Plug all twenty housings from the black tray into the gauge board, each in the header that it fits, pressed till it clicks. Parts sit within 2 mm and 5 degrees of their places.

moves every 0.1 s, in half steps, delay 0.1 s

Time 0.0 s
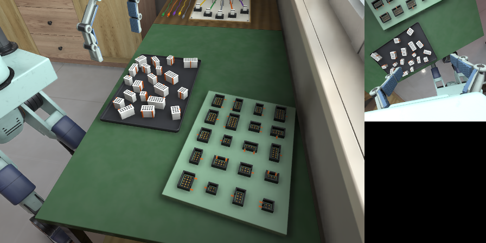C545 R458574388500600500454500411138e375476392

hold
B501502500
B502508500
B504517500
B505524500
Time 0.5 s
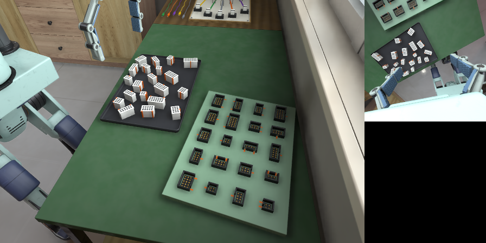C545 R460573391500600500454500411138e377476394

B507529500
B507530500
B507530500
B506527500
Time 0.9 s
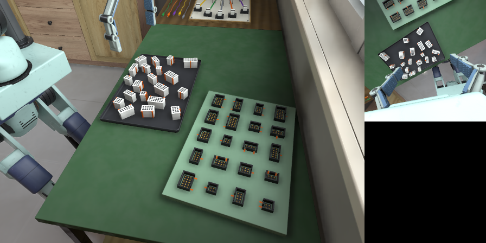C545 R468574400499600500454500411138e383476402

B505521500
B503513500
hold
hold
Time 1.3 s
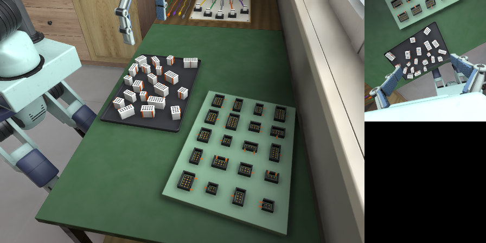C545 R473574406499600500454499411138e390476410

hold
hold
hold
hold
R510502493499498498500
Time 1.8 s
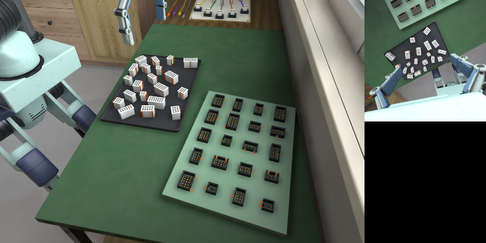C545 R473574406499600500454500411138e390476409

R524506483499494496500
R541510469497490497500
R557512458496488495500
R571514450498486492500
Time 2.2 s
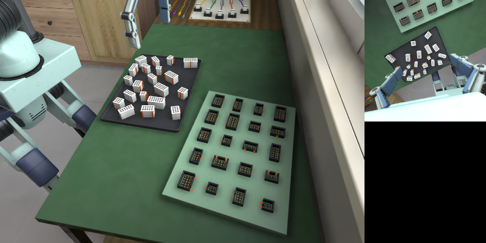C545 R479575401502600498459499409138e396478408

R579516444498486492500
R584518438498486492500
R584520438498488492500
R583518440497488490500
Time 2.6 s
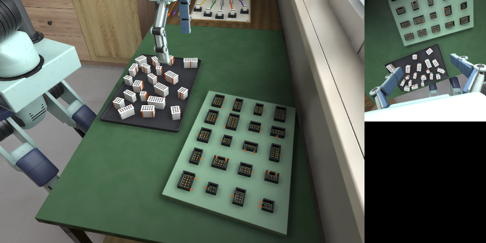C545 R497579389506600498469500405138e411484402

R583516442497486490500
R583516440498486492500
R584518438498486492500
R583518440497486490500
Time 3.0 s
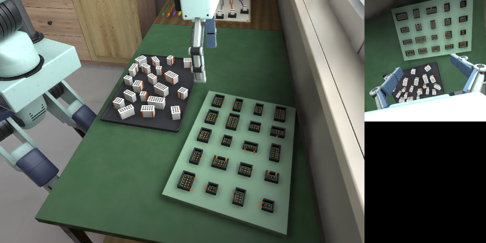C545 R515582376511599498479500402138e425493395

R583518442497486490500
R574516447497488490500
R560512457497488490500
R542506471498490492500
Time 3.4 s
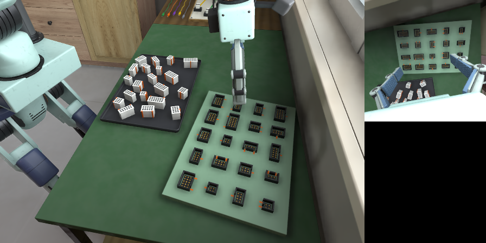C545 R530586365516599498488500401138e435503389

R526504482500492494500
R512502492
hold
hold
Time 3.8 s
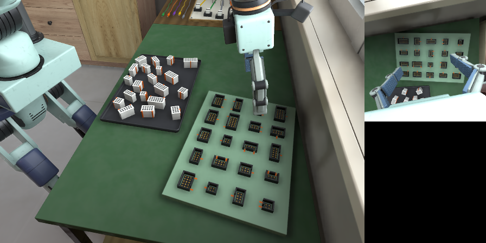C545 R536587360520598499494501400138e438509386

R500500500
R498500501498500501460
R492504509498504501460
R481508520501508502460
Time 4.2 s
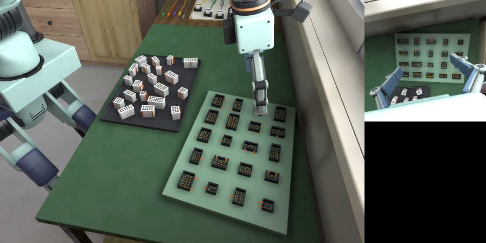C545 R536587360520598498493500400131e438507387

R464514535501512504460
R449520548502516506460
R436524560502518506460
R430528566500520508460
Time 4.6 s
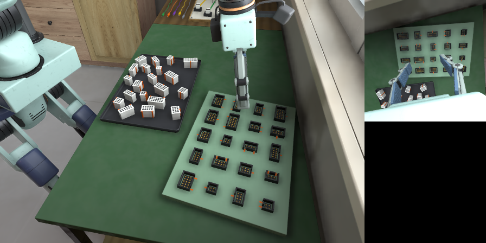C545 R527591369517598497483500401076e431499393

R425530570500520508469
R427530571502518508500
R426528567504518507500
R425530570504518507500
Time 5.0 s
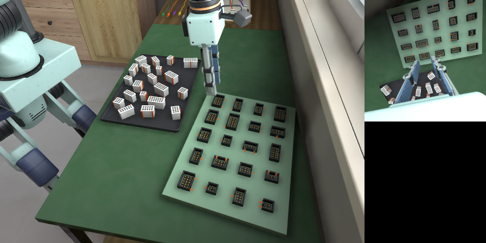C545 R511597384512599496469500405038e423490402

R425530570502518508500
R426530569502518508500
R426532569504518507500
R426532567504518507500
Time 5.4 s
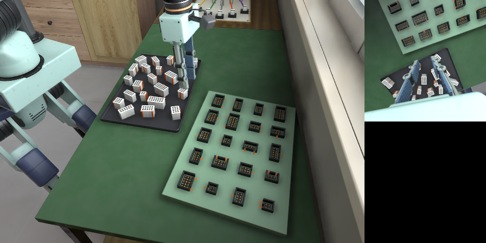C545 R494604399507600496456500410038e415486408

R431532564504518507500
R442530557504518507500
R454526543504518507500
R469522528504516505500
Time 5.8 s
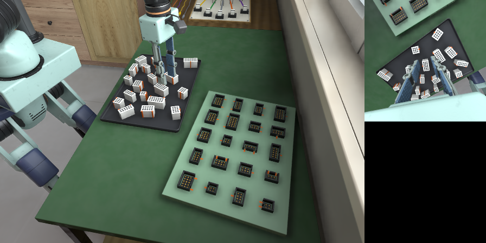C545 R480611412502600498444499417038e412484412

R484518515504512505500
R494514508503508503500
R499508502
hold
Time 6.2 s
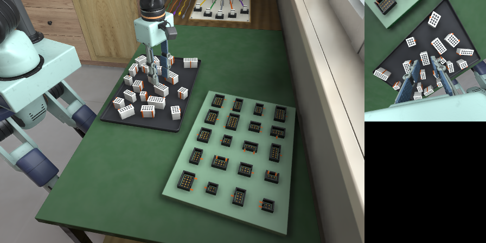C545 R477614415500600499438499422038e413484413

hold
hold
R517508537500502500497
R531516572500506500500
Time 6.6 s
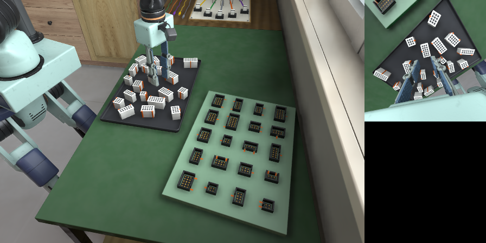C545 R477615416500600500437500422038e415485414

R535520584500506500500
R530516568500506500500
R518508541
R506504515
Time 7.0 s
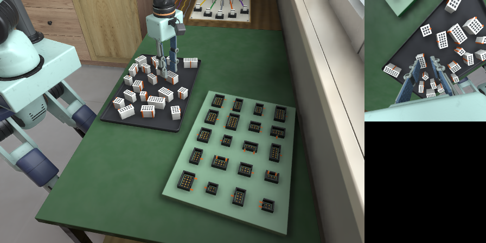C545 R483618431499600500434499425035e420489419

R500500500
hold
hold
hold
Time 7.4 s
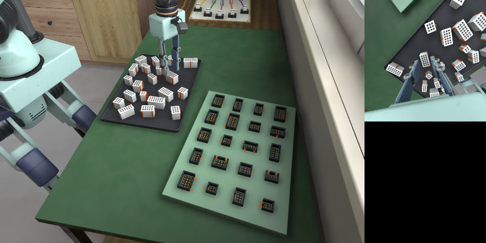C545 R484618432499600500434499425035e421489420

R500508500
R500516500501500498500
R501524502
R500524500
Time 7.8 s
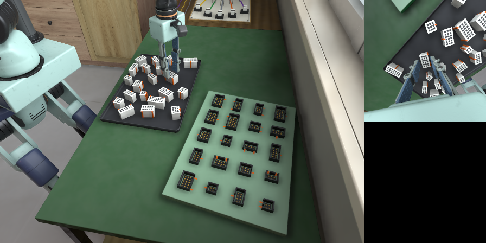C545 R484622433500600500434500425035e422490420

R500516500
hold
hold
hold
R500500500500500500465
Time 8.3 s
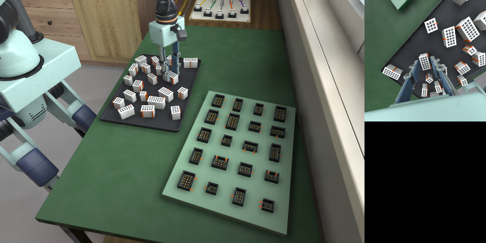C545 R484624433500600500434500425035e424491420

hold
hold
hold
hold
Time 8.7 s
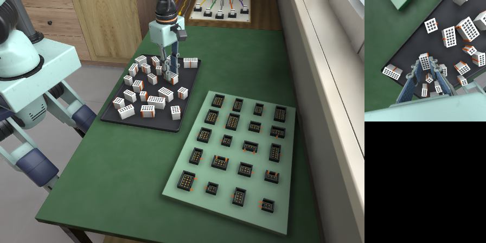C545 R484624432500600500434500425024e424491420

hold
R500492500
R500478500
R502464499500498500500
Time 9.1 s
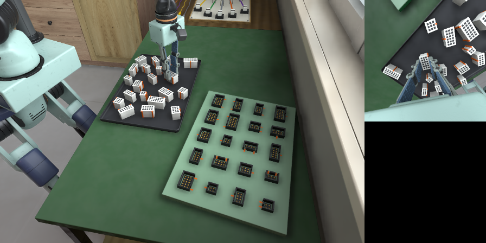C545 R484622432500600500434501425024e422490420

R502456499500492500500
R505458496501482502500
R510464491501472502500
R516476485500466500500
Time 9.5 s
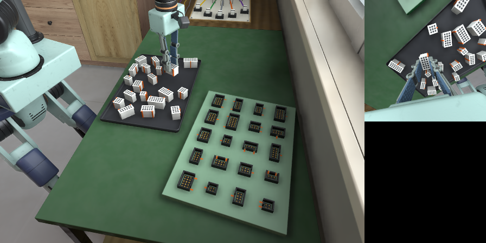C545 R486613432500600501444500417024e419488418

R522486481500464500500
R525494478500464500500
R528498475500464500500
R530498475499462498500
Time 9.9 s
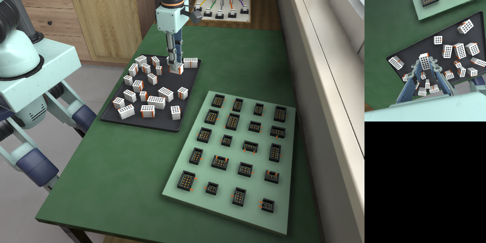C545 R491611427500600501469501405024e421489414

R528500475499464498500
R528502475500464500500
R528500475500464500500
R528500473500464500500
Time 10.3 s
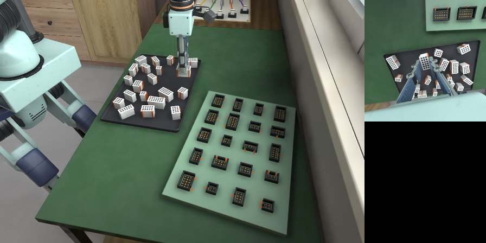C545 R497611422500600501496501400024e425492410

R528500475499464498500
R530500475499464498500
R528500475500464500500
R528500475500464500500
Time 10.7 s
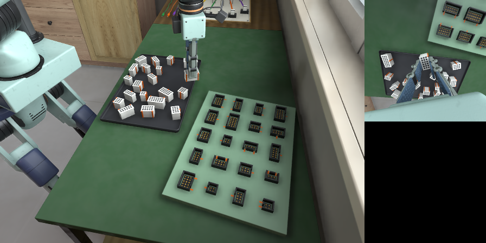C545 R503611416500600501523501403024e429495406

R528500475499462498500
R528500475499462498500
R528500475500464500500
R530500475500464500500
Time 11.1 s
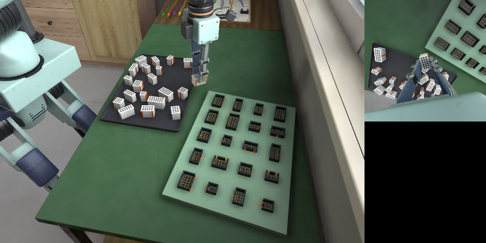C545 R510611411500600501549501413024e433499402

R528500473499464498500
R528500475499464498500
R528500475498464499500
R529502477500464500500
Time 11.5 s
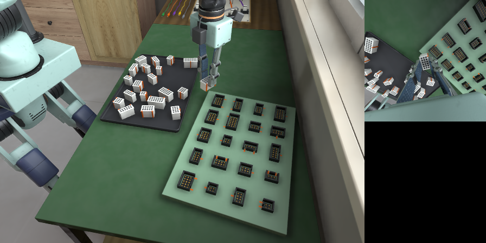C545 R516611405500600500571500430024e437503397

R526502476500464500500
R523504479500464500500
R520506484499464498500
R517510487499466498500
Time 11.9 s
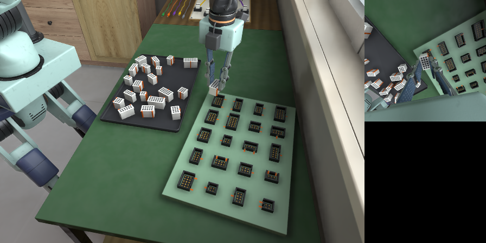C545 R521611401500600501586501449024e440507394

R510514491500472500500
R505518494500480500500
R501520498500490500500
R500516500500496500500
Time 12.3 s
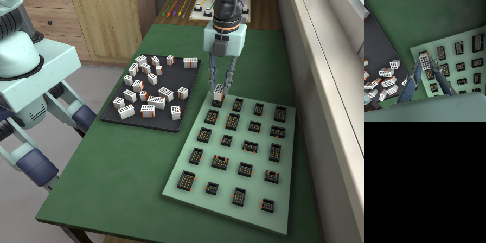C545 R523615399500600501594500466024e442511392

hold
hold
hold
R500504500
R498506501
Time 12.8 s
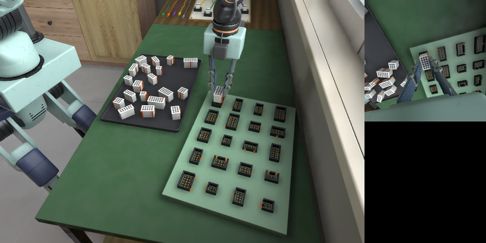C545 R523616399500600501594500467024e442511391

R498510501
R498512501
R500516500
R500518500
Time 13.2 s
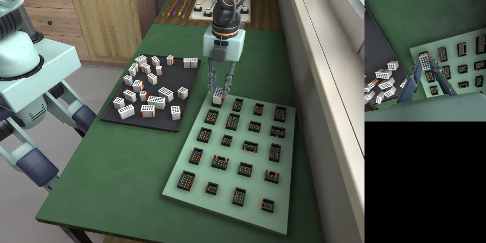C545 R522618399500600501594500467024e443512391

hold
R500504500
hold
hold
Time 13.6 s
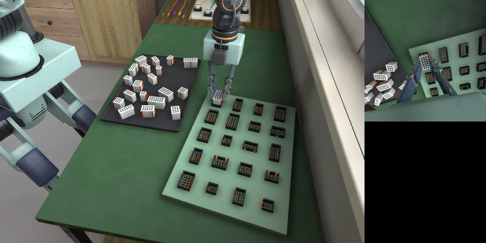C545 R522620399499600501594501467024e444513391

R498510501
R498522501500500500500
R496538499501500502500
R494552500499500504500
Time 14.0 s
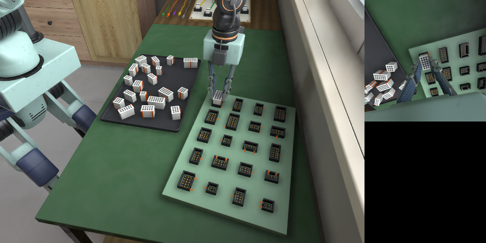C545 R522620399500600501594501467024e444514391

R492556500
hold
R492546500502500506500
hold
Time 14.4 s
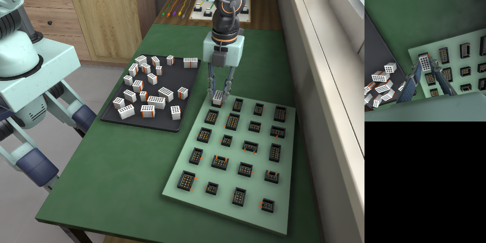C545 R522622399500600500594500467024e445514392

R492544500
R492540500
R496524501501500502500
R500506500500500500500
R500500500
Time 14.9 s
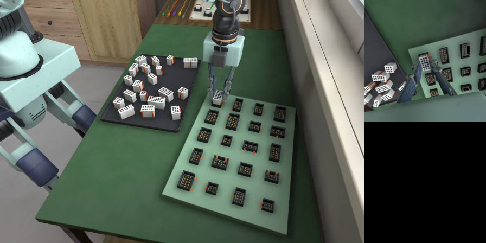C545 R523622399500600500594500467024e444514392

R500496500
hold
hold
R500496500502500499510
hold
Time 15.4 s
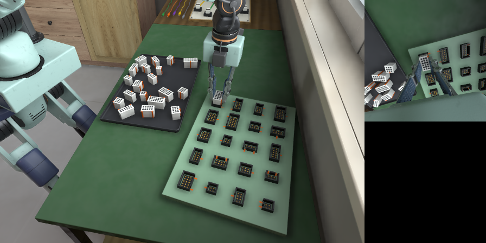C545 R523622399500600500594500467024e444513392

hold
R500500500
R500494500
R500480500
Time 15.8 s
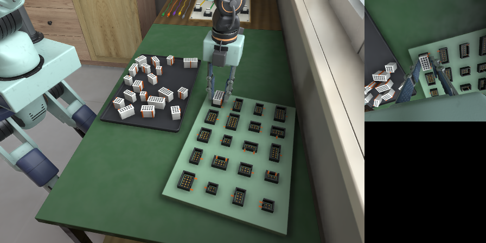C545 R523621399500600501594500467034e444513391

R496468501500502500500
R488464503500506500500
R471468506500510500521
R451476512500514500500
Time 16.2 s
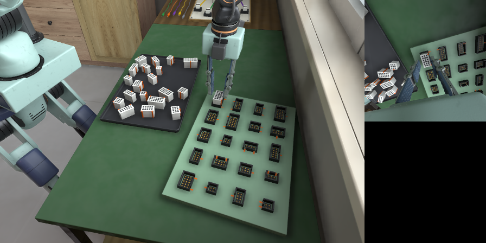C545 R521614400500600501593500464034e439508392

R434484515500516500500
R418490520499516502500
R409496522501516502500
R407502523501516502500
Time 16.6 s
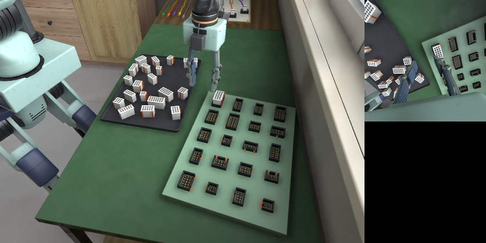C545 R505611403500600500589500454055e428496395

R410506520501516502500
R420512519501514502500
R434518515501514502500
R453522510501514502500
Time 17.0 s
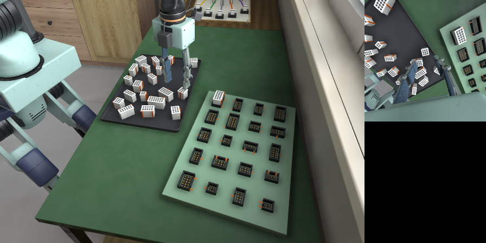C545 R487613408500600500583500444055e418488398

R471524506501512502500
R485524504501508502500
R495518504500504500500
hold
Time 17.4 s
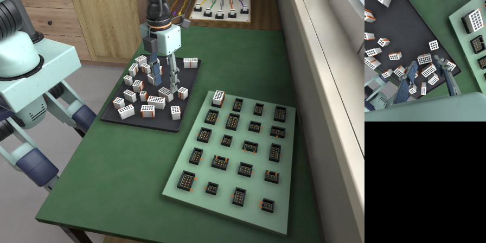C545 R481618409500600500578500437055e418488399

R500502500
hold
hold
R500508500499500502500
R500516500
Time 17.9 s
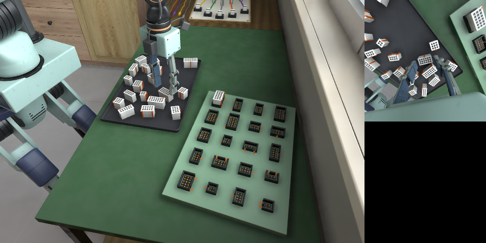C545 R481619409500600500578500437055e418488399

R500524500
R499524498
R500516500
hold
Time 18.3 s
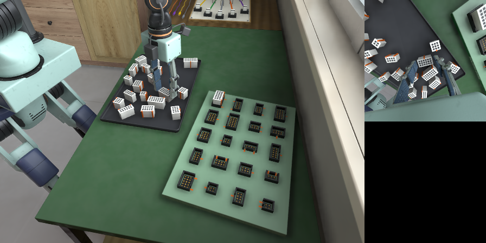C545 R481623409499600500578501437055e422490399

hold
hold
R500500500500500500460
R500500500500500500460
R500500500500500500460
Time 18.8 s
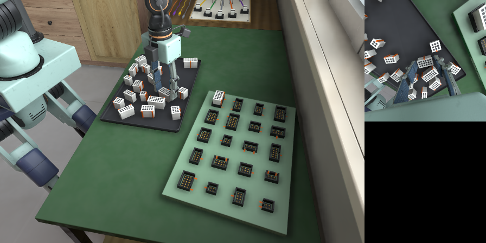C545 R481624409499600500578501437053e422490399

R500500500500500500460
R500500500500500500490
R500500500500500500490
R500498500500500500490
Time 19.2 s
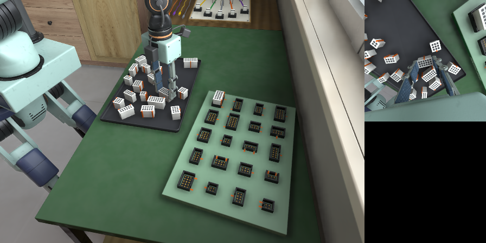C545 R481624409499600500578501437044e422490399

R500486500
R500472500500502500500
R502460499500506500500
R505456496500512500500
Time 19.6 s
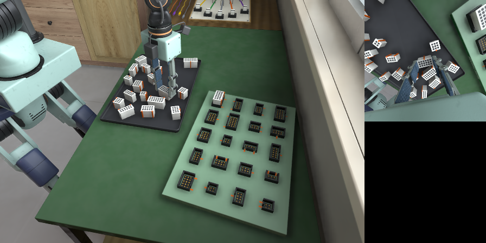C545 R481619409499600500577501436044e418488399

R512462490500522500500
R518470484500530500500
R531480476500534500500
R537490470500536500500
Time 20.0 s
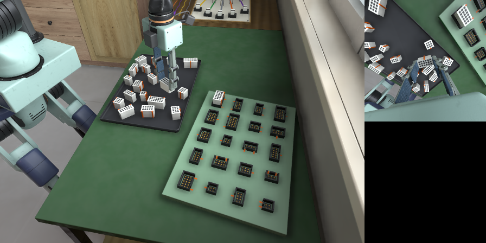C545 R484612407499600500564500424044e417487400

R542496467500536500500
R544500466500536500500
R544500466500534500500
R546500464500534500500
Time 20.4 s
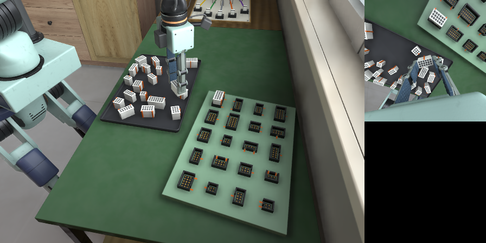C545 R493611400499600500541501409044e423491398

R544500464499536498500
R544502464498536499500
R544500466499534498500
R546500464500536500500
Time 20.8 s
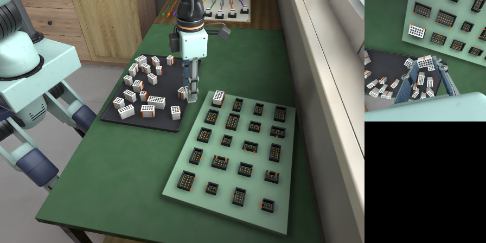C545 R502611393499600500519500402044e428495397

R542500465500536500500
R541504469499536498500
R536506475499534498500
R529508479499532498500
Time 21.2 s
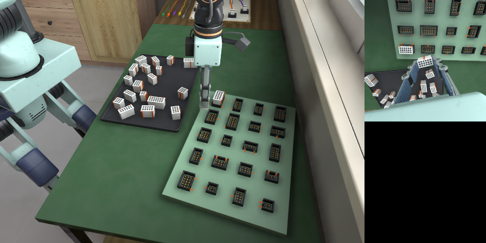C545 R511611385499600501492501400044e435501395

R518512484500530500500
R510516491498526501500
R505520494498516499500
R501522498
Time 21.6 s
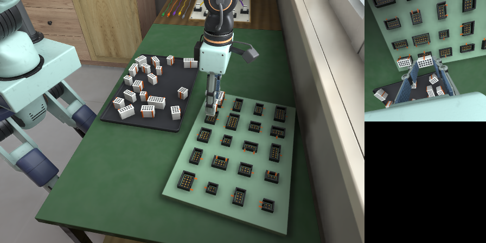C545 R516614382499600500468500405044e439506395

R500516500
hold
hold
hold
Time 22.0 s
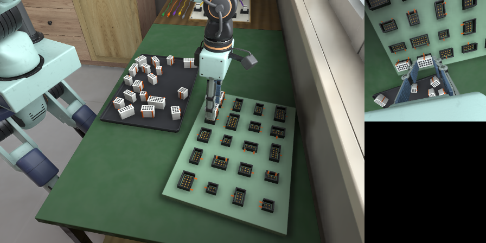C545 R516617382500600500467500406044e440507395

R498500501
R499502502
R499504502
R500508500
R500514500
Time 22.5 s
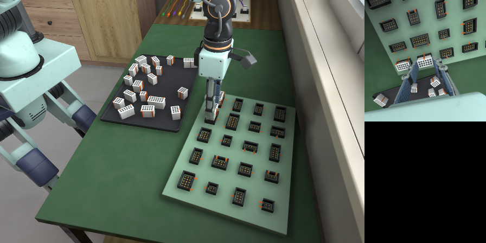C545 R516618382499600500467500406044e440507395

R502516499
R500510500
hold
R500500500
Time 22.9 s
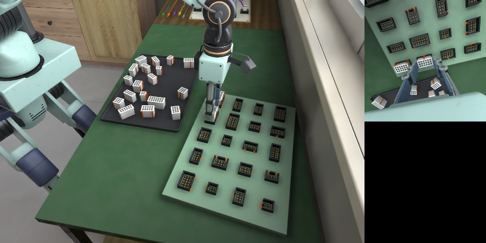C545 R516620382499600500467500406044e441508395

hold
R500502500501502502500
R498510501
R496520501501500502500
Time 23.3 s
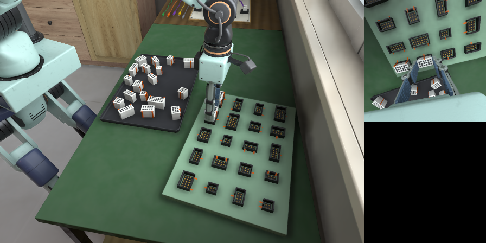C545 R516620382499600500466500406044e441508395

R494534502501500504500
R492548502
R490552503502500506500
R490548503502498506490
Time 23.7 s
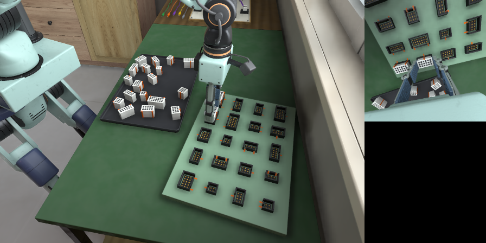C545 R516621382499600500466500406044e442509395

R492542502502498506490
R492542502502500506490
hold
hold
R496522501501498502500
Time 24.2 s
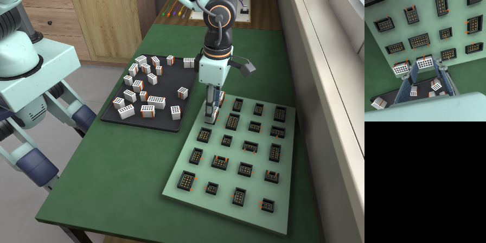C545 R516622382499600500466500406043e442510395

R500506500500498500500
R500498500
R500494500
hold
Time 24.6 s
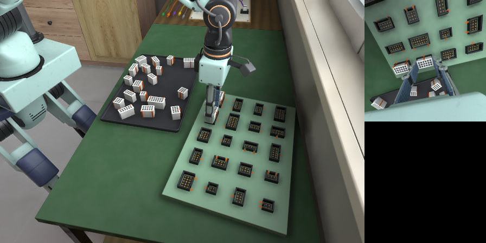C545 R516622382499600500466500406043e441509395

hold
R500494500500500500510
R500494500500500500509
hold
hold
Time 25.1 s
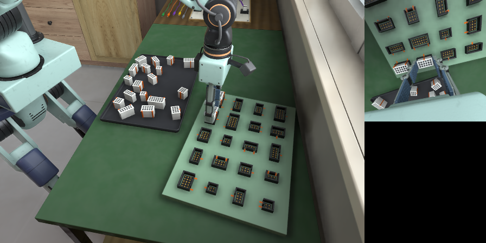C545 R516621382499600500466500406053e441508395

R500494500
R500480500
R497470503
R488466508
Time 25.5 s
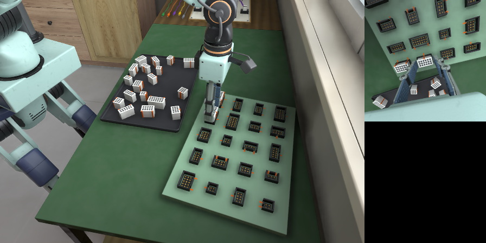C545 R516618382499600500466500406053e440507395

R472468519501502502478
R455476532501504504500
R438486545502506506500
R423490556502506506500
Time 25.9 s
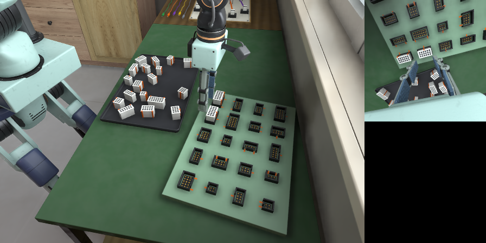C545 R509612387498600501465500407040e433499399

R412494561501506504500
R410498562503504503500
R410500562504504505500
R414500561502506506500
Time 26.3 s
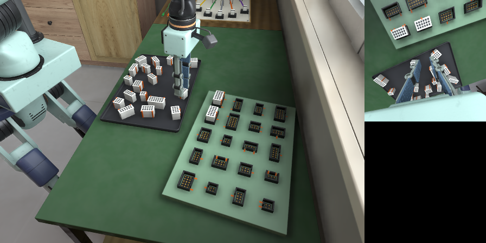C545 R492611398496600502461500408031e423491403

R414500561502506506500
R412500561502504506500
R412502561504504505500
R412504563504506505500
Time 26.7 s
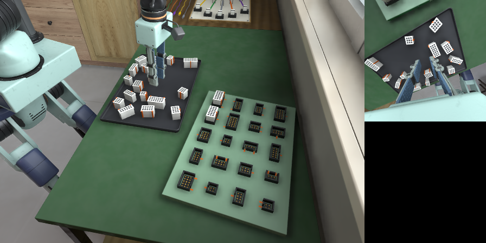C545 R473611411493600503458500409031e412484408

R415506560502506506500
R426510553502504506500
R436518544504504505500
R455522532504504505500
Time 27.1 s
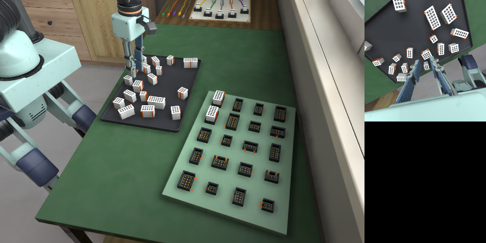C545 R455612424490599504454499411031e402479412

R472522519504504505500
R486522510
R493518504501502502500
hold
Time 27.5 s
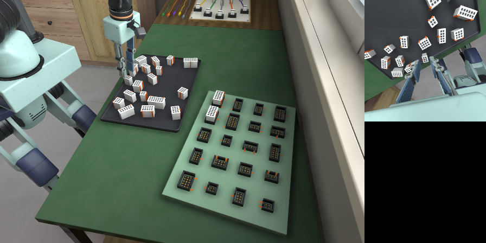C545 R447618429487599507452500412031e403480413

hold
hold
R502500499
hold
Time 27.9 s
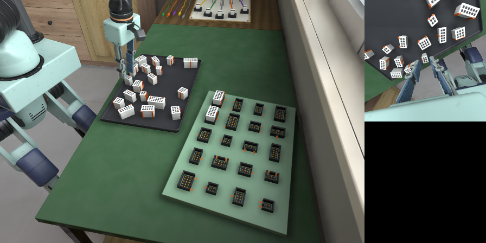C545 R448618429487599507452500413031e403480413

R502500499
hold
hold
hold
R498510501
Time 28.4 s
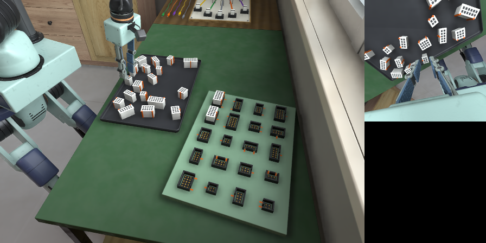C545 R448618429487599507452500413031e403480413

R498518501
R498526501
R500526500
R500516500
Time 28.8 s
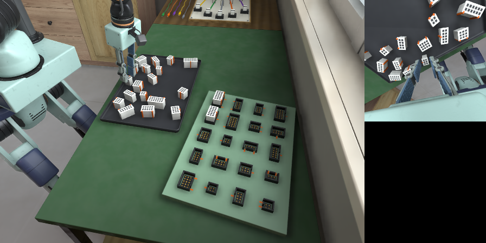C545 R447623429487599507452500413031e407482413

hold
R500500500
hold
R500500500500500500470
hold
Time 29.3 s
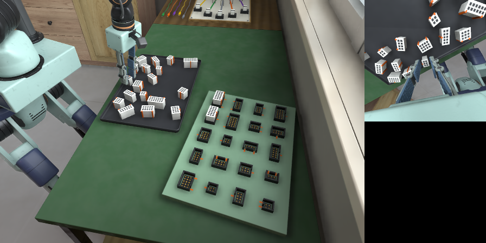C545 R448624429487599507452500412031e408482413

hold
hold
hold
hold
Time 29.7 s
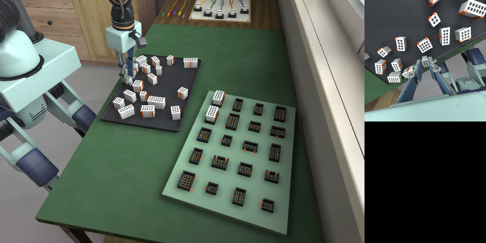C545 R447624429487599507452500412020e408482413

R500498500
R500486500
R500472500500498500500
R503460497500494500500
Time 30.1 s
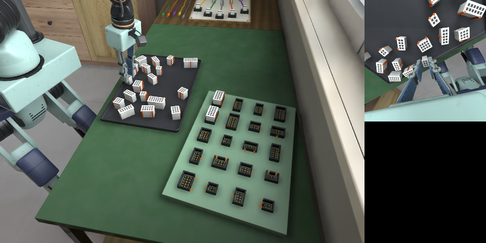C545 R447621429487599506452500412020e405481413

R507456494500488500500
R518462484500476500500
R531470472501466502500
R548480459501462502500
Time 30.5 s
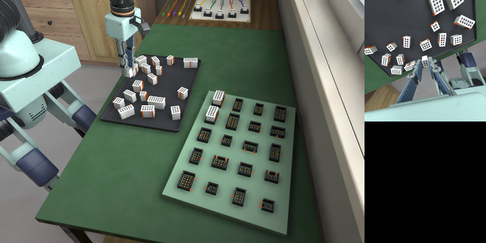C545 R450613427487599505464500407020e401479412

R558490448500462500500
R564496442499462498500
R568500439498464499500
R569502438498464501500
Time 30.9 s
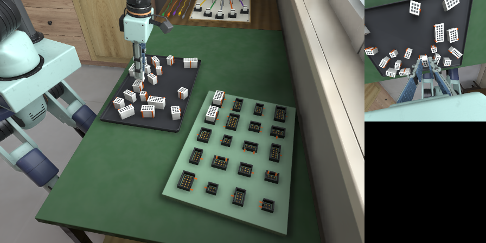C545 R465611414485599501495500400020e410483408

R569502438500462500500
R569500436499462498500
R569500436499462498500
R569500438499462498500
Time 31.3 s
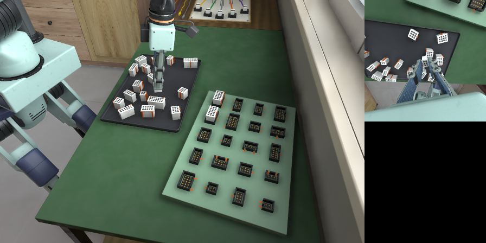C545 R480611400485599497524501403020e421489402

R569500438499462498500
R569500438499462498500
R569500438499462498500
R569500436499462498500
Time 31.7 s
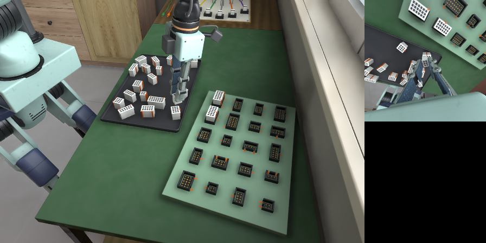C545 R496611387487599494550501414020e429497396

R569500436498462499500
R569502436499462498500
R568502439499462498500
R566500439499462498500
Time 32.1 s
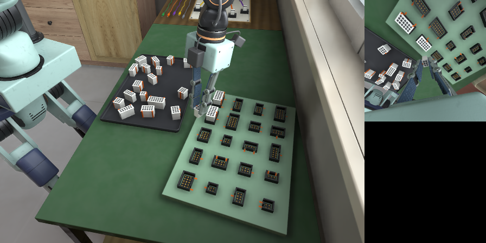C545 R511611373489599490573501432020e438507389

R563502444499462498500
R554506451499462498500
R544510458499462498500
R530512473499468498500
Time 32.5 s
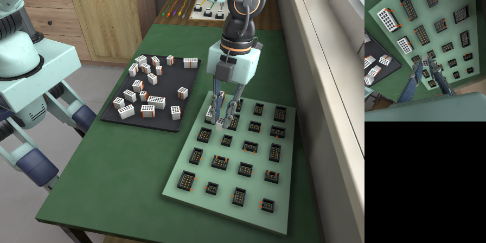C545 R521612363492599489587501451020e443516385

R518516484499472498500
R508522493498482499500
R503524497
R500514500
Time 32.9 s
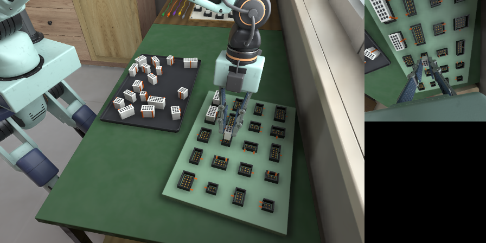C545 R525616360495599487594500467020e446521382

hold
R500498500
hold
hold
R500502500
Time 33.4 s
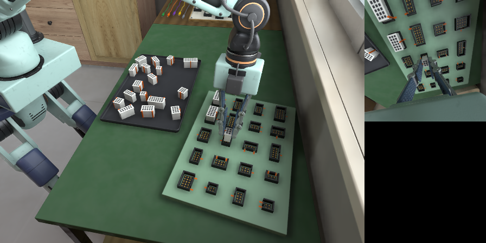C545 R525617360495599487594500467020e446521382

R498504501
R498506501
R499506498
R499512498
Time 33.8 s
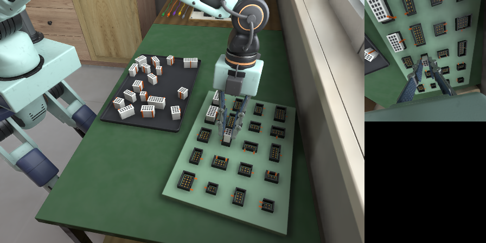C545 R525618360495599487594500467020e446521382

R500518500
hold
R500516500
hold
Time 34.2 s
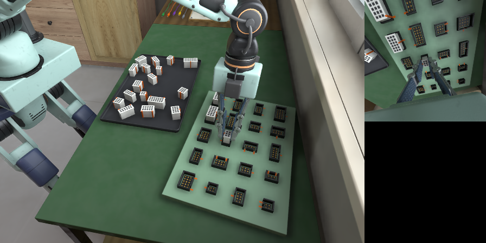C545 R525620360495599487594500467020e446522382

hold
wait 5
R498508501500500500500
R498518501502500501500
R494536502503500503500
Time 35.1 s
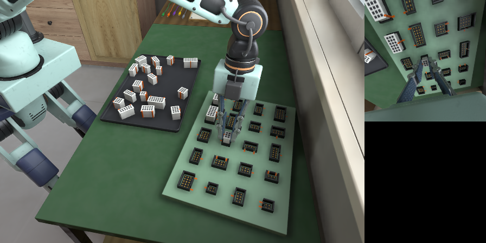C545 R525620360495599487594500467020e446522382

R492552502504500505500
R492554502
R492550502
hold
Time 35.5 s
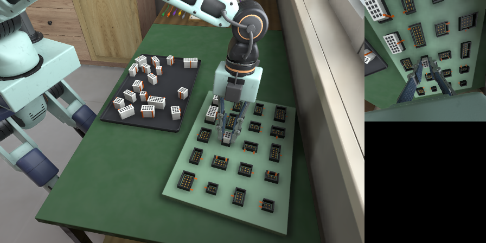C545 R525621360495599488594501467020e447524381

hold
R496524501501500502500
R500506500498500501500
R500498500
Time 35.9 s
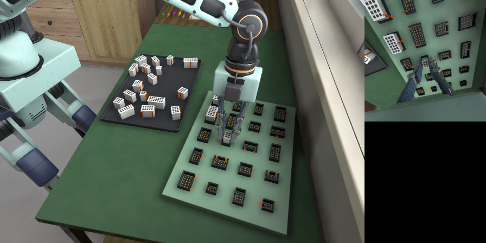C545 R525622360495599488594501467019e447524382

R500494500499500498500
hold
hold
R500494500500500500510
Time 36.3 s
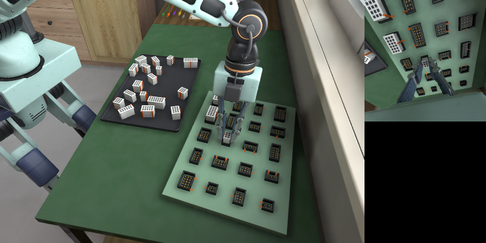C545 R525621360495599488594501467019e447523382

R500494500500500500509
hold
hold
R500500500
R500486500
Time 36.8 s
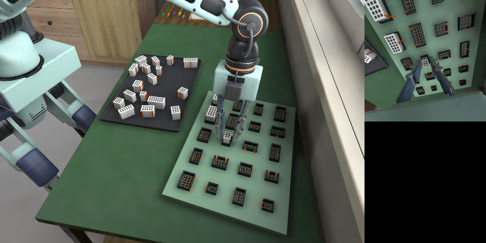C545 R525621360495599488594501467029e446522382

R498474501500498500500
R493466504503494497500
R484466511510490497508
R467472522517484495500
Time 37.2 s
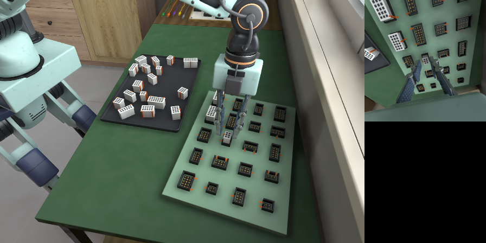C545 R524615360496599489595500470029e443517381

R450480537523480493500
R435486548524478495500
R427494557524476497500
R422500562525476499500
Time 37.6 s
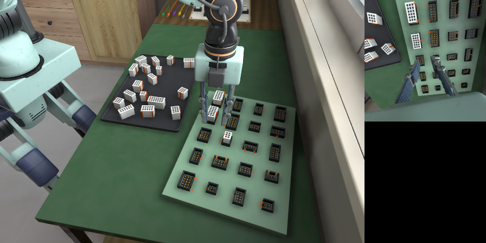C545 R512611369501600505599500485037e430505376

R426504559525478499500
R431508556527478500500
R439514547525478501500
R454518536525478501500
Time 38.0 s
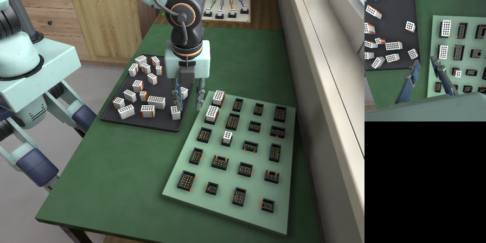C545 R496612381500597523600500502037e420500370

R470522525524478503500
R482524511518484503500
R493522504509492504500
R497510503504496501500
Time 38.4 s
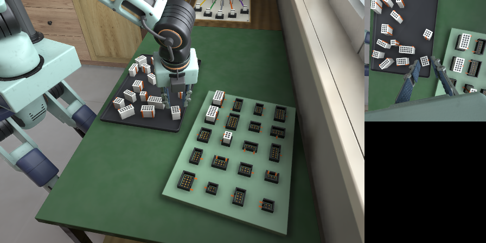C545 R491616386495593535599500514037e420503365

R500504500
hold
hold
hold
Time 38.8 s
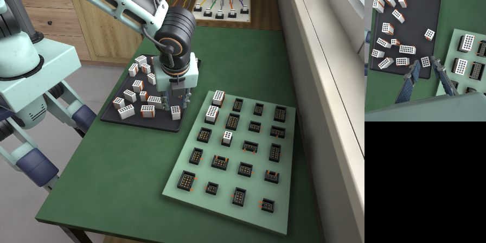C545 R490617386494593537599500516037e420505363

hold
R501508502501500502500
R501518502
R500526500
R500526500
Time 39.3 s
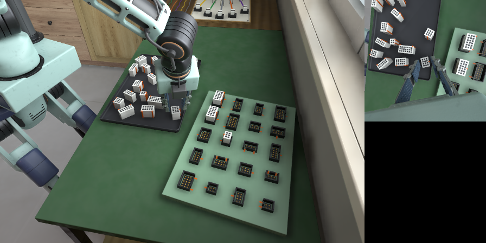C545 R490621386493593537599501516037e422507363

R500518500
hold
hold
hold
R500500500500500500464
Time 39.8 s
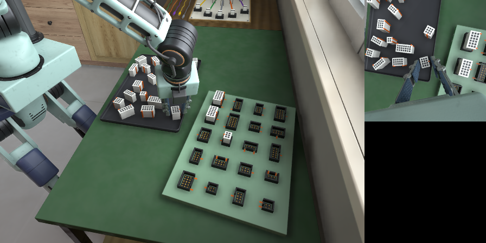C545 R490623386493593537599501516037e423508362

hold
hold
hold
hold
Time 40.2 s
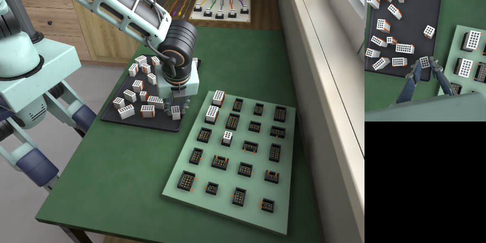C545 R490623386493593537599501516027e423508362

hold
R500492500
R500478500
R500464500500504500500
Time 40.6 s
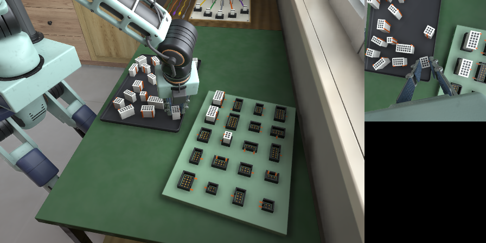C545 R490622386493593537599501516026e422507363

R502458499500508500500
R507458496500518500500
R517464495500530500500
R526474490500536500500
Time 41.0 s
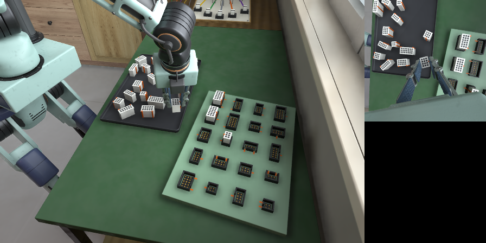C545 R491613386497593537600500506026e418502365

R538486487500538500500
R546492485500540500500
R550498485500540500500
R552500485500538500500
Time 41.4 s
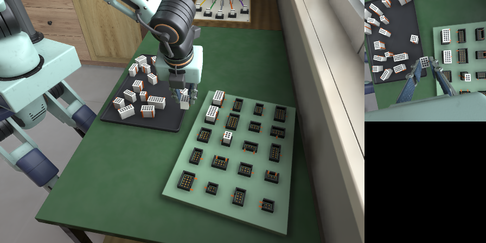C545 R500610383508593537597501477026e419502367

R551502483499538498500
R551500483499540498500
R549498484499540498500
R550500485500538500500
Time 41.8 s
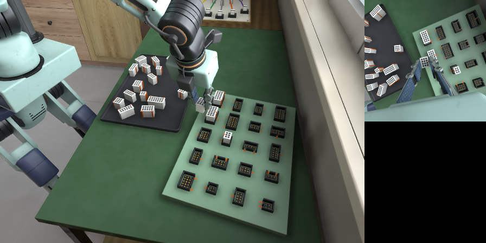C545 R509610380517593534588501453026e422503368

R550500487500538500500
R552500485499540498500
R551500483499540498500
R552500485500538500500
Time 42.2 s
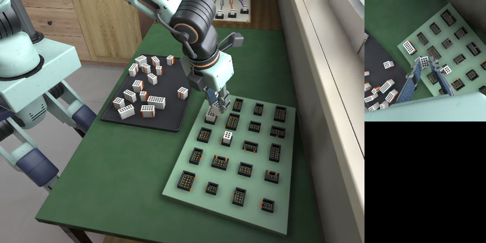C545 R522610376527593527568501427026e427505372

R552500487500538500500
R552500487498540499500
R550500485498538499500
R550500485500538500500
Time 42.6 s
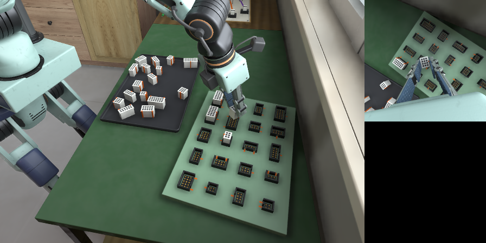C545 R533610373533593517544501410026e434507378

R552500485500538500500
R552500487499538498500
R552498487499538498500
R552500487499540498500
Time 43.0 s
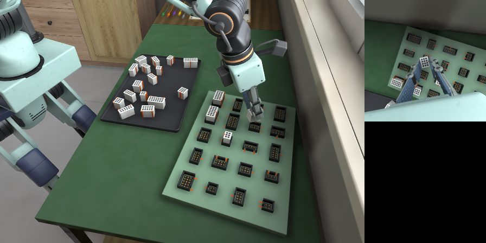C545 R545610370537593507517501401026e441513385

R550502487498540499500
R545504489498540499500
R539506491500538500500
R529510492500536500500
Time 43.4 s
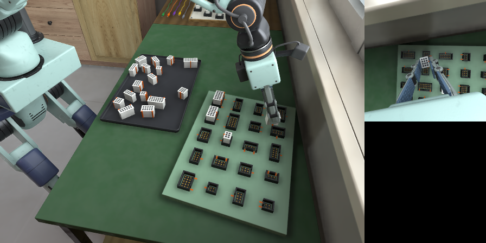C545 R555611367537593496487501401026e449521392

R519516494499532498500
R510520499499522498500
R504522501500512500500
R502518499
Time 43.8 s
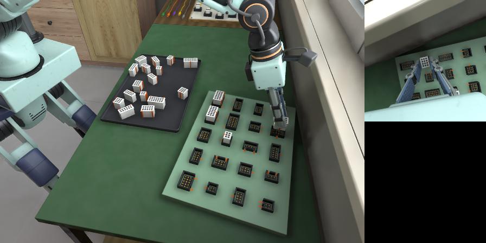C545 R559615366536593488467501405026e452526396

R500510500
hold
hold
hold
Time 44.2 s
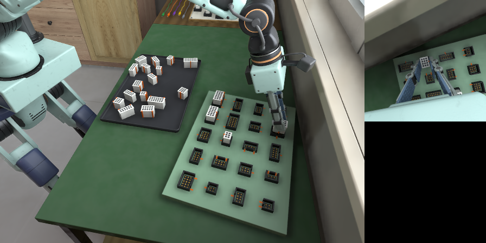C545 R559617366535593488467501406026e453526396

hold
R498502501
R498506501
R500508500
R502516499
R502522499
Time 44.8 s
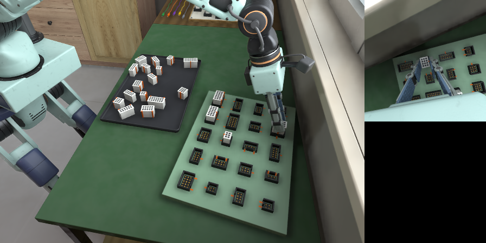C545 R558618366535593488467501406026e453527396

R500518500
hold
hold
R498514501501500502500
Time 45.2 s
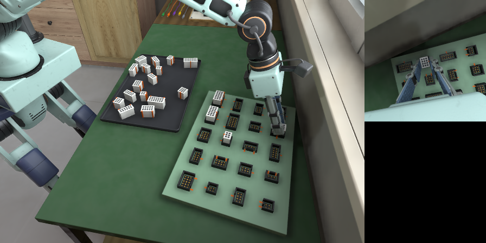C545 R559620367535593488467501406026e453528396

R496526501500500506500
R492548500501500510500
R488568501503500512500
R486572502504500513500
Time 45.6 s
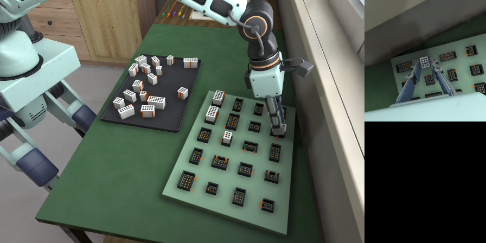C545 R558621367534593488467500406027e454530396

R488564501
hold
hold
R494534500501500504500
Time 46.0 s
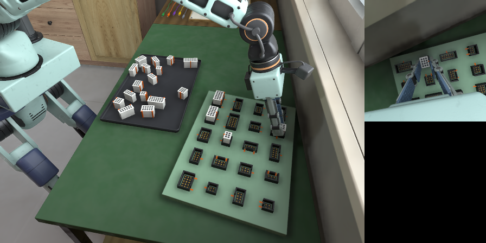C545 R558621367534593488467500406026e455531395

R500508500499500498500
R500498500
R500494500499500498500
R500492500
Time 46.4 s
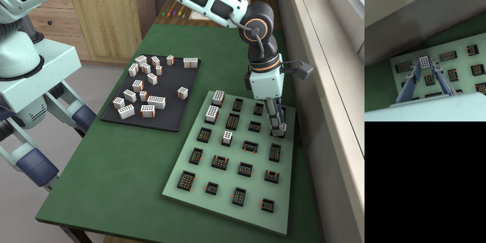C545 R558621367534593488467501406026e454529396

hold
hold
R500496500498500499510
hold
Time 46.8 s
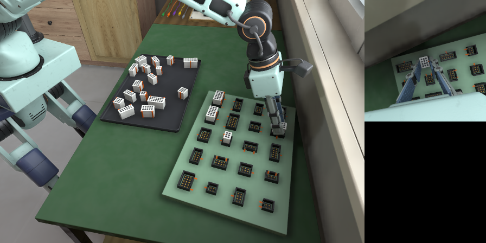C545 R558620367535593488467500406026e453527396

hold
hold
R500494500
R500482500
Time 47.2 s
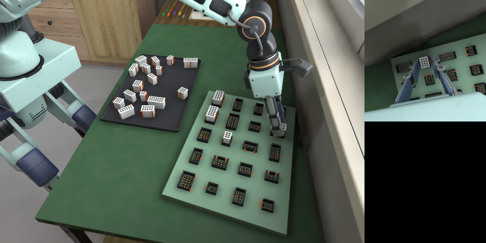C545 R558620366535593487466500406036e453527396

R496472501502504501500
R488468503503510503500
R471470508502520506512
R448478515503530510500
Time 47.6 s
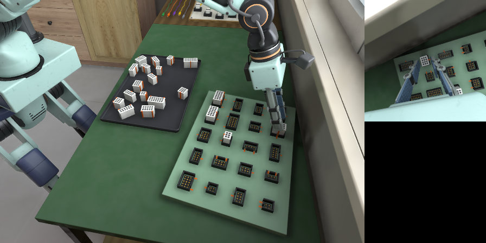C545 R557614367533593487461501408036e452525397

R427486521505534509500
R411492524507534508500
R400494527507534510500
R400498527507534510500
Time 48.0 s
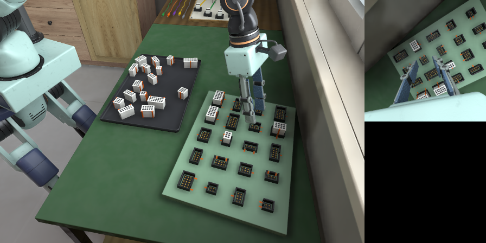C545 R540611372524596483440501420048e446513404

R398500528507536510500
R397500526507536510500e459454537
R397500526509534508500
R400502527509534508500
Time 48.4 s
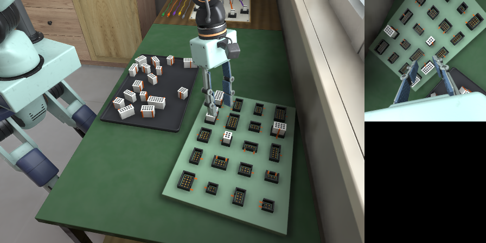C545 R518611378514598484421501439048e436501412

R397502526509534508500
R399500525510534507500
R397500526510536507500
R399502525510534507500
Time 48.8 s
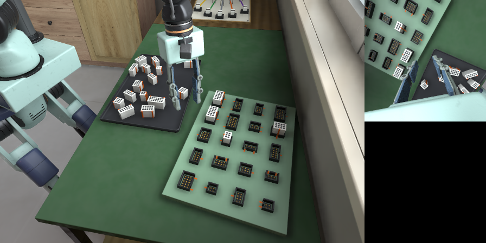C545 R495611383506599488408501461048e425492416

R403508524510534505500
R409512522512536505500
R428518519511534503500
R449522511509532504500
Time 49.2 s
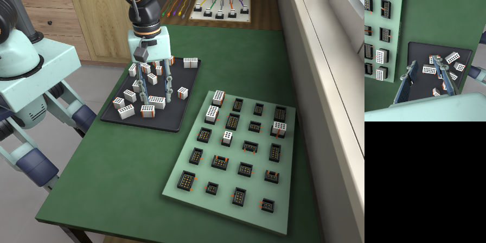C545 R475613388501600495401500486048e414485416

R468524505509526502500
R484524503506518500500
R492518502502510501500
hold
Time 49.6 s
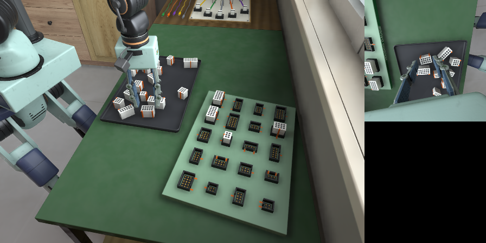C545 R469618389500600500400500504048e413484415

R500502500
hold
hold
R500510500
R500520500502498499500
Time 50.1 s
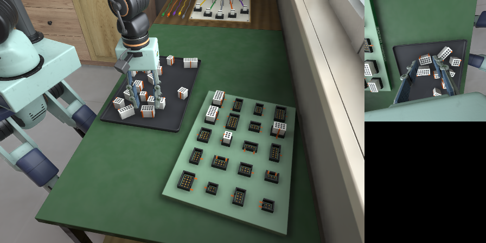C545 R469619390500600500400500504048e415485415

R500524500
R499524502
R499516502
hold
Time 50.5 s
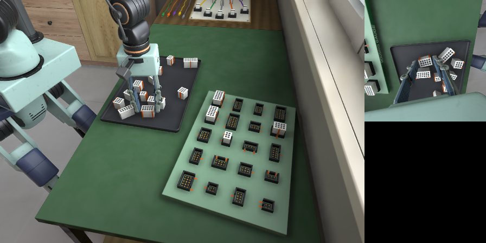C545 R468624390499600501400499503048e418487414

hold
R500500500500500500460
R500500500500500500460
R500500500500500500460
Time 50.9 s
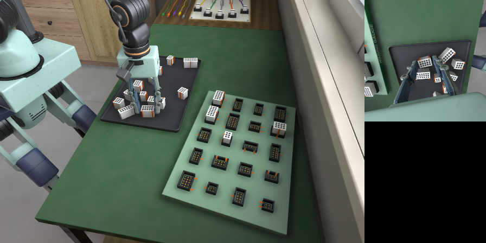C545 R468624390500600501400500503044e418487414

R500500500500500500462
hold
hold
R500498500
R502486499
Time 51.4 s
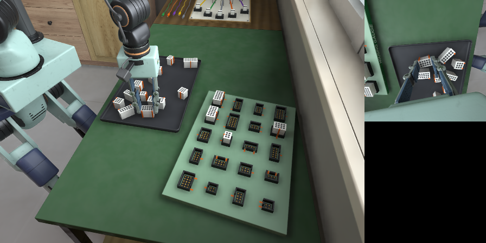C545 R468624390500600501400500503037e418487414

R502470499
R501460498500494500500
R502456493500488500500
R508462479501478502500
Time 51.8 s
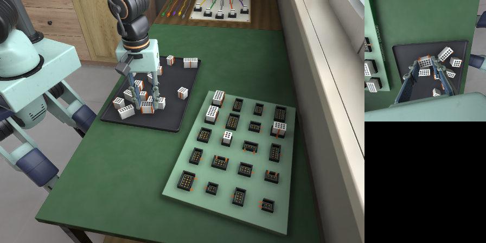C545 R469617389500600501400500500037e412484414

R517470464501468502500
R525482449500464500500
R532490437500464500500
R535496427500464500500
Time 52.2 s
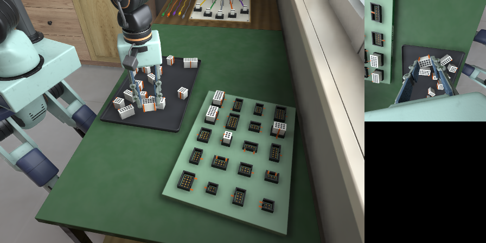C545 R473611381499600501403499477037e415485409

R536500423500462500500
R536500423499464498500
R538500422498462499500
R536500423498464499500
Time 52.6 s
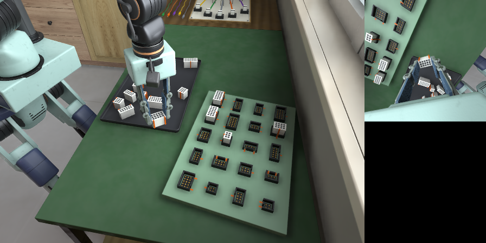C545 R481611364499600501413500451037e423490400

R536500423499464498500
R537500420499462498500
R536502425499464498500
R537502427499464498500e529540456
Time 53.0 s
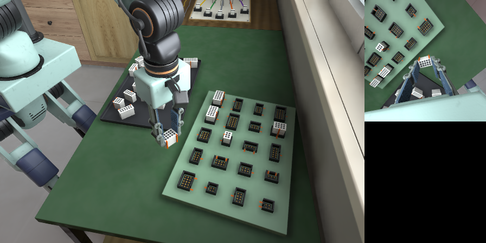C545 R488611349499600501427500431037e428496392

R533502428500464500500
R528504440500464500500
R523508452499464498500
R515512466498468499500
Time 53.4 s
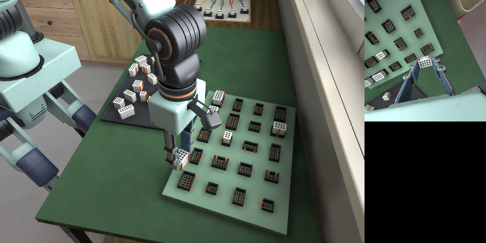C545 R496612333499600502451501413037e434506380

R511518480498474499500
R505520490499484498500
R501522496500492500500
R500514500
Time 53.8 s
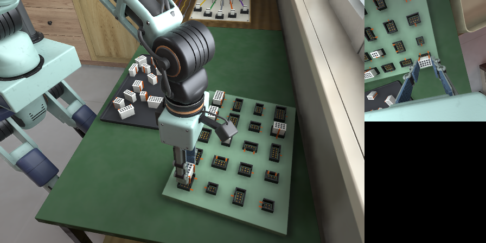C545 R498616329499600501467501406037e435510377

hold
hold
hold
R500502500500502500500
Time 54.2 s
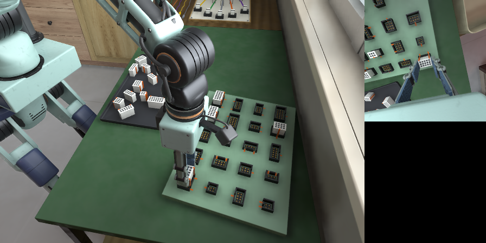C545 R498617329499600501467500406037e436510377

R498504501
R498508501500502500500
R500508500
R500512500
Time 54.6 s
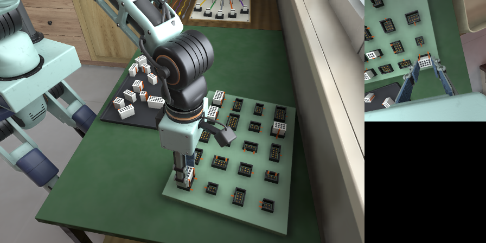C545 R498618329499600501466500406037e436510377

R500516500
R500512500
R500504500
hold
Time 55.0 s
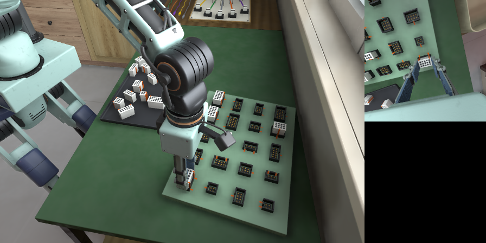C545 R498621329499600501466500406037e437511377

hold
R498510501
R498520501501500502500
R495536504501500504500
R493550504503500503500
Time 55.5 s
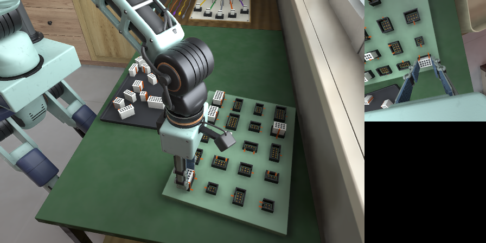C545 R498621329499600501466500406037e437512377

R493554504504500505500
hold
hold
R496524501501500502500
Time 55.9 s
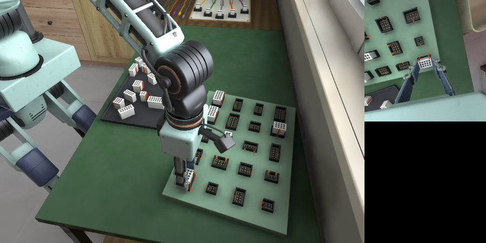C545 R498622329499600501466500406037e437513376

R500506500500500500500
R500500500
R500496500
hold
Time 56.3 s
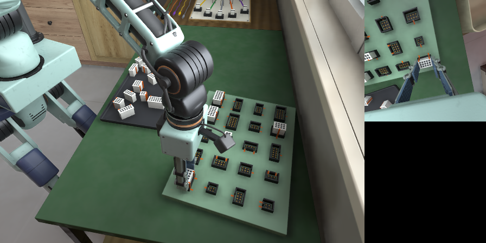C545 R498622329499600501466500406037e437512377

hold
R500494500500500500510
hold
hold
hold
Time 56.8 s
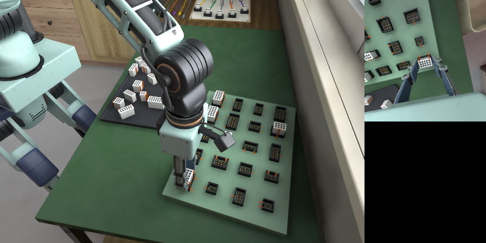C545 R498621329499600501466500406047e436511377

R500494500
R500480500
R497468503500504500500
R491466511500508500500
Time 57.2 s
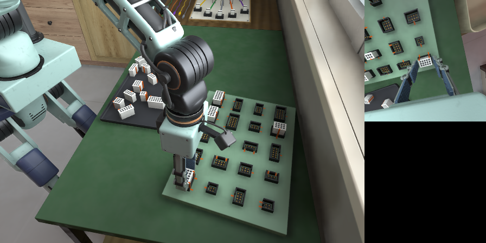C545 R498618329499600501466500406047e435509378

R479468527500514500508
R466476547500518500500
R451482568500520500500
R440490580500522500500
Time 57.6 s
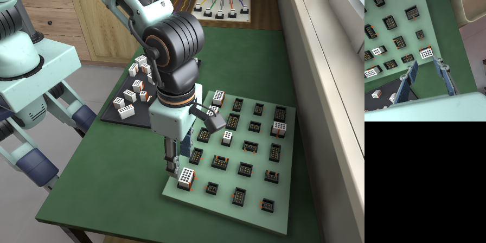C545 R493612335500600501457500410054e431503382

R434496588501522502500
R433500590501522502500
R431500593501522502500
R431500591501522502500
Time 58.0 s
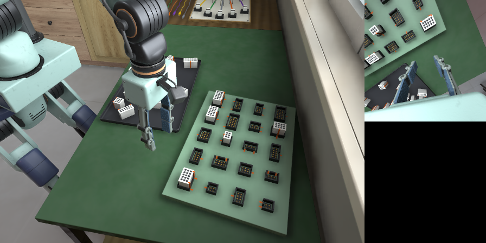C545 R477611356500600500441500419055e417488397

R433502590501522502500
R433502590502522501500
R434506588502522501500
R440512580501522502500
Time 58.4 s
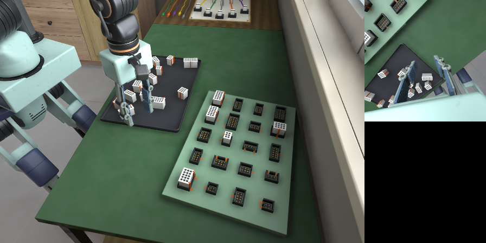C545 R463611375500600500429500430055e404481405

R451518566501520502500
R465522546502520501500
R479526527502518501500
R490524515500512500500
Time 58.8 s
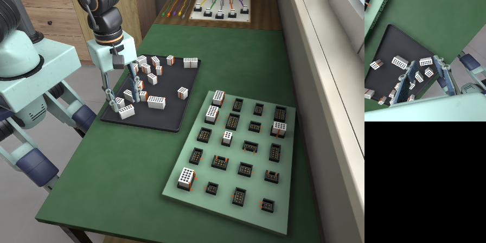C545 R454615387500600500420500440055e400479408

R495518506500506500500
hold
hold
hold
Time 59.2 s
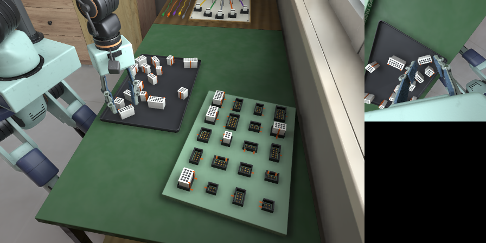C545 R452619389499600500416499445055e402479409

R502508501
R501516502500498500500
R501524502
R500524500
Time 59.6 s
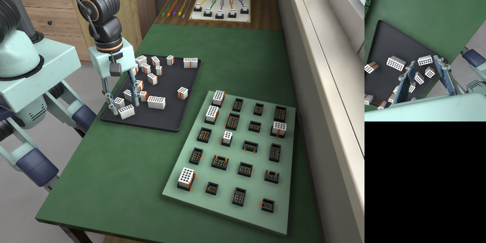C545 R452622389499600500417499445055e405481409

R500516500
hold
hold
hold
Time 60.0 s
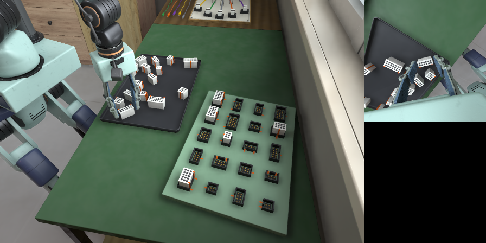C545 R452624389499600500417500444055e407481408

R500500500500500500460
R500500500500500500460
R500500500500500500460
R500500500500500500460
R500500500500500500490
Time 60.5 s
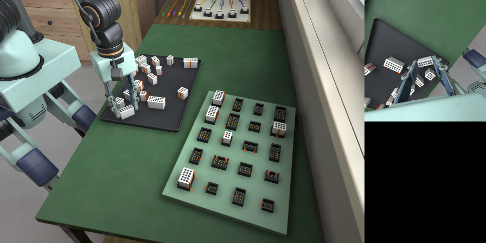C545 R452624389499600500417500444044e406481408

R500500500500500500490
R500498500500500500490
R500486500
R502470499
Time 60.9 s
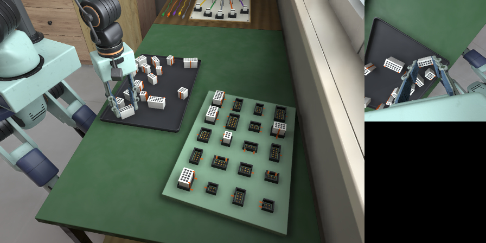C545 R452622389499600500417500444044e405481408

R504460501500498500500
R511458501500494500500
R528462502500488500500
R549468502500484500500
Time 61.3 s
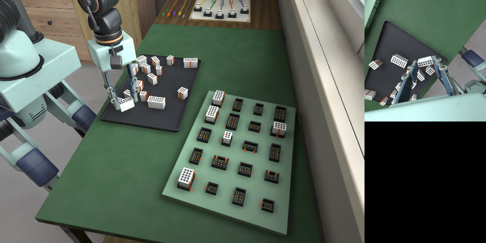C545 R454615389500600500419500442044e400479409

R572480504501480502500
R591490505500480500500e560522507
R601498504500482500500e569530509
R606500507499482498500
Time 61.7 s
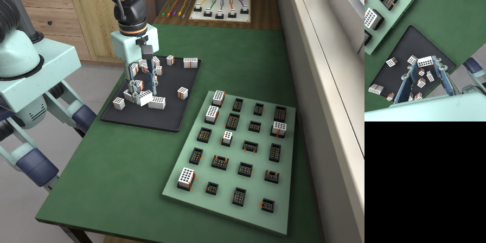C545 R473611390498600500429499430044e411483410

R610500505501480498500
R608500506501482498500
R608500506499482498500
R608500506499482498500
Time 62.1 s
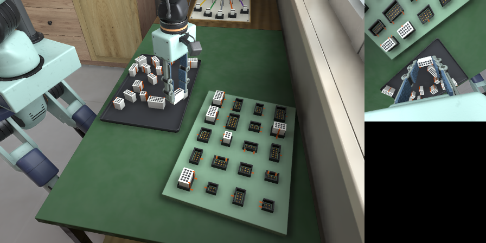C545 R494611392498600501438499422044e423490410

R608500506499480498500
R607502504501482498500
R604502505501482496500
R599502504499482496500
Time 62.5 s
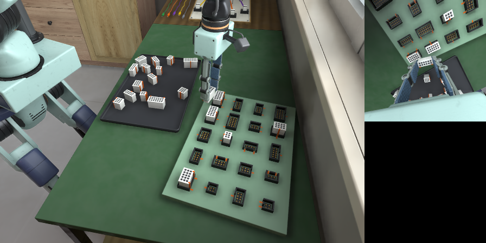C545 R520611393498600501451500413044e442507408

R587504504499480498500
R570508503499482498500
R548512501501484496500
R530516504501486498500
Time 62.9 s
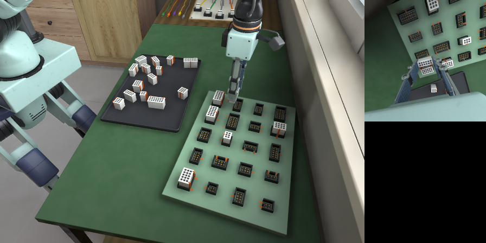C545 R534612394499600500462500408044e450519406

R515520502
R506522500
R502512499499498498500
R499504498
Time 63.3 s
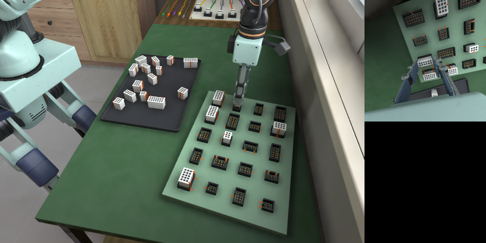C545 R537617394499600501467500406044e453525405

R500500500500500500500
R500500500
hold
hold
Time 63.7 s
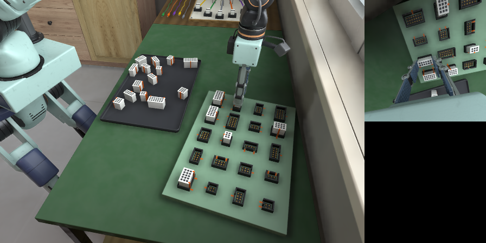C545 R537617394499600501467500406044e453525405

R498502501
R498506501
R498506501
R500508500
R500514500
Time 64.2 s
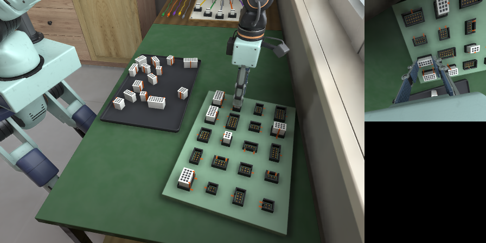C545 R537618394499600501467500406044e453525406

R500518500
R500512500
hold
hold
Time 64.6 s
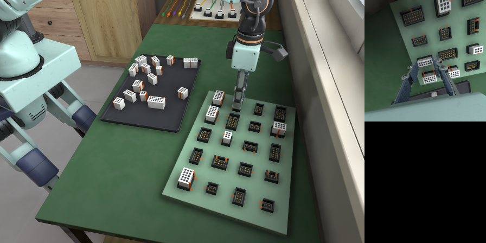C545 R537620394499600500467500406044e454526406

hold
R498512501
R498522499501500502500
R496540499501500504500
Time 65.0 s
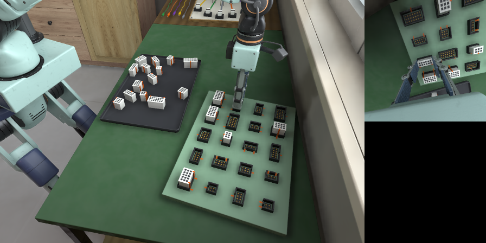C545 R537620394500600500467500406044e454527406

R494556500500500506500
R492560500
hold
R492550500502500506500
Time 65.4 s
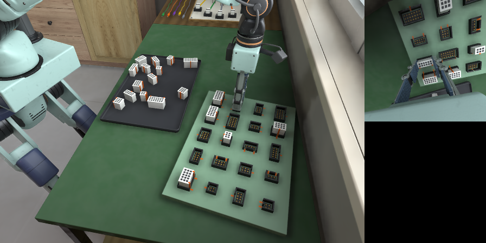C545 R537622394499600500467500406044e455528405

hold
R494546500
R496526499501500504500
R500506500500500500500
R500500500
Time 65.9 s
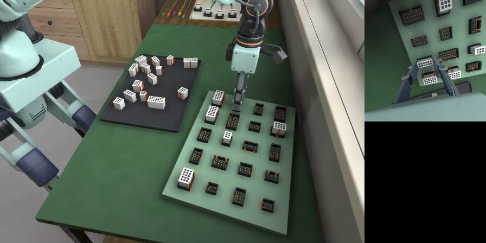C545 R537622394499600500467500406043e454528405

R500496500
R500494500
hold
hold
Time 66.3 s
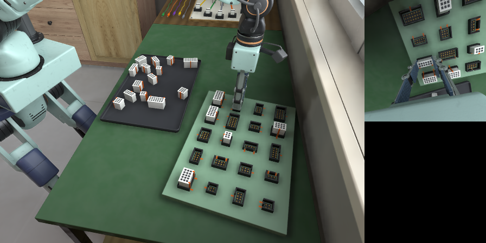C545 R537621394499600500467500406043e454527406

hold
R502490499
R502480499
R500476500
R500478500
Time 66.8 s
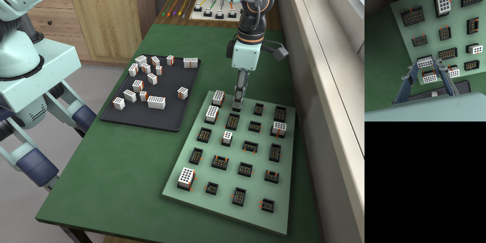C545 R537618394499600500467500406043e453526405

R500486500
R500498500
R499510498
R500516500
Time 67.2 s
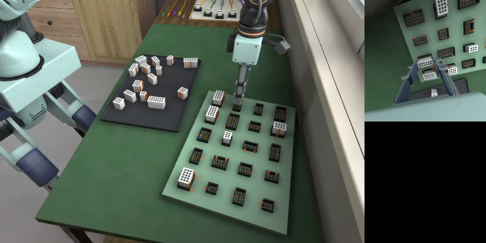C545 R537616394499600500467500406043e453525405

R500512500
hold
hold
hold
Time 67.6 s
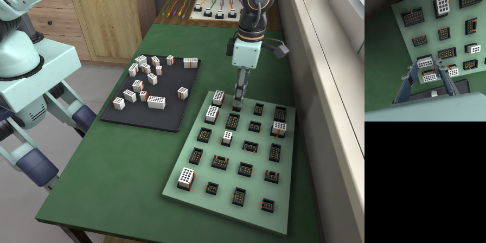C545 R537618394499600500467500406043e453526405

R498506501
R498510501
R501516502
R501520502
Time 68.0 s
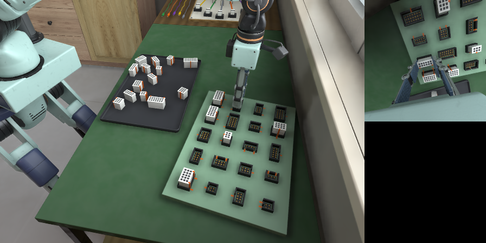C545 R537620394499600500467500406043e454526405

hold
R500504500
hold
R500500500
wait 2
R500500500500500500510
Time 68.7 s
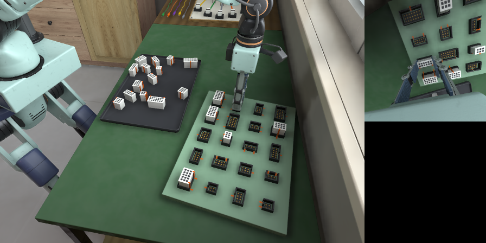C545 R537622394499600500467500406043e454527406

R500500500500500500509
hold
hold
R500498500
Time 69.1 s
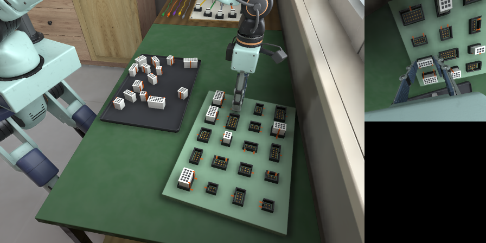C545 R537622394499600500467500406053e454527406

R500490500
R500480500
R500474500
R500476500
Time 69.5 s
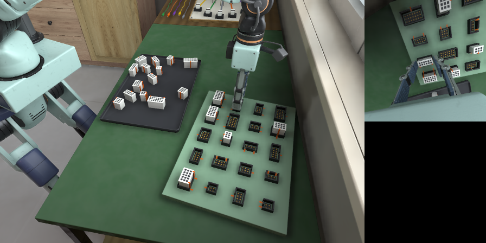C545 R537619394499600500467500406053e453525406

R499484498
R501492498
R502496499
R502498499
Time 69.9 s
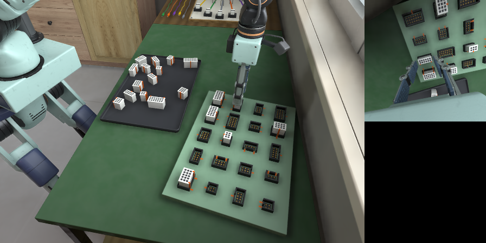C545 R537616394499600500467500406053e453525405

hold
R500500500500500500460
R498500501500500500460
R500500500500500500460
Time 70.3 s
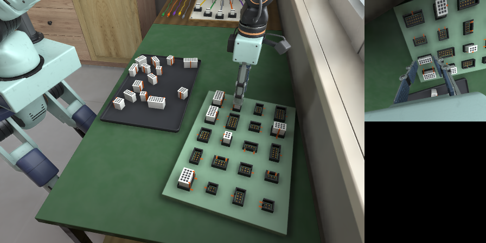C545 R537615394499600500467500406046e453525405

R500500500500500500460
hold
hold
hold
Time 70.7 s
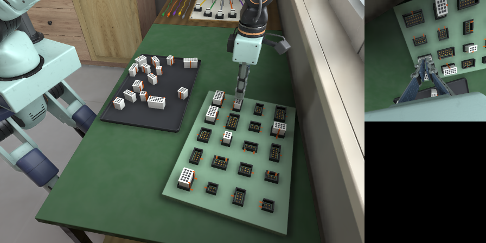C545 R537615394499600500467500406000e453525405

hold
R500504500
R500510500
R500518500
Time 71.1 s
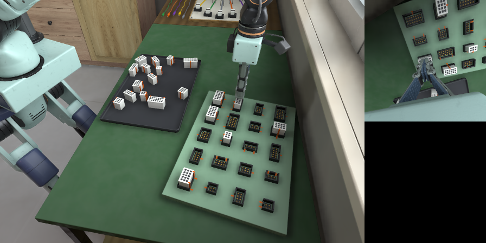C545 R537616394499600500467500406000e453525405

R498524501501500502500
R496534501501500504500
R494548500502500506500
R494558500
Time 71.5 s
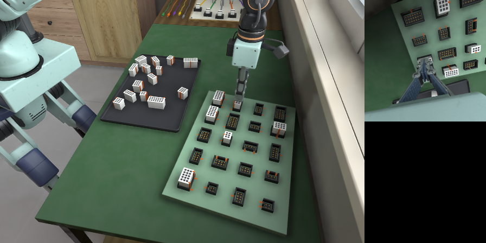C545 R537618394499600501467500406000e454527405

R492560500500500506500
R494544500499500504500
R498516501501500502500
R500496500500500500500
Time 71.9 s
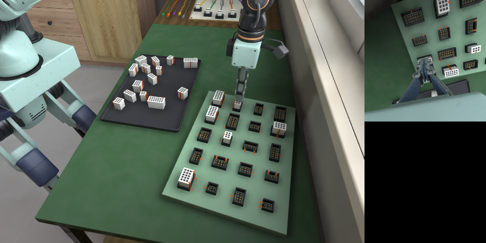C545 R537618394499600500467500406000e454527405

R500482500
R502478499500500500540
R502488499500500500540
R500500500500500500540
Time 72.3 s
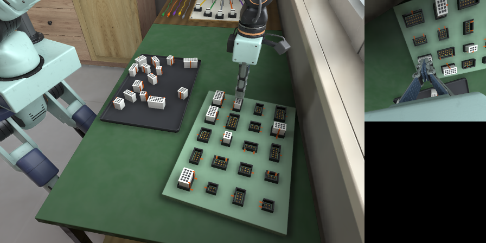C545 R537615394499600500467500406005e453525405

R498500501500500500540
R500498500500500500536
hold
hold
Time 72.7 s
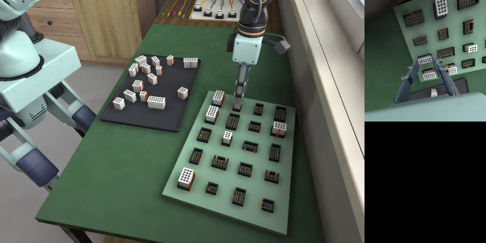C545 R537615394499600500467500406052e453525405

hold
R500506500
R500518500
R500524500
R500522500
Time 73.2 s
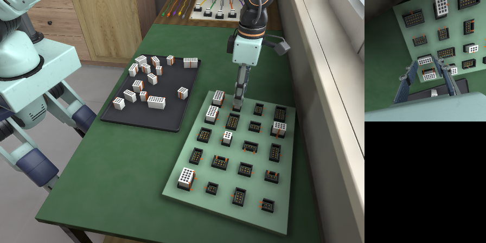C545 R537618394499600500467500406053e454526405

R500514500
hold
hold
R500500500500500500460
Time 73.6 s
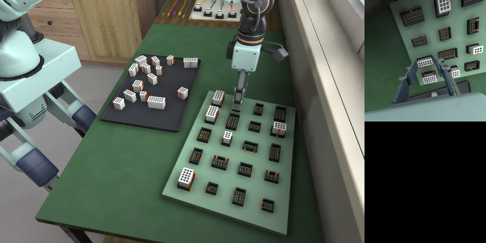C545 R537620394499600500467500406053e454527405

R500500500500500500460
R500500500500500500460
R500500500500500500460
R500500500500500500490
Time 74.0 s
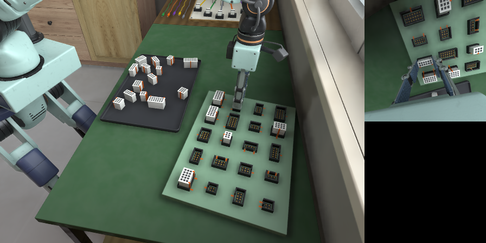C545 R537620394499600500467500406044e454527405

R500500500500500500490
R500500500500500500490
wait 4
R500502500
hold
R500500500
R500496500
hold
hold
R500494500500500500510
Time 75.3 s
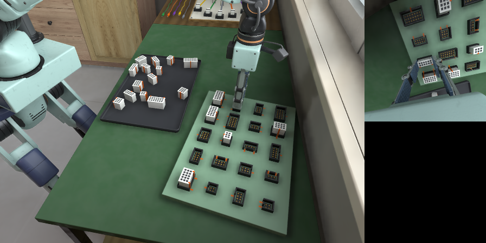C545 R537620394499600500467500406044e454527405

R500494500500500500509
hold
hold
R500496500
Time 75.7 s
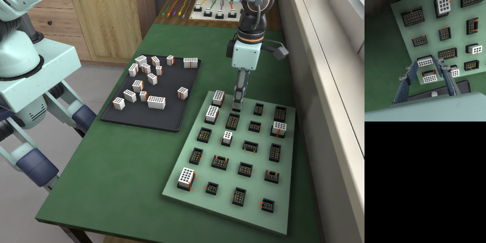C545 R537619394499600500467500406053e454526405

R500484500
R497472503499504498500
R492468509499512496500
R484472525498522492509
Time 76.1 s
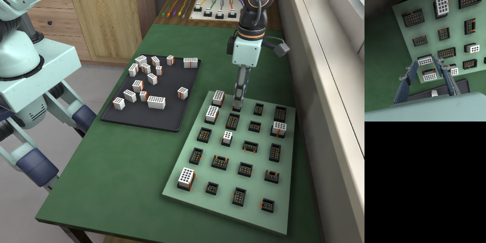C545 R537615395500600500464500407053e452522406

R477480542495530491500e466442549
R465486560493536492500
R459492572493538492500
R454496578493538492500
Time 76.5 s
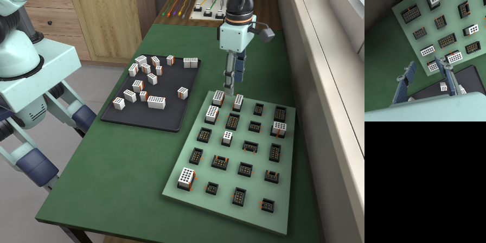C545 R531612405506600496444500417062e443509418

R453498580491536492500
R453500582491536492500
R453500582492538494500
R455500582490538495500
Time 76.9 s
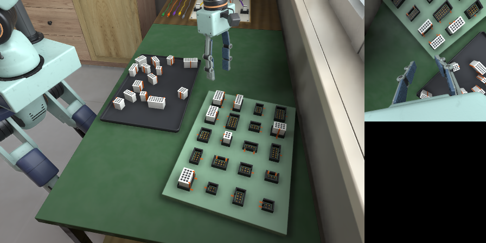C545 R520611422511599487423500436062e433502434

R456500579490536495500
R453502582490538495500
R455504582489538497500
R458508579489536499500
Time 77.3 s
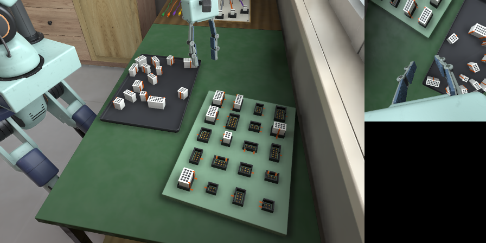C545 R510611440510597477408500460062e426503449

R461512574489538497500
R469516557489538497500
R479522542489534499500
R489522526492528500500
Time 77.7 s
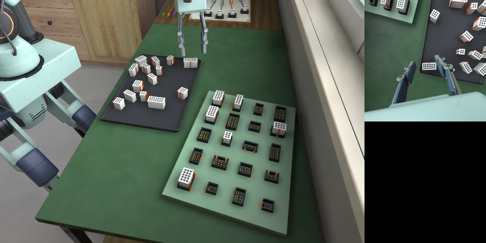C545 R503614454504594466401500487062e424510461

R494522514494520500500
R497516505498510501500
hold
R499502498500500500500
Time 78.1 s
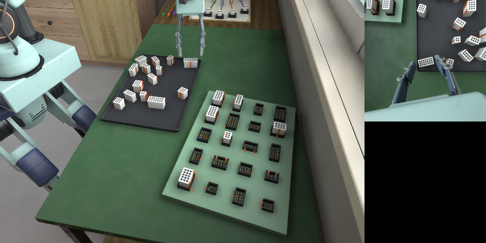C545 R502618457499593462400499500062e425515464

R500500500
hold
R500504500
R500512500
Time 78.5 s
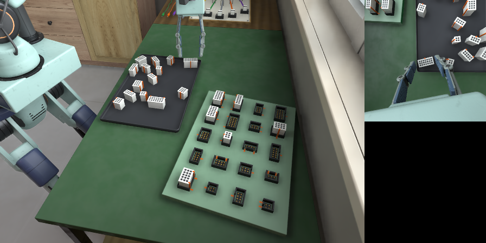C545 R502618457500593462400499499062e425515464

R500522500
R500526500
R500522500
hold
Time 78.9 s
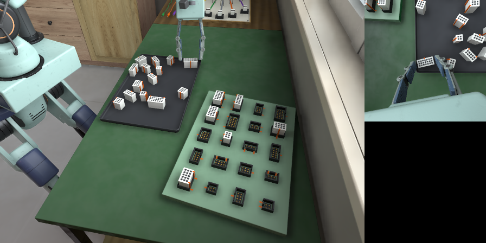C545 R501623457499593462400499499062e426517465

hold
hold
R500500500500500500460
R500500500500500500460
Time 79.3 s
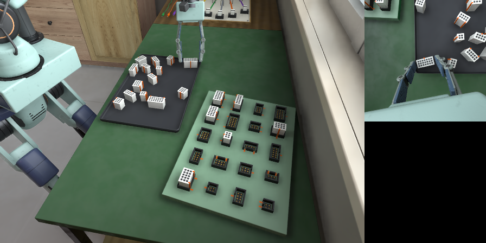C545 R502623457500593462400499499062e426517465

R500500500500500500460
R500500500500500500460
R500500500500500500490
R500500500500500500490
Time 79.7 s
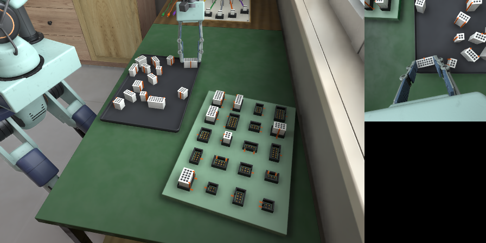C545 R502623457499593462400499499051e426517465

R500492500500500500490
R500478500
R502466499500498500500
R503458497500494500500
R511456486500486500500
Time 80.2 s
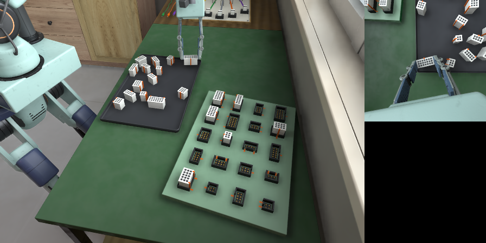C545 R502618456500593462400499498051e425514464

R523464470500476500500
R538474453500470500500
R552486441500468500500
R564492427500468500500
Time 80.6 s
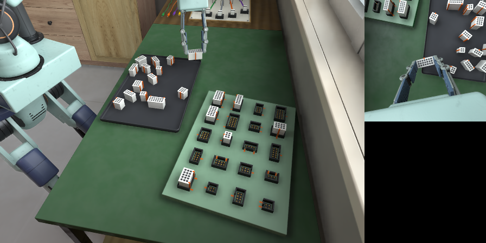C545 R508611449507593463402499480051e426509457

R567498422500468500500
R570500419499468498500
R572500419499468498500
R570500419500468500500
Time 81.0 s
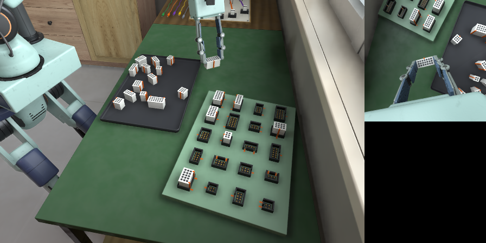C545 R523611432515593466410499457051e434510447

R570500419500468500500
R570498419501468498500
R570498419501468498500
R570500419499468498500
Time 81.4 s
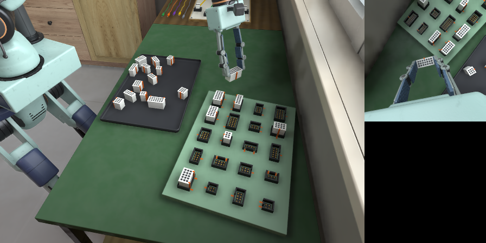C545 R538611415523593471423499437051e442513433

R572502419499466498500
R571500421499466498500
R567500422499468498500
R561502430499468498500
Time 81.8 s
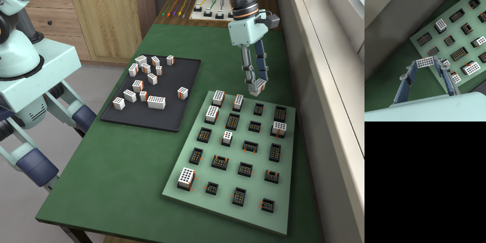C545 R552611399528593477438499421051e449518422

R550506442501468498500
R537510456501470498500
R525516470499474498500
R513520486500482500500
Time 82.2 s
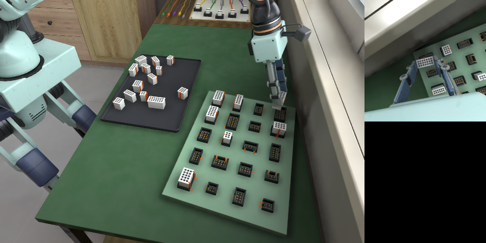C545 R564612385534593486461500408051e455529406

R505522496500490500500
R501518498
R500510500
hold
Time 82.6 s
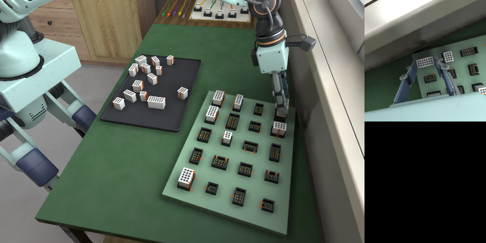C545 R565616384535593488467500406051e456531404

hold
hold
R498500501
R498504501
R498506501
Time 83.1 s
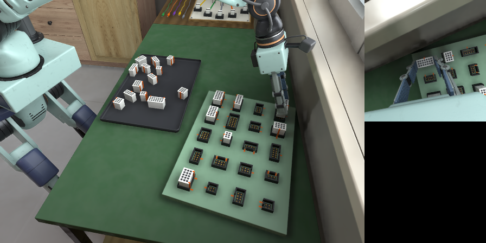C545 R565617384535593488467500406051e456531404

R500510500
R500516500
R500522500
R500516500
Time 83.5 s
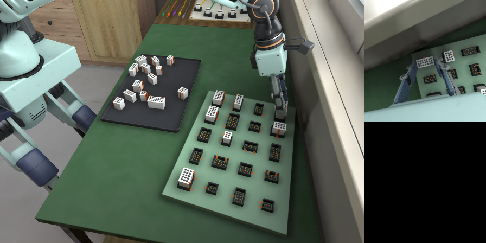C545 R565619384535593488467500406051e456532404

hold
R500504500
hold
R500506500
R498514501501500502500
R496526499502500506500
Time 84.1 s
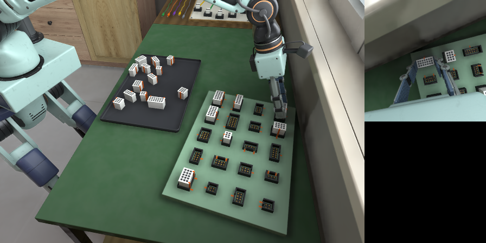C545 R565620384535593488467500406051e456533404

R492548500503500510500
R488570501501502512500
R488574501502502514500
hold
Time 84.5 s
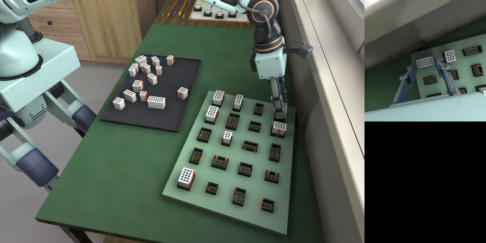C545 R565621384535593488466500406052e457535404

hold
R494534500501500504500
R499508498499500498500
R500498500499500498500
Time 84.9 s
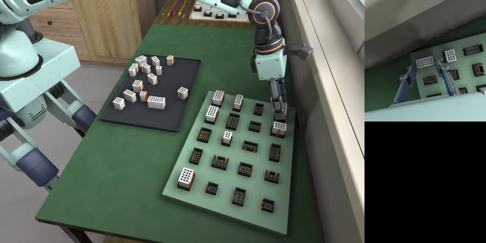C545 R565621384534593488466500406050e457534404

R500494500
R500492500
hold
hold
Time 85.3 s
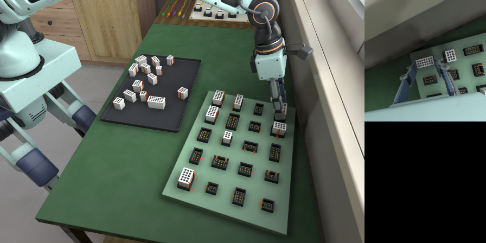C545 R565621384535593488466500406050e456533404

hold
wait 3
R500502500
hold
hold
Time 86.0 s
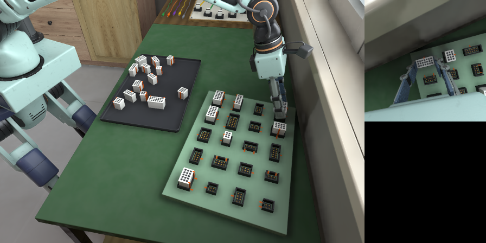C545 R565620384535593488466500406050e456533404

hold
R500490500
R500482500
R500476500
R500478500
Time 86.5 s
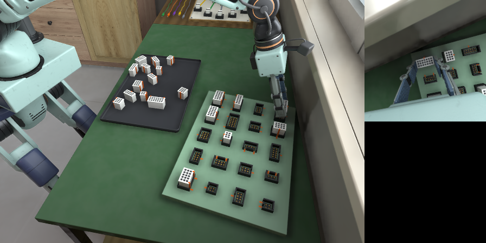C545 R565617384535593488466500406050e456531404

R500486500
hold
R500510500
R500516500
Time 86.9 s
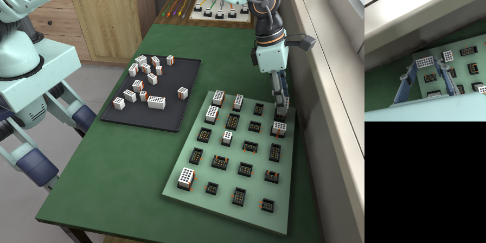C545 R565616384535593488466500406050e456531404

R500512500
hold
hold
hold
R500506500
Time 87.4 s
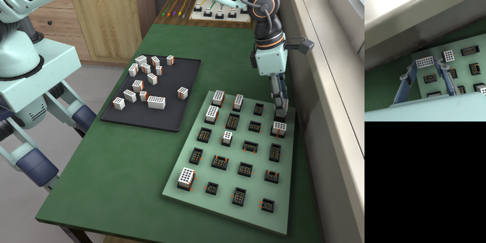C545 R565618384535593488466500406050e456531404

R500512500
R500520500
R500522500
R500516500
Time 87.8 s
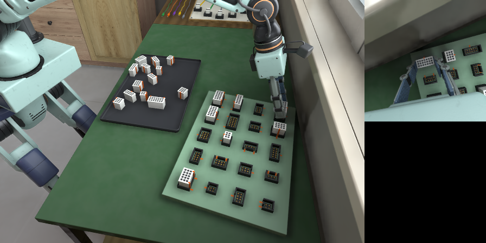C545 R565621384535593488466500406050e456533404

hold
hold
R500504500
R500502500500498500510
R500500500500498500509
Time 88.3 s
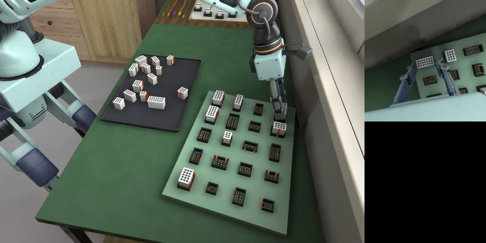C545 R565621384535593488466500406050e456533404

R500500500500500500500
hold
R500498500
R500490500
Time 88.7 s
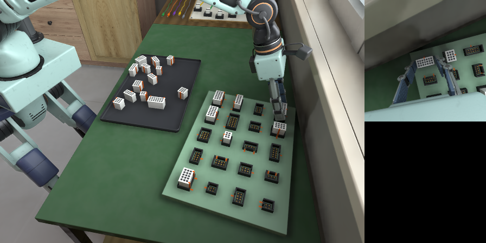C545 R565621384535593488467500406059e456533404

R500480500
R500474500
R500474500
R506484498
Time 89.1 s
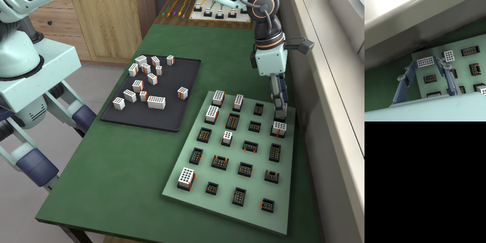C545 R565616384535593488467500406059e456531404

R510492497
R509498495
R510496497
R506498498
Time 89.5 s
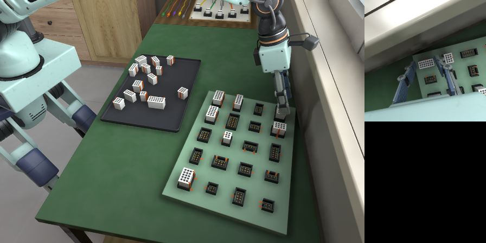C545 R567615384535593488467500406059e457534403

hold
hold
R500500500500500500460
R500500500500500500460
R500500500500500500460
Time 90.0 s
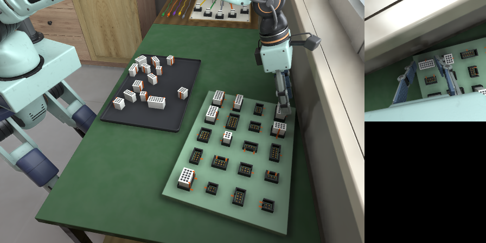C545 R567615384535593488467500406058e457534403

R500500500500500500460
R500500500500500500464
hold
hold
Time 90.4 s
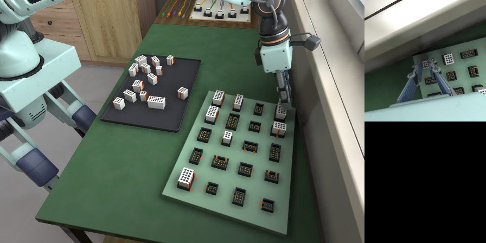C545 R567615384535593488467500406019e457534403

hold
hold
hold
hold
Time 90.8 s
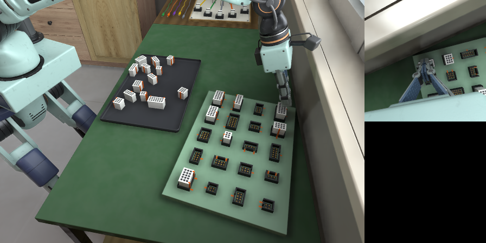C545 R567615384535593488467500406000e457534403

R502506499
R502514499
R498526501501500502500
R496536499501500504500
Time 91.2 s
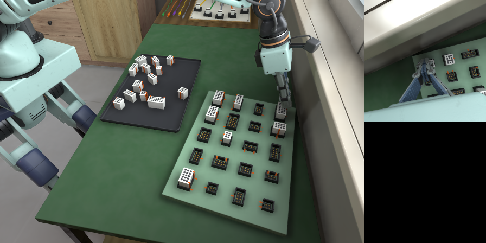C545 R567618384534593488467500406000e457536403

R494550500502500506500
R490572501501500510500
R490578501
R490572501
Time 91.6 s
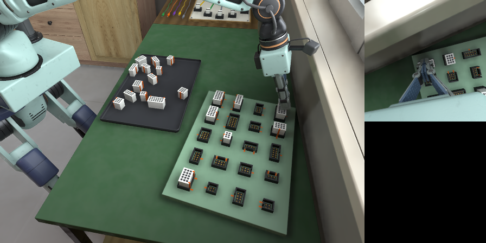C545 R567618384534593488467500406000e458538403

R494540500502500506500
R498508499500500500500
R500490500
R502480499500500500540
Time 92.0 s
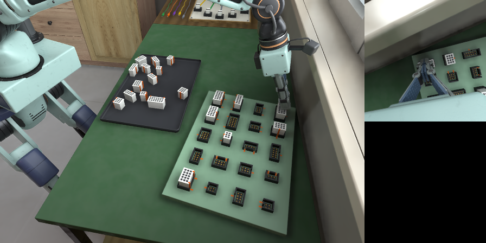C545 R567617384535593488467500406000e457535403

R502482499500500500540
R500492500500500500540
R500500500500500500540
R500500500500500500536
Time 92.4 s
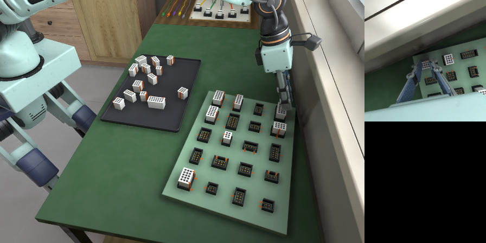C545 R567615384535593488467500406038e457535403

hold
hold
hold
R498502501
R490512503
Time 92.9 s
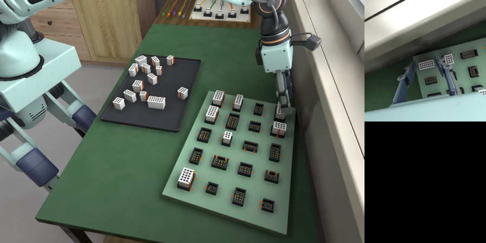C545 R567615383535593488467500406060e457535403

R485522504
R488524503
R497520503
R501512502
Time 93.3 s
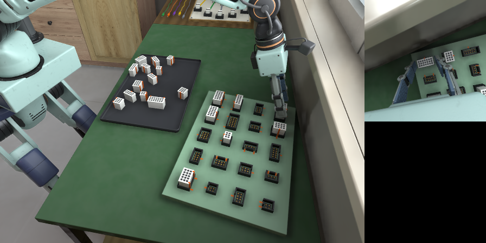C545 R565619384535593488467500406060e456533404

hold
hold
R500500500500500500460
R500500500500500500460
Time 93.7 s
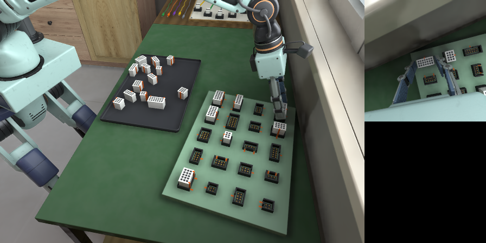C545 R565620384535593488467500406060e456533404

R500500500500500500460
R500500500500500500460
R500500500500500500490
R500500500500500500490
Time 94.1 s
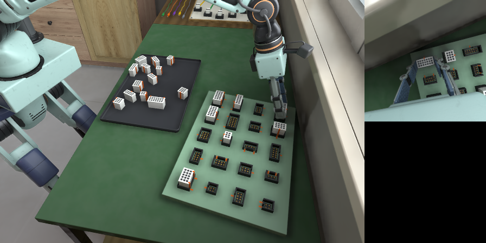C545 R565620384535593488467500406051e456533404

R500500500500500500490
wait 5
R500502500
R500498500
R500494500
hold
hold
R500494500500500500510
R500494500500500500509
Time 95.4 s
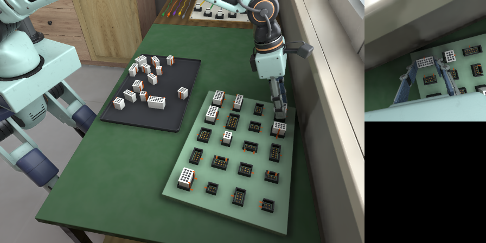C545 R565620384535593488467500406051e456533404

hold
hold
R500496500
R498484501
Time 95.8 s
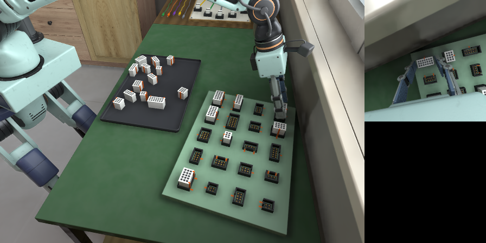C545 R565619384535593488467500406060e456533404

R497476503500506500500
R491472511500514500500
R478474525501522502470
R461480538501532502500
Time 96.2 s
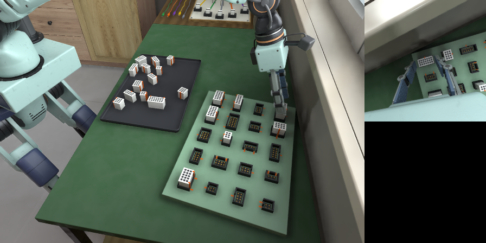C545 R564614386534593486460500408060e455528408

R447488553502538501500
R434494565501540504500
R426496569501540504500e467458578
R425498572501540504500e464462577
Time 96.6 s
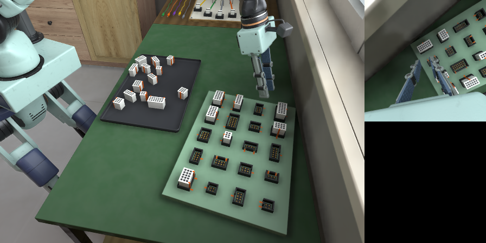C545 R553612396528594479439500420030e450520418

R426498569501538504500e466470568
R426500569503538503500
R426502569503540503500
R425502572503540503500
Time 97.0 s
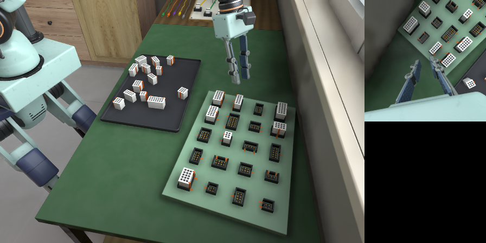C545 R535612413519594473417501444030e440511436

R426500574503540503500
R425500572503540503500
R426500569501538504500
R426500569502540501500
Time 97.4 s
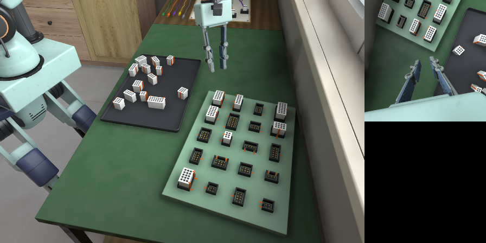C545 R520611426510595471405500468030e434508444

R426500569502540501500
R426500569502538501500
R425502570502540501500
R426504569502540501500
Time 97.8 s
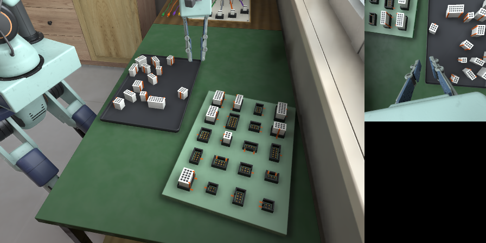C545 R502611444500596471400500500030e423505455

R429506564502540501500
R434510561504540501500
R448516549504538501500
R463522536502536501500
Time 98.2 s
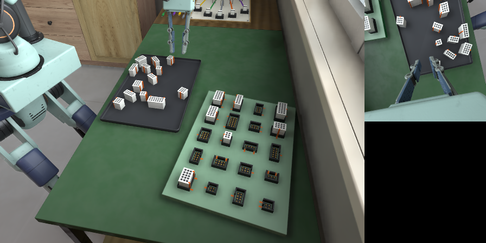C545 R487613457492596474404500530030e417504460

R479522521502530501500
R491522511502520499500
R497516503502510499500
R498508501
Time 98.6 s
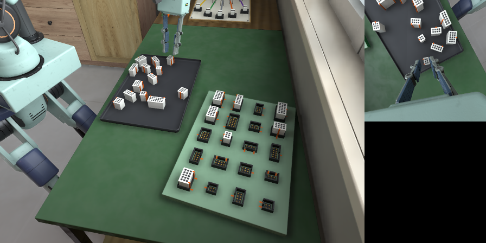C545 R483618461487596477412500547030e418506462

hold
R500500500500500500500
hold
R500504500
R500510500
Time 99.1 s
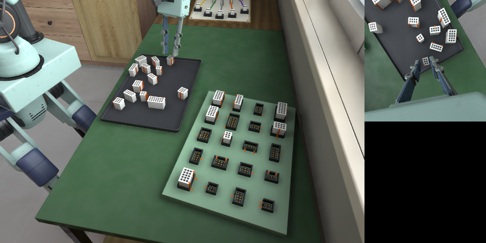C545 R483618461487596477412500548030e418506462

R500518500
R501526502
R500524500
hold
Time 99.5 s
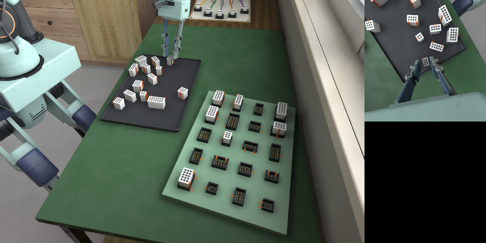C545 R483623461487596477412500548030e420508463

hold
hold
R501500502500500500470
hold
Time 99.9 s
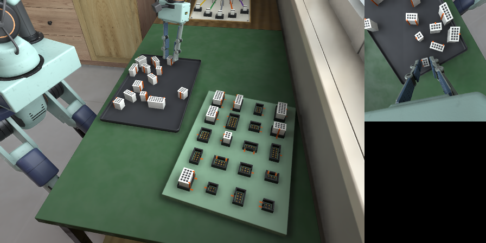C545 R483623461487596477412500548030e420508463

hold
hold
hold
hold
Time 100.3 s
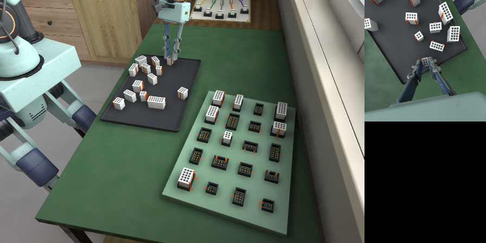C545 R483623461487596477412500548020e420508463

R500492500
R500478500
R500464500
R498456501
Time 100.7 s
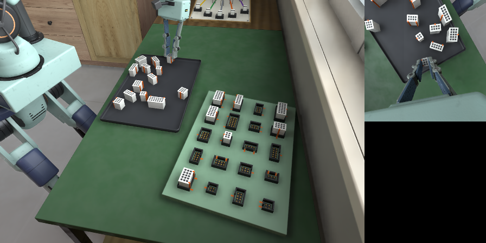C545 R483619461487597477412500548020e418506462

R500456500
R499462498
R501474498
R500488500
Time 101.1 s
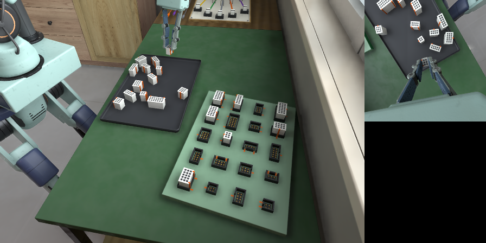C545 R483611461487597477412500548020e416503460

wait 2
R500500500
hold
B501497500
B502492500
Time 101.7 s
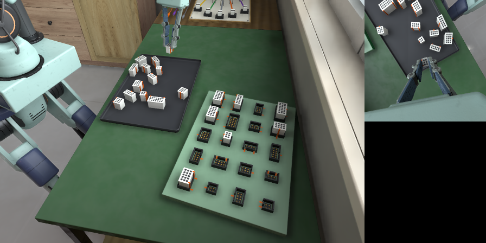C545 R483611461487596477412500548020e416503459

B504486500
B506481500
B507476500
B508473500
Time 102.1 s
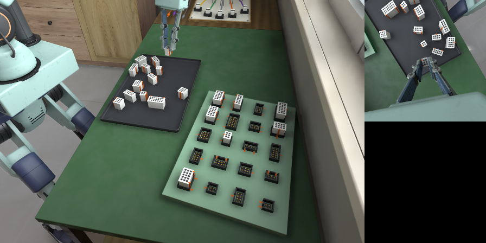C545 R482611454487596477412500548020e414503451

B510469501
B511467501
B511465500
B511464500
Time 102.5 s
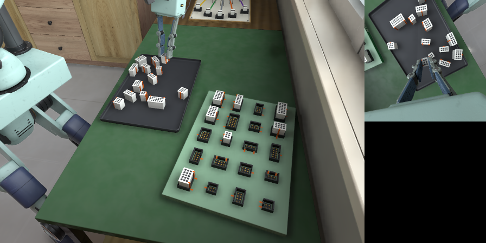C545 R479611440487596477412500548020e412503437

B511464500
B511464500
B510466500
B509470501
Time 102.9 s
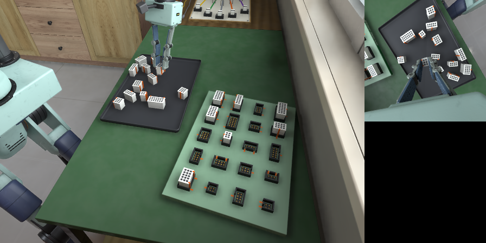C545 R476611424487596477412500548020e409503421

B508474501
B507477500
B506481500
B504487500
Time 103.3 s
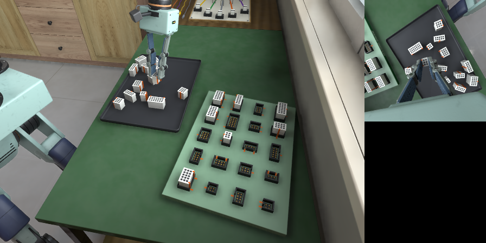C545 R474611414487596477412500548020e407503412

B502492500
hold
hold
hold
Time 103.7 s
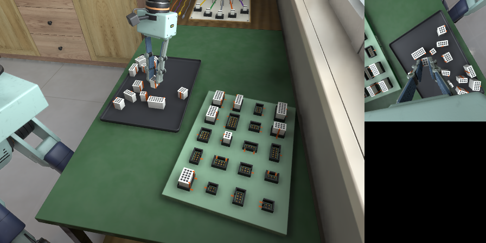C545 R474611410487597477412500548020e407503408

hold
hold
R508500491500492500500
R517500480500484500500
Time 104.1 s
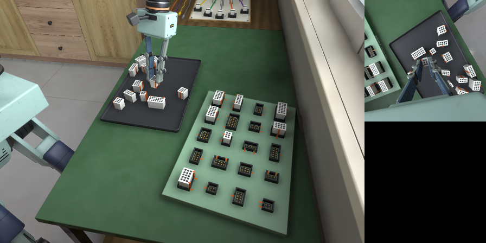C545 R474611410487596477412500548020e407503408

R530500468500474500500
R544500456500466500500
R552500443500464500500
R558500435499462498500
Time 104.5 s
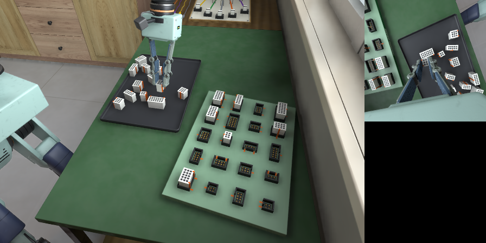C545 R480611403491596475405499531020e410503406

R562500434499462498500
R562498434500462500500
R562500432500462500500
R562500434501464498500
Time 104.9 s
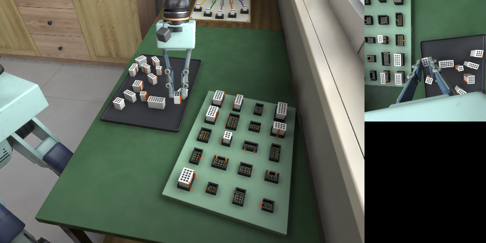C545 R493611389498596474400499503020e416504399

R562500434501462498500
R560498435500462500500
R560500433500464500500
R562500432499464498500
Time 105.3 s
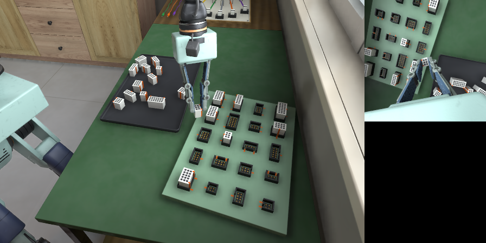C545 R508611373506597475404499472020e425506388

R564500432499462498500
R562500434499462498500
R562500432499462498500
R562500432500462500500
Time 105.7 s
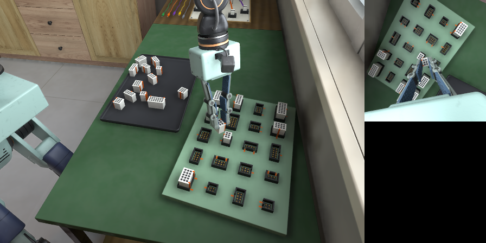C545 R522611359513597478416499446020e433510377

R562500432500462500500
R562500432501464498500
R558500435501464498500
R556502436499462498500
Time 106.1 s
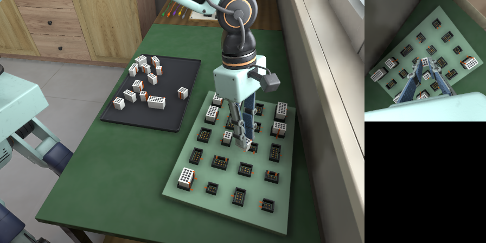C545 R535611344519597483434500425020e440518363

R550506444499462498500
R540508457499464498500
R527512471499468498500
R517518480499472498500
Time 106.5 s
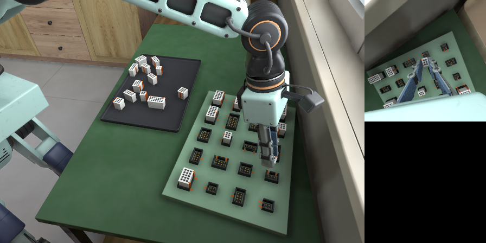C545 R545612333523597489457500410020e444526353

R508520491500482500500
R503520497
R500514500
hold
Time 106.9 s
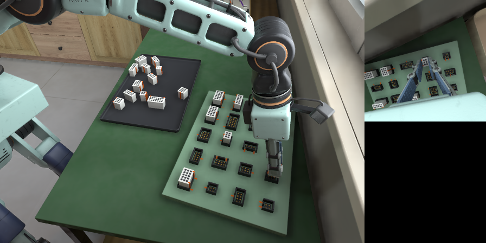C545 R547616331524597492467500406020e446529350

hold
hold
R501504502
R499506502
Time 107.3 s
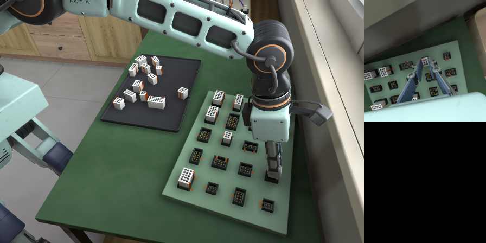C545 R547617331524597492467500406020e445529351

R499506502
R500506500
R502514499
R502522499
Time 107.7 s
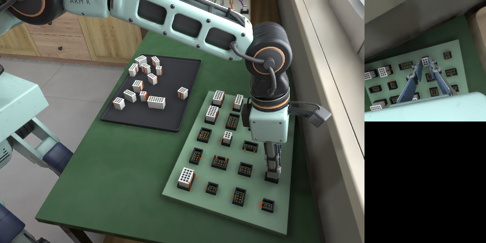C545 R546618332524597492467500406020e446529351

R500516500
hold
hold
R500514500501500502500
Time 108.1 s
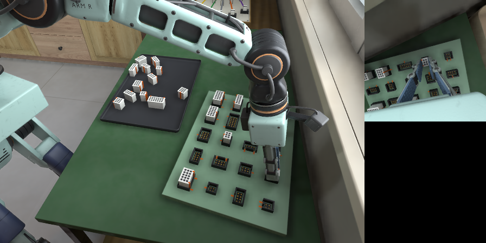C545 R546620332524597492466500406020e446530351

R498526501501500504500
R494548502502500506500
R490566503503500510500
R490570503
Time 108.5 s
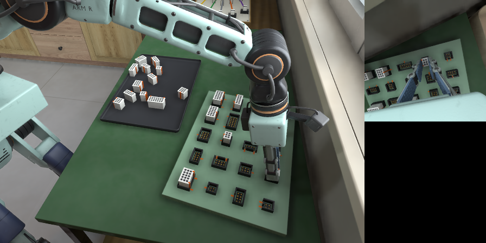C545 R546620332524597492467501406020e447532350

R490570503501500512500
R506508498500500500500
hold
hold
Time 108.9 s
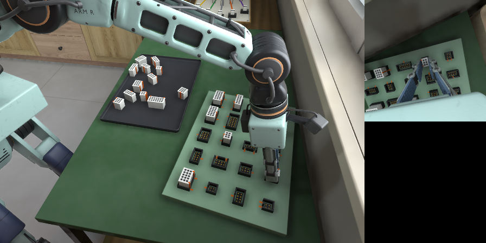C545 R546622332523597493467501406020e447532350

hold
hold
R504508499
R502506499
R502504499
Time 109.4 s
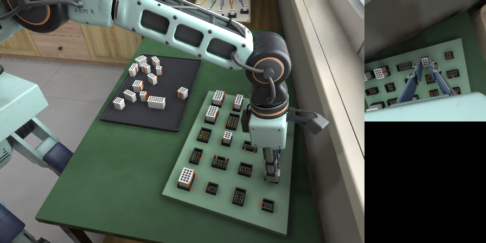C545 R546622332523597493466501406020e446532350

R500504500500500500510
R500502500500500500508
R500500500
R500492500
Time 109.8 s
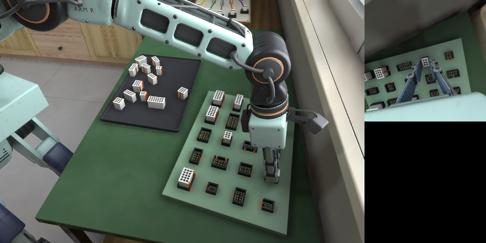C545 R546621332523597493466501406027e446531350

R500484500
R500476500
R500478500
R500486500
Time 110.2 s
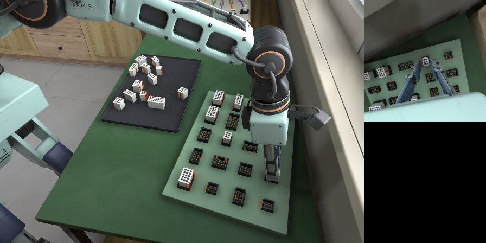C545 R546618332523597493466501406028e446529350

hold
hold
R505496496
R510494493501500502500
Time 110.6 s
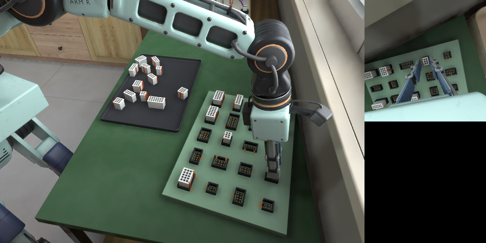C545 R546617332523597493466501406028e446529350

R514494492
R513496494
hold
hold
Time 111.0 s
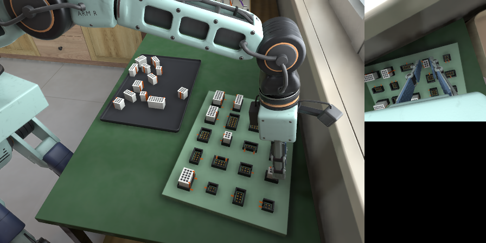C545 R549615330522597493466501406028e448535349

hold
R500500500500500500472
hold
hold
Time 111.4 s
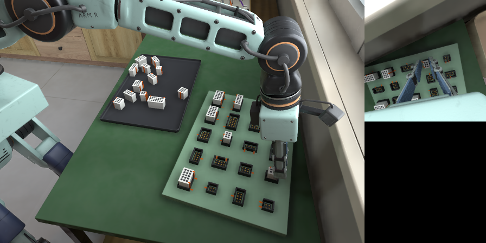C545 R549615330522597493466501406014e448535349

hold
hold
hold
R500504500
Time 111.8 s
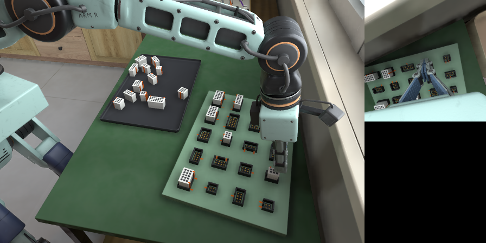C545 R549615330522597493466501406000e448535349

R500508500
R500516500
R498524501501500502500
R496534499501500504500
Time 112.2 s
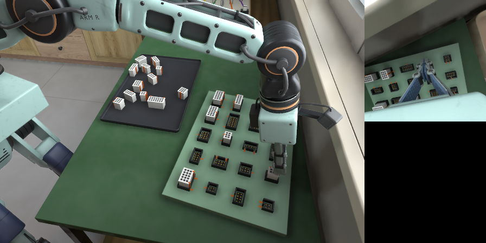C545 R549618330522597493466501406000e448536349

R496544499499500504500
R494554500500500506500
R494556500
R496542499502500506500
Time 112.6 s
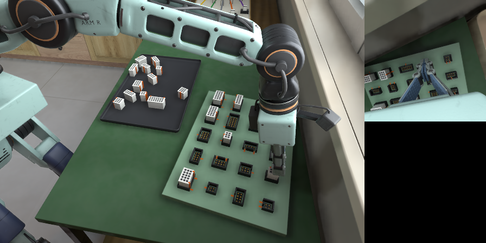C545 R549618330522597493466500406000e449538349

R499516498501500502500
R500496500500500500500
R502484499499500498500
R502478499499500498522
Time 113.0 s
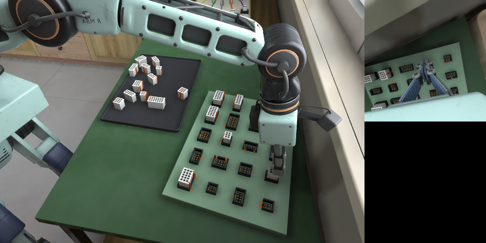C545 R549618330521597493466501406000e448537349

hold
hold
hold
hold
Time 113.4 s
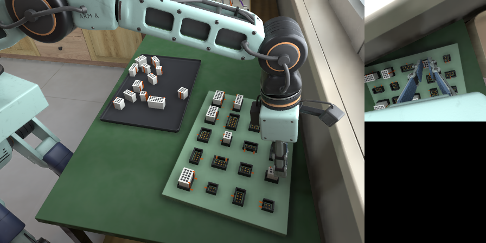C545 R549615330522597493466501406028e448535349

hold
R494506502
R485518506
R485522506
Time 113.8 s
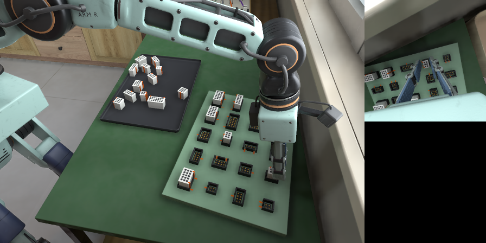C545 R548617331522597493466501406028e447533349

R493522504
R498516501
hold
hold
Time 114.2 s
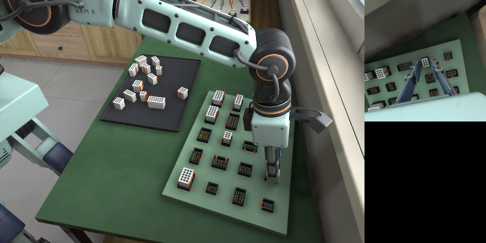C545 R547620331522597493467501406028e447532350

R500500500500500500472
hold
hold
hold
hold
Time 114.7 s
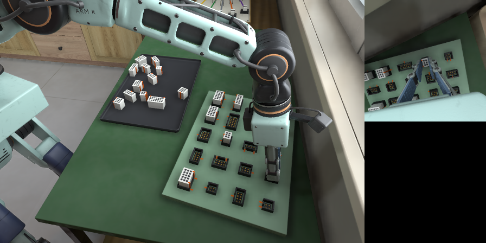C545 R547620331522597493467501406020e447532350

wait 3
R499502498
hold
R499500498
R499496498
R499494498
hold
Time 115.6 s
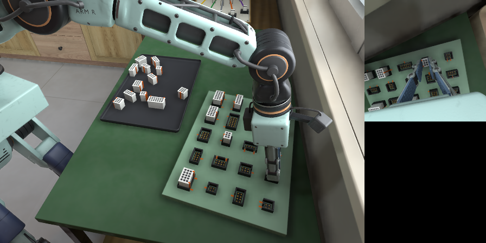C545 R547620331522597493467501406020e447532350

hold
R499494498500500500510
R499494498500500500509
hold
hold
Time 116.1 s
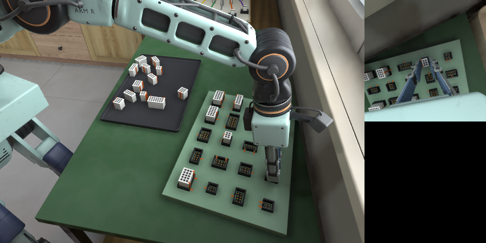C545 R547619331522597493467501406029e447532349

R501494502
R501482502
R502470506499500498500
R504468513497500497500
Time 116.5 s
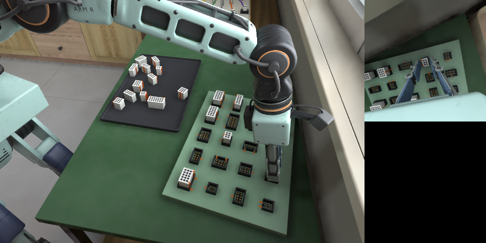C545 R547617331522597493467501406029e446530350

R509472531496500495471
R518478555498500492500
R526484576498500492500
R531494593498500492500
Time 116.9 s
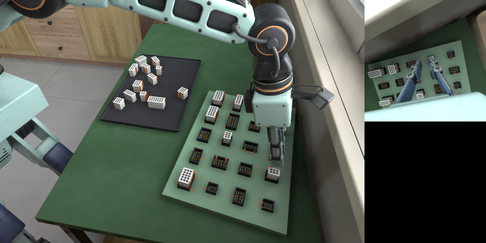C545 R550611340527596491467501406013e445527356

R533502599497500490500
R530506591495500491500
R525506574495500491500
R517512551497500490500
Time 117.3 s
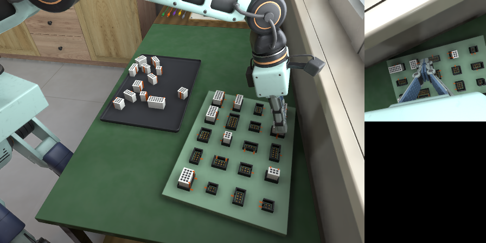C545 R556611360533594488466500406000e447532368

R511510532500500492500
R505510517498500494500
R502508506
hold
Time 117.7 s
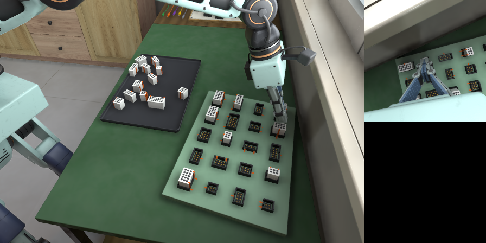C545 R558614366537592487466500406000e446532371

hold
hold
R506502498
R510506497
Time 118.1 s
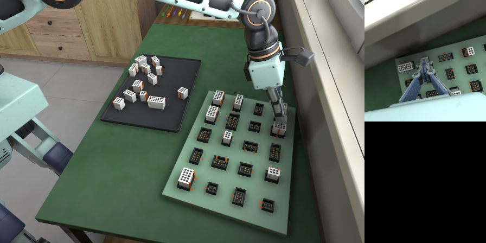C545 R558614366537592487466500406000e446532371

R512508497
R510504499
hold
R502502499
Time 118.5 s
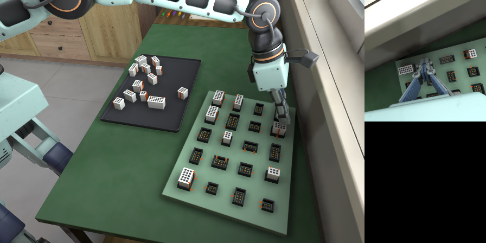C545 R561615366537592487466500406000e448536370

R499506498
R499514498
R498524501
R496532501501500502500
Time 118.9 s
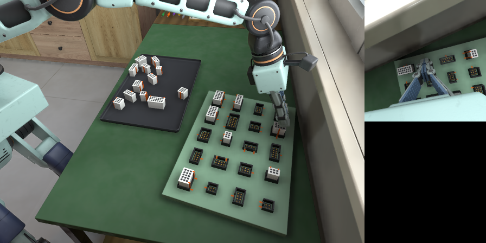C545 R561618366538592487466500406000e448537370

R494546500502500506500
R492566500501500510500
R492570500
R492564500
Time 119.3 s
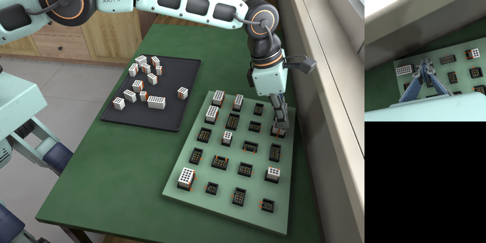C545 R560618365537592487466500406000e449540370

R496536499502500506500
R498506501500500500500
R500490500
R501480502499500498529
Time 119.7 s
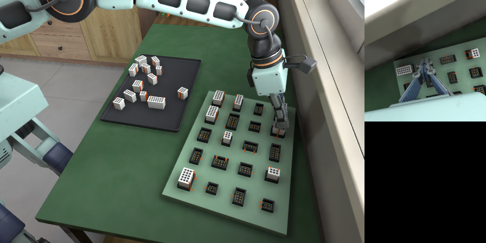C545 R560617366537592487467500406000e448537370

R502480499
hold
R500500500
hold
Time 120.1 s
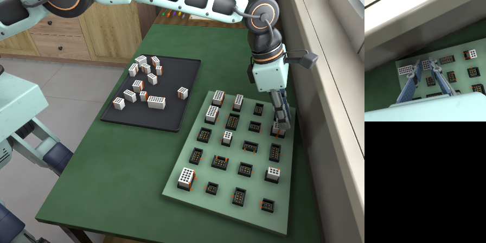C545 R561615366538591487467500406035e448535370

hold
R498502501
R492512502
R485522504
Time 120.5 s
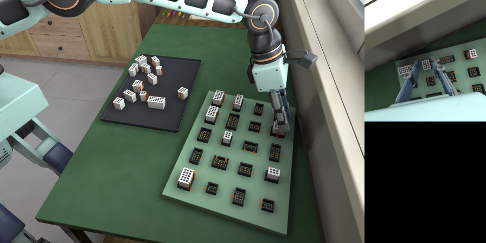C545 R560616366538592487467500406035e447534370

R488524503
R496520501
hold
R500504500
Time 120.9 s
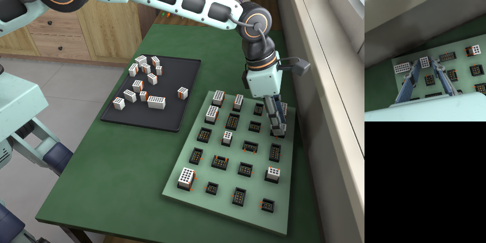C545 R558620366538592487467500406035e447533371

hold
R500500500500500500465
hold
hold
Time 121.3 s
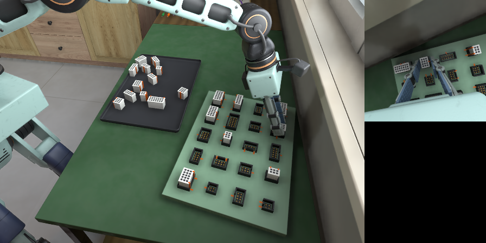C545 R558620366538591487467500406027e447533371

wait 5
R500502500
hold
R500498500
R500494500
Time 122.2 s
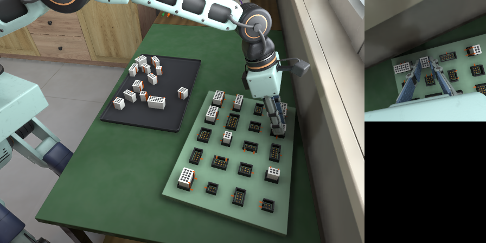C545 R558620366538592487467500406026e447533371

hold
hold
R500494500500500500510
R500494500500500500509
hold
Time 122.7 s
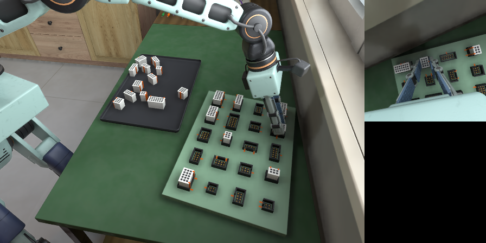C545 R558620366538592487467500406028e447533371

hold
R498496501
R498484501
R497476503501498502500
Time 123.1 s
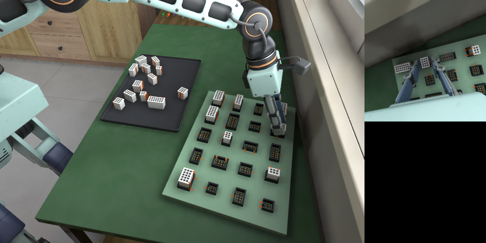C545 R558618366538592487467500406036e446532371

R492474509502494506500
R479476521503490510513
R463480538504484513500
R447486555504482515500
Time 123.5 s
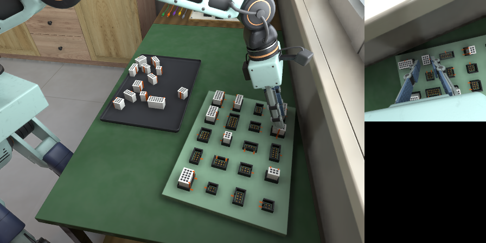C545 R555613369534594490472500404040e445528371

R434492567505482517500
R427496573503482518500
R427498573501482518500
R426500575501482518500
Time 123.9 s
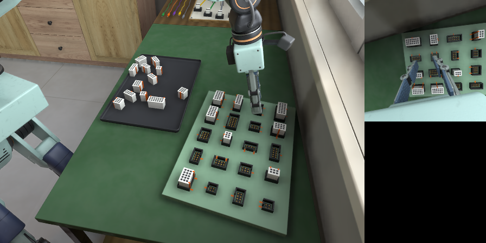C545 R541611384523597497486500401049e440520374

R426500575503484518500
R428500575503484518500
R426500575501482518500
R426500575499482517500
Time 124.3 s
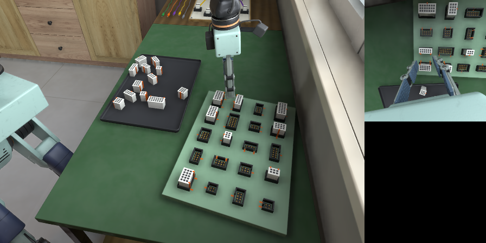C545 R525611400511599501499501400049e435515379

R427500573499482517500
R427500577499482519500
R428500577499482517500
R428500577499482517500
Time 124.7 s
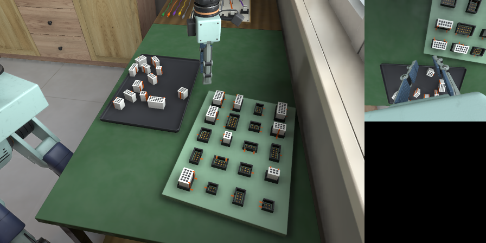C545 R509611417499600500512500401049e432513386

R427500577497482518500
R428502575497484518500
R427500577497482518500
R428500577496482516500
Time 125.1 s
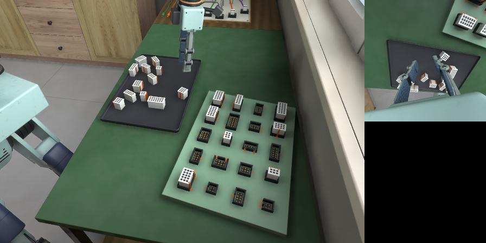C545 R493611433486599497525500403049e430515394

R427504577494482516500
R430508574494484516500
R436512568494484516500
R449516554494482516500
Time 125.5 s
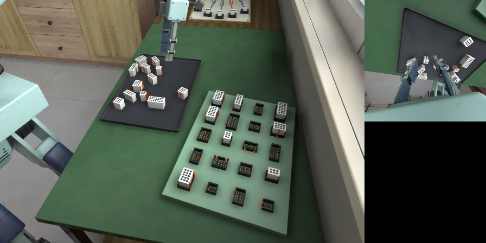C545 R477612450476597490538500407049e428522404

R462520540494482516500
R478522525495488512500
R489522513496492507500
R497518505499496504500
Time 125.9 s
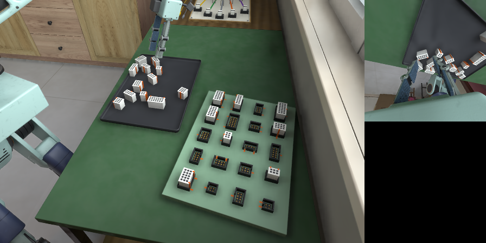C545 R470616457468593482548500412049e430533411

R499508502501498502500
R500500500
hold
hold
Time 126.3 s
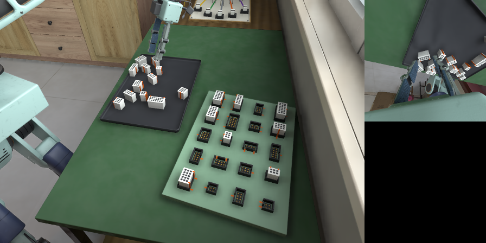C545 R470618458467593482549500413049e430535412

R502508501
R501518504498502501500
R501526502
R500528500500500500500
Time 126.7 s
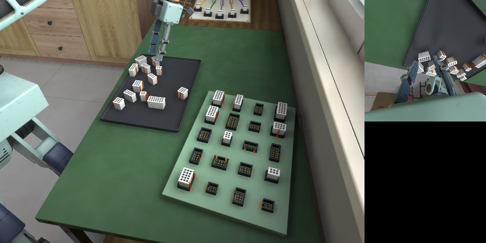C545 R470620458467592481549500413049e430537413

R500518500
R500506500
hold
hold
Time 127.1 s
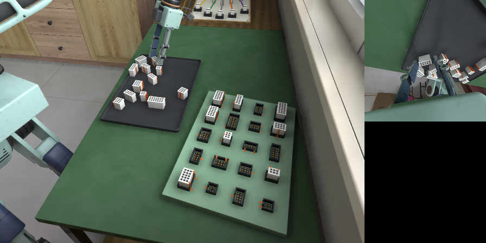C545 R470623458467593481549500413049e431538413

R500500500500500500460
R500500500500500500460
R500500500500500500460
R500500500500500500462
hold
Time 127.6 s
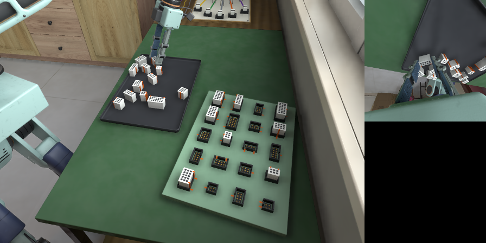C545 R470623458467593481549500413038e431538413

hold
R500492500
R500478500
R500466500500496500500
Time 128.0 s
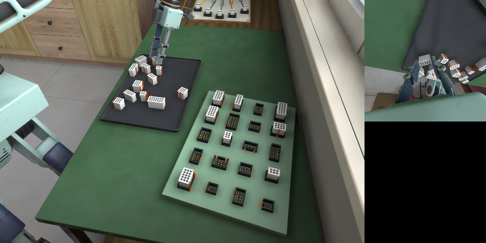C545 R470622458467593481549500413037e430537412

R502458499500492500500
R509458493500482500500
R516464485500472500500
R529474477498464501500
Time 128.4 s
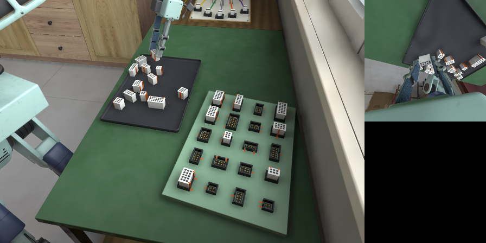C545 R471613457469593479557500418037e430535413

R539486470498462501500
R545494462500462500500
R552498456500462500500
R552500456500464500500
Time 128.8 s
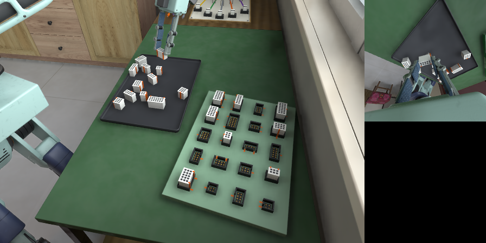C545 R480610450476593471578501437037e432540412

R552502458499464498500
R552500456499462498500
R550498458500462500500
R552500458500462500500
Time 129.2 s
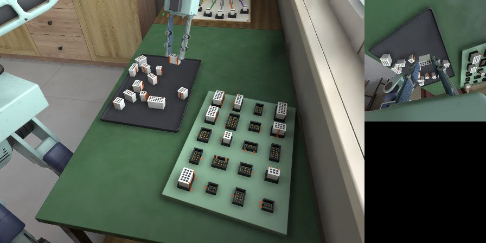C545 R491610441485593466592501461037e434540410

R552500456499462498500
R552500456499462498500
R552498456499464498500
R552500456500462500500
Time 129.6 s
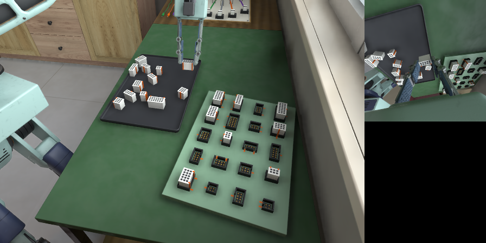C545 R503611431495593463599501489037e435537405

R552500456500462500500
R552500456499462498500
R550500456499462498500
R551498454500462500500
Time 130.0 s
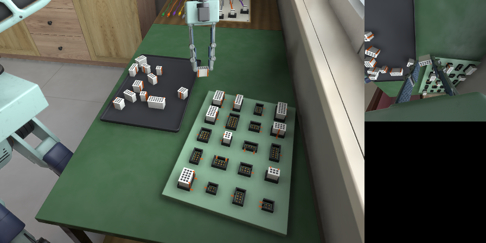C545 R512611423504593463599501514037e437533401

R552500456500464500500
R554500455502464499500
R553498453499462498500
R551500454499462498500
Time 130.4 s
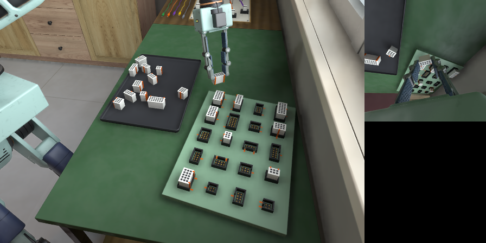C545 R525611412516593466590501544037e439529392

R550500456500462500500
R551498454502462499500
R553500452502462499500
R551500454500462500500
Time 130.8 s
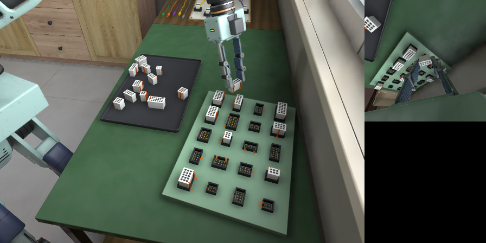C545 R536611402525593473574500568037e442527383

R552502456499462498500
R545504462499464498500
R536506467500464500500
R528510473500464500500
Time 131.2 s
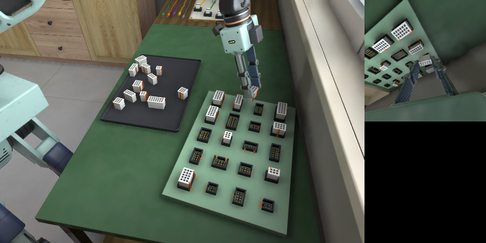C545 R547611393531593481552500586037e444529375

R518514482501470498500
R508518491501480498500
R503520497500490500500
R501518498
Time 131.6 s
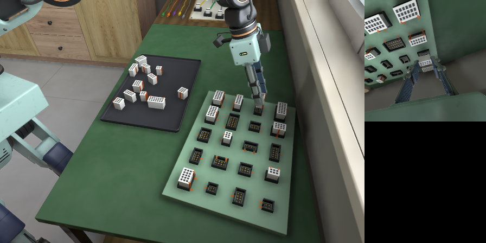C545 R550615389535593488534499594037e445529369

R500510500500498500500
hold
hold
R500504500
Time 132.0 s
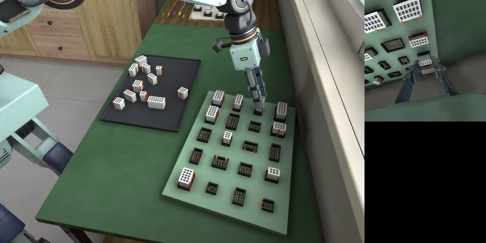C545 R550616389535593488533500594037e445529369

R498510501500502500500
R498518501
R500522500
R500518500
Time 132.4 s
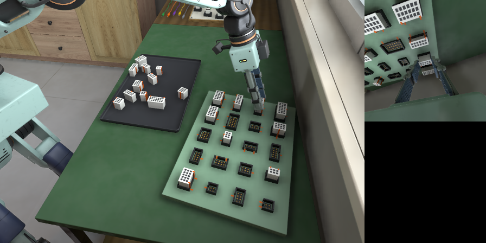C545 R550619389535593488534499594037e446530369

hold
hold
R500502500
R500500500500500500510
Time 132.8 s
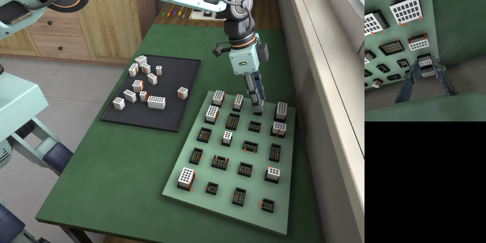C545 R550620390535593488534500594037e446531370

R500500500500500500509
hold
hold
R500496500
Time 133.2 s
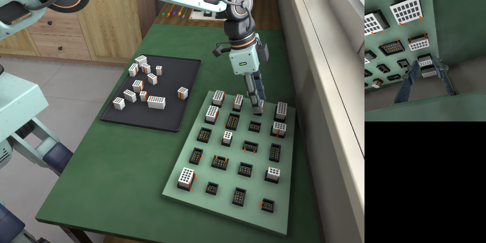C545 R550620389535593488534500594047e446531370

R500488500
R500480500
R500474500
R500476500
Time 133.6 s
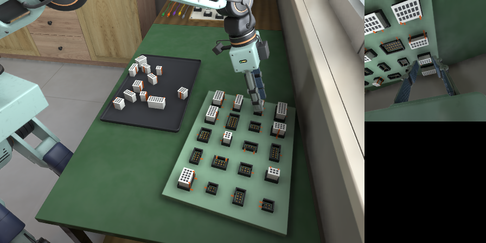C545 R550617390535593488534500594047e445529370

R506486498501500502500
R512498497501500504500
R513504494502498506500
R510504497
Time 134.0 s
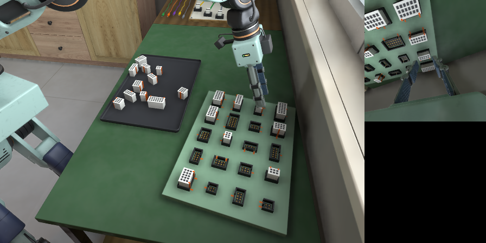C545 R552615389533594488533500594047e447533370

R506502498501500502500
hold
R500500500
R500500500500500500460
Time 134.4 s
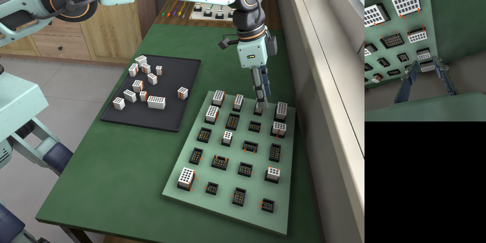C545 R553615389532594489533500594047e448535370

R500500500500500500460
R500500500500500500460
R500500500500500500465
hold
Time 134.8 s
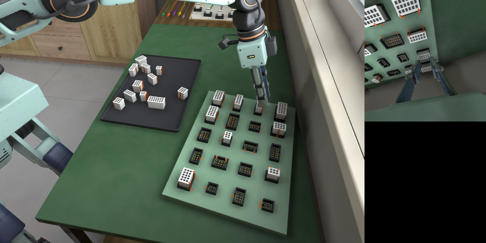C545 R553615389532594489533500594016e448535370

hold
hold
R500506500
R500512500
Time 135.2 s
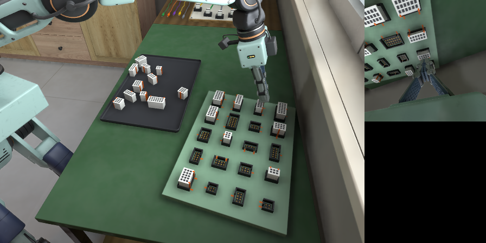C545 R553615389532594489533500594000e448535370

R498522499501500502500
R498530499
R496542501499500504500
R494562500498500509500
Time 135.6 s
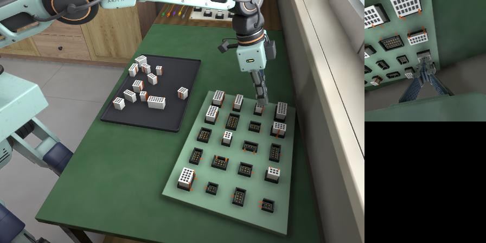C545 R552618389532594489533500594000e448537370

R494566500
R494560500
R498534501499500502500
R500506500500500500500
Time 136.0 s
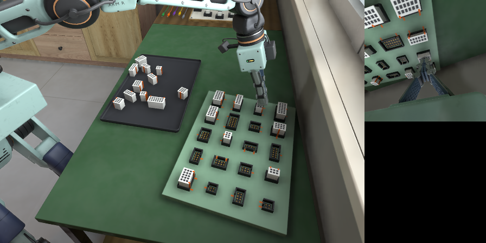C545 R552618389531594489533500594000e449538371

R502490499
R502480499499500498540
R500482500
R500492500
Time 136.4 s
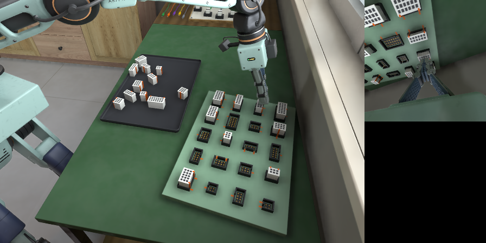C545 R553615388532594489533500594005e447535370

hold
hold
hold
R498502501
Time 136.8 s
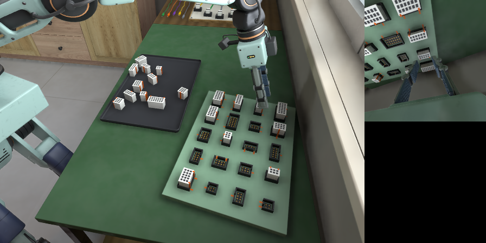C545 R553615388532594489533500594046e448535370

R490512503
R485522506
R489524505
R494520502
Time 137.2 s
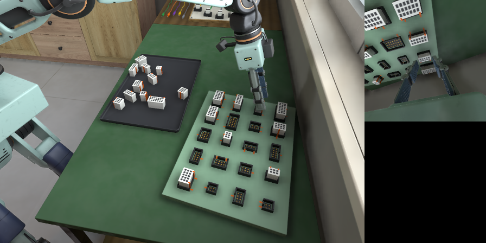C545 R551618389532594489533500594046e447533370

hold
R500502500
hold
R500502500502500499460
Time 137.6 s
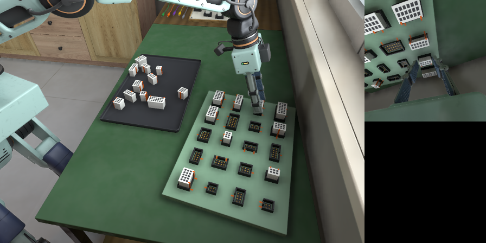C545 R550620389532594489533500594046e447533370

R500502500502500499460
R500500500500500500460
R500500500498500501462
hold
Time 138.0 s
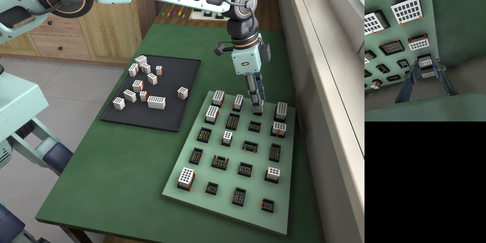C545 R550620389532594489533500594038e447533369

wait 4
R500502500
R500498500
R500494500
hold
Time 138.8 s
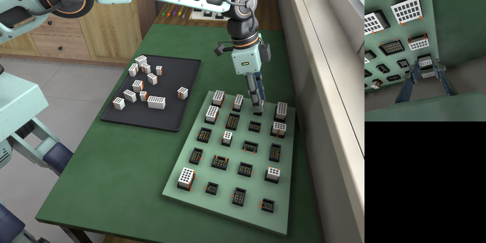C545 R550620389532594489533500594037e447533369

hold
R500494500500500500510
hold
hold
hold
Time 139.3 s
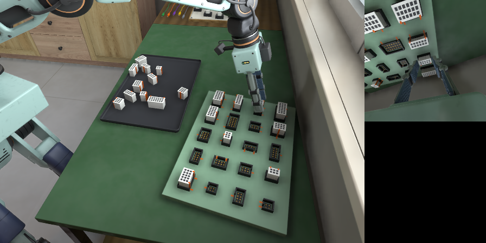C545 R550619389533594489533499594048e447533369

R500496500
R500484500
R494476502501498502500
R488472501502498506500
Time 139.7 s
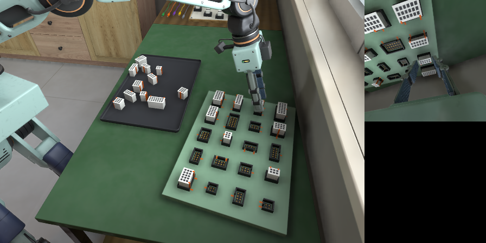C545 R550617390532594489533499594047e446531369

R472474504502496508481
R450480508503494510500
R427486513504494513500
R412492519504494513500
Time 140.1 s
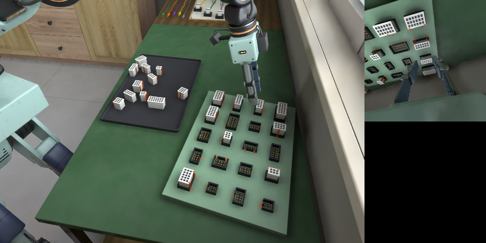C545 R542612391527596492529500596047e442522366

R402496520504494513500
R400498521504494515500
R402498520504494515500
R400500521503494516500
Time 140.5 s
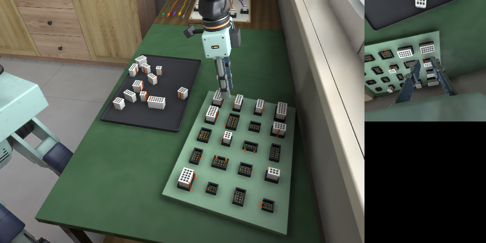C545 R521611395518598496525499597028e434508362

R402500522503494516500
R404502521503494516500
R402500520503494516500
R402498520503494516500
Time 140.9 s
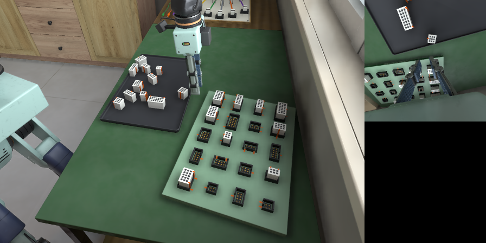C545 R500611400509600498520500598028e426500360

R402500520503494516500e466468499
R402504520503494516500
R407508523502494514500
R416512520502494514500
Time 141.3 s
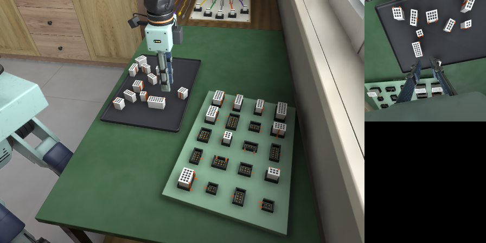C545 R481611403500600500516500599028e420494360

R432516516502494514500
R449522511503494516500
R471524506501494512500
R487524504502496508500
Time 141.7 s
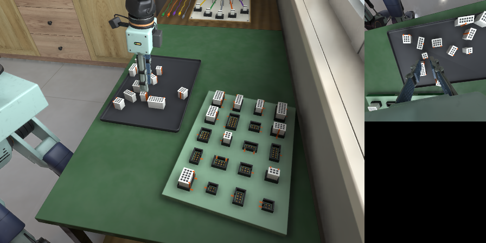C545 R465615407490599501512500599028e418493360

R494516502
R500508500501500502500
R500502500
hold
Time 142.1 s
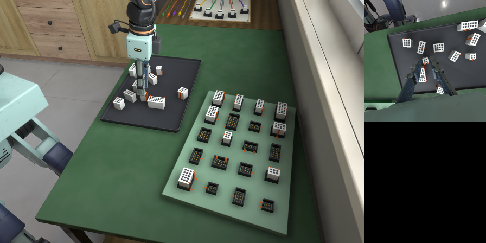C545 R463618407486599501510500599028e421495360

hold
R500506500
R501516502
R501524502
R500526500
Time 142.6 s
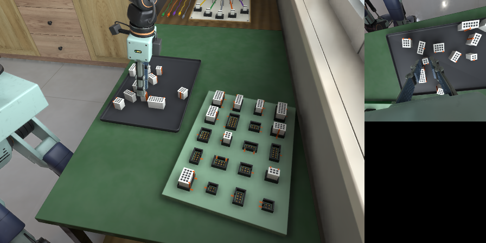C545 R463620407486599502510500599028e423497360

R500516500
R500506500
hold
hold
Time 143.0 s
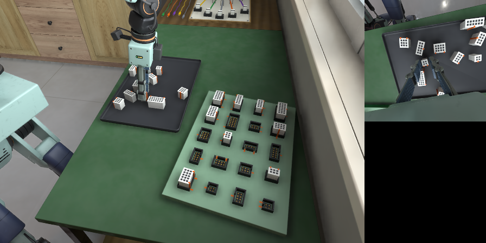C545 R463623407486599502510500599028e424498361

R500498500500500500472
hold
hold
hold
hold
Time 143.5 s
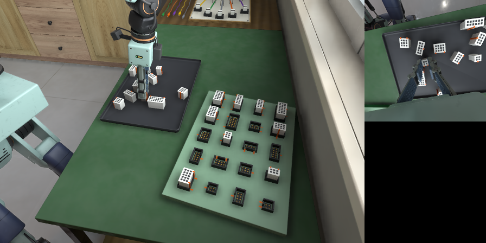C545 R463623407486599502510500599018e424498361

hold
R500494500
R500480500
R501464498500502500500
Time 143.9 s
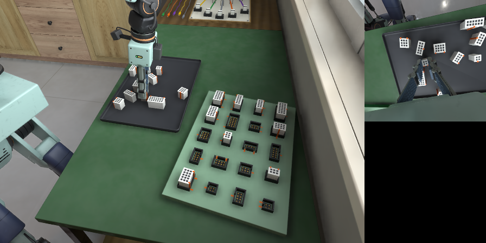C545 R463622407486599501510500599017e423497360

R501458498500508500500
R506458492500518500500
R511466487500528500500
R520474476501536502500
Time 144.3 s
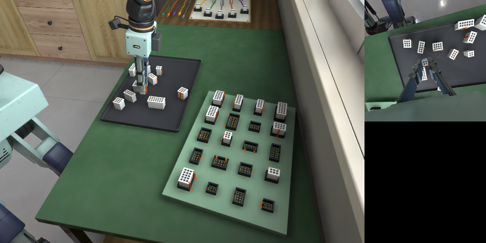C545 R464615406487599502517500599017e419493359

R524484468501538502500
R531492462500540500500
R534498459498540501500
R534500459498538501500
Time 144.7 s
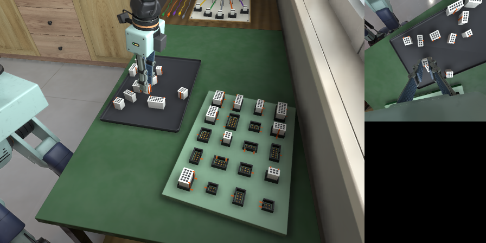C545 R470610399487599507547500588017e417492356

R534502459500538500500
R533500457499538498500
R532500460499538498500
R533500457499538498500
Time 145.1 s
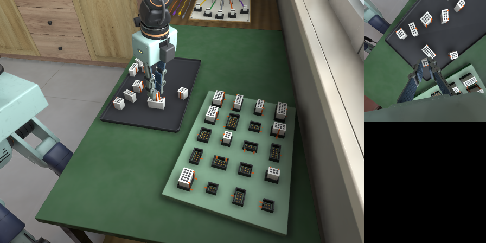C545 R477611390490599510570500571017e418493353

R534500459500538500500
R534500459500538500500e507506496
R532502460500538500500e506506498
R532500460500538500500
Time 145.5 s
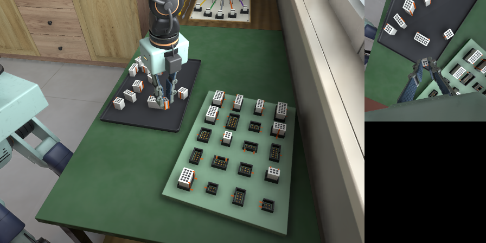C545 R485611381493599512588500548017e419494351

R532500460500538500500
R534500459499538498500
R534500459499540498500
R533500457500538500500
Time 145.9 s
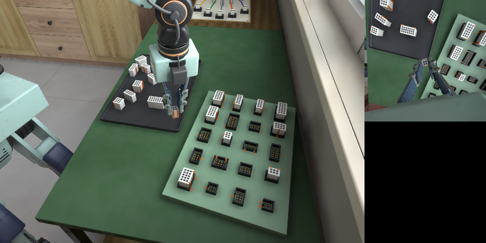C545 R491611373496599514597500524017e420495350

R533500457500538500500
R534500459500538500500
R532500460498538501500
R532500460500540500500
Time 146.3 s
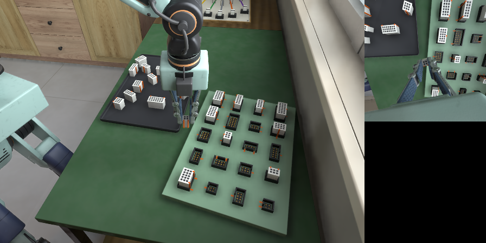C545 R499611363501599514600501492017e423498348

R535500461499540498500
R534500459499538498500
R533500461500538500500
R534500459500538500500
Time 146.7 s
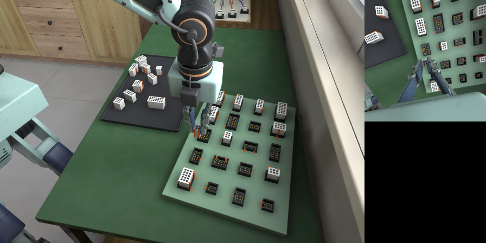C545 R506611356504599513594500467017e425500347

R534500459499538498500
R534502459499538498500
R533500461500538500500
R533500461500538500500
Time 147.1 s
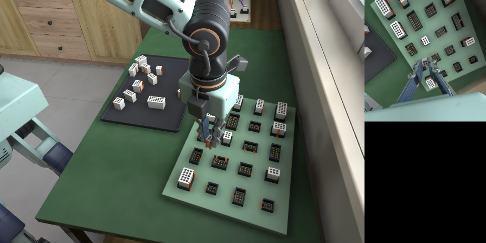C545 R514611346508599512578501438017e429505346

R534500459498538501500
R534500459499538498500
R534500459499540498500
R532500460500540500500
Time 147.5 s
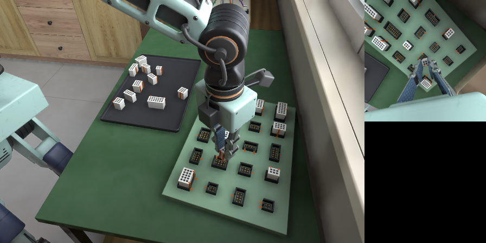C545 R521611337511599509557501418017e433510345

R533500461500538500500
R535502461500538500500
R535500461499538498500
R533500461499538498500
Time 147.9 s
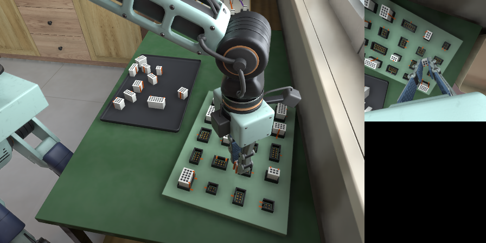C545 R528611328512599505531501405017e438517344

R534500459498538499500
R535502461500538500500
R533502463500538500500
R523502472500528500500
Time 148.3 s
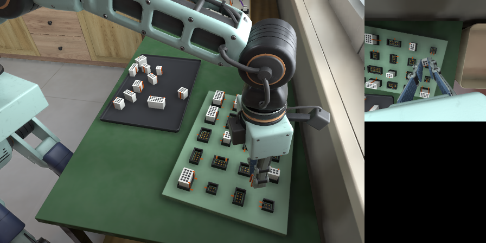C545 R535611321513599501506501400017e442525343

R511500487499514498500
hold
R500498500
hold
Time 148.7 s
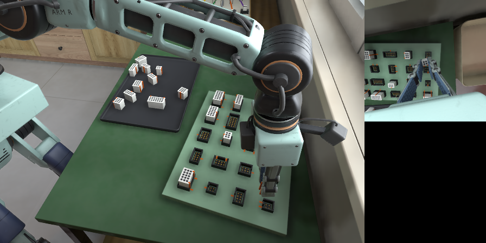C545 R538611317514599499492501400017e445530342

R505504494501508502500
R513506486501524502500
R517512480500532500500
R513516486500530500500
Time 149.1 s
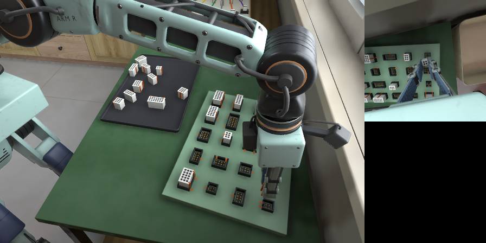C545 R540612315513599498480500402017e447537340

R507518494500522500500
R503522497500512500500
R502518499
hold
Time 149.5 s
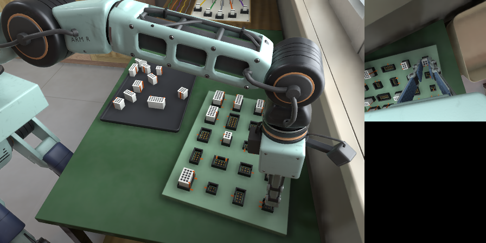C545 R541616313512599496467500406017e448542340

hold
hold
hold
R500502500
R498504501500502500500
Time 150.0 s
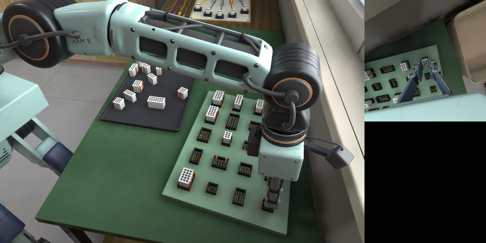C545 R541617313513599496467500406017e448541340

R498506501
R500508500
R500516500
R500520500
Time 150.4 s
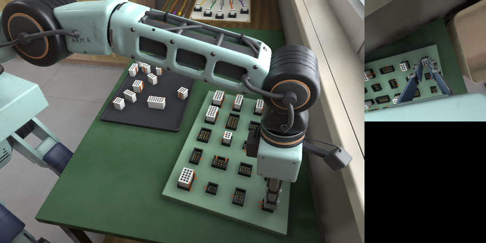C545 R541618313513599496466500406017e448541340

R500520500
hold
hold
R500510500
R498500501
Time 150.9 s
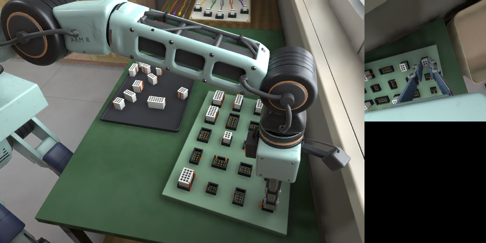C545 R541618313513599496466500406017e448541341

hold
R500502500
R500510500
R500518500
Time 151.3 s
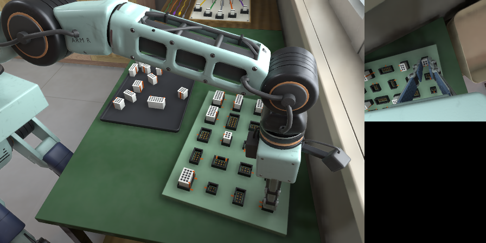C545 R541619313513599496466500406017e448541341

R500514500
hold
hold
R498512501
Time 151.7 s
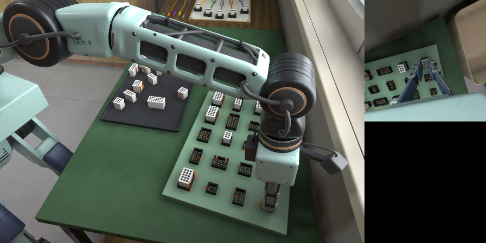C545 R541620313513599496466500406017e448541341

R498522501501500504500
R496540501502500506500
R492556502504500507500
R492560502
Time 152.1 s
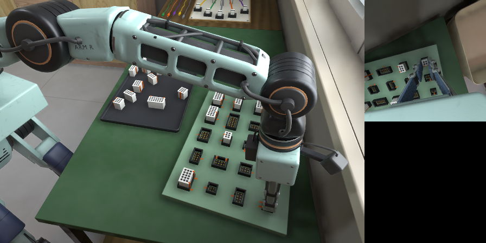C545 R541620313512599496466500406018e449544340

R492560502
hold
hold
R496528501501500502500
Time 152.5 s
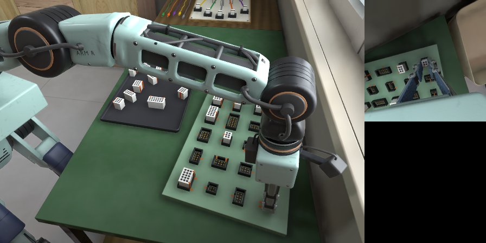C545 R541622313512599496466500406017e449546340

R498508501500500500500
R500500500500500500500
R500496500
hold
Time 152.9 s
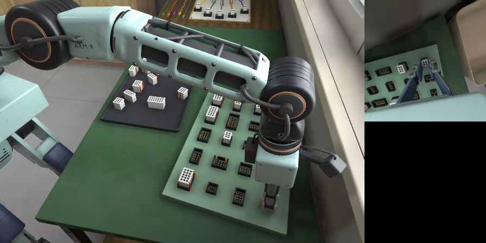C545 R541622313512599496466500406017e448542340

R500494500
hold
hold
R500494500499500498510
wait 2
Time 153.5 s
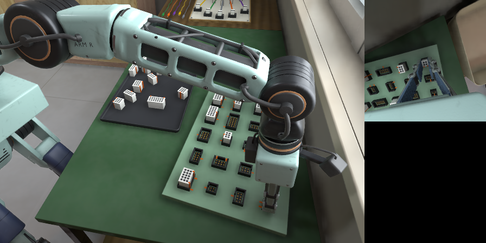C545 R541621313513599496466500406021e448542341

hold
R500496500
R500482500
R497470503500504500500
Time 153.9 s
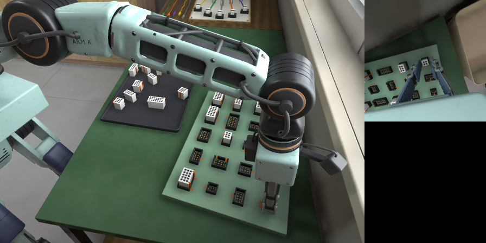C545 R541619313513599496466500406027e448540341

R491464511501512502500
R481468528501522502534
R466476547501530504500
R452484564501534504500e475420564
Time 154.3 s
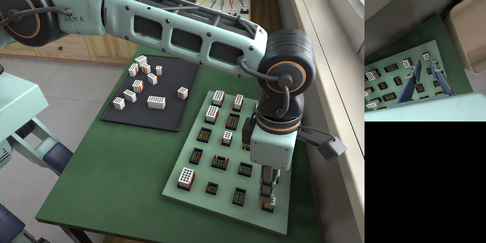C545 R538613318511599495456500410030e447534343

R439490578501536504500
R435494583503536503500
R433498586503534503500
R433502584503534503500
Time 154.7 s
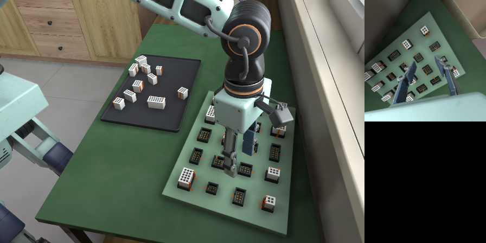C545 R525611335508599494434501425061e439516358

R432502588504536505500
R430500589504536505500
R432500588503534503500
R433500586503534503500
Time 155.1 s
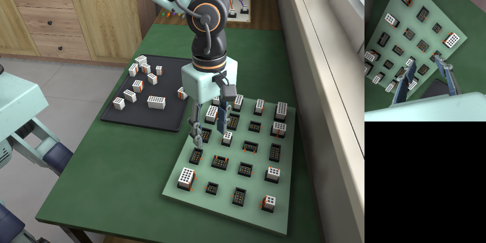C545 R508611356504600494415501448061e427503373

R435500585504536505500
R435500585503536503500
R433500586503534503500
R431500586505536503500
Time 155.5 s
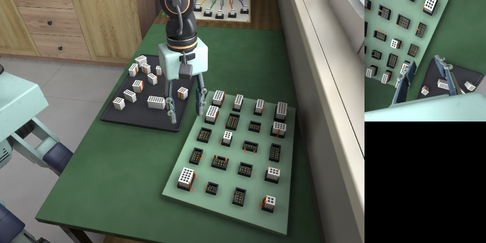C545 R495611372502600495405500469061e420498380

R433504586505536503500e453480540
R436508581502534501500
R442512575502534501500
R453516561504534501500
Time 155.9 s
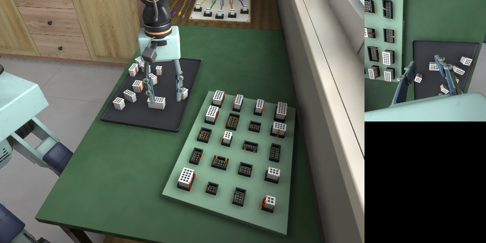C545 R479613392500600497400500499061e408492391

R465522545504534501500
R479524527504528501500
R489524512502518501500
R495518506502510501500
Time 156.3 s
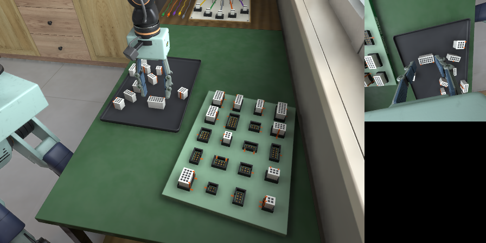C545 R474617399500600500402500518061e405493394

hold
R499502498500500500500
hold
hold
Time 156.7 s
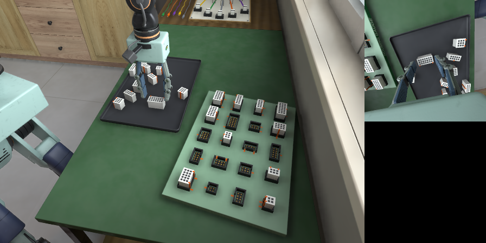C545 R474619399499600500402499521061e406493394

R501508502
R501518502
R501524502
R500524500
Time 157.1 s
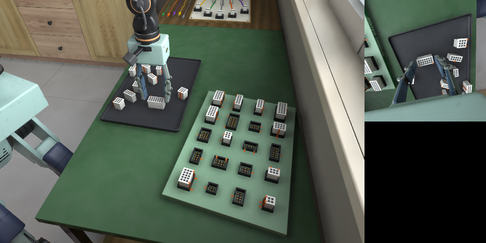C545 R474621399499600500402499521061e407494395

R500516500
hold
hold
hold
hold
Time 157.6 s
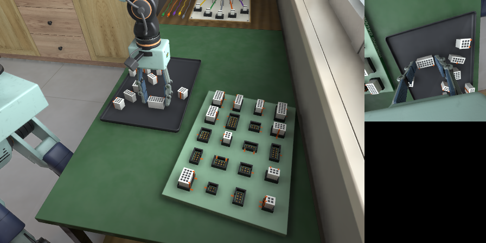C545 R474624399499600500402499520061e409496396

R500500500500500500460
R500500500500500500460
R500500500500500500460
R500500500500500500460
R500500500500500500490
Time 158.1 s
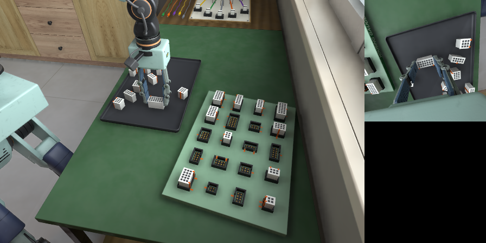C545 R474624399499600500402499520051e409496396

R500500500500500500490
R500498500500500500490
R500486500
R500472500
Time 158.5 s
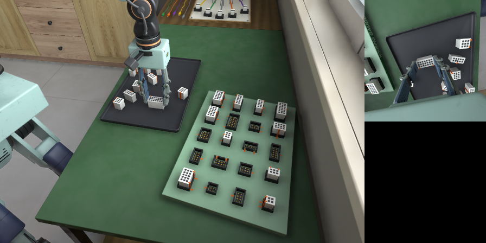C545 R474623399499600500402499521050e408495395

R502460499500494500500
R506458498498486501500
R517462493498476501500
R528470488500468500500
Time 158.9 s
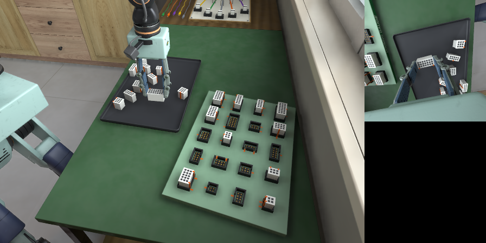C545 R475614399499600499401500510050e406492393

R541480482500464500500
R552488479500462500500
R560496476500464500500
R563500473502464499500
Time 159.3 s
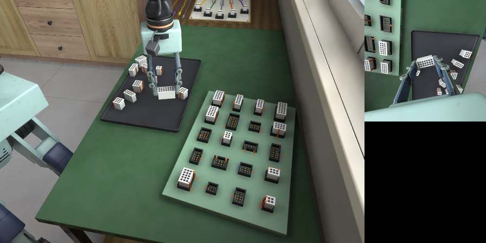C545 R486611394499600499402499482050e412495389

R563502473502462499500
R565500473499462498500
R566500475499462498500
R562500476502464499500
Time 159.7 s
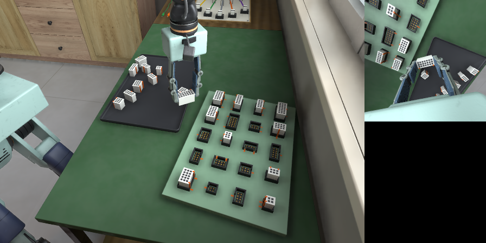C545 R500611389499600500410499456050e422502385

R563500473502462499500
R563500473499462498500
R563500473499464498500
R563500473499464498500
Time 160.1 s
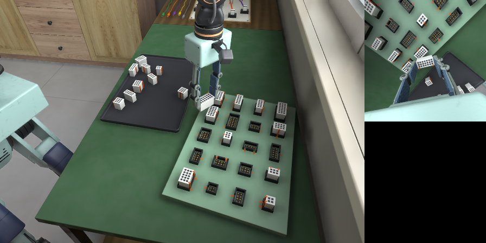C545 R512611384499600500424499435050e430508381

R564502475502462499500
R558504477500462500500
R550506479499462498500
R541508484499464498500
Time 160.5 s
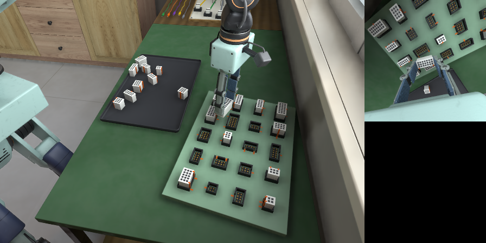C545 R527612378499600500449499414050e442523374

R528512490500468500500
R517518493500474500500
R508522498501484498500
R504520499
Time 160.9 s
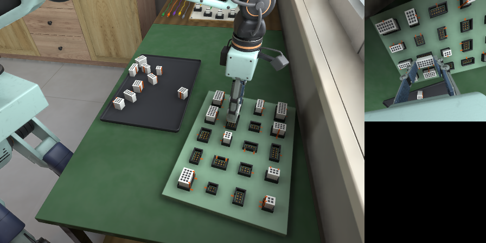C545 R531615376499600500466500406050e445529372

R500514500
hold
R500498500500500500500
hold
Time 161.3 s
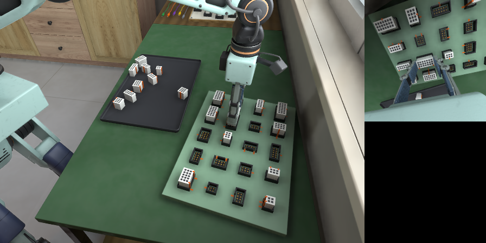C545 R531617376500600501467500406050e445529372

hold
R498506501
R498512501
R500518500
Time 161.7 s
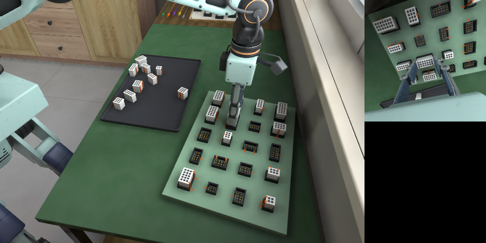C545 R531618376500600501467500406050e445529372

R500518500
R500512500
R500504500
hold
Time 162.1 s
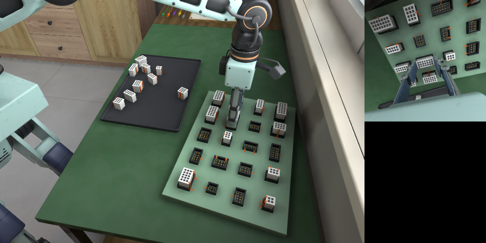C545 R531620376499600500467500406050e446531372

hold
R499510498500500500500
R498520499501500502500
R496536499499500504500
R493550498
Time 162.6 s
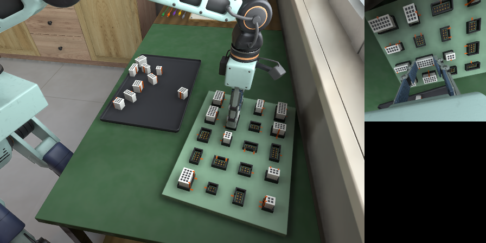C545 R531621376499600500467500406050e446532372

R493554498500500506500
hold
hold
hold
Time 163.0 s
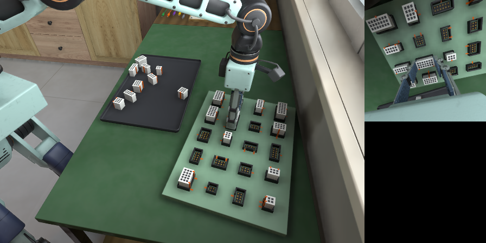C545 R531622376499600500466500406050e447533372

R498524499501498502500
R499508498500498500500
R500500500
R502496499
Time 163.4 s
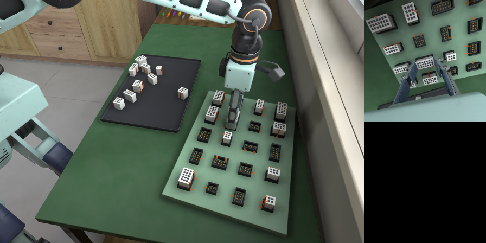C545 R531622376499600500466500406050e446531372

hold
hold
R502496499500498500510
R502496499500498500509
R500496500
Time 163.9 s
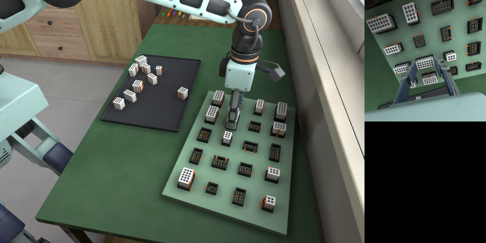C545 R531621376499600500467500406059e446531372

R498500501500500500500
R500498500
R500486500
R498474501
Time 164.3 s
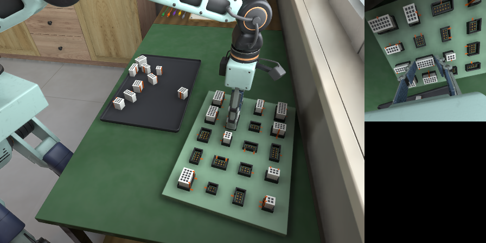C545 R531621376499600500467500406059e446531372

R493466506500502500500
R484466515500506500478
R467472530500510500500e473452529
R449478548500512500500
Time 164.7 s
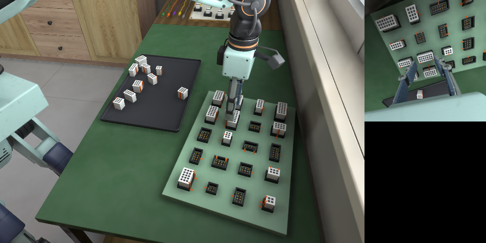C545 R527613380500600500463500407047e442523375

R433488563500512500500
R423494572501512502500
R420498575501512502500
R422504575500512500500
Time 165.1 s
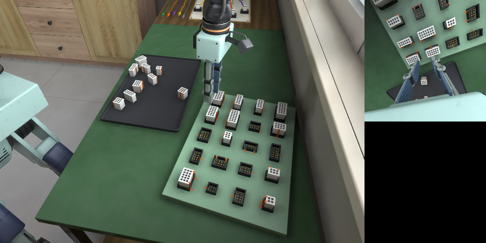C545 R511611394500600501454500411037e430509383

R424510570498512501500
R434514561499514502500
R453520545501512502500
R469524530501510502500
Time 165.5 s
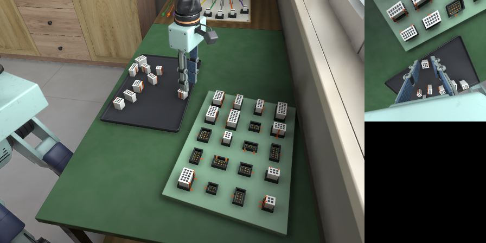C545 R498614407500600500447500415037e423504389

R482526518501508502500
R490522509
R497512503500502500500
hold
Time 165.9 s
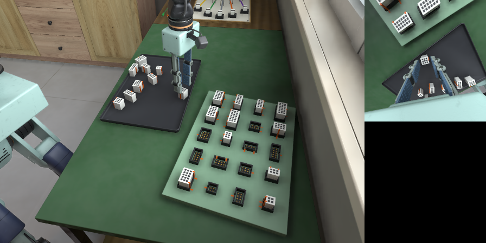C545 R494619410499600500443499418037e422504392

hold
hold
R500510500502500499500
R498518501
R498524501
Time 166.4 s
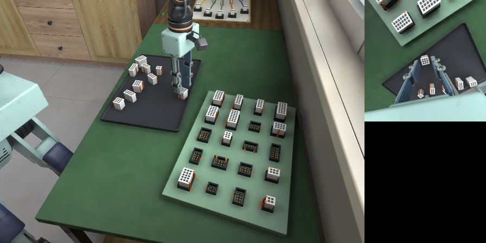C545 R494621410499600500443500418037e422504392

R500524500
R500516500
hold
hold
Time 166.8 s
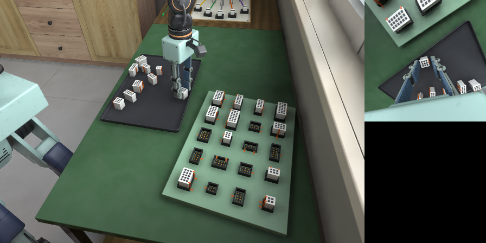C545 R494624410500600500443500418037e423506392

R500500500500500500463
hold
hold
hold
hold
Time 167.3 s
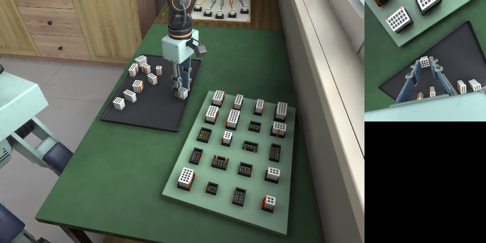C545 R494624410500600500443500418027e423506392

hold
R500498500
R500486500
R502470499
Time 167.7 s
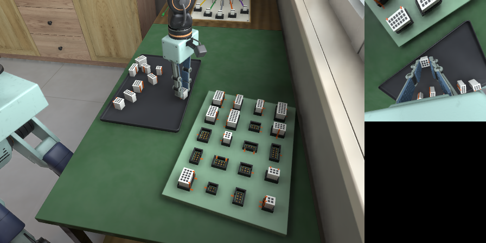C545 R494623410500600500443500418026e423505392

R501460498500496500500
R503456495500488500500
R508462485501476502500
R515470473501468502500
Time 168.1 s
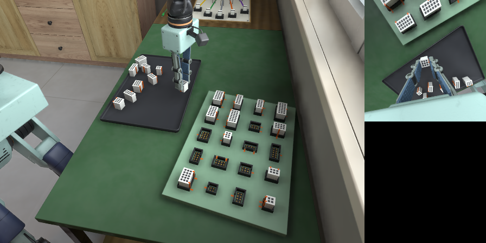C545 R495614409500600500451500413026e421502389

R521482458500464500500
R525488451500462500500
R530496444500464500500
R532500439500464500500
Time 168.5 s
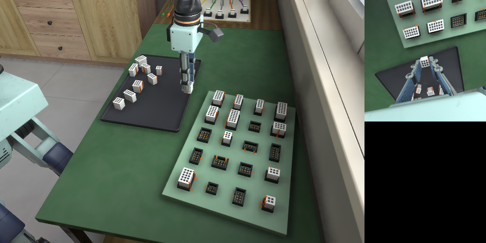C545 R500611400499600500473500404026e423502384

R532500437500462500500
R530500439500462500500
R530500439499464498500
R532500439499464498500
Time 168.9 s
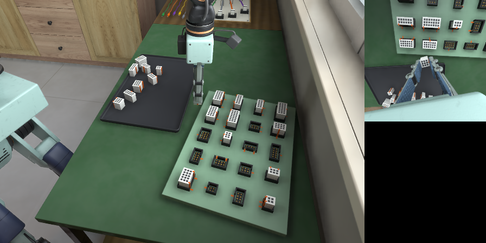C545 R507611385499600500504500400026e429504375

R532500439500462500500
R532502439500462500500
R532502439499462498500e521522471
R530498439499464498500
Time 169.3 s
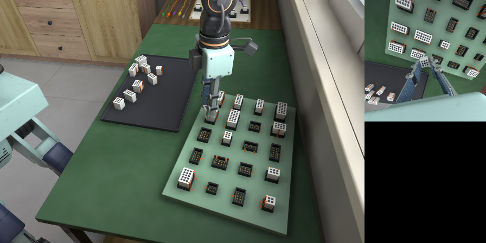C545 R515611372499600501532501405026e434509367

R530500439499464498500
R532500439500464500500
R532502439498462501500
R533500441499462498500
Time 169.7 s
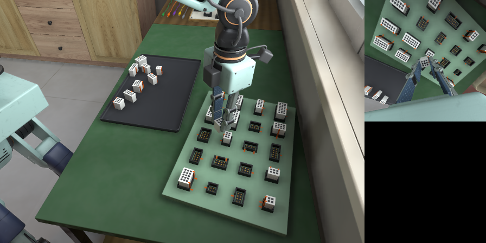C545 R521611359499600500557501418026e438515359

R532500439499462498500
R530500439500464500500
R531502441500464500500
R530502446499462498500
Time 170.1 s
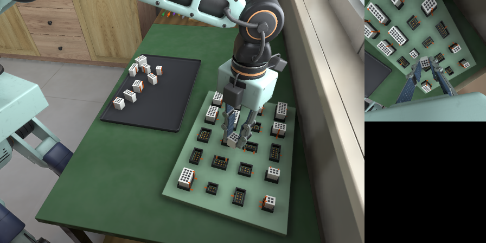C545 R528611345499600501578501437026e443524351

R524506454499462498500
R520508461500464500500
R513514473498468501500
R508518485499474498500
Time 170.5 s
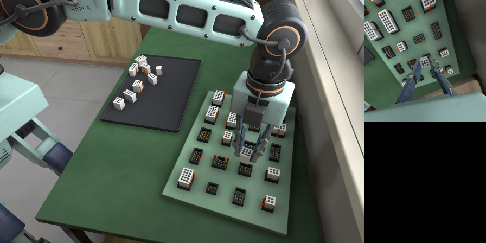C545 R533613337499600500592501460026e446533346

R505520494499484498500
R501522498
R502514499
R500504500500500500500
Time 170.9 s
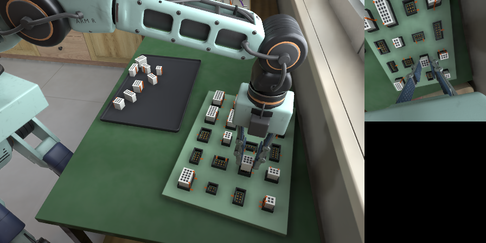C545 R533617336500600500594500466026e447535346

hold
R500500500
hold
R500502500
R498504499
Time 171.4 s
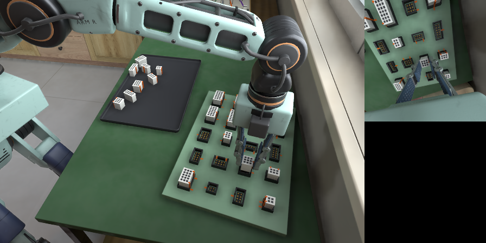C545 R533617336500600500594500467026e447535346

R498506499
R500508500
R500514500
R500518500
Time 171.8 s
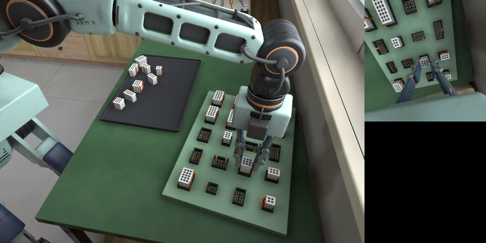C545 R533619336500600500594500467026e447535345

R500512500
hold
R500504500
hold
R500504500
R500512500501500502500
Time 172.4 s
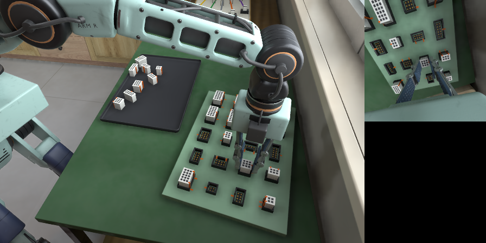C545 R533620336500600500594500467026e447535345

R498522501
R496538501501500504500
R494550502500500506500
R494554502
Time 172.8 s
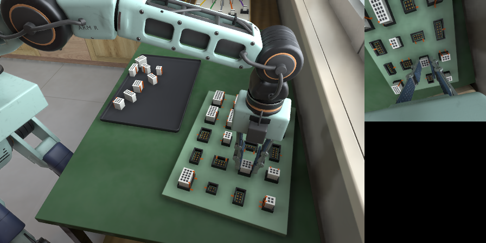C545 R533621336500600500594500466027e448538345

hold
hold
hold
R496524501501500502500
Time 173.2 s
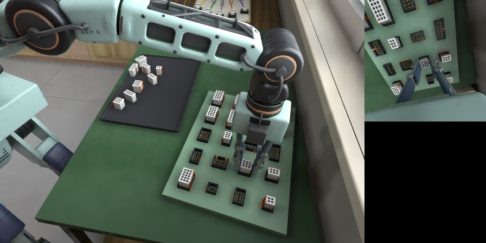C545 R533622336499600500594501466026e448538346

R500506500500500500500
R500498500
R500494500
hold
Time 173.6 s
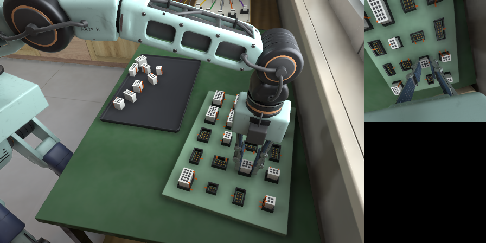C545 R533622336499600500594501467026e448536346

hold
R500494500500500500510
hold
hold
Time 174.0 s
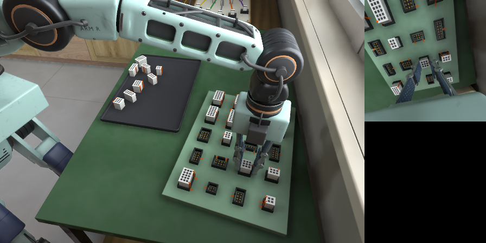C545 R533621336500600500594500467029e448536346

hold
R500494500
R500478500
R499466498502506499500
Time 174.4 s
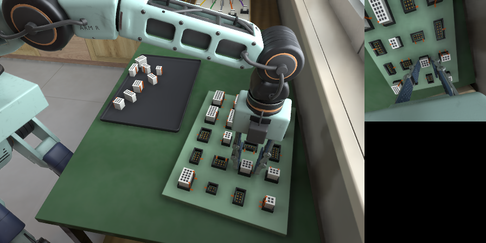C545 R533620336499600500594500467036e447536346

R499460498502514499500
R502466493502522499464
R505474488504532499500
R505484480506538498500
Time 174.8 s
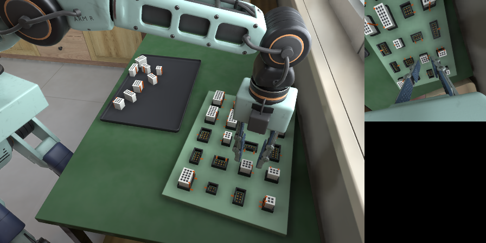C545 R534612335500600501589500455035e447534345

R506490477505538496500
R508496477503538497500
R508500479503538497500
R508502477503538497500
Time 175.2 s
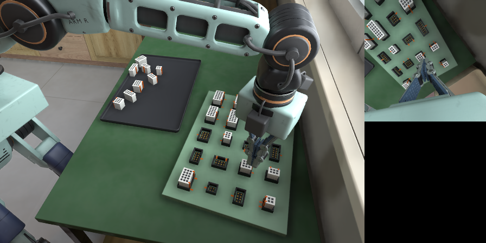C545 R535610330503600504572501431000e447535342

R507500475503538495500
R507500475503540495500
R508500479503538495500
R507500479503538495500
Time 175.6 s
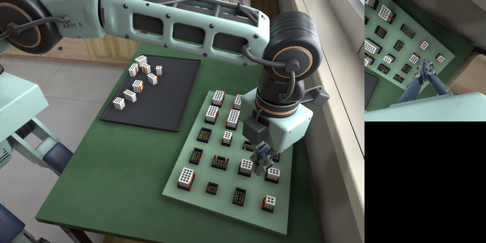C545 R537610325508600505549501413000e446534340

R508500477503538495500
R507498475501538496500
R508502477501538496500
R507502479500538494500
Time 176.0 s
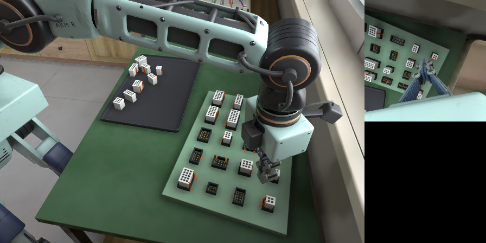C545 R538610320512599503522501403000e445533339

R507502479500538494500
R507502479500538494500
R507506481498538494500
R506510486499538496500
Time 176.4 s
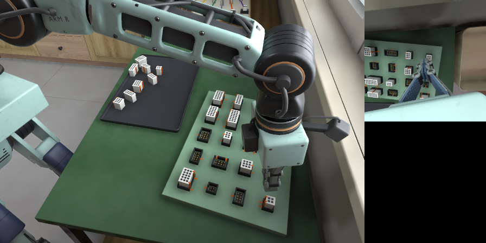C545 R540611316516599500497501400000e444531339

R505512490499536496500
R502514493499530496500
R501512498499520496500
R500508500499510498500
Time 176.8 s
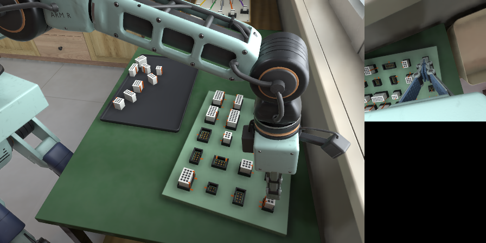C545 R541613314519598494469500405000e444530341

hold
R500500500
hold
hold
R506502498
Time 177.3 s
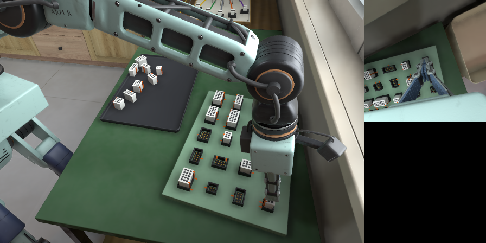C545 R541614314519598494467500406000e444529342

R512504497
R511506495
R509504495
hold
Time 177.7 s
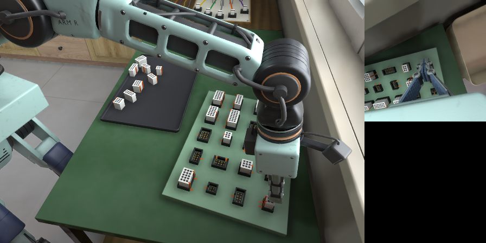C545 R543615313519598494467500406000e446533341

R502502499
R502504499
R502512499
R500522500
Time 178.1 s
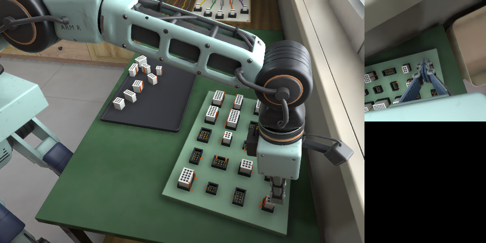C545 R543616313519598494467500406000e446535341

R496532501501500502500
R494542502501500504500
R492560502502500508500
R492562502
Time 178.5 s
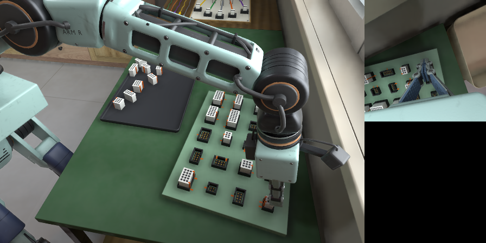C545 R543618313519598494467500406000e447538340

R492558502
R496534501501500504500
R498506501500500500500
R500490500
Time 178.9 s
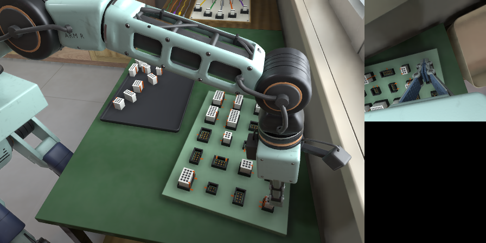C545 R543618313519598494467500406000e447538340

R500480500500500500520
R500482500
hold
hold
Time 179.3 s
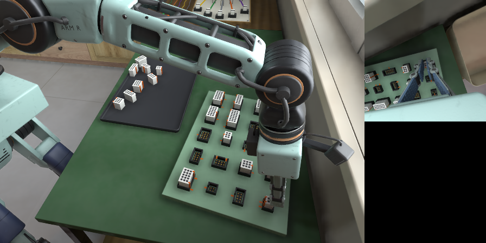C545 R543615313519598494467500406024e446535340

hold
hold
R500502500
R490512503
R483522505
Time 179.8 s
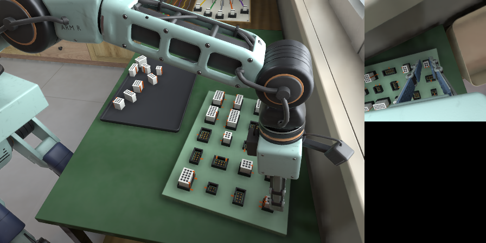C545 R542616313519598494467500406026e446534341

R487522506
R497520503
R500512500
hold
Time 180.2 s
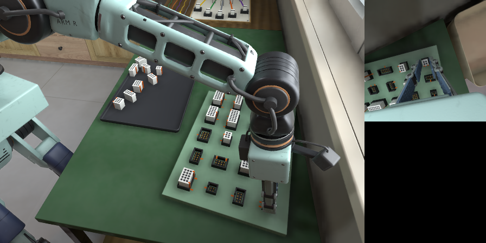C545 R541620314519598494467500406026e445532341

hold
R500500500500500500474
hold
hold
hold
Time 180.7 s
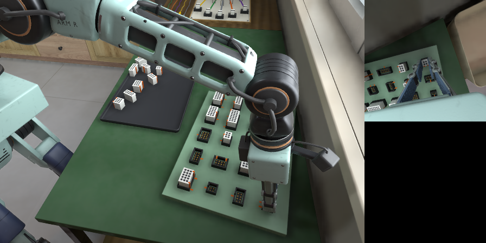C545 R541620314519598494467500406018e445532341

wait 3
R500502500
R500498500
R500494500
hold
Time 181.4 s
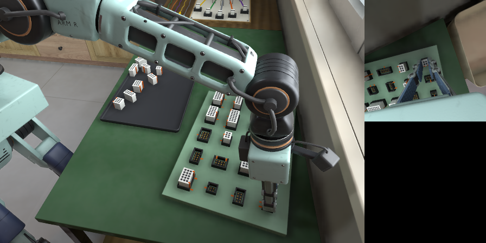C545 R541620314519598494467500406017e445532341

hold
R500494500499500498510
R500494500499500498509
hold
hold
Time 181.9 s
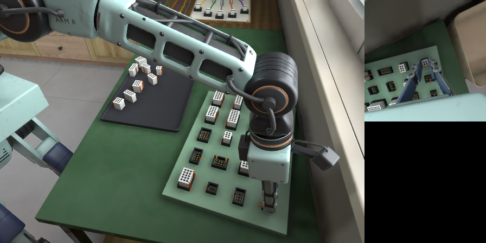C545 R541619313520598493467500406027e445531342

R500496500
R500484500
R497474503501498502500
R490470509501492502500
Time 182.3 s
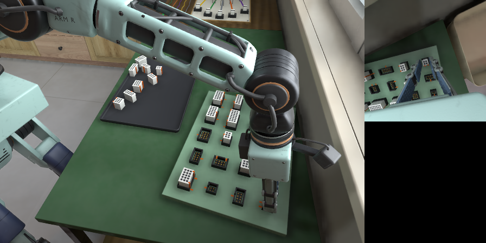C545 R541618314519598494467500406027e445530342

R478474523501484502522
R462480540501478504500e475440522
R446486559502474506500
R433492571502472506500
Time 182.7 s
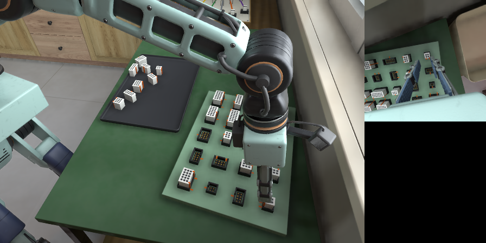C545 R535612320518598497480500402045e439518345

R426496575501472504500
R427498577499472504500
R427500577500472506500
R427500579500474508500
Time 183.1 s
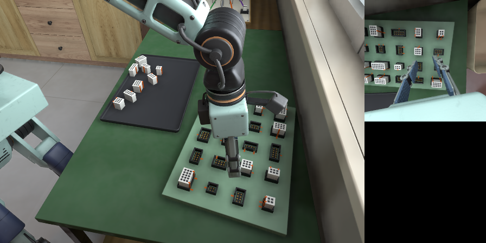C545 R521611334516599500499500400049e431506350

R427500577500474506500
R427500577500474506500
R428500575500474506500
R429500579500472506500
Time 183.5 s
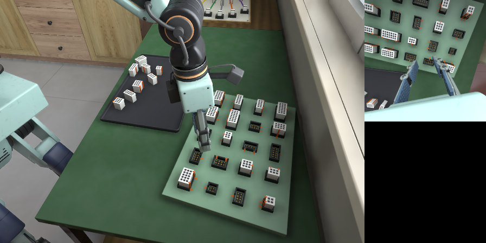C545 R505611351513599502519499402049e421496355

R427500577500474506500
R428500577500474506500
R428500577500474506500
R427500579499472504500
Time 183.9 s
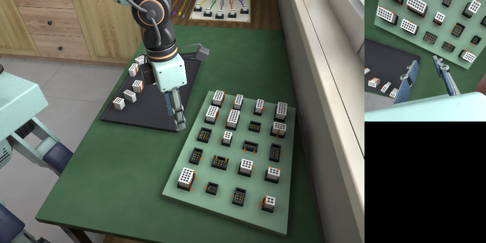C545 R487611370508600503541500409049e411488361

R427498579499472504500
R428498577497474505500
R427502577497474505500
R426504582497474505500
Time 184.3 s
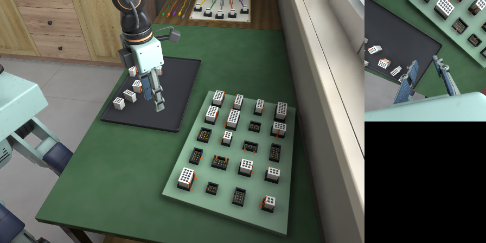C545 R471611387505600503558499419049e403483366

R432506576497474505500
R436512568497472505500
R448518557499472504500
R464522540499476504500
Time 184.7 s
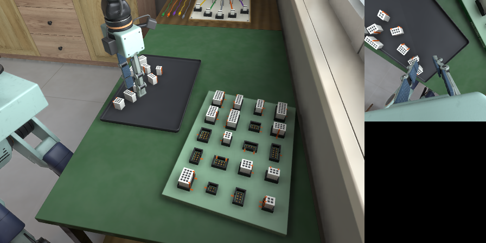C545 R456613403502600501574499433049e400483371

R478524525499480504500
R487524514499486502500
R495518506498492501500
hold
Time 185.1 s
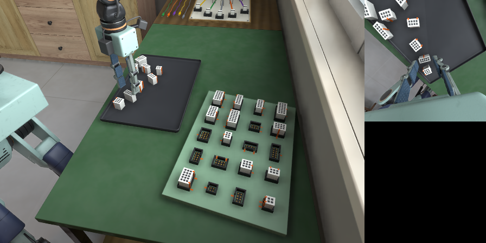C545 R452618408500600500582500443049e402484373

R500502500
hold
hold
R500508500502500501500
R500518500
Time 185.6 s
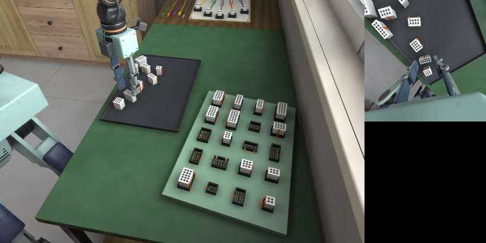C545 R452619408500600499583500444049e403484373

R500526500
R500524500
R498514499
hold
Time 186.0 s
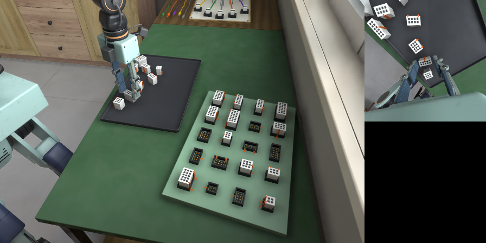C545 R451624408499600500583501444049e406486374

R500500500
hold
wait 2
R500500500500502500460
R500500500500502500460
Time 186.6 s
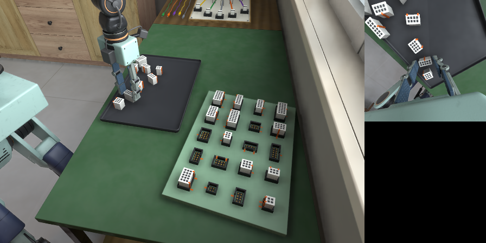C545 R451624408499600500582501443048e406486374

R500500500500500500460
R500500500500500500460
hold
hold
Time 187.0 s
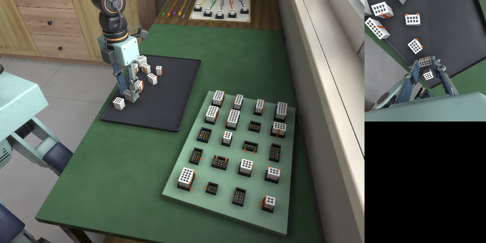C545 R451624408499600500582501443037e406486374

R500492500
R500478500
R502464499500502500500
R503458497500508500500
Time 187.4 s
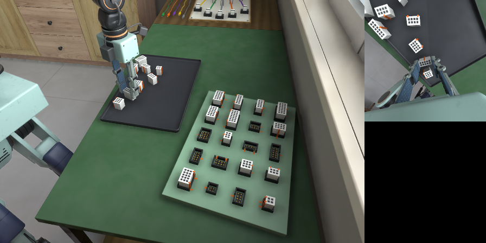C545 R451620408499600500582501442037e403485373

R513458486500518500500
R523466472500528500500
R537476456500534500500
R549484440498538501500
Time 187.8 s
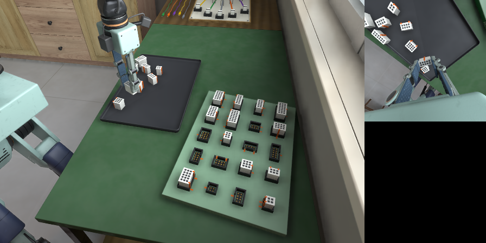C545 R456612402500600501569501428037e400483370

R559492429500538500500
R564498425500538500500e524512491
R567500420500538500500
R567500422498538499500
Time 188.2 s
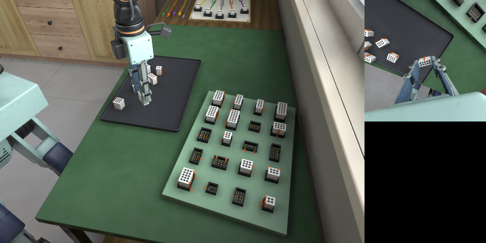C545 R470611386499600501546501411037e405485367

R567502420498538499500
R567500420499538498500
R565500421499538498500
R565500423499536498500
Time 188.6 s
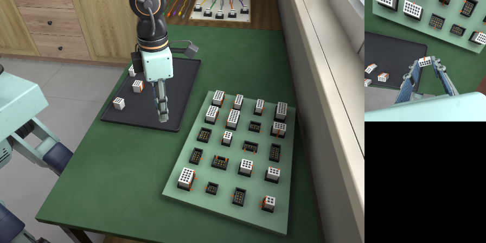C545 R484611369499600501518501402037e414490363

R564502425500536500500
R563502423500538500500
R556504434498538499500
R547506445498538499500
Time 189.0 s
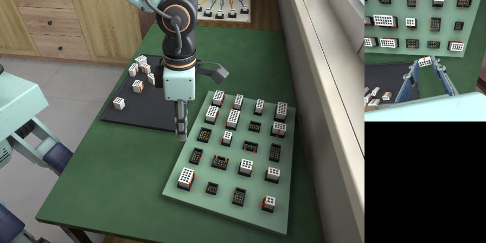C545 R498611353499600501490500400037e423497359

R536510458499534498500
R523516471499530498500
R511520487499522498500
R505522496
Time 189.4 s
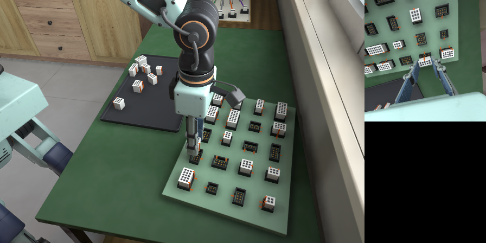C545 R503615347500600500468500405037e428502358

R502518499
R500510500500500500500
hold
hold
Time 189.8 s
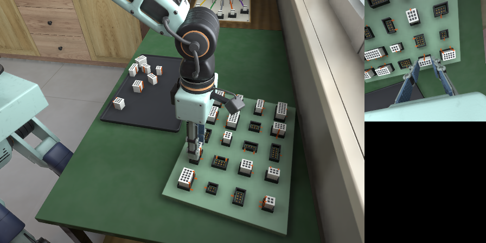C545 R503617346500600500467500406037e429503358

hold
R498500501500502500500
R498502501
R499504502500502500500
R501508502
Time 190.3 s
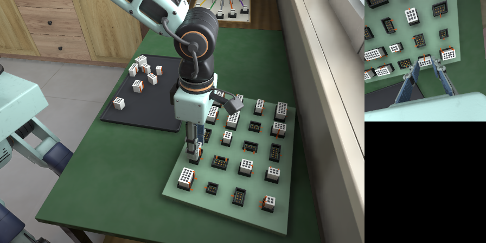C545 R503617346500600500466500406037e429502358

R500512500
R502516499
R500512500
hold
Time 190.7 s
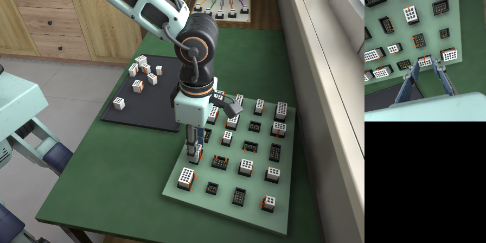C545 R503620347500600500466500406037e430503358

hold
hold
R500508500
R498518501501500502500
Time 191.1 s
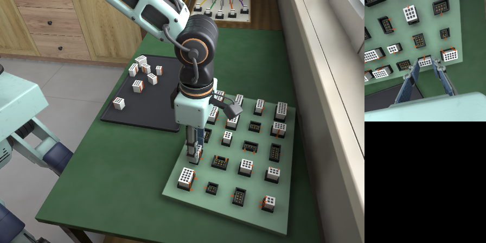C545 R503620347500600500466500406037e430504358

R496530499499500504500
R492542500499500504500
R492544500
R492540500502500506500
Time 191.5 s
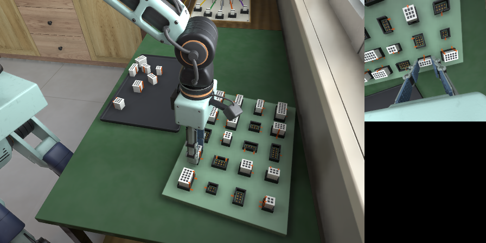C545 R503622347500600500466500406038e431505358

hold
hold
R496518501501500502500
R500504500500500500500
R500498500
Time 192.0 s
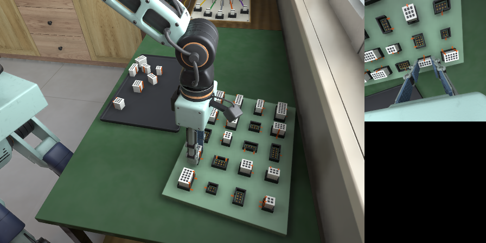C545 R503622347500600500466500406037e431505358

R500494500
hold
hold
R500494500500500500510
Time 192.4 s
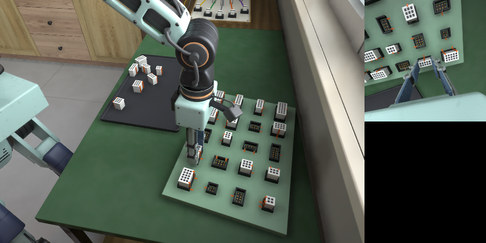C545 R503622347499600500466500406037e430504358

hold
hold
hold
R500494500
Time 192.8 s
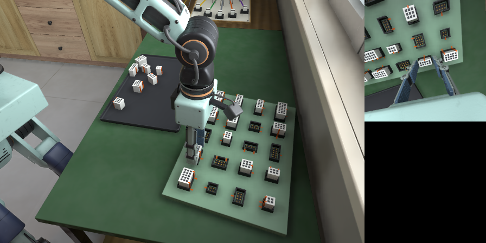C545 R503621347500600500466500406047e430504358

R500480500
R497470505
R491466513500498500500
R481468528500498500495
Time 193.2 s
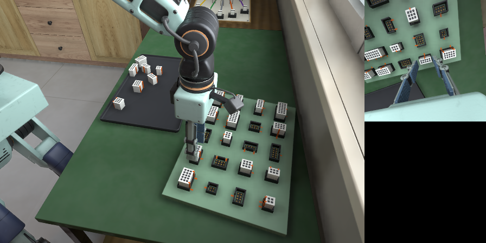C545 R503615348500600500466500406047e427501359

R470476548500498500500
R457484569500496500500
R446492586
R442496594501496502500
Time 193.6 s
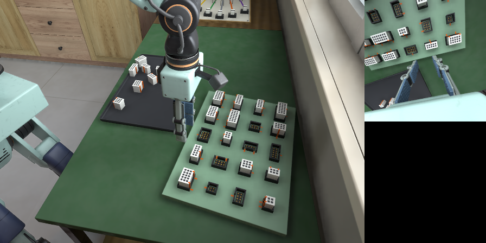C545 R494611362500600500468500405046e419494364

R438498597501496502500
R440500596
R440500594501496502500
R440500596
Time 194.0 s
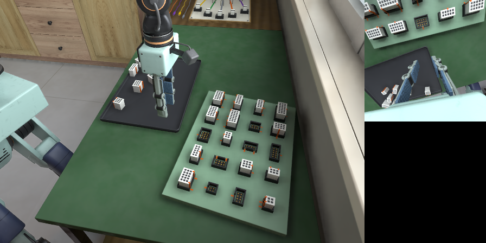C545 R481611382500600500471500404042e411489372

R438500597500496500500
R440502596500496500500
R438504597
R444506593502496501500
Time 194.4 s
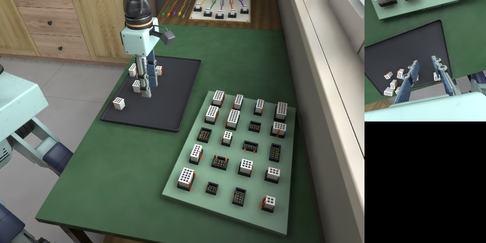C545 R469611401500600499473499404042e405487377

R448512586
R455518569501496502500e489504532
R468522549
R482524530
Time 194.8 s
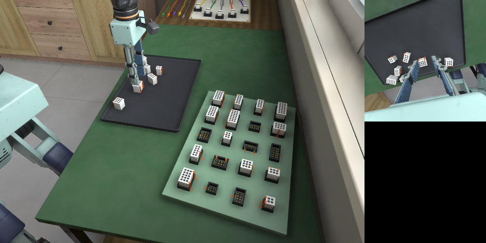C545 R457615418500600499476499403042e401487385

R491524513502498499500
R495520506
R499508502
hold
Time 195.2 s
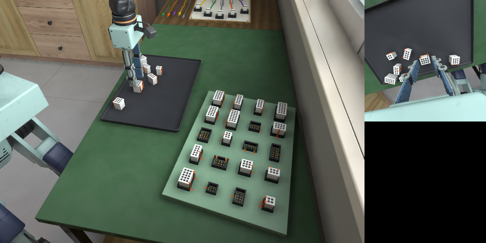C545 R456619420500600500477500403042e402488387

hold
hold
R500508500
R500516500499500502500
R500524500
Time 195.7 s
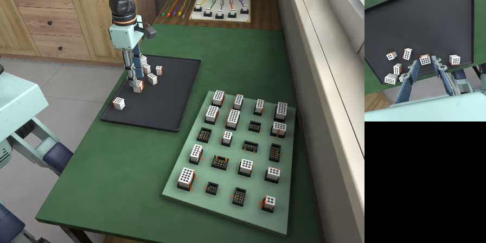C545 R456620420500600500477500403042e403489387

R500524500500500500500
R498516501
hold
hold
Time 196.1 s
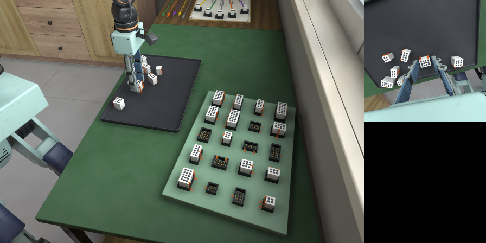C545 R456624420499600500477499403042e405490389

hold
R500500500500500500460
R500500500500500500460
R500500500500500500460
R500500500500500500466
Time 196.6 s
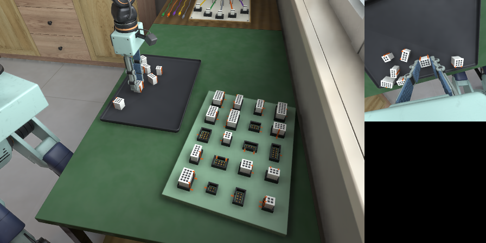C545 R456624420499600500477499403031e405490389

hold
hold
R502492499
R502478499
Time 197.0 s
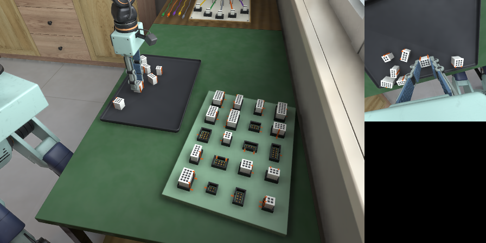C545 R456623420499600500477499403030e405490388

R501466498500496500500
R503456495500492500500
R510458485500482500500
R525466470500472500500
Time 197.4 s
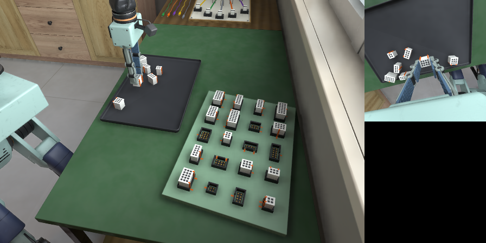C545 R457616420499600500481500402030e402488386

R540476451500464500500
R553484433500462500500
R560492420500462500500
R568498412500462500500
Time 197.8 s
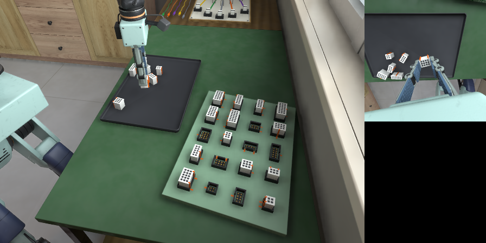C545 R466611408499600500508500400030e403486379

R568500412498462501500
R570500411498460501500
R568500412499462498500
R568502410499462498500
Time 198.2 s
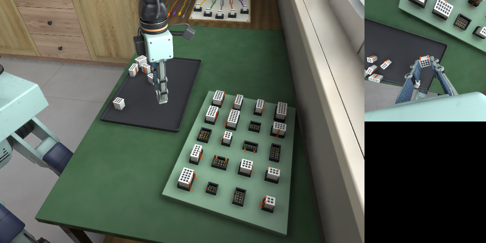C545 R483611386499600500540500408030e414491369

R566500412499462498500
R569500414499462498500
R570500409500460500500
R568502412500462500500
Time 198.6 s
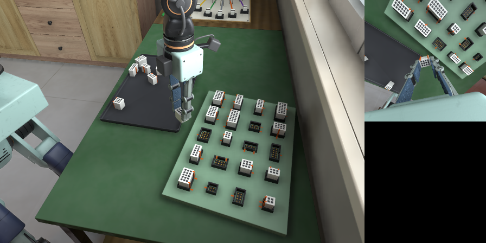C545 R498611367499600500564501423030e423497359

R569500414499462498500
R565500417499462498500
R559504423499462498500e536546465
R550508436499460498500e531544470
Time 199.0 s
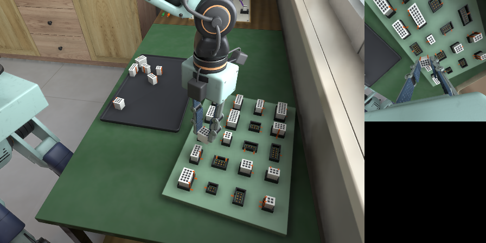C545 R512611349499600500583501445030e432507349

R537510454499464498500e524536474
R523514471499470498500e518526482
R512520484499478498500
R507524494499488498500
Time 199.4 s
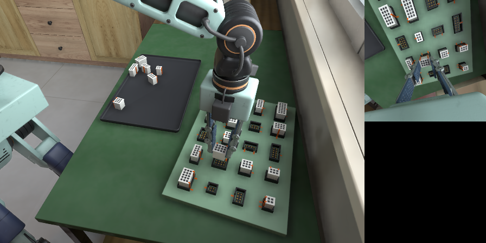C545 R518614341499600500594501465030e436514345

R501518498
R500508500
hold
hold
R498506501
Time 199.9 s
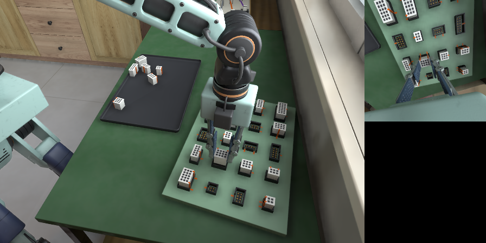C545 R518617341500600500594500467030e437515345

R498512501
R500518500
R500518500
R500512500
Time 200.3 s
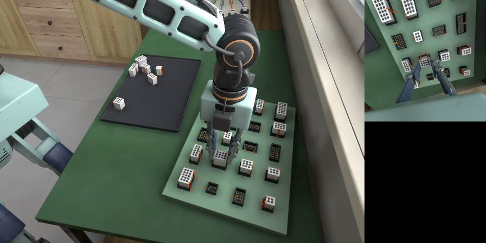C545 R518619341500600500594500467030e437515345

hold
hold
hold
R500508500501500502500
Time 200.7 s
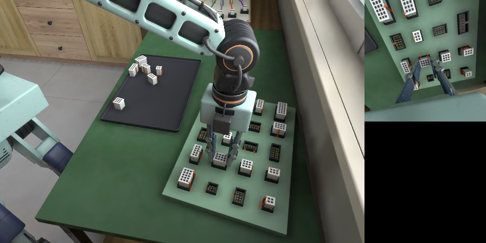C545 R518620341500600500594500467030e438516345

R498518501
R496534499501500504500
R494548500
R492550500500500506500
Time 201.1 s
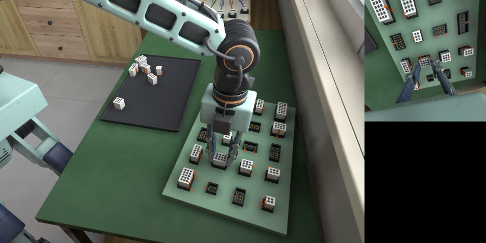C545 R518620341499600500594501467030e438517345

hold
hold
hold
R496524499501500502500
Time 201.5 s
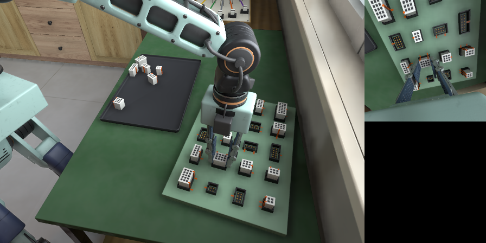C545 R518621341499600499594501467030e439518345

R500506500502500499500
R500500500
R500496500
hold
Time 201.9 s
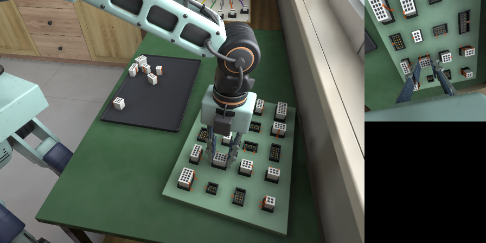C545 R518621341499600500594501467030e438517345

hold
R500494500500500500510
R500494500502500499509
R500496500
R499502498500500500500
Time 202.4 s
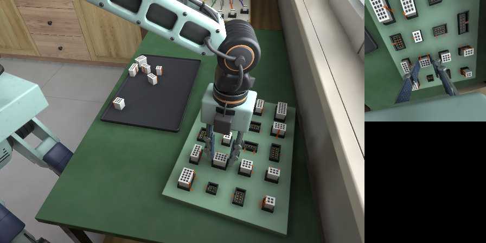C545 R518620341499600500594501467039e438516344

R500494500
R501480502
R497470505500496500500
R493466512500490500500
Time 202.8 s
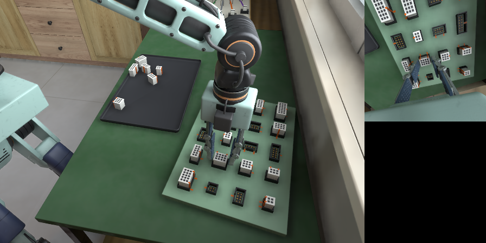C545 R518617342499600500595501468039e437515345

R485470527500484500491
R473478550500476500500
R462486571500472500500
R454490586500472500500
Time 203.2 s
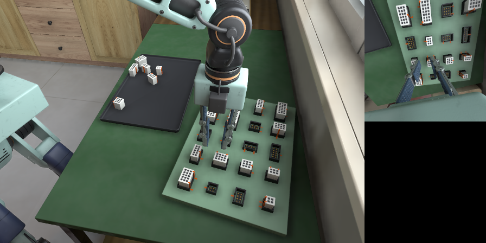C545 R513612351500600500599500484030e432507348

R449496596500472500500
R447498598501472502500
R447500597501472502500
R448500594501472502500
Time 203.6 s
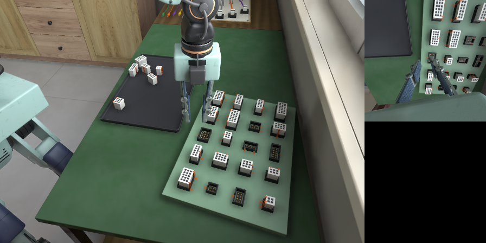C545 R501611372500600499600500505030e426500355

R445500597501472502500
R449500596500472500500
R447500597502472499500
R449500596502472501500
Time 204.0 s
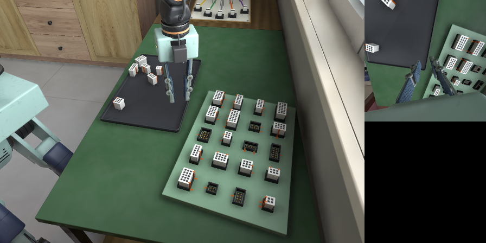C545 R490611393500600499597500526030e421495362

R449500596501472502500
R449500596500472500500
R447500598500472500500
R449500596501472502500
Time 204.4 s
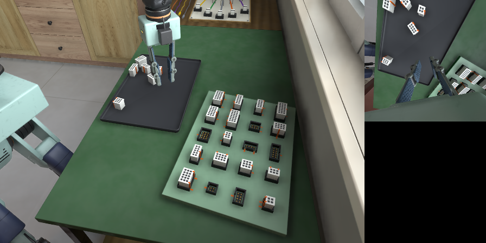C545 R478611414500600499589500546030e418494370

R448502594501472502500
R449504596502472499500
R449506592502472499500
R454512584501472502500
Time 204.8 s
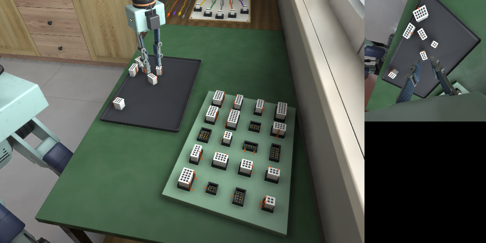C545 R468611432500600499579500562030e418495376

R463518567501472502500
R475524549502472499500
R484524530502478499500
R492522515500486500500
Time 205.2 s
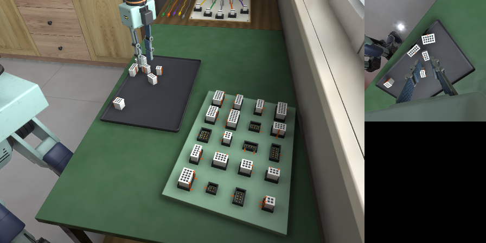C545 R461616446500600499563500578030e420499384

R496518507500492500500
hold
hold
R502500499
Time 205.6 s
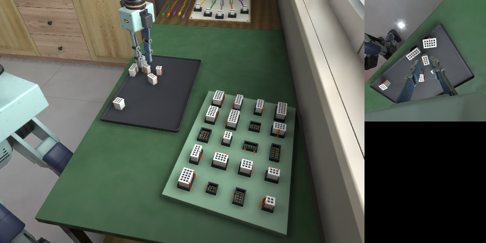C545 R460618447500600499560500580030e421500385

hold
R500504500
R500512500502502501500
R500520500
R500526500500500500500
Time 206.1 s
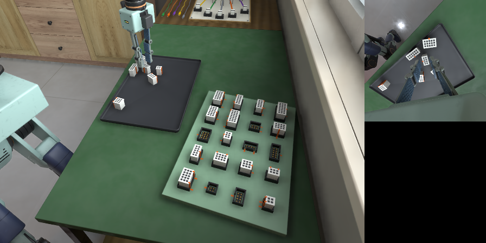C545 R460620447499600500561500579030e422501385

R498522501
hold
hold
hold
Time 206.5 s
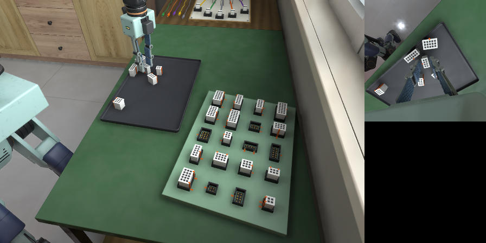C545 R460624447500600500561500580030e423502386

R500500500500500500470
hold
hold
hold
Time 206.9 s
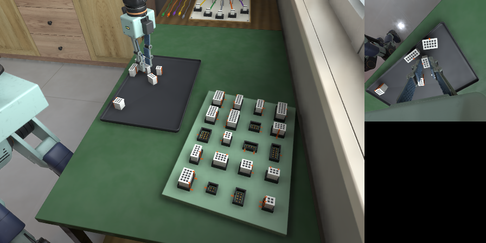C545 R460624447500600500561500580020e423502386

hold
hold
R500492500
R500478500
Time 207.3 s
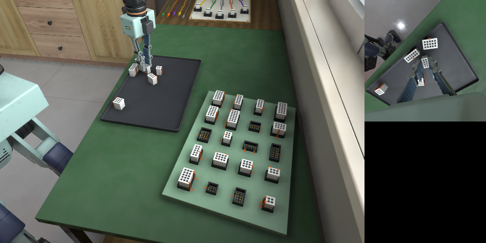C545 R460623447500600500561500580020e423502386

R502466499500502500500
R503458495500506500500e481478493
R510458483500512500500
R517464466500518500500
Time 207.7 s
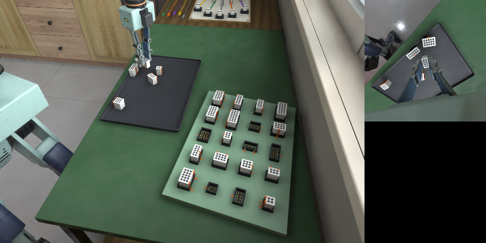C545 R461615445500600500564500577020e419498384

R528476446500522500500
R537484427501524502500
R544492414501522502500
R549498405498524501500
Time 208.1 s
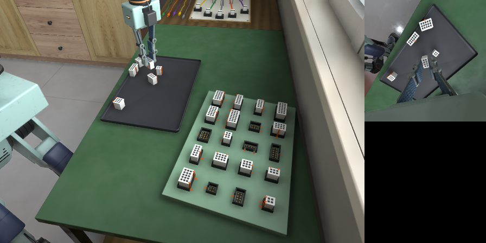C545 R469611430499600501576500565020e418495375

R549500405498524501500
R549500403498524501500
R551500402499522498500
R549500405499522498500
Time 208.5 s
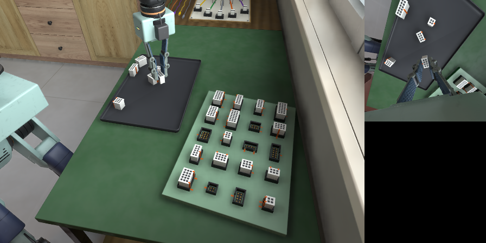C545 R479611410499600500586500550020e419494367

R549500403500524500500
R551502402498524501500
R551500404498524499500
R549500403498524499500
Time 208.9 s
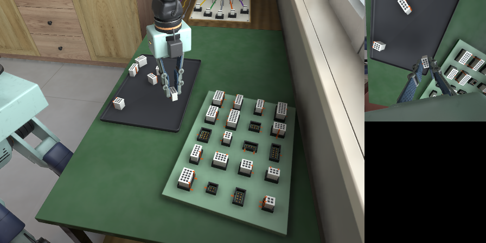C545 R489611391499600500593501536020e421495361

R548500401500524500500
R549500403500522500500
R551500402499522498500
R549500405499524498500
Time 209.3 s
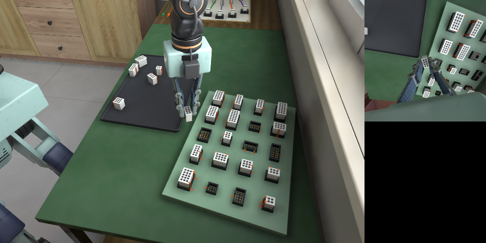C545 R500611370499600500598501519020e425499353

R549500405500524500500
R551500402500524500500
R549502403499524498500
R548502405499524498500
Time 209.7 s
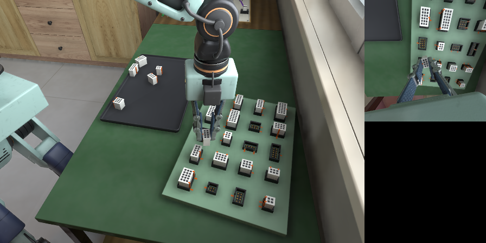C545 R511611349499600501600501501020e430505345

R549500405498524499500
R548502407498522499500
R543504419499522498500
R536506429500524500500
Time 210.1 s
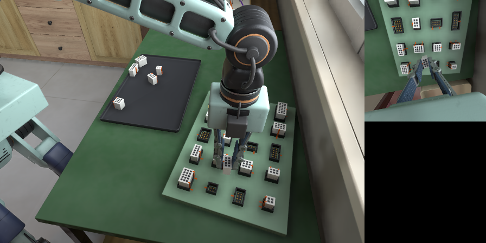C545 R522611327500600501598501481020e438519337

R527510449500522500500
R518516468499518498500
R510520483498514499500
R504522493
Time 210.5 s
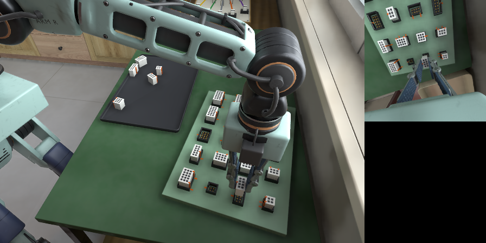C545 R526614319500600501595500468020e442528334

R502518499
R500508500
hold
hold
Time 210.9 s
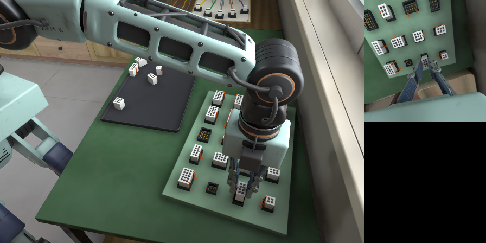C545 R527617318500600500594500467020e442529334

hold
R499502502
R499504502502502499500
R500506500
R500508500
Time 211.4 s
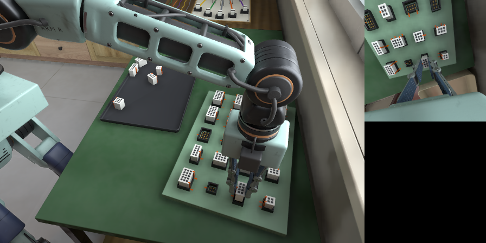C545 R527617319500600501594500466020e442529334

R500514500
R500518500
R500518500
hold
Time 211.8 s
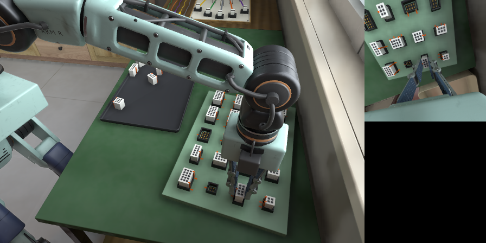C545 R527620319500600501594501466020e443530334

hold
R500510500500500500500
R498520501501500502500
R496536501501500504500
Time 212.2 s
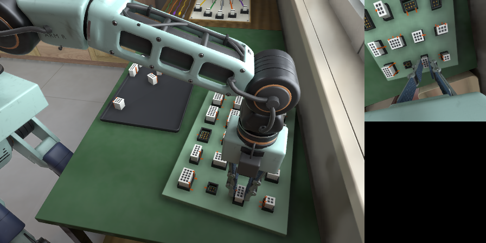C545 R526620319499600501594501466020e443531334

R494550502
R492554502501500504500
hold
hold
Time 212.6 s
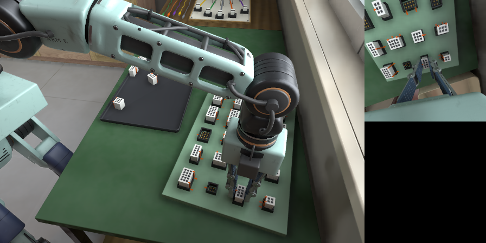C545 R527622319499600501594501466020e444533334

R496524501501500502500
R500506500500500500500
R500500500
R500496500
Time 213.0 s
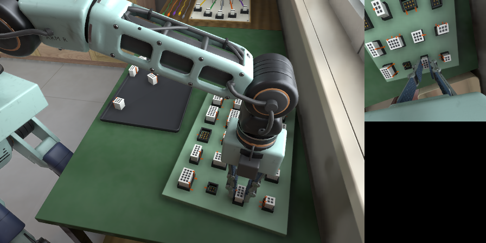C545 R527622319499600501594501466019e443531334

R500494500
hold
hold
R500494500499500498510
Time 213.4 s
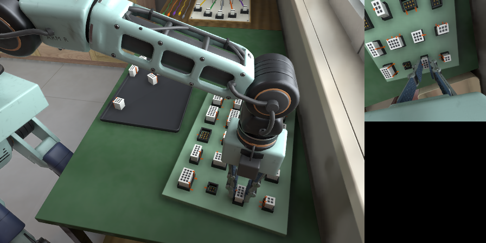C545 R527622319499600501594501466019e443531334

R500494500499500498509
hold
hold
R500494500
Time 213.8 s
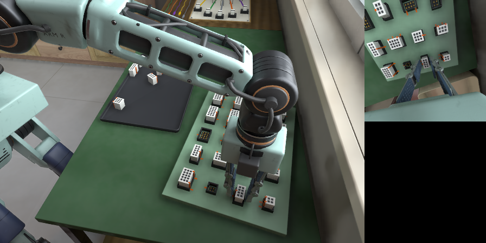C545 R527621319500600501594500466029e443530334

R500480500
R497468503500496500500
R490466509502488499500
R477468521504480499506
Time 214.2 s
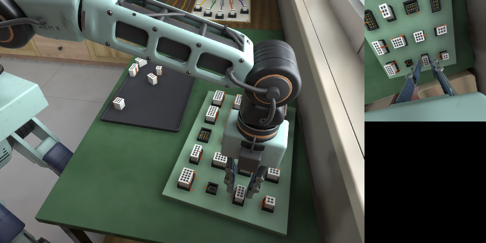C545 R526615320500600501595500470029e441526334

R461474536506472500500
R447482553506466500500
R435490564506466500500e454426515
R427496571506466500500e451430516
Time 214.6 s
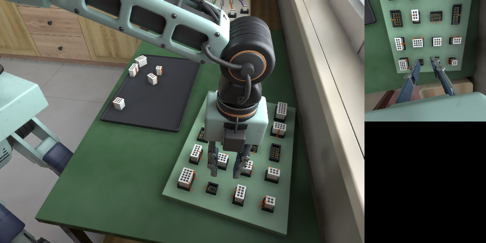C545 R515611330500600505600500493035e432512335

R425498572506466500500
R423500572507464502500
R427500571505466503500
R427500573505466503500
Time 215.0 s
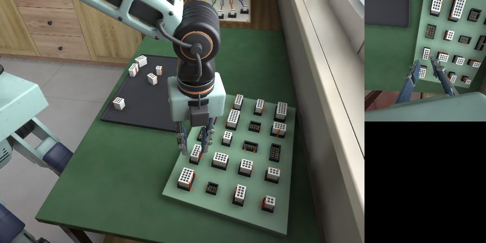C545 R500611344499600509599500516035e424502337

R427500573507466504500
R425500574507466504500
R425500574507466504500
R425500574506466505500
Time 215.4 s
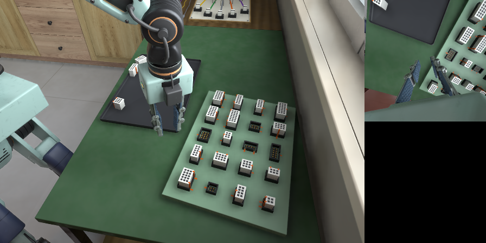C545 R484611360495599512591500541035e416494340

R429500571506466505500
R429500572506466505500
R427500573506466505500
R427502573506466505500
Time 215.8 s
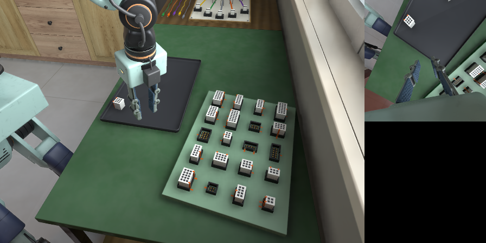C545 R466611377488598513576500565035e409488345

R428502575506466505500
R433506569504466505500
R435510564504466507500
R448516552504466507500
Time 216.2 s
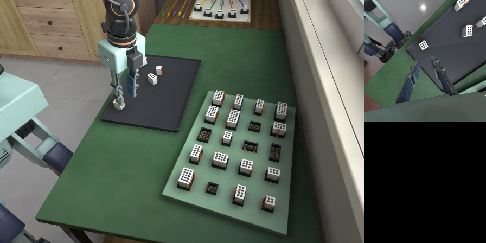C545 R453612390483598512559500581035e407487348

R463520538504468505500
R478522525504474505500
R489522513503482503500
R497518505502490501500
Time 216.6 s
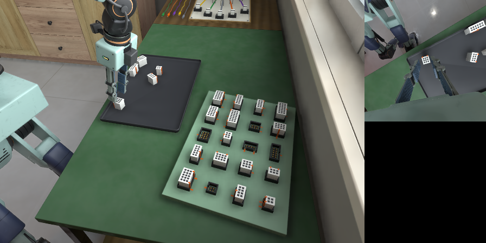C545 R446617398476597510539500592035e413490350

hold
R500502500500500500500
hold
hold
R500506500
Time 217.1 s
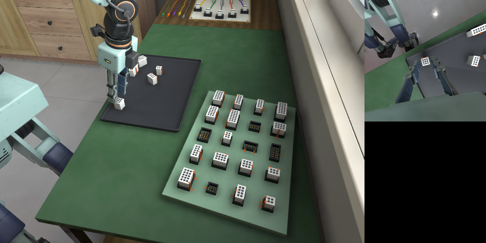C545 R445618398476597510538500593035e414490350

R500516500
R500524500
R500526500
R498516501
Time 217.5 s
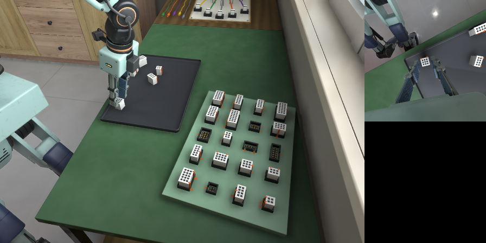C545 R446622398476596510538500593035e416492350

R500506500
hold
hold
R500498500498502501466
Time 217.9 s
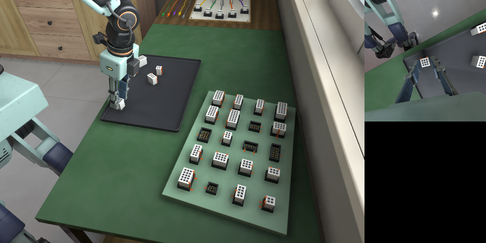C545 R446623398476597510538500593035e417493350

hold
R500500500500500500500
hold
hold
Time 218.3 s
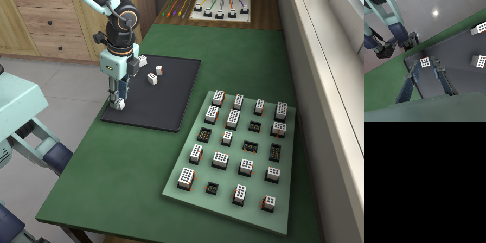C545 R445623398476597510538501592034e417493350

hold
hold
hold
R500498500
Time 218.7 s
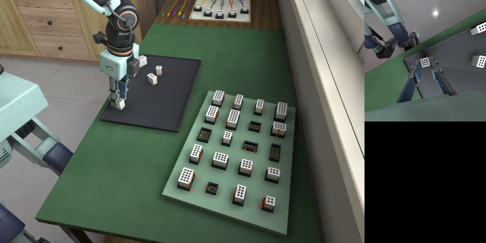C545 R445623398476597510538500592024e417493350

R500486500
R500472500
R502460499500506500500e468478505
R504456499500512500500e466476506
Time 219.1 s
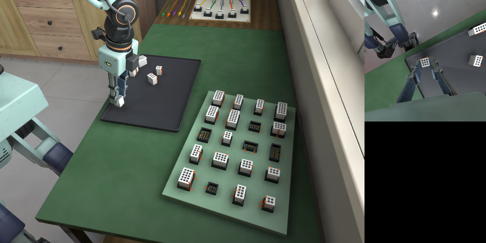C545 R446618398476597510540500592024e413490350

R513460496500524500500
R521468492500534500500
R532480489500538500500
R538490487500538500500
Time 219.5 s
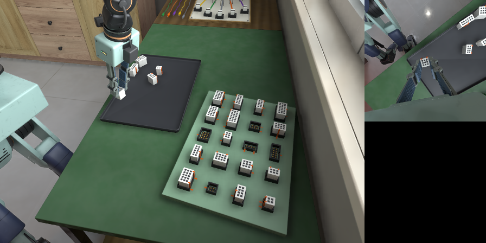C545 R449611397479597514557500582024e408487350

R544496487501538502500
R547500484500540500500
R547500484500540500500
R548500486499538498500
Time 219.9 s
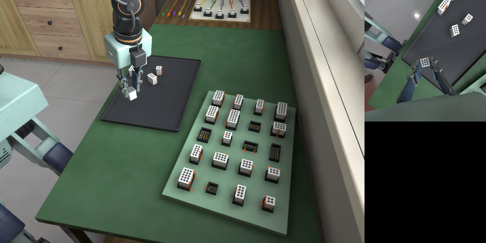C545 R458610394483597520578501563024e409488349

R546500487499538498500
R544500487500538500500
R547500484500538500500
R547500484500538500500
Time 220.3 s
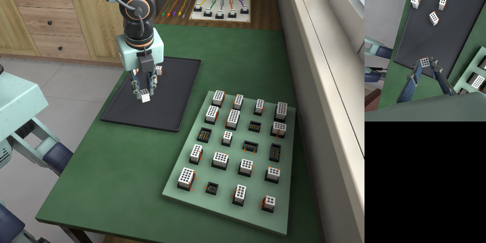C545 R470610391490597524594501534024e412489348

R546500487499538498500
R544500487499538498500
R546500487499538498500
R548500486500540500500
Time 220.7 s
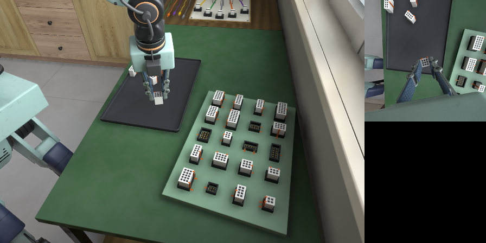C545 R480610388498597526600501506024e414491348

R546500487500538500500
R546500487499538498500
R546500487499538498500
R547500489500538500500
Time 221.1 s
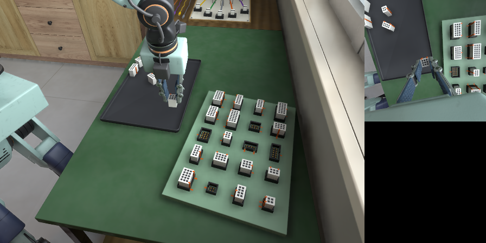C545 R490610385506597525597500477024e417492350

R546500487500538500500
R548500486499540498500
R546500487499538498500
R545500489500538500500
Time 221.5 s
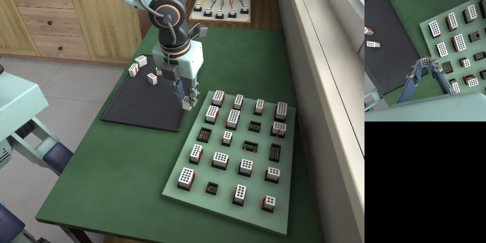C545 R500610382512597522586501450024e420495352

R547500489500538500500
R547500489499538498500
R549500488499540498500
R548500486499540498500
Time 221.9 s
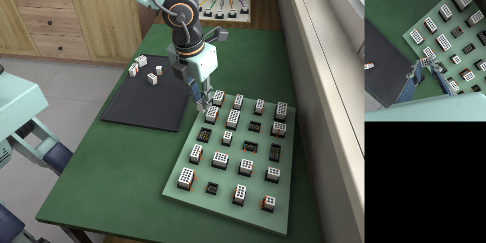C545 R511610380518597518568501427024e423497356

R546500487500538500500
R547500489499538498500
R549500490499538498500
R547500489499538498500
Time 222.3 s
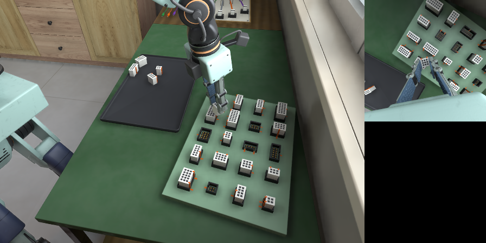C545 R521611377523597512544500410024e428502361

R547500489500538500500
R547500489500538500500
R549500488499538498500
R549500488499540498500
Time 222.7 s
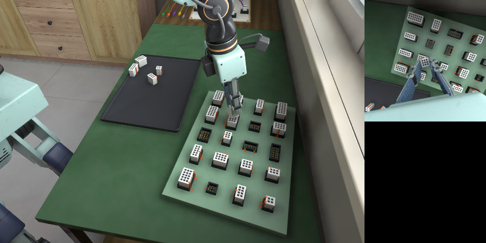C545 R532611374525597504517500401024e433508367

R547500489500540500500
R543502492500536500500
R526502495499522498500
hold
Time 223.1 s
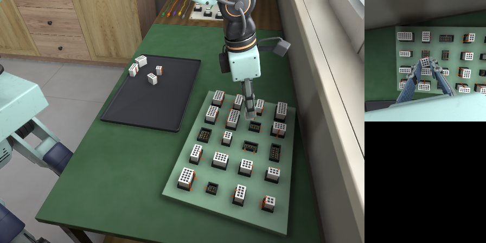C545 R540611373525597498492500400024e439517371

hold
hold
R513504496500516500500
R524508495500532500500
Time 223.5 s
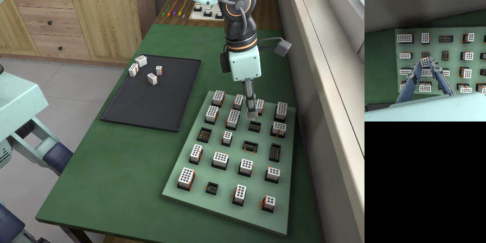C545 R541611372526597497487500401024e439518371

R522516498500532500500
R514518498500528500500
R508520498500516500500
R504522499500506500500
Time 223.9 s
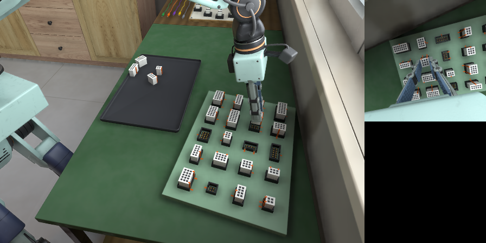C545 R544615371524597492467500405024e443525374

R500516500
hold
hold
hold
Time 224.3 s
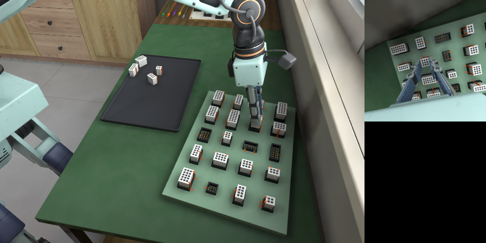C545 R544617371524597492467500406024e443526374

R498502501
hold
R499504502
R501508502
R500516500
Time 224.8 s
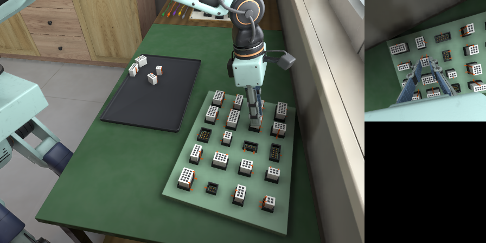C545 R544617372524597492467500406024e443526375

R500520500
R500514500
hold
R500502500500502500500
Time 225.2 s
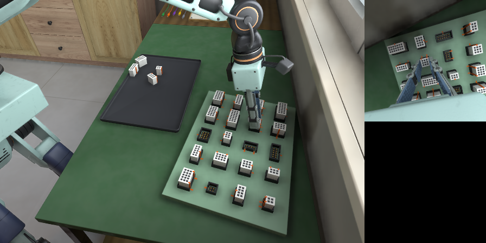C545 R544620372524597492467500406024e444527375

R500502500
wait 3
R500500500500500500510
R500500500500500500509
hold
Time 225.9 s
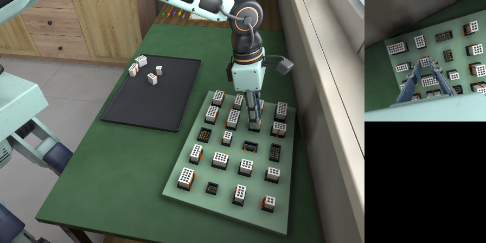C545 R544620372524597492467500406031e444527375

hold
R500496500
R500488500
R500480500
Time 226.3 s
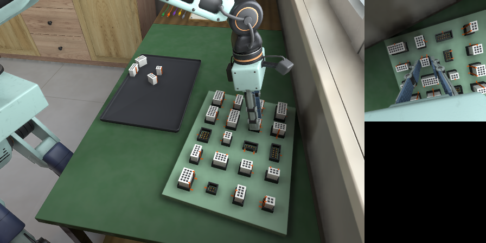C545 R544620372524597492467500406033e443526375

R500474500
R502476499
R508486498501500502500
R511498495502500506500
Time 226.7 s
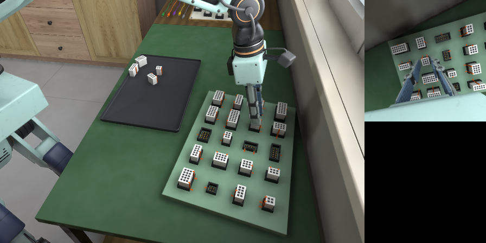C545 R544615372524597492467500406033e443526374

R515504494502500508500
R511504495502500508500
R506504498
hold
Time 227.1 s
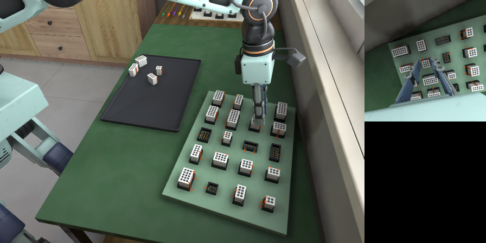C545 R547615371519598493466500406033e447533372

hold
R502500499500500500467
hold
R500500500
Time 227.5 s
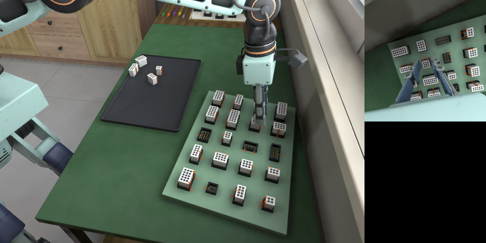C545 R547615370519598493467500406033e447534371

hold
hold
hold
hold
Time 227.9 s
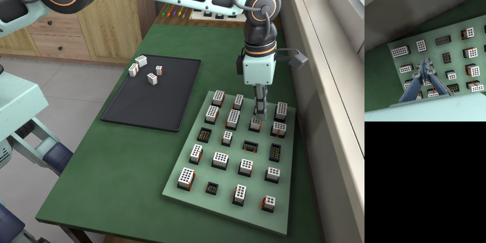C545 R547615370519598493466500406000e447534371

R500506500
R500512500
R498522499
R498530499501500502500
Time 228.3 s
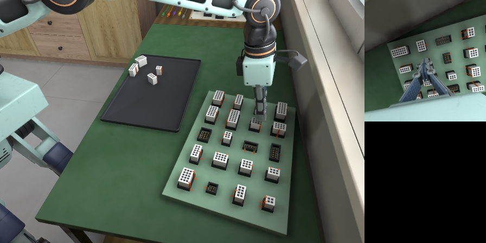C545 R547617370519598493466500406000e447535371

R496542499501500504500
R494558500500500506500
R494562500
R494556500
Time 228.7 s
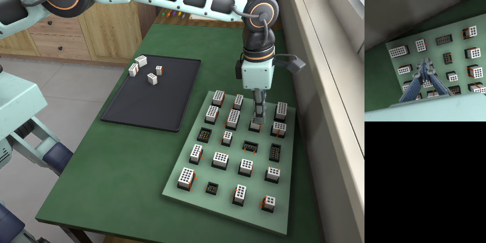C545 R547618370519598493467500406000e448537371

R496532499501500504500
R500504500500500500500
R500490500
R501480502500500500527
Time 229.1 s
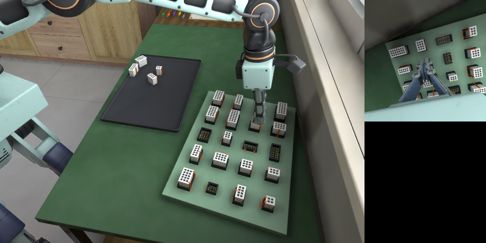C545 R547618370519598493467500406000e447535371

R502480499
hold
R500500500
hold
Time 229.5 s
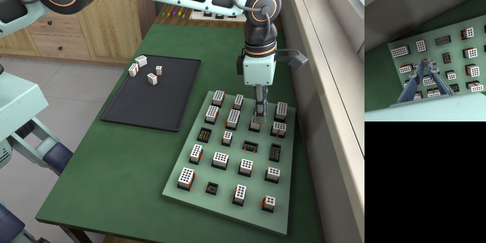C545 R547615370519598494466500406020e447534371

hold
R499502502
R491512505
R483522507
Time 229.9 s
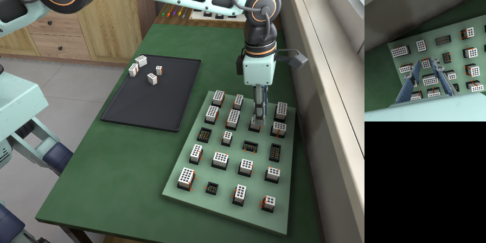C545 R547616371519598494467500406033e447533371

R487524504
R494520502
R500510500
R500504500
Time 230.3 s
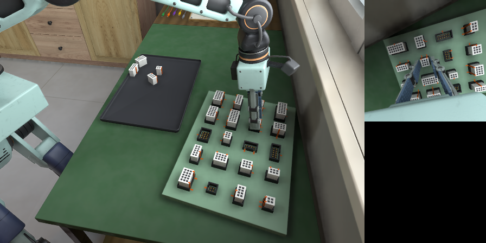C545 R544620371519598494467500406033e446531372

hold
R500500500500500500467
hold
hold
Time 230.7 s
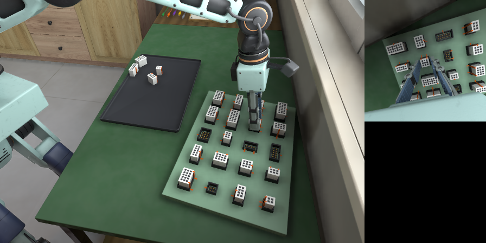C545 R545620371519598494467500406025e446531372

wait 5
R500502500
hold
R500498500
R500496500
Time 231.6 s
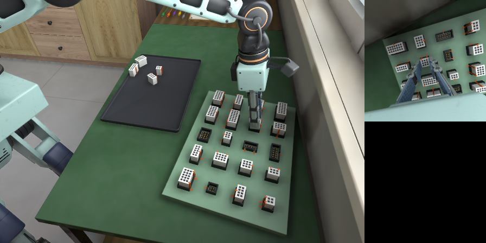C545 R545620371519598494467500406024e446532372

R500494500
hold
hold
R500494500499500498510
hold
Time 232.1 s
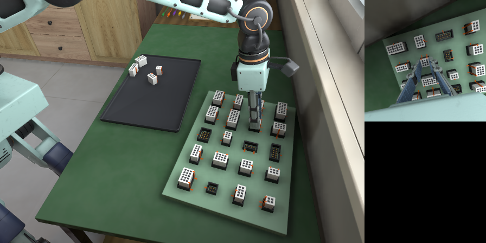C545 R545620371519598493467500406025e446531372

hold
hold
R500498500
R500484500
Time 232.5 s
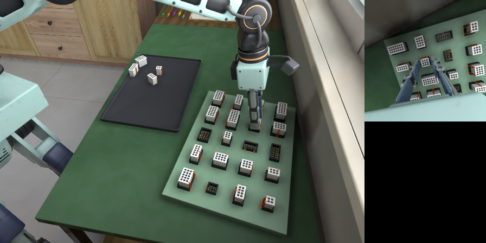C545 R545619371519598493467500406034e446531373

R497474503501498502500
R490470507501492502500e491482507
R477474521501486502503
R461478538501480504500
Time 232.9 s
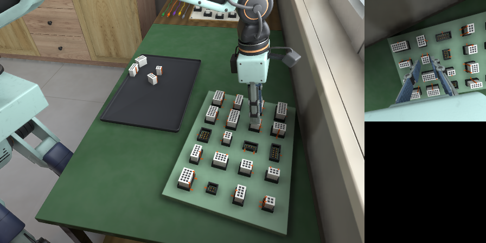C545 R542613374519598495472500404034e443526374

R447486553502478506500
R433492565499476504500
R425496572499476504500
R424498574502476506500
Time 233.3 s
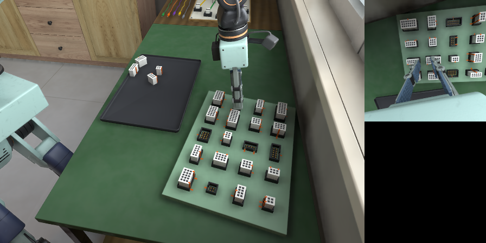C545 R531611385517599498487500401037e437516377

R425500572502476506500
R425500574500478506500
R425500574500478506500
R427500573500476506500
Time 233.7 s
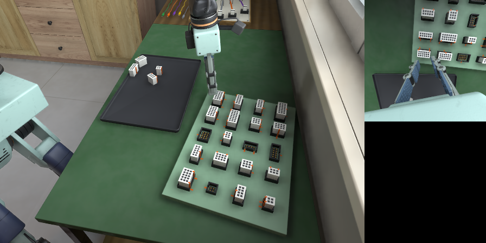C545 R512611403513599501507500400037e426504383

R427500571499476504500
R425500574499476504500
R427500571500478506500
R425500574500478506500
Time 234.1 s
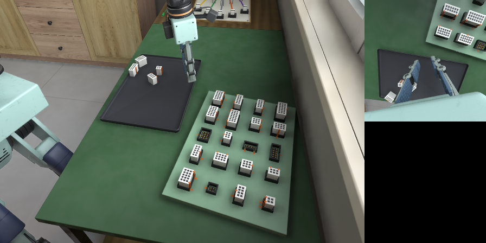C545 R498611417510599502523500403037e420500386

R425500574498476507500
R424498576497476505500
R425500574499476504500
R427500573499478504500
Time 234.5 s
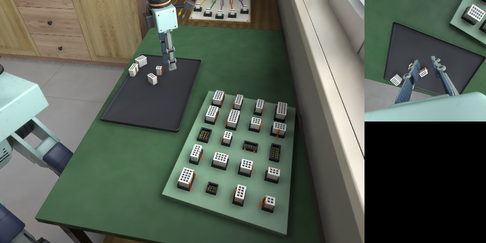C545 R481611433507600502540500408037e413497391

R427502573499478504500e473498531
R424504576497476505500
R428506569497476505500
R435512563497478505500
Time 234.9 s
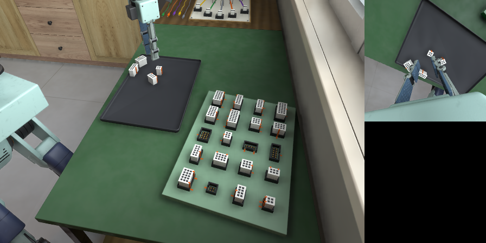C545 R465611448503600502555500417037e407496397

R447518553499478504500
R462524540499478504500
R478524523499482502500
R487524514499488502500
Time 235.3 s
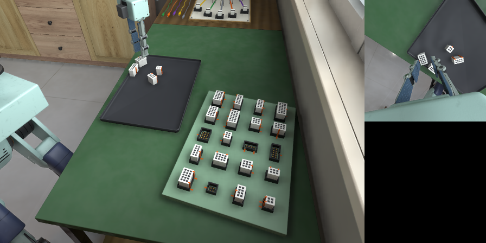C545 R455616459500600500569500427037e406498403

R495518506501492502500
hold
R499502498500500500500
R500500500
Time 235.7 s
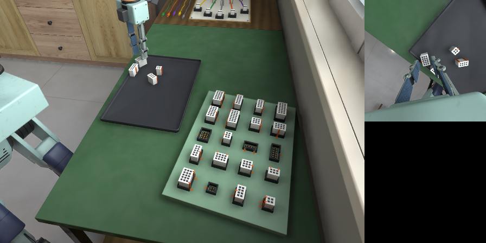C545 R454619459499600500571500430037e407500404

hold
R500504500
R500512500
R500520500
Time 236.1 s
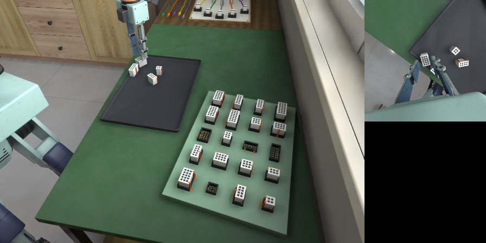C545 R454620459499600500571500430037e407500404

R500526500
R500520500
hold
R500502500
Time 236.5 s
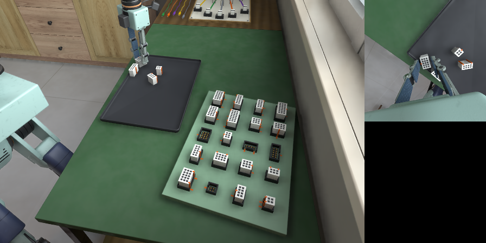C545 R454624459499600500571500430037e409502405

hold
hold
R500500500500500500463
hold
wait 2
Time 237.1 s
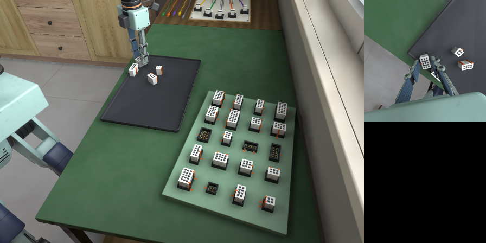C545 R454624459499600500571500430027e409502405

hold
hold
R500492500
R500478500
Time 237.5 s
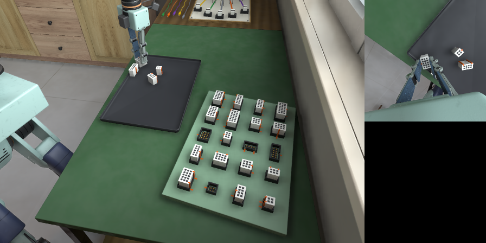C545 R454624459499600500571500430026e409502405

R499464498
R503456495500498500500
R510458485498494501500
R520464467500492500500
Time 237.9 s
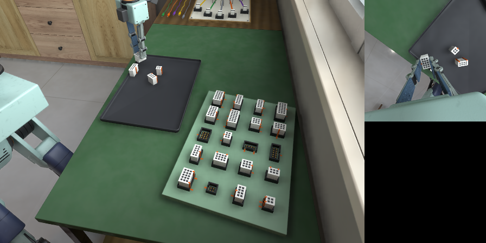C545 R454617459500600500572500430026e407499403

R530474446500490500500
R542484428500490500500
R550492415500490500500
R553498408500490500500
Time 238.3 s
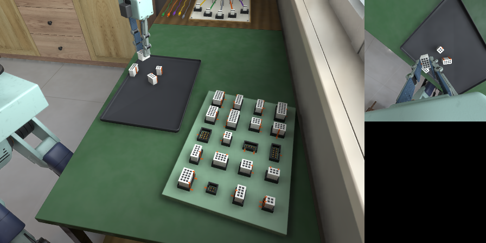C545 R462611446500600500577500436026e408494393

R555500403498490501500
R556502405498490501500
R556500405498488501500
R554500405499488498500
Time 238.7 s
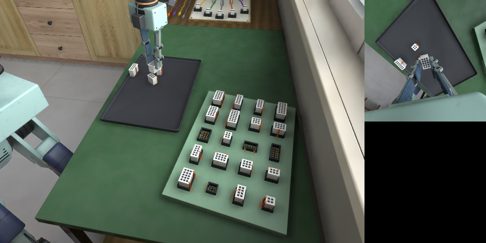C545 R474611425499600500582501443026e413494383

R554500405499490498500
R555500403500490500500e522504467
R556500405500490500500e524508466
R554500407498490499500
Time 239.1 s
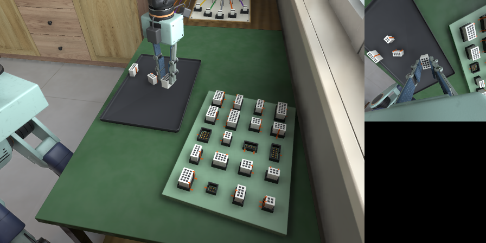C545 R486611404499600500586501449026e418495375

R554500405498490499500
R555500403500490500500
R554502407500490500500
R553500410499490498500
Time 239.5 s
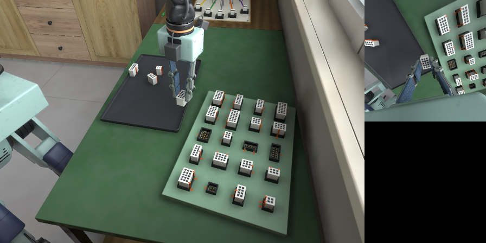C545 R498611384499600500590501456026e425499366

R547504418499490498500
R540506430500490500500
R529510450498490501500
R518514468498492499500
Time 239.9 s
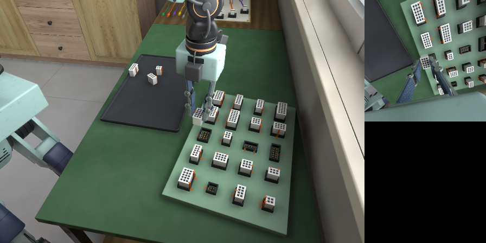C545 R508612367499600501593501463026e430504359

R510520483499494498500
R504522493
R502518499
hold
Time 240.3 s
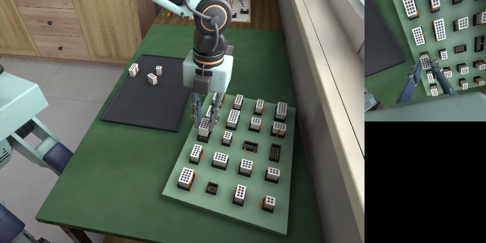C545 R510616364499600500594501467026e432506357

R500502500
hold
hold
R498502501
R498504501
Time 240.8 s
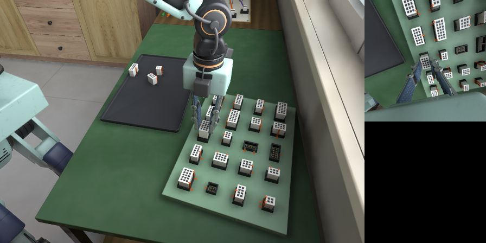C545 R510617364500600500594500467026e432506357

R498506501
R500508500
R502514499
R502516499
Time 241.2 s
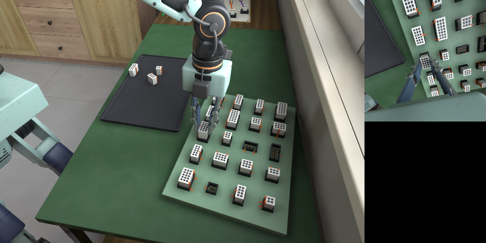C545 R509618364500600500594500467026e433507357

R500512500
R500504500
hold
hold
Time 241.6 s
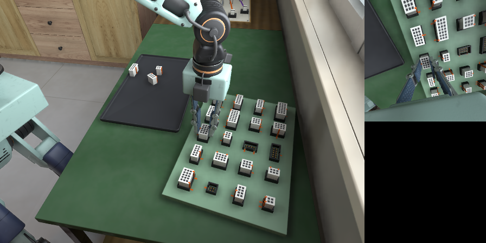C545 R510620364500600500594500467026e433508357

R498510501
R498518501501498502500
R496532499499498504500
R493544498499500504500
R491546498
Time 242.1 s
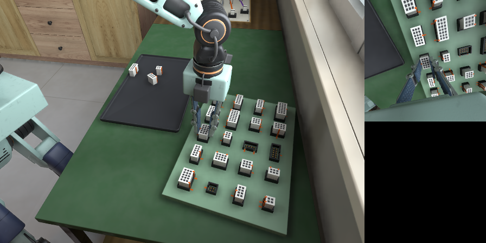C545 R510621364499600500594501467027e434509357

hold
R492536500499498504500
hold
hold
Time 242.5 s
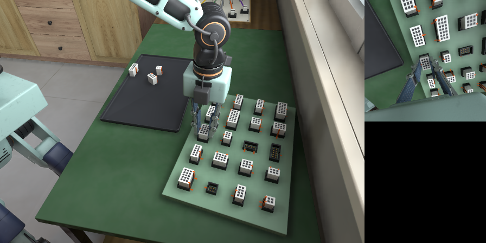C545 R510622364499600500594501467026e434509357

R496520499499500502500
R500506500500500500500
R500500500
R500496500
hold
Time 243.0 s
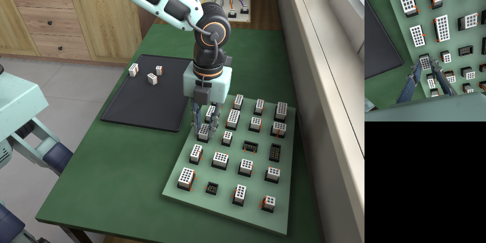C545 R510622364499600500594501467026e434509357

hold
R500494500499498498510
hold
hold
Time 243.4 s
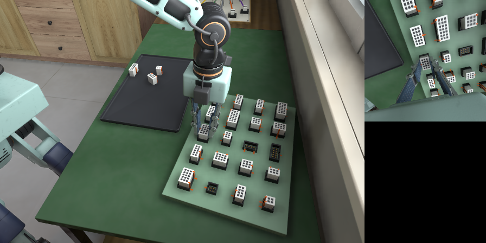C545 R510621364500600500595500467033e433508357

R500502500
R500496500
R500480500
R497468505498502501500
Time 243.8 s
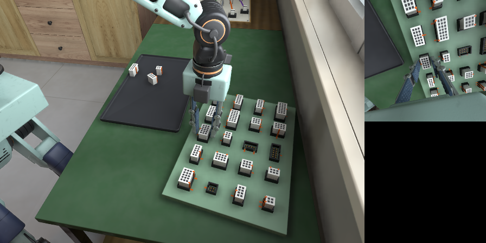C545 R510619364500600500595500468036e433507357

R493464510496506501500
R485468527496510501505
R473476545495512504500
R462484563493514504500
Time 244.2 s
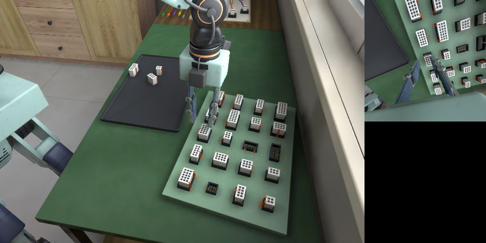C545 R506612370499600497592500461041e429503362

R452492578493516504500
R448496586493516504500e475484557
R446500588493514504500
R448500586493514504500
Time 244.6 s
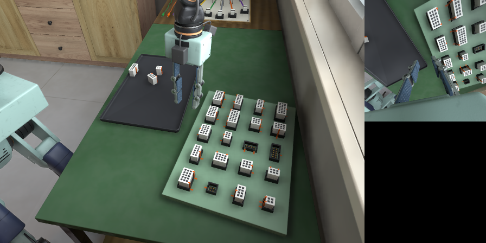C545 R495611388496600492587500451041e424499373

R446500586493514506500
R448500588493514506500
R448500586493514506500
R448502586495514506500
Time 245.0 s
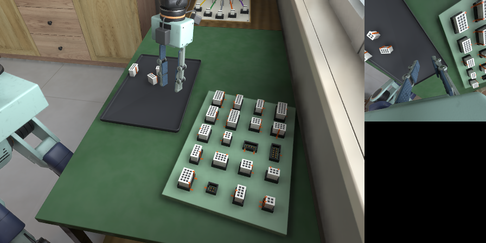C545 R484611406491599487581500442041e420499383

R448504586495516506500
R451508583493516506500
R454512578493514506500
R461516561495514506500
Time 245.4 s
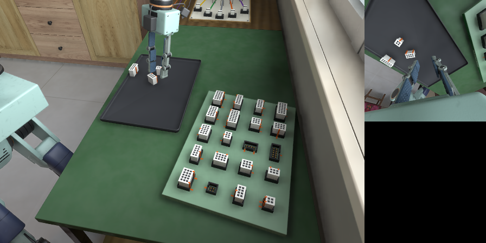C545 R473612424486598483574500433041e419502393

R473520545497514505500
R485522527497512505500
R493522512497508505500
R497516505
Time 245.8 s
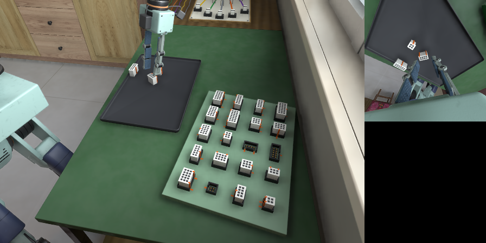C545 R469617431481596482568500427041e420507398

R499508502
hold
R500500500
hold
R500504500
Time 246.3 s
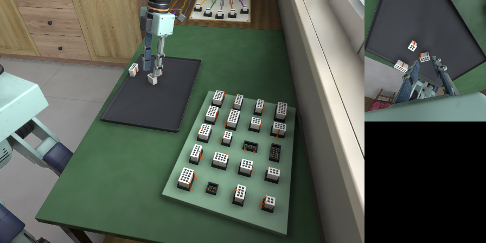C545 R468618431480596482568500427041e421507398

R500512500500502500500
R498522501
R500528500
R500522500
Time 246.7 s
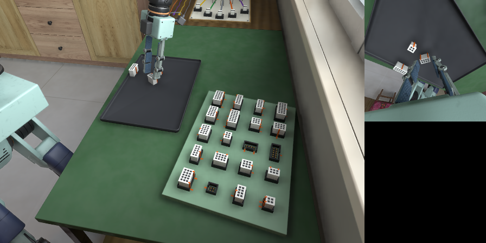C545 R468621431480596482567500426041e421508399

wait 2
R500500500
hold
R500500500499500498460
hold
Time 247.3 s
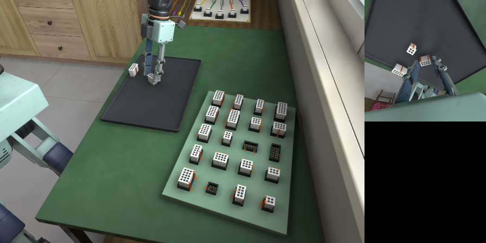C545 R468623431480596482567500426041e422509399

hold
hold
hold
hold
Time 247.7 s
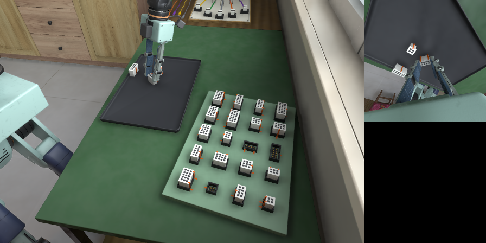C545 R468623431481596482567500426031e422509400

R500492500
R500478500
R502466499500502500500
R501458498501508502500
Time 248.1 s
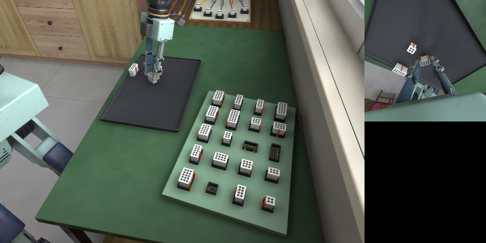C545 R468620431481597482567500426031e421507399

R508458491501518502500
R516464483500530500500
R524476474500538500500
R532486466500538500500
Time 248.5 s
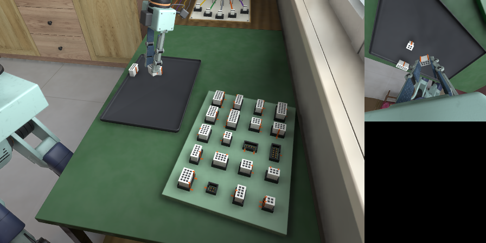C545 R471612429478597486554500416031e421505395

R536492460500538500500e515504485
R539498455500538500500
R541500455500538500500
R541502453500538500500
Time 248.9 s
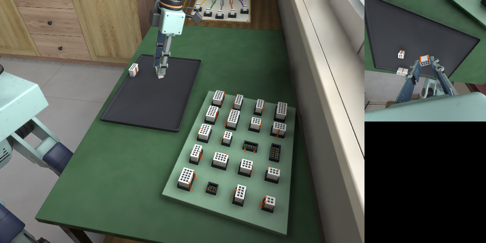C545 R479610420475597493527500404031e425507391

R541500455500538500500
R539500455500538500500
R541500453500538500500
R541500455500538500500
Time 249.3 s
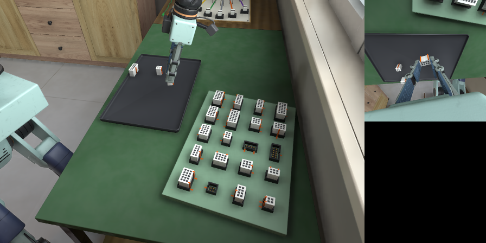C545 R487610411473596499502500400031e428509387

R541500455499540498500
R541502453499538498500
R539500455500538500500
R541500455500538500500
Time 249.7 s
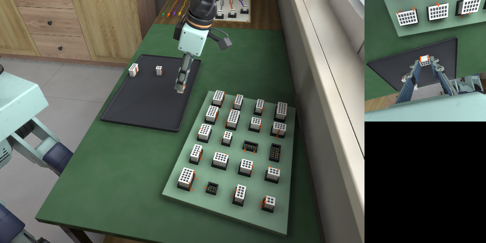C545 R495611402475597507473500404031e433511382

R541500455500538500500
R541500455499540498500
R539500453499540498500
R537500456500538500500
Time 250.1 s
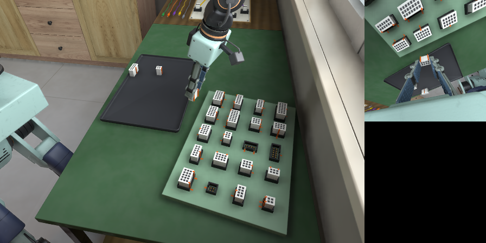C545 R505611390478596515443500418031e438516375

R539500455502538499500
R539502455500538500500
R541500455499538498500
R539500455499538498500
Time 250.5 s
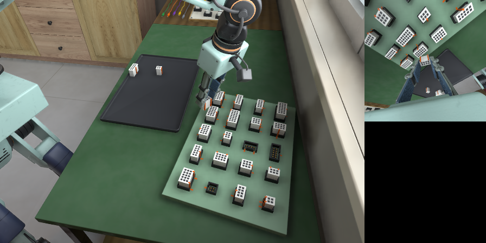C545 R514611381483596520422499438031e441521369

R539500455500538500500
R539500455500538500500
R539500455500540500500
R539500455501540498500
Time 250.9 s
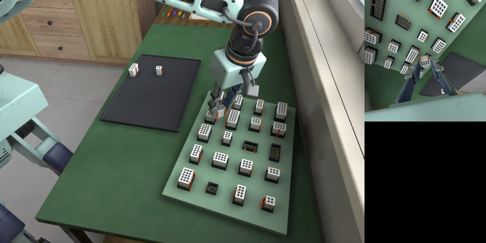C545 R522611371489596524407499463031e445526363

R539500455499538498500
R538500458500538500500
R540500457500538500500
R538502458499538498500
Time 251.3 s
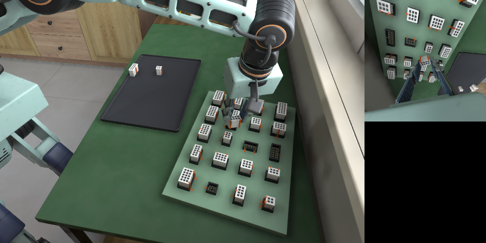C545 R531610362497596526400499491031e448533357

R533504461499538498500
R527506469499538498500
R521512477500536500500
R513516486500532500500
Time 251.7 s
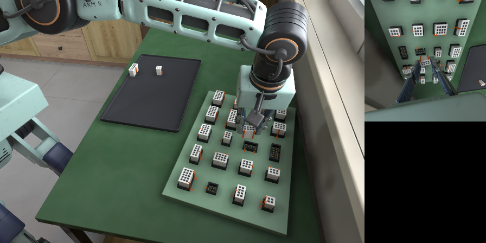C545 R538612354505597526402500520031e448536353

R508518491500522500500
R503520497499510498500
R500520500
R501508502500500500500
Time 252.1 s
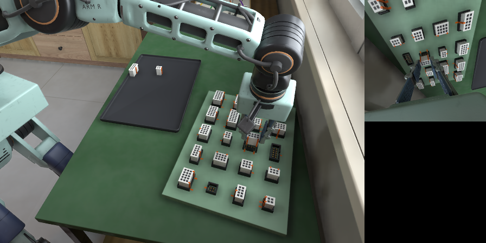C545 R539616352509596525406500533031e448535354

hold
hold
hold
R498502501
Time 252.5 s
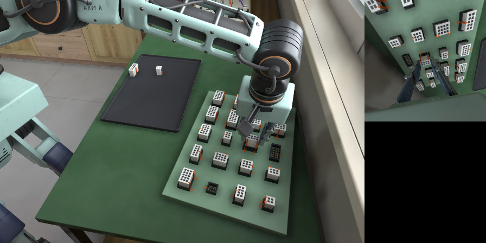C545 R539617352508596525406500533031e448536354

R498506501
R499506502
R500508500
R500514500
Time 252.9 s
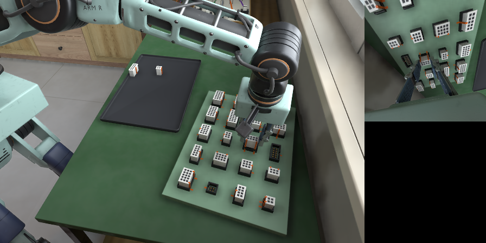C545 R539618353508596525406499533031e448536354

R500518500
R500514500
hold
hold
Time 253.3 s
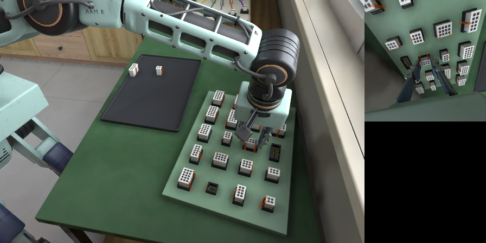C545 R539620353508597525406499533031e449536354

R500502500
R500500500500500500510
R500500500500500500509
hold
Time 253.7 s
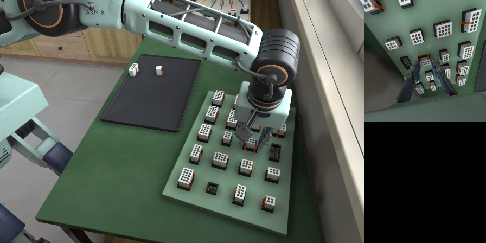C545 R539620353508597525406499533038e449537354

hold
R500498500
R500488500
R500478500
R500474500
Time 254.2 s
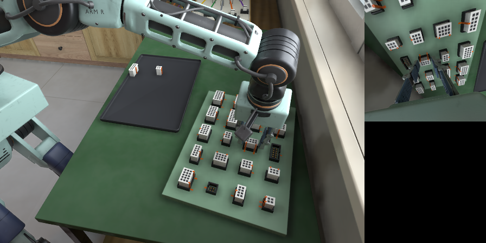C545 R539619353508596525406499533040e448536354

R500476500
R503486503506500498500
R504498505513500496500e498500492
R504504505515500496500
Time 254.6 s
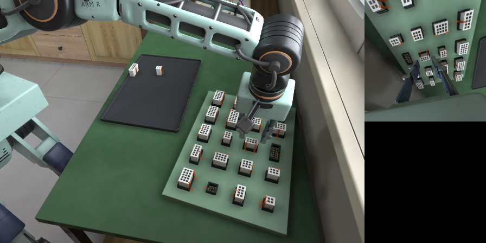C545 R539614353509596528406499533040e448535353

R502502506513500494500
R501500504509500495500
hold
hold
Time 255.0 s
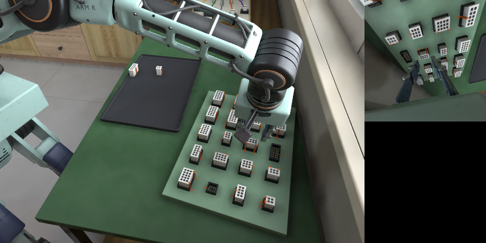C545 R539615354512593535406500533040e447534351

R501500502500500500461
hold
hold
hold
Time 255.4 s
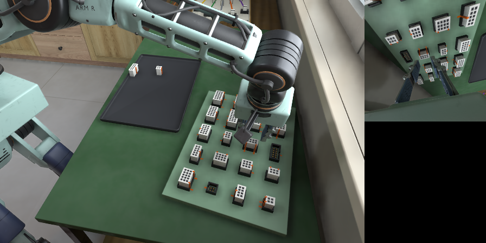C545 R539615354512593536406500533033e447534351

hold
hold
hold
R500504500
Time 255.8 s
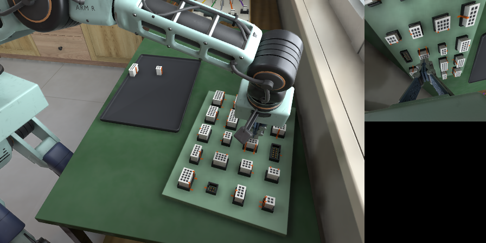C545 R539615354512593536406500533000e447534351

R500512500
R498522501501500502500
R498530499499500504500
R497538497499500504500
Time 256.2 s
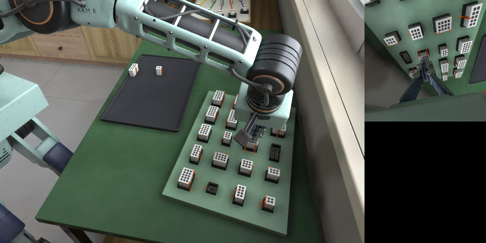C545 R539618354512593536406499533000e448536351

R495554497500500506500
R495558497
R495552497
R498530499499502502500
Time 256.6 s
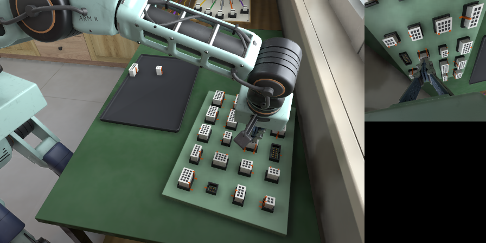C545 R539618354511593536406499533000e449538350

R500504500500500500500
R500490500500500500500
R500480500500500500533
R500482500499500498500
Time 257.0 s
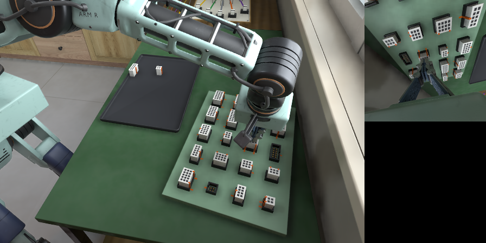C545 R539617354511593536406499533000e448535351

R502492499
hold
hold
hold
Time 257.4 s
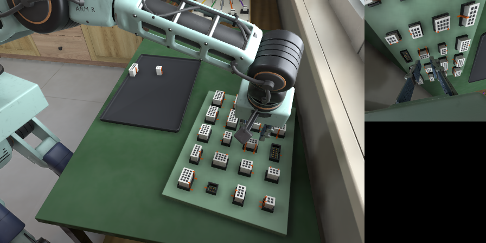C545 R539615354512593536406499533039e447534351

R499502498
R498512492
R494522485
R494526487
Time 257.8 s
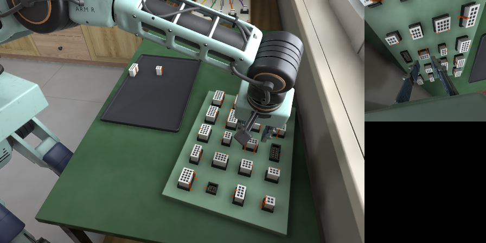C545 R539616353512593536406500533039e448534350

R498520494
R500510500
R500504500
hold
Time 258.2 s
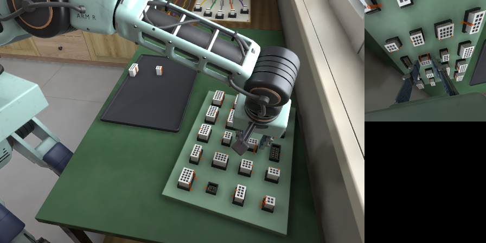C545 R539620352512593536406499533039e448535350

R500500500500500500461
R500500500
hold
hold
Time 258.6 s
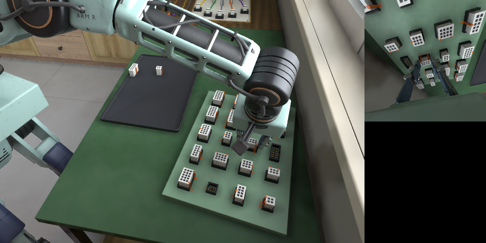C545 R538620352512593536406499533032e448535350

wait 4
R500502500
hold
R500500500
R500496500
hold
hold
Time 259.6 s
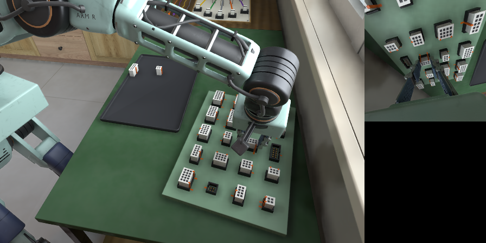C545 R538620352512593536406499533031e448535350

R500496500500500500510
R500496500500500500509
R500496500
hold
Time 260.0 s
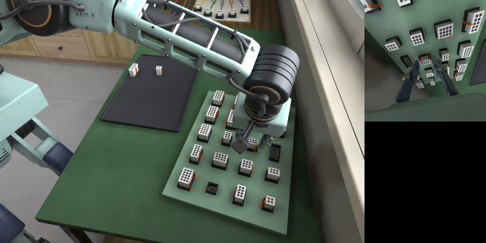C545 R539619352512593536406500533040e448534350

R500496500
R500484500
R499476502498500501500
R493472510496498501500
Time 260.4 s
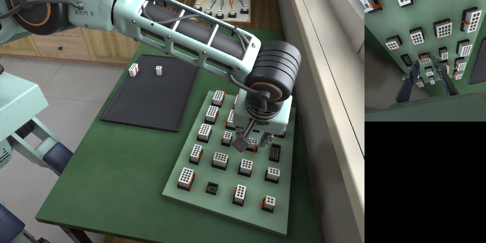C545 R538616352512593535406500533040e447533350

R482474526494498502490
R469480544494496502500
R458486562493496504500
R447492576491496505500
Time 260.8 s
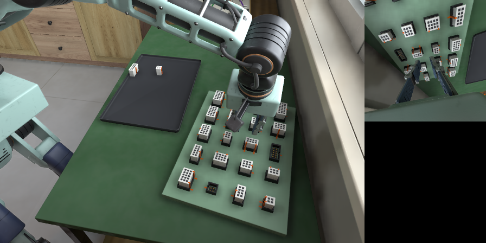C545 R532612361510594532405500531030e443523359

R442496581490496503500
R438498582492496502500
R441498584493496504500
R440500582491496505500
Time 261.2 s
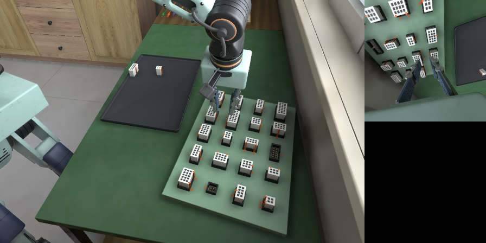C545 R521611377508596527404500529030e436512369

R441500584491496505500
R443498583492494502500e458472558
R441500584492494502500
R440500582491496505500
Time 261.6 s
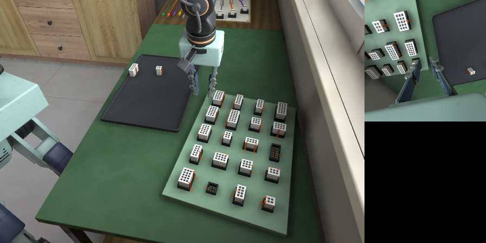C545 R508611395505598520403500525030e427504381

R442500581491496505500
R440500582492496502500
R441500584492496502500
R441498584492496502500
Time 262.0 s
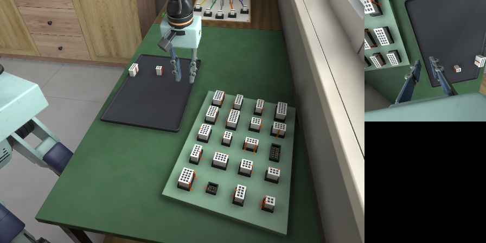C545 R495611412503599514403500522030e418500391

R441502584490496503500
R441504584492496502500
R442508581493496504500
R450512571492496502500
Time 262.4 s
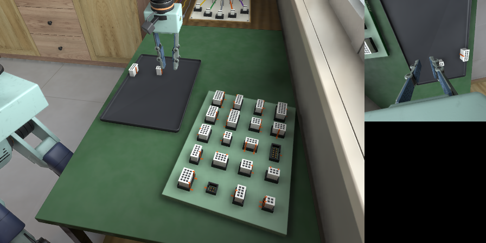C545 R480612433501600507402500519030e407499403

R459518560492496502500
R469522544492496502500
R482524526494496502500
R489524513496498501500
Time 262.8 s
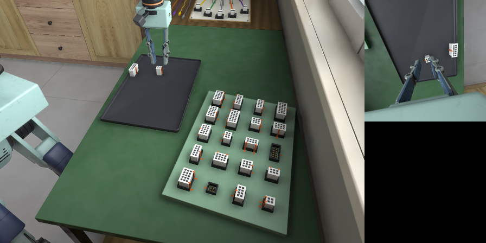C545 R473617442500600501401500516030e405502410

R495516506498498501500
R499508502
hold
hold
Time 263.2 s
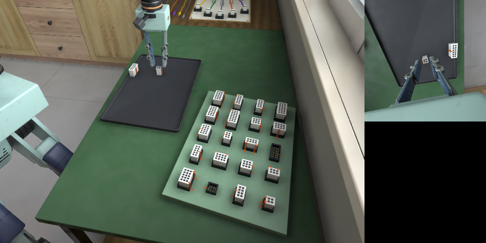C545 R473619443499600500401500515030e405504411

R502508499
R500516500
R500522500
R500524500
R500518500
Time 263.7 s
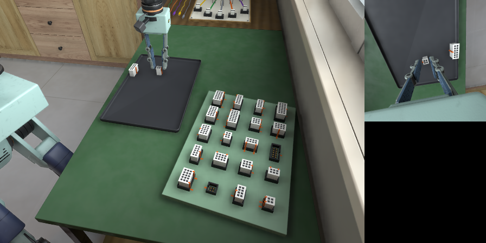C545 R473622443499600500401500515030e406506412

hold
hold
R500498500500500500470
hold
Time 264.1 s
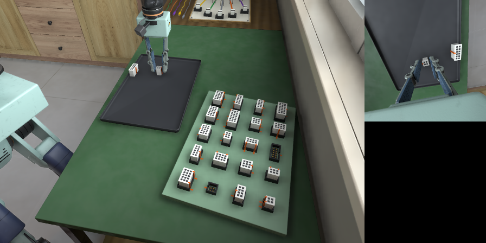C545 R473624443499600500401500515030e406506412

hold
hold
hold
hold
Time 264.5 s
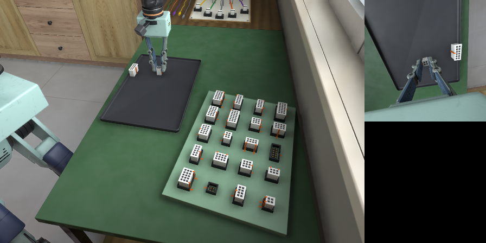C545 R473624443499600500401500515020e406506412

R500498500
R500486500
R500472500
R500460500500496500500
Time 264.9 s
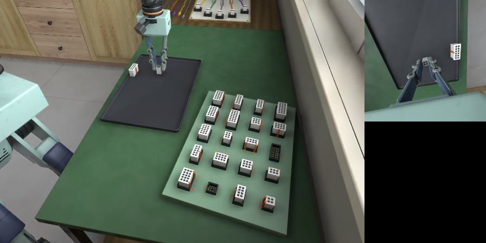C545 R473621443500600500401500515020e406504412

R503458495500488500500
R506462484500476500500
R509470473501466502500
R511480459501462502500
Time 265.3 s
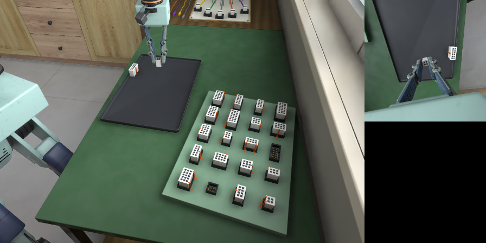C545 R474613440499600500400499498020e405500407

R517490449500462500500
R519496444500462500500
R520498440498460501500
R520500438500462500500
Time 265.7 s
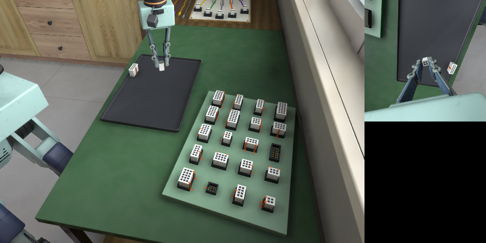C545 R478611428499600500405499469020e408497400

R520500438500462500500
R520500438500460500500
R520500438498460501500
R520500438500462500500
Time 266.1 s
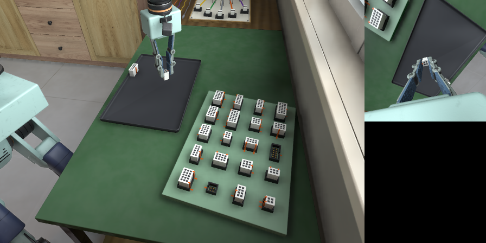C545 R482611415499600500418499443020e411496392

R518500441500462500500
R518500441500460500500
R520500440499460498500
R520500438499462498500e511498474
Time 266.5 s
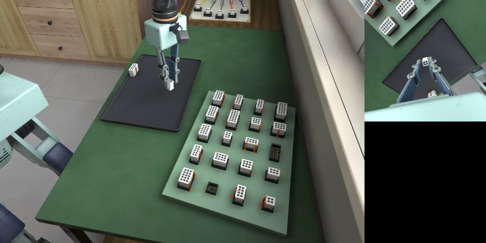C545 R486611402499600500438500422020e414495385

R520500438500462500500
R520500440500462500500
R520500438498460501500
R520500440500460500500
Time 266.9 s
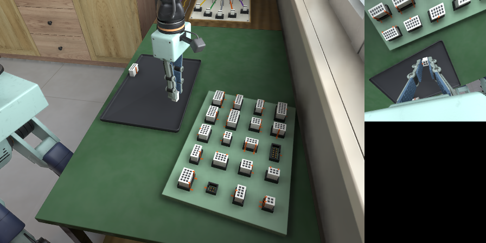C545 R490611391499600500459500409020e416495380

R520500438500460500500
R520500438500462500500
R520500440499462498500
R518500441499462498500
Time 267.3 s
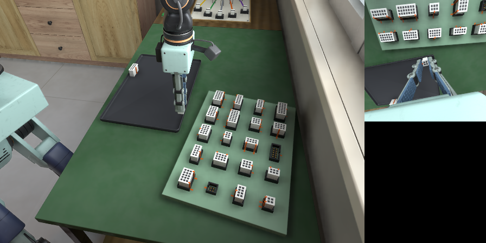C545 R494611377499600500488500401020e420495372

R518500439500460500500
R518500441500462500500
R520500440498462501500
R520500440500462500500
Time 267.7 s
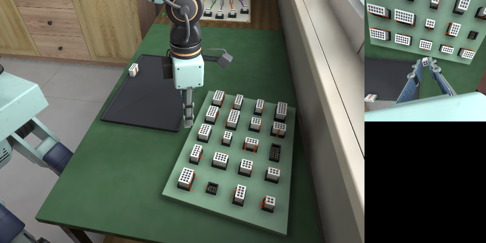C545 R498611364499600500517500401020e423497364

R520500438500460500500
R520502438499460498500
R520500440499462498500
R520500440500462500500
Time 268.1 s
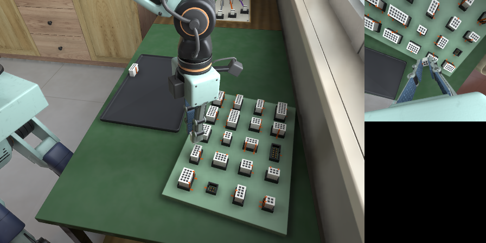C545 R503611351500600500545500411020e426499356

R520500438500462500500
R518500441500462500500
R518500441499460498500
R519502443499460498500
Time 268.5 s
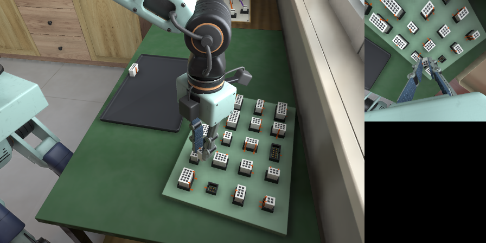C545 R508611336500600501572501431020e429504346

R517502445498462501500
R516504454498462501500
R512508461499462498500
R507514475499466498500
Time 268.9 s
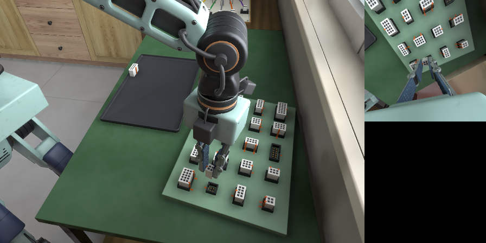C545 R511612326500600500589500454020e431509339

R506518484500474500500
R504520493500484500500
R501522498
R500514500500498500500
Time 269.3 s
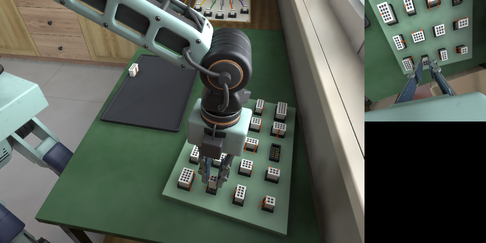C545 R512616324500600500594500467020e433512337

hold
hold
R498502501
R498504501
R498506501
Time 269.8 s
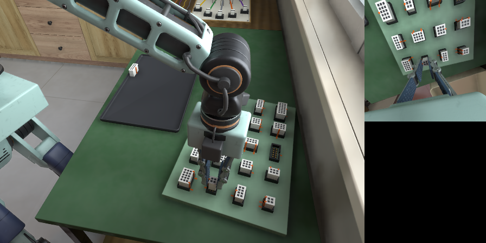C545 R512617324500600500594501467020e433512337

R500508500
R500514500
R500516500
R500512500
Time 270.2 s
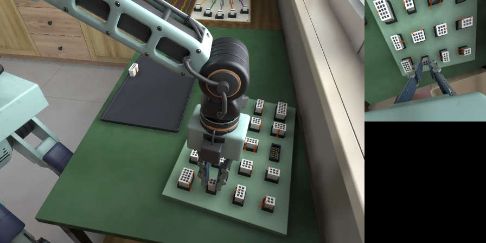C545 R512620324500600501594501467020e434513337

hold
hold
hold
R500510500
R498520501501500502500
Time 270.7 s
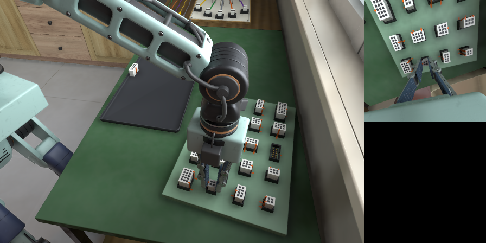C545 R512620324500600500594501467020e434513337

R496534501501500504500
R494548502
R492550502501500504500
hold
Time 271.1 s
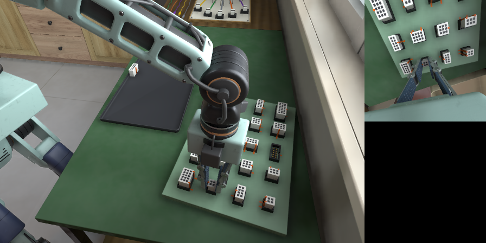C545 R512622324499600501594501467020e435514336

hold
R496520501501500502500
R500506500500500500500
R500500500
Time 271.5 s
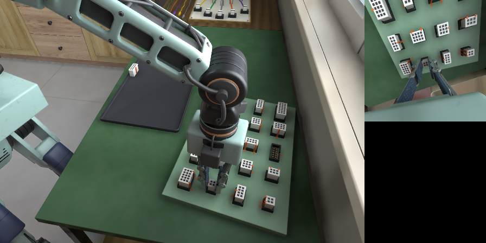C545 R512622324500600500594500467019e434514336

R500496500
R500494500
hold
hold
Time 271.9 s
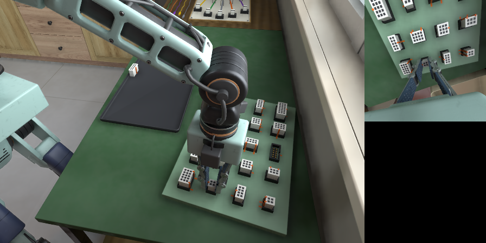C545 R512621324500600500594500467019e434513336

hold
R500492500
R500480500
R500476500
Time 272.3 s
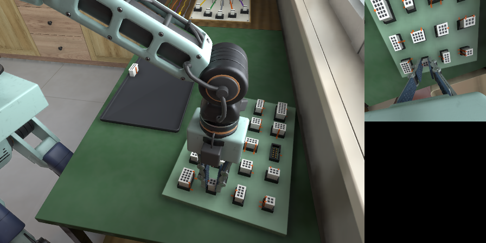C545 R512619324500600500594500467019e433512337

R500480500
R500488500
R500496500
R500508500
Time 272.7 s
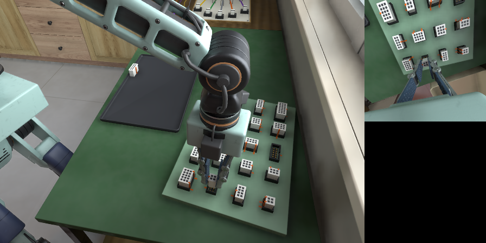C545 R512616324500600500594500467019e432511337

R500516500
R500512500
hold
hold
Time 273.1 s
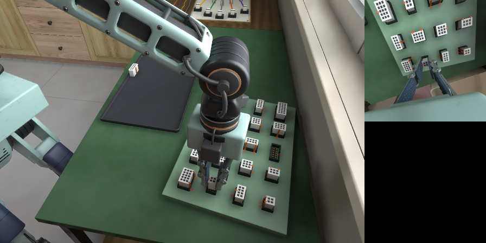C545 R512618324500600500594500467019e433512337

R500506500
R499510498
R499516498
R500518500e506506507
hold
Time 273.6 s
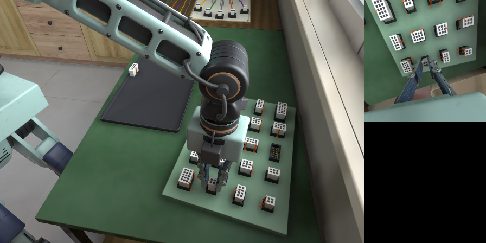C545 R512620324500600500594500467019e434513337

R500506500
hold
hold
hold
R500500500500500500510
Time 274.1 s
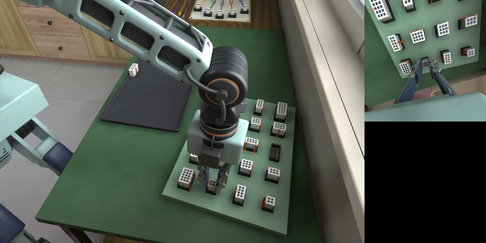C545 R512622324499600501594501467019e434513337

R500500500500500500509
hold
hold
R500500500
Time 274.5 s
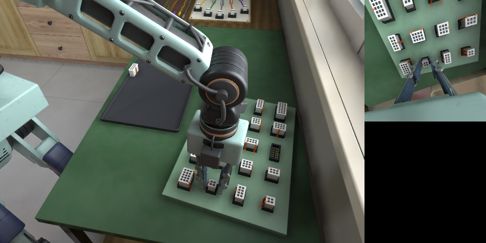C545 R512622324499600501594501467028e434514337

R500490500
R500480500
R500474500
R500476500
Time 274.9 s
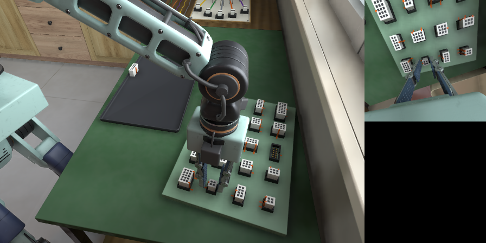C545 R512618324500600501594501467028e433512337

R502484499
R502492499
R502496499
R502496499
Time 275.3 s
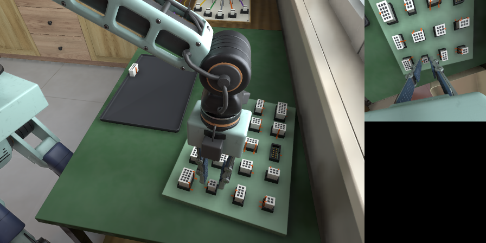C545 R512616324499600501594501467028e433511338

hold
hold
R500500500500500500472
hold
hold
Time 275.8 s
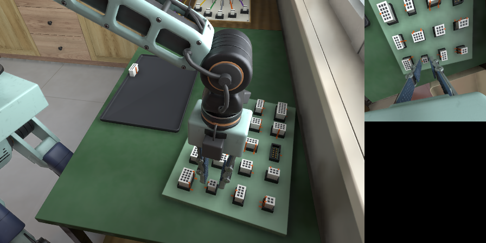C545 R512615324499600501594501467026e433511338

hold
hold
hold
R500502500
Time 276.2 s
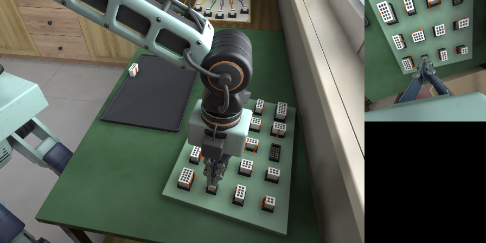C545 R512615324499600501594501467000e433511338

R500506500
R500512500
R498520501
R496526501501500502500
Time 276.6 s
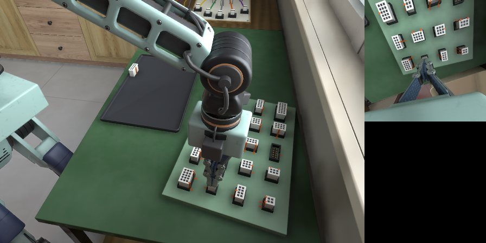C545 R512617324500600501594501467000e433512337

R494534502501500504500
R494546502502500506500
R492550502
R492546502
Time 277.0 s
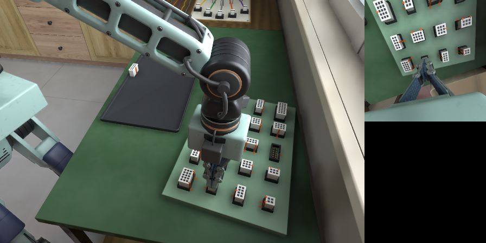C545 R512618324499600501594501467000e434514337

R496526501501500502500
R500502500500500500500
R500490500
R500480500500500500522
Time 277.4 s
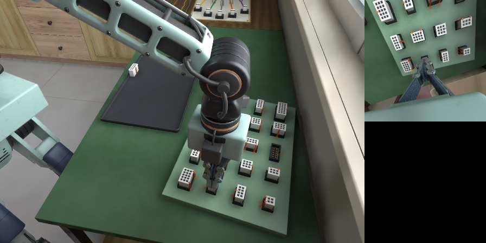C545 R512618324500600501594501467000e433512337

R500482500
hold
hold
hold
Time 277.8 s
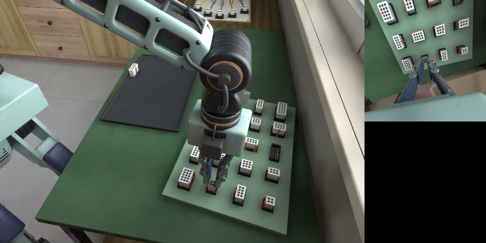C545 R512615324500600501594501467026e433511337

hold
R500502500
R500512500
R498522501
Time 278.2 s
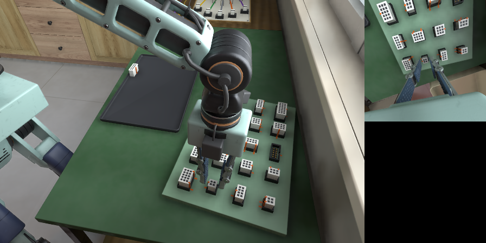C545 R512616324500600501594501467028e433511337

R498524501
R498520501
hold
hold
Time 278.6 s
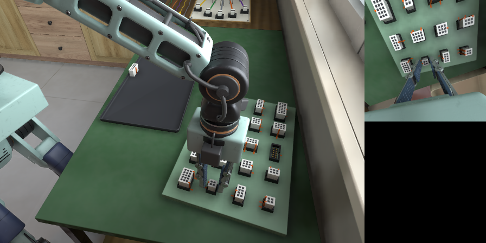C545 R512620324499600501594501467028e434513337

R500500500500500500472
hold
hold
hold
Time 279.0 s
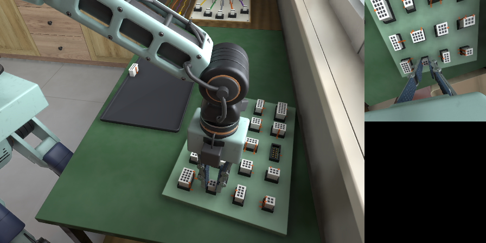C545 R512620324499600501594501467020e434513337

hold
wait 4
R502502499
R502498499
R500496500
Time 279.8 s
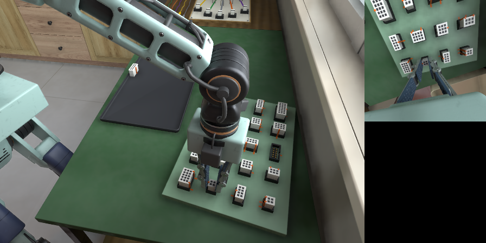C545 R512620324499600501594501467020e434513337

hold
R500494500
hold
hold
R502494499499500498510
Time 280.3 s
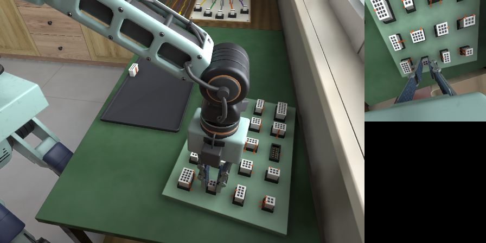C545 R512620324499600501594501467020e434513337

R502494499499500498509
R500496500
hold
R498496501
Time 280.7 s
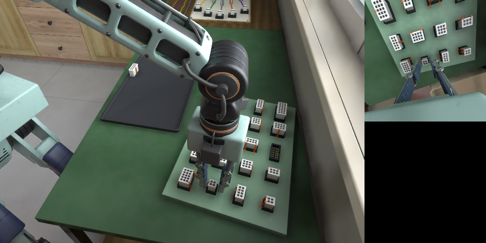C545 R512620324500600500594500467030e433512337

R500484500
R497474505500502500500
R493470512502510499500
R485470527502518499526
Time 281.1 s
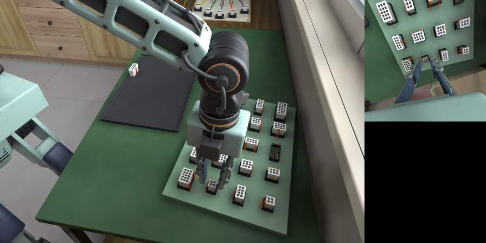C545 R511615325500600501593500464029e432510338

R476478546504524499500
R467486568506526498500
R457492581504528499500
R453496589504528499500
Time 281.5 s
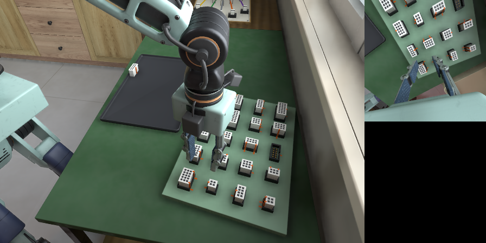C545 R504611338502600503584500446055e425501344

R451498591506528498500
R453500590505528496500
R452500593503530497500
R453500591504528499500
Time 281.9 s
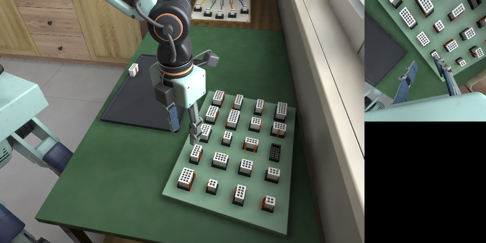C545 R494611358506600505571499429055e417492354

R453500590506528498500
R454500592505528496500
R450500594503528497500
R451500591503528497500
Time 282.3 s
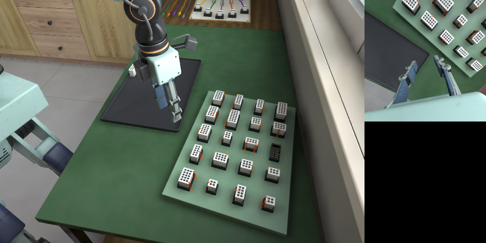C545 R484611376509599506556500417055e411488360

R452500593503528497500
R454500592503528497500
R454500592503530495500
R453500590503530495500
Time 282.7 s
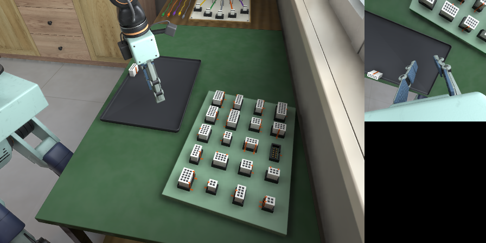C545 R473611398514599505535500406055e401484372

R450500594501528496500
R452500593501528498500
R452500595503530497500
R452500595503530495500
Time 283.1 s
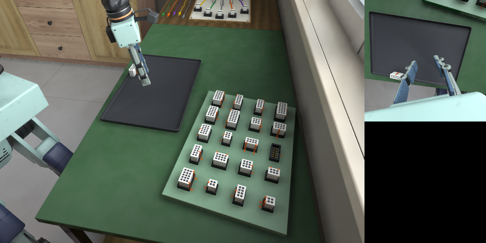C545 R462611418518598502514500401055e395483382

R452502593501528496500
R455508588499528496500e472512562
R459512581501530496500
R464516569500528494500
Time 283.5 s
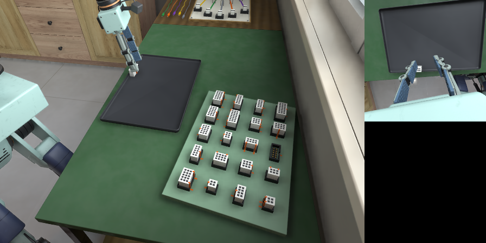C545 R452613437522598497492499400055e389485395

R475520551500526494500
R486522529501522496500
R494522514499516498500
R498516507500508500500
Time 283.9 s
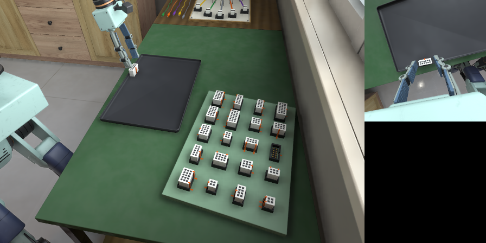C545 R448617445525597493475499403055e386489404

R499508502
hold
hold
hold
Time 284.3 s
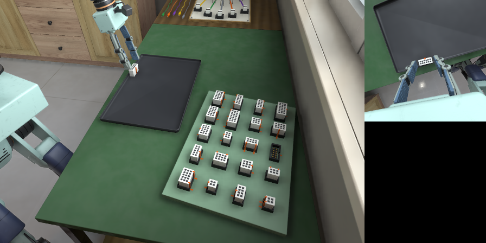C545 R448618445525597493475499403055e387490405

R500508500
R500516500
R501524502
R501526502
R500516500
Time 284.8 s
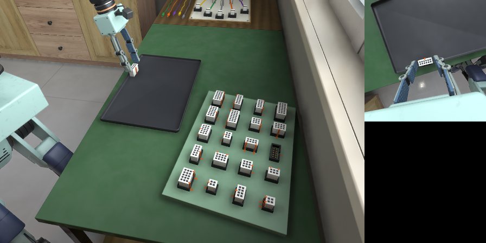C545 R448622445524597493475499403055e388492407

hold
R500500500
hold
R500500500500500500460
R500500500500500500460
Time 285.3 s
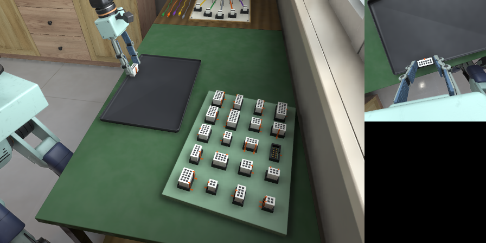C545 R448623445524597493475499403055e388492407

R500500500500500500460
R500500500500500500460
R500500500500500500490
R500500500500500500490
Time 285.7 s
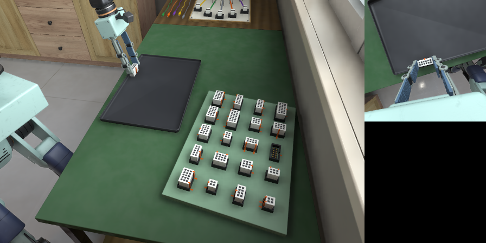C545 R448623445524597493475499403044e388492407

R500498500500500500490
R500486500
R500472500
R501460498
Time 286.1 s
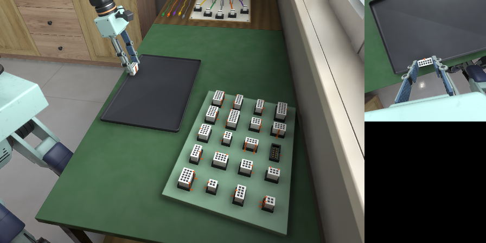C545 R448621445525597493475499403044e388492407

R507454494500502500500
R522460481
R536470467
R554482449500502500500
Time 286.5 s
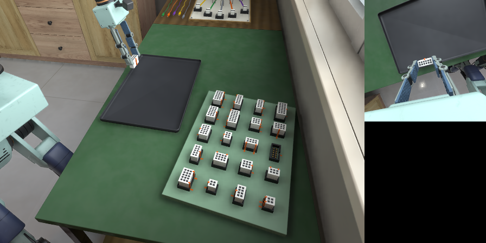C545 R452612441524597493474500403044e387487400

R565488437
R572496433
R577498428500502500500
R579500427
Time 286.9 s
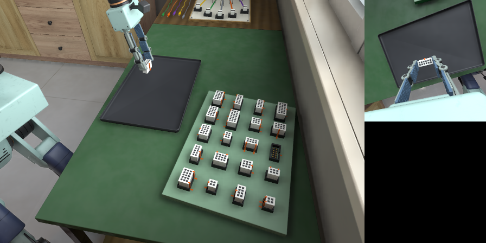C545 R468611427524597493473500404044e394487394

R579500427499502498500
R578500425
R579500427
R577500428
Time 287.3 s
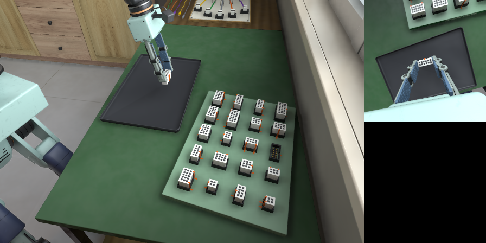C545 R483610413524597493472500404044e401489391

R579500427499502498500
R577500428
R577500428500502500500
R578500425500502500500
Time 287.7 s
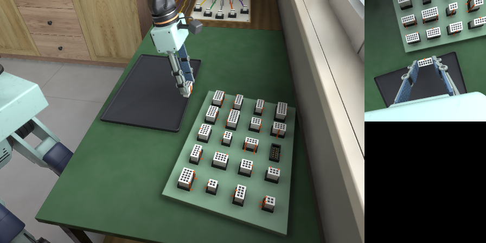C545 R500611398524597492471500404044e411493385

R579500427
R579500427499502498500
R579500427
R577500428
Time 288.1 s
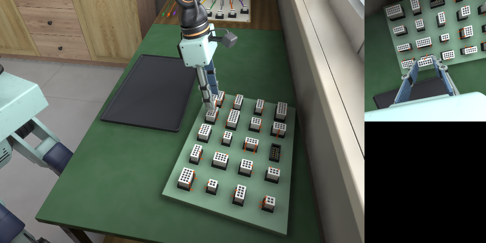C545 R517611382523597492469500405044e423500378

R577500428499502498500
R578500425
R577500428
R576500430
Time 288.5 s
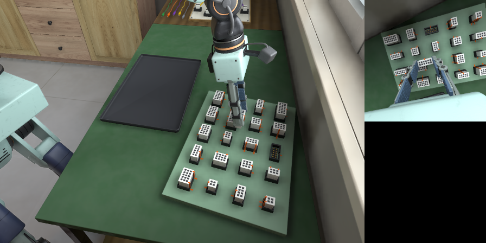C545 R534611366523597492468500405044e434510370

R570502434499502498500
R562504442
R553508453
R535512471
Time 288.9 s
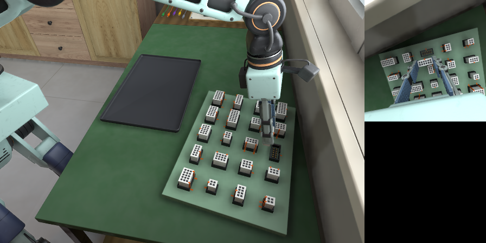C545 R550612351523597492467500405044e447531360

R522516481499502498500
R512520490
R505520496
R502512499
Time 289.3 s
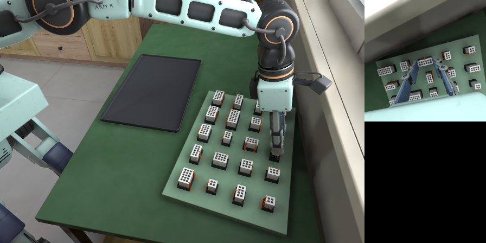C545 R553616348524597491466500406044e449537359

hold
hold
R499504502
R499506502
R499506502
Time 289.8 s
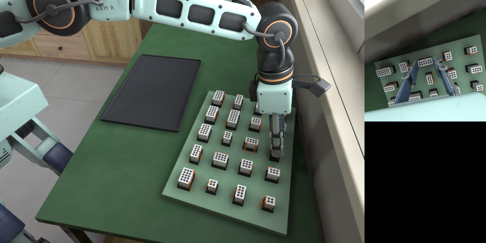C545 R553617349524597491466500406044e449537359

R500508500
R500516500
R502522499
R500516500
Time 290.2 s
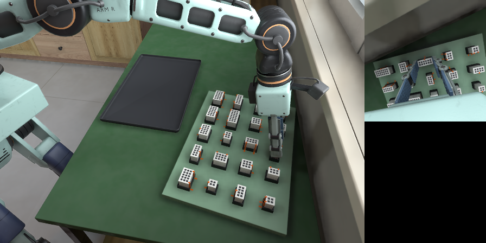C545 R553620349524597491466500406044e449538359

R500506500
hold
hold
R500502500
R500502500500500500510
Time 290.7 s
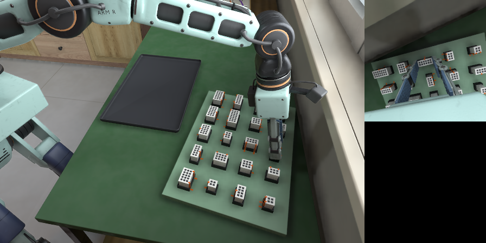C545 R553620349524597491466500406044e449539359

R500500500500500500509
hold
hold
R500498500
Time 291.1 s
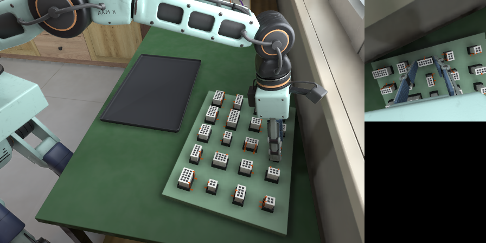C545 R553620349524597491466500406053e449538359

R500490500
R500480500
R500474500
R500476500
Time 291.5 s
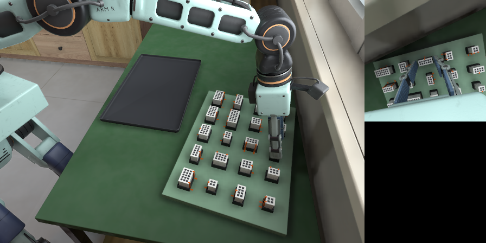C545 R553617349524597491466500406053e449537359

R506484498499500498500
R509496495498500494500
R509502495498500492500
R510500497498500494500
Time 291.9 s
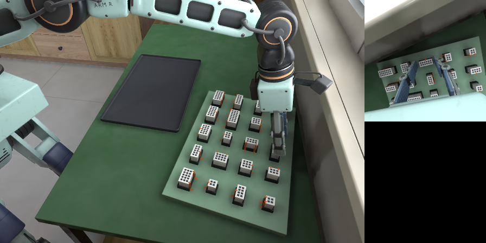C545 R554615348527596490466500406053e448535359

R506500498499500496500
hold
hold
R500500500500500500460
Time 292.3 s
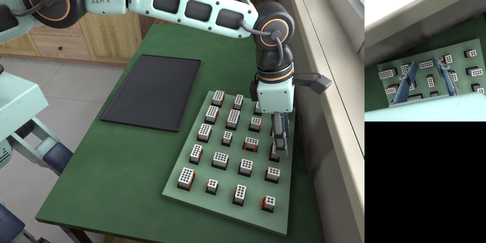C545 R555615348529595490466500406053e448534359

R500502500500500500460
R500500500500500500460
R500500500500500500460
R500500500500500500470
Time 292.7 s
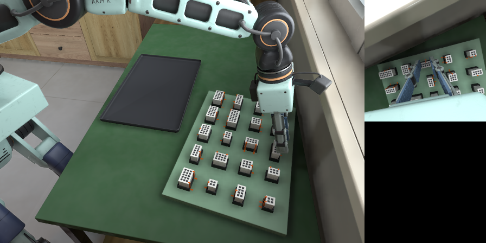C545 R555615348529595490466500406016e448534359

hold
hold
hold
hold
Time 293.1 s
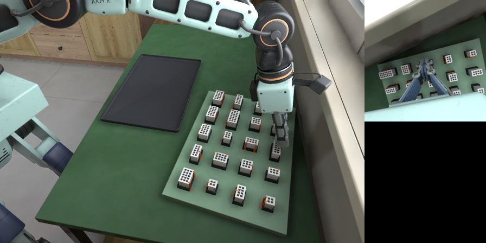C545 R555615348529595490466500406000e448534359

R500506500
R500512500
R498524501501500502500
R496532499501500504500
R496544499500500506500
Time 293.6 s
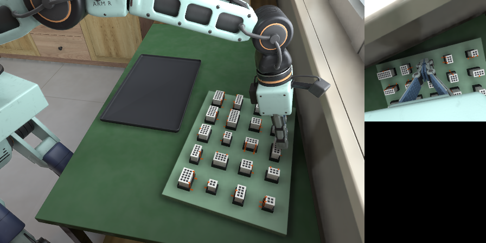C545 R555618348528595490466500406000e449536359

R494562500500500508500
R492566500
R494562500
R496534499501500504500
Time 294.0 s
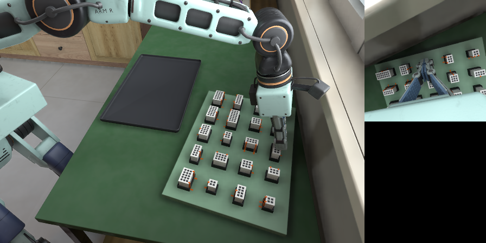C545 R555618348528595490467500406000e450539359

R499506498500500500500
R500490500
R502480499499500498540
R502480499499500498540
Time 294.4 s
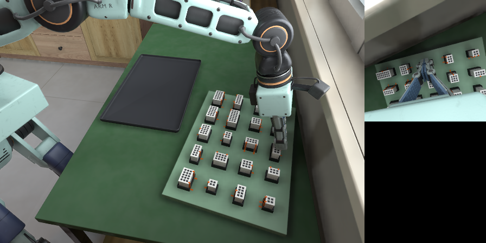C545 R555618348528596490466500406000e449536359

R500492500500500500540
R500500500500500500540
R500500500500500500532
hold
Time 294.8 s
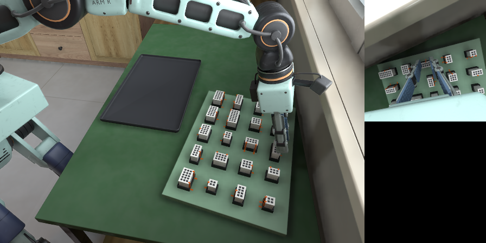C545 R555615348529595490467500406035e448534359

hold
hold
R500502500
R492512502
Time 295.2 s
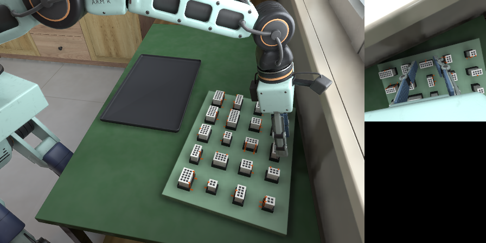C545 R555615348529595490467500406053e448534359

R483524505
R487524506
R497518503
R500512500
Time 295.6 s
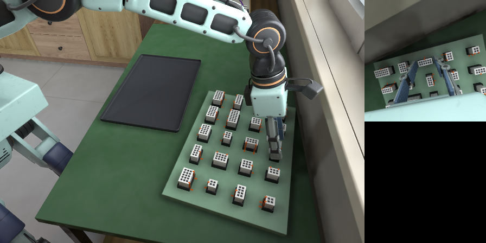C545 R553620349529595490467500406053e447532360

hold
hold
R500500500500500500460
R500500500500500500460
R500500500500500500460
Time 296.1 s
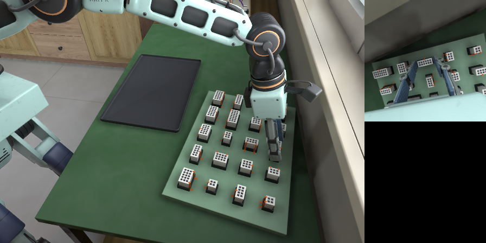C545 R553620349529595490467500406047e447532360

R500500500500500500460
R500500500500500500490
R500500500500500500490
R500500500500500500490
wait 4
R500502500
hold
R500498500
R500496500
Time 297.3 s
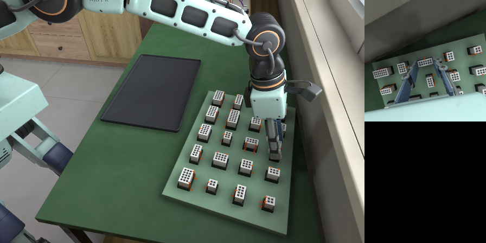C545 R553620349529595490467500406044e447532360

R500494500
hold
hold
R500494500500500500510
R500494500500500500509
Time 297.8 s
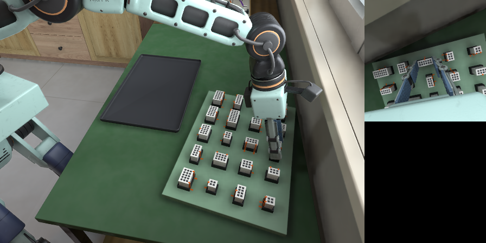C545 R553620349528595490467500406044e447532360

hold
hold
R498496501
R498482501
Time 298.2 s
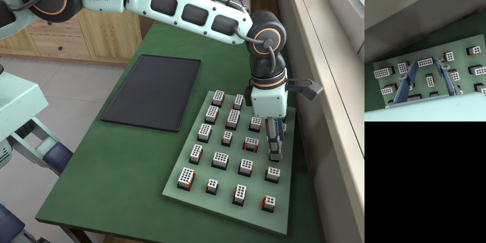C545 R553619349529595490467500406053e447532360

R498460501
R496442499
R487428499500500500537
R477422500
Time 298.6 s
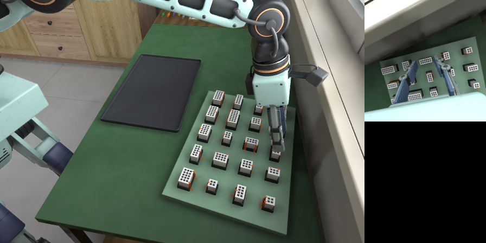C545 R551608349529595490467500406055e445526360

R465422502
R457432502
R459446501
R465460502
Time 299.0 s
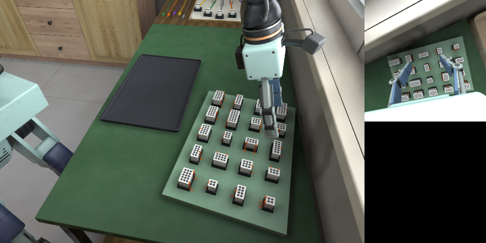C545 R544594349529595490467500406090e438515360

R477478500
R489492499
hold
hold
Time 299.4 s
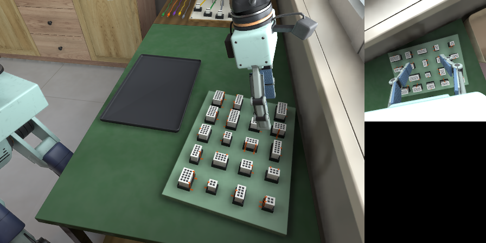C545 R540589349529595490467500406090e433508361

R500500500
hold
hold
hold
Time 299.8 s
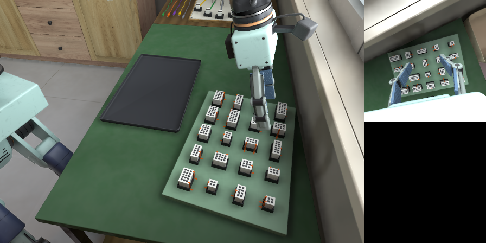C545 R540589349529595490467500406090e434508361

hold
hold
hold
hold
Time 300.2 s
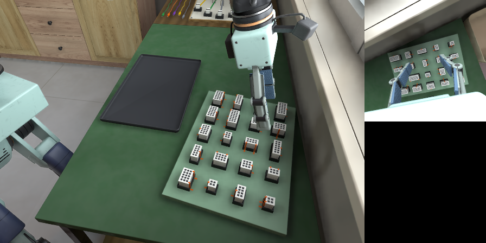C545 R540589349529595490467500406090e434508361

done
